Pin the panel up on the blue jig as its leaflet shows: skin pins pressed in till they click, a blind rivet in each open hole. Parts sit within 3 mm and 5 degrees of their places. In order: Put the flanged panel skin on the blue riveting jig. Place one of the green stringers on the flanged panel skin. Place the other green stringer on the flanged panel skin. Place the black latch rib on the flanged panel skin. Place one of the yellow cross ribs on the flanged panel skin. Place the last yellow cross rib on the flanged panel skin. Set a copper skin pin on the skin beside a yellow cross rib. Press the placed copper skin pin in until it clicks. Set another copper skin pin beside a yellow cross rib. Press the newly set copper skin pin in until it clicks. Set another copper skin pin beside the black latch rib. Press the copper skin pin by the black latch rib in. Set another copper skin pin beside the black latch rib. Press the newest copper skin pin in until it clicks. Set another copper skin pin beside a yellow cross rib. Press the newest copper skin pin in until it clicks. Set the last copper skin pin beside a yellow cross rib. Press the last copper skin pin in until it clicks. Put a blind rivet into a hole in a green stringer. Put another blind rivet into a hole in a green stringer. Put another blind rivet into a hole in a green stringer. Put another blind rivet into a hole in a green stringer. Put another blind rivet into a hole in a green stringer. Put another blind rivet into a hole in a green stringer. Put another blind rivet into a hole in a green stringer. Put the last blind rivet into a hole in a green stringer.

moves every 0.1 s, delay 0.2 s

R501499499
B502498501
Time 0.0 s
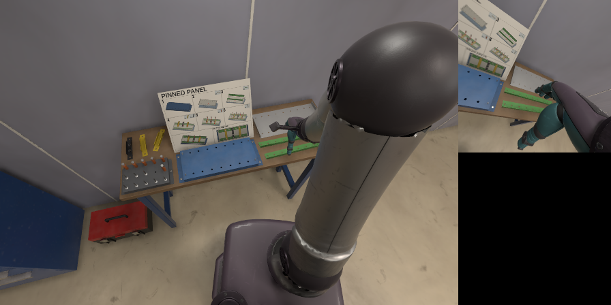C558 R555656362500600500509500600096t515488623i521606624m504606625r487607622l472604602e536532289 E505558

B506492505
R501500499 B512483511
B518474517
B524467521
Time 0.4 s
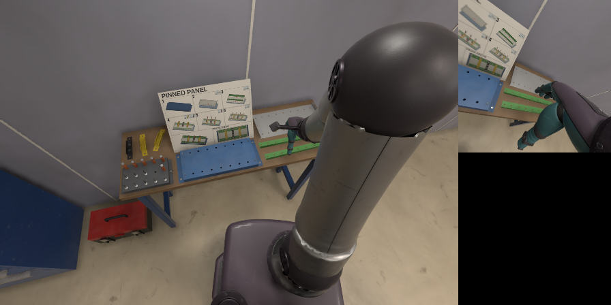C558 R555656362500600500509500600096t515488623i521606624m504606625r487607622l472604602e538532289 E505558

B528461525
B532455529
B536451532
B539448534
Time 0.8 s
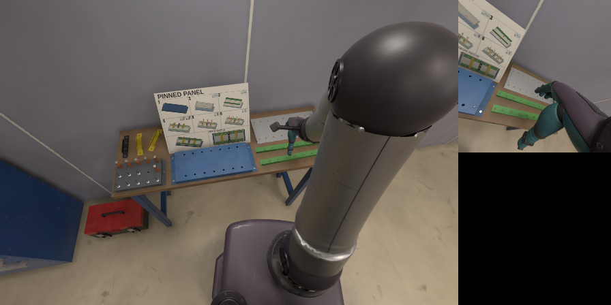C558 R555656362500600500509500600096t515488623i521606624m504606625r487607622l472604602e534532287 E505558

B540446535
B540446536
B540447535
B538449534
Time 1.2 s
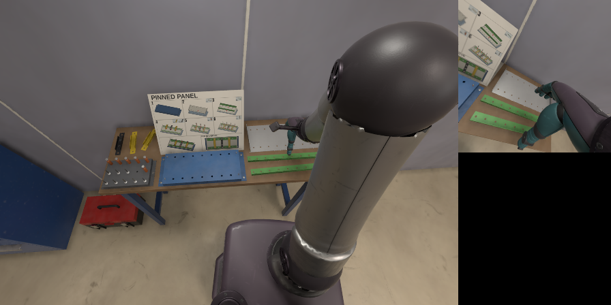C558 R555656362500600500509500600096t515488623i521606624m504606625r487607622l472604602e533532287 E505558

B536452532
B532456528
B528462524
B522468521
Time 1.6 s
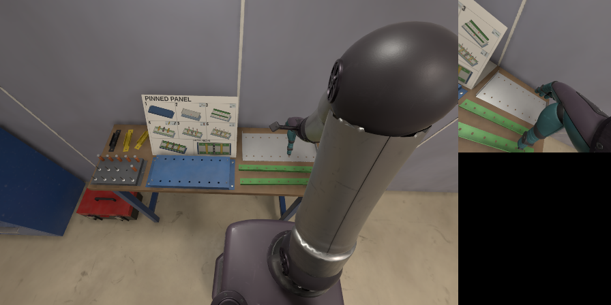C558 R554656362500600500509500600096t515488623i521606624m504606625r487607622l472604602e536532288 E505558

B517476516
B511484511
B506492505
hold
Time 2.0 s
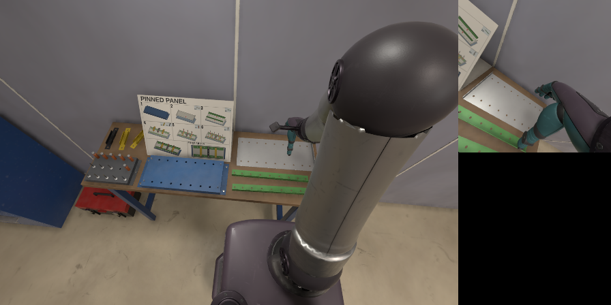C558 R554656362500600500509500600096t515488623i521606624m504606625r487607622l472604602e535532288 E505558

hold
hold
hold
hold
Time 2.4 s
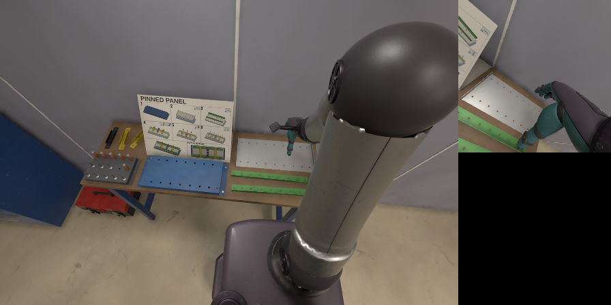C558 R555656362500600500509500600096t515488623i521606624m504606625r487607622l472604602e536532288 E505558

hold
hold
E499496
E492479
E483456
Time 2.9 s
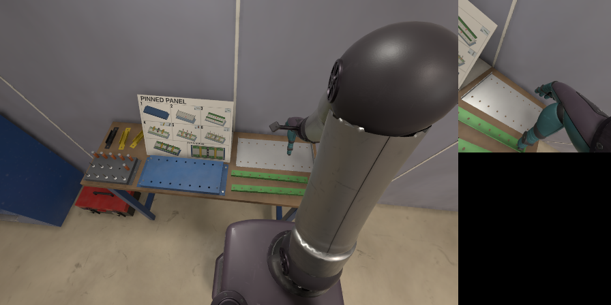C558 R555656362500600500509500600096t515488623i521606624m504606625r487607622l472604602e536532289 E505558

E478442
E482450
hold
hold
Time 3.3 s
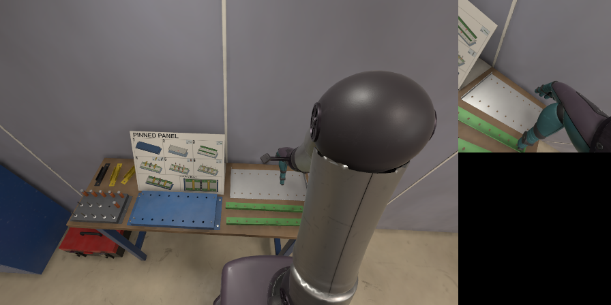C548 R546659363500600500502500600096t515488623i521606624m504606625r487607622l472604602e532535288 E501548

hold
hold
hold
hold
hold
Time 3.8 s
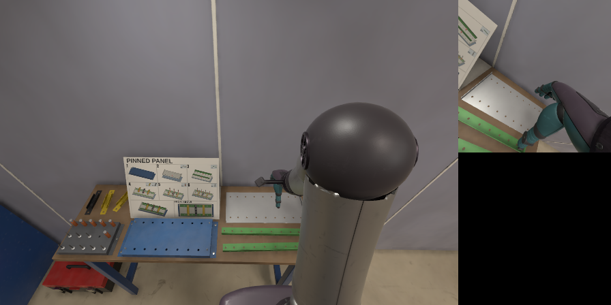C544 R543661363500600500500500600096t515488623i521606624m504606625r487607622l472604602e531536288 E500544

hold
Ri501500500r500489501l500498501
Ri502500500m501500500r500458494l502476507
Ri502500500m502500500r502437467l506446496
Rm502500500r503451448l507440468
Rr502479458l505464455
Rl501490466
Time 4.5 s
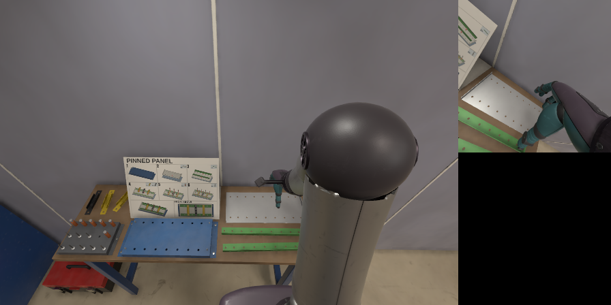C544 R543661363500600500500500600096t515488623i523605624m505606625r488560612l474575609e531536288 E500544

hold
Rr500500498l500502495
Rr500500498l500501497
R503500500500500499500r500500498l501500498
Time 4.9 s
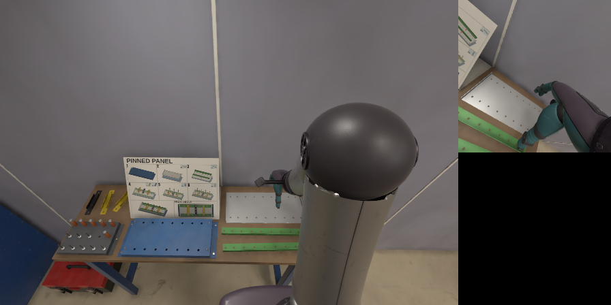C544 R543661363500600500500500600096t515488623i523606624m506606625r490539570l478538563e531536288 E500544

R506500502500500497500r500500498
R511501504500500495500
R516501506500499493500e502502506
R521502507499499491500r500501499e504503508
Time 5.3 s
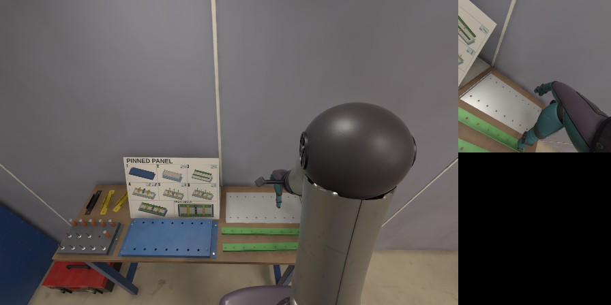C544 R544661364502600500500500600096t515488623i523606624m506606625r490539567l479539560e531537289 E500544

R526503508498499489500e505503510
R530503508497499486500e504504512
R533504508496499485500e504505514
R537505508494498484500
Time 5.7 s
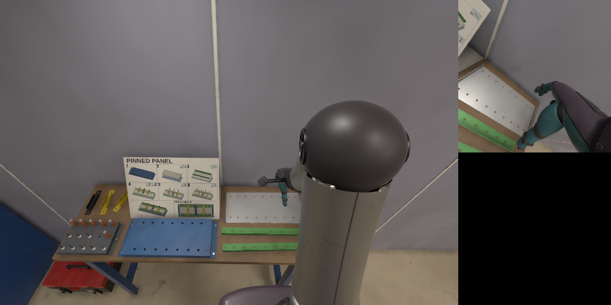C544 R551662366512599498499502600096t515488623i523606624m506606625r490540567l479539560e532537291 E500544

R540506506491498483500
R542507504489498483500e506509519
R543508501487497483500e506510520
R542509498484496484500e507511521
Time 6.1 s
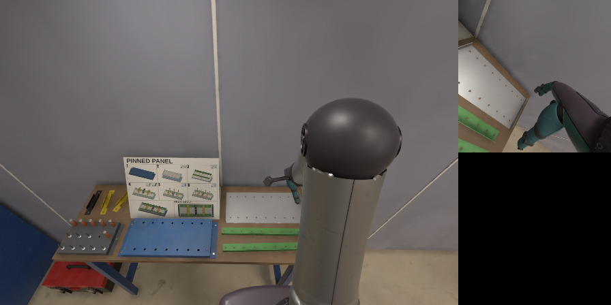C544 R563663369529595492498509600096t515488623i523606624m506606625r490540567l479539560e534539296 E500544

R540510494481495486500e510512522
R538512491479494488500e513513523
R534513488477493491500e515514523
R530515486475491495500e517515523
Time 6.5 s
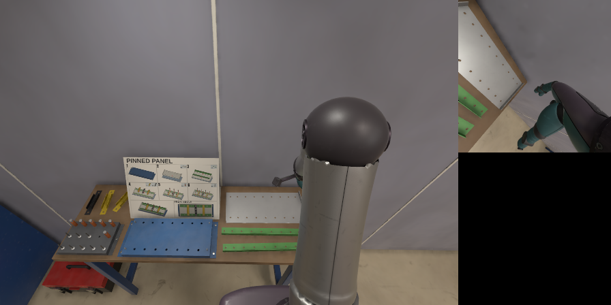C544 R577666368546586477497527596096t515488623i523606624m506606625r490540567l479539560e536543302 E500544

R525516484473490499500e519517523
R519517484473488504500e521518522
R513517484474486508500e522518521
R507518485475484513500e524519520
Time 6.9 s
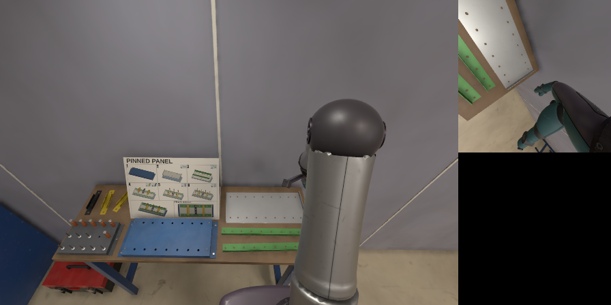C544 R587671363553574460491552585096t515488623i523606624m506606625r490540567l479539560e541547309 E500544

R502517487477483518500e525520519
R498517490480481522500e527521517
R494516494483480525500e528521516
R490515497487479528500e529522514
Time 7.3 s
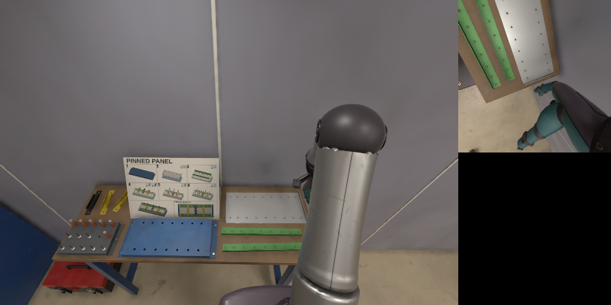C544 R589676358551569449470571564096t515488623i523606624m506606625r490540567l479539560e548553316 E500544

R487513501492478530500e529522512
R486511505496478532500e528522510
R485508508501478533500e528521509
R485506511505479533500e527521508
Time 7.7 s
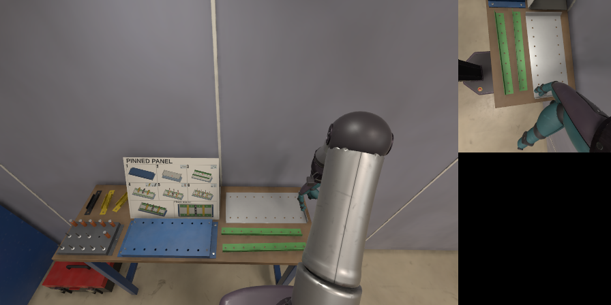C544 R585681358542575449437564543096t515488623i523606624m506606625r490540567l479539560e557559320 E500544

R485504514508480532500e527520506
R486501516512481531500e525520505
R487499517514483529500e524519503
R489497517516485527500e522518502
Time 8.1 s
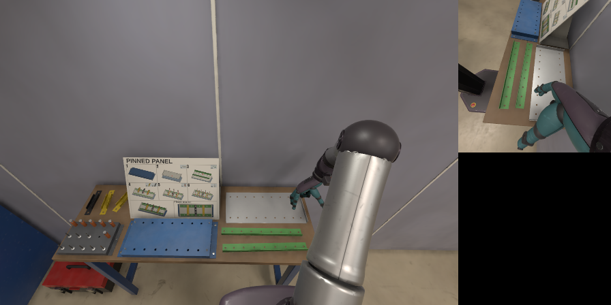C544 R579684362523589461410535527096t515488623i523606624m506606625r490540567l479539560e565566323 E500544

R491495517517486524500e521517501
R493494517517488521500e518515501
R494493515516490519500e516513500
R495493514515492516500e514512500
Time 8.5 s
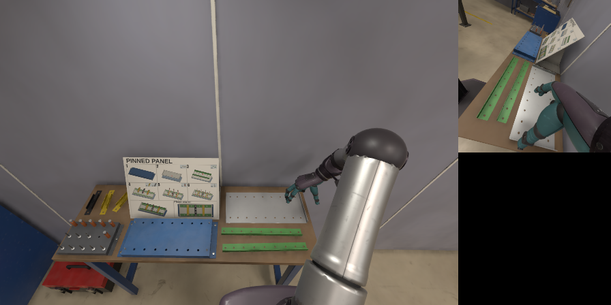C544 R575683368501598478401504514096t515488623i523606624m506606625r490540567l479539560e572571323 E500544

R497494511514493513500e512510500
R498494509512495510500e510508500
R499495507509497508500e507506500
R498497504506498505500
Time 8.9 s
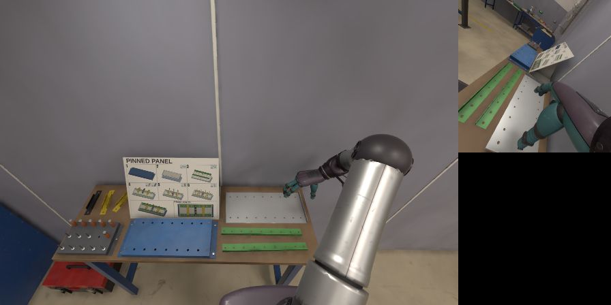C544 R573681374484599495401484503096t515488623i523606624m506606625r490540567l479539560e578575323 E500544

hold
R499499500
hold
hold
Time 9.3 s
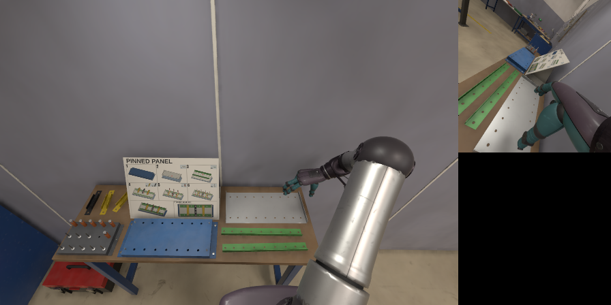C544 R572681375480598500402480500096t515488623i523606624m506606625r490540567l479539560e579576323 E500544

hold
hold
R499499498
hold
R499498498
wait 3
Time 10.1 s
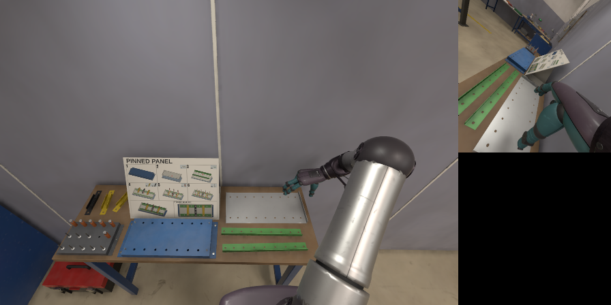C544 R572680375480598500402480500096t515488623i523606624m506606625r490540567l479539560e579576323 E500544

R506507502t500505501i500493501m500494500
R512515506t500512501i500485501m500488500
R517522509t500513501i500486501m500488500
R519524510500500501500t500513500i501489500m500488500
R520524511t500512500i500489500m500488500
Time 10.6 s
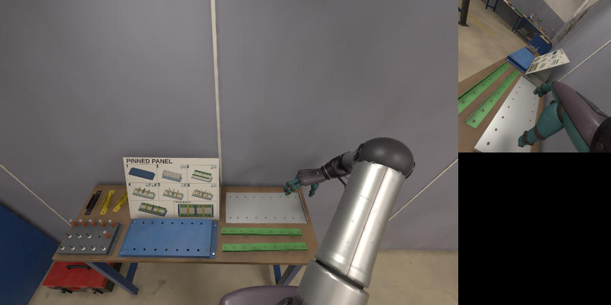C544 R574682376480598500402480500090t515494624i523597626m506600625r490540567l479539560e580578324 E500544

R520524511t500513500i500490500m500488500
R519524511t500512500i500489500m500488500
R518525510t500511500i500488500m500488500
R517527509t500509500i500487500m500488500
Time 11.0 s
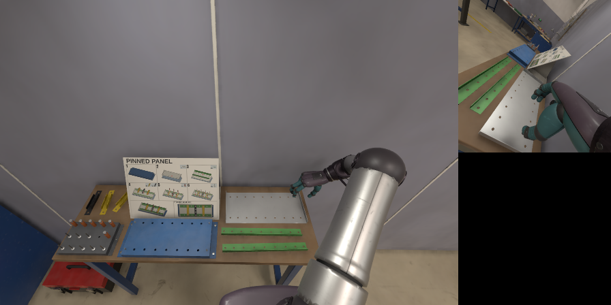C544 R580690380479598500402479500058t515510624i523582626m506584625r490540567l479539560e583588327 E500544

R515529508t500509500m500488500
R513530506t500510500i500494500m500495500
R509531505t500503500i500496500m500495500
R506531503t500504500
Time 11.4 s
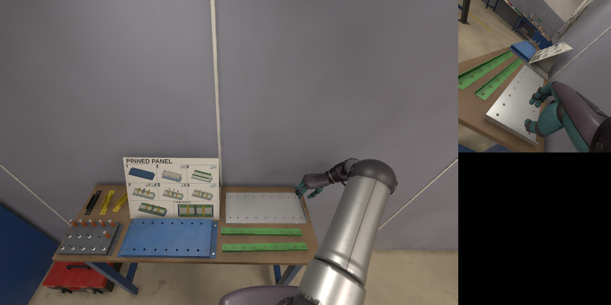C544 R586699383478598500402478500030t515523624i524567626m506568626r490540567l479539560e586600329 E500544

R503529502t500503499i500497499m500497499r500500499
R501520500t501509498i500496498m500496498r500500497l500501498
Rt500501500i500501500m501500500r500500499l500501500
Rm500501501r500500501
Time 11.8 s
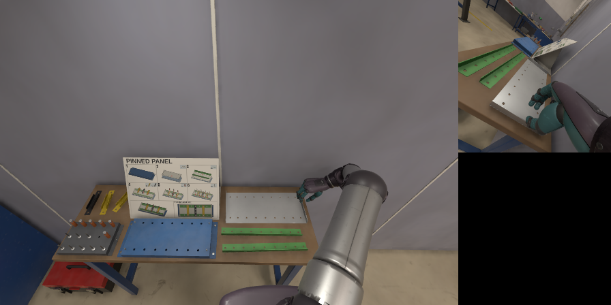C544 R588709385478598500402478500019t515529624i524563626m506564625r490540566l479539560e588612330 E500544

Rl500500501
hold
hold
R499501498
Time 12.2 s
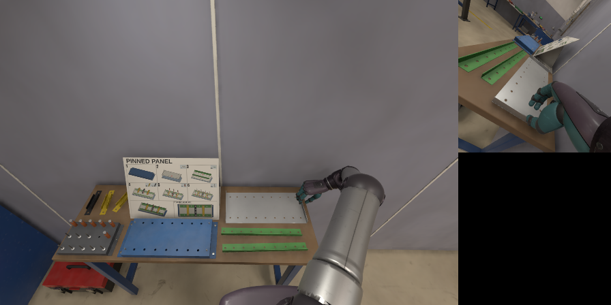C544 R589711385479598500402479500018t515530624i524563625m506563625r490540566l479540560e588614330 E500544

R499503497
R499504496
R499505496500500499500
R499506496
R499506496
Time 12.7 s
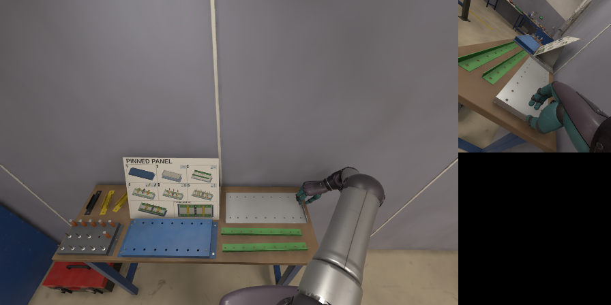C544 R589713384479598500402479500018t515530624i524563625m506563625r490540566l479540560e588615330 E500544

R499507497
R499507498
R499507499
R499507499
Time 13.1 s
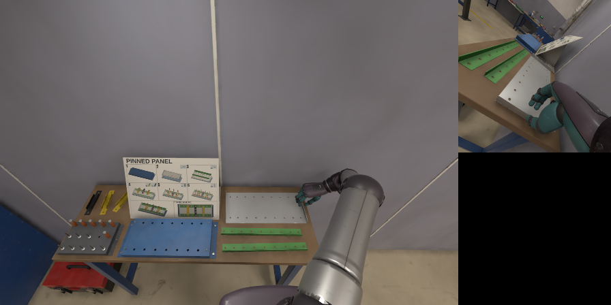C544 R588715383479598500402479500018t515530624i524563625m506563625r490540566l479540560e588615330 E500544

R499507499
R500507499
R500507499
R500507499
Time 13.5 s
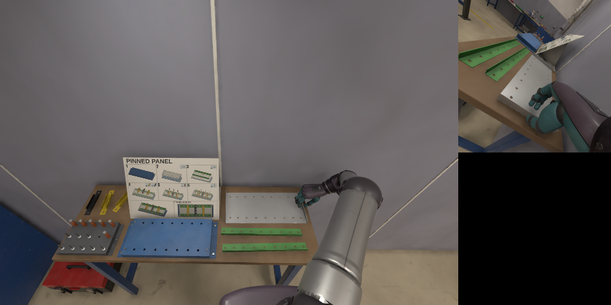C544 R588717383479598500402479500018t515530624i524563625m506563625r490540566l479540560e588617330 E500544

R499507499
R499507499
R499499499
hold
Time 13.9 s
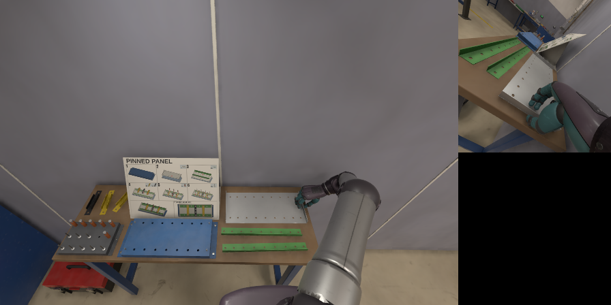C544 R589719384480598500402480500017t516531624i524563625m506563625r490540566l479540560e588620330 E500544

hold
hold
hold
hold
Rt499503500i500496500m500496500
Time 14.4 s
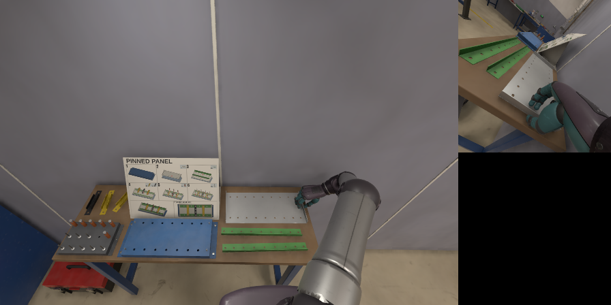C544 R589719383480598500402480500018t515530624i524563625m506563625r490540566l479540560e588620330 E500544

R499499498t500505500i500495500m500495500
Rt500505500i500494500m500495500
Rt500504500i500494500m500495500
Rt500502500i500494500m500495500
Rt500499500i500494500m500494500
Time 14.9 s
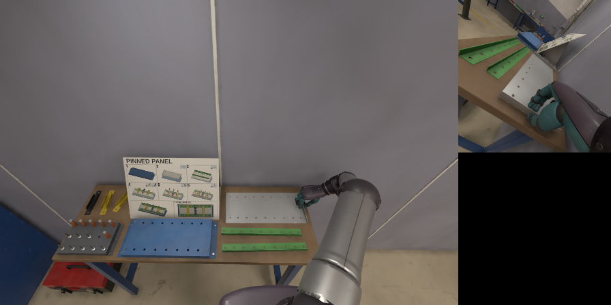C544 R588719383479598500402479500009t515534624i524558626m506558626r490540566l479540560e588620330 E500544

Rt500502499i500497499m500499499
Rt501512496i499495497m500496497r500500498l500500499
Rt503523491i498492495m499492494r500500497l500500497
Rt504532485i496487494m499487493r500500497l501500497
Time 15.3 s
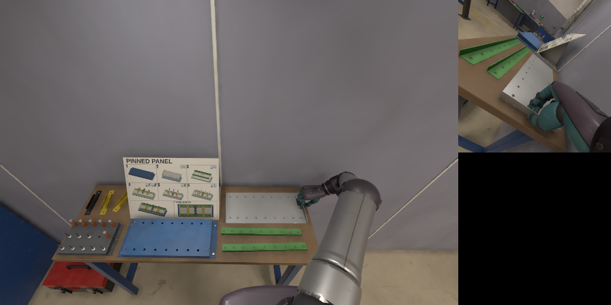C544 R588719383479598500402479500000t515536624i523551625m506553624r490540566l479540559e588620330 E500544

Rt504529486i496486493r500500497
Ri497485493m500488493r500500497l501501498
Ri499484492m500487492r500500497l500500498
Rr500500497l500500498
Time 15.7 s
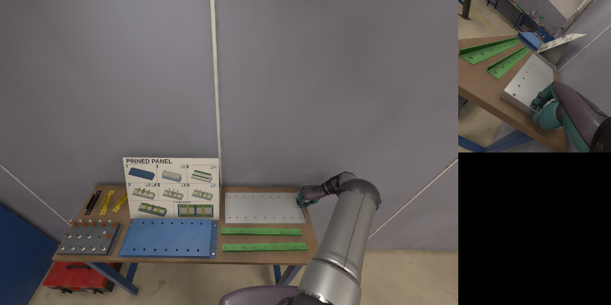C544 R588719383479598500402479500000t514540623i520551624m505552624r490540562l479540556e588620330 E500544

Rr500501497l500500498
Rt502528486i494486493m502488493l500501498
R500497499
R498489499500500497500r500501498l500501498
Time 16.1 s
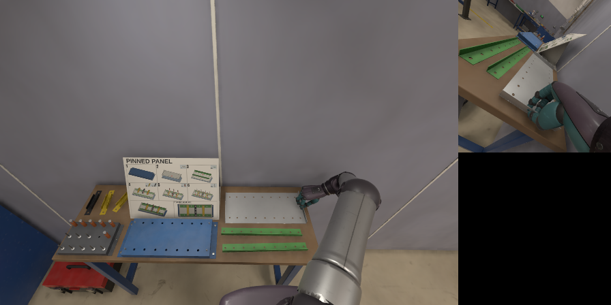C544 R588719383479598500402479500000t516539623i527550624m503551623r490540558l478540553e588620330 E500544

R497477499500500494500
R493460499500500489500
R489445498500500484500i492486493m503488493r499501499
R484433498500500480500
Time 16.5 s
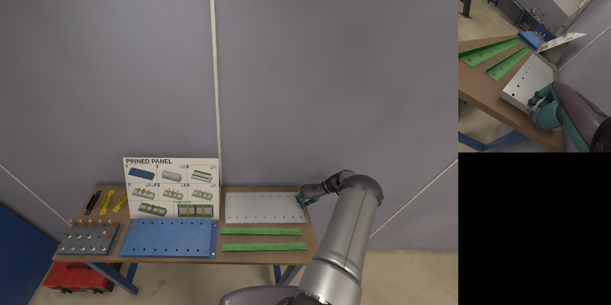C544 R588716383483599500401483500000t516539623i527550624m502551623r490541557l478541551e588615330 E500544

R480429497500500478500i492485492r500502499
R477428497500500478500e447416490
R474429497500500478500i493484491m499489493
R471431497500500477500
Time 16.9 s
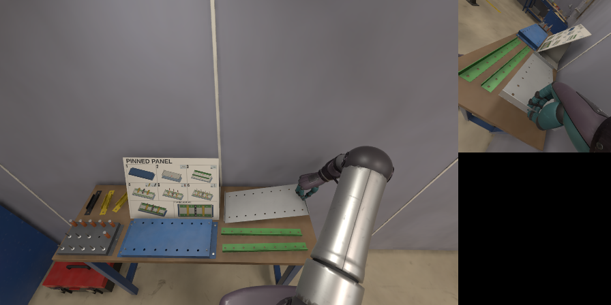C544 R584693383508600500400508500000t516540623i524551624m506551624r490543556l478541551e575582329 E500544

R467432497500500477500
R464434497500500477500i497484492m497490494
R461436497500500476500
R457439497499500476500
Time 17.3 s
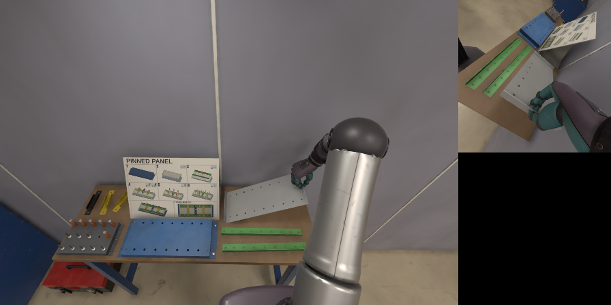C544 R576674383529596500404529500000t515540623i522551624m508551624r490543556l478541551e561565324 E500544

R454442497500500476500t504527487m498488493
R451445498500501475500e439476472
R449449497500501475500
R446454498500500475500
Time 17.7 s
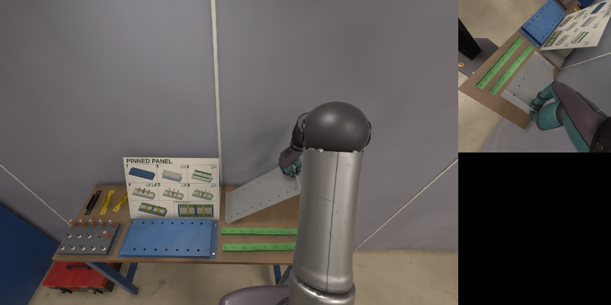C544 R562653382556583500417556500000t514541623i521551624m507552624r490543556l478541551e537549312 E500544

R445458497500500475500
R448459498500500476500
R453458497500501478500
R468455493500501484500
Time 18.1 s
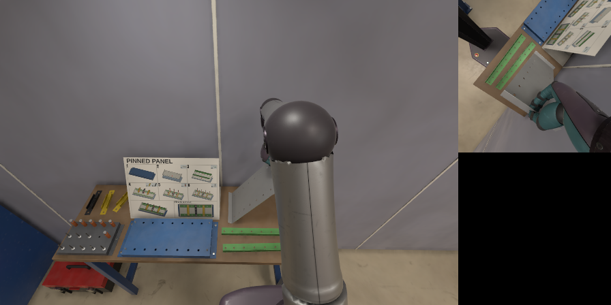C544 R548640382574567500433574500000t514541623i521552624m507552624r490543556l478541551e524547307 E500544

R485452488
R497456476500500496500
R502464463t504525488m498486492
R502472453
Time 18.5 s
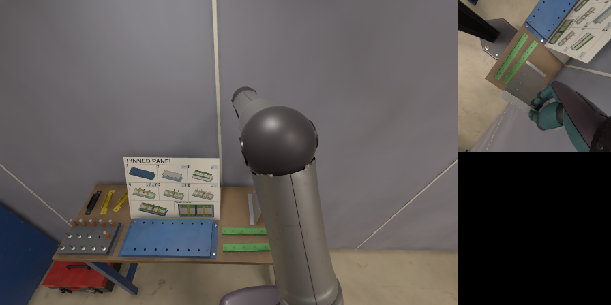C544 R538626379584554499446584501000t514541623i521552625m507553624r490543556l478541551e516545301 E500544

R502476448
R502480450m498485491
R503483456
R502488468
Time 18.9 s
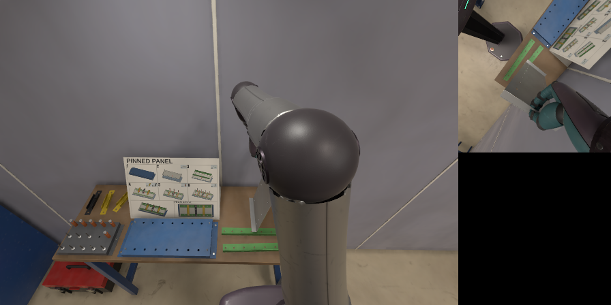C544 R539616364585553500447585500000t514541623i521552625m507553625r490543556l478541551e521537285 E500544

hold
R501496492
Rm498484490
hold
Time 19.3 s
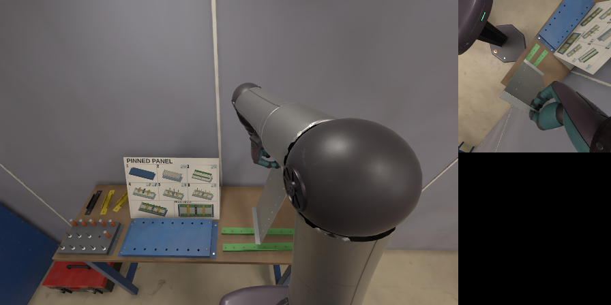C544 R539613357585553499447585500000t513541623i520552625m506553625r490543556l478541551e524534279 E500544

hold
hold
hold
R503499498
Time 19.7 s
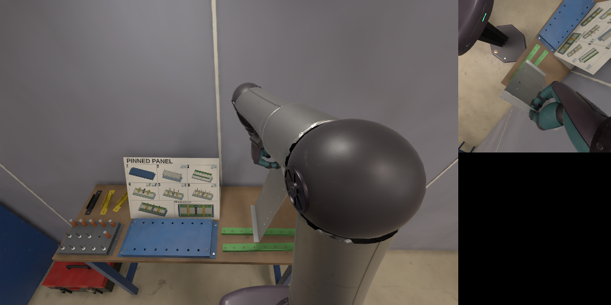C544 R539613356585553499447585500000t514541623i521552625m508553624r490543556l478541551e525534278 E500544

hold
hold
hold
R501498499t504524488m497483489
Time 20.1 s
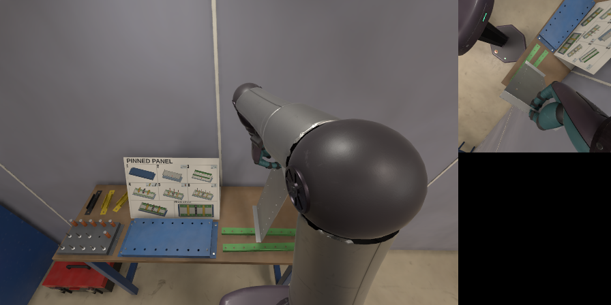C544 R539613356585553499447585500000t514541623i521552625m508553624r490543556l478541551e525534278 E500544

hold
hold
hold
B499504500
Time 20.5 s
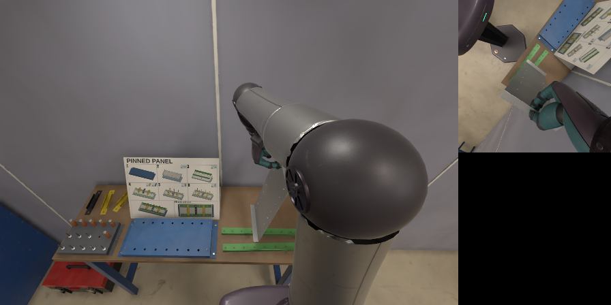C544 R539613356585553499447585500000t514541623i520552625m506553624r490543556l478541551e525534278 E500544

B497512500
B495522499
B492532499
Rt504523489 B490540499
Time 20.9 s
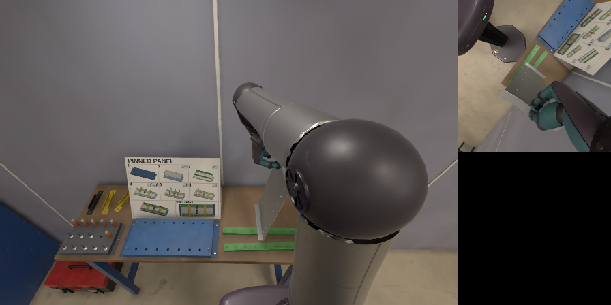C544 R539613356585553499447585500000t514541623i520552625m506553624r490543556l478541551e525534278 E500544

B488547499
B487554499
B486559499
B485562499
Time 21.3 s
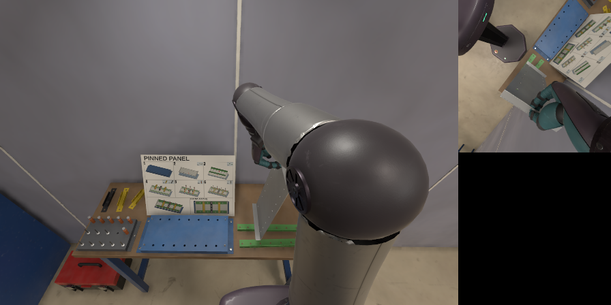C544 R539613356585553499447585500000t514541623i520552625m506553624r490543556l478541551e527534278 E500544

B484563499
B484563499
B485562499
B486559499
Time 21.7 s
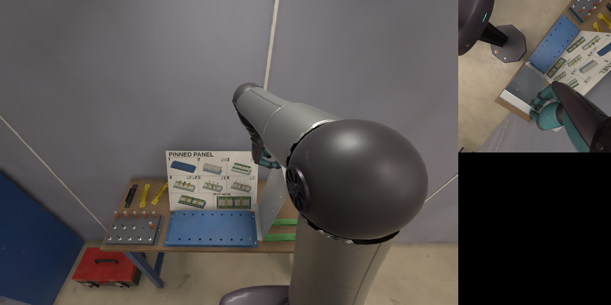C544 R539613356585553499447585500000t514541623i520552625m506553624r490543556l478541551e528534279 E500544

B487555499
B488548499
B490541499
B492533499
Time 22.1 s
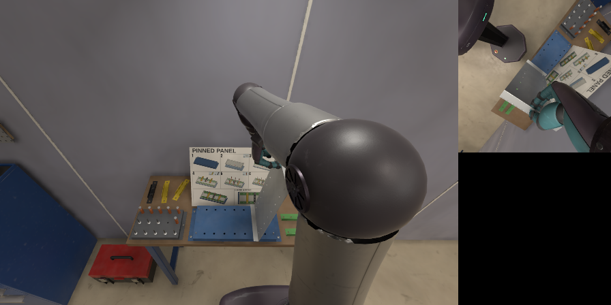C544 R540613356585553499447585500000t514541623i520552625m506553624r490543556l478541551e526534278 E500544

B494524499
B496514500
Rt504522490m499482488
hold
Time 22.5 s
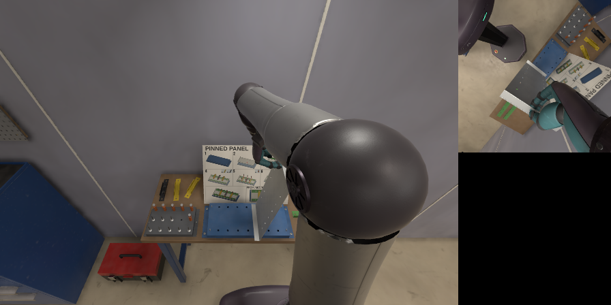C544 R540613356585553499447585500000t514541623i520552625m506553624r490543556l478541551e527534278 E500544

hold
Rm500483489
hold
hold
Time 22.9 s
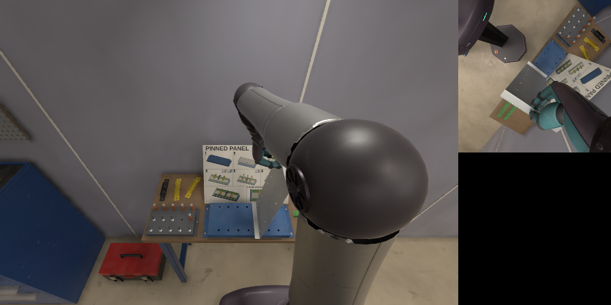C544 R539613356585553499447585500000t513541623i520552625m505552624r490543556l478541551e525534278 E500544

hold
hold
R485499501
R467500503500500501500
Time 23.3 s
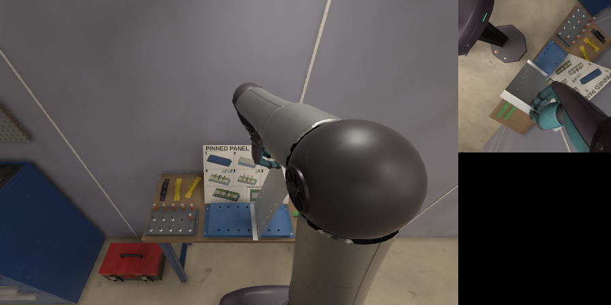C544 R539613356585553499447585500000t513541623i520552625m505552624r490543556l478541551e525534278 E500544

R450501506
R440501507
R435501507500500502500
R433501507
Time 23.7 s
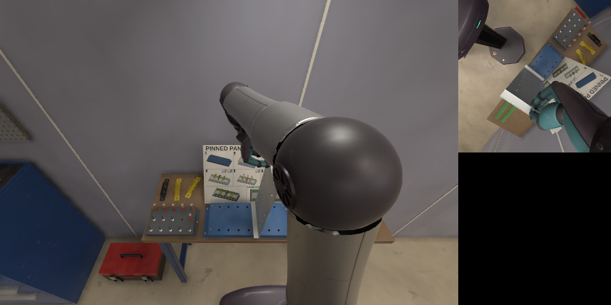C544 R526613358585553499447585500000t513541623i520552625m505552624r490543556l478541551e521536281 E500544

R434501507
R434501507501500502500
R435501507
R437502506500500502500
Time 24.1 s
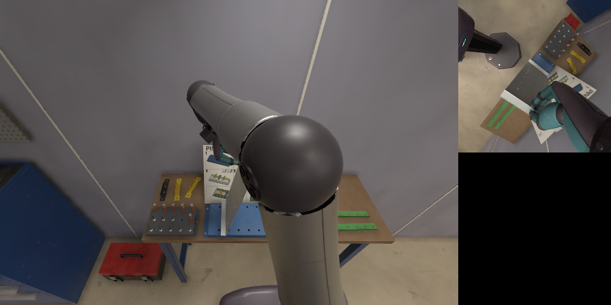C544 R505614361584555499445584500000t513541623i520552625m505552624r490543556l478541551e513540287 E500544

R448505505e471519516
R460509503t503522491i499482491
R475514501
R487517500
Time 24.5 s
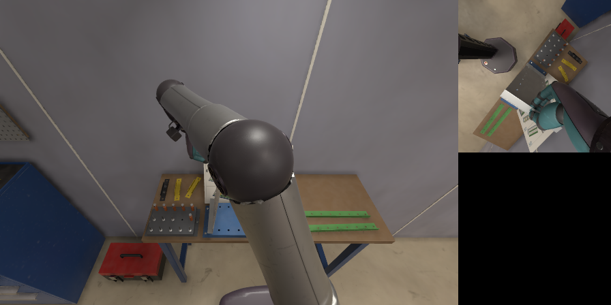C544 R489615363583556499444583500000t513541623i520552625m505552624r490543556l478541551e506544292 E500544

R498516500501500502500
R505514499
R511511499501500503500
R515509498500500504500
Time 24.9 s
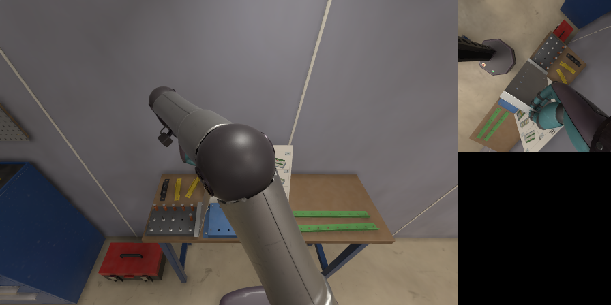C544 R484621363583556499444583500000t513541623i521552625m505552624r490543556l478541551e502547294 E500544

R523508499500500506500
R531507498500500508500
R537506498500500510500
R540506498500500511500
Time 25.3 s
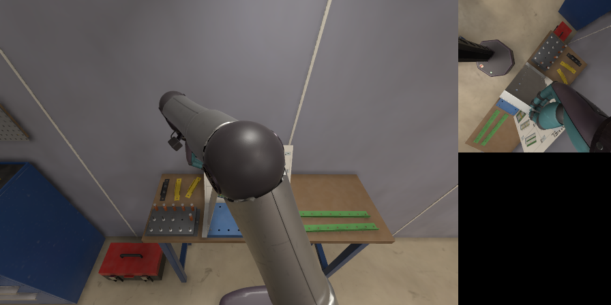C544 R489624363580560499440580500000t513541623i521552625m505552624r490543556l478541551e504546294 E500544

R541506498500500511500
R541507499500500511500
R540506499501500511500
R537506499501500510500
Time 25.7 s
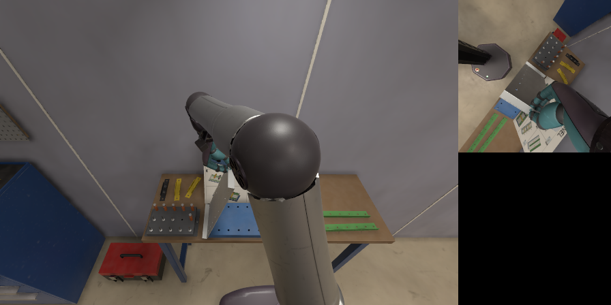C544 R502628363572569499431572500000t513541623i521552625m505552624r490543556l478541551e514540291 E500544

R527503498501500507500
hold
hold
R502499499500500501500
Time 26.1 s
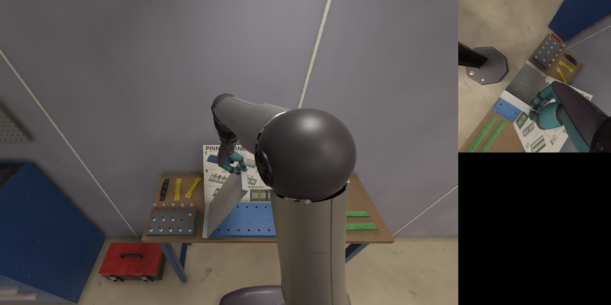C544 R511630363566575499425566500000t513541623i521552625m505552624r490543556l478541551e519539289 E500544

hold
hold
R489494500500500497500
R475488500500500493500
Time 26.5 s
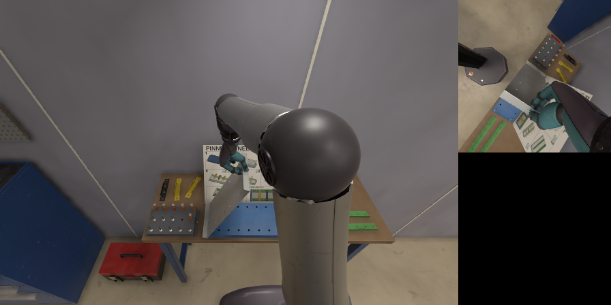C544 R511630363565576499424565500000t513541623i521552625m505552624r490543556l478541551e520538289 E500544

R458481502500500489500
R449478502500500486500e466514510
R449478502500500487500
R457481501501500488500
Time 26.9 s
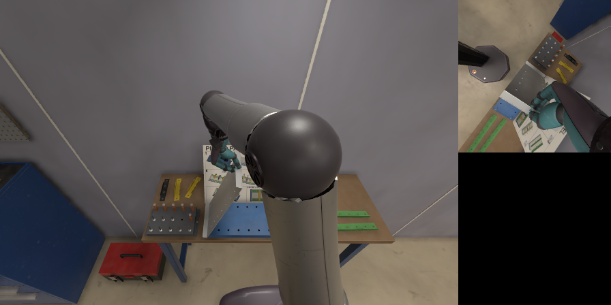C544 R503626364571570499430571500000t513541623i521552625m505552624r490543556l478541551e517540290 E500544

R472487500i498484492m500483488
hold
R496496499500500499500i497486493
Rt503523490i496490496
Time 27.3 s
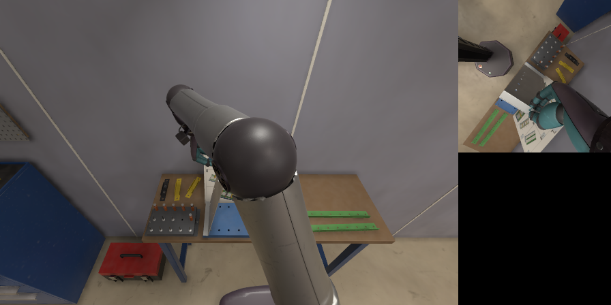C544 R491620365579561499439579501000t514540623i524551625m505552624r490543556l478541551e507544293 E500544

Ri496489495
Rt505522490i497485493
Ri496486493
R501498498i497484492
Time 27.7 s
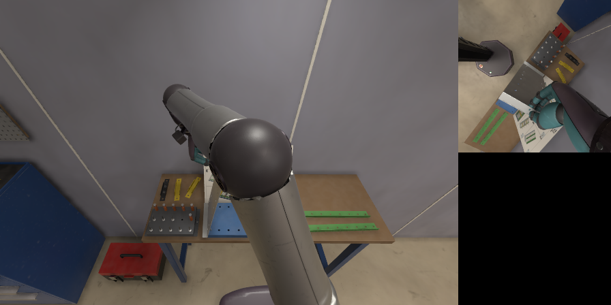C544 R490620365580560499440580500000t513541623i523552625m505553624r490543556l478541551e506545293 E500544

R497498498
R491499497t504521491i499480490
R486500497i501478489
R485502496500500501500i500479489
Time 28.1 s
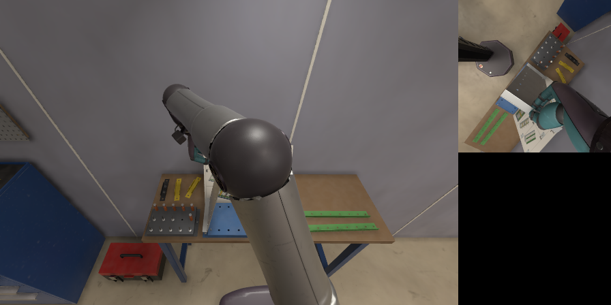C544 R489620365580560499440580500000t513541623i517552625m505552624r490543556l478541551e506545293 E500544

R490504496i498483492
R499506497500500502500i497486493
R508506498500500503500
R515506498500500504500i498484491
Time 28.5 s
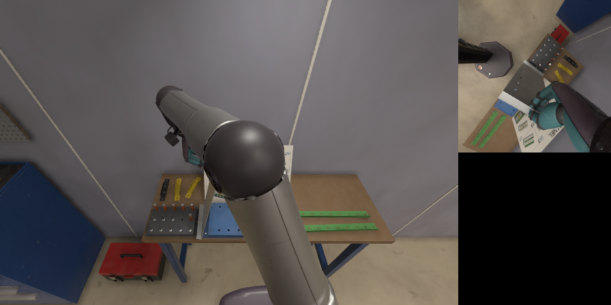C544 R485621364579561499439579500000t514540623i522551625m505553624r490543556l478541551e504546294 E500544

R522506498501500506500i498482491
R528506498501500508500i497483492m500483489
R534506498500500509500t500522490i496487494
R537506499500500510500i495489495
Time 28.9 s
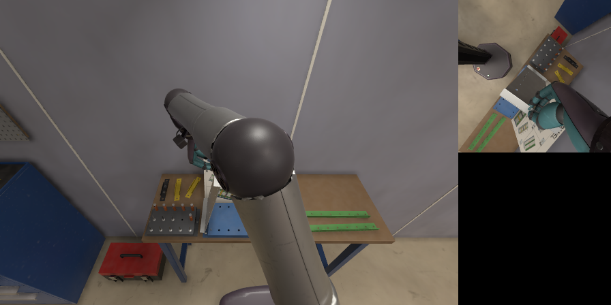C544 R489624364577564499436577500000t516540624i525552625m505552624r490543556l478541551e507544293 E500544

R538506499500500510500
R538506499500500510500
R537506499500500510500i496487494m500482488
R536505498500500510500
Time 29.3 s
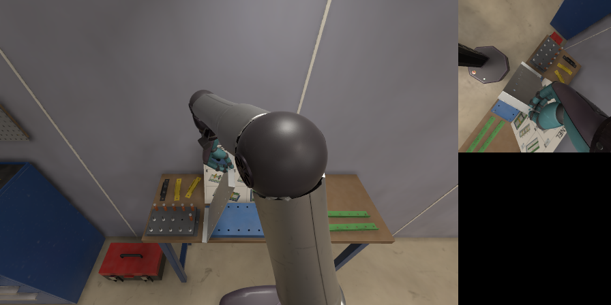C544 R502627364569572499428569500000t514541623i524552625m505553624r490543556l478541551e516540291 E500544

R529504498501500508500
R519502498
hold
R504499499500500501500
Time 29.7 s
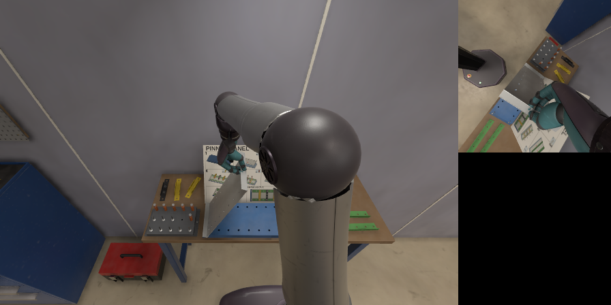C544 R511629364562578499422562500000t515541623i525552625m505552624r490543556l478541551e521538289 E500544

hold
hold
hold
Rt502521490i495486493
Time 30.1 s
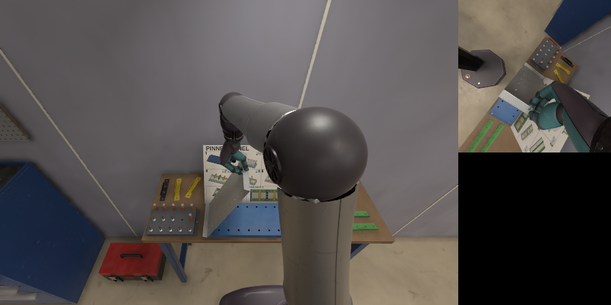C544 R511630364562579499421562500000t515541623i525552625m505552624r490543556l478541551e522538289 E500544

R508502499500500503500
R521508499500500507500i496485492
R537516499500500512500i497483491
R551523500500500517500i495485493
R558530499500500520500t502523491i495487494e523502513
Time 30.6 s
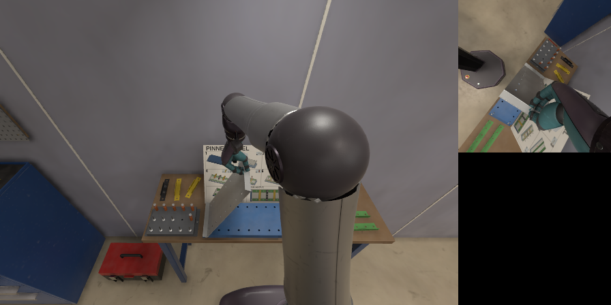C544 R515631364559581499419559500000t515540623i526551625m505552624r490543556l478541551e524538289 E500544

R561535500500500522500t503522491i498482491
R560540500501501522500i499481490
R558543500501501523500t501523490i496486493
R555547500501500523500
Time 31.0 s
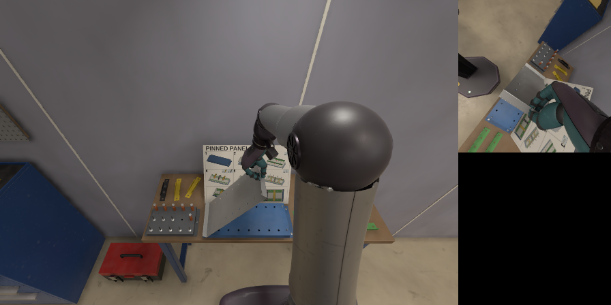C544 R531642364541591498409541500000t516540624i525551625m505552624r490543556l478541551e532539295 E500544

R552550500501500523500
R548554499501500522500
R544557499501500522500
R540559498501500522500e556550545
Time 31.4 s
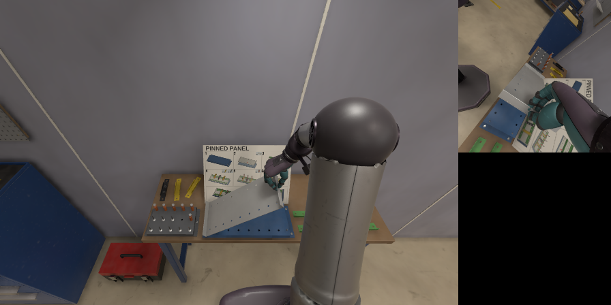C544 R547657365517599498401517500000t515539624i525551625m505551624r490543556l478541551e545546308 E500544

R537562498500500523500e558558543
R533564498500500523500
R529566498501500523500
R525566498501500522500
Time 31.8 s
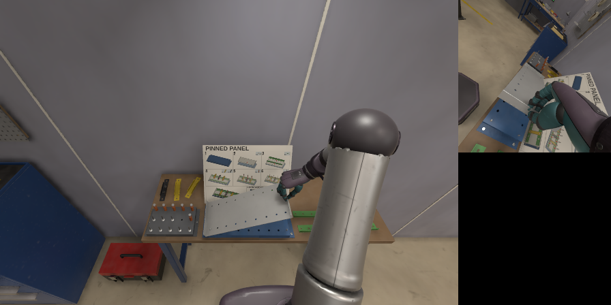C544 R558674365496600498400496500000t515539624i525551625m505551624r490543556l478541551e558558319 E500544

R521566498501501522500
R516559498501501519500e542580514
R511548498500501515500e529567509
R507534498500500511500
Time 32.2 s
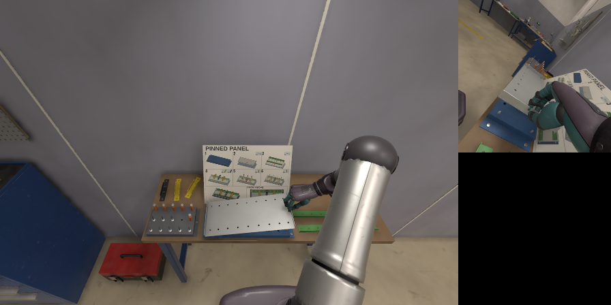C544 R565695365472596498404472500000t515539624i525551625m505551624r490543556l478541551e577582328 E500544

R504522498500500508500
R503515498501500505500
R502512499501500504500
R502509499
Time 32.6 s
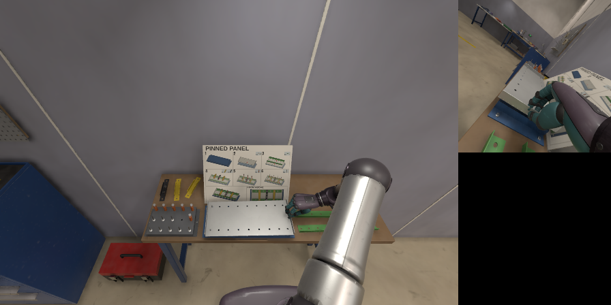C544 R568709364457590498410457501000t515539624i525551625m505551624r490543556l478541551e586602330 E500544

R501505498500500502500
hold
Ri494485493m500484489
hold
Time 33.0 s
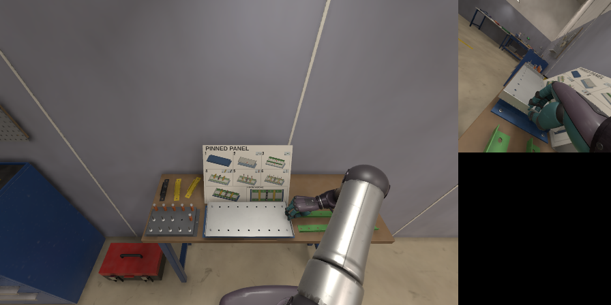C544 R568712365455589499411455500000t515539624i525551625m505552624r490543556l478541551e587606330 E500544

hold
R500500499t501512496i497492497m500491495
R500501499t501500500i501500500m499500500
Rt500498500i501502500m500502500
Rt500496500i502505500m499504500
R500500499t500489500i502511500m500510500r500499502l500499501
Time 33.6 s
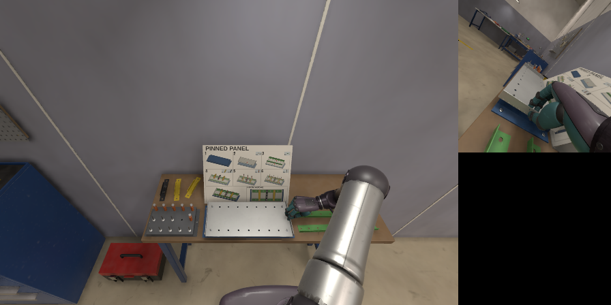C544 R568712365455589499411455501000t515539624i524552625m506553624r490543556l478541551e587606330 E500544

R500497499t500488500i500513499m500512500r500496503l500499504
R500485499500500498500t500493501i499509500m501508501r500499505l500499503
R499473499500501496500i498503500r500499503l501499505
R498470499499503491500r499501505l501499504
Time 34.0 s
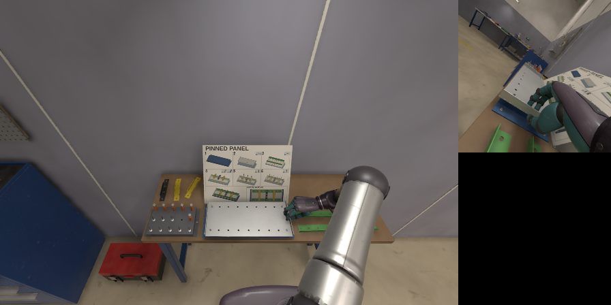C544 R568712365455589499411455501019t515529624i527563625m505563625r490541557l478540553e587606330 E500544

R496474499499505485500t500501500i499500500l501499504
R496479499499507481500r500501503l500500502
R496482499499508479500m500501500r500500502l500500501
R496483498499508478500e466452497
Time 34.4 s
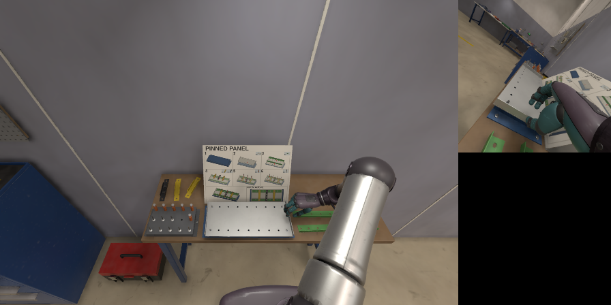C544 R568704365464593500407464504024t515527625i524566625m506566625r490541564l479539559e582591329 E500544

R496484498499508478500r500499501
R497486499499507480500r500499501
R497488499499506483500
R498492499499504489500
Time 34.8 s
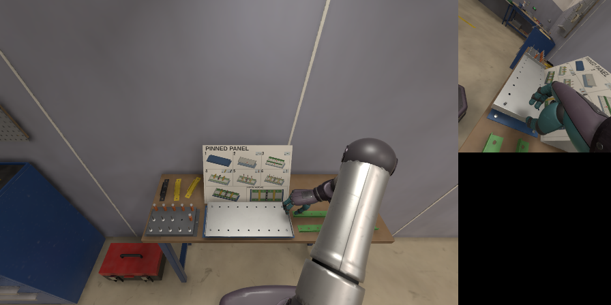C544 R568699365487599501402487513024t515527625i524566625m506567625r490541565l478539559e572576327 E500544

R499495499
hold
hold
hold
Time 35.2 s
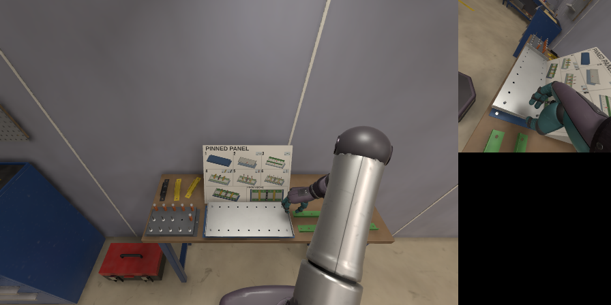C544 R568697365499600500402500517024t515527625i524566625m506567625r490540566l478539559e567572327 E500544

hold
hold
hold
R498500500
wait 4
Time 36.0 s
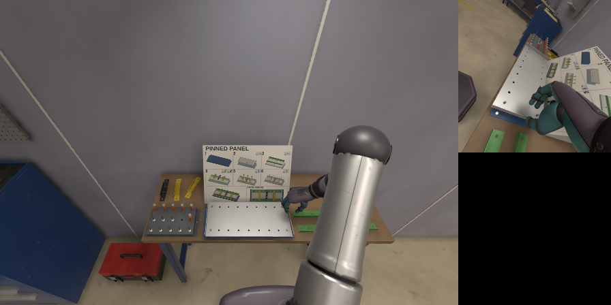C544 R567697365500600500402500517024t515527625i524566625m506567625r490540566l478539559e567572327 E500544

R500499499t500499500i500502501
Rt500491501i499512502m500506501r500500503l501500501
Rt500477501i499525502m500519502r499501525l501498515
Rt500468500i497529500m499529502r498526550l499510538
Rt500471497i497525497m498530499r497557549l495542546
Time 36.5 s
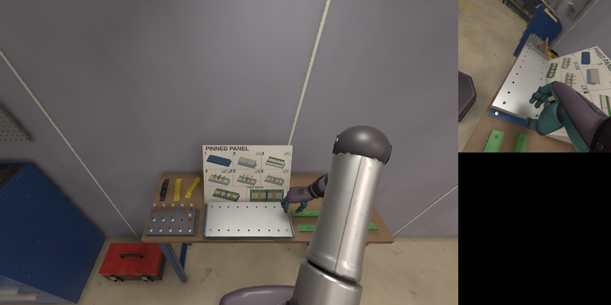C544 R567697365500600500402500517036t515522625i524575627m506571626r490540569l479539561e567572327 E500544

Rt500482497i498514497r499557527l491561527
Rm499510498r500533506l494551503
Rr500515498l500521495
Ri500502499r500510498l501510495
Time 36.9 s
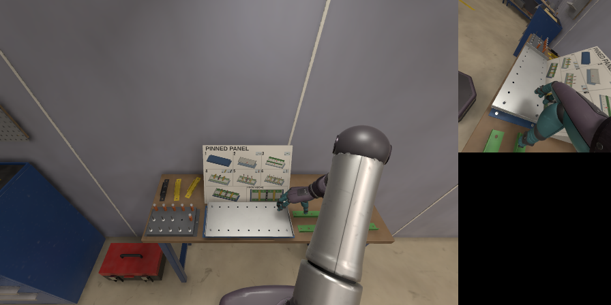C544 R567697365500600500402500517096t515489623i521604625m504603626r488595623l472588609e567572327 E500544

Rl500505497 B501495500
B502484500
B503471500
B504466500
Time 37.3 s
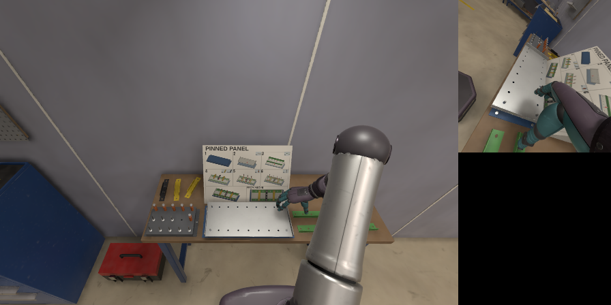C544 R568697365500600500402500517096t515488623i521602625m504606626r488607621l472604602e567572327 E500544

B504472499
hold
hold
hold
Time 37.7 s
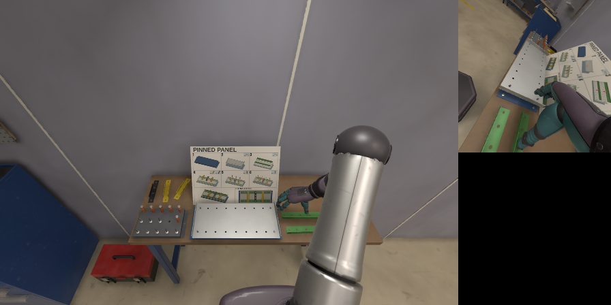C544 R567698365499600500402499518096t515488623i521602625m504606626r488607621l472605602e564572326 E500544

hold
hold
hold
hold
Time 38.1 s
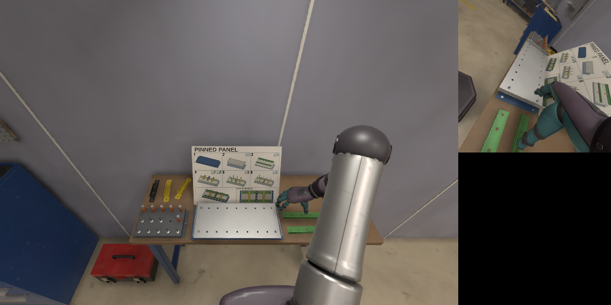C544 R568697365500600500402500517096t515488623i521602626m504606626r488607621l472605602e567571327 E500544

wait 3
R500499499
Re499501499
hold
Re497503497
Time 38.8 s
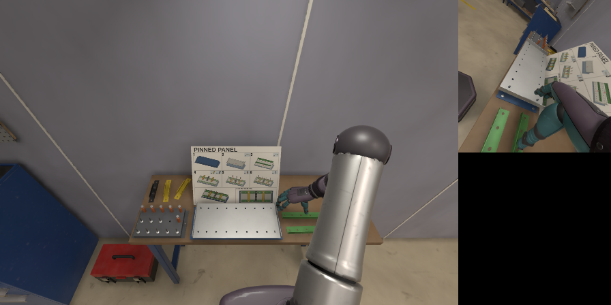C544 R567697365500600500402500517096t515488623i521602626m504606626r488607621l472605602e567572327 E500544

Re497503496
Re496505495
Re496505495
Re495505494
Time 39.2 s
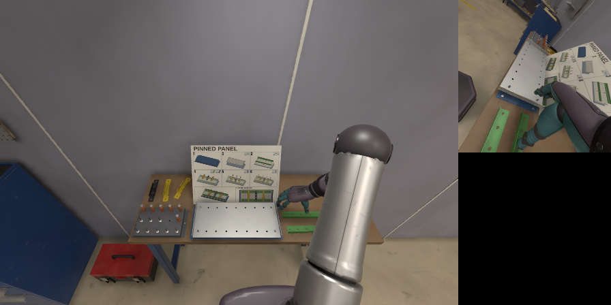C544 R567695365500600500402500518096t515488623i521602626m504606626r488607621l472605602e566570325 E500544

R500499499e495506494
Re494507493
Re494508492
R500499499e494509491
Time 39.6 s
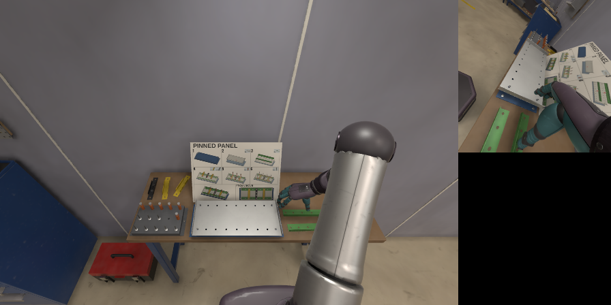C544 R567690365500600500402500517096t515488623i521602626m504606626r488607621l472605602e564567323 E500544

Re493509490
Re493510489
Re493511488
R500499499e492512488
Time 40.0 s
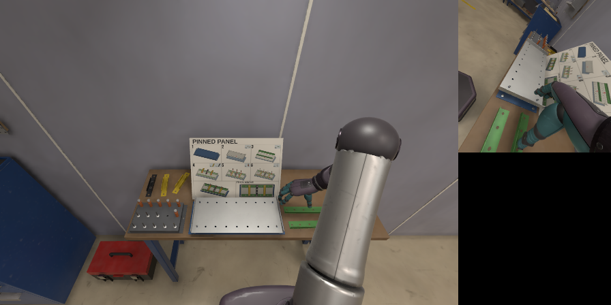C544 R567684365500600500402500517096t515488623i521602626m504606626r488607621l472605602e563563321 E500544

Re492513488
Re492514488
Re493514488
Re493514488
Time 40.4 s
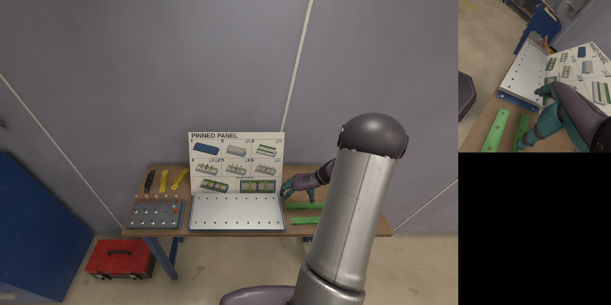C544 R568674365500600500402500518096t515488623i521602626m504606626r488607621l472605602e560558316 E500544

Re493515488
Re493516488
Re493517487
Re493517487
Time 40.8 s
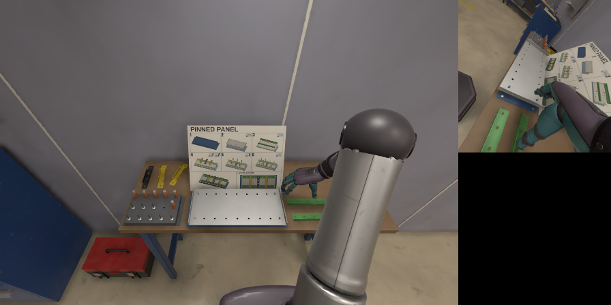C544 R567665365500600500402500517096t515488623i521602626m504606626r488607621l472605602e558554312 E500544

Re493518487
Re494518487
Re494519488
Re494519488
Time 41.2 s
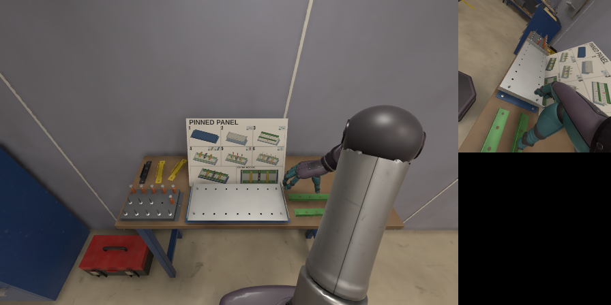C544 R567657365500600500402500517096t515488623i521602626m504606626r488607621l472605602e556549309 E500544

Re494520488
Re494521488
Re494521488
Re495521489
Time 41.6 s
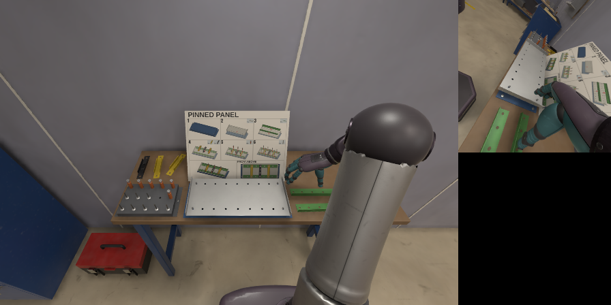C544 R567647365500600500402500517096t515488623i521602626m504606626r488607621l472605602e554547304 E500544

Re495521490
Re495521490
R500500499e496522490
Re496523490
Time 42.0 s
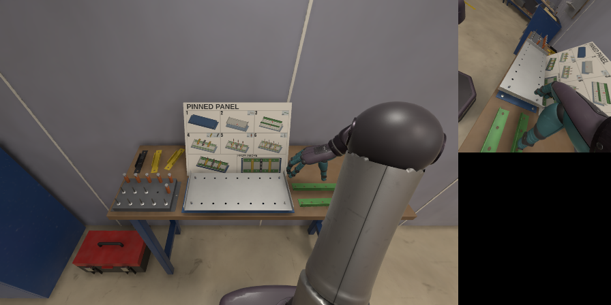C544 R568639365500600500402500517096t515488623i521602626m504606626r488607621l472605602e552544301 E500544

Re496521492
Re497519493
R500500499e498516494
Re498514495
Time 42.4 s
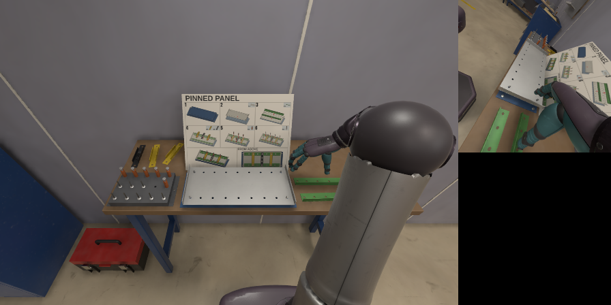C544 R568629365500600500402500518096t515488623i521602626m504606626r488607621l472605602e551542298 E500544

Re498512496
R500500499e498511497
Re499509498
hold
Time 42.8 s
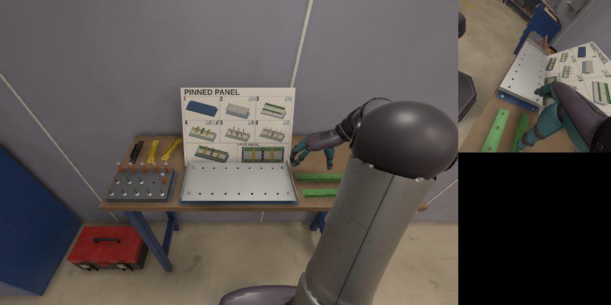C544 R568624365500600500402500518096t515488623i521602626m504606626r488607621l472605602e550541296 E500544

Re500506499
hold
hold
hold
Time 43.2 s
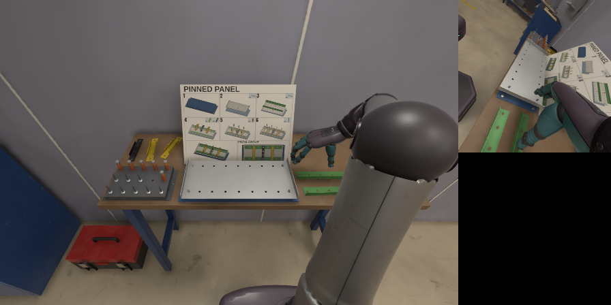C544 R568621365500600500402500517096t515488623i521602626m504606626r488607621l472605602e550540296 E500544

hold
R501498497499507497500t500508502i500494500m500492500r500491500l500494503
R502495494498515495500t500511502i500491500m500489500r500487500l500491505
R504492491497524491500t500515501i500490500m500489500r500488500
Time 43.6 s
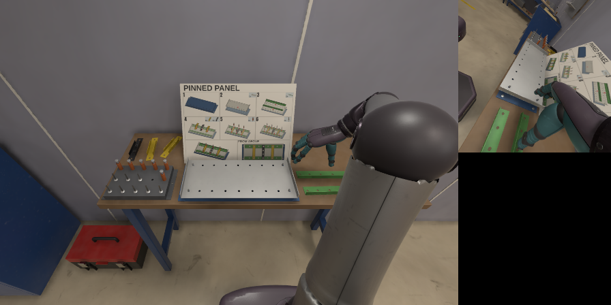C544 R568621365500600500402500518096t515488623i521602626m504605626r488607621l472604602e550540295 E500544

R505490488496531489500t500511500i500491500m500489500r500488500l501495502
R506489487495535487500t500509500i500490500m500489500r500488500l501491503
R506488487495537487500t500510500i500490500m500488500r500488500l500492502
R507488487495538486500t500510500i500491500m500488500r500488500l500484502
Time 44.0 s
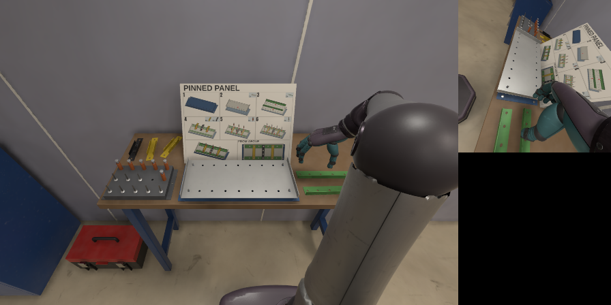C544 R569619362509599495410510542070t515505625i521588626m504590626r488589621l472594607e546537289 E500544

R507488488496538486500t500508500i500489500m500488500r500488500l500486500
R507488488496538486500t500509499i500487499m500487499r500488500l500489500
R507488488496538486500t500509499i500486499m500487499r500488500l500489500
R507488488496539486500t500510500i500494500m500489500r500495500l500489500
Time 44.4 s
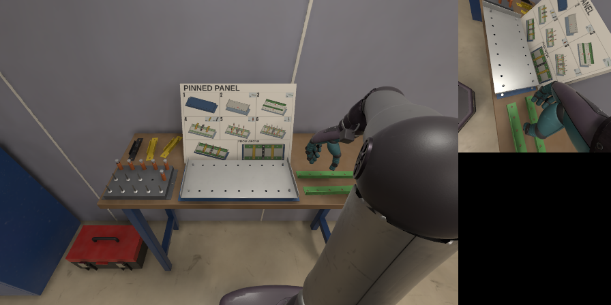C544 R572614358520596481442527577040t515517625i521572626m504572626r488571622l472575609e539533275 E500544

R508488488496539487500t500510500i500496500m500495500r500495500l500495500
R508489489496539487500m500499500r500497500l500496500
R509491490497539488500t501507498i500493499m500497499r500497500
R509493491499540489500t500503500i500497500m500499500
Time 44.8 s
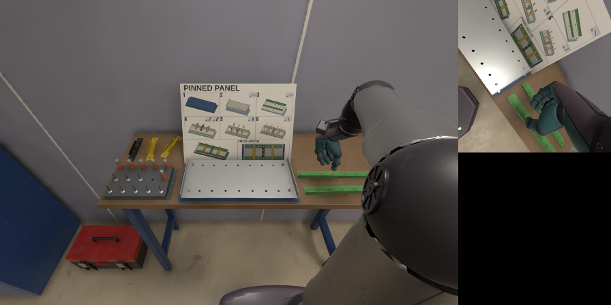C544 R574611354523592469477536590021t515528624i521565625m504563625r488564622l472566609e538532269 E500544

R509496493501540490500t500507498i500497499m500498499
R509499494504540491500t501516495i500493497m500496498
R508502496506540492500t500501500i500499500m500499500
R508504497509540493500t500503499i500497500m500499500
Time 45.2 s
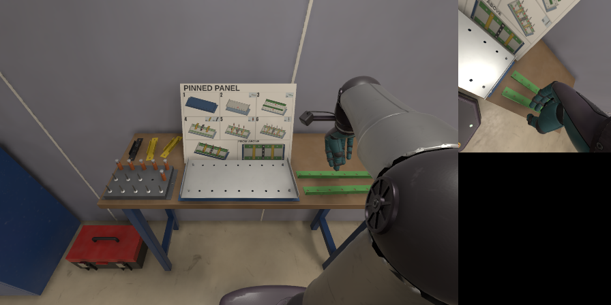C544 R577609351517589459522537590010t515535623i521559624m504561624r488562622l472564609e537531266 E500544

R508506499511539494500t499490503i500506502m500503501
R508508500513538495500t499493502i500504501m500502501
R507510501515538495500
R507511501516538495500t500498501
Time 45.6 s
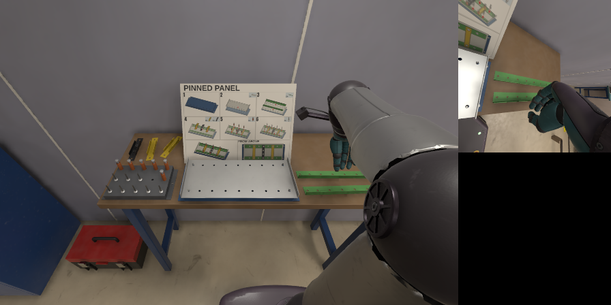C544 R579611351505593464564525572012t515534623i521560625m504561625r488562622l472564609e536531266 E500544

R507512501516538495500
R506512501516538496500
R506512501516538496500
R507512501515538495500
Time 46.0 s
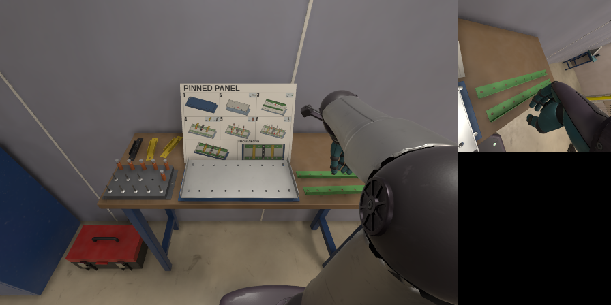C544 R581615352498598480590511543014t515532624i521561625m504561625r488562622l472564609e536532267 E500544

R508512500514538495500
R510513500513539495500
R512513500511539496500
R515514500509540497500
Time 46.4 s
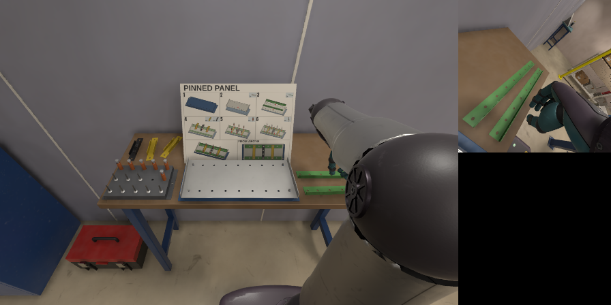C544 R583619353497600495600503509014t515532624i521561625m504561625r488562622l472564609e535532271 E500544

R518514499507540498500
R521515498505541498500
R524515498502541499500
R527515498500541500500
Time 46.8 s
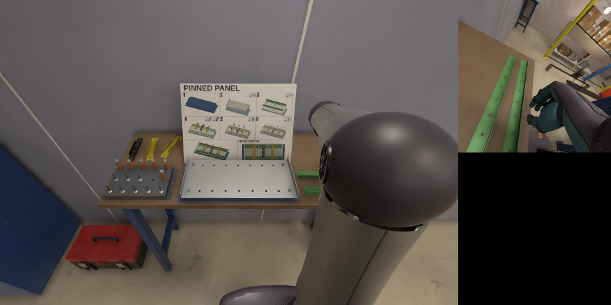C544 R587623353501600505594501465014t515532624i521561625m504561625r488562622l472564609e533534280 E500544

R529515498499541502500
R531515497498540502500
R531515497498540503500
R531515496498540503500
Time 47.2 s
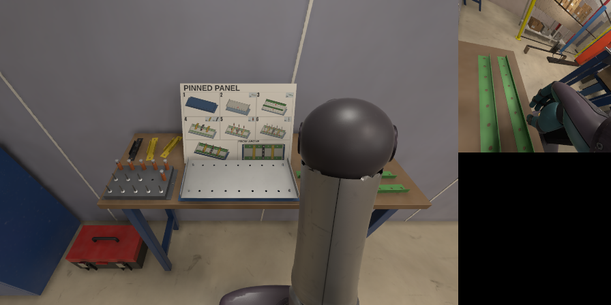C544 R596628353503600505569502428014t515532624i521561625m504561625r488562622l472564609e533539296 E500544

R530515497498539503500
R527514497498534502500
R522511497498527502500
R514507498499518501500
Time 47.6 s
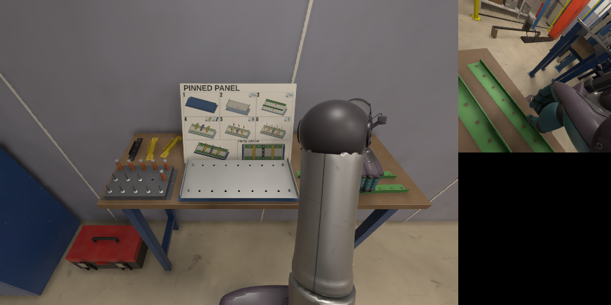C544 R606633352501600501527501404014t515532624i521561625m504561625r488562622l472564609e541551315 E500544

hold
hold
hold
hold
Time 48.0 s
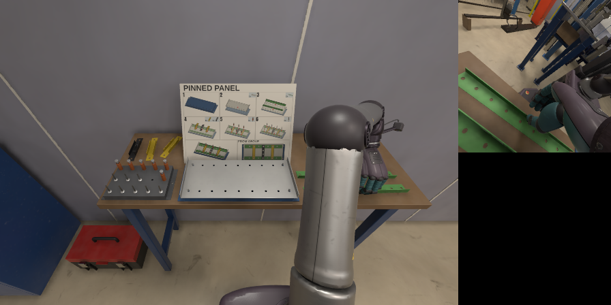C544 R610635351500600500512500401014t515532624i521561625m504561625r488562622l472564609e545555319 E500544

R500508500
R500515501
R500521501
R500521500
R500515499
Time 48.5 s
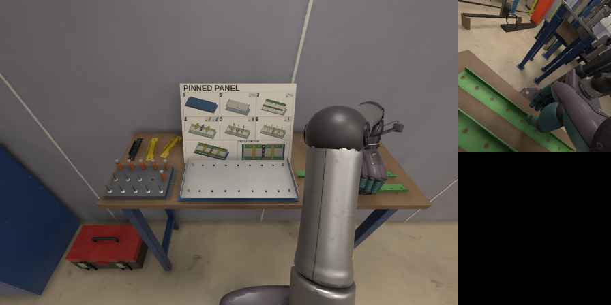C544 R610637352500600500512500401014t515532624i521561625m504561625r488562622l472564609e545556320 E500544

hold
hold
hold
hold
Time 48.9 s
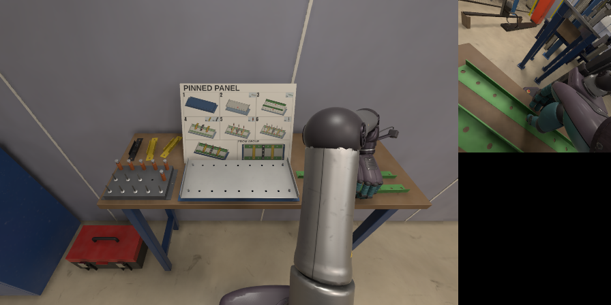C544 R610643352500600500512500401014t515532624i521561625m504561625r488562622l472564609e546558322 E500544

R500500499t500505500i500496500m500495500r500495500l500494500
R500501499
Rt500505500i500495500m500495500r500495500l501494500
Rt500505500i500495500m500495500r500495500l501494500
Rt500504500i500495500m500495500r500495500
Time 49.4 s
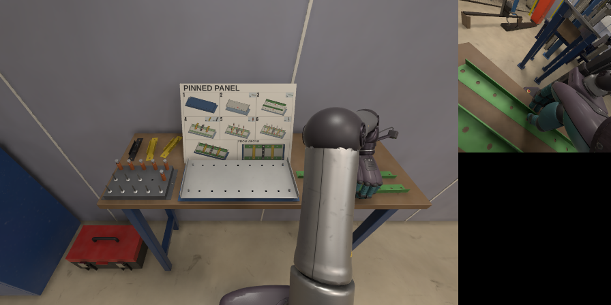C544 R610643352500600500512500401006t515536624i521558625m504557625r488558622l472558609e546558322 E500544

Rt500505500i500495500m500495500r500495500
Rt500503498i500499499m500500499r500495500l500497500
R500497499t501508497i500497498m500499499
R500485498t502513495i500495497m500498498r500498499
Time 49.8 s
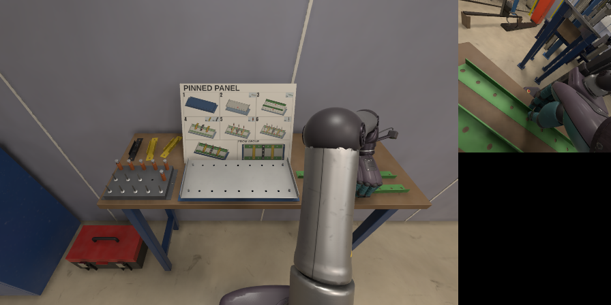C544 R610643352500600500512500401000t515539625i521554626m504553626r488552622l473553610e546558322 E500544

R499469496501498500500i500494498r500498499
R493457493501493501500t501512496i499493498m500497499l500499500
R485452491501486501500i499492497
R474459491500476502500
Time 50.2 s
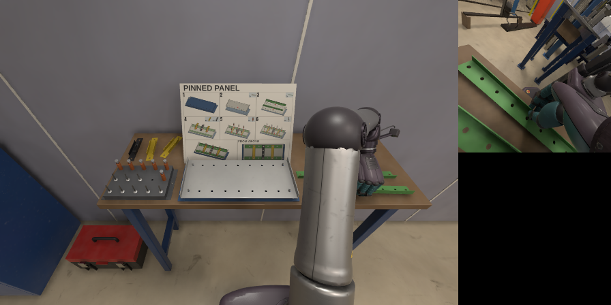C544 R610640351500600500512500401000t516541624i521554625m504553625r487550622l473551610e545557320 E500544

R465469491500468503500
R459477491500462503500
R456481492500459503500
R454483493499458504500
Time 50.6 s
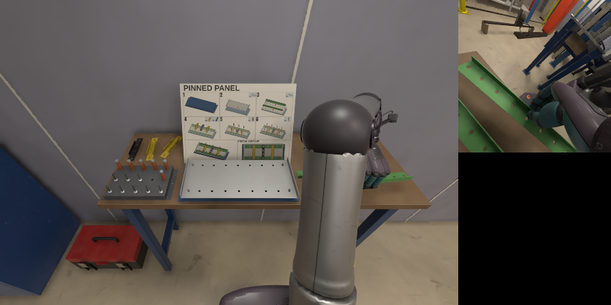C544 R603626349498600501533501406000t515541624i521554625m504552625r487550622l472550610e539547309 E500544

R454484494498458505500
R453484496496459506500
R453484498495459506500
R451484500493460507500
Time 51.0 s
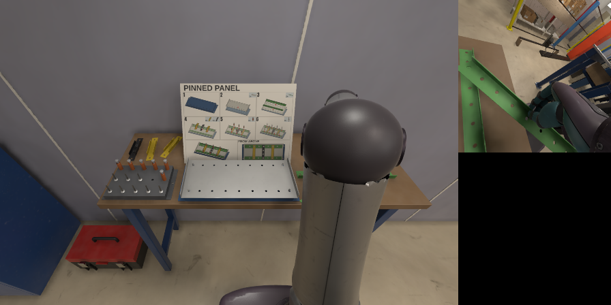C544 R587620347493600497575503434000t515541624i521554625m504552625r487550622l472550610e532536288 E500544

R451484502491460508500
R450484504488461508500
R450485506486461508500t500511496r501498499
R448486508486461508500
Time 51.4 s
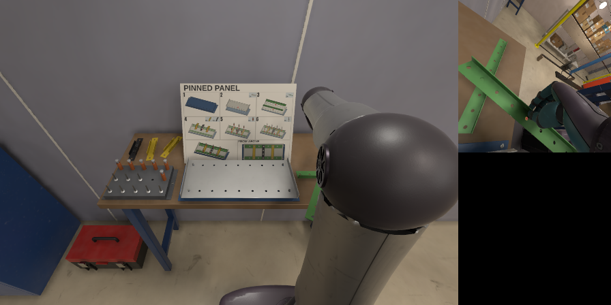C544 R573616347490599488594506467000t515541624i521554625m504552625r487550622l472550610e532533278 E500544

R448488510486461508500
R448491513488461508500
R448494516491460507500
R449499519495459507500
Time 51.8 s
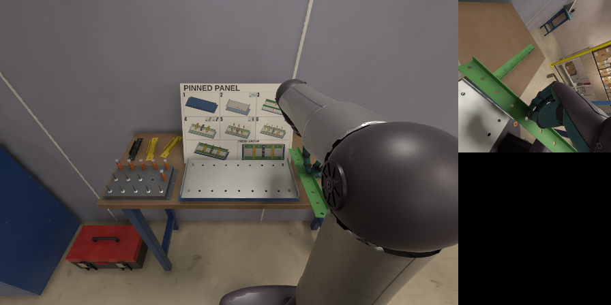C544 R557611349491594468599512509000t515540624i521554625m504552625r488549621l472550610e532533275 E500544

R449503521499459507500
R451508524503459508500
R453512527507460509500
R456516529510461510500
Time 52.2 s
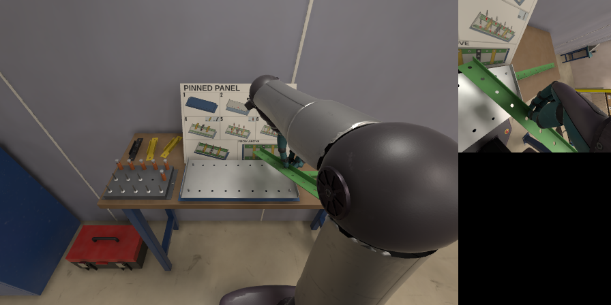C544 R539611355502591459581522554000t515540624i521554625m504552625r488549621l472550610e531533275 E500544

R458519530513462510500
R460521531515462511500
R461522532517463511500
R463522532517463511500
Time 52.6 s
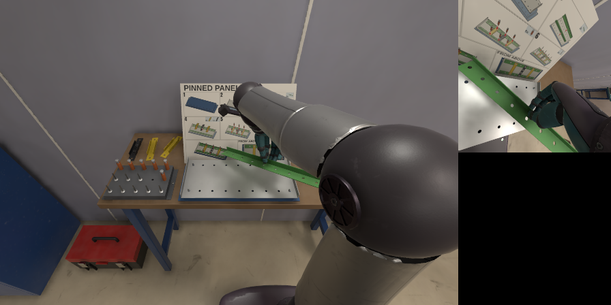C544 R526616364508595468553523582000t515540624i521554625m504552625r488549621l472550610e531533274 E500544

R464522531517465511500t499511496r500499500
R469519527514469510500
R476514521512476508500
R487509514508485506500
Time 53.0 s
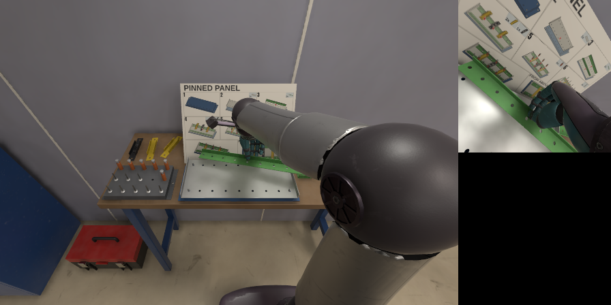C544 R514623375506599488513511599000t515540624i521554625m504552625r488549622l472550610e531533275 E500544

R495504507
R499501502
hold
hold
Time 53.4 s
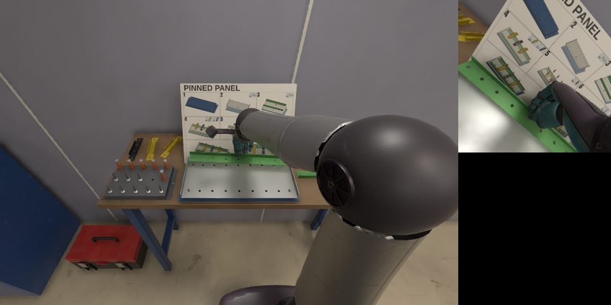C544 R507627381501600499491501600000t515540624i521554625m504552625r488550622l472550610e532533279 E500544

hold
hold
hold
R502499499
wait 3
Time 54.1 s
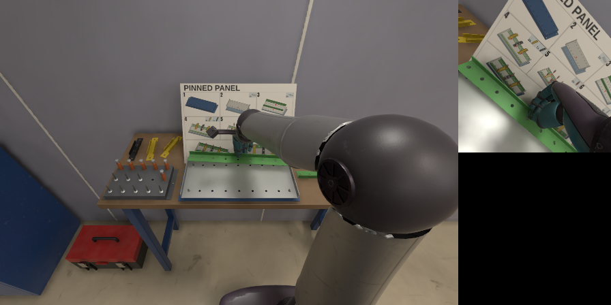C544 R507627381500600499491501600000t515540624i521554625m504552625r488550622l472550610e532534279 E500544

R501502500500497498500r500498499
R501506502500494497500
R500509502500494497500
R500511501
R500511500500498499500
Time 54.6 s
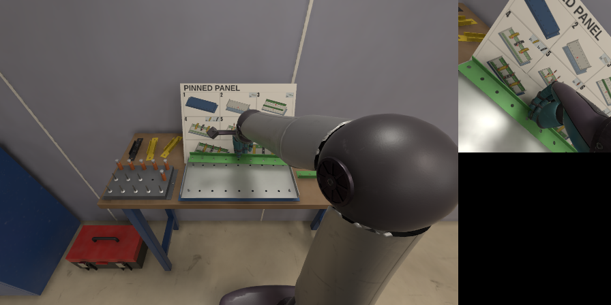C544 R507628382502600499487501599000t515540624i521554625m504552625r488549622l472550610e532534280 E500544

R501510499
R501509499
R502508499500500501500
R502508499500500502500
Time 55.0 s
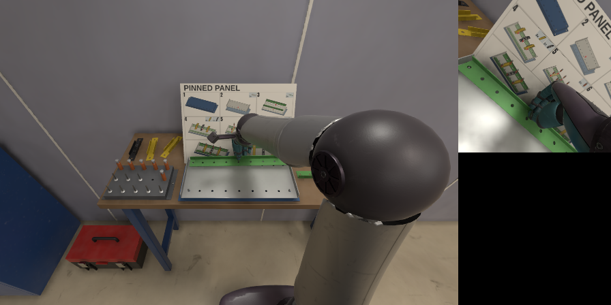C544 R507632382503600499485501599000t515540624i521554625m504552625r488549622l472550610e532534282 E500544

R502507499500500503500
hold
R502503499
hold
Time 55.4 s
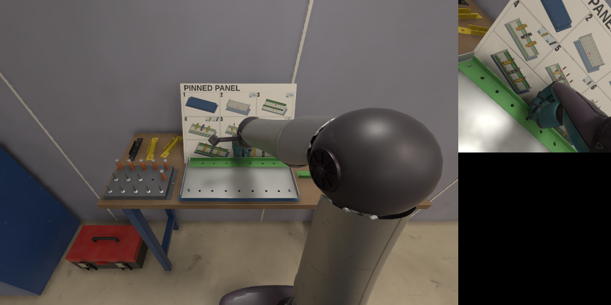C544 R507634382502600499485501599000t515541624i521554625m504552625r487549622l472550610e532535283 E500544

hold
R501495499
R501488499
R501480499
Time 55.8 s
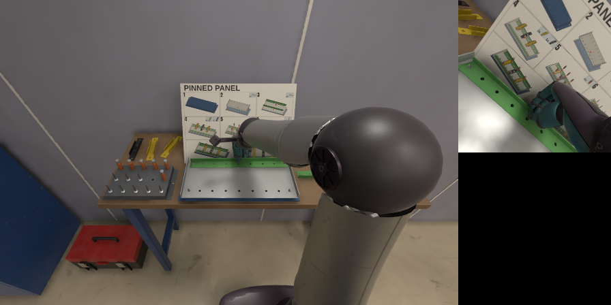C544 R507634382501600499484501599000t515541624i521554625m504552625r488549622l472550610e532535284 E500544

R502477499
R502482499
R503489499
Rt497511496r500498499
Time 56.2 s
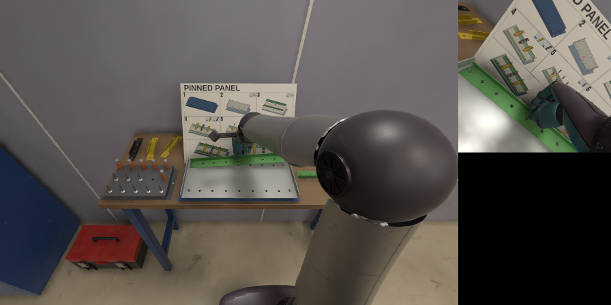C544 R507629382501600499484501599000t516541624i521554625m504552625r488549622l472550610e533534281 E500544

hold
hold
hold
R505499500500500504500
R507501501500500509500
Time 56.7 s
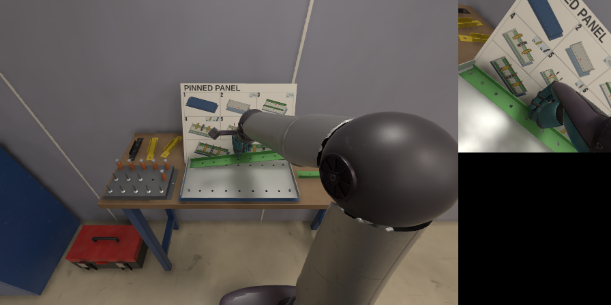C544 R507628382501600499484501599000t516541624i521554625m504552625r487549621l472550610e533534280 E500544

R508503501500499511500
R508505501501499511500
R506507501
R505510500
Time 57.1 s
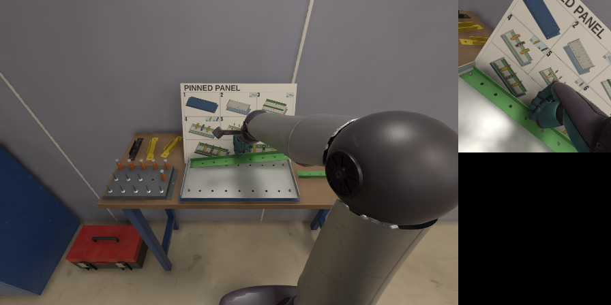C544 R508629382493600499484500599000t516540624i521554625m504552625r487549621l472550610e537534281 E500544

R504511500
R503511500500500502500
R503509500500500503500t496511496m501498498r501498499
R503508499
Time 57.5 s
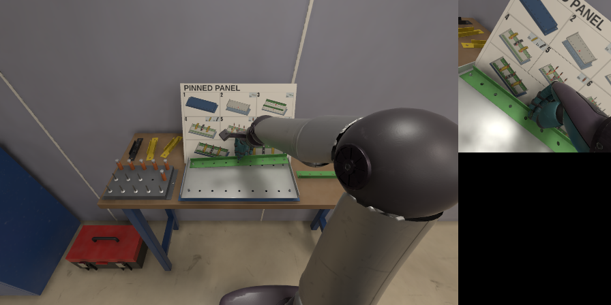C544 R508632382488599499483499599000t515540624i521554625m504552625r487549621l472550610e538534283 E500544

R503505499
hold
hold
hold
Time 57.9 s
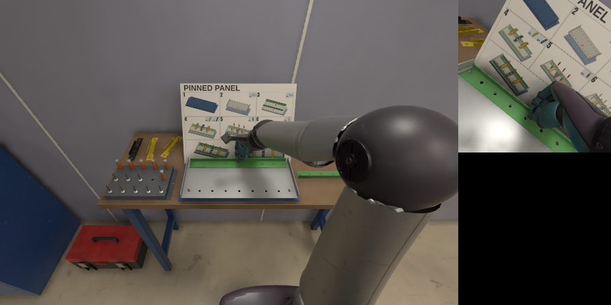C544 R508635383486599499483498599000t515540624i521554625m505552624r488549621l472550610e539535285 E500544

hold
R502501499t498505498i500496499m500499500r500499499
Rt501500500i500499500m500499500r500499500
R502501499t500498500i500502500m500502500r500502500l500502500
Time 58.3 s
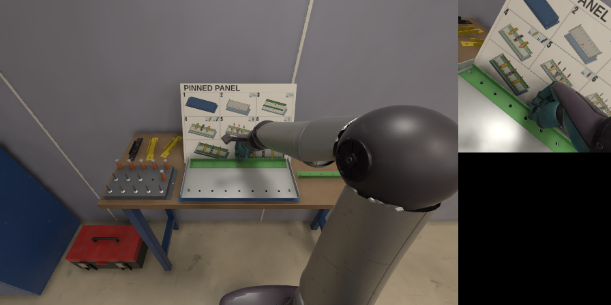C544 R508635383485599499483498599000t515540624i521554625m505552624r488549621l472550610e539535285 E500544

R501499499t500496500i500504500m500504500r500504500l500505500
R501489499t499493500i500507500m500508500r500509500l500513501
R500477499500500501500i500505500r500508500l500510500
R501468499r500508500l501505499
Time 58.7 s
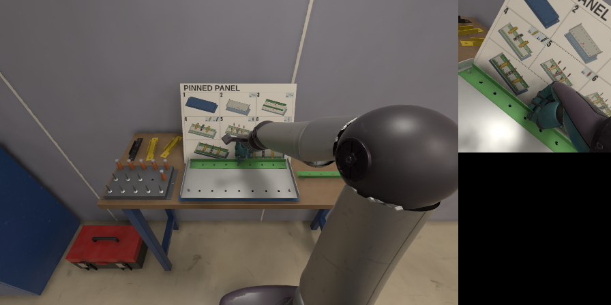C544 R509635383485599499483498599004t515537624i521557625m505555625r488552621l473554610e539535285 E500544

R501467499t500499500m499502501l500503499
R501476499
hold
R500494499
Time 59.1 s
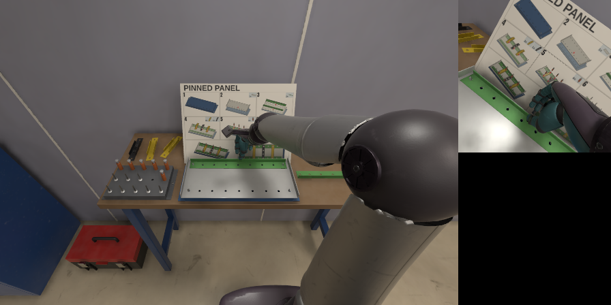C544 R509626383485599499483498599014t515532624i521561625m504561625r488561621l473563609e539534280 E500544

hold
hold
hold
B499500500
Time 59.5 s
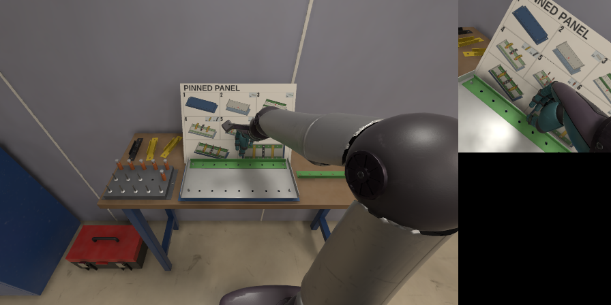C544 R508624383485599499483498599014t515532625i521561625m504561626r488561621l472564609e539533279 E500544

B492498500
B479495500
B464492500
B452489500
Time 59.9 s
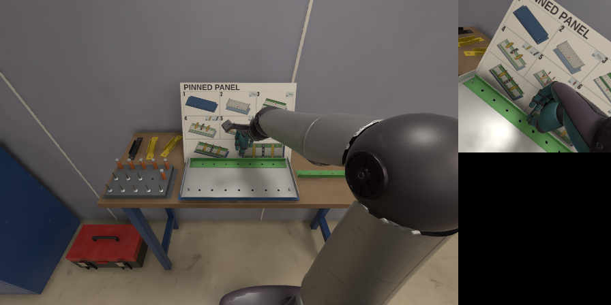C544 R509625382485599499483499599014t515532625i521561625m504561626r488562621l472564609e539533279 E500544

B446487499
B444487499
B448488500
B456490500
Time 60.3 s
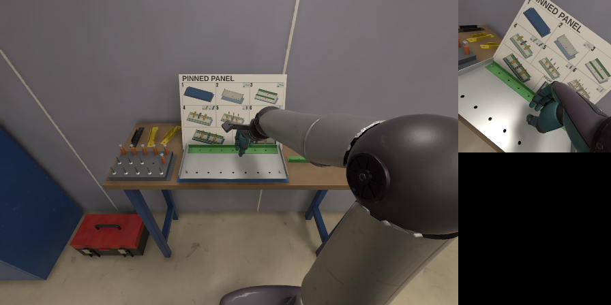C544 R508624382485599499483498599014t515532625i521561625m504561626r488562621l472564609e538533282 E500544

B468493500
B483496500
hold
hold
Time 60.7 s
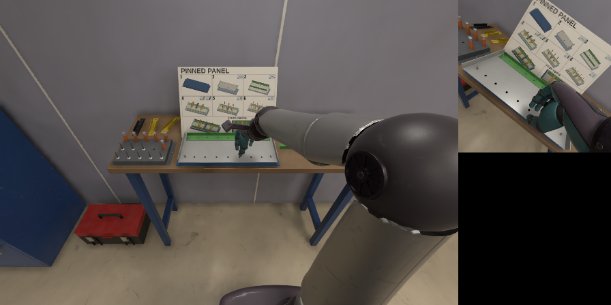C544 R508624383485599500483498599014t515532625i521561625m504561626r488562621l472564609e538534281 E500544

hold
hold
hold
hold
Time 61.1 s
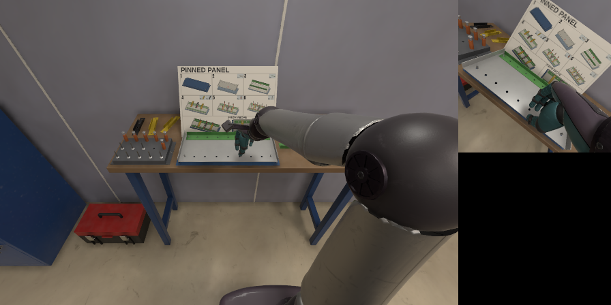C544 R508624383485599499483498599014t515532625i521561625m504561626r488562621l472564609e539533279 E500544

hold
R515499503
R531498508500501499500
R552497514500502498500
R566497518500502497500
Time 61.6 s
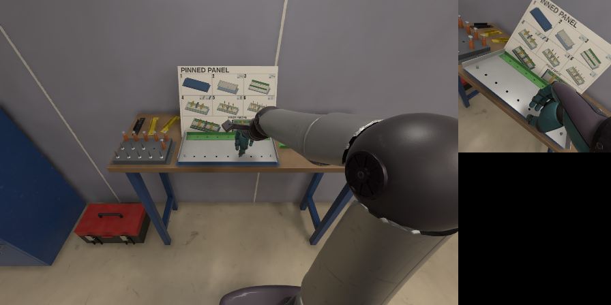C544 R509624383485599499483498599014t515532625i521561625m504561626r488562621l472564609e539534279 E500544

R575497521500502496500
R580499522500502496500
R581502522500502496500
R582504523501502496500
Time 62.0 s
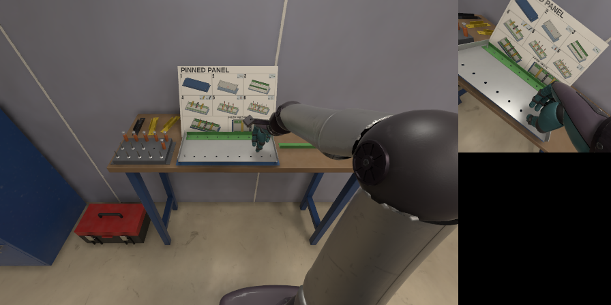C544 R530624389488599499485499599014t515532625i521561625m504561626r488562621l472564609e545535284 E500544

R581507522501502496500
R581510522501502496500
R581513522500503496500
R580515522500503496500
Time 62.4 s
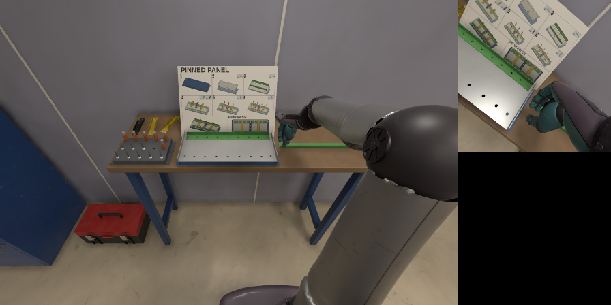C544 R553625396492600500487499599014t515532625i521561625m504561626r488562621l472564609e551538290 E500544

R579518522500503496500
R576519520500502496500
R565517517501502496500
R552514514
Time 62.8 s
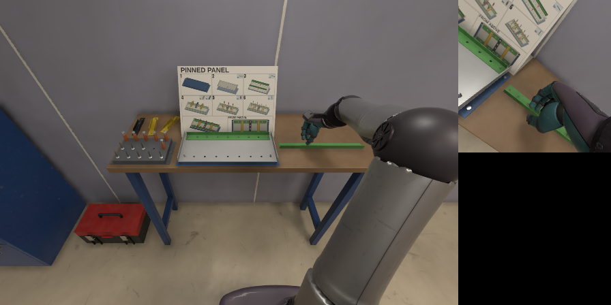C544 R578629403496600500490500599014t515532625i521561625m504561626r488562621l472564609e561544299 E500544

R533509508501501498500
hold
R506501501
R501500500500500499500
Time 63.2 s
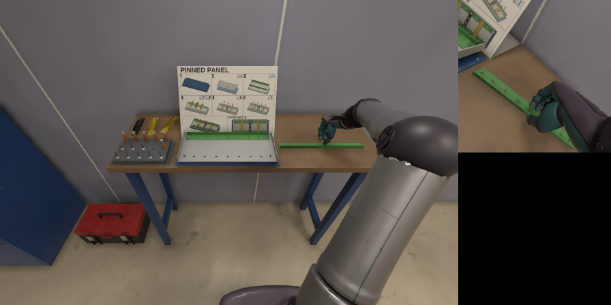C544 R596635408499600500491500600014t515532625i521561625m504561626r488562621l472564609e570552305 E500544

hold
hold
R499507500
R498515501
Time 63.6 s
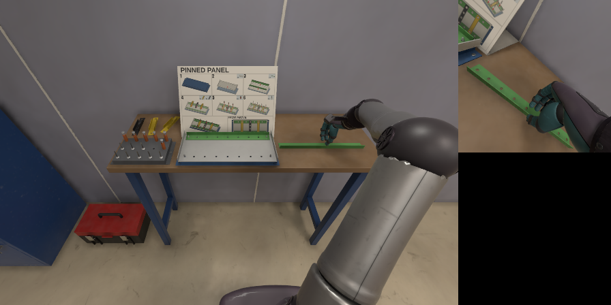C544 R598635409500600500492500600014t515532625i521561625m504561626r488562621l472564609e570553306 E500544

R498521501
R498521501
R499515500
hold
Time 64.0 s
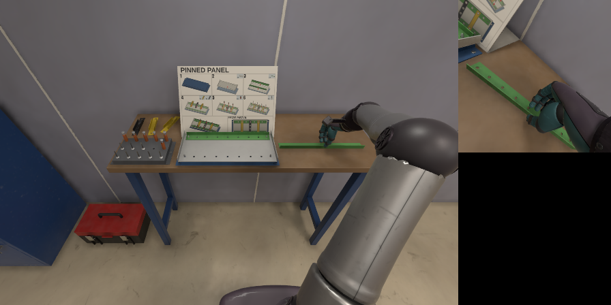C544 R598640410500600500492500600014t515532625i521561625m504561626r488562621l472564609e571554308 E500544

R500502499
hold
hold
hold
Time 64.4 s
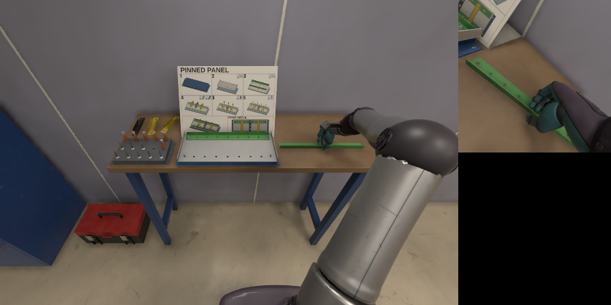C544 R598643410500600500492500600014t515532625i521561625m504561626r488562621l472564609e572555308 E500544

hold
R499499499
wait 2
R499500499t500506500i500495500m500494500r500496500l500495500
hold
Rt500506500i500494500m500494500r500495500l500495500
Rt500505500i500494500m500494500r500495500l500495500
Rt500505500i500494500m500495500r500495500l500495500
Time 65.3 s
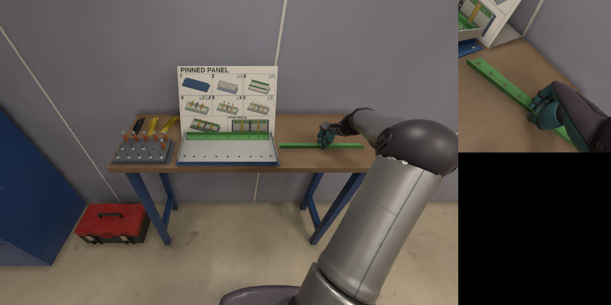C544 R597643410500600500492500600005t515537625i521557626m504556626r488558621l472560609e572555308 E500544

Rt500502499i500498499m500499499r500493500l500493500
Rt501507497i500497498m501499498
R500497499t501512495i499495497m501498498
R500484498t501513495i499494497
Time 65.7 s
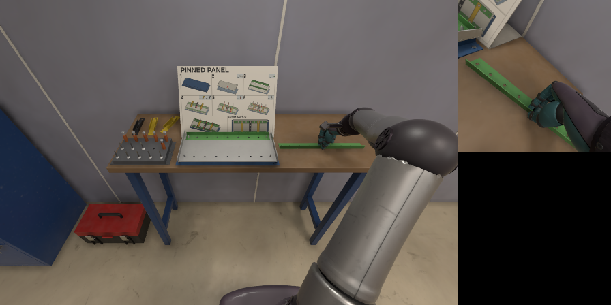C544 R597643410500600500492500600000t515539625i521554626m504553625r487551622l472552609e572555308 E500544

R499469496i499493498m500497499r500497499l501499500
R494454493i500492497
R486446489501502499500
R473441486501503498500r501498499
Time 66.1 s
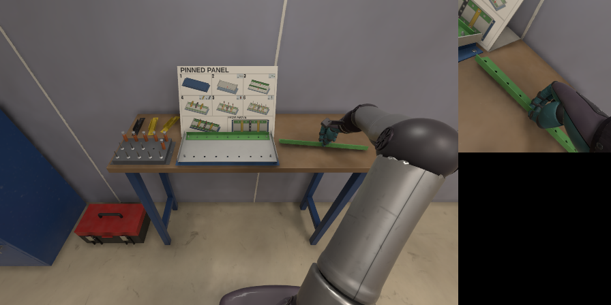C544 R597638409500600500492500600000t515541624i521555626m504553625r487549622l472550609e571554307 E500544

R460439482501505497500
R449440479501506497500
R442443478501506497500
R436453478501505498500
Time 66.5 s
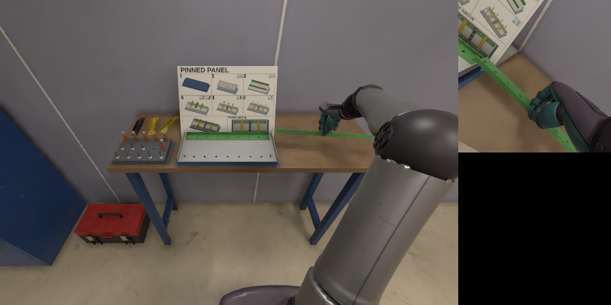C544 R589620405502600501495499600000t516541624i522554626m504552625r488549622l473550609e562545299 E500544

R430464478501504498500
R425480479
R422495481500500500500
R421510483500498501500
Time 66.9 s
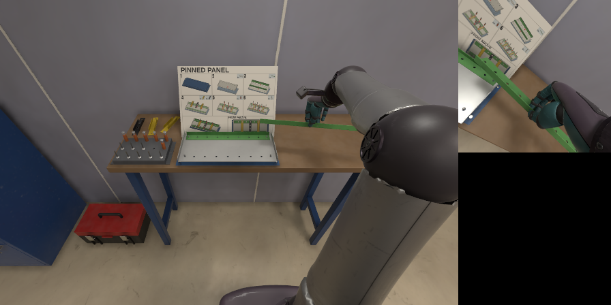C544 R565605398505600502501498600000t516541624i522554626m504552625r488549622l473550609e546535285 E500544

R422520485499497502500
R423526486499496502500
R423528486499496502500
R423530486499496502500
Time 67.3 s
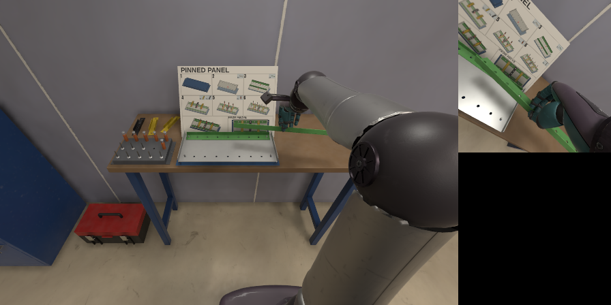C544 R541609393504600502499498600000t516541624i522554626m504552625r488549622l473550609e540534280 E500544

R423530487499496502500
R425530487499496502500
R428529487499496502500
R438524488
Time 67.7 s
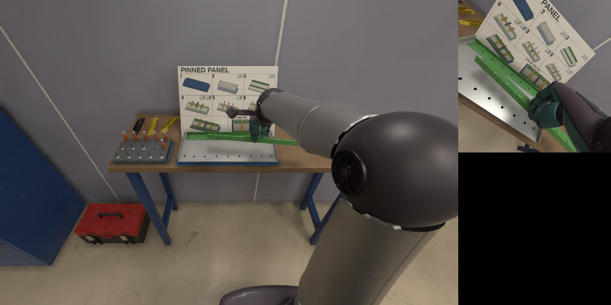C544 R519618390502600501495499600000t516541624i522554626m504552625r488549622l473550609e536534280 E500544

R450519490500498501500
R469512494500498501500
Rt499510497m500499500r500497498
R495501498
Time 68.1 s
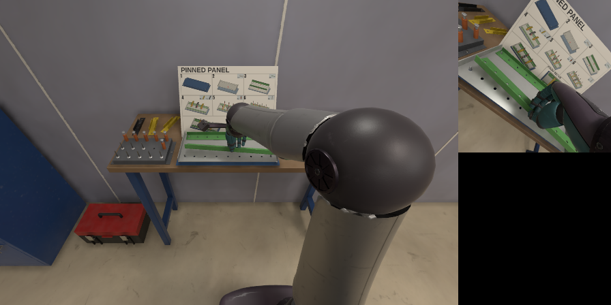C544 R500626386501600500492500600000t516541624i522554626m504552625r488549622l473550609e531535283 E500544

hold
R500499499
hold
hold
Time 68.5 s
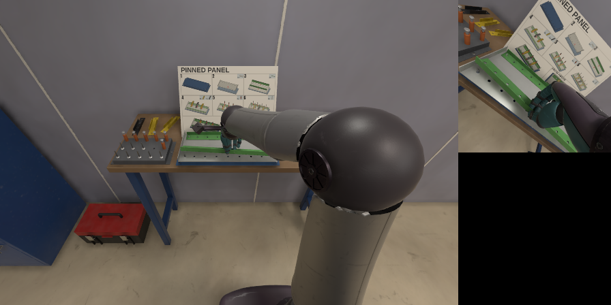C544 R497627386500600500491500600000t515541624i522554626m504552625r487549621l473550609e530535284 E500544

R501499499
hold
R502499499
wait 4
R501500499500496500500
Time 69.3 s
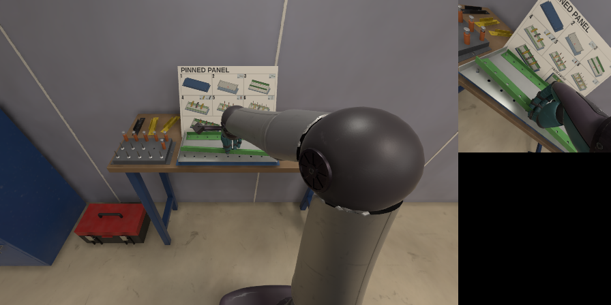C544 R497627386500600500491500600000t515541624i522554626m504552625r487549621l473550609e530535284 E500544

R502502499500493500500
R502506499500491500500
R502508500500492500500
R501510499500494500500
R501510499
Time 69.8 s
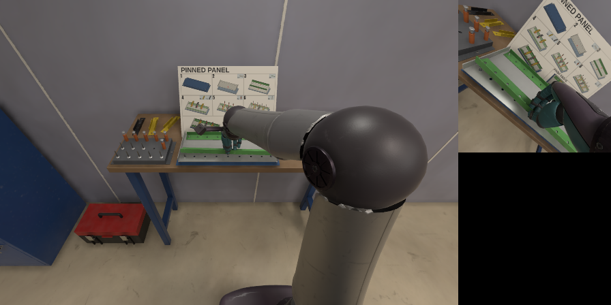C544 R497628386501600500484500599000t515541624i522554626m504552625r487549621l473550609e531535286 E500544

R500510499
R501510499500500502500
R502510499
R502508499501500503500
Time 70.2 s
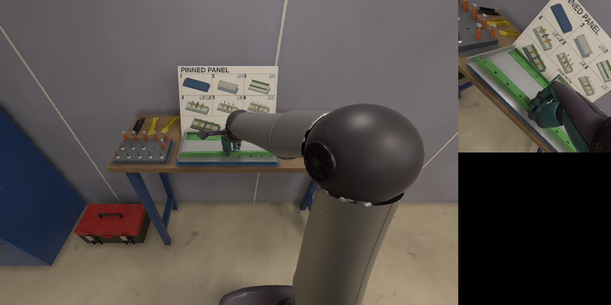C544 R497631386501600500480500598000t515541624i522554626m504552625r487549621l473550609e532536287 E500544

R502505499
hold
hold
hold
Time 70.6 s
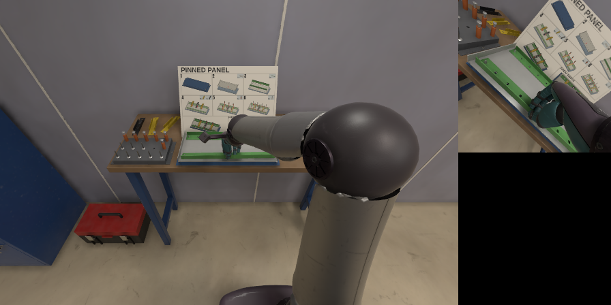C544 R497634386498600500480499598000t516541624i522554626m504552625r487548621l473550609e532536288 E500544

hold
R501500499t499506498i499496498r501499500
R501501499t500499500i500499500m500499500r500499500
Rt500498500i500502500m500502500r500502500l500502500
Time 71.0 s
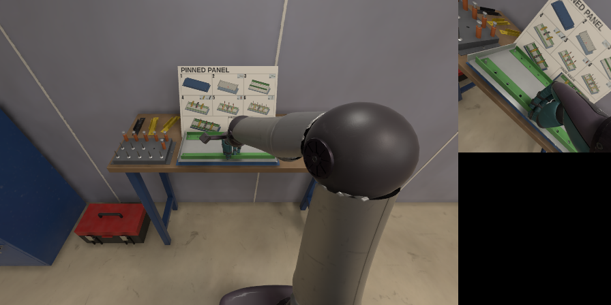C544 R497635386498600500480499598000t516541624i521555626m504552625r487549621l473550609e532536288 E500544

R501498499t500496500i500504500m500505500r500504500l500505500
R501486498t500490500i500510500m500511500r499514500l500513500
R501473495t500482500i500516500m500519500r500518501l498521500
R501463484i500514500r501514500l500518500
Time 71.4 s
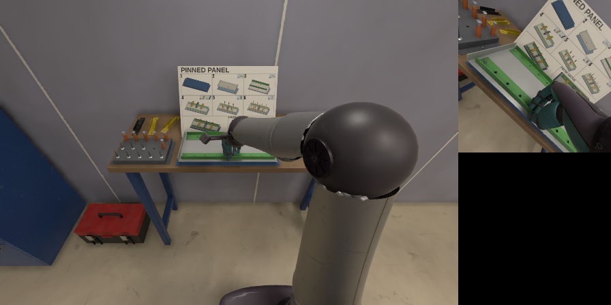C544 R497635386498600500480499598005t516537624i521558626m504556625r487552621l473554609e532536289 E500544

R501460472t499491500r501510500l500512500
R501464465r500507500
R501471466
R501481476499500500500
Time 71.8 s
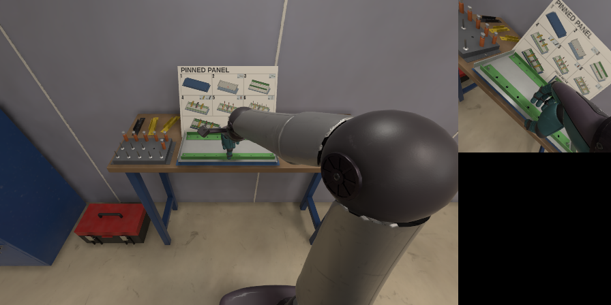C544 R498623380498600501480499598038t515520625i521573626m504573625r488571621l472575610e534533278 E500544

R500490486r500501500
hold
hold
R501499499
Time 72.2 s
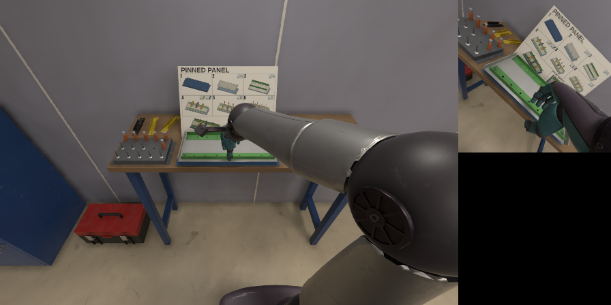C544 R497618374498600500480499598039t515520625i521574626m504573625r487573622l472575610e535532271 E500544

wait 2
B502504500
B505512500
B507521500
B510529500
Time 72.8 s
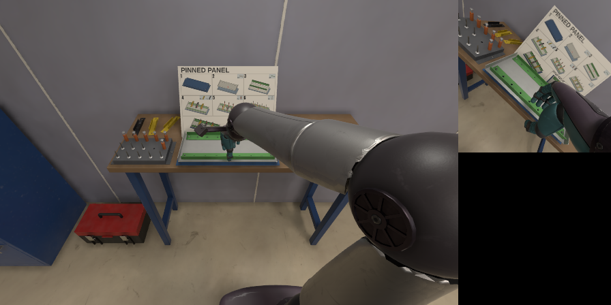C544 R497618374498600500480499598039t515520625i521574626m504573625r487574622l472575610e534532272 E500544

B513536500
B516543501
B517549501
B519555500
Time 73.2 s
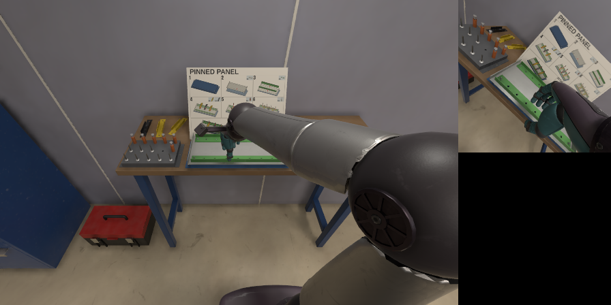C544 R497618374498600500480499598039t515520625i521574626m504573625r487574622l472575610e532532272 E500544

B521559500
B522562501
B523564501
B523566500
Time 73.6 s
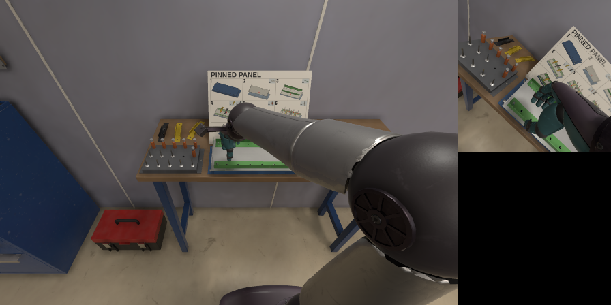C544 R497618374498600500480500598039t515520625i521574626m504573625r487574622l472575610e535532271 E500544

B523566500
B523565501
B523562501
B521559500
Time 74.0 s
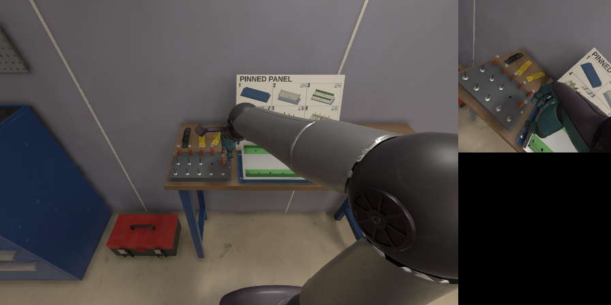C544 R497618374498600500480500598039t515520625i521574626m504573625r487574622l472575610e532532272 E500544

B519555500
B518550501
B516544501
B513537500
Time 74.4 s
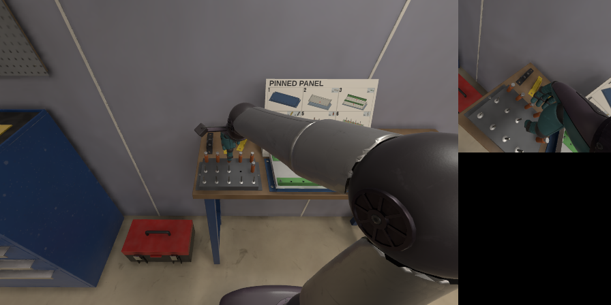C544 R498618374498600500480500598038t515520625i521574626m504573625r487574622l472575610e536532271 E500544

B510530500
B508522500
B505514500
hold
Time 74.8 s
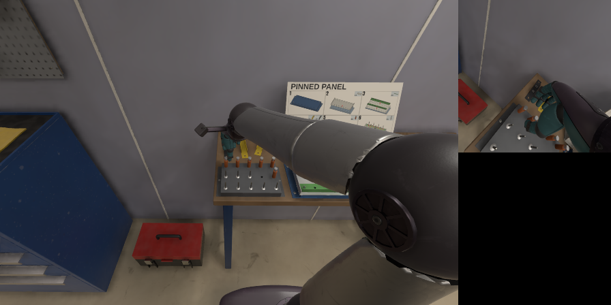C544 R498618374498600500480500598038t515520625i521574626m504573625r487574622l472575610e535532271 E500544

hold
hold
hold
hold
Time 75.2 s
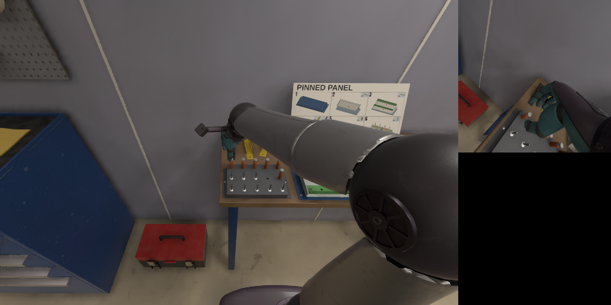C544 R498618374498600500480500598038t515520625i521574626m504573625r487574622l472575610e536532271 E500544

hold
hold
R502499504500506501500
R502500509501513501500
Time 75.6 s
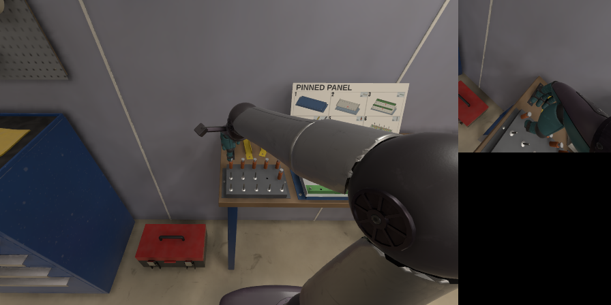C544 R497618374498600500480500598038t515520625i521574626m504573625r487574622l472575610e535532271 E500544

R503500515501522501500
R503501520501529502500
R504501523501534502500
R504502525501536502500
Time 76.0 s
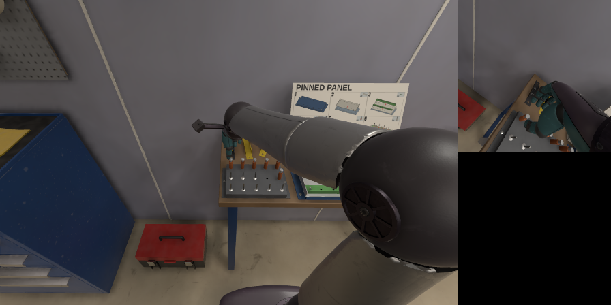C544 R498618378496600501499499600039t515520625i521574626m504573625r487574622l472575610e533533274 E500544

R504504526502536502500
R504506526502537502500
R504508526502537502500
R504511525502537502500
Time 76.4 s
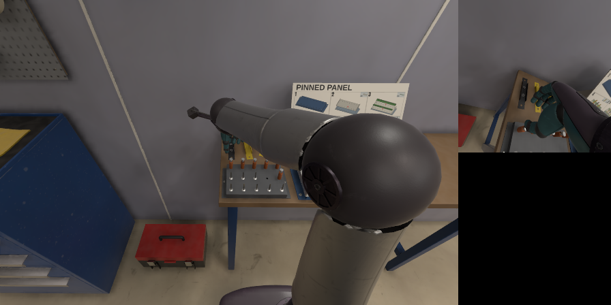C544 R499620386495600503538499593039t515520625i521574626m504573625r487574622l472575610e527535282 E500544

R504513525502536501500
R504516525503536501500
R503518525503536501500
R503521525503537501500
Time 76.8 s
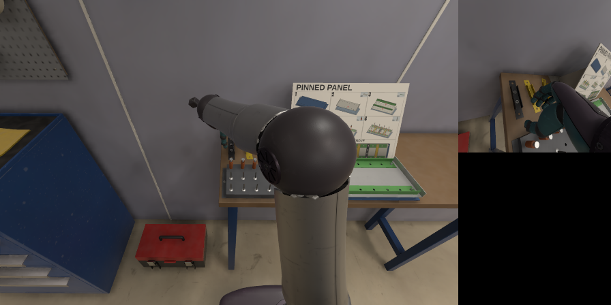C544 R500624395495600507571499570039t515520625i521574626m504573625r487574622l472575610e518541293 E500544

R504522524502536501500
R503522523502534501500
R503520520502529501500
R502516516502524501500
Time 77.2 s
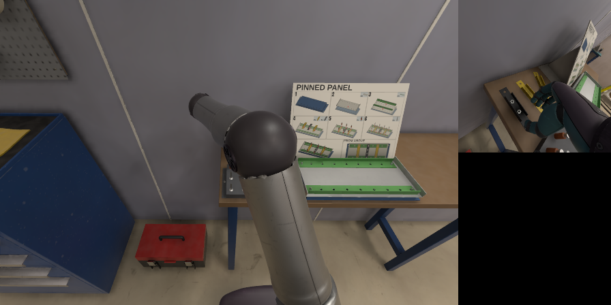C544 R501630402497599511591498541039t515520625i521574626m504573625r487574622l472575610e510548303 E500544

R502510509
R501505504501508500500
R501501501
hold
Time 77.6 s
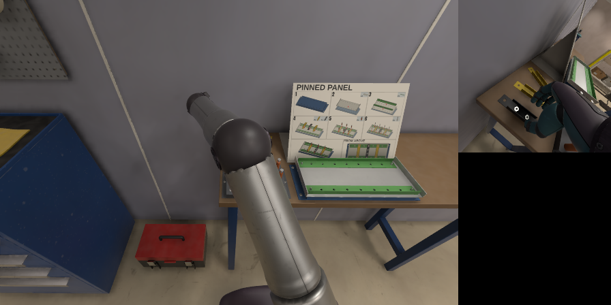C544 R501635407499599513598499518039t515520625i521574626m504573625r487574622l472575610e504558312 E500544

hold
hold
R501507505500502501500
R500514509500505501500
R500521510
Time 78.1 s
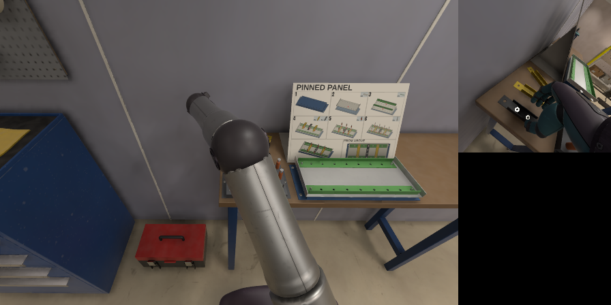C544 R501635407500599513599498516039t515520625i521574626m504573625r487574622l472575610e504559314 E500544

R500522507500504500500
R501516503
R501509501
hold
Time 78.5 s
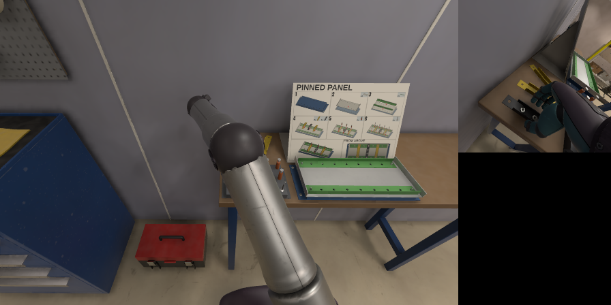C544 R501641410500599513599499512039t515520625i521574626m504573625r487574622l472575610e502564317 E500544

hold
hold
hold
Rt500506500i500494500m500495500r500495500l500496500
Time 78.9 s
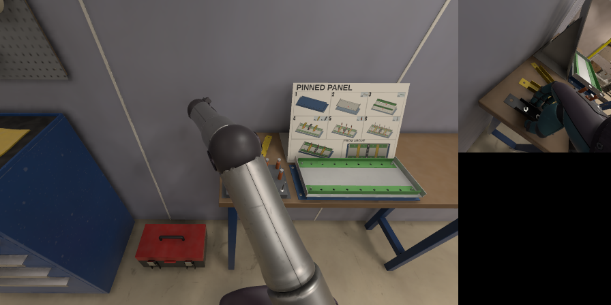C544 R501643411500599513599499511039t515520625i521574626m504573625r487574622l472575610e502565318 E500544

R501500499
Rt500506500i500494500m500495500r500495500l500496500
Rt500505500i500494500m500495500r500495500l500495500
Rt500505500i500494500m500495500r500495500l500495500
Rt500500499i500499500m500494500r500495500l500494500
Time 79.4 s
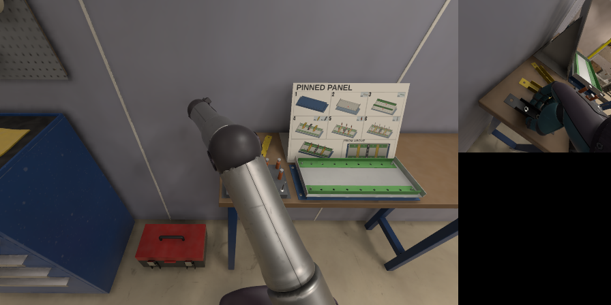C544 R501643411500599513599499511026t515526625i521567626m504568625r487568622l472571610e502565319 E500544

R501499499t500502499i500497499m500499499r500494500l500493500
R501497499t501508498i499495498m500499499r500494500l501494500
R501485497t501514497i499493498r500496500
R502470495500500501500t501517496i499492498m500497499r500498499
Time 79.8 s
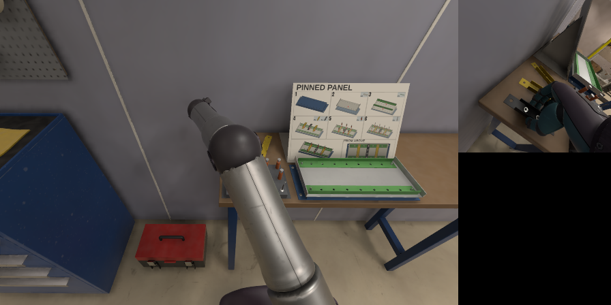C544 R501643411500599513599499511023t515526625i521564626m504564625r487561622l472562610e502565319 E500544

R510458492499499503500i500492498r500497499
R522454489498497507500t500515496i500491498
R542460486496494513500t500514496r501497499
R560469482493492519500
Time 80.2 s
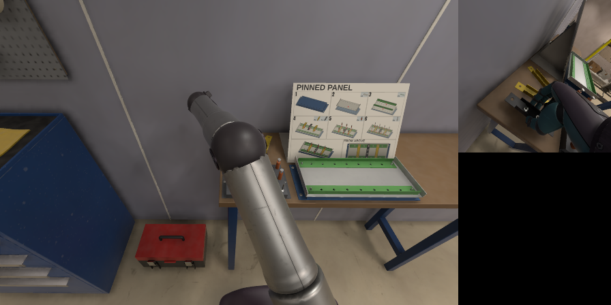C544 R503633409497599512599502512022t516528625i521565626m504564625r487561622l473560610e505559315 E500544

R571476478492491521500
R575480474493492520500e560467474
R572481467495495514500
R569481460497498507500
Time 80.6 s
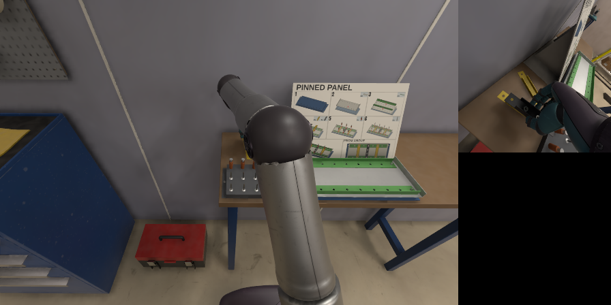C544 R520625404479598504596520518022t516528624i521565626m504564625r488561622l473560610e518550309 E500544

R563481453500503498500
R558481447502506490500
R555483443504509484500
R555486443505510482500
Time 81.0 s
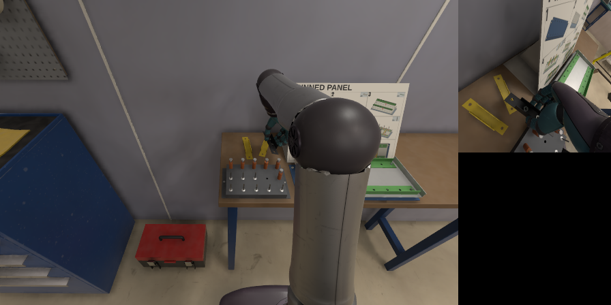C544 R540619391472596502594527519022t516528624i521565626m504564625r488561622l473560610e531541298 E500544

R559491447505510482500
R563497453504508484500
R568504462503506487500t499514496
R571512471503504490500
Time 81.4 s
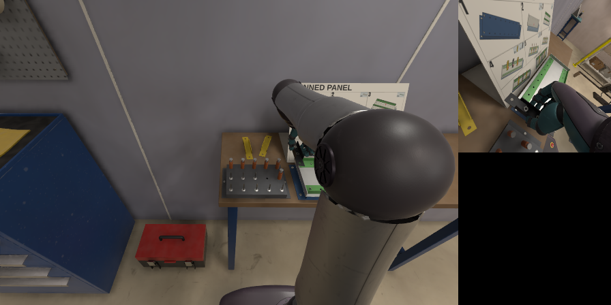C544 R559615375490599509599509510022t516528624i521565626m504564625r488561622l473560610e533534282 E500544

R574519480
R575524488502500497500
R574527493501499500500
R572527496501498501500
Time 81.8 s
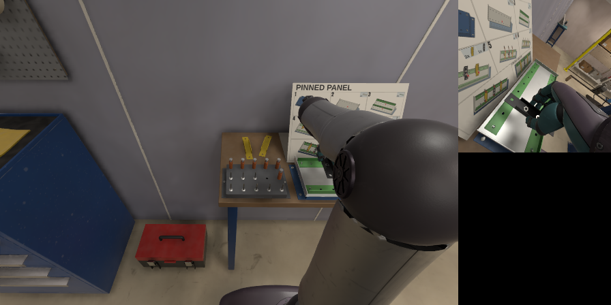C544 R585620366501599512600498506022t515528624i521565626m504564625r488561622l473560610e535533278 E500544

R562523498
R549518499
R531511499501499500500
hold
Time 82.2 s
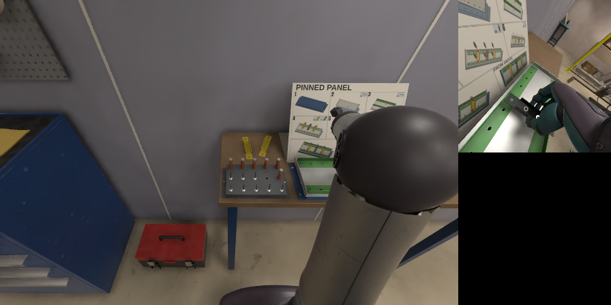C544 R605628365499599513600500508022t515528624i521565626m504564625r488561622l473560610e539535286 E500544

hold
R502500499
hold
Rt498514497
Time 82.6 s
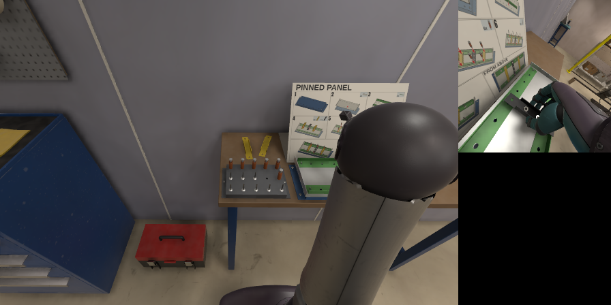C544 R609630365499599513600499508022t515528624i521565626m504564625r488561622l473560610e540536288 E500544

hold
R500502500500498500500
R499505501500497500500
R499508501
R499509501
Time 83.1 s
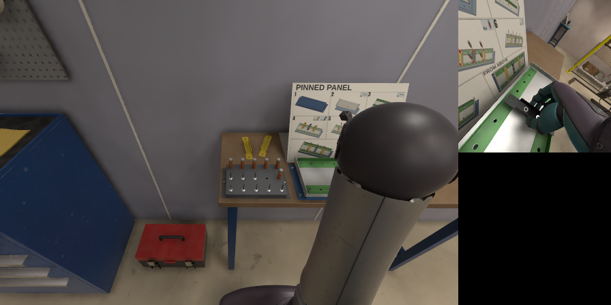C544 R609630365499599513600499509022t514527625i521564626m504564625r488561622l473560610e541536288 E500544

R500511500
R500511499
R500509499
hold
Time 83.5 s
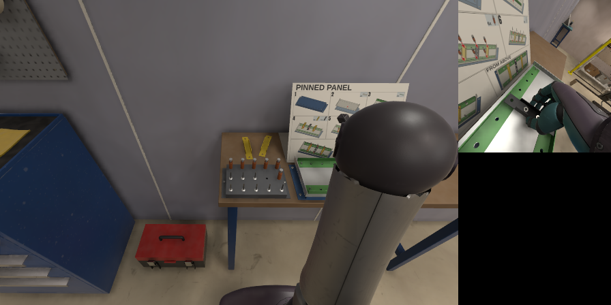C544 R609633366499599513599499511022t514527625i521564626m504564625r488561622l473560610e541537290 E500544

hold
hold
hold
R500500499t500507498i500496499m500499499r500498499
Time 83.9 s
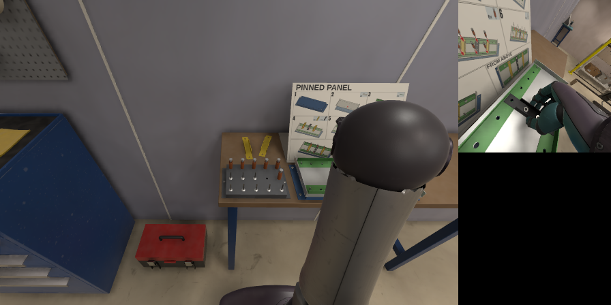C544 R609635366499599513599499511022t514527625i521564626m504564625r488561622l473560610e541537291 E500544

Rt500499500i500499500m500499500r500499500
Rt500498500i500502500m500502500r500502500l500502500
R500498499t500496500i500505500m500505500r500505500l500505500
R498485499t500492499i500510499m500510500r500512500l499515500
R493472501t500494499m500507500r500510500
R473469508t501498500i500504500r500507499l500509499
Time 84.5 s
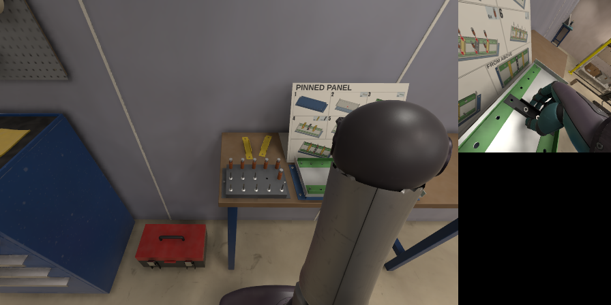C544 R609635366499599513599499511029t514523625i521568626m504567625r487565622l473564610e541537291 E500544

R452475515500499500500m500501500
R433484522i500499500
R423490525t500501500
R419494526500499500500
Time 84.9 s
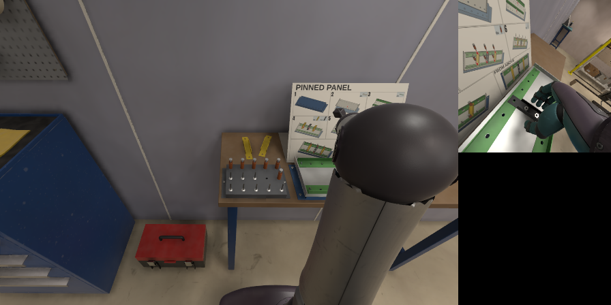C544 R602627368499599513599499511039t515519625i521574626m504573625r487574621l472576609e538535286 E500544

R418496527
R418498528500499500500e485505512
R418499530500499500500
R419502533500498500500
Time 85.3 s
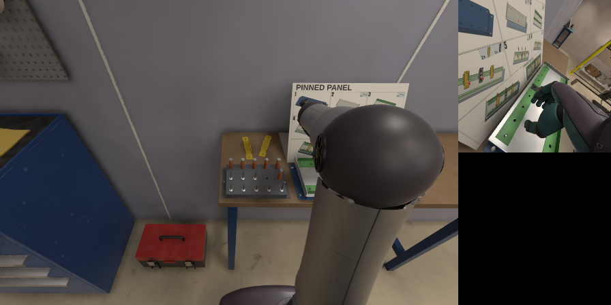C544 R574625378499599513599499512038t515520625i521573625m504573625r487574621l472576609e532536287 E500544

R421506537
R424510540
R427514543500498500500
R431518546
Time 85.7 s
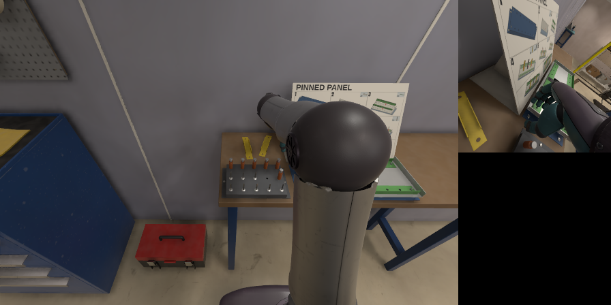C544 R552625387500599513599499513038t515520625i521573625m504573625r487574621l472576609e527539293 E500544

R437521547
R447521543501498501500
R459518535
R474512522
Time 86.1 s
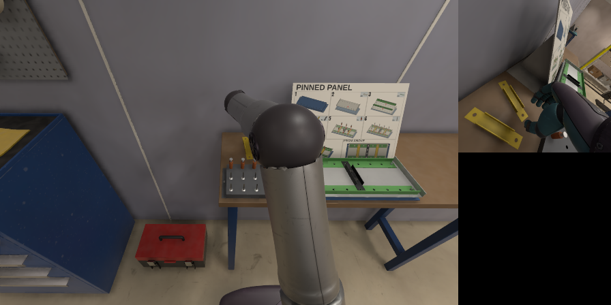C544 R527631403500599513599498515038t515520625i521573625m504573625r487574621l472576609e516551310 E500544

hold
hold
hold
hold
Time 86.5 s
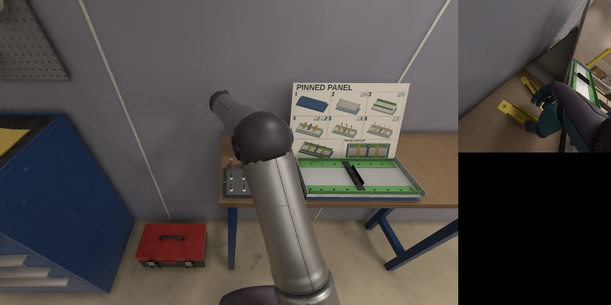C544 R519635410499599513599499516038t515520625i521573625m504573625r487574621l472576609e513556315 E500544

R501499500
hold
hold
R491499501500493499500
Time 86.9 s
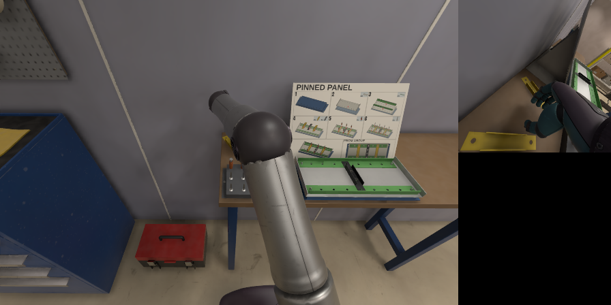C544 R518635411499599513599499516038t515520625i521573625m504573625r487574621l472576609e513556315 E500544

R480499502500485499500
R468499504500478500500
R463499505500475500500
R463499505500475500500
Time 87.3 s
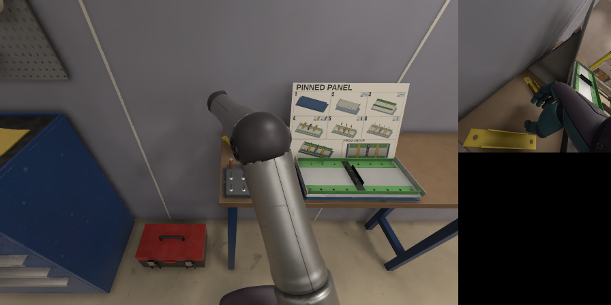C544 R515635412498599513597498525038t515520625i521573625m504573625r487574621l472576609e512555314 E500544

R467499504500477500500
R478498502500484500500
R488498501e503499500
hold
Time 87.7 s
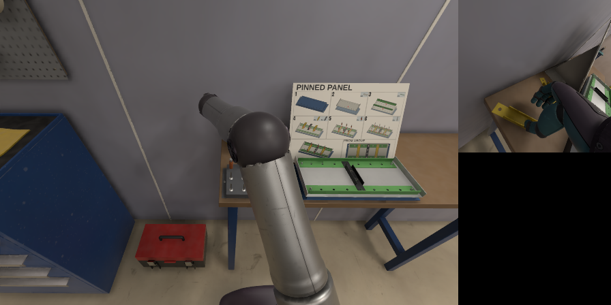C544 R504635413496599512588498547038t515520625i521573625m504573625r487574621l472576609e511555313 E500544

hold
hold
hold
R501508499
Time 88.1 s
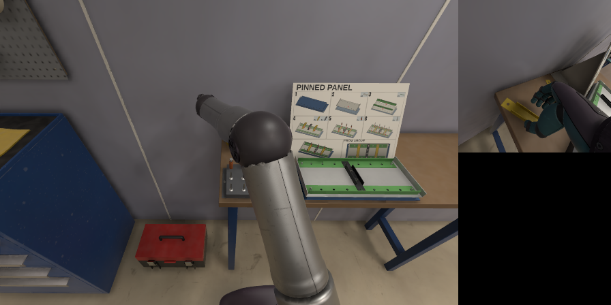C544 R501635414495599512584498554038t515520625i521573625m504573625r487574621l472576609e512554312 E500544

R502516499500500501500
R502522499
R501522499
R501515499
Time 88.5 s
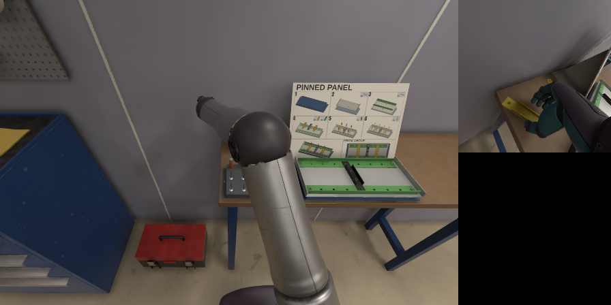C544 R501638414494599511584499554038t515520625i521573625m504573625r487574621l472576609e512555313 E500544

hold
hold
hold
hold
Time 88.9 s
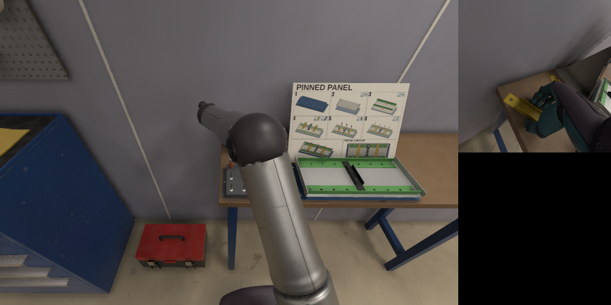C544 R501643414494599512584499554038t515520625i521573625m504573625r487574621l472576609e511556314 E500544

R501500499t500506500i500495500m500496500r500496500l500494500
hold
R501500499t500506500i500495500m500496500r500496500l500494500
Rt500505500i500495500m500496500r500496500l500495500
Rt500505500i500495500m500496500r500496500l500495500
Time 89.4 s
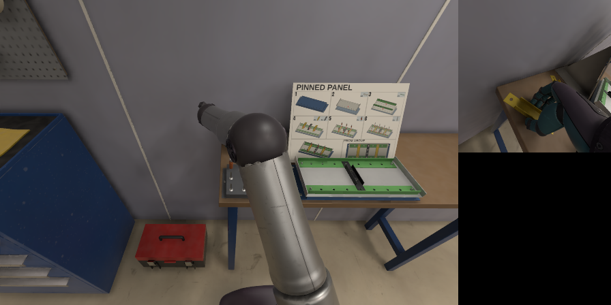C544 R501643414494599511584499554029t515525625i521569625m504570625r487571621l472571609e511556314 E500544

Rt500500499i500499500m500496500r500496500l500495500
Rm500496500r500496500l500495500
R501497499m500495500r500496500l500495500
R501484497t500506499i500497499m500501500r500495500l500499500
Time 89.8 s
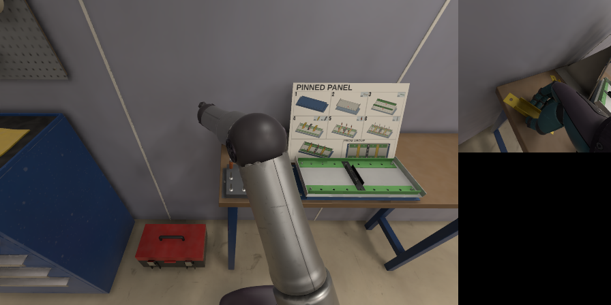C544 R501643414494599512584499554024t515527625i521566626m504565625r487566621l472564609e511556314 E500544

R503469494t501511498i500495499m500501499
R511456489500500502500t501515497i500493499m500499499
R524452484499499505500i500493498m500497499
R544458477497498509500i499492498
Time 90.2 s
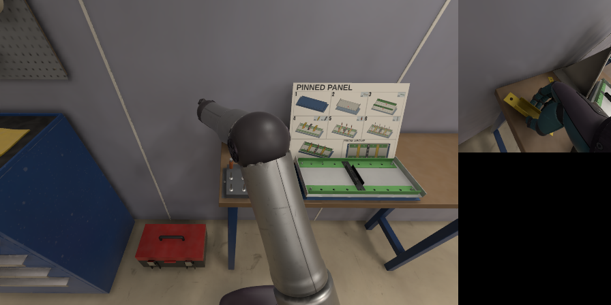C544 R502638413494599512584499554023t516528624i521566625m504565625r487562622l472562609e512555313 E500544

R560467471496497512500t500512497r501497499
R571473467495499513500
R575475464495501512500l500499500
R574474462494507509500
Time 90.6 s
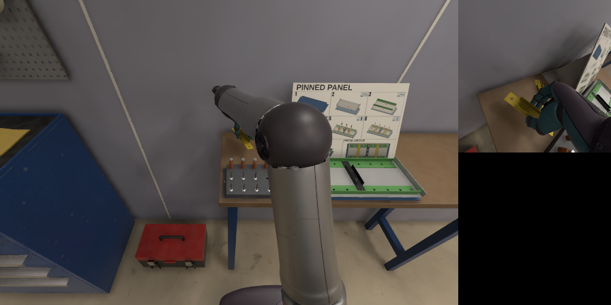C544 R515625406484598508583508555022t516529624i520566626m504565625r488562622l472562609e521545304 E500544

R573472461493513505500
R571469460492520500500
R569468460491524497500
R569469460491527494500
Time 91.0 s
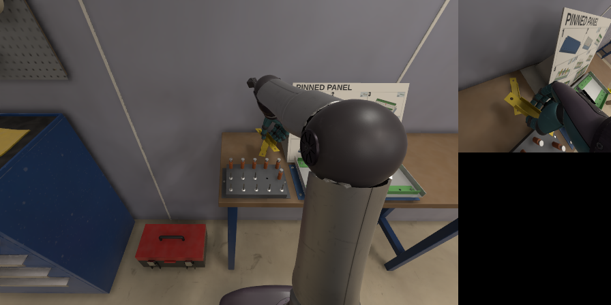C544 R540616393476597504587520544022t516529624i520566626m504564625r488562622l472562609e534537290 E500544

R571472461491527493500
R574480463492525492500
R577489465494521492500
R578500469497516493500
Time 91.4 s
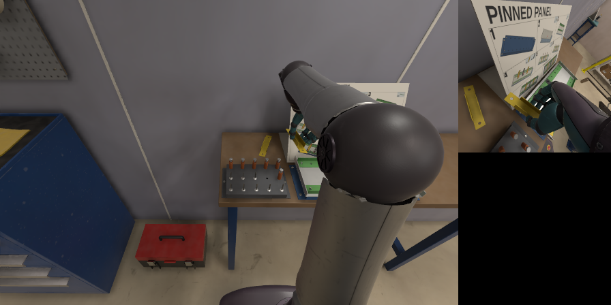C544 R563607381483598501597517516022t516529624i520566626m504564625r488562622l472562609e536535286 E500544

R579510473500511493500
R579521478503505494500e515500501
R578528482505501494500
R577534484506498494500
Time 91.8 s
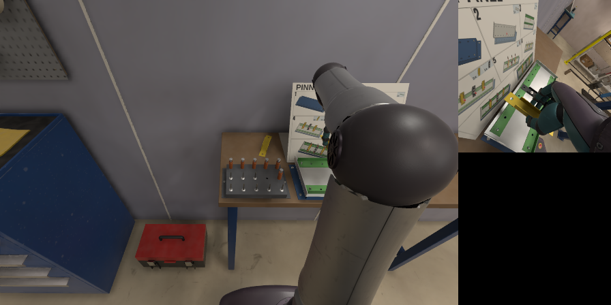C544 R585608373489599501599511502022t516529624i520566626m504564625r488562622l472562609e538535286 E500544

R576536486506497494500
R575537486507496494500
R573536487507496495500
R563530488506497495500t499512497i500492498
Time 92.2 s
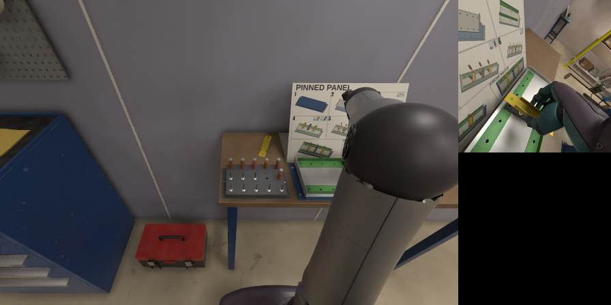C544 R609619369495600506600505504022t516529624i520566626m504564625r488562622l472562609e543536288 E500544

R550524490505498496500
R531515494
hold
R506502498
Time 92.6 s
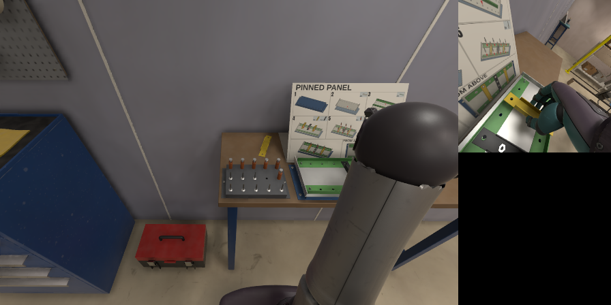C544 R629629365499599512600500507022t515528624i521566625m504564625r488562622l472562609e549539293 E500544

hold
hold
hold
hold
hold
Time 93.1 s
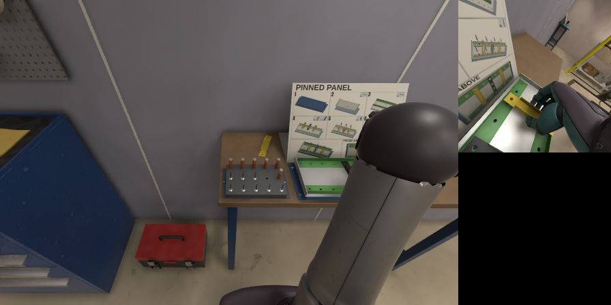C544 R631630365500599513600499508022t515528624i521566625m504564625r488562622l472562609e551540294 E500544

hold
R499500499
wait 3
R499500500500497500500
R499502500500495500500
R499505500
R499508500
R499511499
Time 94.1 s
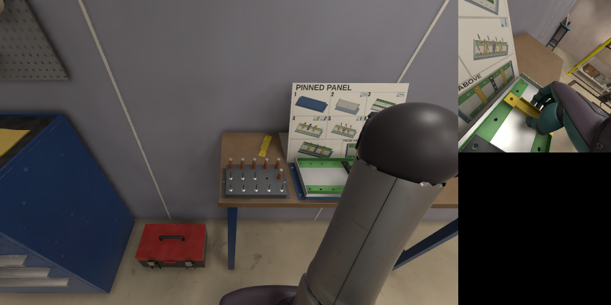C544 R631631365500599513599499511022t515528624i521566625m504564625r488562622l472562609e551540294 E500544

R500512499
R500509499
R500505499
hold
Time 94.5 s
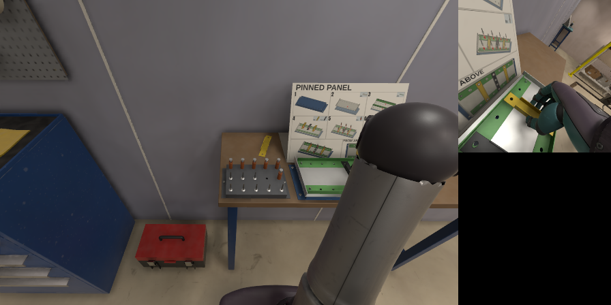C544 R631634365499599513599499512022t515528624i521566625m504564625r488562622l472562609e552540296 E500544

hold
hold
R500500499t499506499i500496499m500499500r500499499
Rt501500500i500499500m500499500r500499500
Rt500498500i500502500m500502500r500502500l500502500
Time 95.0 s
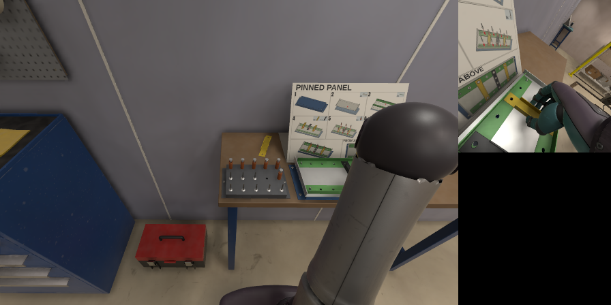C544 R631635365499599513599499512022t515528624i521566625m504564625r488562622l472562609e552541296 E500544

R500498499t500496500i500505500m500505500r500505500l500505500
R498486499t500491500i500510500m500510500r500513500l500514500
R493472500t500493500i500507500r500510500
R474467503r500507500l500509500
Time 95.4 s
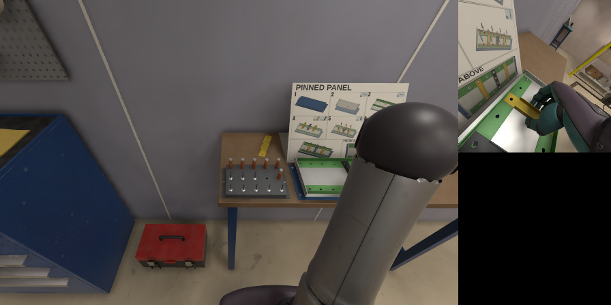C544 R631635365499599513599499512027t515525625i521568626m504567625r488564622l472564609e552541296 E500544

R452471507
R433478510500501500500
R423483511l501501500
R419487511501502500500e477491478
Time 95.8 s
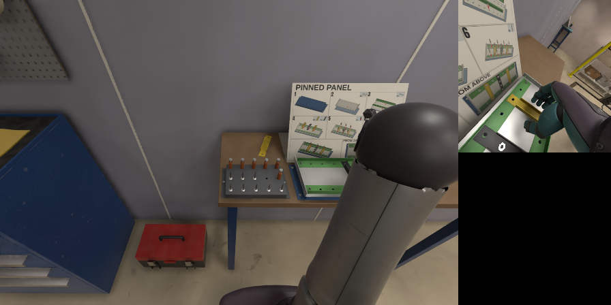C544 R625627366499599513599499512041t515519625i521575626m504575625r488575622l472577609e548538291 E500544

R417488511e482493480
R417489511500502501500
R416489512500502501500
R416489512
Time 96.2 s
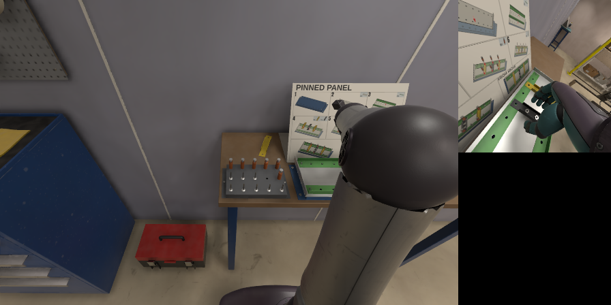C544 R597622371500599514599499510042t515518625i521575626m504575625r488575622l473578609e538534283 E500544

R416489512500502501500
R416489514
R418492516500502501500
R421498525500502500500
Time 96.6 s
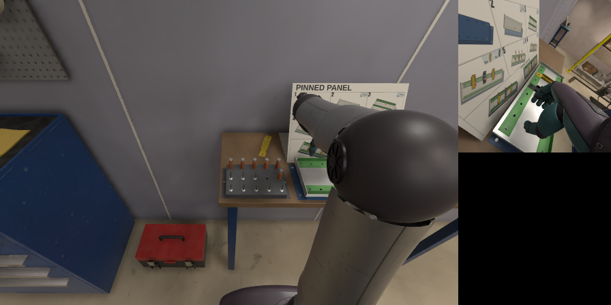C544 R573619375500599514600499508042t515518625i521575626m504575625r488575622l473578609e535534281 E500544

R427506534500503500500
R440516547500504500500
R455526557500505500500
R475535563500506500500
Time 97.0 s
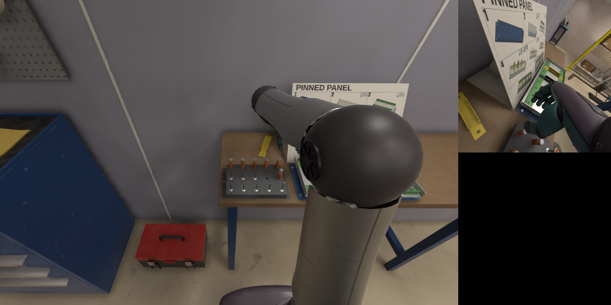C544 R548617382500599514600499506042t515518625i521575626m504575625r488575622l473578609e529536288 E500544

R490539564500505500500
R502537556500504500500
R507530545500503500500
R507519528
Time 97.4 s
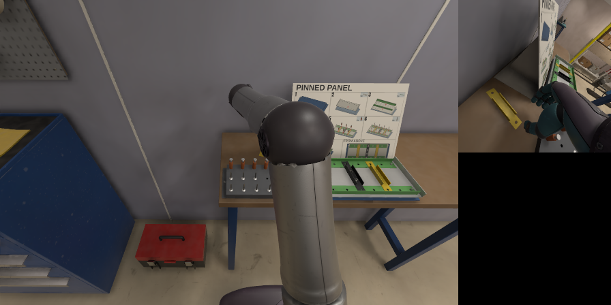C544 R537627401501599513600499499042t515518625i521575626m504575625r488575622l473578609e522548308 E500544

R505510514
hold
hold
hold
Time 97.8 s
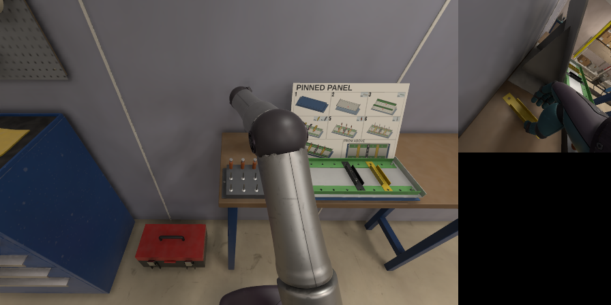C544 R538635412502599513600498497042t515518625i521575626m504575625r488575622l473578609e521558320 E500544

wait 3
R502499499
hold
hold
R502507500500501501500
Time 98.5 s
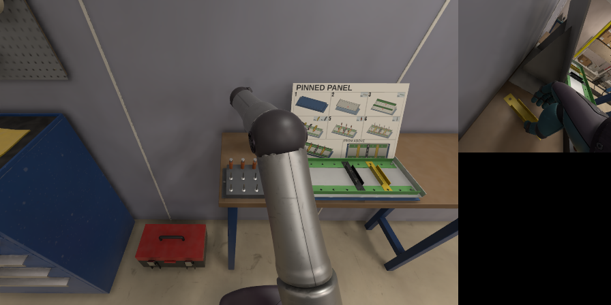C544 R538635413502599513600498497042t515518625i521575626m504575625r488575622l473578609e521558320 E500544

R503516500
R503522501
R502521500500501500500
R501515499e502506506
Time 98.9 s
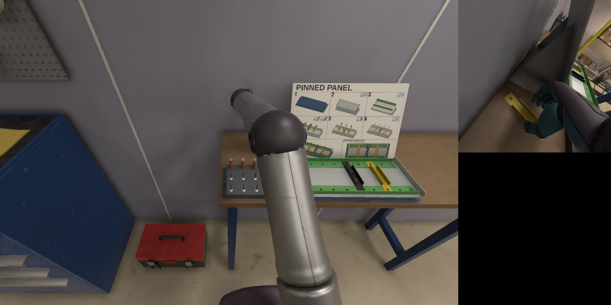C544 R539638413501599513600499496042t515518625i521575626m504575625r488575622l473578609e521559321 E500544

R501508499
hold
hold
hold
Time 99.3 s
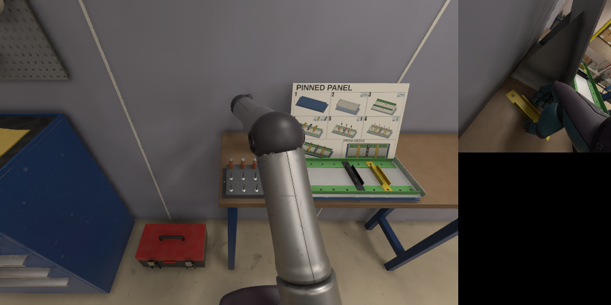C544 R539643413502599513600499495042t515518625i521575626m504575625r488575622l473578609e521561323 E500544

R500500499t500506500i500494500m500495500r500495500l500495500
hold
Rt500506500i500494500m500495500r500495500l500495500
R501500499t500505500i500494500m500495500r500495500l500495500
Rt500505500i500494500m500495500r500495500l500495500
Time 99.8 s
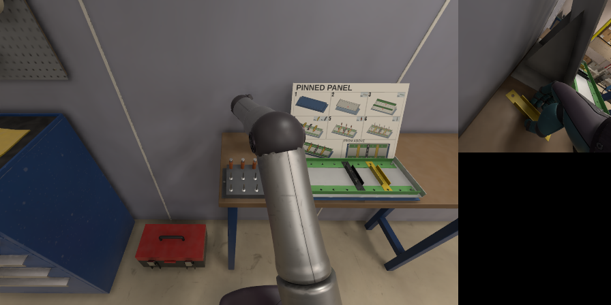C544 R539643413502599513600499495033t515523625i521570626m504571625r488571622l473574609e521561323 E500544

Rt499500500i500499500m500495500r500495500l500495500
Rm500495500r500495500l500495500
R501497499m500495500r500495500l500495500
R501485497m500495500r500495500l500495500
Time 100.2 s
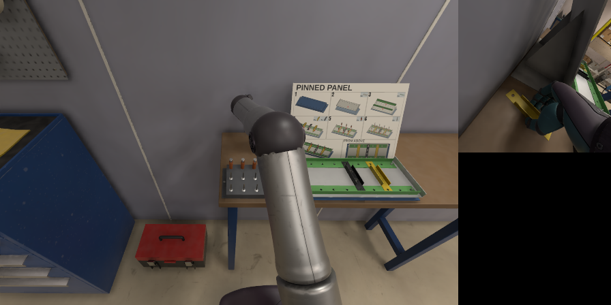C544 R539643413502599513600499495026t515525625i521567626m504565625r488565622l473568609e521561323 E500544

R500471495t500503499i500498499m500500499r500496500l500496500
R498457491t501509498i500495499m500500499
R494450485t501514497i500493499m500498499
R487446474500499501500t501515496i500492498m501496498
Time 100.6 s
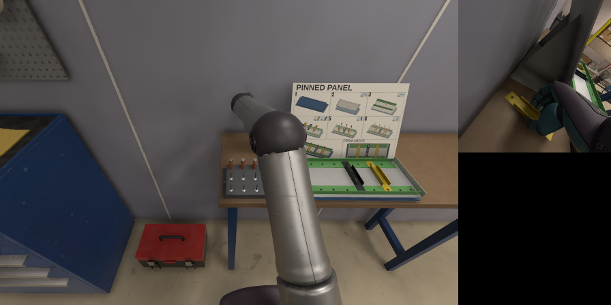C544 R539638412502599513600499495025t515525625i521566625m504562625r488559622l472561609e521558320 E500544

R480445463500498501500t501513497m501495498
R477447452500497501500t501513497i500491497m500494498r500497499l500499500
R481451447499496501500
R502465444499496500500t501514497m500495499
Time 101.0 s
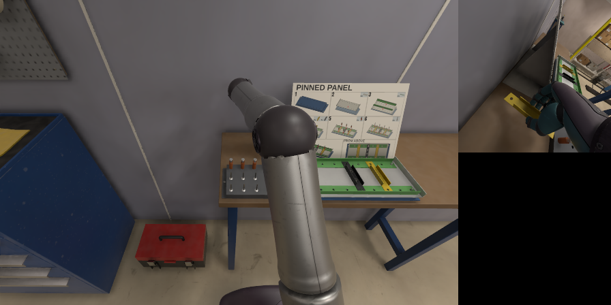C544 R535624406501599513600500496022t515527624i521566626m504562625r488559622l472561609e521551312 E500544

R525481445499496500500
R547500452499497500500
R560513460500497500500
R567522466500497500500
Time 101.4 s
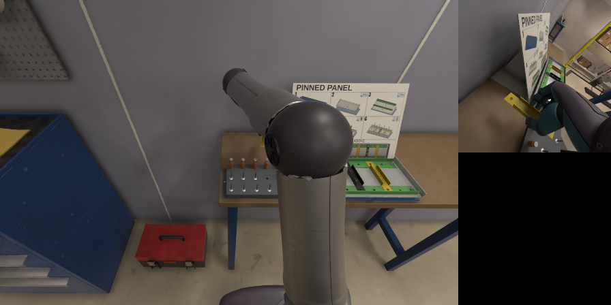C544 R535611388500599513600500501022t515526625i521565625m504561625r488558622l472560609e526538292 E500544

R569526469500497500500
R570526469
R570526470500498500500
R569526470500498499500
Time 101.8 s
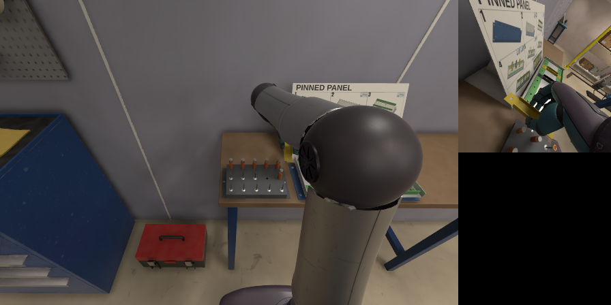C544 R553617378500599513600500504022t515526625i521565625m504561626r488558622l472560609e531535285 E500544

R566525471501497499500
R556521475
R544516480
R528510487
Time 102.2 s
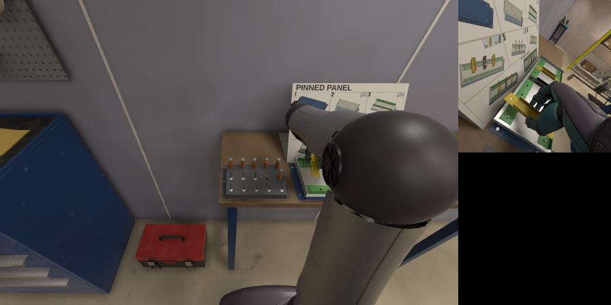C544 R575626369500599513600499507022t515526625i521565625m504561626r488558622l472560609e535534281 E500544

hold
hold
hold
hold
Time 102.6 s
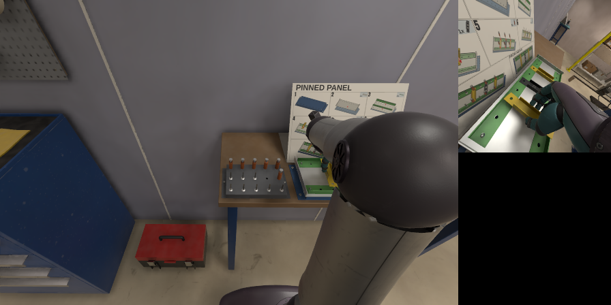C544 R586630365500599514600499508022t515526625i521565625m504561626r488558622l472560609e536534280 E500544

hold
R501500499500497500500i499493498
R502501500500494500500
R503502501500493500500
R503503501500492500500
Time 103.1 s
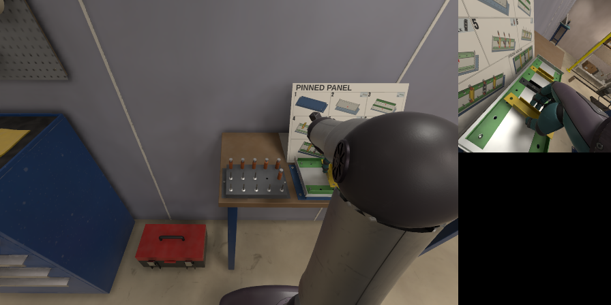C544 R587630364500599513599499510022t515526625i521565625m504561626r487558622l472560609e536534280 E500544

R502506501
R501509500
R500512500
R500512499
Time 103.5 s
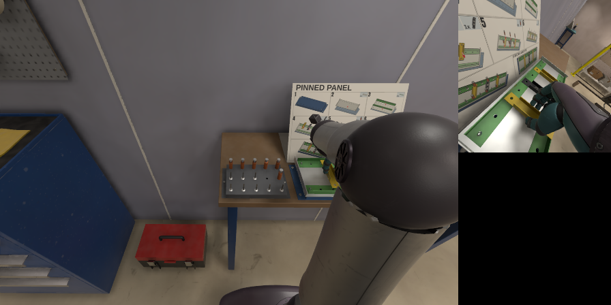C544 R587632365499599513599499517022t515526625i521565625m504561626r487557622l472560609e537534280 E500544

R500509499
hold
hold
hold
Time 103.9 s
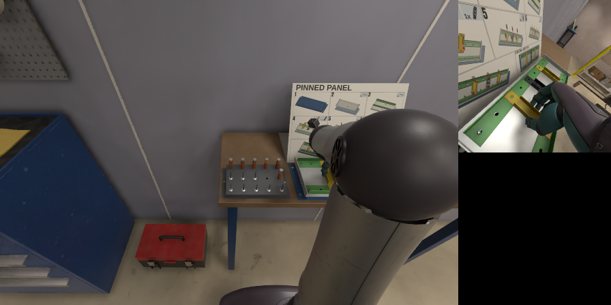C544 R587635365499599513598499517022t515526625i521565625m504561626r487558622l472560609e537534282 E500544

R501495499
R501490499
R500485499
R500484499
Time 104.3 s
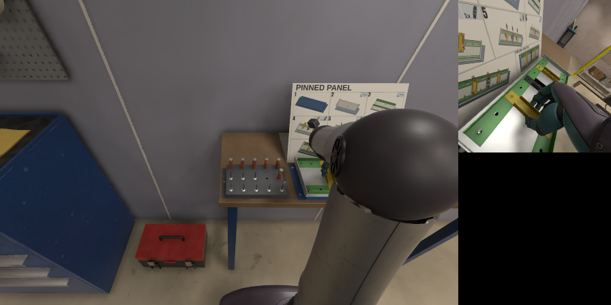C544 R587635365499599513598499517022t515526625i521565625m504561626r488557622l472560609e537534282 E500544

R500487499
hold
hold
Rt500514496m500495497
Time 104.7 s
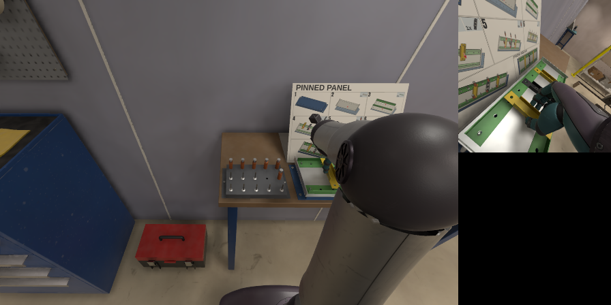C544 R587630365499599513598499517022t515526625i521565625m504561626r488557621l472560609e537533279 E500544

hold
hold
R500501499500497500500
R500503499500495500500
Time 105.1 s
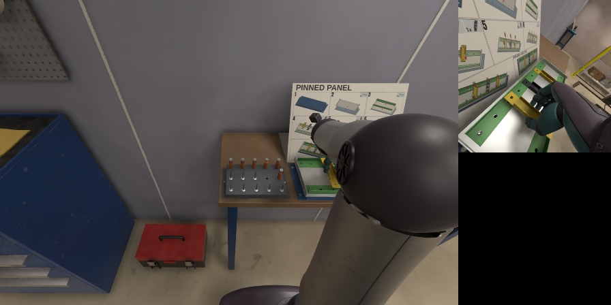C544 R587630365499599513598499517022t515526624i521565625m504561625r488557621l472560609e537533279 E500544

R500506498
R500509498500497500500
R500512498
R501513499
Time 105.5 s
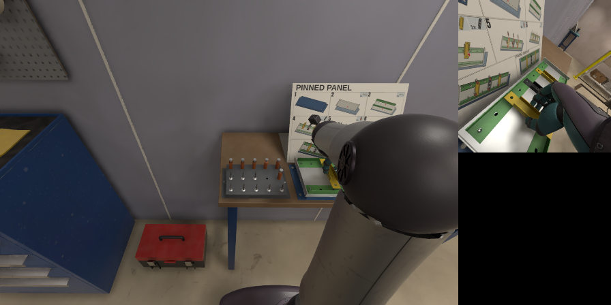C544 R587632365498599513598499521022t515526624i521565625m504561625r488557621l472560609e537533279 E500544

hold
hold
R500502499
hold
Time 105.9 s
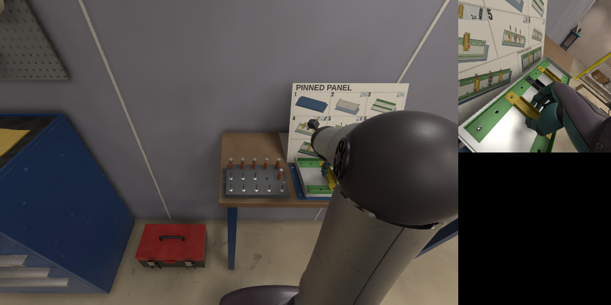C544 R587635365498599513598499522022t515526624i521565625m504561625r488557621l472560609e537534281 E500544

Rt499514497i500494499
hold
hold
hold
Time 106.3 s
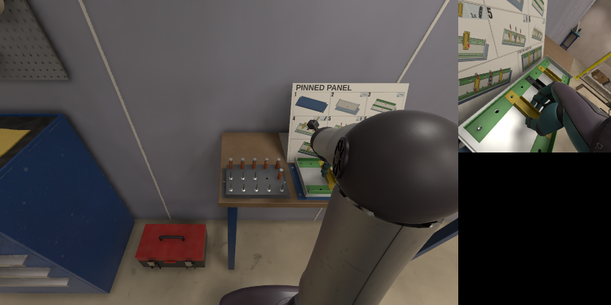C544 R587635365498599513598499522022t515526625i521565625m504561625r488557621l472560609e537534281 E500544

hold
R500500499
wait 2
R500501499t499507498i500496499m500498499r500499500
Rt500499500i500499500m500499500r500499500
Rt500498500i500502500m500502500r500502500l500502500
R500499499t500496500i500505500m500504500r500504500l500505500
R500487499t500493500i500509500m500509500r500512500l498515500
R500473499t500495500i500506500m500510500l499513500
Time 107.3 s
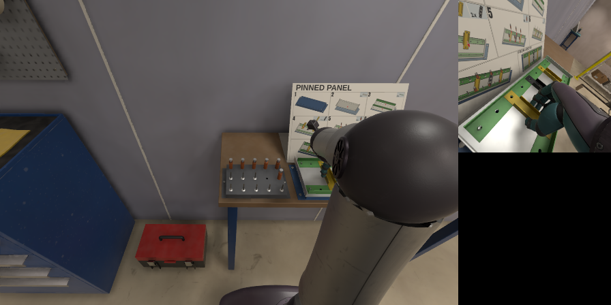C544 R587635365498599513598499522025t515524625i521566626m503562625r487558622l472560609e537534281 E500544

R500463499t500498500r500510500l501509500
R500461499t500501500r500506500
R500471499
hold
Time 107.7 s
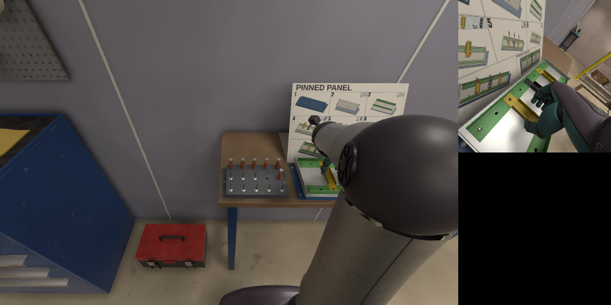C544 R587629365498599513598499522039t515519625i521573625m503572625r487570622l472574609e537533277 E500544

hold
hold
hold
hold
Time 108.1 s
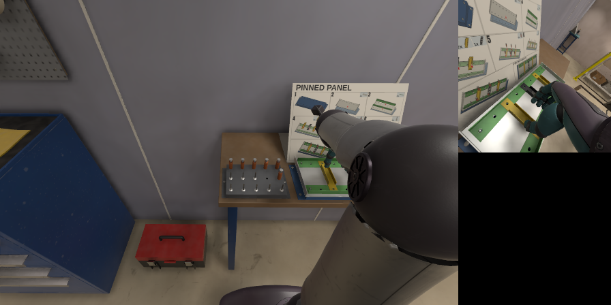C544 R587622365498599513598499522039t515520625i521573625m503573625r487574622l473575609e537532274 E500544

Rt500497500i500505501m501496498r500499499
Rt499487501i498515502m501483488r501487493l501495499
Rt500476500i496522500m502472468r502470476l504478490
Rt500473498i495525497m502478459r502469457l507464470
Rt501481497m502490466r502484459l504472457
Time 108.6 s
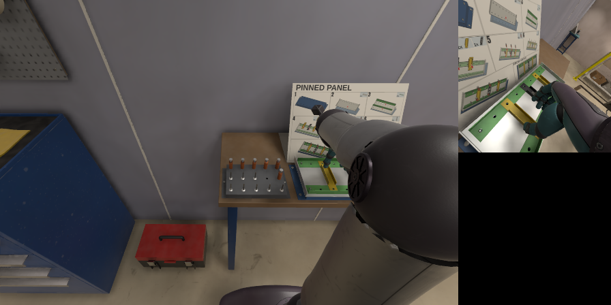C544 R587622365498599513598499522049t515507626i519589627m505554609r488557612l474566607e537532274 E500544

Rm501497486r501496475l502489465
Rt500497499m500499494l500500482
Ri500501500m500500497r500500498
Rr500501496l500501497
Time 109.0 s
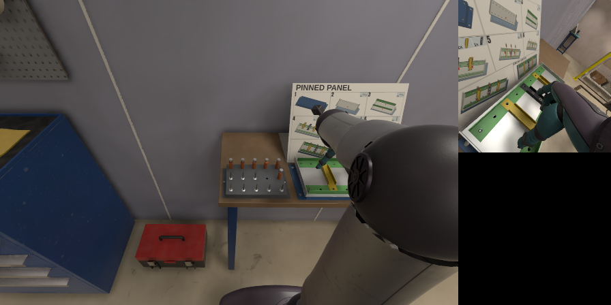C544 R587622365498599513598499522071t515488623i515605624m506543577r490539570l479538562e537532274 E500544

hold
Rr500500498l500500499
Rr500500499
R497499501500498500500t500513501i500492501
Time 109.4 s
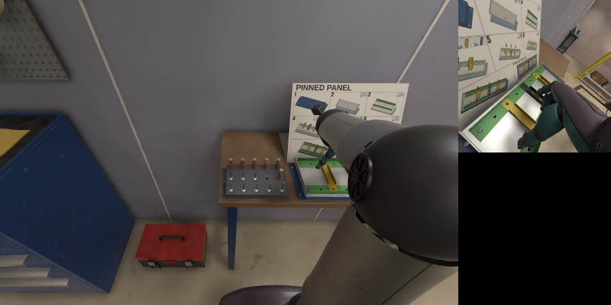C544 R587622365498599513598499522071t515488623i515604624m506543575r490540567l478539559e537532274 E500544

R486499506499492500500t500517501i500488501
R471499512499483499500t500515501i500489500
R454499519498474499500t500513500i500494499
R442498524498467498500t500514500i500491499
R433498527497463498500t500513500i500489500
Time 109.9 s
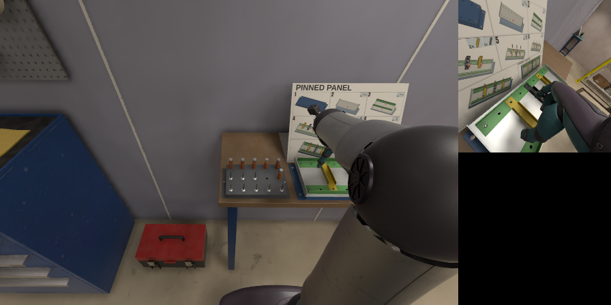C544 R583622367497599512596499529049t515504624i515591626m506543575r490540566l478539559e537532273 E500544

R430498528497461498500t500511500i500489500
R428498529497459498500t500509500i500488500
R428498529497459498500t500508500i500488500
R427498529498459498500t500498500i500498500
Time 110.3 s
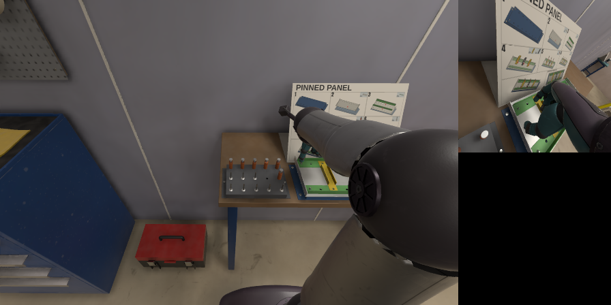C544 R563622375496600508578498562028t515519624i515580626m506543575r490540566l478539559e536532272 E500544

R427497529498459498500t500504499i500494499m500500498r500500498l501500499
R428498529499460497500t501500500i500498500m499500500r500500499l501500500
R433498527499462497500t500505499i500494499m500500499e505506525
R443498523499468498500t501508498i501491498m500500497r500501498l500500498
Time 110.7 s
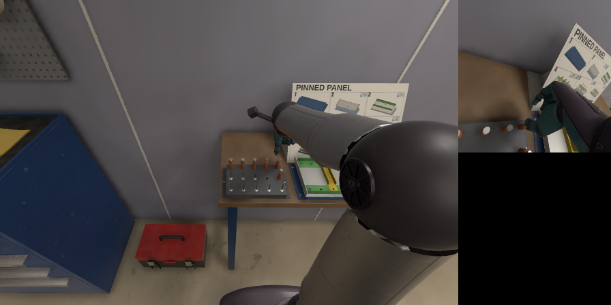C544 R540621384497600502543499590019t515524624i515571625m506543574r490540566l479539559e536533276 E500544

R457498517499475499500t500499500i499500500m500500501r500500501l500500501
R474498510500485500500t500502500i500498500m500500501r500500501l500500501
Rt499497501i499503501m500500502
Rt500503499i500496499m500501500r500500499l500500499
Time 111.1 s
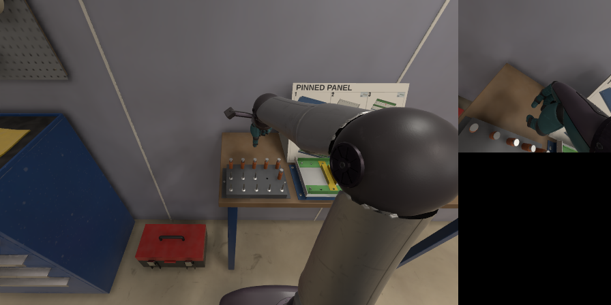C544 R521621392500600500507500600008t516530623i516563624m506543572r490540565l479539558e537535284 E500544

Rt500499501i500502501m500500501r499500500l500500501
Rm500500501r500500501l500500501
Rr500500501
Rt500499500 B499499500
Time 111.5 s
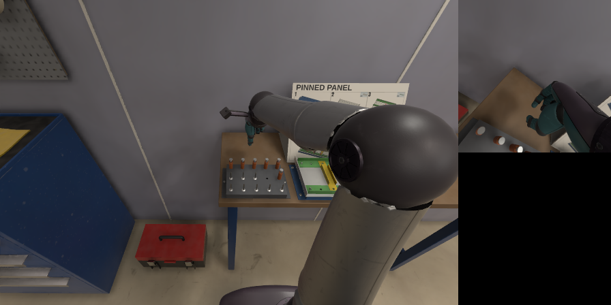C544 R518621393500600500501500600011t515529624i516565625m506543574r490540566l479539559e538535285 E500544

B492493500
B481483500
B470473499
B462466499
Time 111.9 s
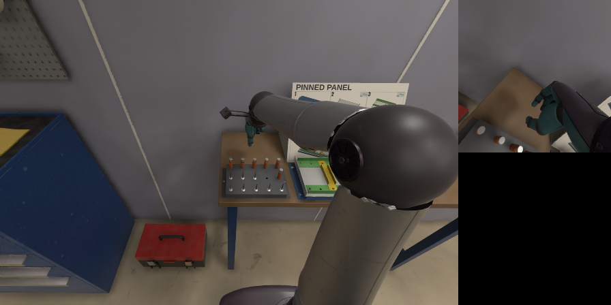C544 R518621393500600500501500600013t515527624i516567626m506543574r490540566l479539560e540535283 E500544

B458462499
B459463500
B464467500
B471475500
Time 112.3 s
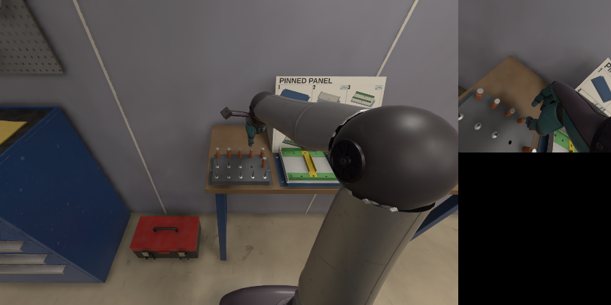C544 R518621393499600500501500600013t515527624i516567626m506543574r490540566l479539560e540535283 E500544

B481484499
hold
hold
hold
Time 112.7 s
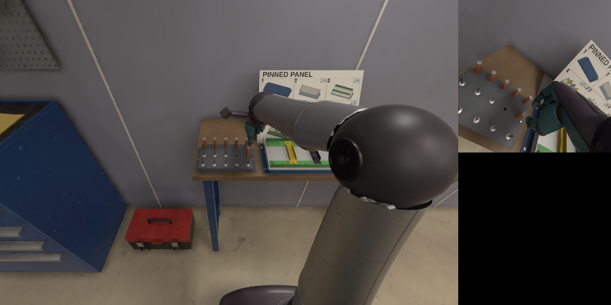C544 R517621393499600500501500600013t515527624i516567626m506543574r490540566l479539560e537535286 E500544

hold
hold
hold
hold
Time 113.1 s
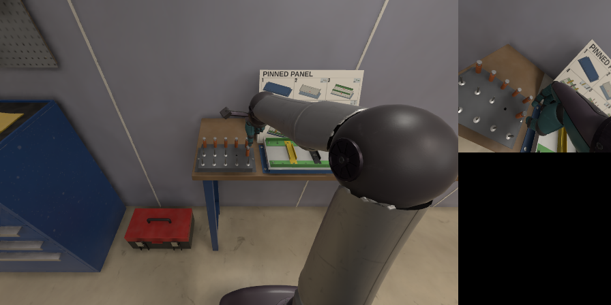C544 R518621393500600500501500600013t515527624i516567626m506543574r490540566l479539560e538535285 E500544

R500502499
R499513499
R498526499
R498533499
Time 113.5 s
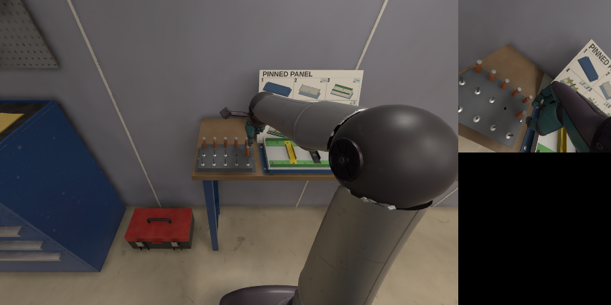C544 R518622393500600500501500600013t515527624i516567626m506543574r490540566l479539560e538535286 E500544

R499533499
R500524498
hold
hold
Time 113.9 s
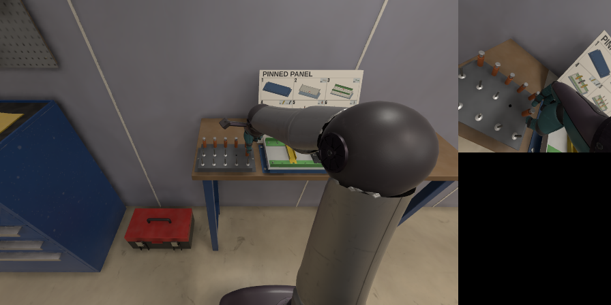C544 R517632393500600500501500600013t515527624i516567626m506543574r490540566l479539560e536537290 E500544

R501501499
hold
hold
hold
hold
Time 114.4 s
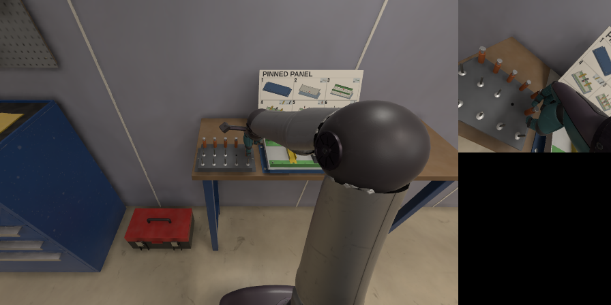C544 R517633393500600500501500600013t515527624i516567626m506543574r490540566l479539560e536537291 E500544

R501499500
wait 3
Rt500505500i500494500
R501500499
Ri500493499
Rt500504500i501493500
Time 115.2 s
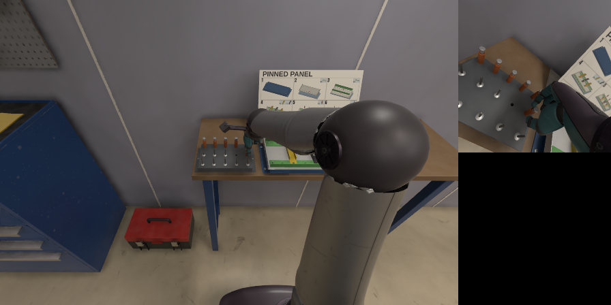C544 R517633393500600500501500600007t515531624i516562626m506543574r490540566l479539560e536537291 E500544

Rt500504500
Rt500499500i500499500
Rt500504499i500495498m500500499r500500499l500500499
R500497499t501508497i501491496m500500497r500500497l501500497
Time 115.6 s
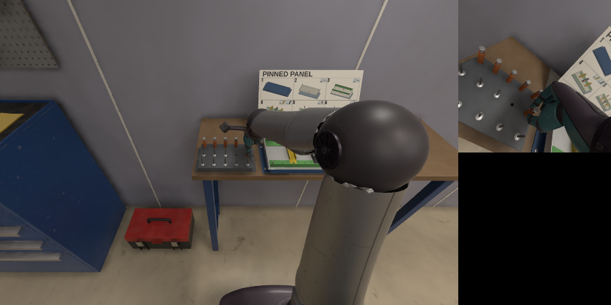C544 R517633393500600500501500600003t515533625i516559627m506543574r490540566l479539560e536537291 E500544

R500485499t501512496i502489495
R501469499i502490496m500500497r500500497l501501497
R506456500i502490497m500500497r500500497l501500497
R514452501t501511497m500500497r500500497l500500498
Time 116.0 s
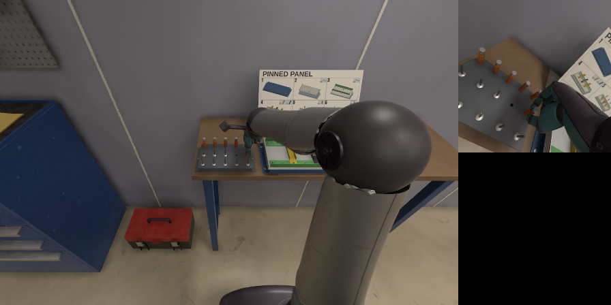C544 R517630393500600500501500600002t515534624i516557625m506543571r490540563l479539557e537536289 E500544

R534461506500499500500t501507499i501492498m500500497r500500497l500500498
R556475510t500504499i500495498m500500497r500500497l500501498
R573488513m500500497r500501498
R583496515
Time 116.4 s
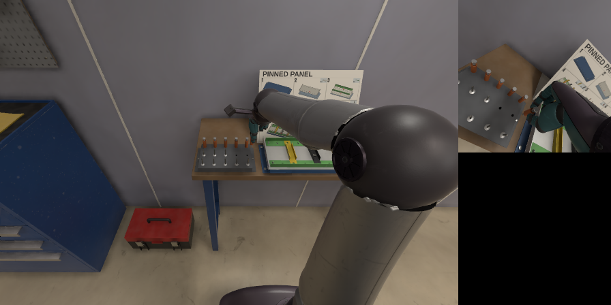C544 R525617395500600500500500600002t515533624i516557626m506544567r490540560l479540554e540535285 E500544

R586498515t501505499i501495499r499502500
R588499515t501506499m500500501
R588500515
R588500516t501505499
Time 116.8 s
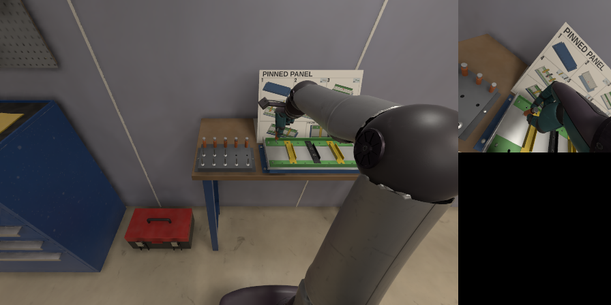C544 R548616399500600500500500600003t515533624i516558626m507544566r490541559l479540553e546536287 E500544

R588501516t501506499i501493498m500501500
R588502515t501507498i501492497m500501499r500500499
R585508513t501508497i501491497m500501498l500501499
R580514511t501510497i501490497m500500497r500501498
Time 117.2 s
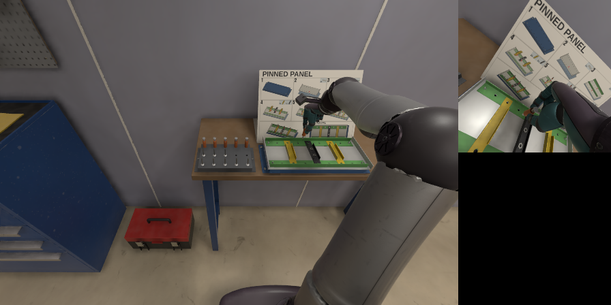C544 R579617406500600500500500600003t515533625i516557626m507544566r490542559l479540553e561543295 E500544

R565520507t501511497r500501498l500501499
R548522504t501511497i502489496m500500498
R528516502l500500499
R513509500
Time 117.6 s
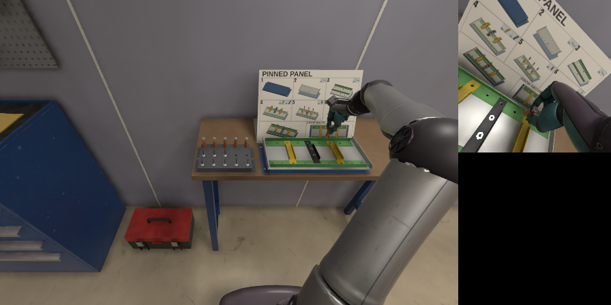C544 R601622409499600500500500600002t516534624i516557626m507545563r490543557l478542552e572551301 E500544

Rt500507498i501493498
Rt500504499i500495499m500500501l501500500
R500500499m500500502r500500501l501500501
Ri501494498m500499503r500499502l501499502
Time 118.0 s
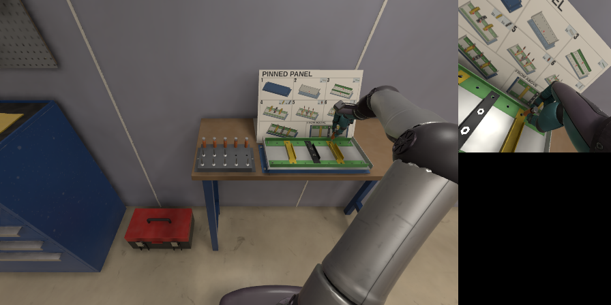C544 R605625409500600500500500600003t515534624i516558626m507545563r490543557l478541551e575552302 E500544

hold
hold
R499499499
R498499499
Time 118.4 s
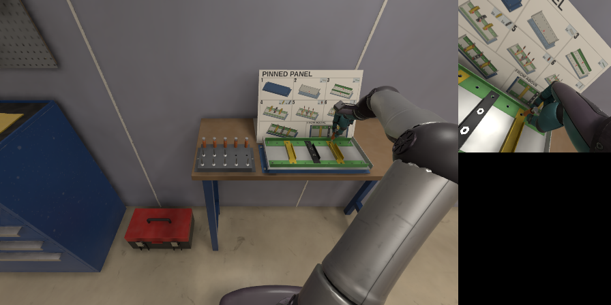C544 R605625409500600500500500600003t515533624i516557626m507544566r490542559l479541553e575552302 E500544

hold
hold
hold
hold
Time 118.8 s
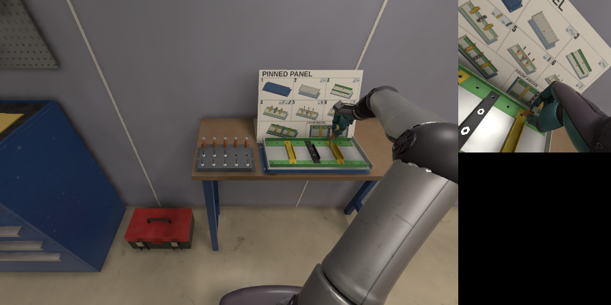C544 R604625409500600500500500600003t515533624i516557626m507544566r490542559l479540553e574552302 E500544

R501502500
R502504501500500501500
R502507501
R501507500
R500507500
R499508499
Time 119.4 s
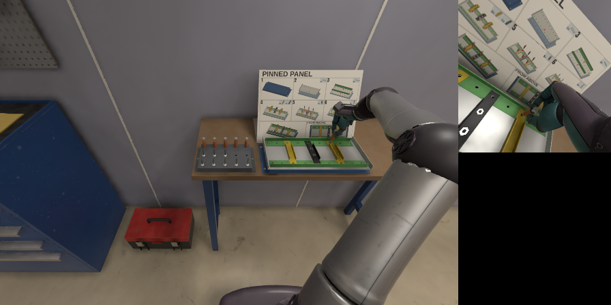C544 R605627410499600500500500600003t515533624i516557626m507544566r490542559l479541553e575553303 E500544

R499508499
R499509499
R500507499499500500500t501506498
Rt501508498i501494498
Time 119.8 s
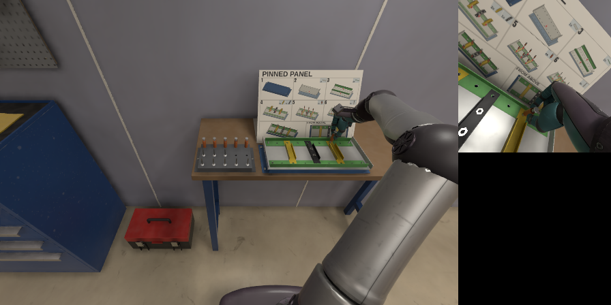C544 R605628410499600500500500600002t515533624i516557626m507544566r490542559l479541553e576554303 E500544

Rt501508498i501493498m500501499r500501499l500501499
R499501498t501508497i501492497m500501498r500501498
Rt500505498i501495498m500501498l500501499
Rt500504499i501495498m500500498r500501498l500500499
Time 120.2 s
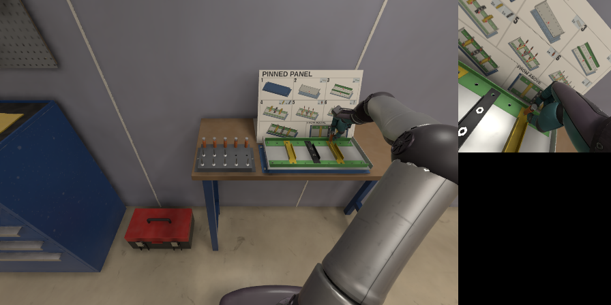C544 R605630410499600499500501600000t516539623i517552624m507544565r490542558l478541552e576554304 E500544

Rt499499502i500501502m499499510r500498509l501498508
hold
Rt499501501i500499501
Rt500494500i499504500
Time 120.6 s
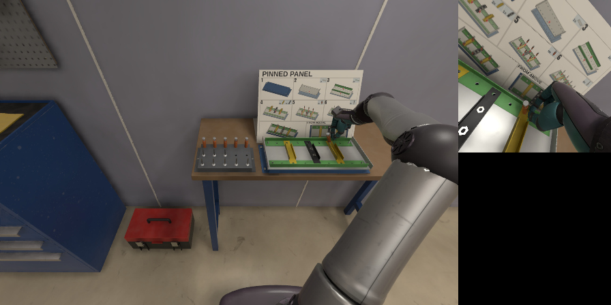C544 R605630409499600499500501600000t516538624i517552625m506543569r490541562l479540556e576554304 E500544

Rt500489500i498516500
R500498500i498515500
Ri499509500
hold
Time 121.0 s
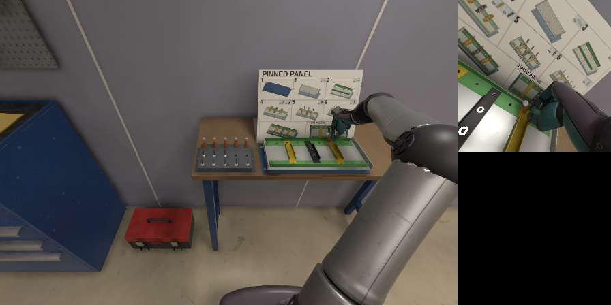C544 R605630409499600499500501600007t515531624i516561626m506544574r490541566l479539560e576554304 E500544

hold
R499497499
R499486498
R499473497
R499468489501500499500
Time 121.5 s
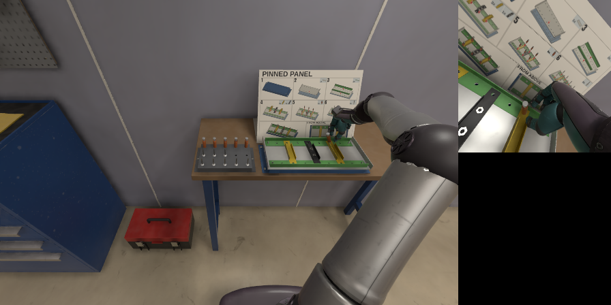C544 R605630410499600499500501600013t515527624i515566626m506544574r490541566l479539560e576554304 E500544

R498471482
R498485481
R498500486500500499500e500493488
R500509493
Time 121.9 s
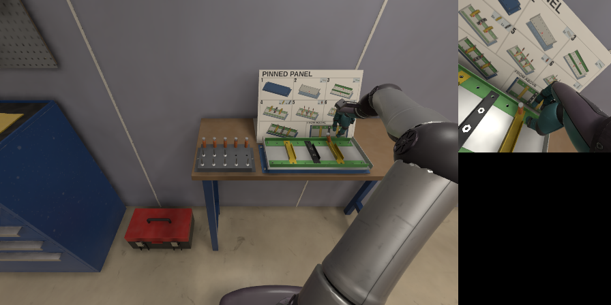C544 R605622407500600500500500600013t515527624i515566626m506544574r490541566l479539560e574551301 E500544

R500512496
R500511498
R499509498
R500506499
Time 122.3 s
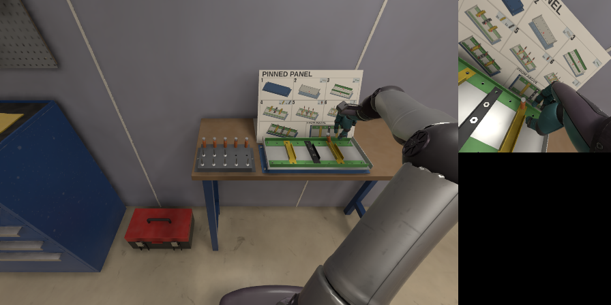C544 R604623404500600500500500600013t515527624i515566626m506544574r490541566l479539560e574550298 E500544

hold
hold
hold
hold
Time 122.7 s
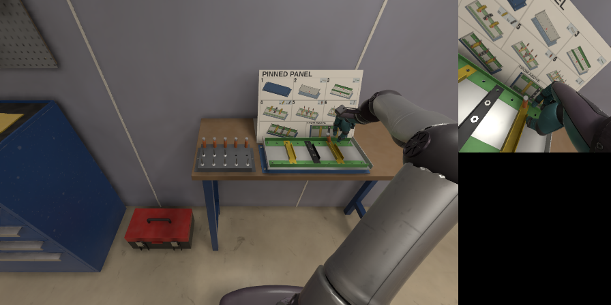C544 R604626404500600500500500600013t515527624i515566626m506544574r490541566l479539560e575550298 E500544

R499498499
hold
R499500499
R500502499
R500504499
hold
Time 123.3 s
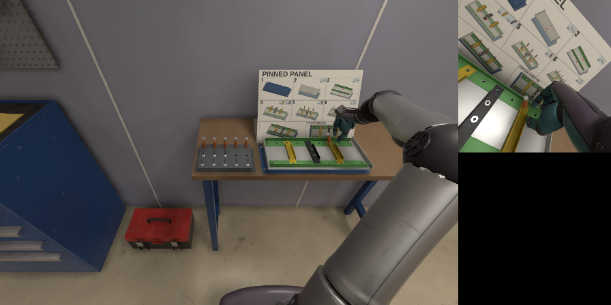C544 R604625404500600500500500600013t515527624i515566626m506544574r490541566l479539560e575550298 E500544

R499502499
hold
hold
hold
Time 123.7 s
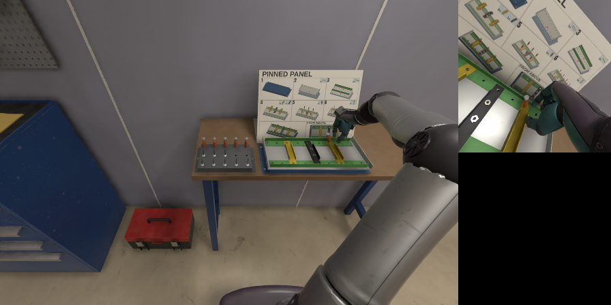C544 R604627404500600500500500600013t515527624i515566626m506544574r490541566l479539560e575550298 E500544

R500499499
R500498499
R500500499
R500502499
R500504499
R500504499
hold
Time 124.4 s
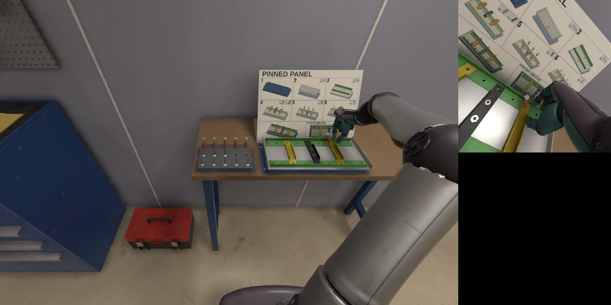C544 R605627404500600500500500600013t515527624i515566626m506544574r490541566l479539560e575550298 E500544

hold
hold
hold
R499489499
R499479499
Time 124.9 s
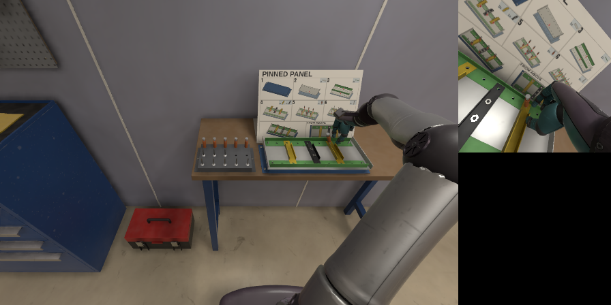C544 R605628404500600500500500600013t515527624i515566626m506544574r490541566l479539560e575551299 E500544

R499473499
R499475499
R500482499
hold
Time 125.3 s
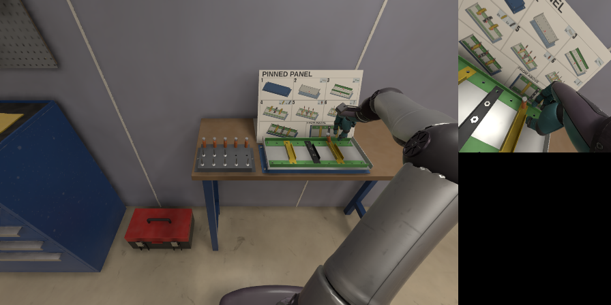C544 R604623404500600500500500600013t515527624i515566626m506544574r490541566l479539560e574550298 E500544

hold
hold
hold
R497502503500500495500
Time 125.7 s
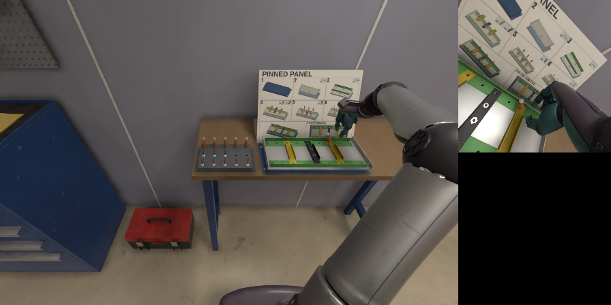C544 R605619404500600500500500600013t515527624i515566626m506544574r490541566l479539560e573549297 E500544

R495505508500500489500
R491509512500500483500
R490510513500501480500
R488513510500500478500
R486514507501500478500
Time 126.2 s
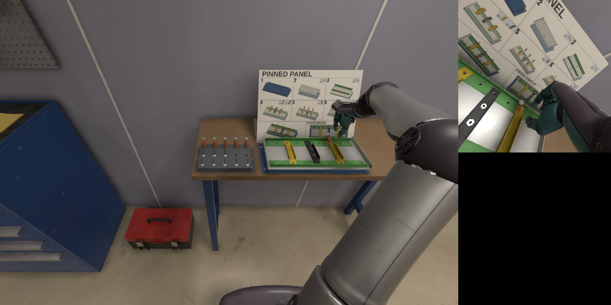C544 R604621406509600500500500600013t515527624i515566626m506544574r490541566l479539560e570548299 E500544

R485516503501500478500
R485517501501500480500
R490516500500500485500
R496514499500499490500
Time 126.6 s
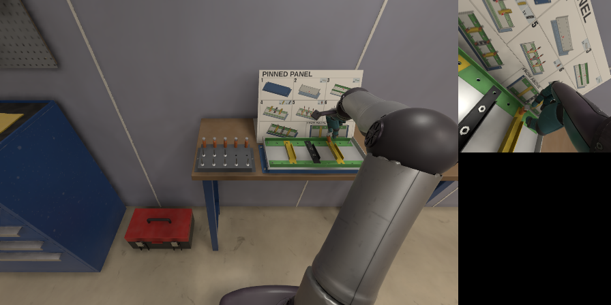C544 R601626409532595500501500600013t515527624i515566626m506544574r490541566l479539560e560546303 E500544

R500510499
hold
R501502499
hold
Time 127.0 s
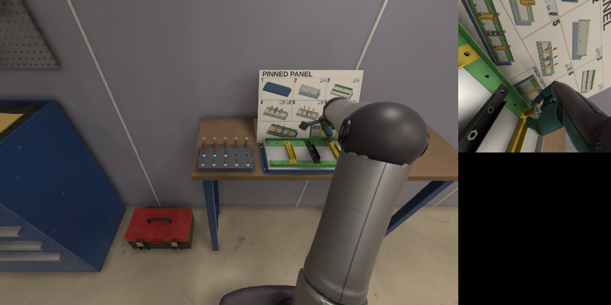C544 R599631409545589500500500600013t515527624i515566626m506544574r490541566l479539560e552546306 E500544

hold
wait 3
Rt500505500i501494500
hold
Rt500505500i500494500
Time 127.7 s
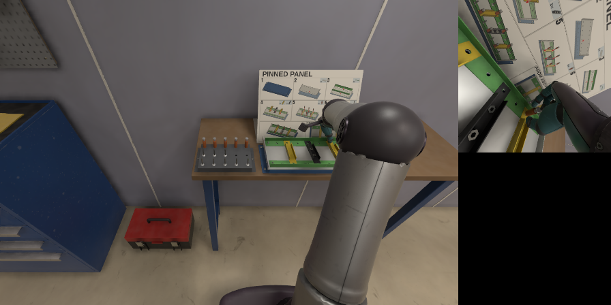C544 R599631409545589500500500600013t515527624i515566626m506544574r490541566l479539560e552546306 E500544

Rt500504500i500494500
Rt499504500i500494500
Rt500501500i501497499
Rt500506498i501493497m500500499r500500499l500500499
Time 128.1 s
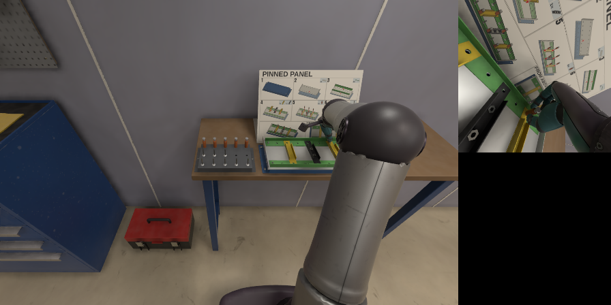C544 R599631409545589500500500600004t515533625i516559626m506544574r490541566l479539560e552546306 E500544

Rt502511496i502490496m501500497r500500497l500500497
hold
Rt501512497i501490497m500500497r500500497l501500497
Rt501511497m500500497r500500497
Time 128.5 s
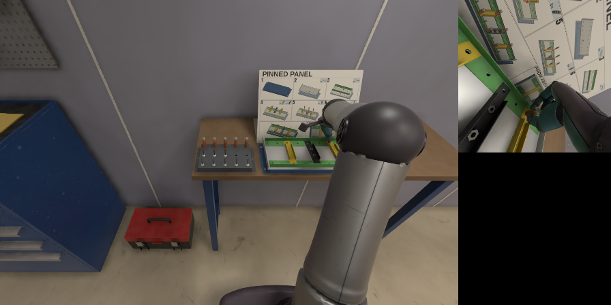C544 R599631409545589500500500600002t515533624i516557625m506544573r490541565l479540559e552546306 E500544

Ri502489496m500500497l501500498
Rm500500497r500500497l500500498
hold
R501499499500501503500m500500497r500501497l500500498
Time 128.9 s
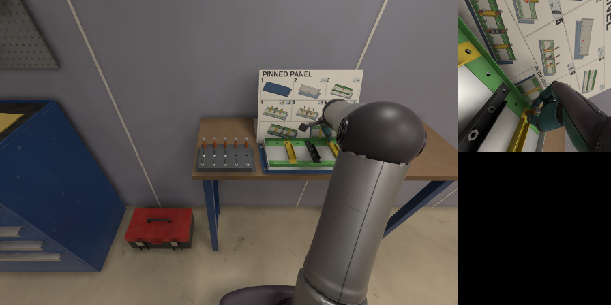C544 R599631409545589500500500600002t515534624i516557626m507544569r490540561l479540555e552546306 E500544

R503498499500501507500
R506497499500500512500m500500497r500501498l500501498
R508497499500500516500
R509497499500500518500m500501498r499501499
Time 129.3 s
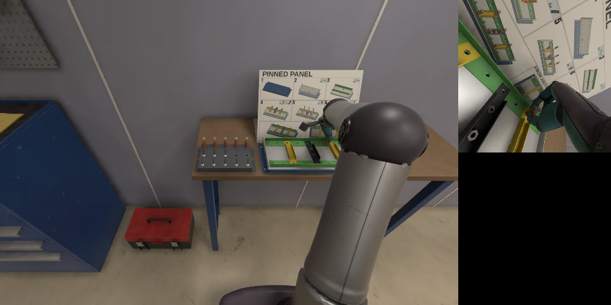C544 R600631409543590500501500600002t515534624i517557626m506544566r490541558l479540553e553546306 E500544

R509496499500500518500
R508497499501500518500t502509497r500501499l500501499
R509497498501500518500t502510497i501490497r500501499
R508498498501500518500
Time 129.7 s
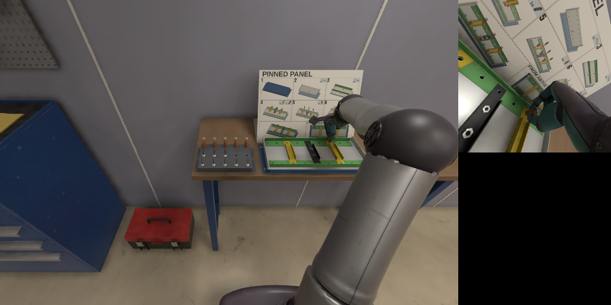C544 R601631409527596499501501600000t515535624i517556625m506545563r490542557l479541552e564548304 E500544

R508499499500500517500
R507500499500500514500
hold
hold
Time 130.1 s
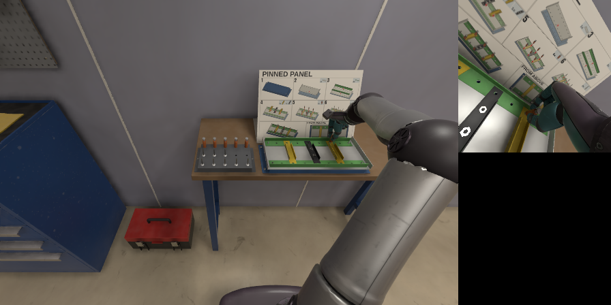C544 R603630409506600500501500600002t515534624i516557626m507545563r490543556l478542551e575553303 E500544

hold
hold
R499501500
hold
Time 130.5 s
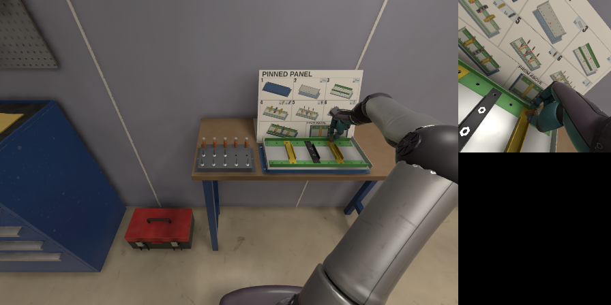C544 R604630409500600500501500600002t515534624i516557626m507545563r490543556l478542551e577554302 E500544

hold
R499501500
Rt503512496
hold
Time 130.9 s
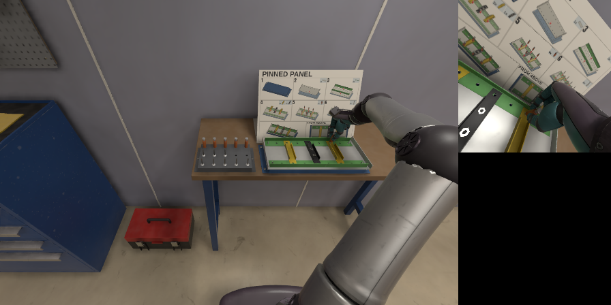C544 R604630410500600500501500600002t515534624i516557626m507545563r490543556l478542551e577554303 E500544

hold
Rt501506498i501494498
R500499499t499500500i500499500
Rt500498500i500502500
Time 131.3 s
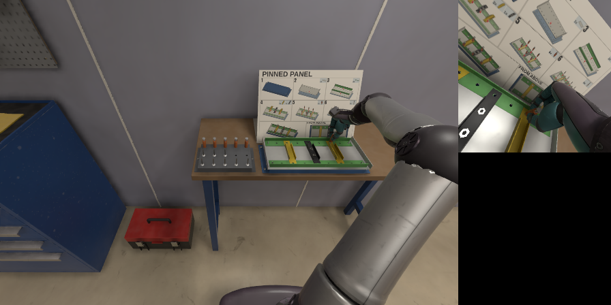C544 R604630410500600500501500600002t516535624i516557626m507545563r490543556l478542551e577554303 E500544

Rt500496500i500504500
Rt500492500i499509499m500500502r500499502l500499501
R499497499m500498506r500497503l501497503
R499488499t500497500m500499504r500498506l500498505
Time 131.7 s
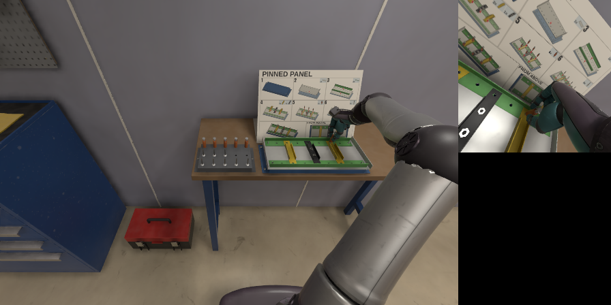C544 R604630410500600500501500600007t515531624i516560626m507545563r490543556l478541551e577554303 E500544

R499477498m500498505r500499504
R500469495t500501500m500498504l500500502
R501467490i500499500m500499504r500500502l501500502
R501477485r500500502
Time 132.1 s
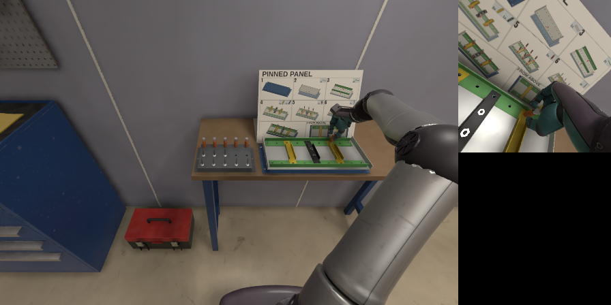C544 R604627409500600500501500600014t515526624i515567625m507543569r490540561l478539556e576553302 E500544

R501490483m500501502r500500502l500500502
R501498487r500500502l500500502
Rm500501502r500500502
Rr500500502
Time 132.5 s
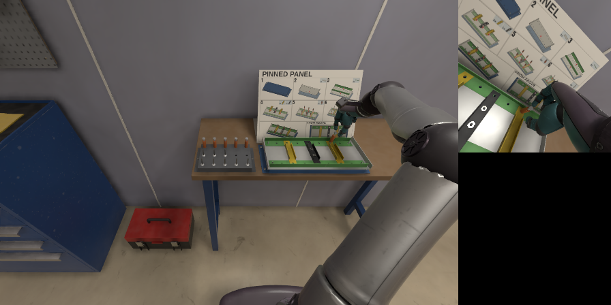C544 R604620405500600500501500600013t515527624i516566625m507543573r490540564l479539558e574550299 E500544

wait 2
R500503498
R500506497501499501500
R500509497
R500510498
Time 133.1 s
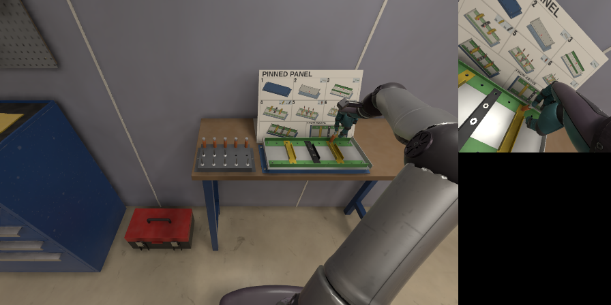C544 R605621404500600500501500600013t515527624i516566625m507543574r490540566l479539559e574549297 E500544

R499511499
R499513499i499501501
Ri499503501
hold
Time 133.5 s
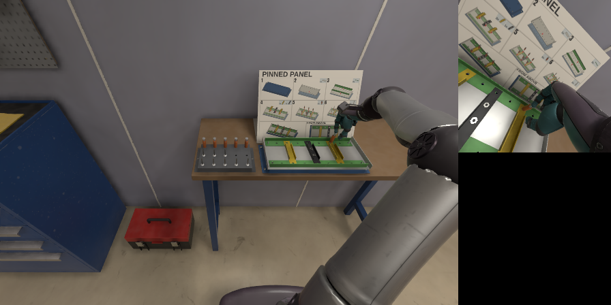C544 R605622405499600501500499600012t515527624i516564624m507543574r490540566l479539559e575550297 E500544

Ri499507502
Ri498508502
R501507498i498507502
hold
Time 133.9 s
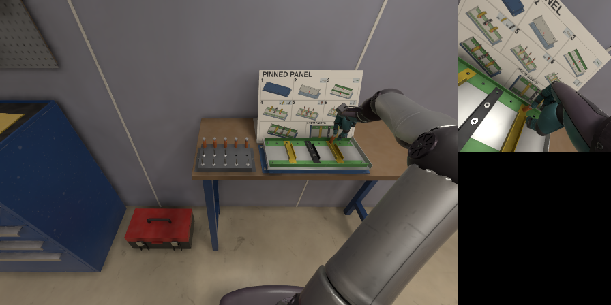C544 R604624405499600502500498600012t515527624i516563625m507544574r490540566l479539559e576550297 E500544

R500505498i499507501
R495494499
R486484499i499507501
R463482500
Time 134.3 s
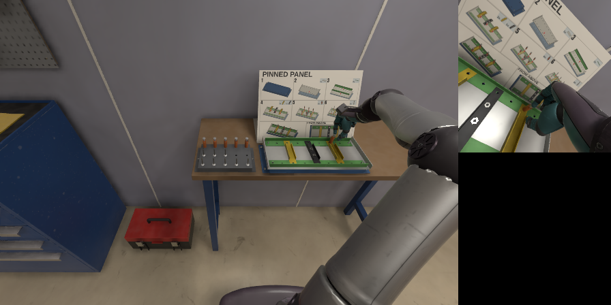C544 R604624405499600502500498600013t515527624i515565625m507544574r490540566l479539559e576550297 E500544

R440485500i500499500
R423494499i501496499
R416499500i501496499
R413501500
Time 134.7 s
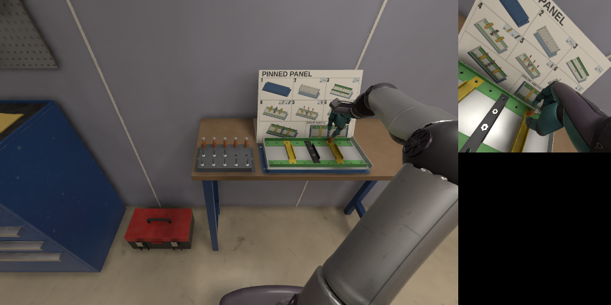C544 R592619405499600501500499600015t515527624i515570626m507544574r490540566l479539559e567545295 E500544

R413502500
R412502499
R413502499
R412501500
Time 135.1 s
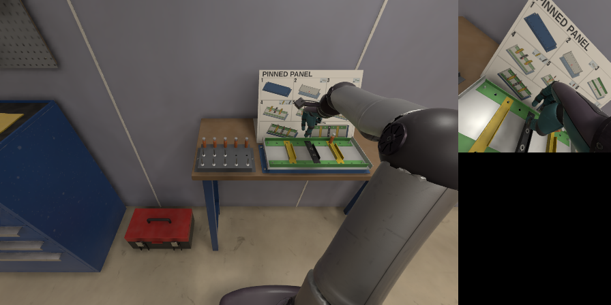C544 R565620405499600500500500600014t515527624i515567625m507544574r490540566l479539559e555540294 E500544

R413502500
R416503500
R421506500
R438515499
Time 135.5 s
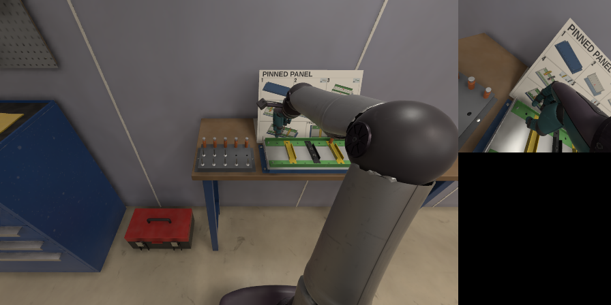C544 R541621405499600500500500600014t515527624i515567625m507544574r490540566l479539559e546539294 E500544

R457524499
R477531499
R489531499500500500500
R496523499
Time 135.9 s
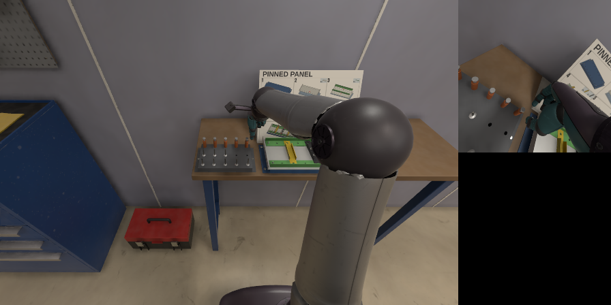C544 R519625405499600500500500600014t515527624i515567625m507544574r490540566l479539559e537540297 E500544

hold
hold
R501501499
hold
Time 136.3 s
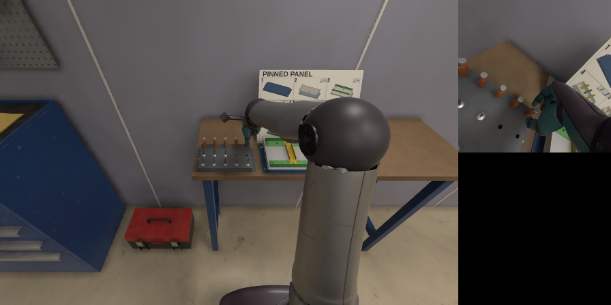C544 R516633405499600500500500600014t515527624i515567625m507544574r490540566l479539559e535541300 E500544

R501500499
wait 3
R502500499
hold
hold
R501499499
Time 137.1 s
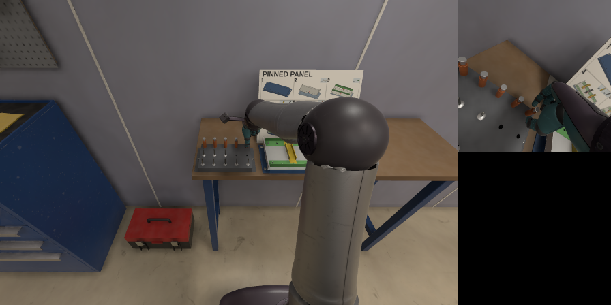C544 R516633405499600500500500600014t515527624i515567625m507544574r490540566l479539559e535541300 E500544

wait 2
Rt500504500i500496500
R500500500
Rt500504500i500496500
Rt500504500i500496500
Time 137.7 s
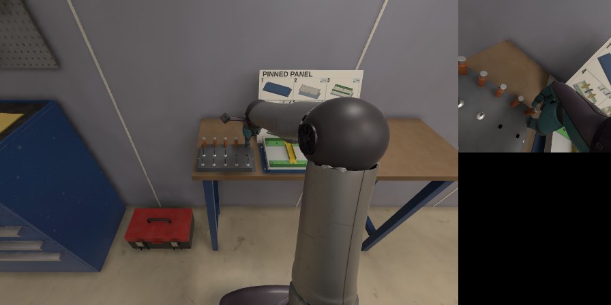C544 R517633405499600500500500600009t515530624i516564625m507544574r490540566l479539559e535541300 E500544

Ri500496500
R501499499t499504500i500495500
Rt499504500i500495500
R501497499t500501500i500499500
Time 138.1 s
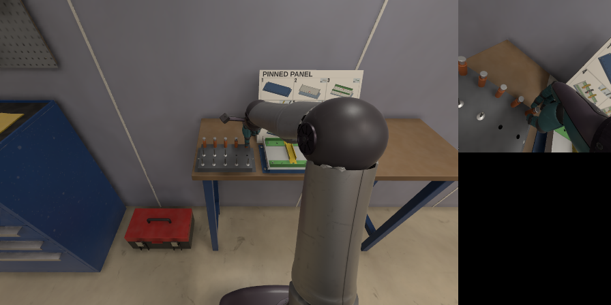C544 R516634406499600500500500600004t515533624i516560626m507544574r490540566l479539559e535541300 E500544

R501484499t501505498i501495498m500500499r500500499
R502469499t502509497i502491497m500500497r500500497l501500497e507495490
R506455497t501510497i501490497
R515451494t501510497i502490497m500500497r500500497
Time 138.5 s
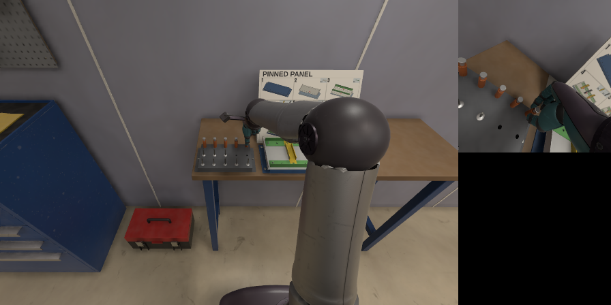C544 R516630406499600500500500600002t515535624i516559625m507544573r490540565l479539558e535541299 E500544

R536461488t501511497i502490497m500500497r500500497l501500497
R557476481m500500497
R574489475i501489496m500500497r500500497l500500498
R582496473m500500497r500501497l500500498
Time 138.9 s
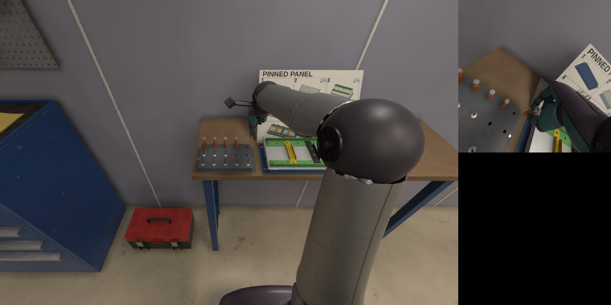C544 R523618404499600500500500600001t515535624i517558626m507544570r490540561l479539555e538538294 E500544

R586498472m500500497l500501498
R586499471m500500497r500501498
R587500471
R587500471m500501498r500501498l500501499
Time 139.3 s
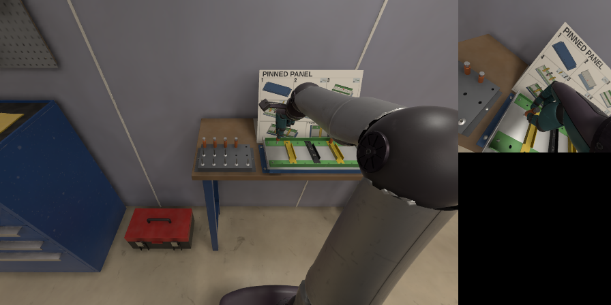C544 R551616395499600500500500600001t515535624i516558625m507544565r490541558l479540552e548535284 E500544

R587500471
R586501472
R584507474m500500499r499501499l500501499
R579514478
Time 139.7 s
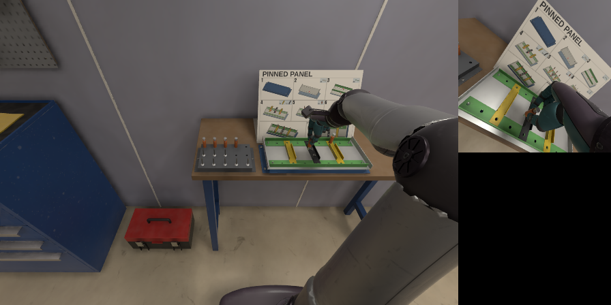C544 R575617387499600500500500600002t515535624i516558625m507545564r490542556l479541551e553535281 E500544

R565520484
R549522491
R529517495
hold
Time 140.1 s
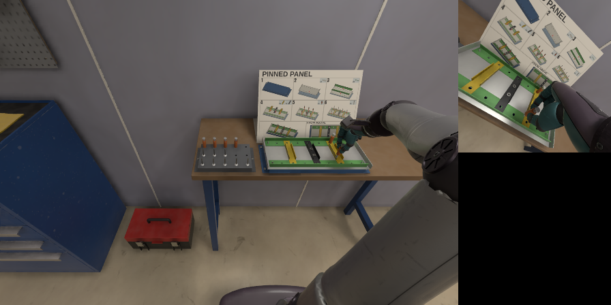C544 R599621381499600500500500600002t515535624i516558625m507545563r490542556l478542550e562538281 E500544

hold
R501500499
hold
hold
hold
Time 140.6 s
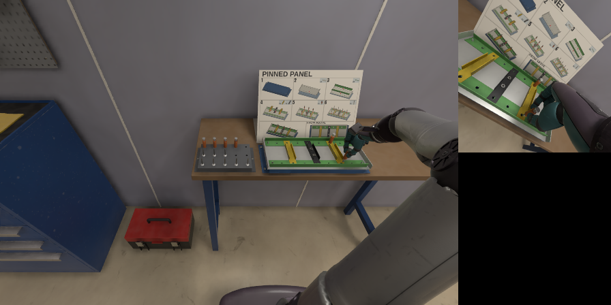C544 R605625380499600500500500600002t515535624i516558625m507545563r490542556l478542550e567540282 E500544

hold
R498499499
hold
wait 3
R499501499502500499500t502511496r500501500
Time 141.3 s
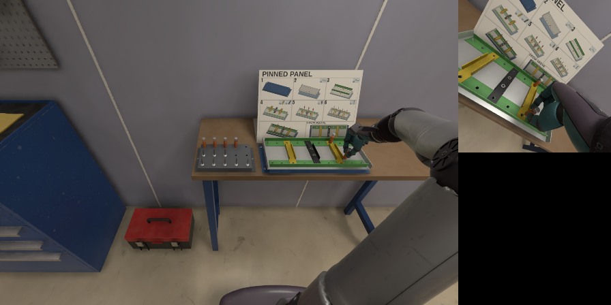C544 R604625380499600500500500600002t515535624i516558625m507545563r490542556l478542550e567540282 E500544

R498504498503500498500
R497506498
R498507499502500499500
R499507499
R500508499
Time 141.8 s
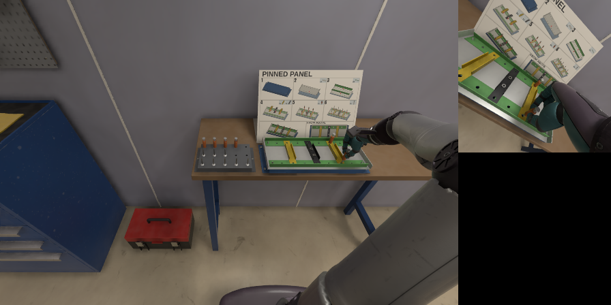C544 R604626380501600503500497600001t516535624i516558625m507545563r490543556l478542550e567539282 E500544

R500507499
R500507499
R499506499
hold
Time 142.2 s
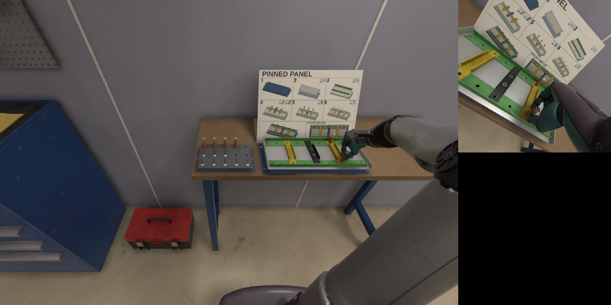C544 R604628381501600503500497600001t516535624i516558625m507545563r490543556l478542550e567540282 E500544

hold
hold
hold
R500501498t501506499i501495499
R500500498t501500500i500499500
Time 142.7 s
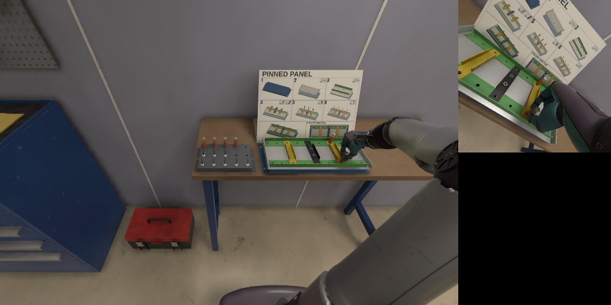C544 R604629381501600503500497600001t516535624i516558625m507545563r490543556l478542550e568540282 E500544

Rt500498500i500502500
Rt500496500i499504500
Rt499494500i499507500m500500502r500499502l500499501
R500497499m500497504r500497504l501498505
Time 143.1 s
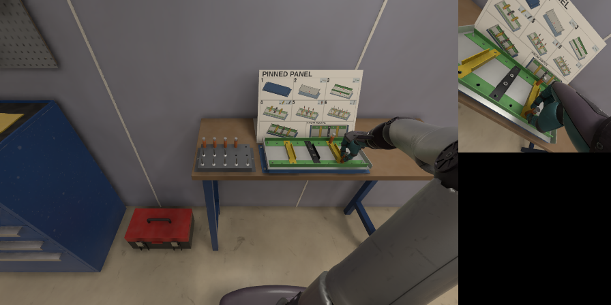C544 R604629380501600503500497600004t516533624i516560626m507545563r490543556l478542550e568540282 E500544

R499486499m499499507r500499505l500499504
R500474498m499500504r500499503l501498504
R501469491499500501500m500500502r500500502l500499504
R502473483498500501500m500500502r500500502l501499504
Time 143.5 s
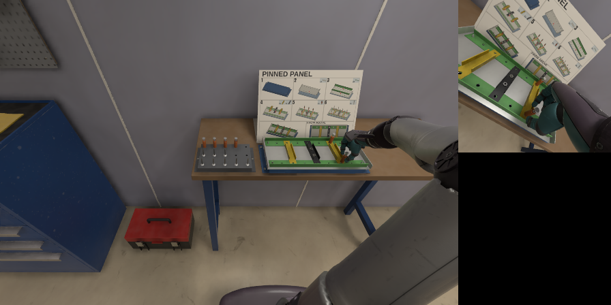C544 R604628380501600503500497600012t515528624i515566626m506543568r490541560l478540555e567540282 E500544

R502487483497500501500r500500502l500501503
R501500488m500500502r500500502l501500502
R500509494m500500502r500500502l500500501
R500511497m500500502r500500502
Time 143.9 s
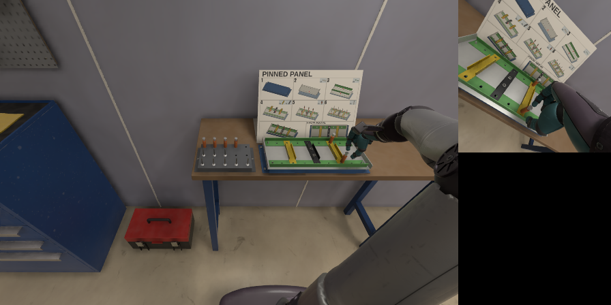C544 R604621376500600501500499600012t515528624i515567626m506543570r490541563l478539559e564538279 E500544

R500511498m500500502
R500512498m500500502r500499501
R500512499m500501502r500499501
Ri500501500
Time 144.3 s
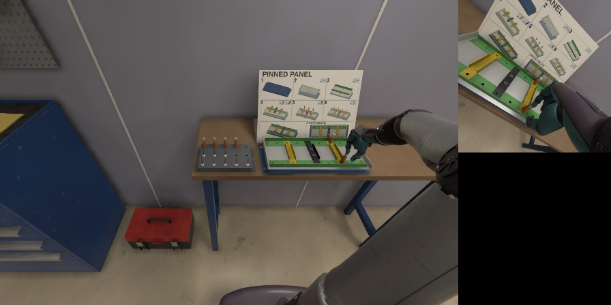C544 R604623376500600501500499600011t515528624i515565625m507543573r490541565l478539560e565538279 E500544

hold
Ri500502500
hold
hold
R494493499i499502501
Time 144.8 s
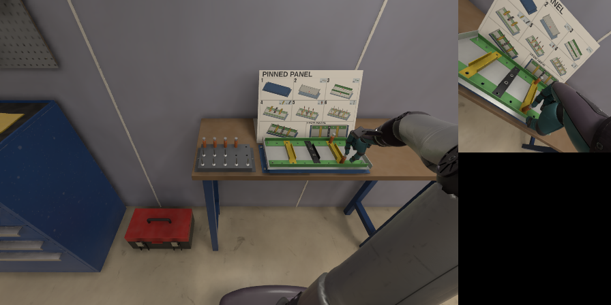C544 R604624376500600501500499600012t515528624i515565625m507544574r490540566l478539560e565538279 E500544

R485483502
R464481510
R442486517i500499500
R426494522
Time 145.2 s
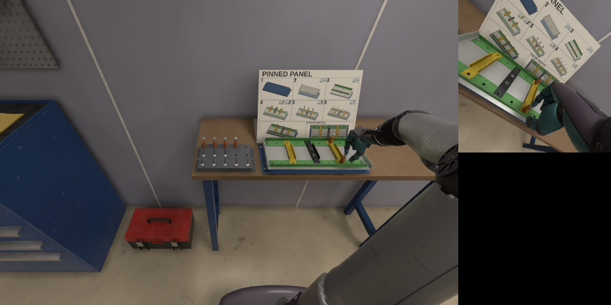C544 R602621376500600500500500600013t515528624i515568626m507544574r490540566l478539560e562537278 E500544

R419499524
R416500524
R416501524
R415501524
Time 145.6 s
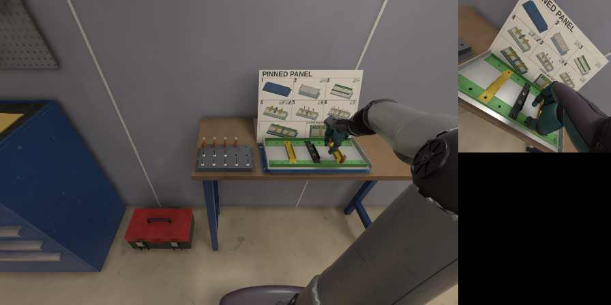C544 R583619382500600500500500600013t515528624i515567626m507544574r490540566l478539560e555535279 E500544

R415501524
R415501524
R415501525
R416501525
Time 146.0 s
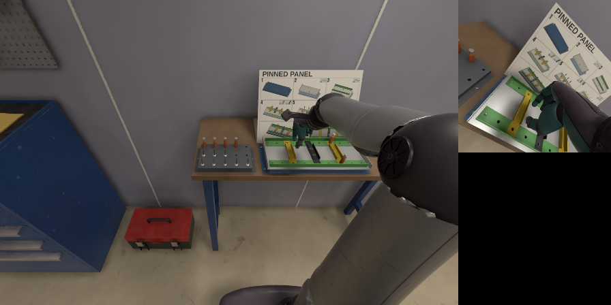C544 R556620390500600500500500600013t515528624i515567626m507544574r490540566l478539560e548535282 E500544

R416502524
R418502523
R423505522e474512529
R439515517
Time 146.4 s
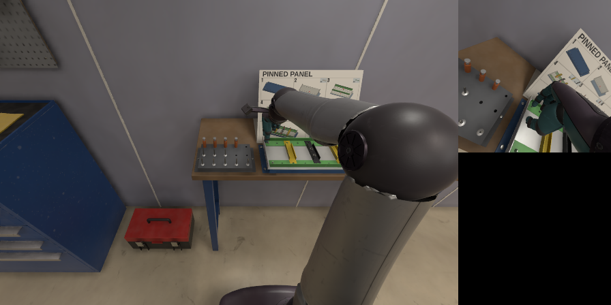C544 R526621400500600500500500600013t515528624i515567626m507544574r490540566l478539560e538537291 E500544

R458525512
R477531506
R490531502
R497523500
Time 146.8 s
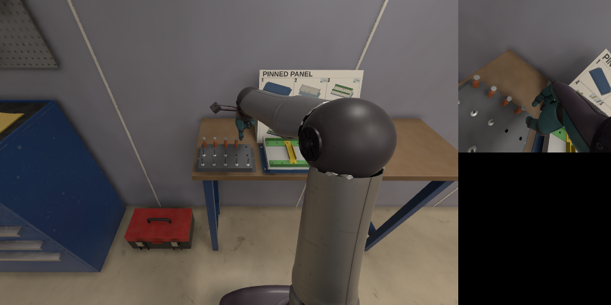C544 R508625405500600500500500600013t515528624i515567626m507544574r490540566l478539560e533540297 E500544

hold
hold
hold
hold
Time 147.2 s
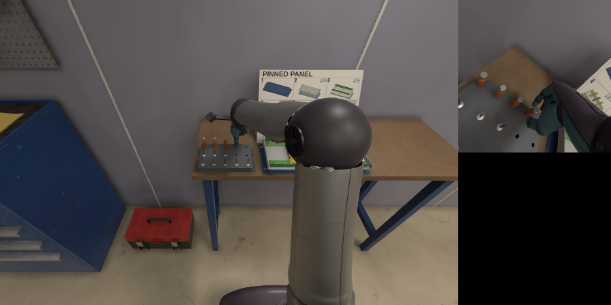C544 R505633405500600500500500600013t515528624i515567626m507544574r490540566l478539560e531542301 E500544

hold
hold
R502499499
R503499499
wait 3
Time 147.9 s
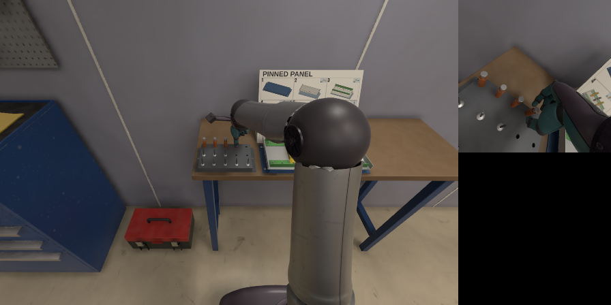C544 R506633406500600500500500600013t515528624i515567626m507544574r490540566l478539560e531542301 E500544

hold
R500500499t500504500i500494500
hold
Rt500504500i501494500
R500500500t500504500i501494500
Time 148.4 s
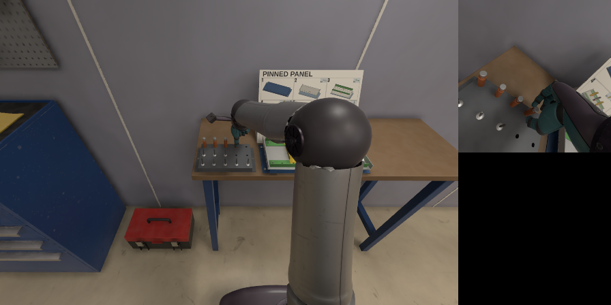C544 R506633406500600500500500600009t515529624i515564626m507544574r490540566l478539560e531542301 E500544

Rt500504500i501494500
Rt500504500
R501499499t500503499i500495498m500500499
R501497499t501507497i501491496m500500497r500501498l501501498
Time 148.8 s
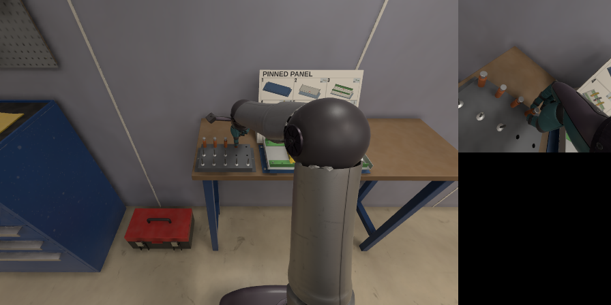C544 R506633406500600500500500600003t515533625i516559626m507544574r490540566l478539560e531542301 E500544

R501484499t501511496i502488495r500500497
R502469499i502490496m500500497r500500497l501500497
R506456499m500500497r500500497l501500497
R515452499m500500497r500500497
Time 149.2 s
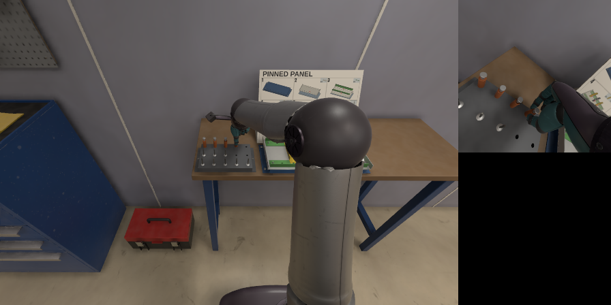C544 R506631406500600500500500600002t515533624i516557625m507544572r490540564l479540558e531542301 E500544

R537461501m500500497r500500497l500500498
R559475502i501490497m500500497r500500497l500500498
R576488503
R585496503m500500497r500501497l500501498
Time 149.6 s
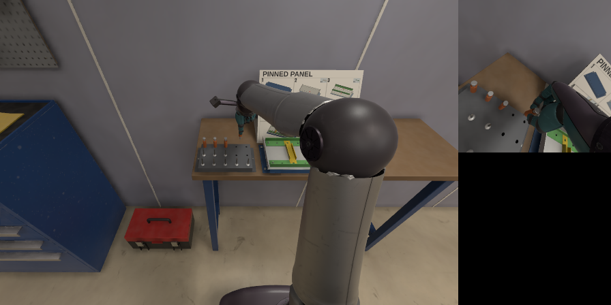C544 R512618406500600500500500600002t515533624i516557625m507544568r490540560l479540555e534540297 E500544

R589499503
R590500503t502511497m500500497l500501498
R591500503
R590502502m500501498r499501499l500501499
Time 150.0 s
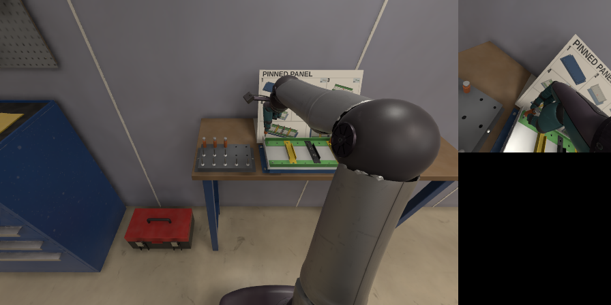C544 R538616408500600500500500600002t515533624i516557625m507544565r490541557l479541552e543539295 E500544

R588507502
R582514502
R567520501t501510497i502489496r500502499
R550522501
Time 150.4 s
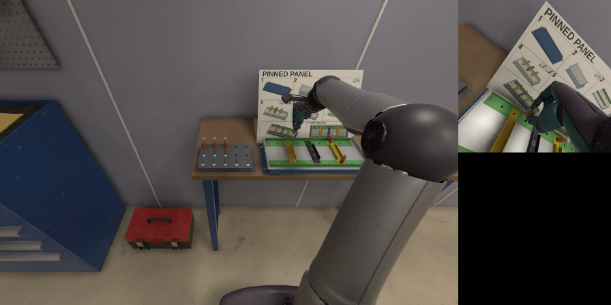C544 R566618409500600500500500600003t516534624i516557626m507545563r490542556l478542551e555542297 E500544

R529517500
R514509499
hold
hold
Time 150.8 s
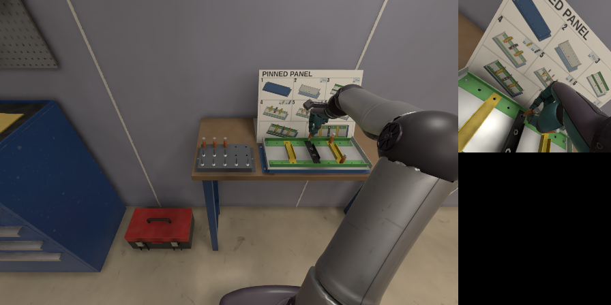C544 R582625409500600500500500600003t515534624i516557625m507545563r490543556l478542551e564546300 E500544

R500500499
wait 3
R499499499
R498499499
hold
hold
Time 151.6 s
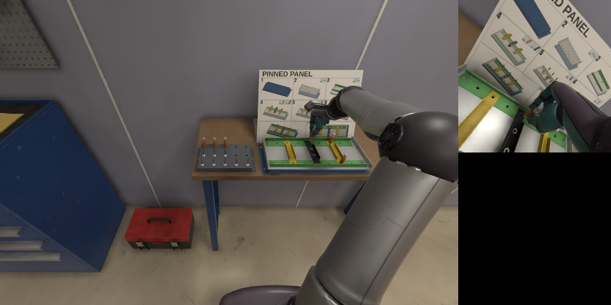C544 R582625409500600500500500600003t515534624i516557625m507545563r490543556l478542551e565546300 E500544

hold
hold
R499502499
R498506500501500499500
R498509500
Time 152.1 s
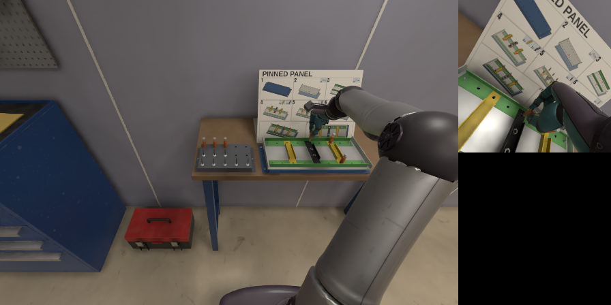C544 R582625409500600500500500600003t515534624i516557625m507545563r490543556l478542551e564546300 E500544

R498510500
R499510499
R500509499
R500507499
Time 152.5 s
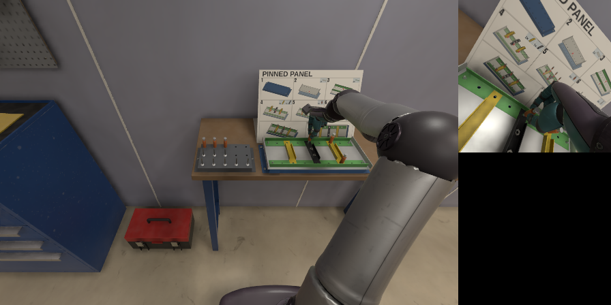C544 R581628410501600501500499600003t515534624i516557625m507545563r490543556l478542551e564546300 E500544

hold
hold
hold
hold
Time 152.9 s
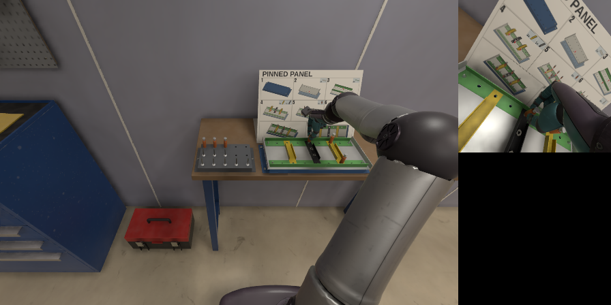C544 R581629410501600501500499600003t515534624i516557625m507545563r490543556l478542551e565547301 E500544

Rt500508498i501492498
R500500498t500503499i500497499
Rt500499500i500501500
Rt500497500i500503500
R500500499t501495500i500505500
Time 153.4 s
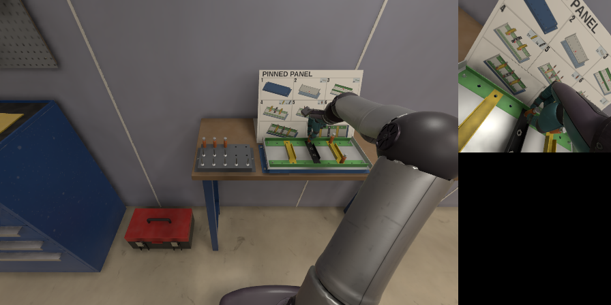C544 R581629410501600501500499600004t515533624i516558626m507545563r490543556l478542551e565547301 E500544

R500497499t500493500i499508499m500499505r500498504l500498504
R500486499t500497500m500499504l500499503
R500474498i499503500m500499507r500498507l501498505
R501469490500501501500r500500504l501500503
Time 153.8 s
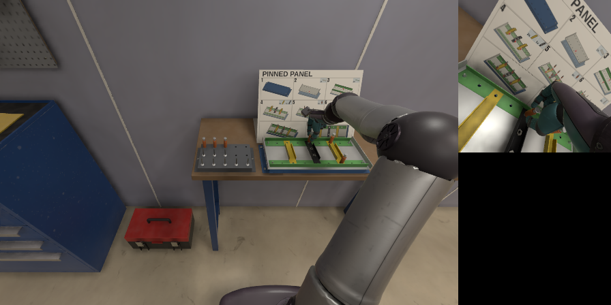C544 R581629410501600501500499600013t515527624i515564625m507544565r490542558l478540553e565547301 E500544

R502473482499501501500m499501504r500500504l500500503e498489481
R503487482m499500502l500500502
R502500487m500500502r500500502
R501509493m500500502r500500502l501500501
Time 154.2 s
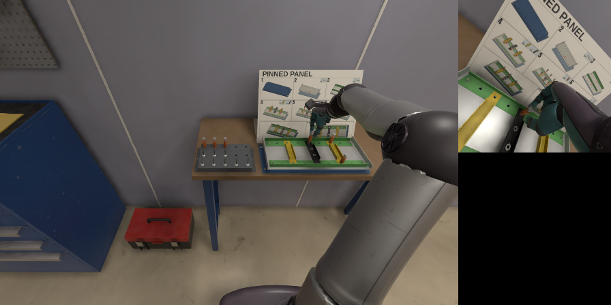C544 R582621407500600501501499600013t515527624i515567625m506544571r490541564l478540557e563545297 E500544

R500511497m500500502l501500501
R500511498m500500502r500499501
R500513498
hold
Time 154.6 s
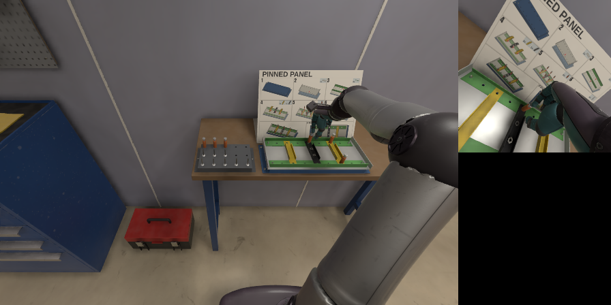C544 R582622405500600501501499600012t515527624i515565625m506543573r490541566l479540559e564544296 E500544

Ri500502501
hold
R500507498i500503501
hold
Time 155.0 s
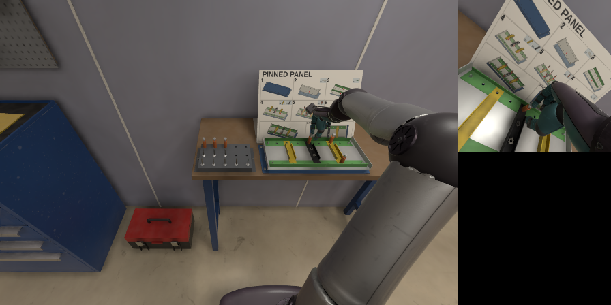C544 R582624405500600501501499600012t515527624i515565625m506543574r490540566l479540559e565544296 E500544

hold
hold
R494494498
R485484498
R463482499
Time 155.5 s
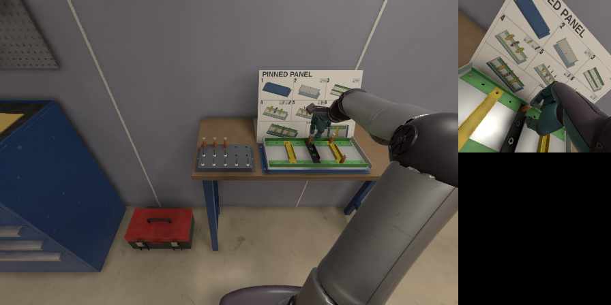C544 R582624405500600501501499600013t515527624i515566625m506544574r490540566l479540559e565544296 E500544

R442485500i500499500
R425494500
R417499500
R414501500
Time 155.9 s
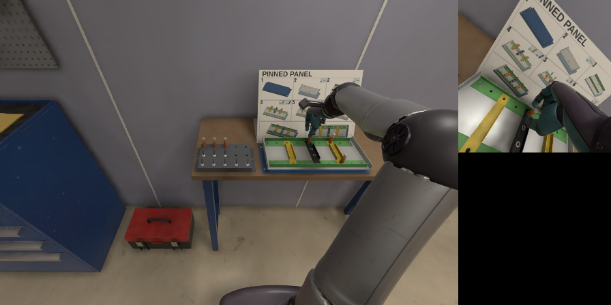C544 R573620405500600500501500600013t515527624i515567626m506544574r490540566l479540559e559542294 E500544

R413501500
R413501500
R414502500
R414502500
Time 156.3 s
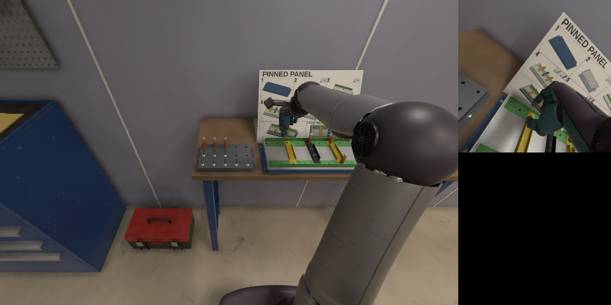C544 R543620405500600500501500600013t515527624i515567626m506544574r490540566l479540559e545539294 E500544

R415502500
R417503500
R422506500
R439515499
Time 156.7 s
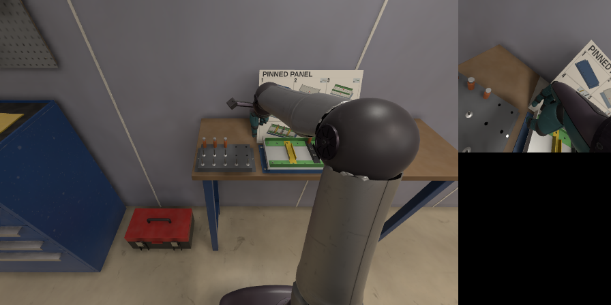C544 R519621405500600500501500600013t515527624i515567626m506544574r490540566l479540559e537539296 E500544

R458525499
R478531499
R490531499
R497522499
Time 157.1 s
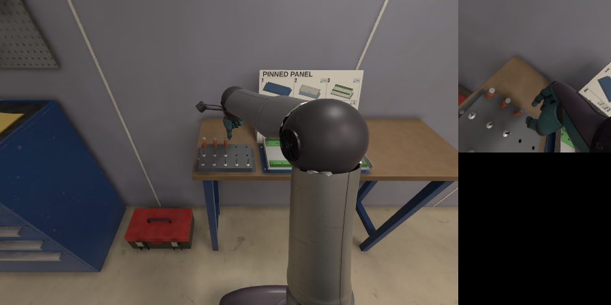C544 R497626406500600500501500600013t515527624i515567626m506544574r490540566l479540559e527542301 E500544

hold
hold
R501501499
hold
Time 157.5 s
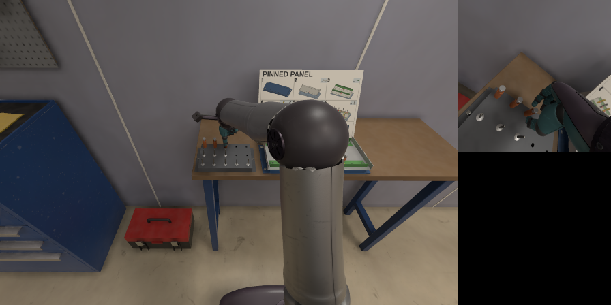C544 R495633406500600500501500600013t515527624i515567626m506544574r490540566l479540559e525544302 E500544

hold
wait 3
R502499499
hold
hold
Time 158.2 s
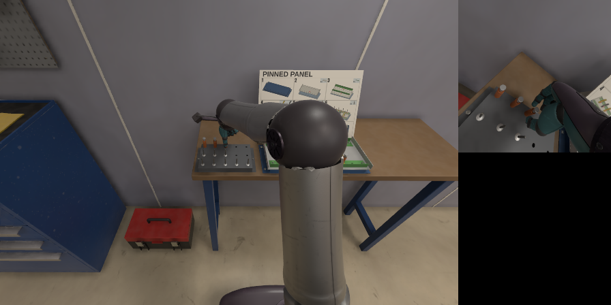C544 R495633406500600500501500600013t515527624i515567626m506544574r490540566l479540559e525544302 E500544

hold
Rt500503501i500494500
R500500499
Rt500504500i501493499
Rt500506500i501493500
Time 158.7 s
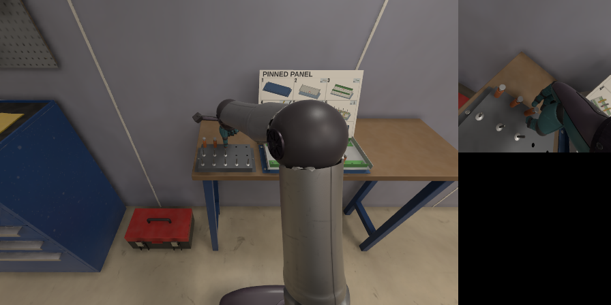C544 R495633406500600500501500600010t515529625i515564626m506544574r490540566l479540559e525544302 E500544

hold
Rt500503500i500498500
Rt500504498i501495497
R501497498t500508497i501490496m500500497r500500497l500500498
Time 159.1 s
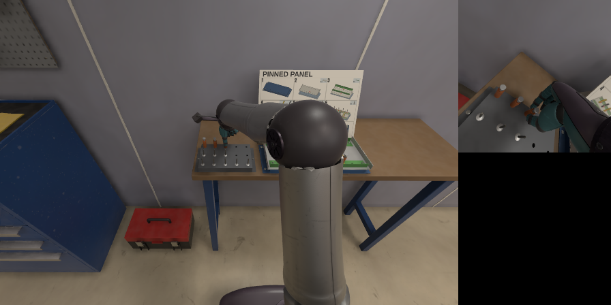C544 R495633406500600500500500600003t515533625i516559627m506544574r490540566l479540559e525544302 E500544

R501484498t501512496i502488495
R502469498i502489496m500500497r500500497l501500497
R506455498m500500497r500500497
R515451495m500500497r500500497l501500498
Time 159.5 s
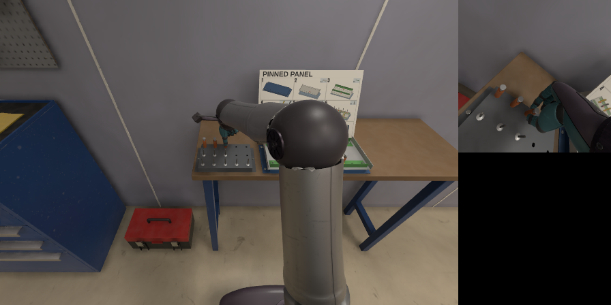C544 R495631405500600500501500600002t515533624i516557625m506544572r490540563l479540557e526543301 E500544

R535461488m500500497r500500497l500500498
R556475481
R573488476m500500497r500501497l500500498
R581495473
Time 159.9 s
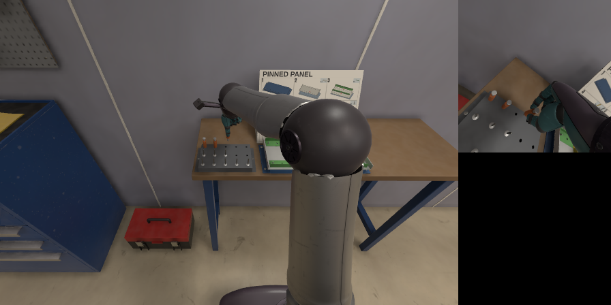C544 R501618404500600500500500600002t515533624i516557625m507544568r490540560l479540554e531539294 E500544

R584499472m500500497r500501498l500501498
R586500471
R586500471m500501498r500501499
R587500471
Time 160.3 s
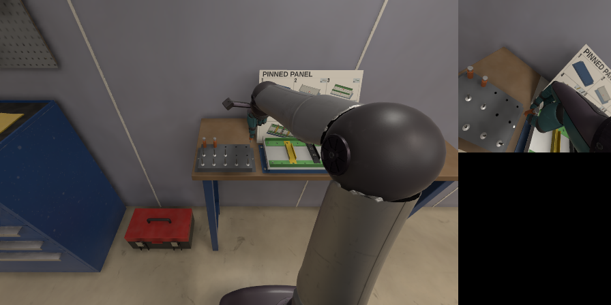C544 R526616396500600500500500600002t515533624i516557625m507544565r490541557l479540552e540535284 E500544

R586500471m500501499r499501499l500501499
R586501471
R583507474
R579514478i501490497r500501499
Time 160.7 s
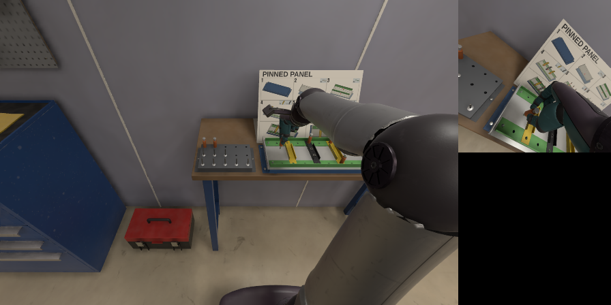C544 R550617388500600500501500600003t515533624i516557625m507545563r490542557l478541551e544534278 E500544

R565520485
R549523491
R529517495
hold
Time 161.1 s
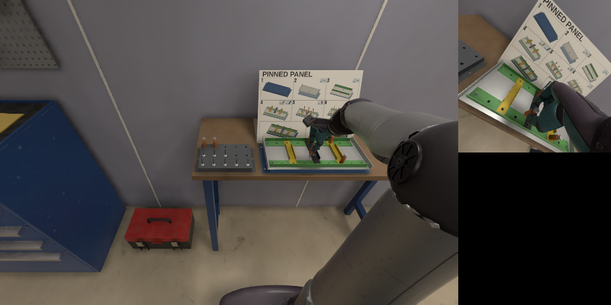C544 R575620381500600500501500600003t515534624i516557625m507545563r490542556l478542551e550534278 E500544

hold
hold
hold
hold
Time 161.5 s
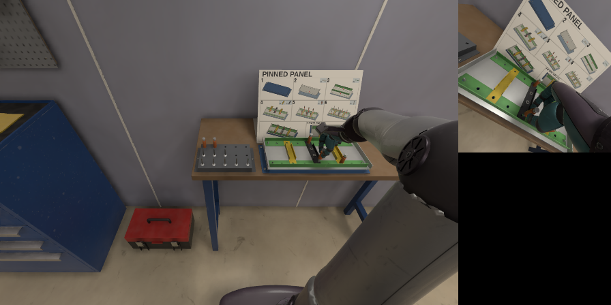C544 R582625380500600500501500600003t515534624i516557626m507545563r490543556l478542551e553535280 E500544

hold
hold
R499499499
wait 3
R499502500501500499500
R499505501e505501500
R499507501
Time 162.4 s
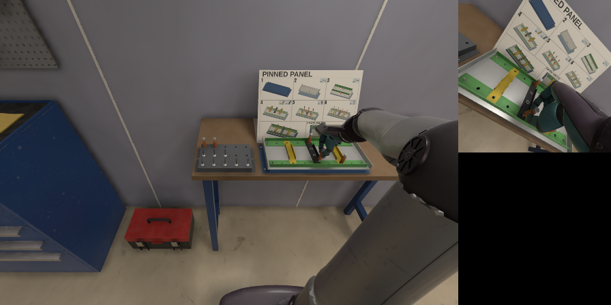C544 R582625380500600500501500600003t515534624i516557626m507545563r490543556l478542551e553535280 E500544

R500508500
R500508499
R500508499
R500507499
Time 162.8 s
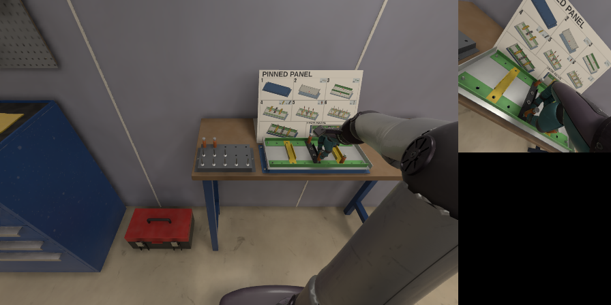C544 R582627381501600501501499600003t515534624i516557626m507545563r490543556l478542551e555536280 E500544

R500507499
R500506499
hold
hold
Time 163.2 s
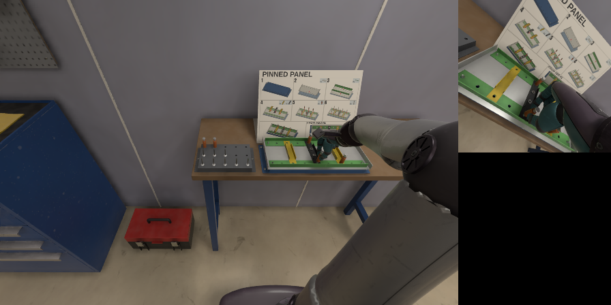C544 R582629381501600501501499600003t515534624i516557626m507545563r490543556l478542551e556536281 E500544

hold
hold
Rt501505499i501494498
R500500499t499500500i500499500
Rt500498500i500502500
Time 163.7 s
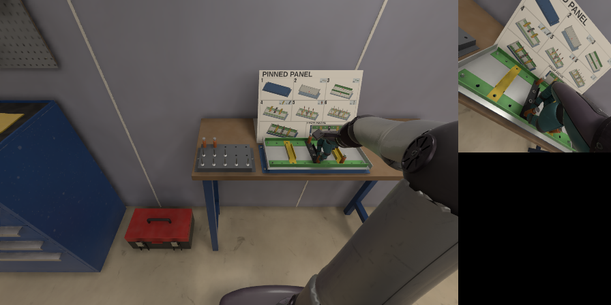C544 R582630381501600501501499600003t515534624i516558626m507545563r490543556l478542551e556536281 E500544

Rt500496500i499504500
Rt500493500i499509500m500500502r500499502l500499501
R500497499i499508500m500498506r500498506l501497503
R499485499t500498500i500504500m500499504r500499505l501498505
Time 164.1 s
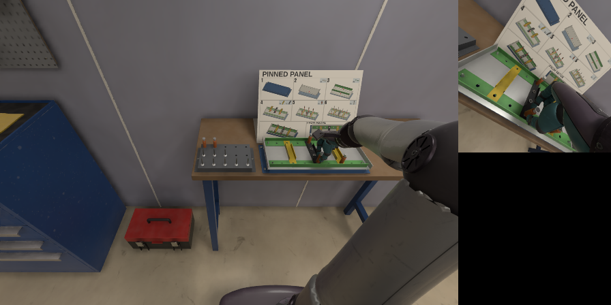C544 R582630381501600501501499600010t515529624i515562626m507545564r490542556l478541551e556536281 E500544

R500473497m500498505r500499503
R500468489m500498504r500500502l500500502
R501473481500499501500r500500502l500500502
R501487481m500500502r500500502
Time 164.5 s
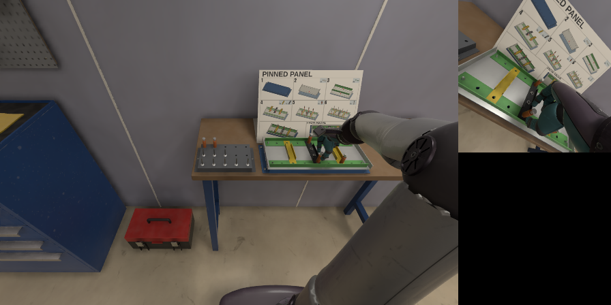C544 R582625381501600501501499600013t515527624i515567626m507543569r490541561l479539556e555535280 E500544

R500501487m500501502r500500502l500500502
R500509494r500500502
R500512498r500500502l501500502
R500511499m499501501
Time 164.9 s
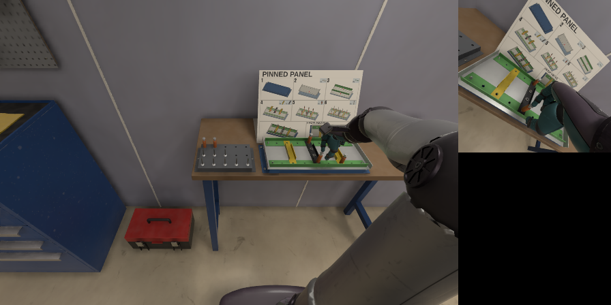C544 R582621376500600501500499600013t515527624i515567626m507542572r490541564l478539558e552534275 E500544

R500513498499500500500m499501501
Rr500500501
hold
Ri499503500
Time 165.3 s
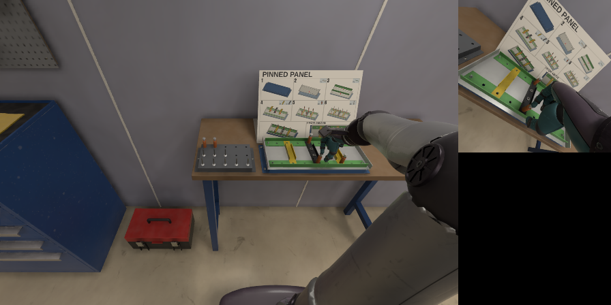C544 R582623376500600501500499600012t515527624i516564625m506543574r490541566l479539559e552534276 E500544

hold
Ri499503501
Ri499503501
R500504499i499504502
R495494500
R486484503
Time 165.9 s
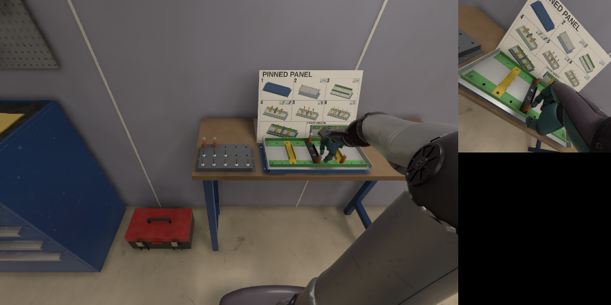C544 R582624376500600502500498600013t515527624i515565625m506544574r490541566l479539559e553534276 E500544

R465482510i499503501
R444486517i500499499
R427494521i500498499
R420499524i500498499
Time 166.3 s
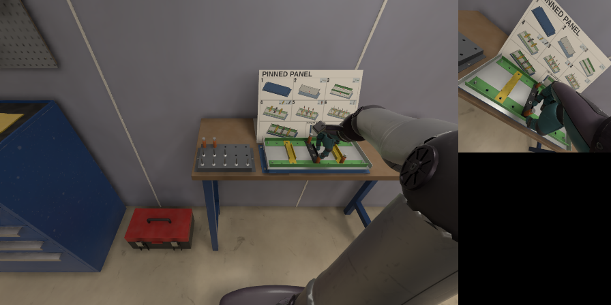C544 R576620378500600500500500600015t515527624i515569627m506544574r490541566l479539559e550534275 E500544

R417500525
R416501525
R416501525
R416502525
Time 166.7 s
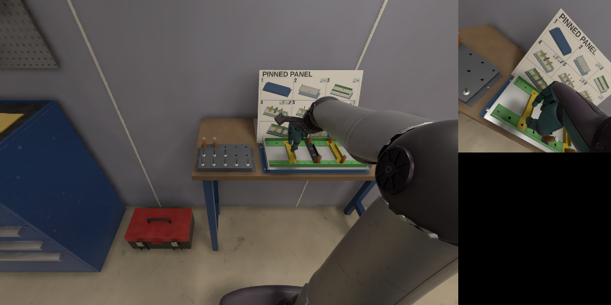C544 R551620385500600500500500600013t515527624i515567625m506544574r490541566l479539559e545533276 E500544

R416502525
R416501524
R416501524
R417501524
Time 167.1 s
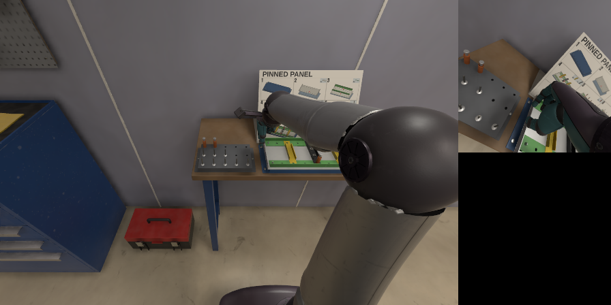C544 R524621394500600500500500600013t515527624i515567625m506544574r490541566l479539559e540535284 E500544

R420503524
R425506522
R441515517
R459524511
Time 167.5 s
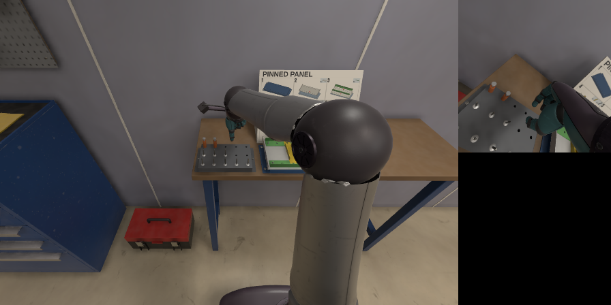C544 R495622403500600500500500600013t515527624i515567625m506544574r490541566l479539559e528540297 E500544

R478531506
R490531502
R496523500
R500513499
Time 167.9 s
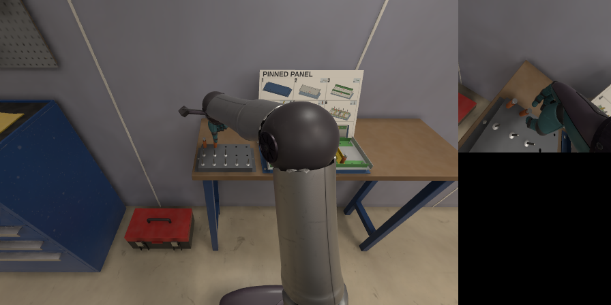C544 R485630406500600500500500600013t515527624i515567625m506544574r490541566l479539559e521545303 E500544

hold
hold
hold
hold
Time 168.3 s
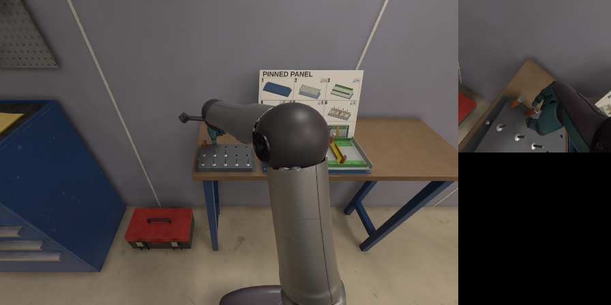C544 R484633406500600500500500600013t515527624i515567625m506544574r490541566l479539559e520545304 E500544

hold
hold
hold
R502499499
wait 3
R500499500t500505500i500495500
R500500500
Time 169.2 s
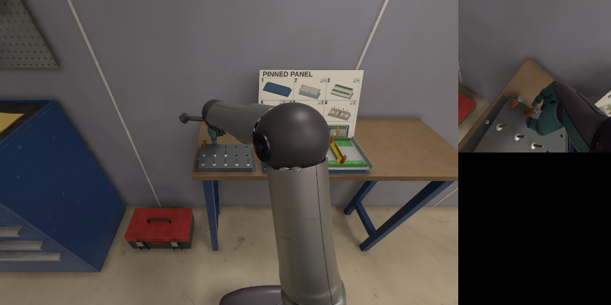C544 R485634406500600500500500600013t515527624i515567625m506544574r490541566l479539559e521545304 E500544

Rt500505500i500495500
Rt500504500i501495500
Rt500504500i501495500
Rt500504500i501495500
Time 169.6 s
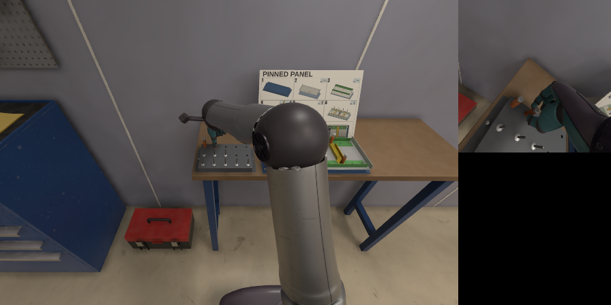C544 R484634406500600500500500600005t515532624i515561626m506544574r490541566l479539559e520545304 E500544

Rt500503499i500497499
R501496499t501507497i501493497m500500498r500500498l500500499
R501484499t501511496i501489496m500500497r500500497l500500497
R501469499t501511496m500500497r500500497
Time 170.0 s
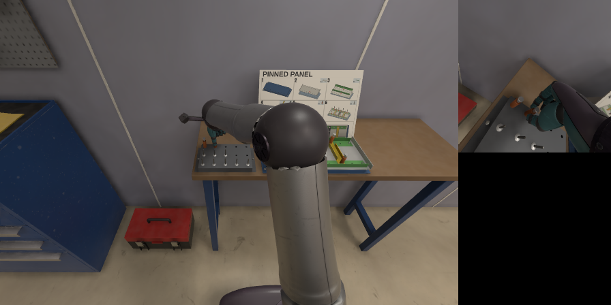C544 R484634406500600500500500600003t515534624i516558625m506544574r490541566l479539559e520545304 E500544

R506456499t501511497m500500497r500500497l501500497
R514451499m500500497r500500497
R536461501m500500497r500500497l501501498
R557474502m500500497r500500497l500500498
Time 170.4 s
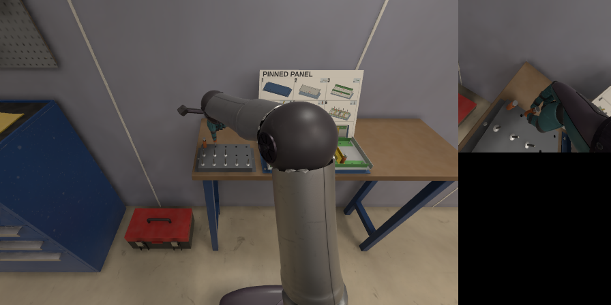C544 R485625406500600500500500600002t515534624i516558625m506544570r490541562l479539556e522544302 E500544

R576488503
R585495503m500500497r500501497l500500498
R588498503
R589500503m500500497l500501499
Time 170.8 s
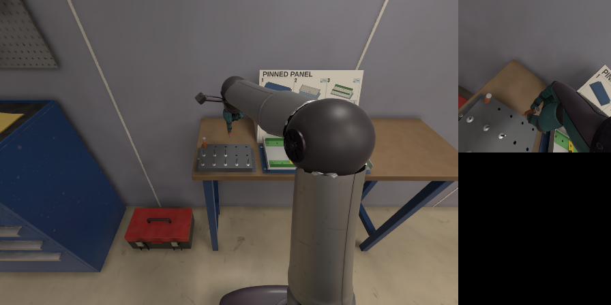C544 R506617407500600500500500600002t515535624i516558625m506544566r490541559l479539553e532540297 E500544

R589500502r499501499l500501499e537500497
R589501503e538502499
R587507502
R582514502i502489496m500501499r500501499l500501499
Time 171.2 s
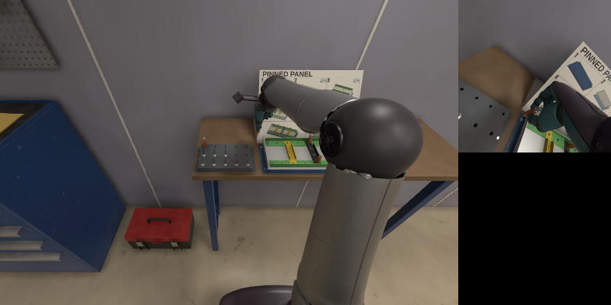C544 R530617408500600500500500600002t515535624i516558625m506544564r490542557l479540552e540539296 E500544

R567520501
R549522501
R529516500
R514509499
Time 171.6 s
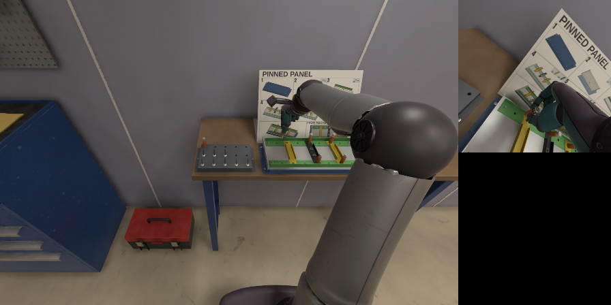C544 R554621409500600500500500600002t515534624i516558625m506545563r490543556l478541551e551541297 E500544

hold
hold
hold
hold
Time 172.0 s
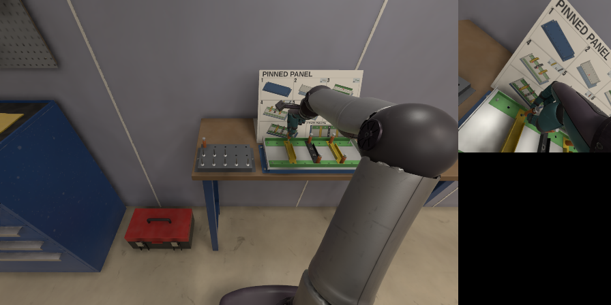C544 R560625409500600500500500600002t515534624i516558625m506545563r490543556l478541551e555543299 E500544

R499502499501500499500
R498505499502500498500
R498507499
R498508499502500499500
R499508499
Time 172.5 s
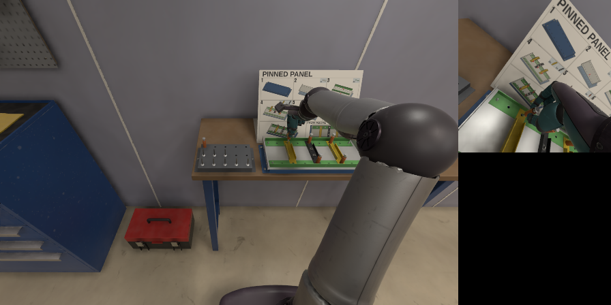C544 R559626409501600501500499600002t515534624i516558625m506545563r490543556l478541551e555543299 E500544

R500508499
R500507499
R500508499
hold
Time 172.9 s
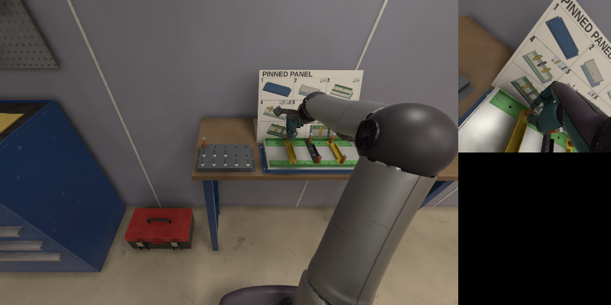C544 R559628410502600503500497600002t515534624i516558625m506545563r490543556l478541551e555543299 E500544

hold
hold
hold
hold
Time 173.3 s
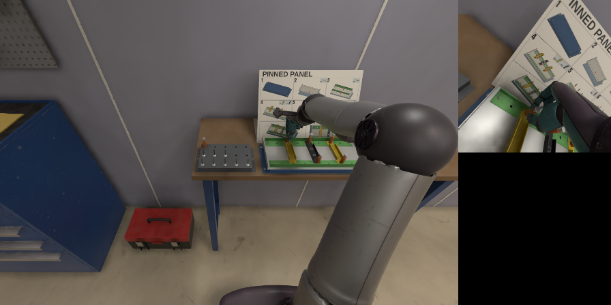C544 R559630410502600503500497600002t515534624i516558625m506545563r490543556l478541551e555543300 E500544

Rt501505498i501495498
R500500499t500501500i500499500
Rt500498500i500502500
R500499499t500496500i499504500
Rt500494500i499507500m500500502r500499502l500499501
R500496499m500498506r500497503l501498505
R500485499m500499504r500498506l501498505
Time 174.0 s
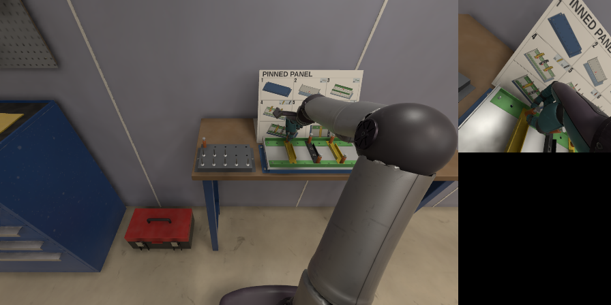C544 R559630410502600502500498600007t515531624i516561625m506545563r490543556l478541551e555543300 E500544

R501474497m500499506r500499504l501498504
R501470490499500501500m500500505l500500504
R502473483498500501500m500500505r500500502
R502486483498500501500r500500502l500500502
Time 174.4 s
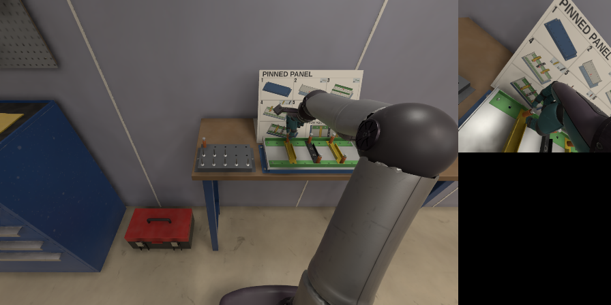C544 R559625409502600503500497600013t515527624i515566626m506543570r490540562l479539556e554542299 E500544

R502500487498500501500m500500502r500500502l501500501
R501509494r500500502
R500512497r500500502
R500511498
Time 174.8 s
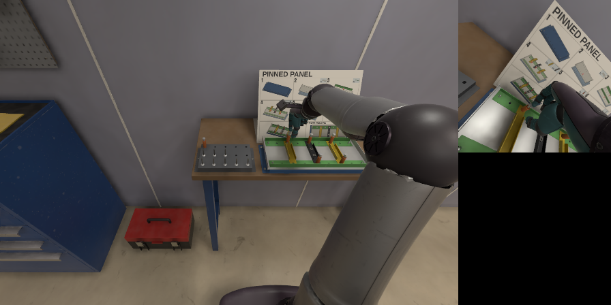C544 R560621405501600501500499600013t515527624i515566626m506543573r490540564l479539559e554540294 E500544

R501513498
R501512498
Ri499503501
hold
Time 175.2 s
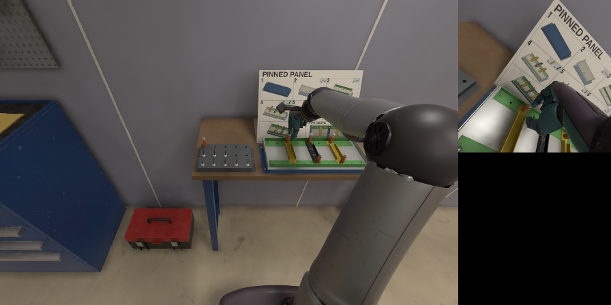C544 R560624405500600501500499600012t515527624i515564625m506543574r490540566l479539559e554540295 E500544

hold
R495494498i500504501
R486484498
R464482499
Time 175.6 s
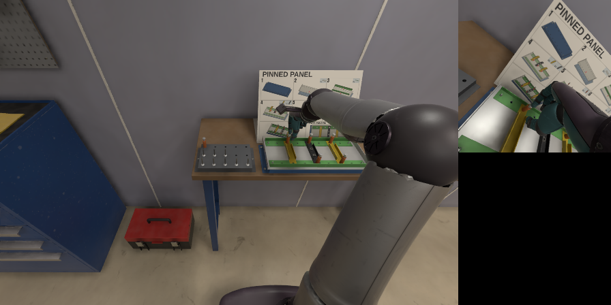C544 R560624405500600502500498600012t515527624i515565625m506543574r490540566l479539559e554540295 E500544

R442486500i500499500
R426494500
R418499500
R416501500
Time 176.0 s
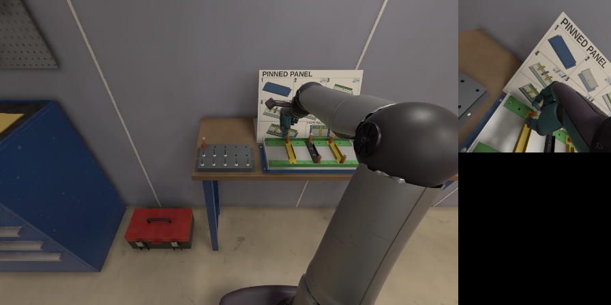C544 R548620405500600500500500600014t515527624i515567626m506543574r490540566l479539559e550539293 E500544

R415501500
R415501500
R414501500
R414502500
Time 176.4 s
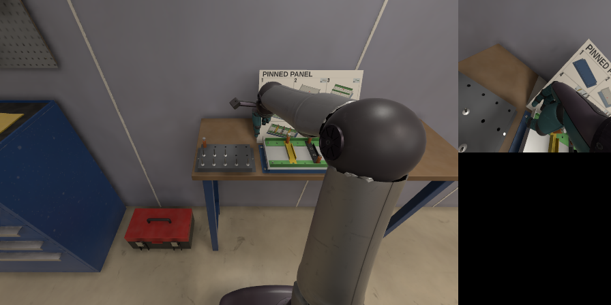C544 R518620405500600500500500600013t515527624i515567626m506543574r490540566l479539559e537539295 E500544

R415502500
R418503500
R424506500e466515517
R441516500e472515516
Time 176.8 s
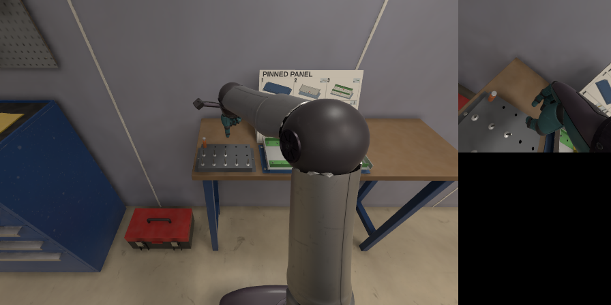C544 R494621406500600500500500600013t515527624i515567626m506543574r490540566l479539559e528541298 E500544

R459525499e478514515
R478531499
R490530499
R498522499
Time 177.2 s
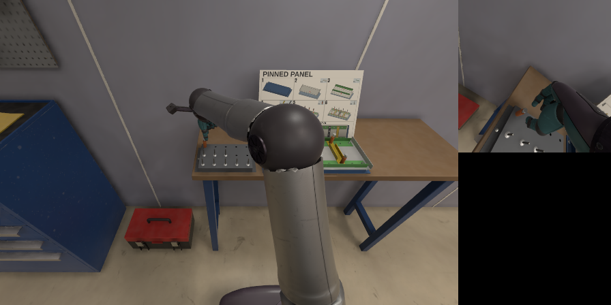C544 R475628406500600500500500600013t515527624i515567626m506543574r490540566l479539559e518546304 E500544

hold
hold
R501501499
hold
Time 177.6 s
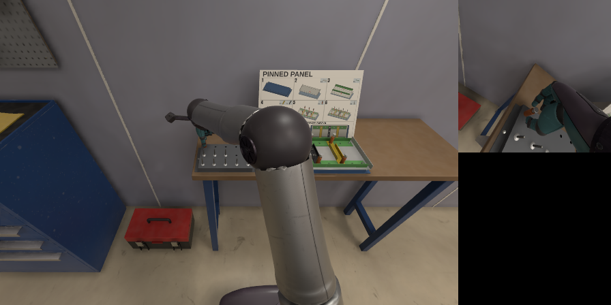C544 R474633406500600500500500600013t515527624i515567626m506543574r490540566l479539559e516548306 E500544

hold
R500499499t500505500i500494500
R500500499
Ri501493499
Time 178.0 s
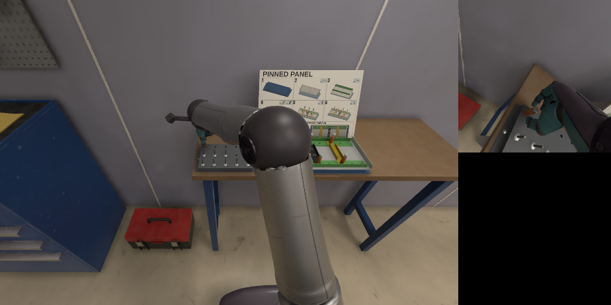C544 R474634406500600500500500600012t515528624i515566626m506543574r490540566l479539559e516548306 E500544

Rt500504500i501493500
Rt500504500
Rt500502500i499500500
Rt500503499i500495498
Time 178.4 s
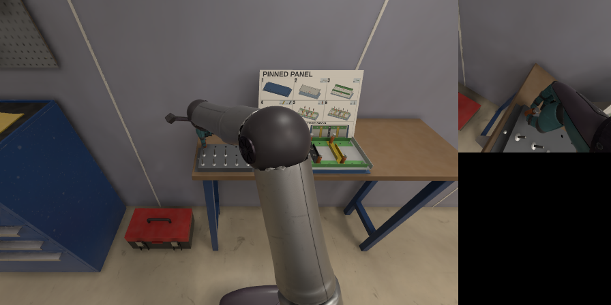C544 R474634406500600500500500600004t515532624i516559626m506543574r490540566l479539559e516548306 E500544

R501496499t501508497i502491496m500500497r500501498l500500498
R501484499t501511496i502487495r500500497
R501469498i502489496m500500497r500500497l501500497
R506456497t501511497m500500497r500500497
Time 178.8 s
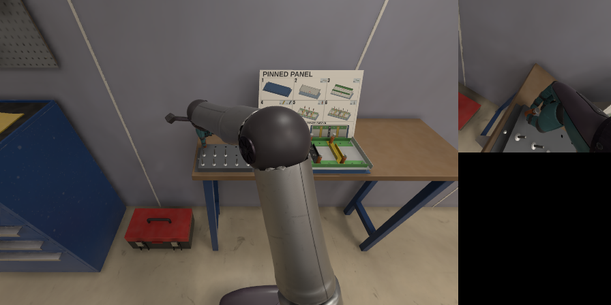C544 R474634406500600500500500600002t515533624i516557625m506544572r490541564l479539558e516548306 E500544

R514452494m500500497r500500497l501501498
R534461488m500500497r500500497l500500498
R555474482
R572488476m500500497r500501497l500500498
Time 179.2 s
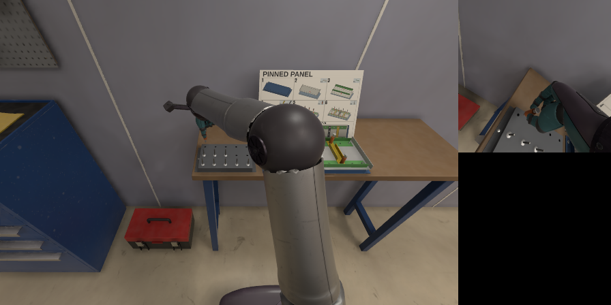C544 R477619404500600500500500600002t515534624i516557625m506544568r490540560l479540555e520544301 E500544

R581495473
R584499471m500500497l500501498
R585500470
R585500470m500501498r499501499l500501499
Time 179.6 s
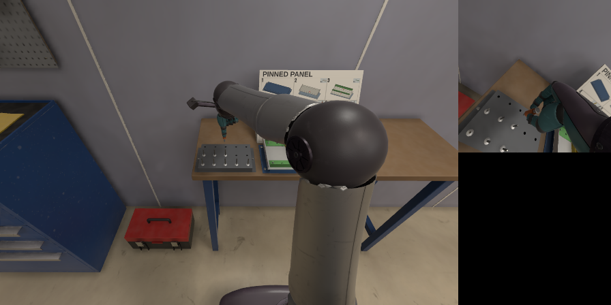C544 R501617397500600500500500600002t515534624i516557625m507544565r490541558l479540553e531537290 E500544

R585500471
R585500471
R585501472m500500499r500501499l500501499
R583507474
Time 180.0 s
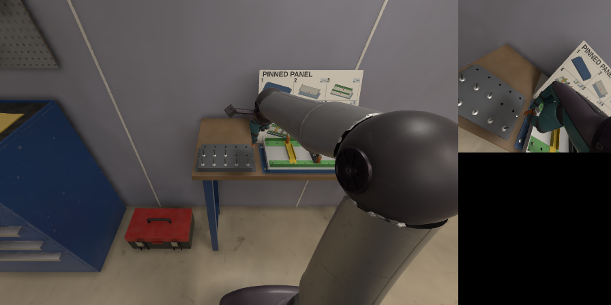C544 R528617388500600500500500600003t515534624i516557625m507545563r490542557l478541552e539533278 E500544

R578514478
R564520485
R548522491
R529516496
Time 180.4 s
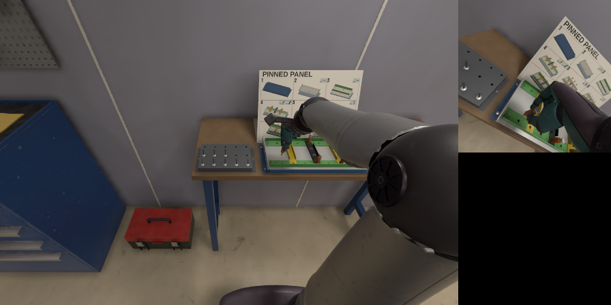C544 R550620382500600500500500600002t515534624i516557625m507545563r490542556l478542551e542533274 E500544

R515509497
hold
hold
hold
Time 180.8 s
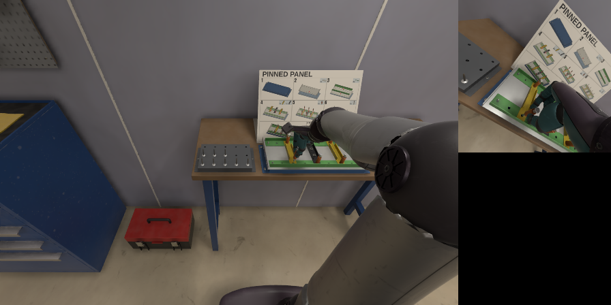C544 R559625380500600500500500600002t515534624i516557625m507545563r490542556l478542551e545533276 E500544

hold
R500502500499501499500
R499505501
R499507501499500499500
R499507501
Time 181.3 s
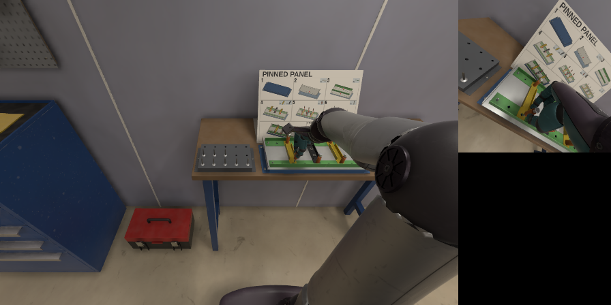C544 R560625380500600500500500600002t515534624i516557625m507545563r490542556l478542551e545533276 E500544

R499508500
R499508499
R500508499
R500507499
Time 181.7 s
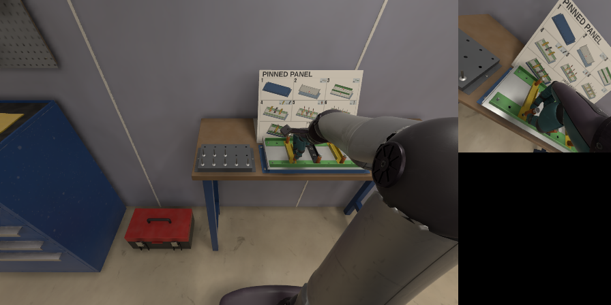C544 R559628381501600499500501600002t515534624i516557625m507545563r490542556l478542551e545534278 E500544

R501506499
hold
hold
hold
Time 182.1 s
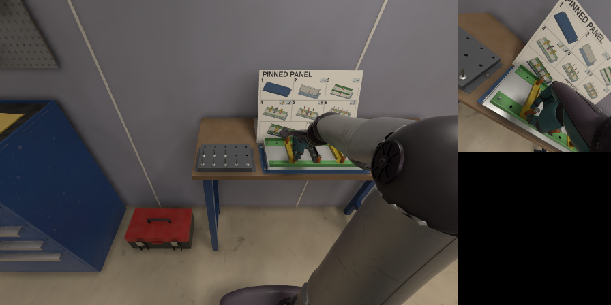C544 R559630381501600499500501600002t515534624i516557625m507545563r490542556l478542551e546534279 E500544

hold
R500500498t501506499i501495499
Rt500501500i500499500
Rt500498500i500502500
R500500499t500496500i499504500
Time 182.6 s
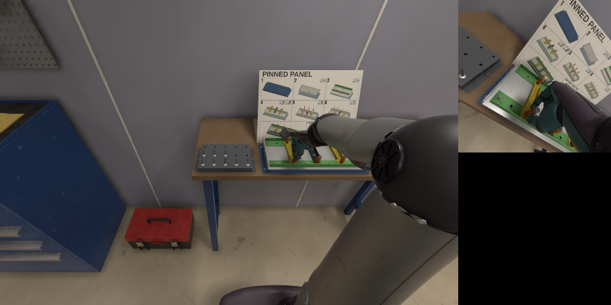C544 R559630381501600499500501600003t515533624i516558626m507545563r490542556l478542551e546534279 E500544

R500499499t500493500i499508500m500500502r500499502l500499501
R500496499t500495500m500497504r500497503l501497503
R500485499t500498500m500499507r500498506l501498505
R501473497m500500504r500499504
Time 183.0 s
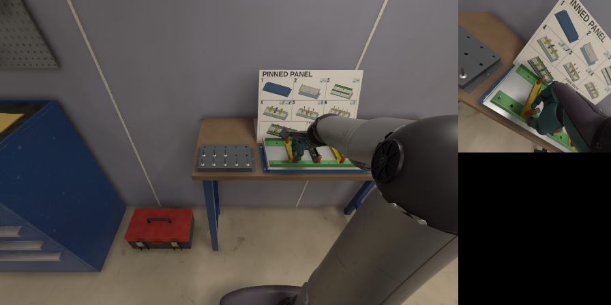C544 R559630381501600499500501600013t515527624i516565626m507544565r490541558l478540552e546534279 E500544

R501469490501500501500m500500503r500500503l500500502
R502473482m500500502r500500502l500500502
R502487482501500501500r500500502
R501500487m500500502r500500502
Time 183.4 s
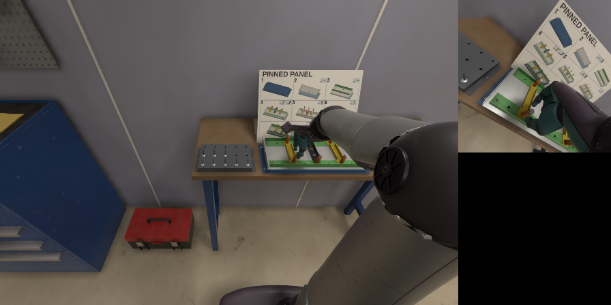C544 R559622379501600499500501600013t515527624i515567626m507543570r490540563l478539556e544533274 E500544

R501509493m500500502r500500502l501500502
R500512497m500500502r500500502
R501511498m499500502l500500502
R501513498m499500502l500500501
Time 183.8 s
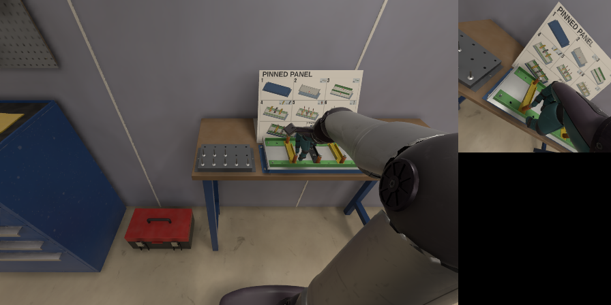C544 R560622376500600501500499600012t515527624i516566625m507543572r490540565l479539559e543532271 E500544

R501512498i499501500m500501502
hold
Ri499502500
hold
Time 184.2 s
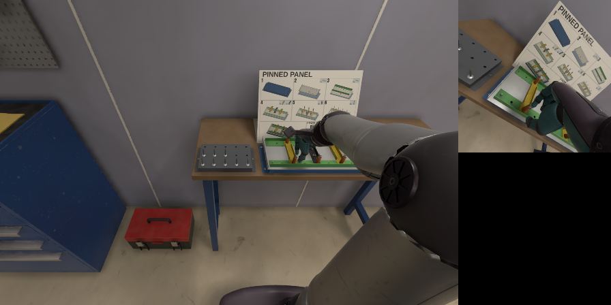C544 R560624376500600501500499600012t515527624i515565625m506543574r490540566l479539560e543532272 E500544

Ri499503501
hold
R501505498
R501497498i499503502
R501488498
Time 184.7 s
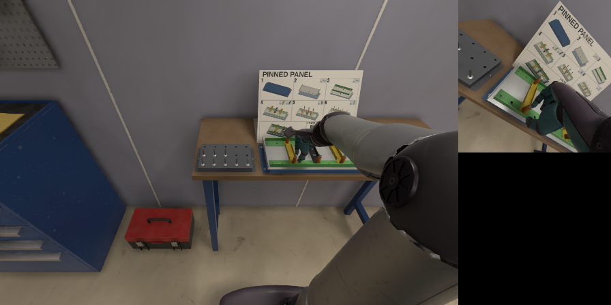C544 R560624376500600502500498600013t515527624i515565625m507544575r490540566l479539560e543532272 E500544

R501487499i499503501
R501489499i500500499
Ri501498499
hold
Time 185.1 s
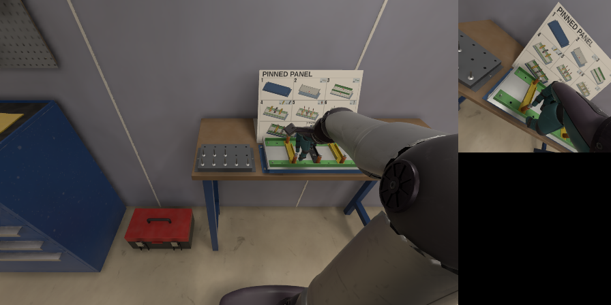C544 R560621376500600500500500600014t515527624i514568626m507544575r490540566l479539560e542532271 E500544

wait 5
R499500499
hold
hold
hold
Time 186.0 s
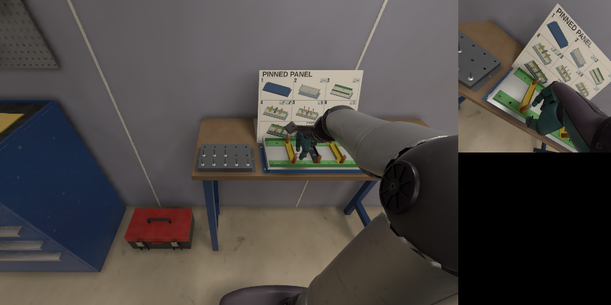C544 R560620376500600500500500600013t515527624i515567626m507544575r490540566l479539560e542532270 E500544

hold
Rt500499500i500502500
Rt500491502i499511502
Rt500477502i499523502
Rt500470500i500532498
Rt500471497i501526496
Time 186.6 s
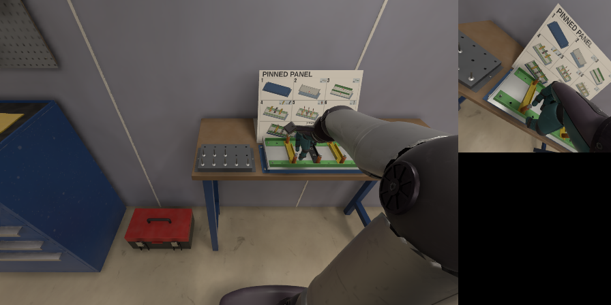C544 R559621376500600500500500600018t515525625i515570626m507544575r490540566l479539560e542532270 E500544

hold
hold
hold
Ri500501500
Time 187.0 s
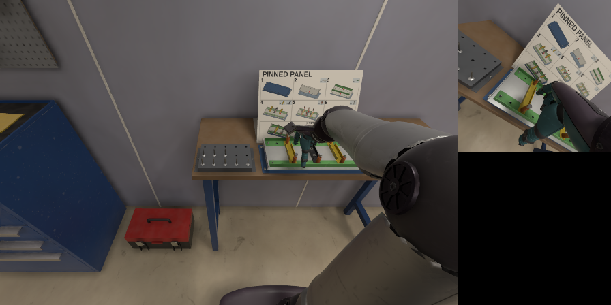C544 R559621376500600500500500600070t515490624i515605624m507544575r490540566l479539560e542532270 E500544

hold
hold
hold
R488499502502500500500t500515501i499489501
R474499505503500499500t500516500
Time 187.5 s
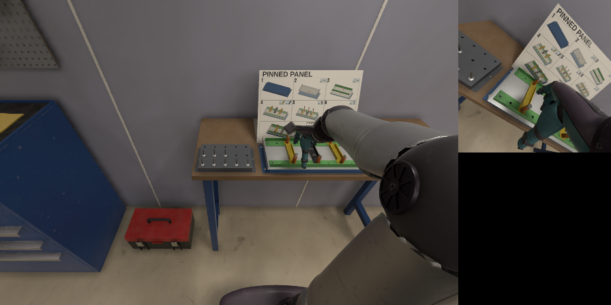C544 R559621376500600500500500600072t515488623i515605624m507544575r490540566l479539560e542532270 E500544

R462500507505500498500t500513498i500487500
R456500507505500497500t500509492i500487489
R453501507505500497500t501511485i501486484
R452502507505499497500t501509486i501490485
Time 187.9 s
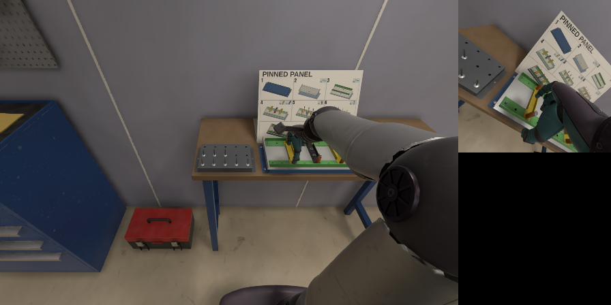C544 R551621378502600503500497600047t515505623i515590625m507544575r490540566l479539560e541532270 E500544

R452505507505499497500t501511491i502491493
R453508505504500498500t501511496i502490498
R454511504503500498500t501509498i502488499
R455514503503500499500t501509499i501488500
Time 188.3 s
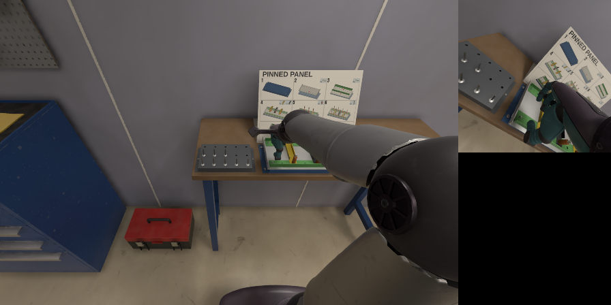C544 R535622380505599508499492600022t517521607i517572608m507544575r490540566l479539560e539532270 E500544

R458516501i500495500
R463517500t500504500i500496500
R474512499t499500500
Rt500497499i501495498m500500498r500500499l500500499
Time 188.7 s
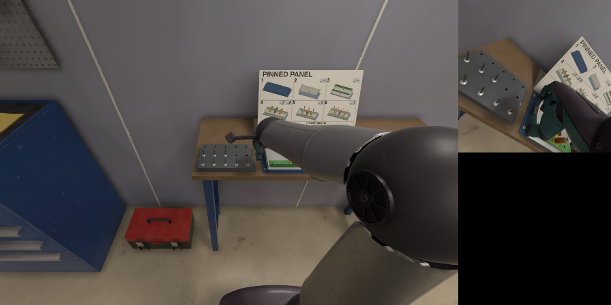C544 R522626381507599511499489599009t517529606i518562608m507544575r490540566l479539560e536532273 E500544

Rt500503500i500499500m499500500r500501500l501500500
Ri500501500
Rm500500501r500500501l500500501
Rt500499500i500499500
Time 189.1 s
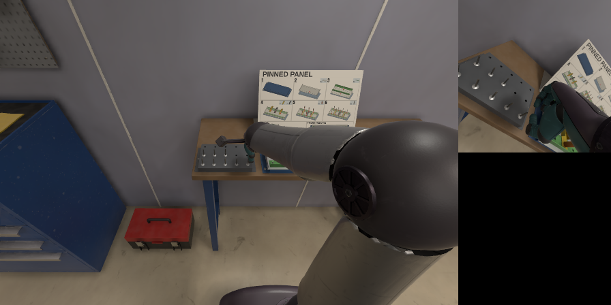C544 R517629381506599511499489599006t517531606i518560607m506544574r490541566l479539559e534533275 E500544

R501501499t501501500i500500501
R501509499t501501499i500498499m500500499r500500499l500500499
R501519499499500499500t500501500i500501500m500499500r500500499l501500500
R500525499m500499500r499500500
R500525499m500500501r500500501
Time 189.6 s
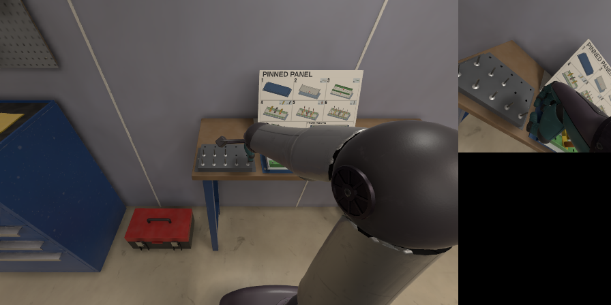C544 R517630381506599511499489599004t518533606i518560608m506544574r490540566l479539560e534533276 E500544

R500517499
hold
hold
hold
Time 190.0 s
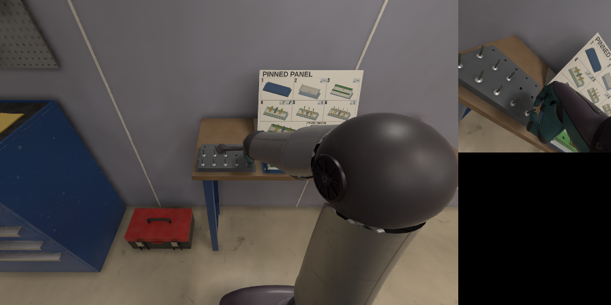C544 R517638381507599510499490600004t517533606i518561608m506543575r490540566l479539560e531534281 E500544

hold
hold
hold
R502499499
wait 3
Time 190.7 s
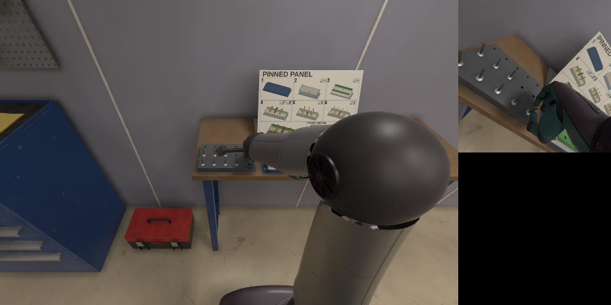C544 R517638381507599510499490600004t517533606i518561608m506543575r490540566l479539560e531534281 E500544

R501500499501500501500t500505500i500495500
hold
Ri500495500
Ri501495500
Ri501495500
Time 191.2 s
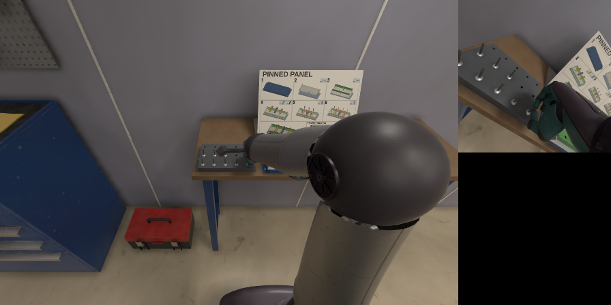C544 R518638381507599511499489599000t518537607i519556608m506543575r490540566l479539560e531534281 E500544

Rt500497500i500499500
Rt500500498i500499498m500500498r500500498l500500499
Ri500499498m500500497r500500497l500500497
Rt500503499i500497499m500500497r500500497
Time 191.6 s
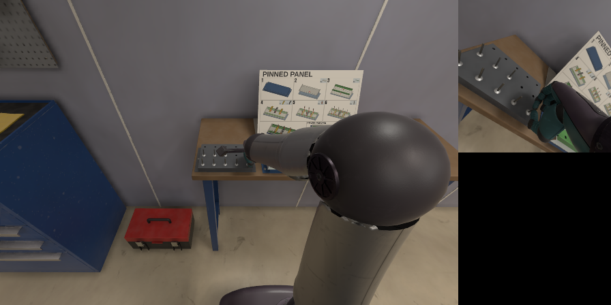C544 R518638381507599511499489599000t517536606i519554608m506543574r490540566l479539560e531534281 E500544

Rm500500497r500500497l500500497
Rm500500497r500500497
Rm500500497r500501498l500501498
Ri501497499m500500497r500501498
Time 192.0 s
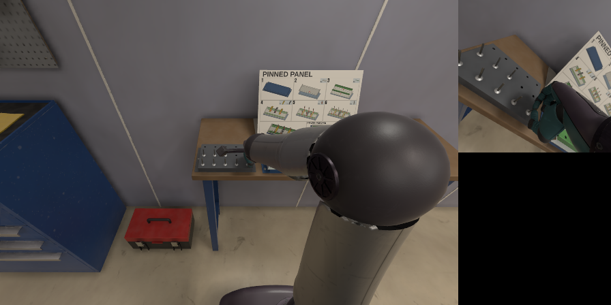C544 R518638381507599511499489599000t517537606i519552608m507544570r490540561l479539556e531534281 E500544

Rt501503499l500501499
Rt500502499i500498499
Rt500501500i500500499m500500501
Rt500499500i500501500r500500501l500499501
Rt500496500i500503500
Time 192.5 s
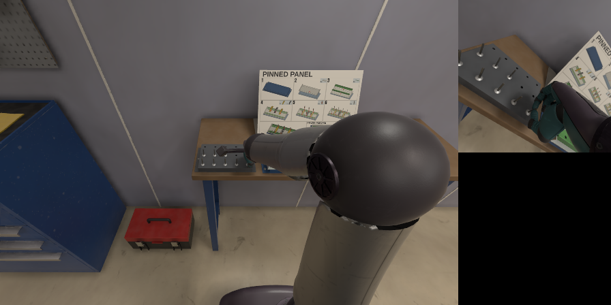C544 R518638381507599511499489599000t517537606i519552608m507544567r490541560l478540555e531534281 E500544

Rt500494501i499505500
Rt500496500
Rt500500499i499505500m500500502r500500502l501500502
Rt500502500m500499503
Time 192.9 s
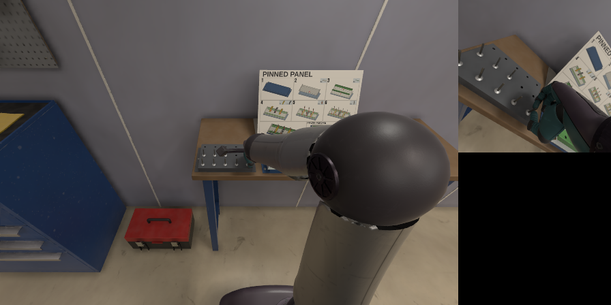C544 R518638381507599511499489599001t517533606i519556608m507544568r490541561l478539555e531534281 E500544

Rm500499503r500500502
Rm500500502r500500502l500500502
Rm500500502
Rr500500502l500500502
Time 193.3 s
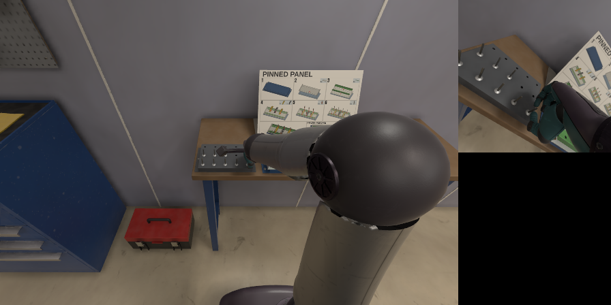C544 R518638381507599511499489599003t517534607i518561608m507543572r490541564l479539558e531534281 E500544

Rm500501502
Rr500499501
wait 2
R500499498t500504500i500495500
R499500498
Ri501495500
Rt501502500i501495500
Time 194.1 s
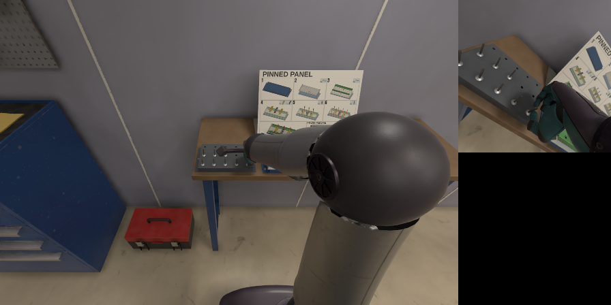C544 R517638381507599511499489599000t517537607i518557608m507544574r490540566l479539560e531534281 E500544

Ri501495500
Rt500497499i500499499
Rt500500498i500498498m500500499r500501499l500500499
Rm500500497r500500497l500500497
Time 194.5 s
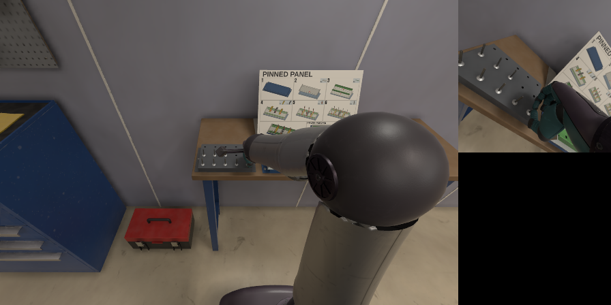C544 R517638381507599511499489599000t518537607i519553608m507544574r490540566l479539560e530534281 E500544

Rt500503499
Rm500500497r500500497l501500497
Rm500500497
Ri500498499m500500497r500501498l500501498
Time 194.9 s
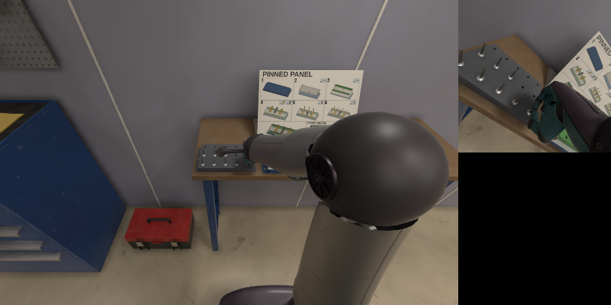C544 R517638381507599511499489599000t517537606i519553607m507544571r490540563l479539557e530534281 E500544

Rm500500497
Rr499501498
R500496499
R500483499
R501468499
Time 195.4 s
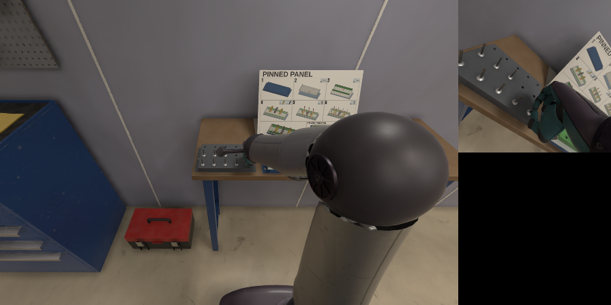C544 R517638381507599511499489599000t517537606i519553607m507544567r490541560l478540555e530534280 E500544

R507453500
R515447502
R533453508
R552464514
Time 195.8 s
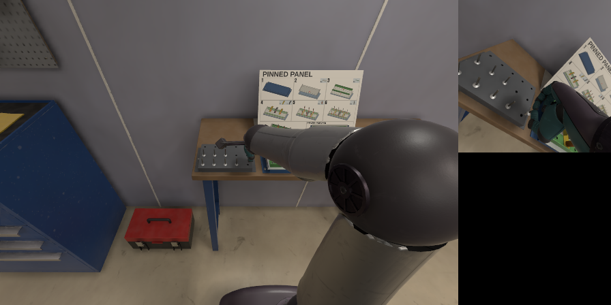C544 R518628381507599511499489599000t517537606i519553607m507544567r490541560l478540555e534533276 E500544

R569478519
R579489522
R584496523
R586498523
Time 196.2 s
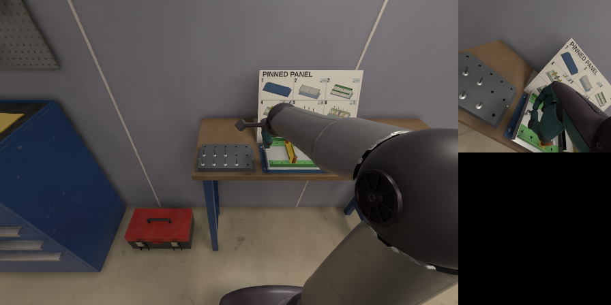C544 R537617387506599510499490599000t517537606i519553607m507544567r490541560l478540555e539532274 E500544

R586499523
R586499523
R586499523e544515527
R586499523
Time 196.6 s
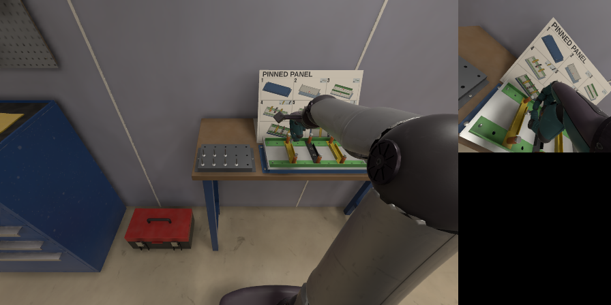C544 R560617394506599510500490599000t517537606i519553607m507544567r490541560l478540555e545534280 E500544

R586499523
R586499523
R584501522
R579505520
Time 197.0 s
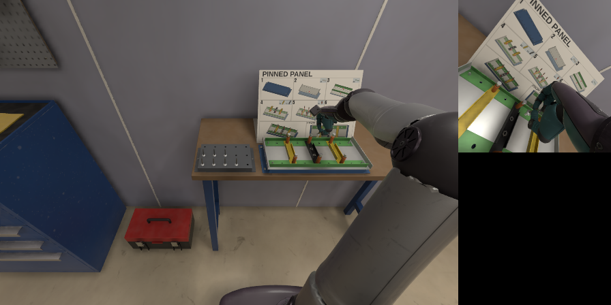C544 R587617402506599510499490599000t517537606i519553607m507544567r490541560l478540555e559539288 E500544

R563515516
R545527510
R527534505
R516534502
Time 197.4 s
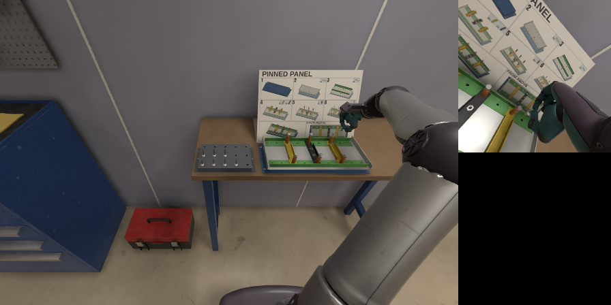C544 R611620408506599510499490599000t517537606i519553607m507544567r490541560l478540555e573548297 E500544

R508525500
hold
R500505499
hold
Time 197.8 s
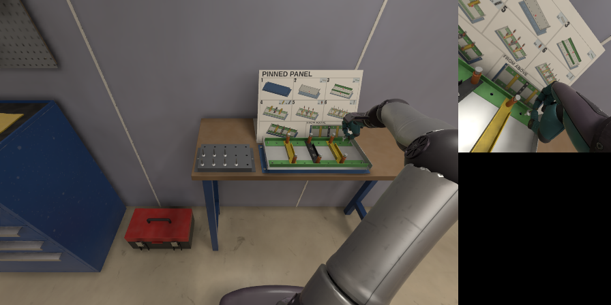C544 R616630409506599511499489599000t517537606i519553607m507544567r490541560l478540555e579554300 E500544

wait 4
R498499499
hold
hold
hold
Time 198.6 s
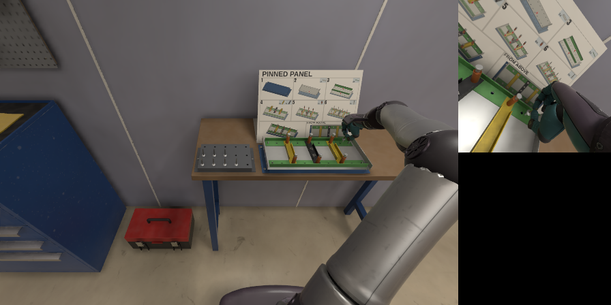C544 R616630409507599511499489599000t517537606i519553607m507544567r490541560l478540555e580555301 E500544

hold
R497500500
R496501501
R496502501
R497503501
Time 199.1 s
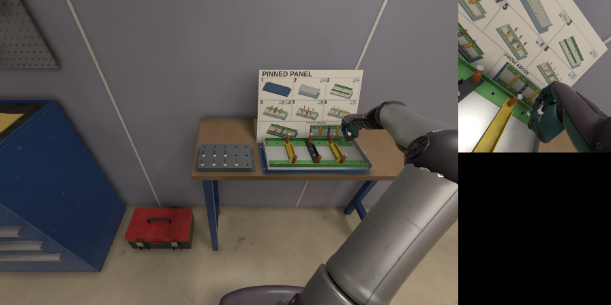C544 R616631409507599511499489599000t517537606i519553607m507544567r490541560l478540555e579554301 E500544

R498504500
R499504499
R499503499
hold
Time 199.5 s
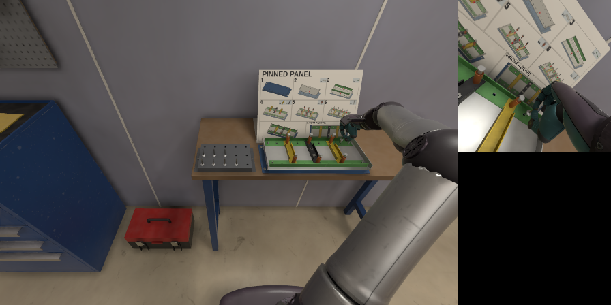C544 R615632410507599511499489599000t517537606i519553607m507544567r490541560l478540555e579555301 E500544

hold
hold
R500503499
R500506499
R500509499
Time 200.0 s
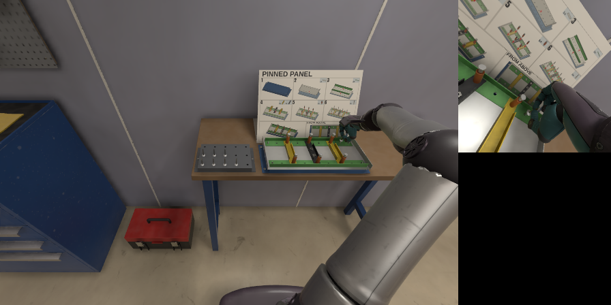C544 R615633410507599511499489599000t517537606i519553607m507544567r490541560l478540555e579555301 E500544

R499509499
R499507499
hold
hold
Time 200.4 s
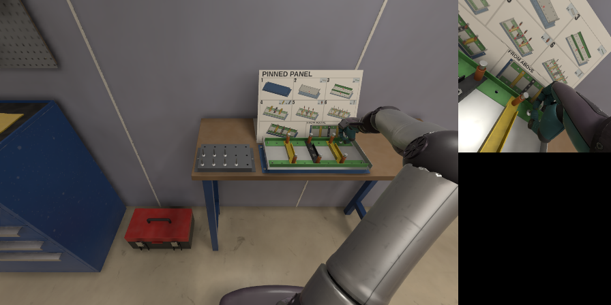C544 R615636410507599511499489599000t517537606i519553607m507544567r490541560l478540555e580556302 E500544

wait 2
Rt500501500i500499500
R500498499t500500501i500499500
Rt500498500i500502500
R500495499t500496500i499504499
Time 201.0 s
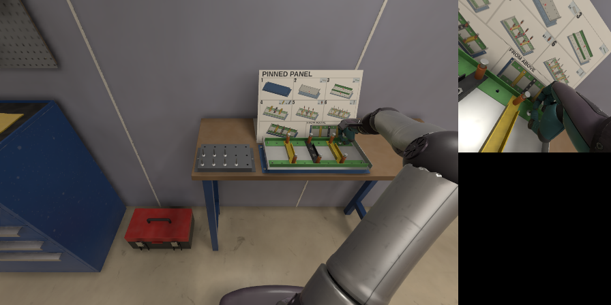C544 R615636410507599511499489599000t517537606i519553608m507544567r490541560l478540555e580556302 E500544

R499483499t500495501i499505500
R494469498t500498500i499505500m500500502r500500502l500500501
R476466493r500499503l500500502
R454471487i500502500r500499504
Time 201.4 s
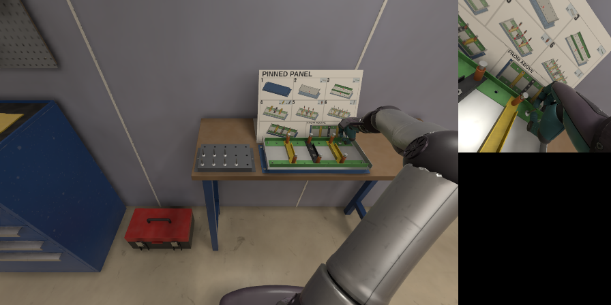C544 R615632410507599511499489599004t517532607i518558608m507544568r490541560l478540555e579555301 E500544

R434482482m499500502l500500502
R422490479r500500502
R416496477m500499504r500500502l500500501
R414498476l501500501
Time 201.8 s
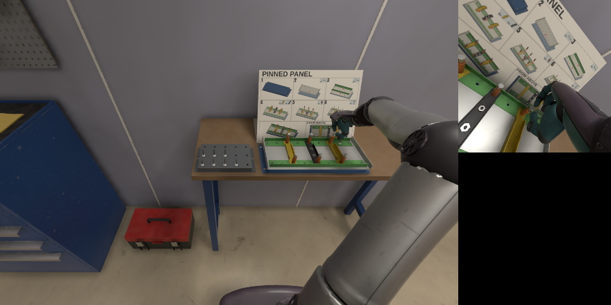C544 R598625406507599511499489599004t517533606i518560608m506544570r490540564l478540557e568545295 E500544

R413499475m500500502
R413499475m500501502
R413500475l500499501
R414500476m500500501
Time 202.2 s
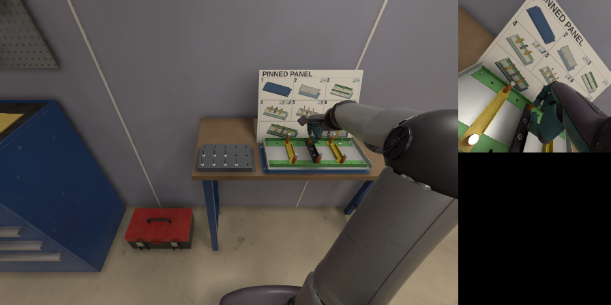C544 R570625398507599511499489599004t517533606i518560608m506543573r490540566l479540558e553537288 E500544

R414499476
R414499476
R414499476
R414499476
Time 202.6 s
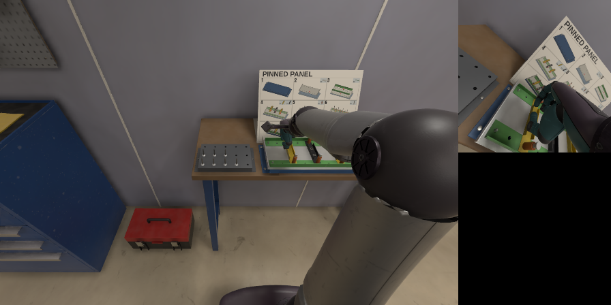C544 R543625391507599511499489599004t517533606i518560608m506543574r490540566l478539559e539534281 E500544

R417501477
R423504479500500500500
R441515483
R460526488
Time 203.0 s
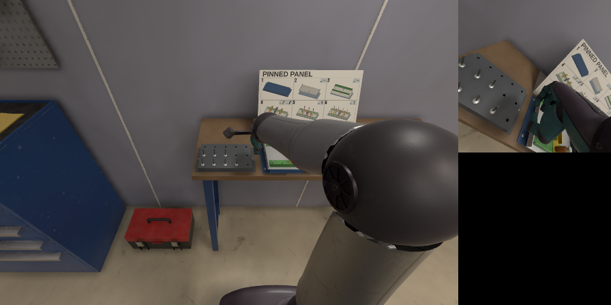C544 R517625384507599511499489599004t517533606i518560608m506543574r490540566l478539559e531533276 E500544

R479533493
R490533496
R497524498
hold
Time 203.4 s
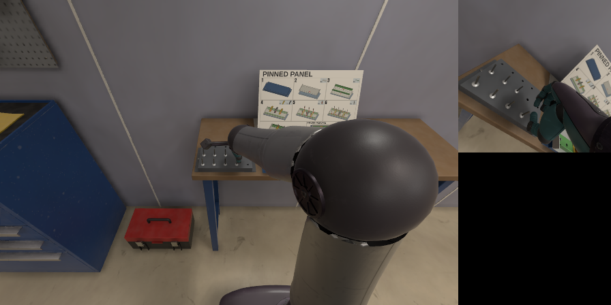C544 R506634381507599511499490599004t517533606i518560608m506543574r490540566l478539559e525534279 E500544

hold
hold
R501500498
hold
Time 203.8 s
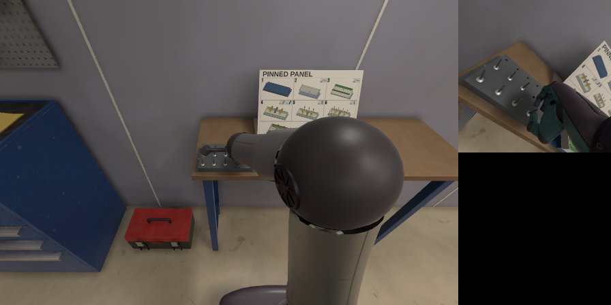C544 R506638381507599511499489599004t517533606i518560608m506543574r490540566l478539559e523535280 E500544

hold
R502500499t500505500i500495500
hold
Ri500495500
R502500499i500495500
Rt500501500i500495500
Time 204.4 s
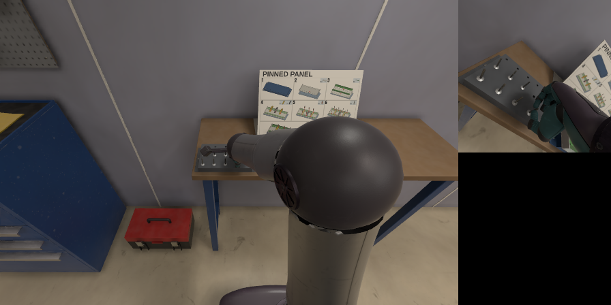C544 R506638381507599511499489599000t517537606i519556608m506543574r490540566l478539559e523535280 E500544

Rt500497500i500499500
Rt501500499i501499498m500500498r500500499l501500499
R501499499m500500497r500500497l501500498
Rt500503499i500497499m500500497l501500497
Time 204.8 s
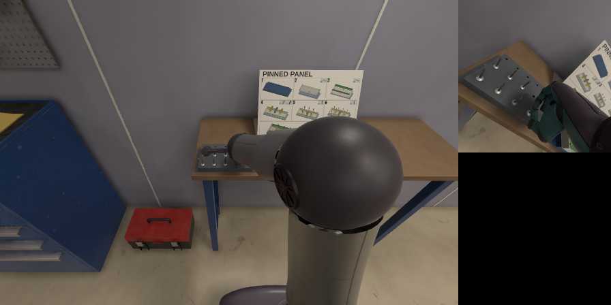C544 R507638381507599511499490599000t517536606i519553608m506543574r490540566l478539559e523535280 E500544

R501496499m500500497r500500497
R501483499m500500497r500501498l500501498
R502467499r500501498
R508452499i501497498m500500498
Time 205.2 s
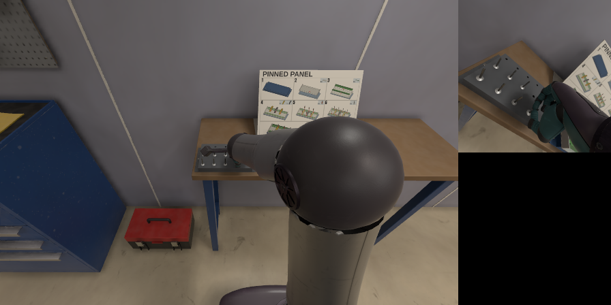C544 R507637381507599511499490599000t517537606i519552608m507543570r490540562l479540556e523535280 E500544

R518445499r500501498l500500499
R539453499t501503499
R560466498
R578480498
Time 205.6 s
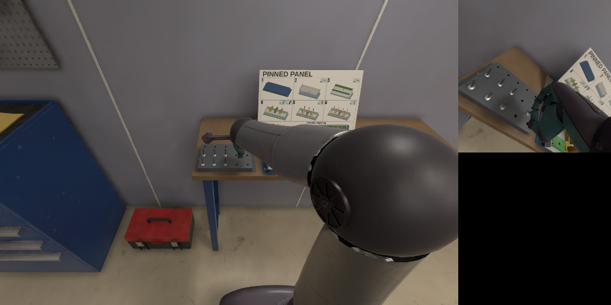C544 R511622381507599511499489599000t517537606i520552608m507543568r490541560l478540554e531532272 E500544

R587490498
R591495498500500500500
R593498498
R593498498
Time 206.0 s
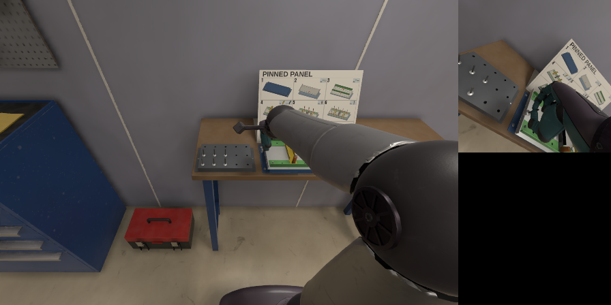C544 R533617381507599510499490599000t518537606i520552608m507543568r490541560l478540554e535532268 E500544

R593499498
R593499498
R593499498
R593499498
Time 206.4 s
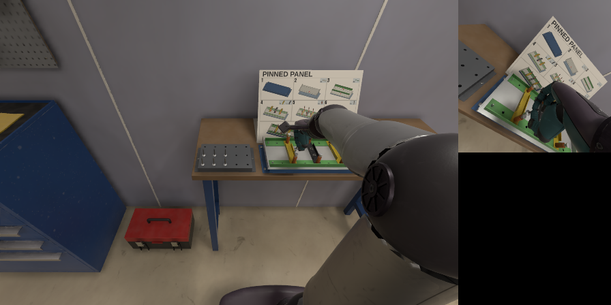C544 R562617381507599510500490600000t518537606i520552608m507543568r490541560l478540554e538532270 E500544

R593500498
R591500498
R586503497
R570514498
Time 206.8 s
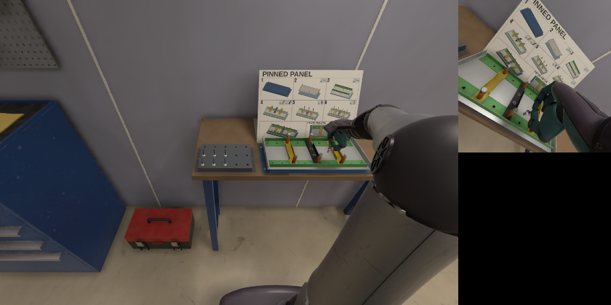C544 R592617381507599510500490600000t518537606i520552608m507543568r490541560l478540554e546534279 E500544

R552526498
R532534499
R519535499
R509526499
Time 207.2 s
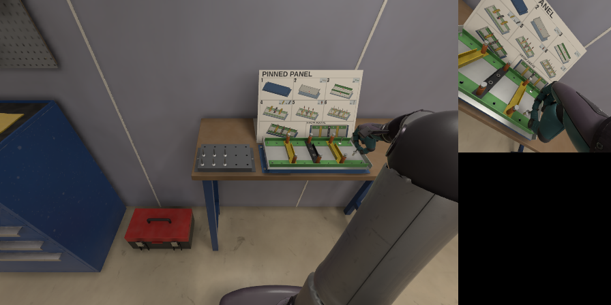C544 R613622380507599510499490600000t518537606i520552608m507543568r490541560l478540554e557538288 E500544

hold
hold
hold
hold
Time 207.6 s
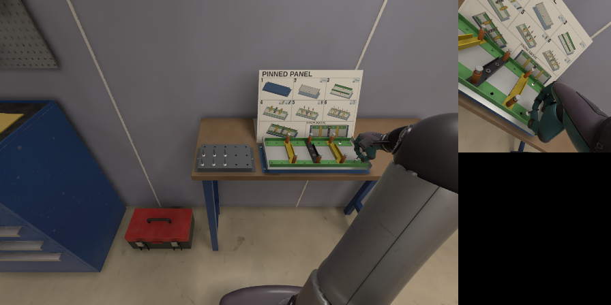C544 R616630380507599510499490599000t518537606i520552608m507543568r490541560l478540554e562541291 E500544

hold
R498501500
R497502501
R497504502
R498504501
R499505500
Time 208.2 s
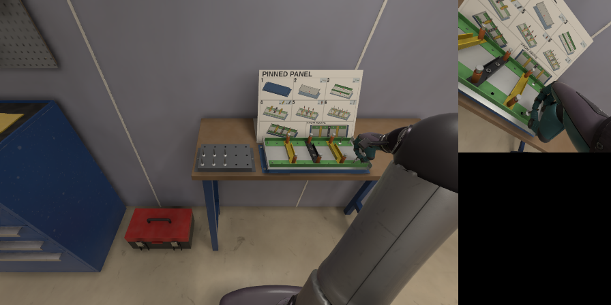C544 R616631381507599510499490599000t518537606i520552608m507543568r490541560l478540554e562541292 E500544

R499504499
hold
hold
R500500499
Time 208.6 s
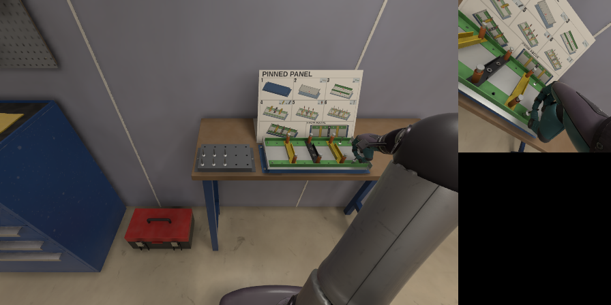C544 R616632381507599510500490599000t518537606i520552608m507543568r490541560l478540554e563542292 E500544

hold
hold
hold
R499501499
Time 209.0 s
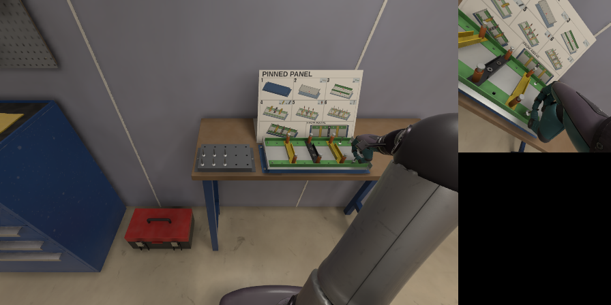C544 R616633381507599510500490599000t518537606i520552608m507543568r490541560l478540554e563542292 E500544

R498502499
R497504499
R497505499
R498507499
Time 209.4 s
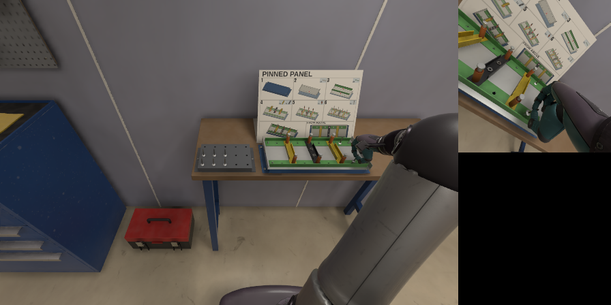C544 R616633381507599510499490599000t518537606i520552608m507543568r490541560l478540554e563542292 E500544

R499508499
hold
hold
hold
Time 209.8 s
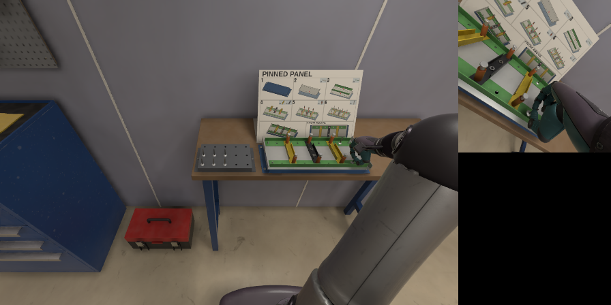C544 R615636381507599510499490599000t518537606i520552608m507543568r490541560l478540554e564542293 E500544

hold
Rt500502499i500498499r500500501
Rt500501500i500499500r500500501
Rt500499500i500501500r500500499
R500496499t500496500i500503500r500500499
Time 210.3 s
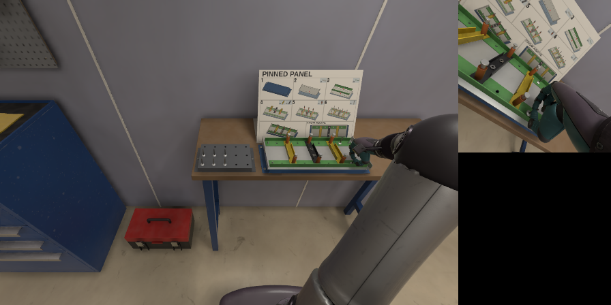C544 R615636381507599510499490599000t518537606i520552608m507543568r490541560l478540554e564542293 E500544

R499482499t500494500i500505499
R494468499i499508500m500500503r500500502l500500502
R473465499t500499500i499506500m500500505l500499504
R448472499t500501500m500500505
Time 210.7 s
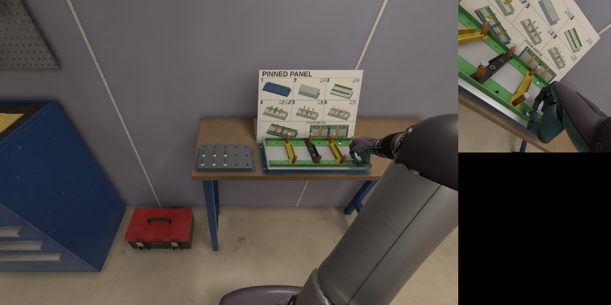C544 R615634381507599510500490599002t518533606i519556607m507543568r490541560l478540554e562541291 E500544

R426484499r500500502l501499503
R415492499
R409497499m500500501r500500502
R407498499r500500502
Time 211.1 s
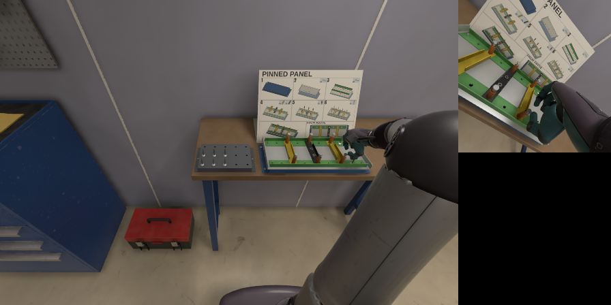C544 R602626381507599510500490599004t518533606i518561608m507543573r490541562l478539558e554537286 E500544

R406499498
R407499498r500500502
R407499499r500499501
R407499499r500499501
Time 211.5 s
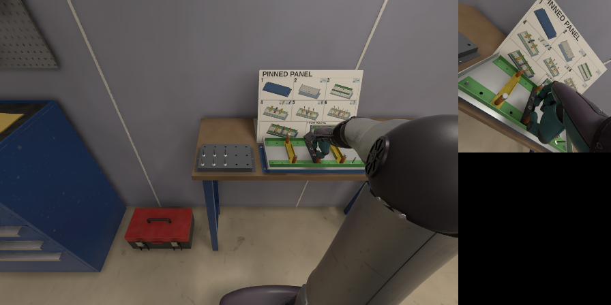C544 R570625381507599510500490599004t518533606i518561608m507543574r490541565l479539559e541533276 E500544

R407499499
R406499499
R406499499
R406499499e469503501
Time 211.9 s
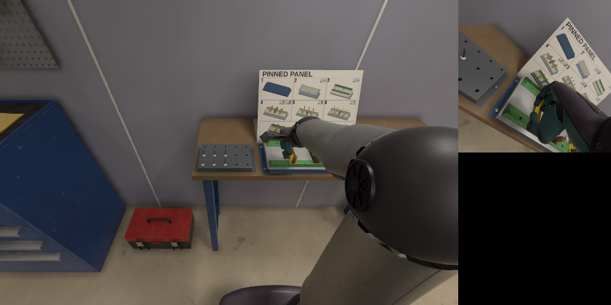C544 R541625381507599510499490600004t518533606i518561608m507543574r490540566l479539559e534532272 E500544

R409500499
R414503499501500500500
R432513499
R453525499
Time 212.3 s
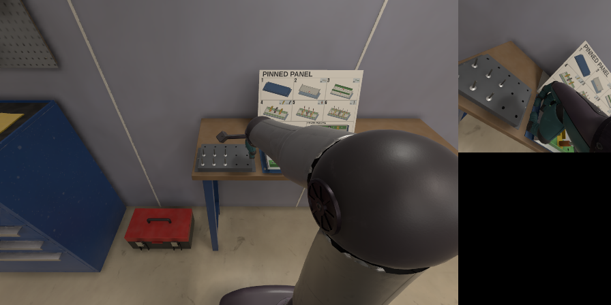C544 R515625381507599510499490600004t518533606i518561608m507543574r490540566l479539559e527533273 E500544

R475533499
R489534499
R497525499
hold
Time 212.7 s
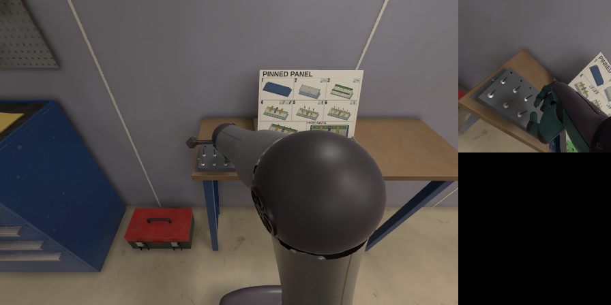C544 R497632381508599510499490599004t518533606i518561608m507543574r490540566l479539559e516536276 E500544

hold
hold
hold
hold
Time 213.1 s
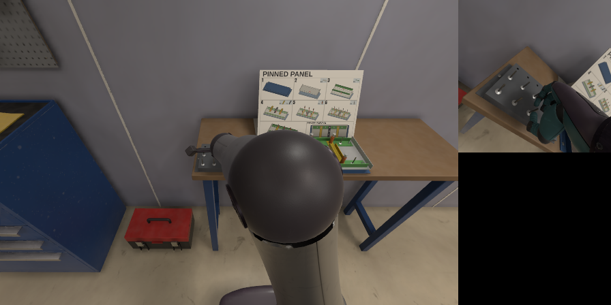C544 R496638381507599511499489599004t518533606i518561608m507543574r490540566l479539559e511537278 E500544

hold
R502499499
hold
hold
R502500499
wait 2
R501499499
hold
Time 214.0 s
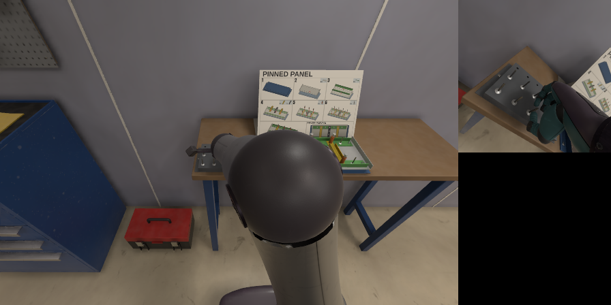C544 R496638381507599511499489599004t518533606i518561608m507543574r490540566l479539559e511537279 E500544

Rt500505500i500495500
R500500499
Ri500495500
Ri501495500
Ri501495500
Rt500497500i500498500
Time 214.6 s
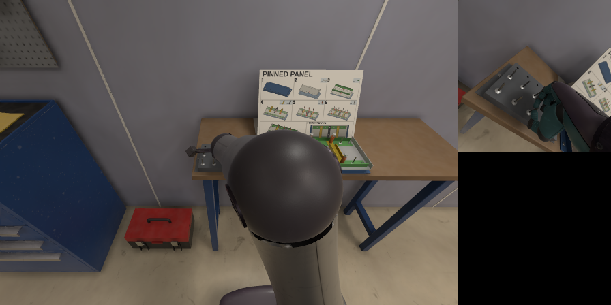C544 R496638381507599511499489599000t518537606i519556608m507543574r490540566l479539559e511537279 E500544

Rt500500499i500499499m500500499r500500499
Rm500500497r500500497l500501498
Rt500503499i500498499
R501499499m500500497r500500497l500500497
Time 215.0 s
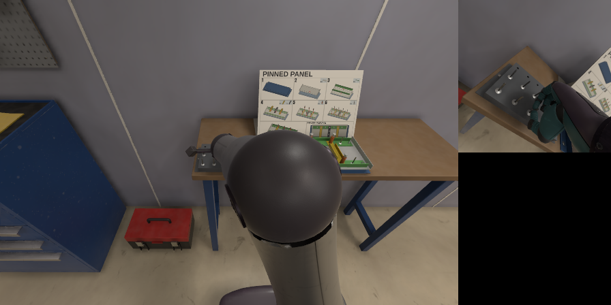C544 R496638381507599511499489599000t517536606i519553608m507543574r490540566l479539559e511538279 E500544

R501491499m500500497l500500498
R501476499i500498499r500501498l500501498
R504460500m500500498
R509448501r499501498
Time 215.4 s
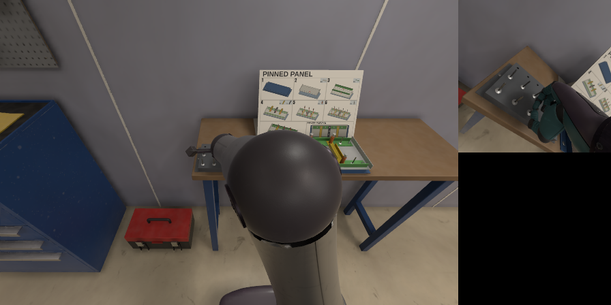C544 R496637381507599510499490599000t517537606i519553608m507543569r490540562l478540556e513537278 E500544

R522449505
R542456511
R561470516
R574483520
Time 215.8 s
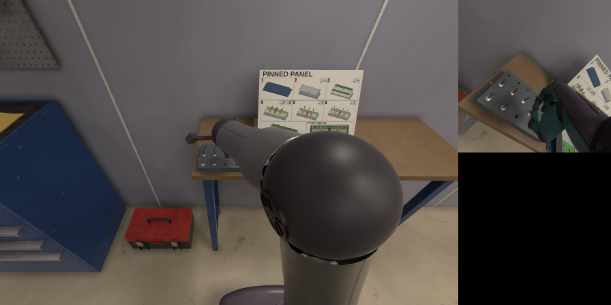C544 R498624382507599511499489599000t517537606i519553608m507543568r490541560l478541555e520534274 E500544

R581492522
R584496523
R586498523
R587499524
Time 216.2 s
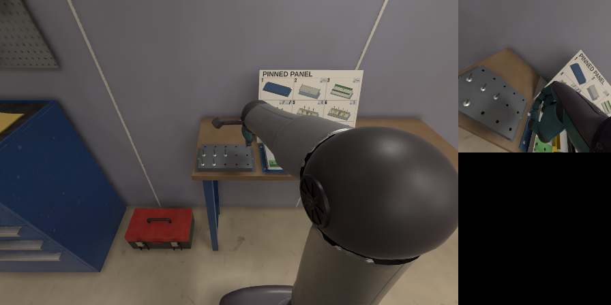C544 R519617388507599510499490599000t517537606i519553608m507543568r490541560l478541555e528533275 E500544

R587499524
R587499523
R587499523
R587499523
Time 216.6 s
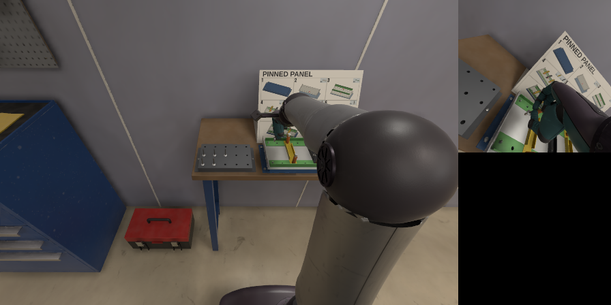C544 R545617396507599510499490599000t517537606i519553608m507543568r490541560l478541555e534534282 E500544

R585500522
R583501522
R572509518
R555521513
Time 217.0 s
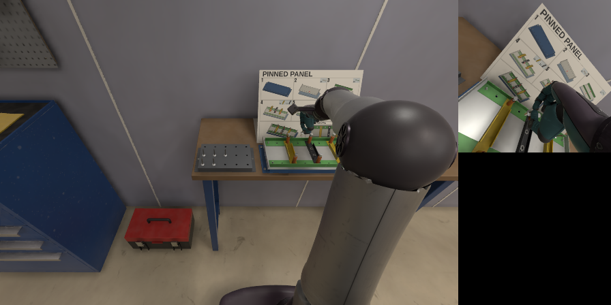C544 R572617404507599510499490599000t517537606i519553608m507543568r490541560l478541555e544538293 E500544

R536531507e523516521
R521535503e517514517
R512530501
hold
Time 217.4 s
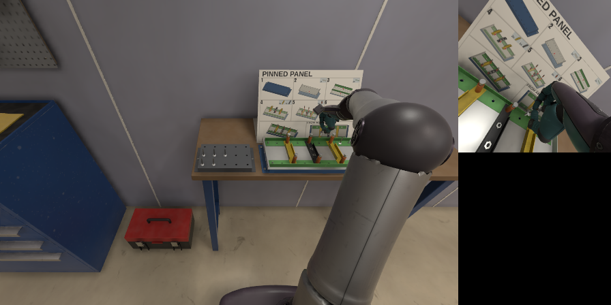C544 R592624409507599510499490599000t517537606i519553608m507543568r490541560l478541555e556545303 E500544

hold
R500502499
hold
hold
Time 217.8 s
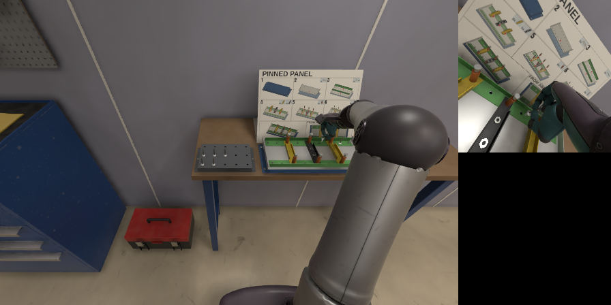C544 R595630409507599511499489599000t517537606i519553608m507543568r490541560l478541555e558546304 E500544

hold
hold
hold
R499499499
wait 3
R498501500
R496503501
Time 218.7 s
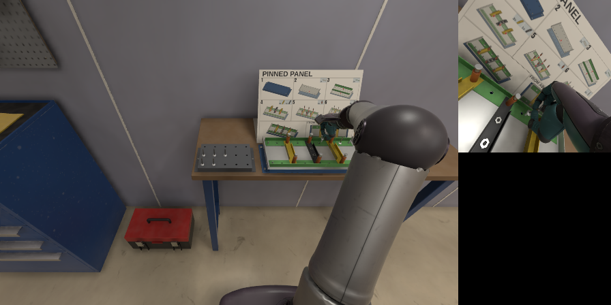C544 R595630409507599511499489599000t517537606i519553608m507543568r490541560l478541555e558546304 E500544

R495504501
R497505501
R498505500
R499504499
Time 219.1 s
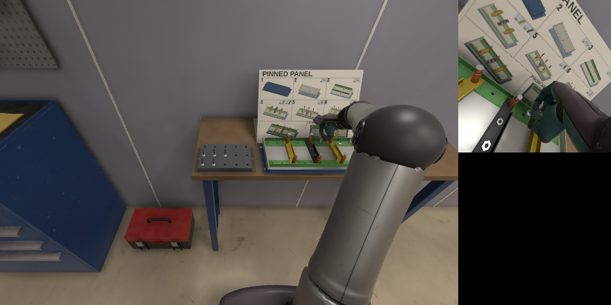C544 R593631410507599511499489599000t517537606i519553608m507543568r490541560l478541555e557547305 E500544

R500503499
hold
hold
hold
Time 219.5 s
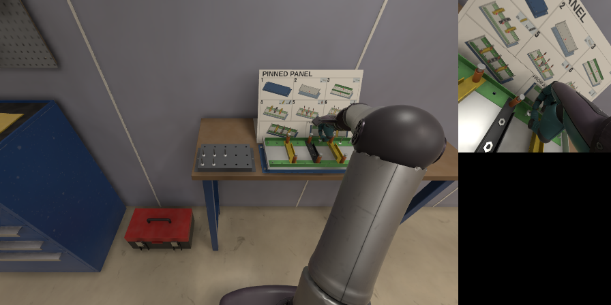C544 R593633410507599511499489599000t517537606i519553608m507543568r490541560l478541555e558547305 E500544

hold
R500503499
R500506499
R500509499
R500509499
R500507499
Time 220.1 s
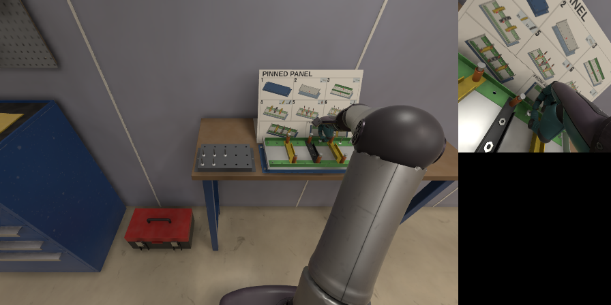C544 R593634410507599511499489599000t517537606i519553608m507543568r490541560l478541555e558547305 E500544

hold
hold
hold
hold
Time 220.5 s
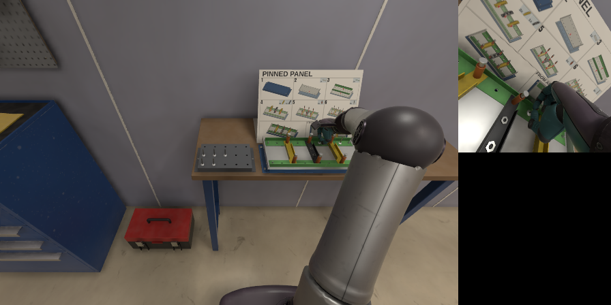C544 R593636410507599511499489599000t517537606i519553608m507543568r490541560l478541555e559548306 E500544

R500498499
Rt501500500i500499500
Rt500498500i500502500
R499496499t500495502i500505500
R499483499t500495500
R495469498t500498500i499505500m500500501r500500501l500500501
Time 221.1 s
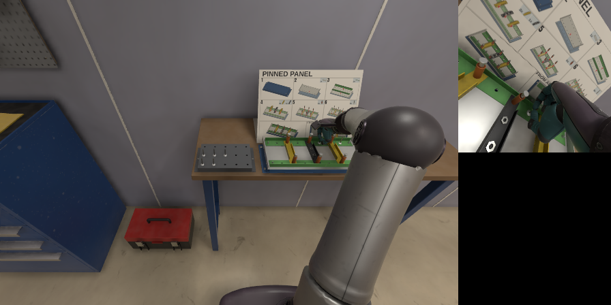C544 R593636410507599511499489599000t517536606i519554608m507543568r490541560l478541555e559548306 E500544

R476465495i499504500m500500504r500500502l500499502
R455471491t500501500m500500505l501498503
R432482488m500499503r500500502l501499503
R421491486m499500502r500500502
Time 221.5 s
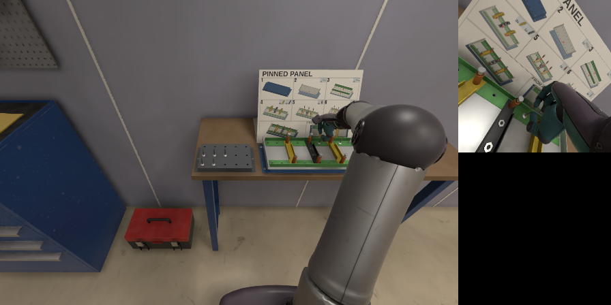C544 R592629410507599511499489599004t517533606i518559608m507543569r490541561l478540556e556546303 E500544

R414496485m499501502r500500502l500500502
R413499484r500500502
R412499484
R412499484r500499501
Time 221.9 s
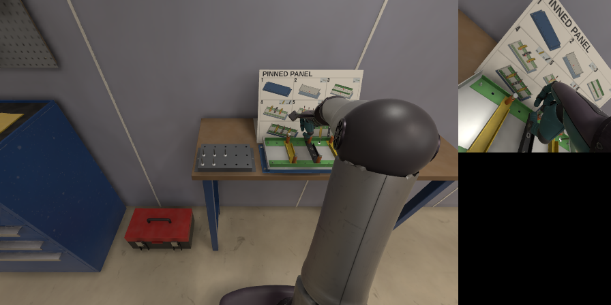C544 R565625405507599511499489599004t517533606i518561608m506543574r490541564l478539559e540539295 E500544

R411499484r500499501
R411499483
R411499484
R412500484e453503483
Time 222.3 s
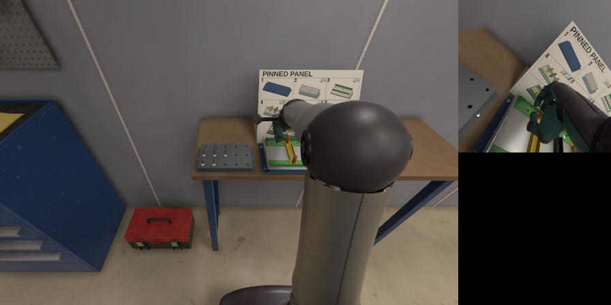C544 R537625401507599511499489599004t517533606i518561608m506544574r490540566l478539560e527537288 E500544

R415501484e453506485
R421505485e455509487
R438514488e462511494
R459525492e470512502
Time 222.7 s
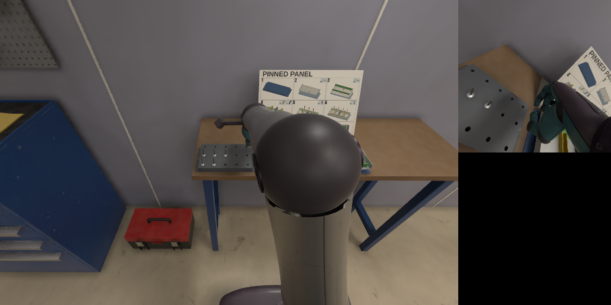C544 R510625396507599511499489599004t517533606i518561608m506544574r490540566l478539560e512538283 E500544

R479532495e477512508
R491533497e483511511
R497524498e490507509
Re495504506
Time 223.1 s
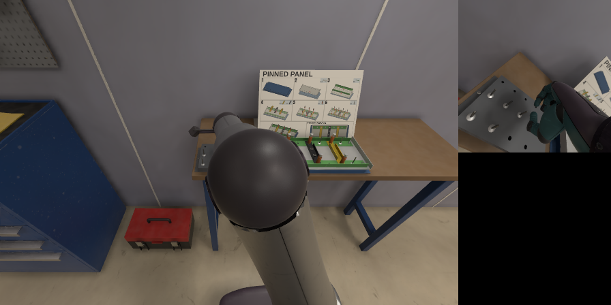C544 R497632394507599511499489599004t517533606i518561608m506544574r490540566l478539560e505541284 E500544

hold
R501501499
hold
hold
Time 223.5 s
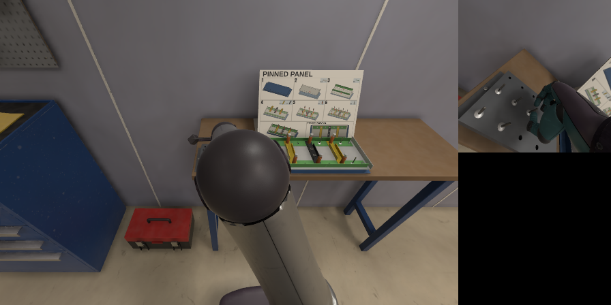C544 R496638394507599511499489599004t517533606i518561608m506544574r490540566l478539560e503543286 E500544

hold
hold
hold
R502499499
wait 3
R501500500t500504500i500495500
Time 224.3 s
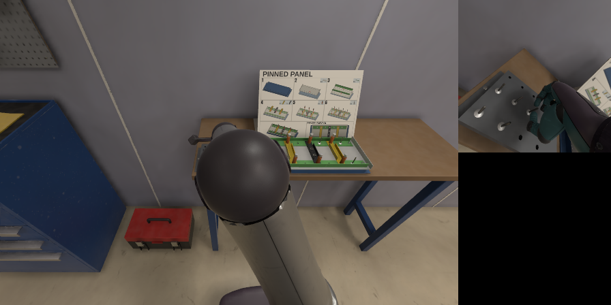C544 R496638394507599511499489599004t517533606i518561608m506544574r490540566l478539560e503543286 E500544

hold
Rt500504500i501495500
Ri501495500
Ri501495500
Rt500502500i500495500
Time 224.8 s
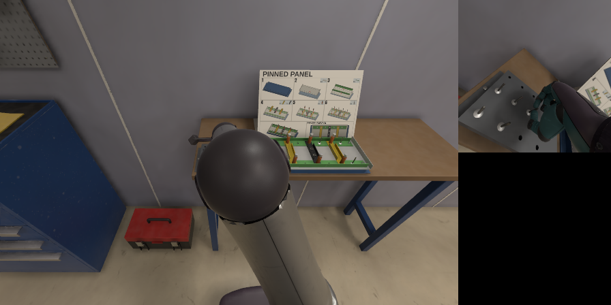C544 R496638394507599511499489599000t517537607i519556608m506544574r490540566l478539560e503543286 E500544

Rt500499499i500499499m500500499l501500499
Rt500500498i500499498m500500497r500500497l501500497
Rt501503498i501496498
R501497499m500500497r500500497l501500497
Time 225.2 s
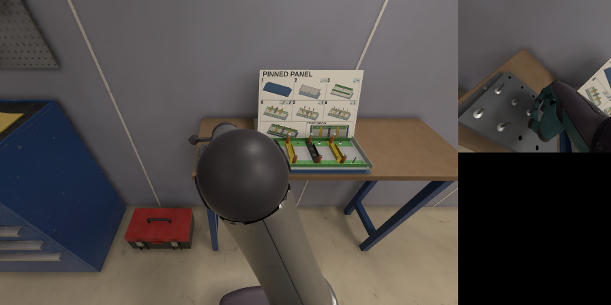C544 R496638394507599511499489599000t517537607i519553609m506544574r490540566l478539560e503543286 E500544

R501484499m500500497r500501497l500501498
R502469499m500500497
R506454498t500503499l500501499
R514448497m500500498r500501499
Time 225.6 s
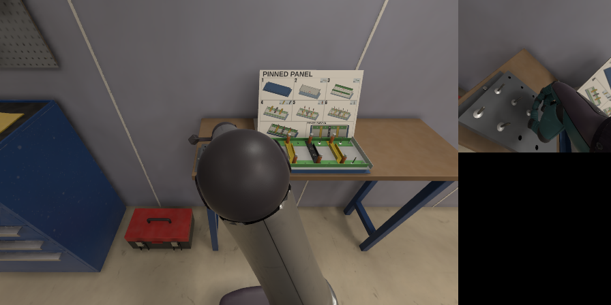C544 R496636394507599511499489599000t518537606i519552608m506544569r490540561l479540556e504542284 E500544

R532452494
R551462492
R569476490
R578488488
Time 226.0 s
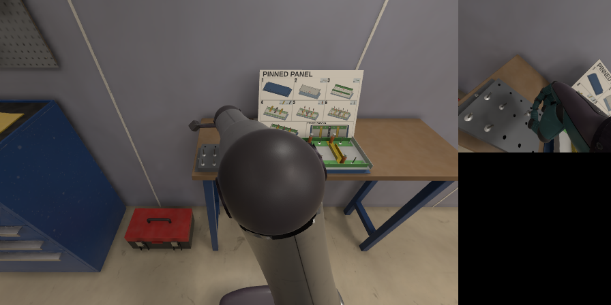C544 R500623393507599511499489599000t517537606i519552608m506544567r490541560l479540555e510538280 E500544

R583495487
R585498486
R586499486
R587499486
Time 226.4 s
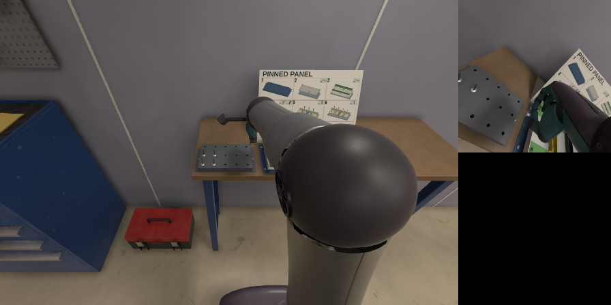C544 R526617390507599510499490599000t517537606i519552608m506544567r490541560l479540555e526533275 E500544

R586499487500500500500
R586499487
R586499487e515502512
R586499487
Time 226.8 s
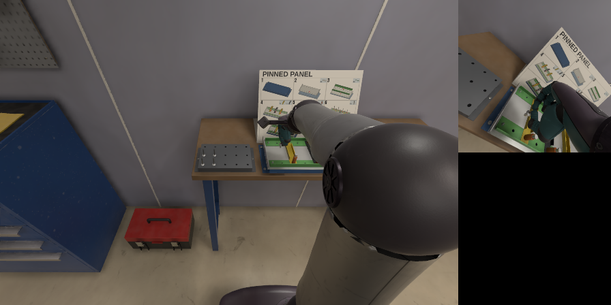C544 R549617386507599510499490599000t517537606i519552608m506544567r490541560l479540555e533533275 E500544

R584501487
R578504488
R562515490
R544526493
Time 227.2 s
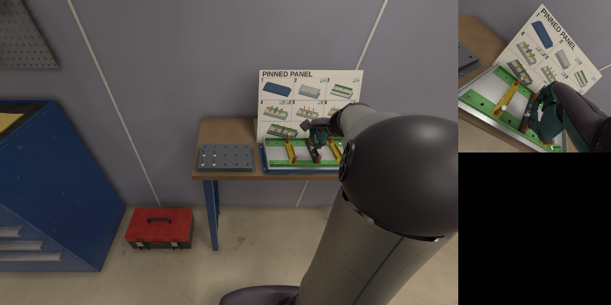C544 R579617382507599510500490599000t517537606i519552608m506544567r490541560l479540555e539534281 E500544

R527534496
R516534498
R509525499
hold
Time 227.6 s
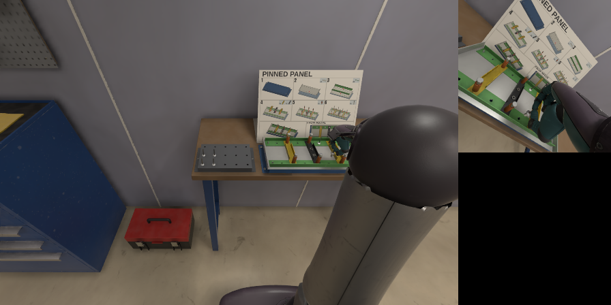C544 R593624381507599510499490599000t517537606i519552608m506544567r490541560l479540555e543536286 E500544

hold
hold
hold
hold
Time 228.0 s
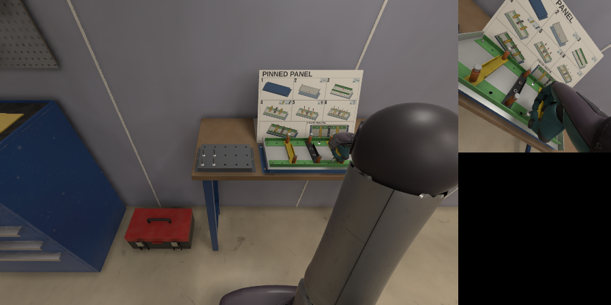C544 R595630380507599510499490599000t517537606i519552608m506544567r490541560l479540555e546537290 E500544

hold
R499499499
R498499499
hold
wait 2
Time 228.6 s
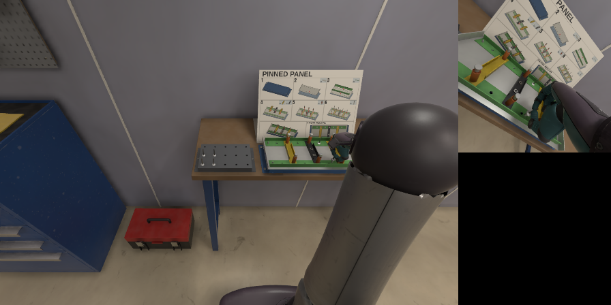C544 R595630381507599510499490599000t517537606i519552608m506544567r490541560l479540555e546537290 E500544

hold
R498502501
R497503503
R496505503
R498505501
R499504500
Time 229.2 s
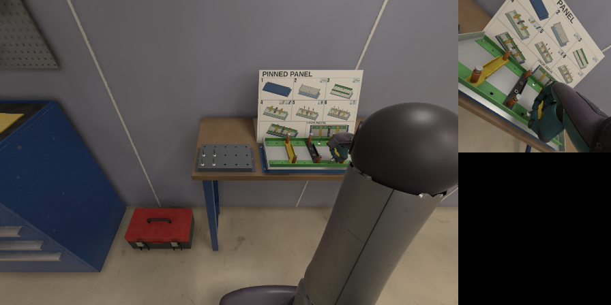C544 R594631381507599510499490599000t517537606i519552608m506544567r490541560l479540555e546537290 E500544

R500504499
hold
hold
hold
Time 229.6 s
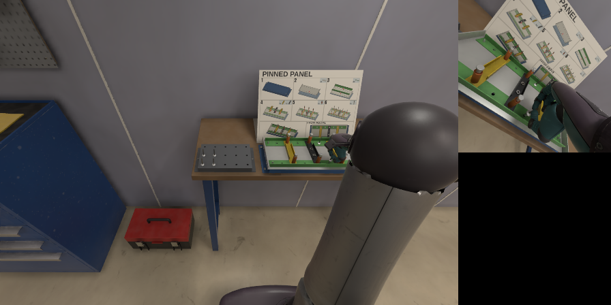C544 R593632382507599510499490599000t517537606i519552608m506544567r490541560l479540555e546537291 E500544

hold
R500501498
R500502498
R500504498
R499506498
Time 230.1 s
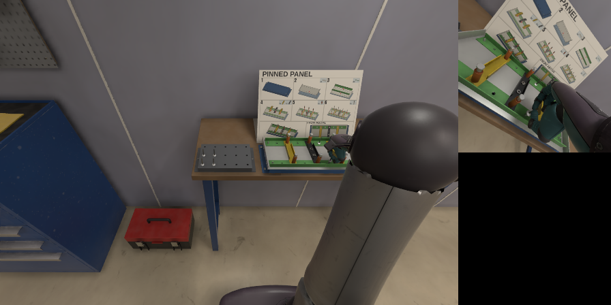C544 R593633381507599510499490599000t517537606i519552608m506544567r490541560l479540555e546538291 E500544

R499508498
R500508498
R500506499
hold
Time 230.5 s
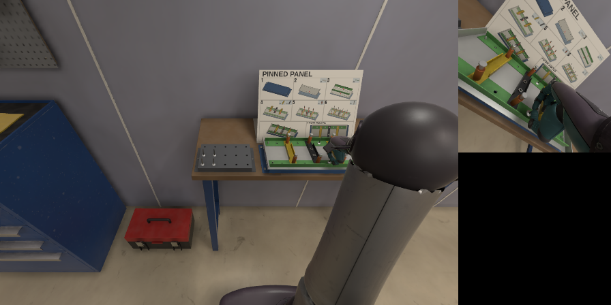C544 R593635381507599510499490599000t517537606i519552608m506544567r490541560l479540555e547538291 E500544

hold
R500500499
hold
hold
R500499499t501501500i500499499
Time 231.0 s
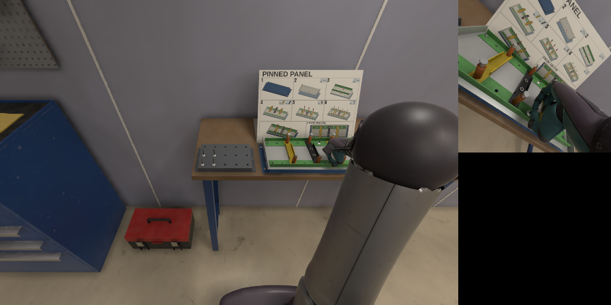C544 R593636381507599510499490599000t517537606i519552608m506544567r490541560l479540555e548538292 E500544

Rt501500500i500500501
Rt500498500i500502500
R500496499t500495501i500504500
R500484499t500494501i499509499m500500502r500500501l500500501
R496470499t500496500i499507500m500500504r500499503l500500502
R478466499t500500499m500500505r500499504
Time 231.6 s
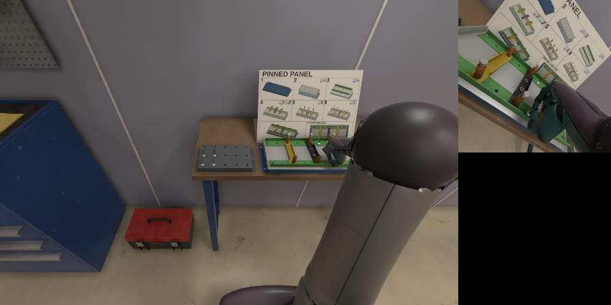C544 R593636381507599510499490599000t518535607i519554608m506544567r490541560l479540555e547538292 E500544

R457470499m500500504r500499503l500500502
R436481499t500502500m500500503r500500502
R423490499t500501500i500499499r500500502l500500501
R417496499l500500501
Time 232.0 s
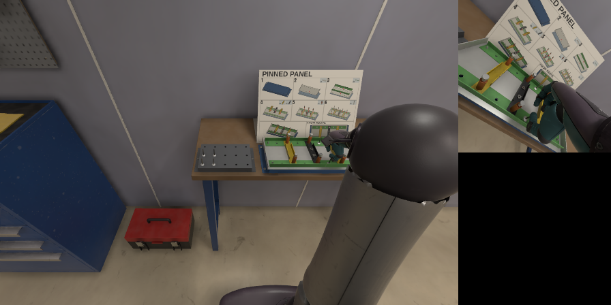C544 R588627381507599510499490599005t518532606i518561608m506544572r490540564l478540557e543536286 E500544

R414498499m500500501
R413499499
R413499499l501499501
R413499499e475500488
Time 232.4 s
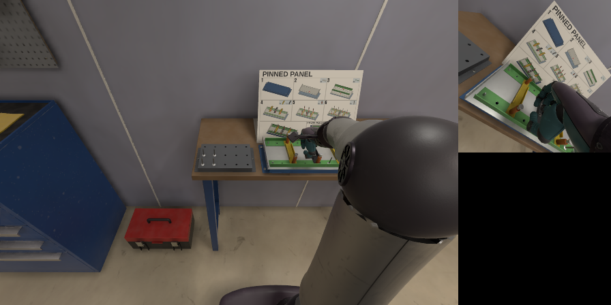C544 R563625381507599510499490599004t518533606i518561608m506544574r490540566l478540558e536533277 E500544

R413499500e470502492
R412499499e465504494
R411499499e460506495
R411498499e456508495
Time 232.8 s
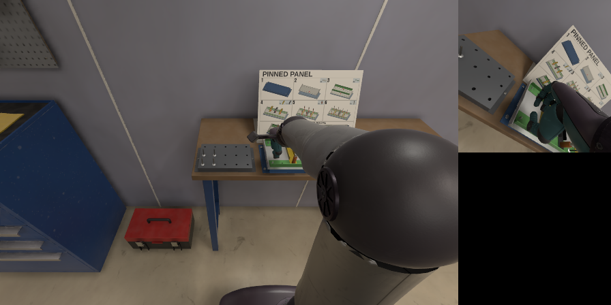C544 R536625381507599510499490599004t518534606i518561608m506544574r490540566l479539559e529533272 E500544

R412499499e453511496
R416501499e452513497
R424506498e454515498
R443516498e460516502
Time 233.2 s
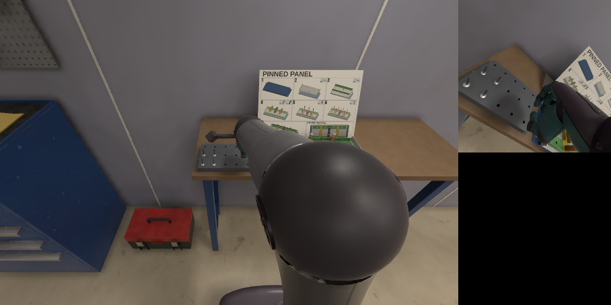C544 R504625382507599510499490599004t518534606i518561608m506544574r490540566l479539559e512536271 E500544

R462526498e466515506
R481532499e474513509
R492532499e480511510
R498523499e488508508
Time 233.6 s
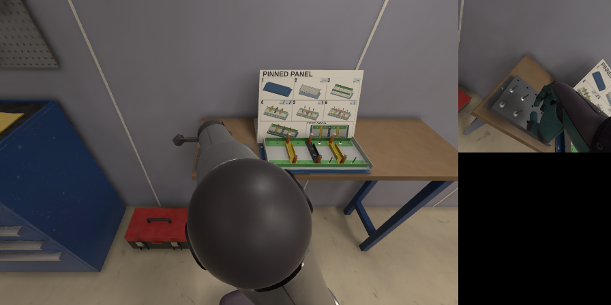C544 R488629381507599510499490599004t518534606i518561608m506544574r490540566l479539559e502540271 E500544

R500513499e493504505
Re497502502
hold
hold
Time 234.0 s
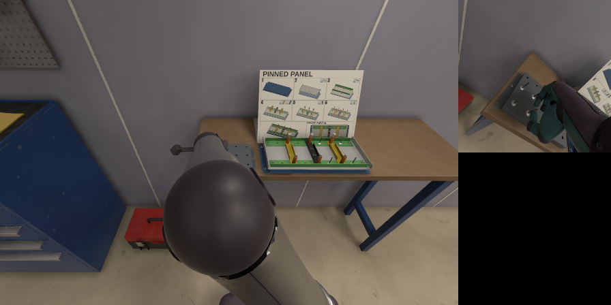C544 R485638381507599510499490599004t518534606i518561608m506544574r490540566l479539559e497543274 E500544

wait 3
R502499499
hold
hold
R502500499t500504500i500495500
hold
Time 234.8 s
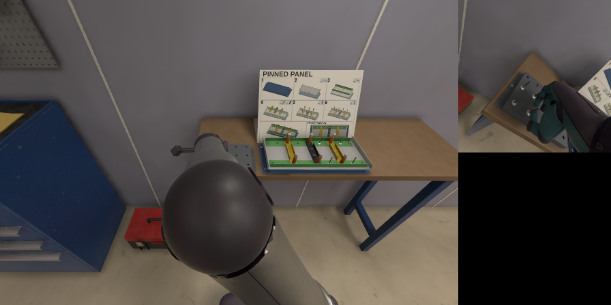C544 R485638381507599510499490599004t518534606i518561608m506544574r490540566l479539559e497543274 E500544

R502500499i500495500
Rt500502500i501495500
Ri501495500
Rt500497500i500499500
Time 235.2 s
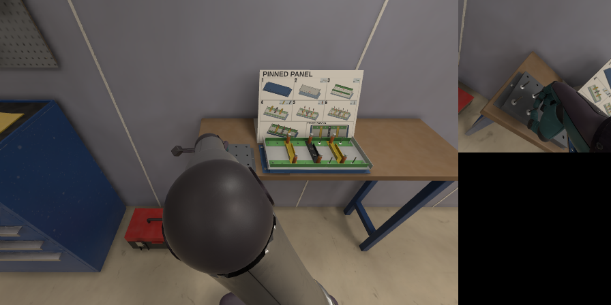C544 R486638381507599510499490599000t518537606i519556608m506544574r490540566l479539559e497543274 E500544

Rt500500498i500499498m500500499r500500499l500500499
Rm500500497r500500497l500500497
Rt500503499i500497499
R501496499m500500497r500500497l500500498
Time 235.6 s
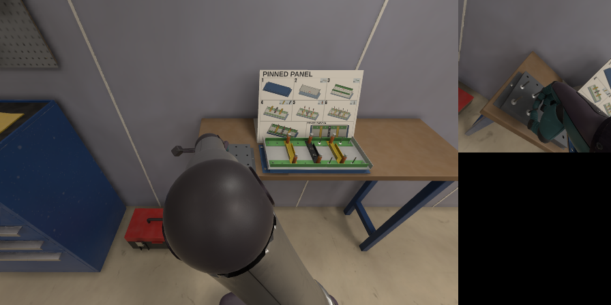C544 R486638381507599510499490599000t518536606i519553607m506544574r490540565l479539559e497543274 E500544

R501483499m500500497r500500497l500501498
R502468499m500500497
R507453501m500500497r500501498
R515447503l501500499
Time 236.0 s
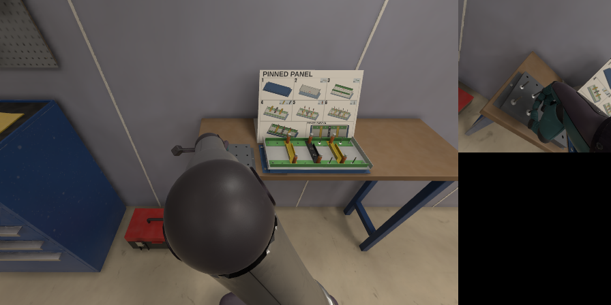C544 R486636381507599510499490599000t517537606i519552608m506544570r490540561l478540555e499541273 E500544

R534452510t501503499
R554463516
R571478522
R581489525
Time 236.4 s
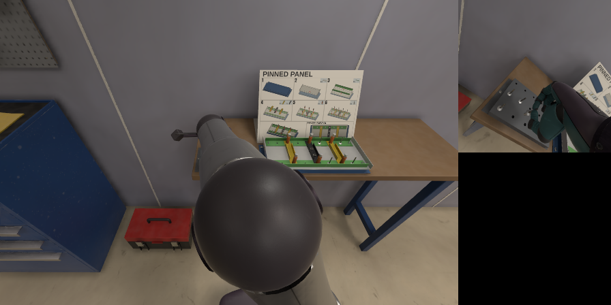C544 R490622383507599510499490599000t517537606i519552608m506544567r490541560l479540554e506538271 E500544

R585495526
R586497527
R586498527
R587499527
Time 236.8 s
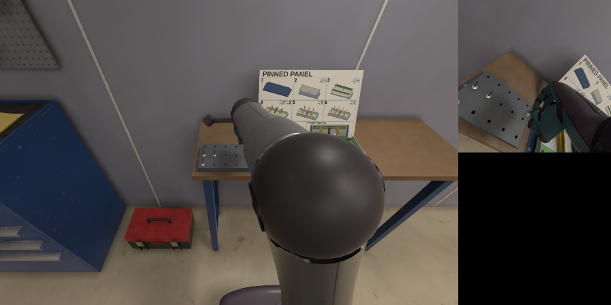C544 R513617390507599510499490600000t518537606i519553608m506544567r490541560l479540554e517535276 E500544

R588499526e528506534
R588499526e529509536
R586500526e530511537
R581503524e531514537
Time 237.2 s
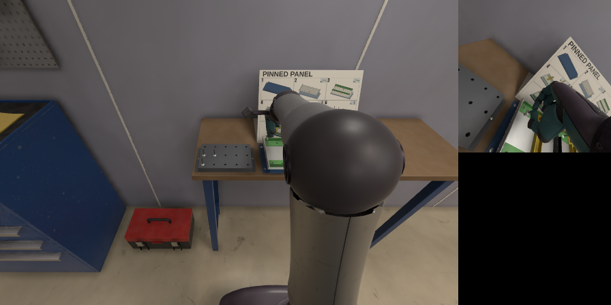C544 R539617399507599510499490600000t518537606i519553608m506544567r490541560l479540554e526536285 E500544

R565514519e529514533
R548526512e525513528
R530534506501500501500e520511522
R518535502
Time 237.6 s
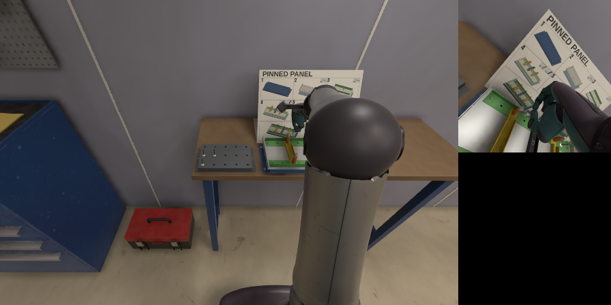C544 R565618407507599510499490600000t518537606i519553608m506544567r490541560l479540554e535540297 E500544

R510525500
R504514499
hold
hold
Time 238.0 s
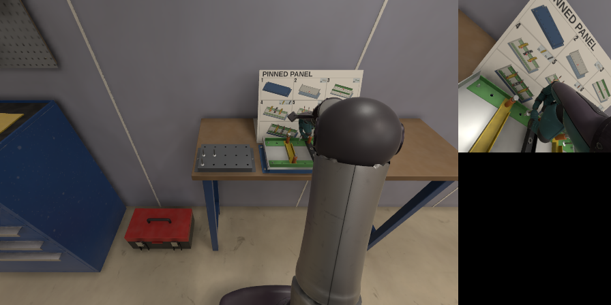C544 R572629409506599510499490599000t518537606i519553608m506544567r490541560l479540554e541543303 E500544

hold
hold
R498501502t500502499i501497498
R496502504
R496504504
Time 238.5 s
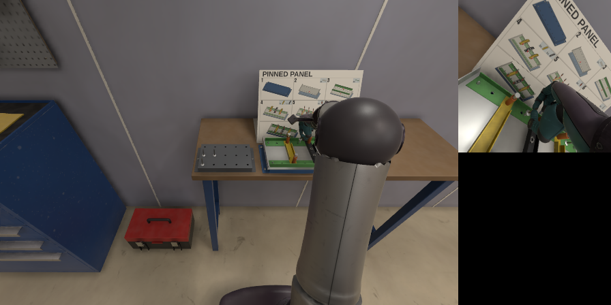C544 R573630409506599511499489599000t518537606i519552608m506544567r490541560l479540554e541543303 E500544

R498504502
R500505500
R501504499
hold
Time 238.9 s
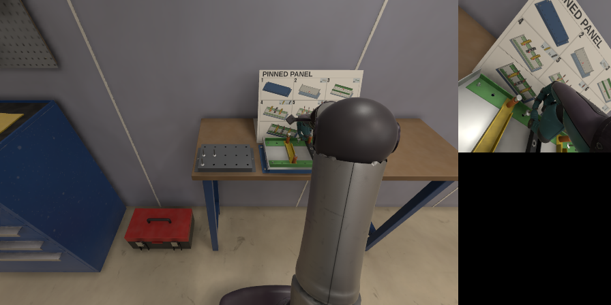C544 R571632411506599511499489599000t518537606i520552607m506544567r490541560l479540554e541544305 E500544

hold
hold
R500500499
hold
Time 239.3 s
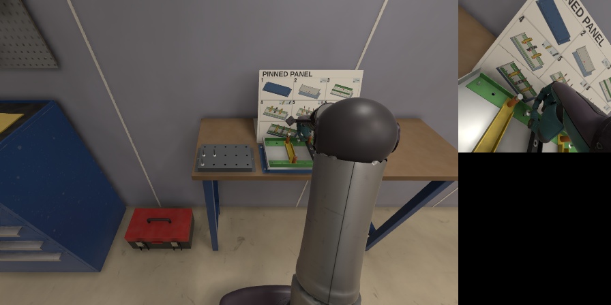C544 R572633410506599511499489599000t518537606i520552607m506544567r490541560l479540554e541544305 E500544

hold
hold
R500503499
R500507499
R500510499
R500510499
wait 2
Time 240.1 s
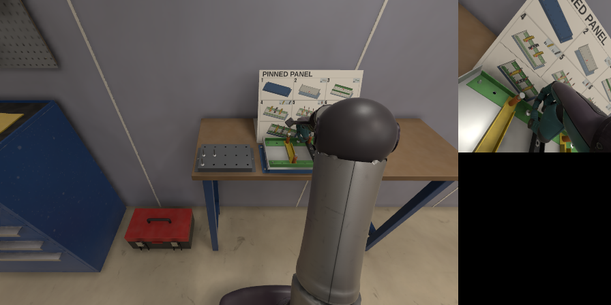C544 R572635410506599510499490599000t518537606i520552607m506544567r490541560l479540554e542545306 E500544

hold
hold
R500499499t500502500i500498499
R500498499t500501500i500499500
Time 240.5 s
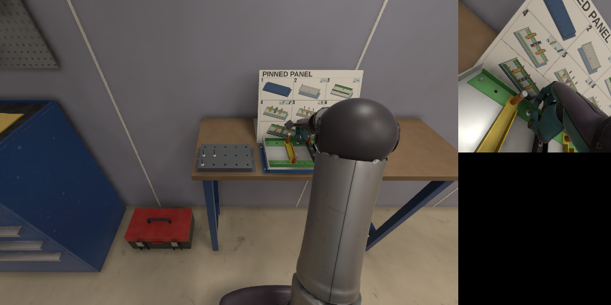C544 R572636410506599511499489599000t518537606i520552607m506544567r490541560l479540554e543545306 E500544

Rt500499500i500501500
R500496499t500497500i500503500
R499483499t500495500i500505499
R495469498t500496500
R475465494t500499500i499505500m500500503r500500502l500500502
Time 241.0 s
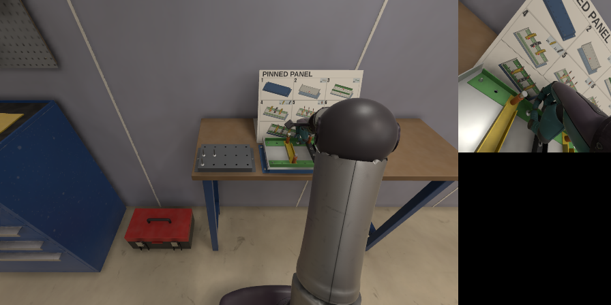C544 R572636410506599511499489599000t518536606i519554608m506544567r490541560l479540554e542545306 E500544

R452471490t500501500m500500505l500499504
R431483486m500500505l500499504
R419491484500500499500m500500504r500500502
R413497482l500500502
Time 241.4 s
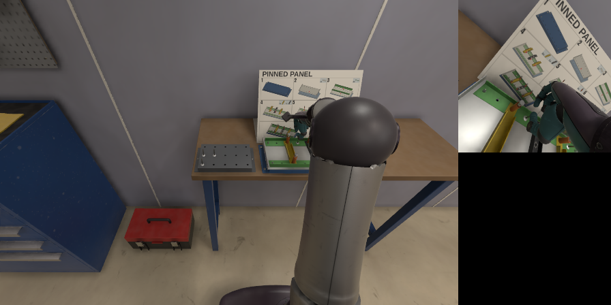C544 R565627409506599511499489599004t518533606i519560607m506544570r490541562l479540556e537542301 E500544

R410498481r500500502
R410499481r500500502e451500475
R410499481e449504476
R409499481r500499501e448507477
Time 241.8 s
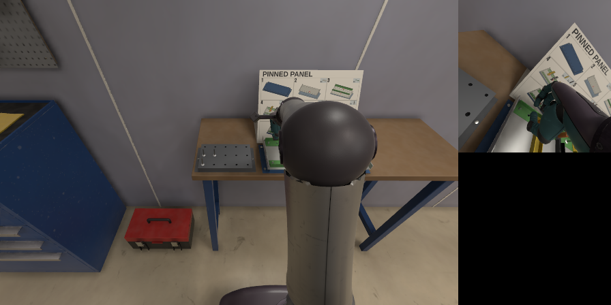C544 R539625404507599511499489599004t517533606i518561608m506543574r490541564l478539559e524539293 E500544

R409499481e448510477
R412500482e449513478
R418504483e452517480
R436514486
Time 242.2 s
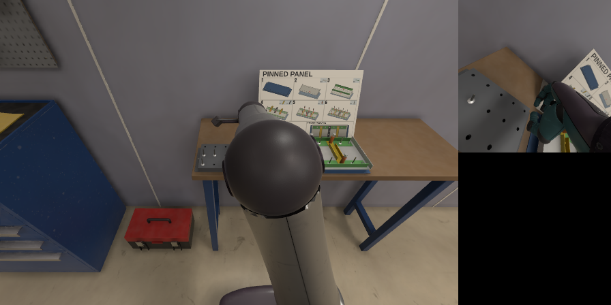C544 R510625399507599511499489599004t518533606i518561608m506544574r490540566l478539560e508540285 E500544

R456525490
R477532494
R490534497
R497525498500499500500
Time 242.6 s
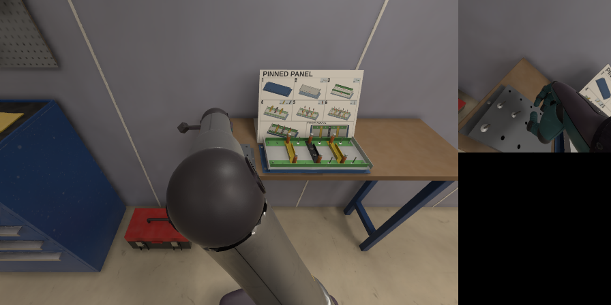C544 R487630394507599511499489599004t518533606i518561608m506544574r490540566l479539560e493546281 E500544

hold
hold
R501501499500500500500
hold
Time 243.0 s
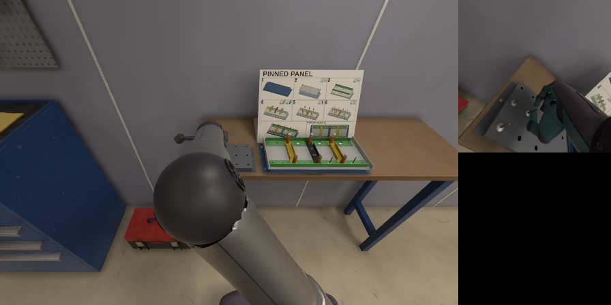C544 R485638394507599511499489599004t518533606i518561608m506544574r490540566l479539560e491548283 E500544

hold
Rt500504500i500495500
R501500499
Rt500504500i500495500
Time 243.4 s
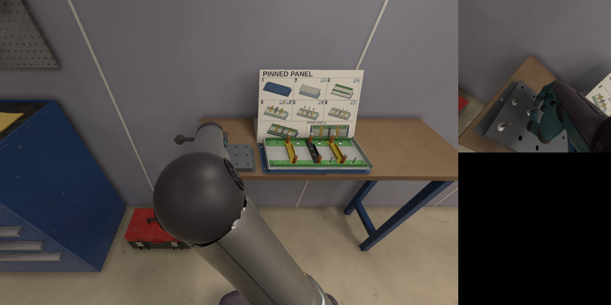C544 R485638394507599510499490599002t518534606i518559608m506544574r490540566l479539560e491548283 E500544

Ri501495500
Ri501495500
Rt500497500i500499500
R501499499t500500499i500499499m500500499r500500499l500500499
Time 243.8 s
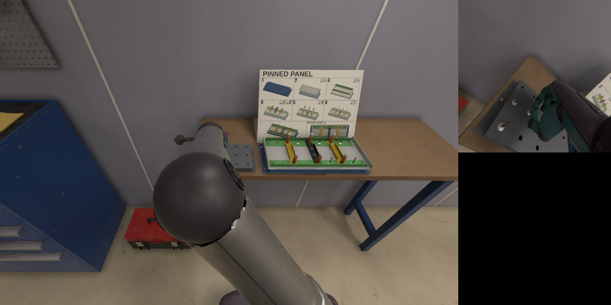C544 R485638394507599510499490599000t518538606i519554608m506544574r490540566l479539560e491548283 E500544

Rm500500497r500501498l500500497
Rt500503499i500497499r500500497
R501496499m500500497r500500497l501500497
R501484499m500500497l501501498
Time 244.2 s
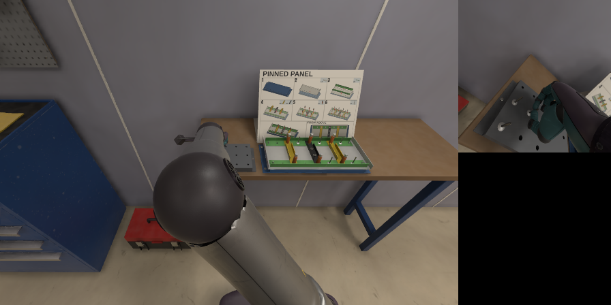C544 R485638394507599510499490599000t517537606i519553608m507544571r491540564l478539557e491548283 E500544

R502468499r499501498
R506454499t501503499m500500498l500501499
R515447497i501497498
R533452494r500501499l500500499
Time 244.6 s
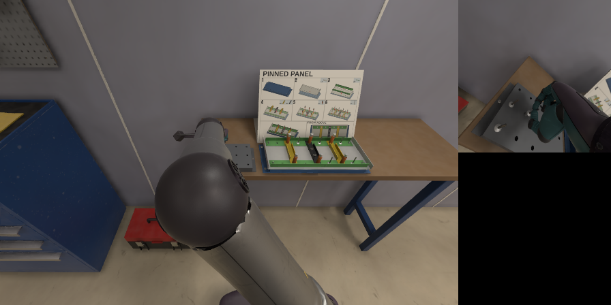C544 R486631394507599511499490599000t517537606i519552608m507544568r490541561l479540555e494546280 E500544

R553462490
R571477488
R581488486
R585496485
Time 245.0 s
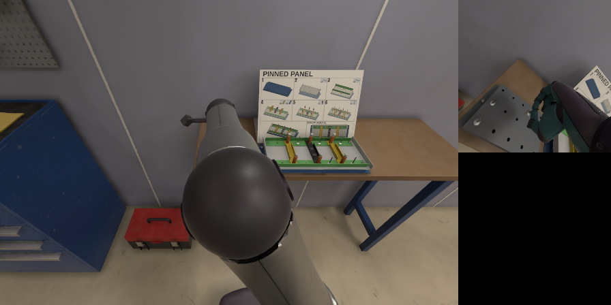C544 R496618392507599511499489599000t518537606i520552608m507544568r490542560l478540554e501541277 E500544

R586499485
R586499485
R587499485
R588498484
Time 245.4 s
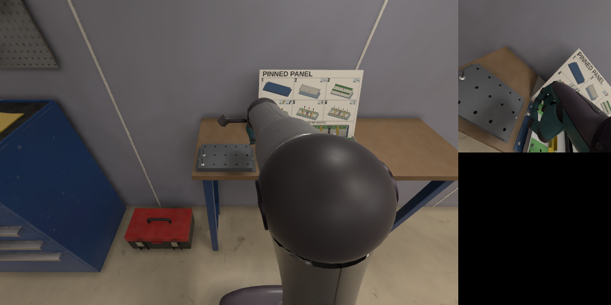C544 R526617388507599510499490599000t518538606i520552608m507544568r490542560l478540554e521534273 E500544

R587499484
R585500485e518499506
R579504486e512501512
R564515489
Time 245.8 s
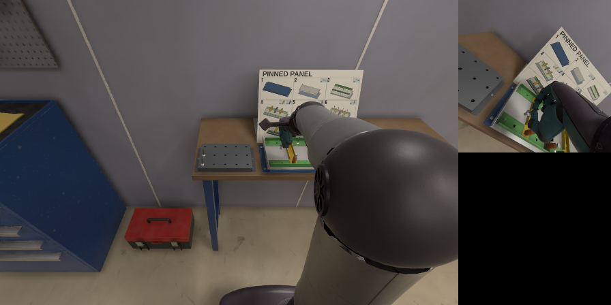C544 R550617384507599510499490599000t518538606i520552608m507544568r490542560l478540554e529533273 E500544

R546526493
R529534496
R518535498
R510525499
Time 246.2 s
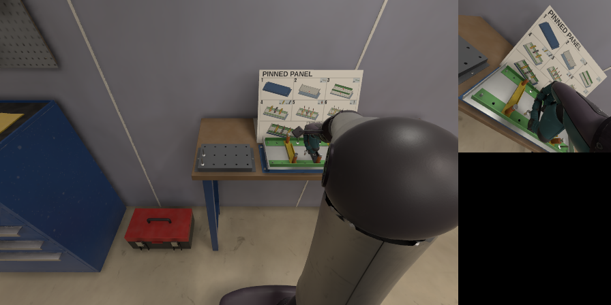C544 R569622381507599510499490599000t518538606i520552608m507544568r490542560l478540554e532533277 E500544

hold
hold
hold
R500500499
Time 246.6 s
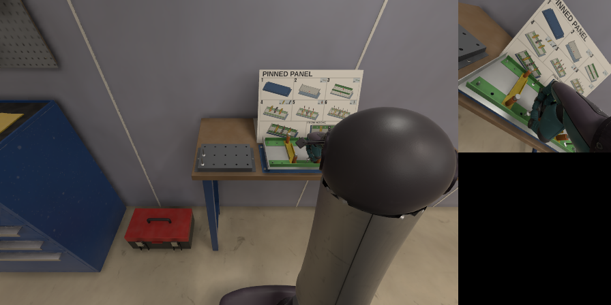C544 R572630381507599510499490599000t518538606i520552608m507544568r490542560l478540554e534535283 E500544

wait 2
R498501500
R496503502
R496505502
R498505501
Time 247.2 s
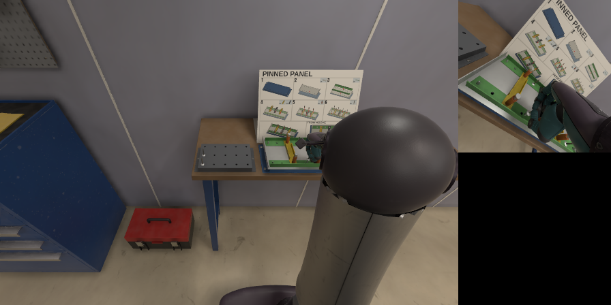C544 R572630381507599510499490599000t518538606i520552608m507544568r490542560l478540554e534535284 E500544

R500505500
R501504499
R501503499
hold
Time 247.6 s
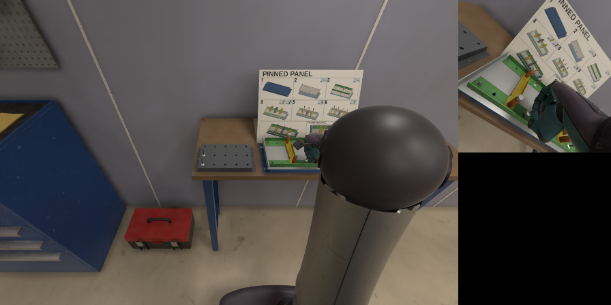C544 R571632381507599510499490599000t518538606i520552608m507544568r490542560l478540554e534535285 E500544

hold
hold
R499501498
R499502498
R498504498
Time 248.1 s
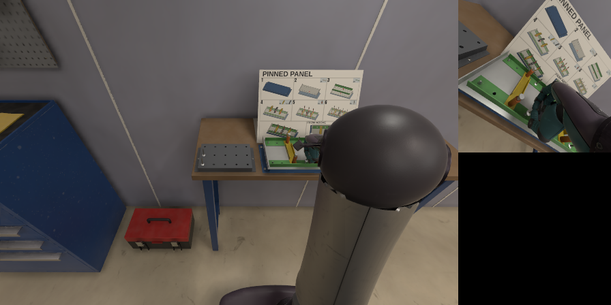C544 R572633381507599510499490599000t518538606i520552608m507544568r490542560l478540554e535535285 E500544

R498506498
R499508499
R500508499
R500506499
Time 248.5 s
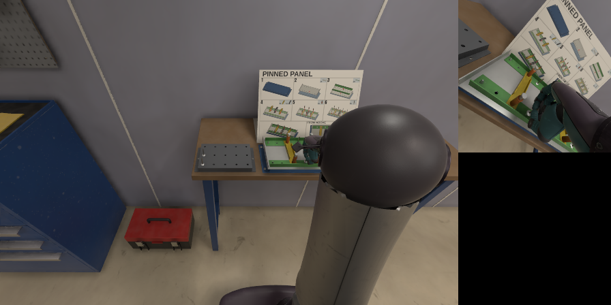C544 R571634381507599510499490599000t518537606i520552608m507544568r490542560l478540554e535535286 E500544

hold
hold
hold
hold
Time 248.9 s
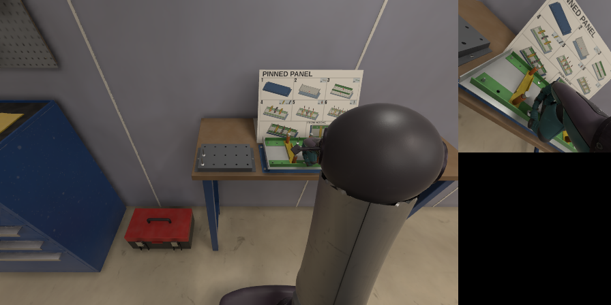C544 R571636381507599510499490599000t518537606i520552608m507544568r490542560l478540554e535536287 E500544

hold
Rt500502499i500498499
R500498499t500501500i500499500
Rt500499500i500501500
R500496499t500496500i500503500
R500484499t500495500i500505499
R496470499t500495500i499507500m500500503r500500502l500500502
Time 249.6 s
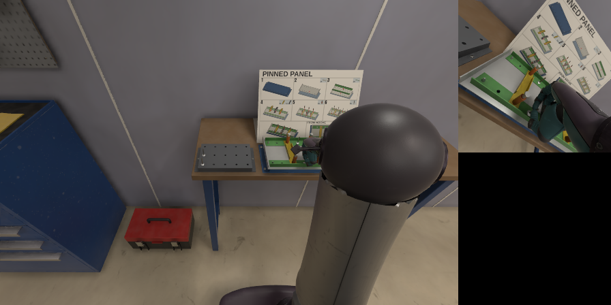C544 R571636381507599510499490599000t518537606i519553608m507544568r490542560l478540554e535536287 E500544

R478466499t500499500m500500505r500498503
R457471499r500499505
R436481499m500500503r500499503l500500502
R423490499r500500502
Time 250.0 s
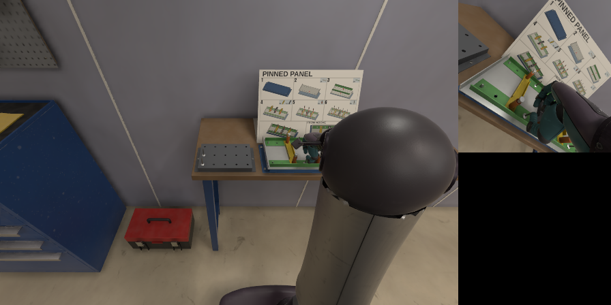C544 R569629381507599511499490599005t518532606i519560608m507544571r490541562l478540556e533534282 E500544

R416496499r500500501e475499481
R413498500m500500501r500500501l500500501e468501486
R411499500e460504489
R410499499e453508489
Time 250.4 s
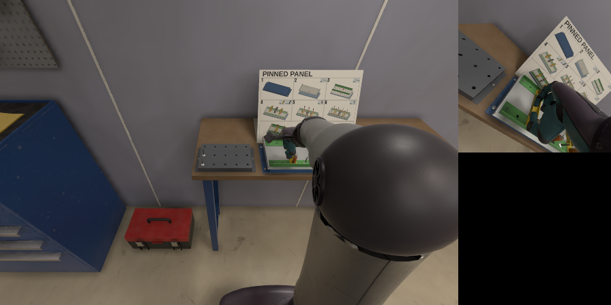C544 R547625381508599510499490599004t518533606i518561608m507543573r490540565l478540558e528533274 E500544

R410498499l501499501
R410498498
R410498499
R411499498
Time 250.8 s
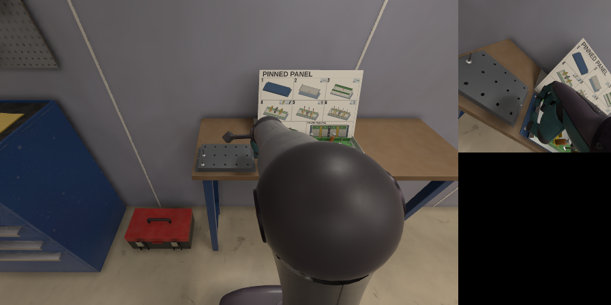C544 R519625381508599510499490599004t518533606i518561608m507543574r490540566l478540559e514535271 E500544

R415502498
R423506498
R441516499500500501500
R460526499
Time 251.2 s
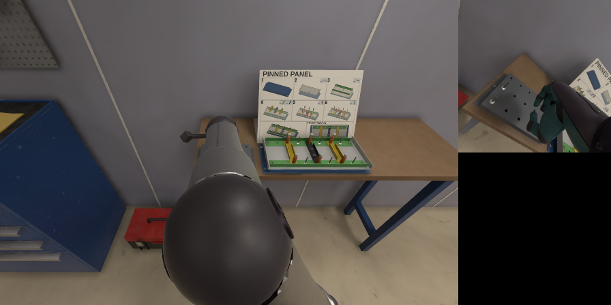C544 R491625382508599510499490599004t518533606i518561608m507543574r490540566l479539559e497542267 E500544

R480533499
R492533499
R498524499
hold
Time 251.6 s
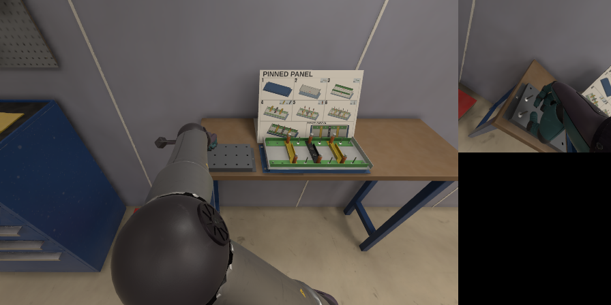C544 R475632381507599510499490599004t518533606i518561608m507543574r490540566l479539559e486548268 E500544

hold
hold
hold
hold
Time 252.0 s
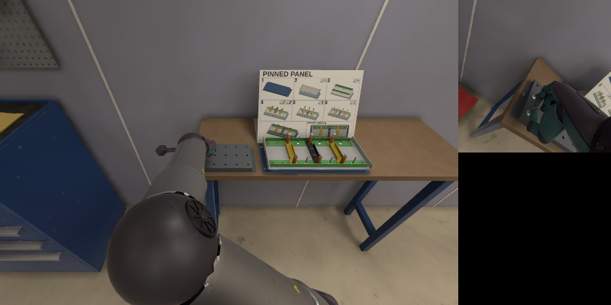C544 R474638381507599510499490599004t518533606i518561608m507543574r490540566l479539559e484550270 E500544

R501500499t500505500i500495500
hold
Ri500495500
Ri501495500
Ri501495499
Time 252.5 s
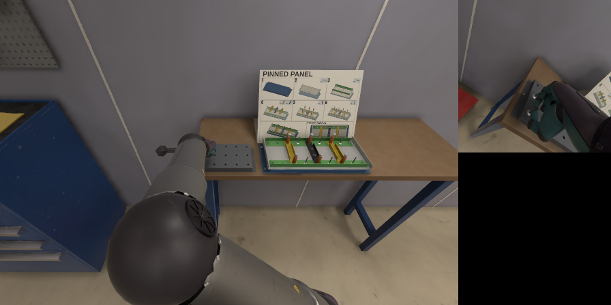C544 R474638381507599510499490599000t518538606i519556608m507543574r490540566l479539559e484550270 E500544

Rt500497500i500499499
Rt500500499i500499499m500500499r500500499
Rm500500497r500500497l500500498
Ri500498499
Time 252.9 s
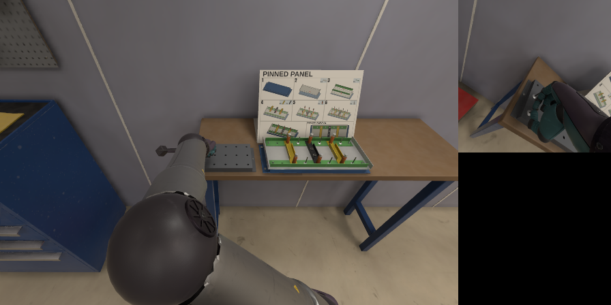C544 R474638381507599510499490599000t517536606i519553608m507543574r490540566l479539559e484550270 E500544

R501497499i500498499m500500497r500500497l500500497
R502485499m500500497r500501498
R503470500t500502500r500501498l500501498e506494490
R509457502
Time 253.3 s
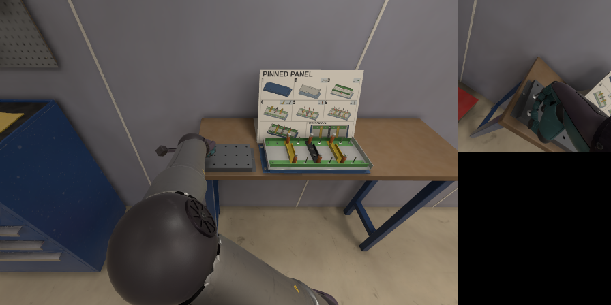C544 R475637381507599510499490599000t517537606i519552607m507544570r490540562l478539556e485550269 E500544

R519452506
R538462513i500498499
R557476521
R571489526
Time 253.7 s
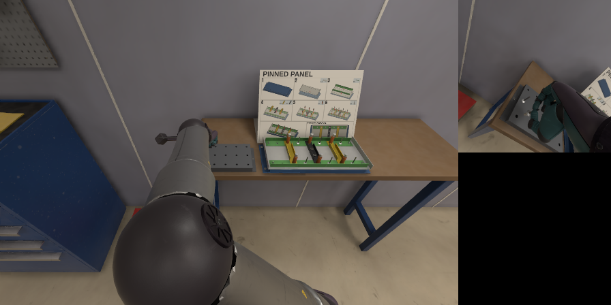C544 R479624383507599511499490599000t517537606i519552607m507544569r490541561l478540555e490546268 E500544

R577495528
R579497528
R580498528
R580498528
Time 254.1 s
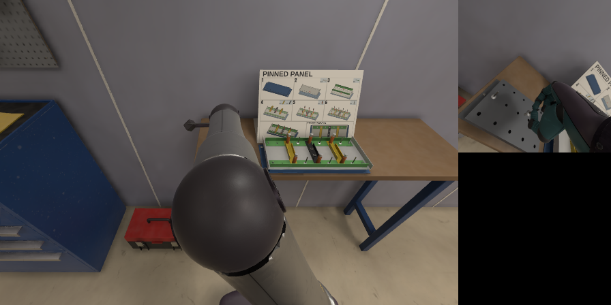C544 R502622392507599510499490600000t517537606i519552607m507544569r490541561l478540555e502541277 E500544

R581498528
R581498528e536501534
R579500528t500502499m500500499r500501499e534504535
R571506524e531507534
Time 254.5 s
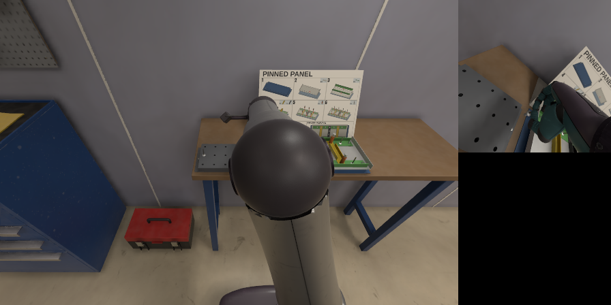C544 R524622400507599510499490600000t517537606i519552607m507544569r490541561l478540555e512539285 E500544

R561513520e529508531
R545521513l501500499e523508526
R529525507
R516520502
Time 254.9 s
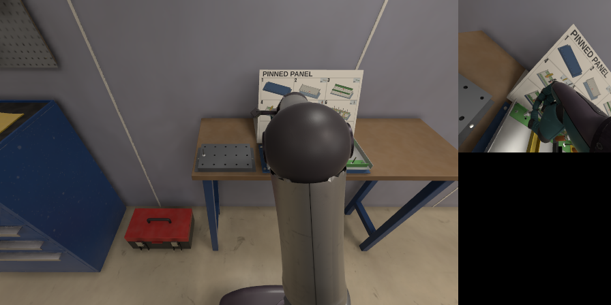C544 R545624408507599510499490600000t517537606i519552607m507544568r490542560l478540555e522541296 E500544

hold
R503504499
hold
hold
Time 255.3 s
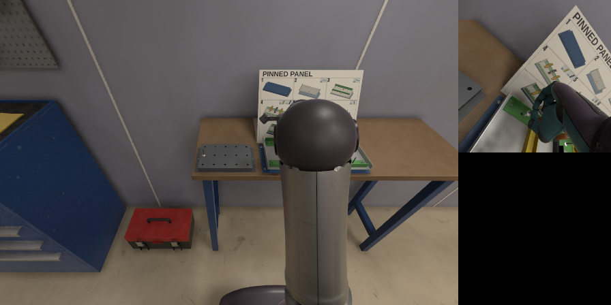C544 R551630409507599510499490599000t517537606i519552607m507544568r490542560l479540554e526542301 E500544

hold
R499501501
R498503503
R497504503
R498505502
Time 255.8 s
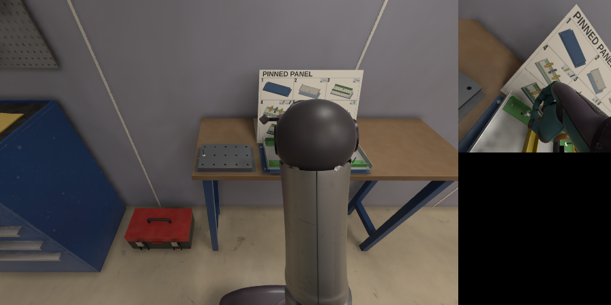C544 R551630410507599510499490599000t517537606i519552607m507544568r490542560l479540554e526543301 E500544

R500505500
R501504499
R501503499
hold
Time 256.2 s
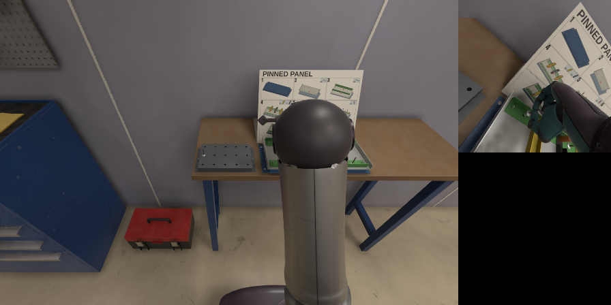C544 R550632410507599510499490599000t517537606i519552607m507544568r490542560l479540554e526543302 E500544

hold
hold
R500500499
R499502499
R498504499
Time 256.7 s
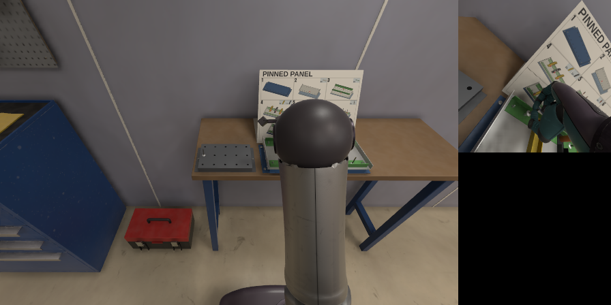C544 R550633410507599510499490599000t517537606i519552607m507544568r490542560l479540554e527544303 E500544

R498506498
R499507498
R500508499
R500506499
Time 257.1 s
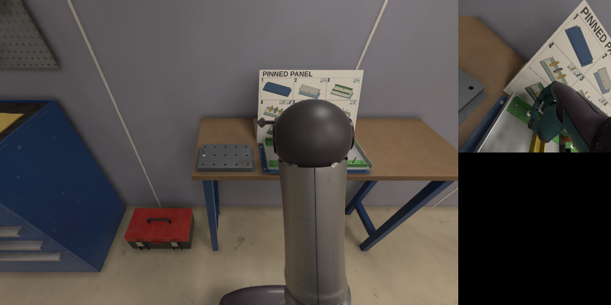C544 R549634410507599510499490599000t517537606i519552607m507544568r490542560l479540554e527544303 E500544

hold
hold
R501500499
hold
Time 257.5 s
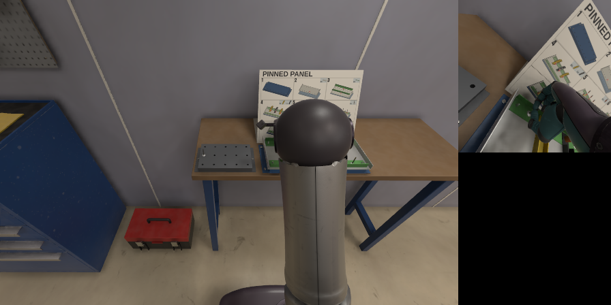C544 R549636410507599510499490599000t517537606i519552607m507544568r490542560l479540554e527544304 E500544

hold
hold
R501499499t501502499i500499500l500500501
Rt500501500l500500501
R501498499t500499500i500501500l500500499
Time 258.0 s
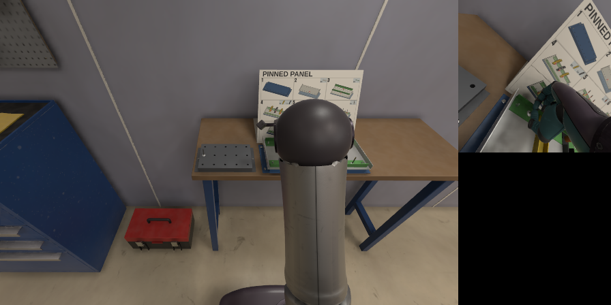C544 R549636410507599510499490599000t517537606i519552607m507544568r490542560l479540554e527544304 E500544

R500496499t500496500i500503499l500500499
R500484499t500494502i499505500
R497472498t500496500i499506500m500500501r500500501l500500501
R481467495t500499500i499505501m500500502r500499503l501499502
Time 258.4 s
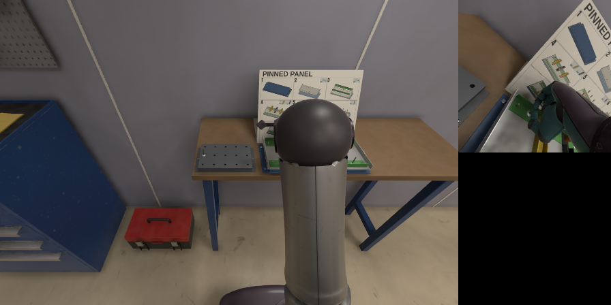C544 R549636410507599510499490599000t517535606i519554607m507544568r490542560l479540554e527544303 E500544

R461470491t500501499r500498503l501498503
R441480486m499500502r500499503l501498503
R429489483m499500502l500500502e459498474
R423495482m500500502r500500502l500500502e455501474
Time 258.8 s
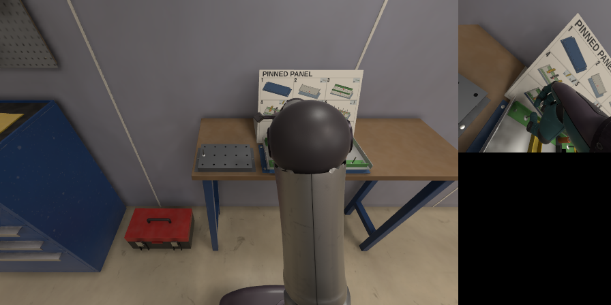C544 R542627409507599510499490599004t517533606i518560608m507544570r490540563l479539557e520542297 E500544

R420498481m500500502r500500502e453505474
R419499481m500500502l500500501e453508474
R418499480m500500502e452511473
R418499480
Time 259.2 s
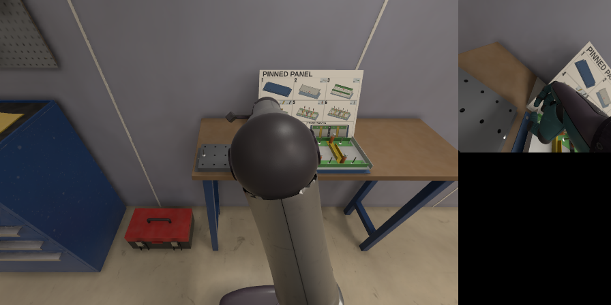C544 R521625404507599510499490599004t517533606i518560608m506543572r490540565l479538559e510542291 E500544

R419500480
R424502482
R432507484
R449517487
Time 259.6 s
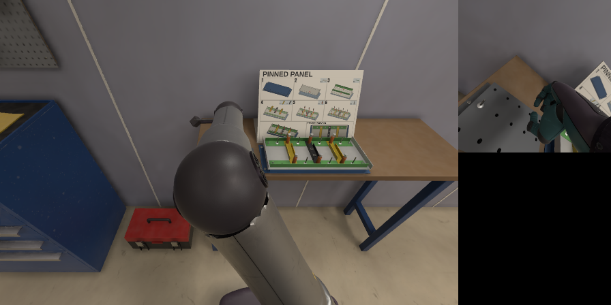C544 R492625398507599510499490599004t517533606i518560608m506543574r490540566l479539559e492547281 E500544

R467526491
R484532495
R494531497
R499522499
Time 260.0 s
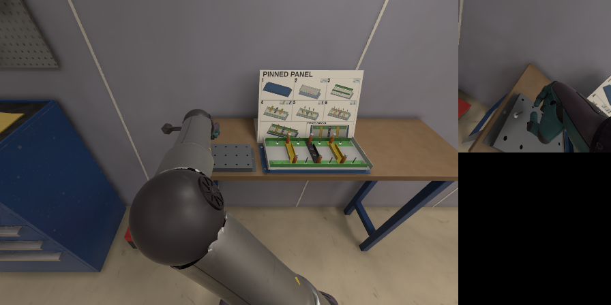C544 R477630394507599510499490599004t517533606i518560608m506543574r490540566l479539559e485552278 E500544

R500512499501500501500
hold
hold
hold
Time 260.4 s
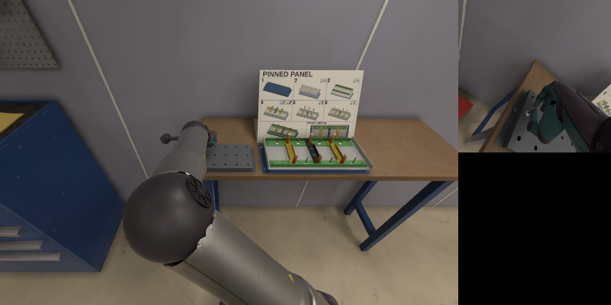C544 R475638394507599511499489599004t517533606i518560608m506543574r490540566l479539559e482554280 E500544

hold
R502499499t501505501i501495500
R502500499
Rt500504500i501494500
Ri500495500
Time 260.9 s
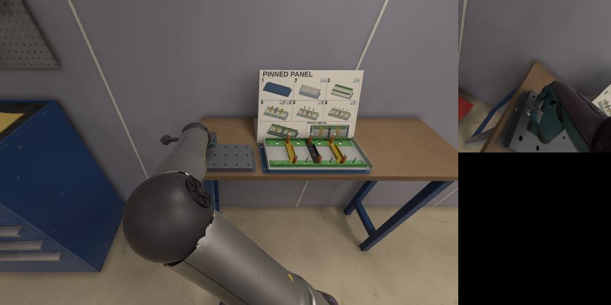C544 R475638394506599511499489599000t518536607i519558608m506543574r490540566l479539559e482554280 E500544

Ri500495499
Rt500498499i500498498
Rt500500498m500500498r500500497l500501498
Rt501503498i501497498m500500497
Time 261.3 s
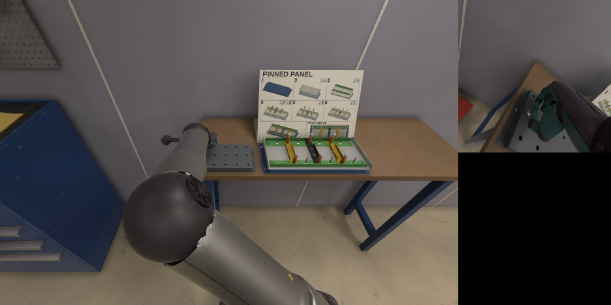C544 R475638394506599511499489599000t517537607i519553609m506543574r490540566l479539559e482554280 E500544

Rm500500497r500500497l501500497
R501496499i500498500m500500497r500500497l500500498
R501482499m500500497l500501498
R503467498r499501498
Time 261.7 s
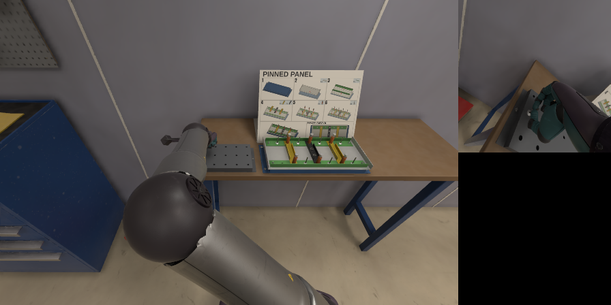C544 R475639394506599511499489599000t518537605i520552607m507543571r490540563l479539556e482554280 E500544

R513455497m500501498l500501499e513486487
R527452494e521480486
R550463490e532475487
R569477486e544470490
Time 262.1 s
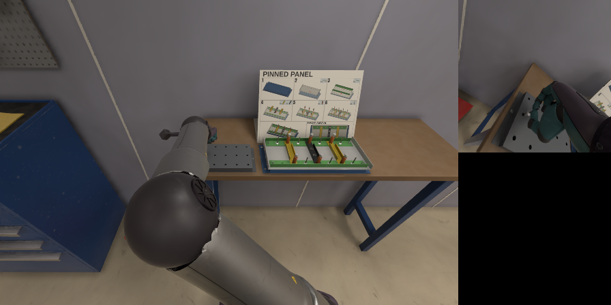C544 R477629393506599511499489599000t518537606i519552608m507544568r490541560l478541555e486550276 E500544

R583490484
R589497483
R591499482
R591500481
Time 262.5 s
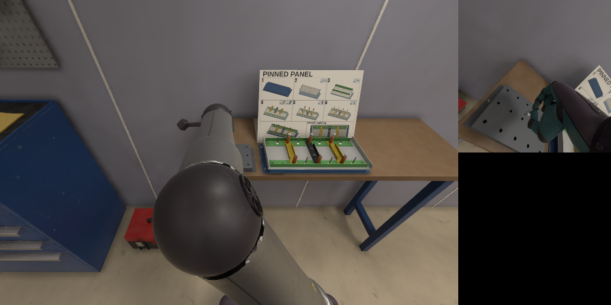C544 R494621390506599511499489599000t518537606i519552608m507544567r490541560l478541555e497543274 E500544

R591499481
R589500482
R582505484i501497498
R572511486
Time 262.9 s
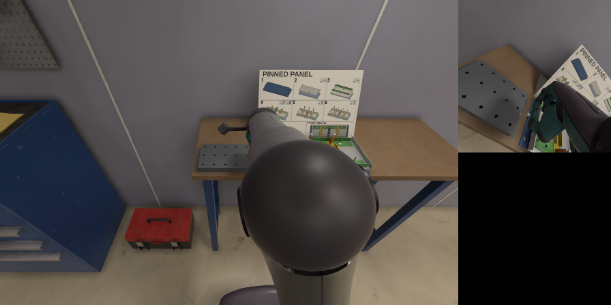C544 R526622385506599511499489599000t518537606i519552608m507544567r490541560l478541555e521534272 E500544

R553520490
R536525495
R520522497
hold
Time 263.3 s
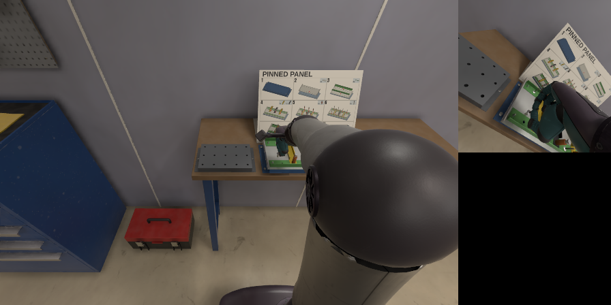C544 R547626381506599511499489599000t518537606i520552608m507544567r490541560l478541555e529533275 E500544

hold
hold
hold
hold
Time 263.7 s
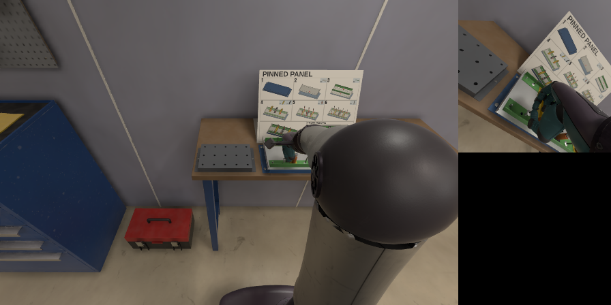C544 R551630380506599511499489599000t518537606i520552608m507544567r490541560l478541555e530533277 E500544

R498502501
R497504502
R497505503
R498505501
R499505500
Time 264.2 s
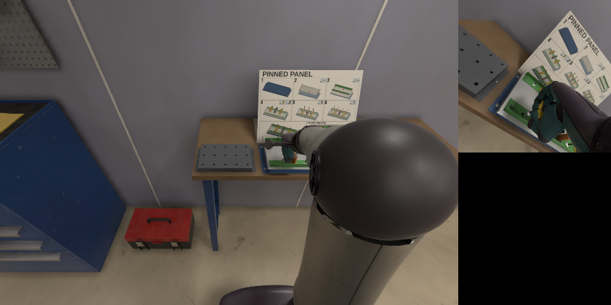C544 R550631381507599511499489599000t518537606i520552608m507544567r490541560l478541555e530533277 E500544

R500505499
hold
hold
hold
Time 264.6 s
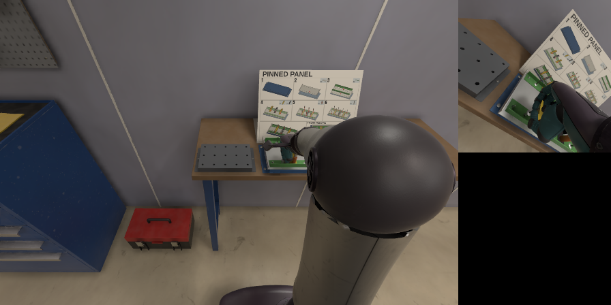C544 R550633381507599511499489599000t518537606i520552608m507544567r490541560l478541555e530534279 E500544

hold
R500503499
R500507499
R501510499
R501510499
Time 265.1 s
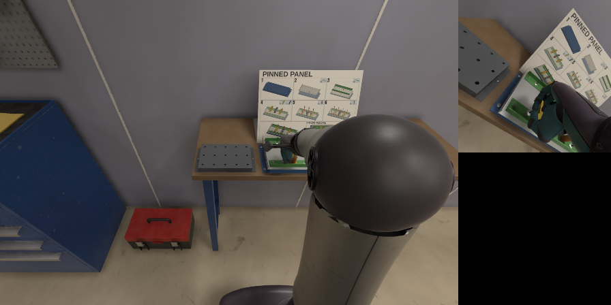C544 R550634381507599511499489599000t518537606i520552608m507544567r490541560l478541555e530534280 E500544

hold
hold
hold
hold
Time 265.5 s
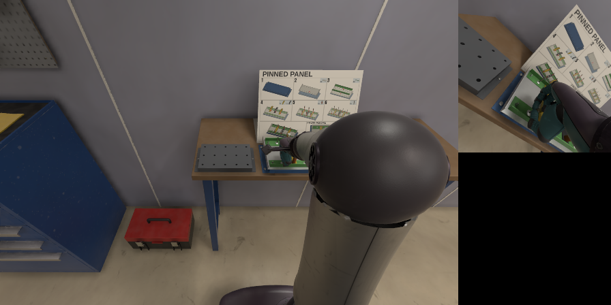C544 R550637381507599511499489599000t518537606i520552608m507544567r490541560l478541555e531534281 E500544

Rt500501500i500498499
R501499499i500499500
Rt500499500i500501500
R501496499t500497500i500503500
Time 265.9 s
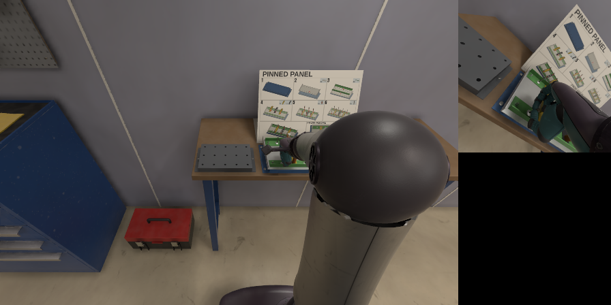C544 R550637381507599511499489599000t518537606i519552608m507544567r490541560l478541555e531534281 E500544

R500485499t500494501i500505500
R500472499t500489501i499514500m500499503r500500502l500500502e489498484
R497458498t499493500i498512500m500499505r500500503e490496475
R494451495i498507500m500500505r500501503
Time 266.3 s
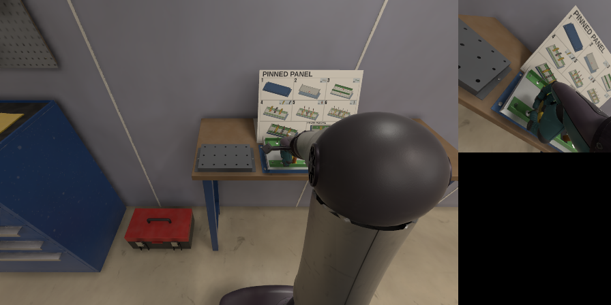C544 R550635381507599511499489599003t518533606i519557608m507544567r490541560l478541555e530534280 E500544

R484451488m500500504r500500502l500500502
R475456482r500500502
R470466478
R471476480r500500501l501499501
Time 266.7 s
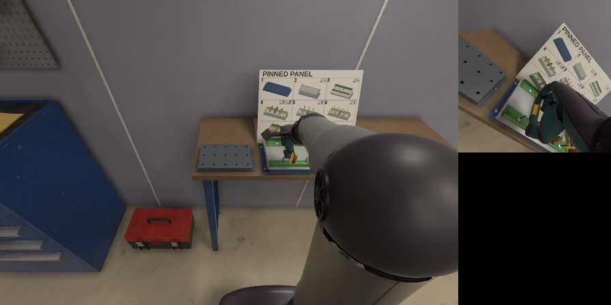C544 R546620380506599511499489599013t517527606i517566608m507543573r490541564l478541557e529532271 E500544

R480486486r500499501
hold
Rl500499501
Rr500500501
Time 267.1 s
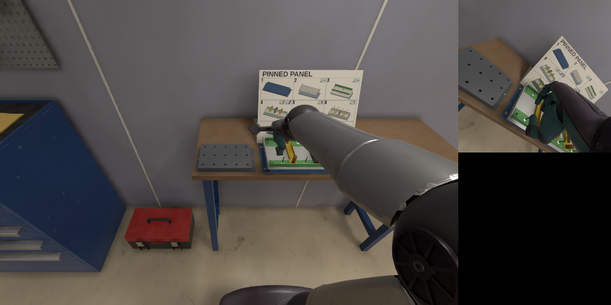C544 R538612374506599511499489599013t517527606i517566608m507543574r490541565l478540559e538531259 E500544

hold
Rl501500500
hold
hold
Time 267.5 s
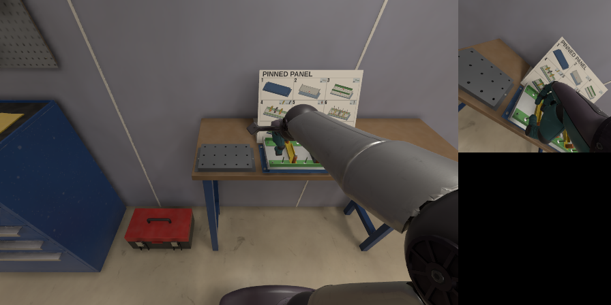C544 R537612374506599511499489599013t517527606i517566608m507543574r490540566l478539560e539531258 E500544

hold
hold
hold
hold
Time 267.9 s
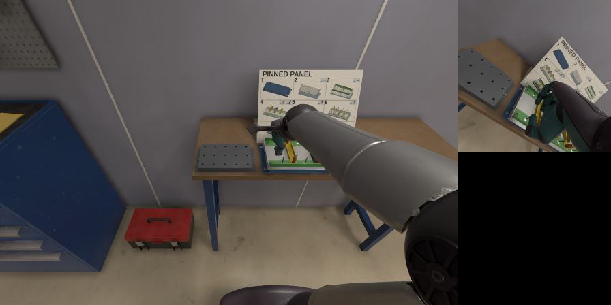C544 R537612374506599511499489599013t517527606i517566608m507543574r490540566l479539559e539531258 E500544

hold
hold
hold
hold
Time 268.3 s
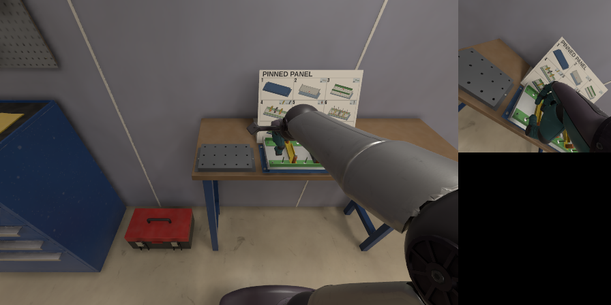C544 R537612374506599511499489599013t517527606i517566608m507543574r490540566l479539559e539531258 E500544

done
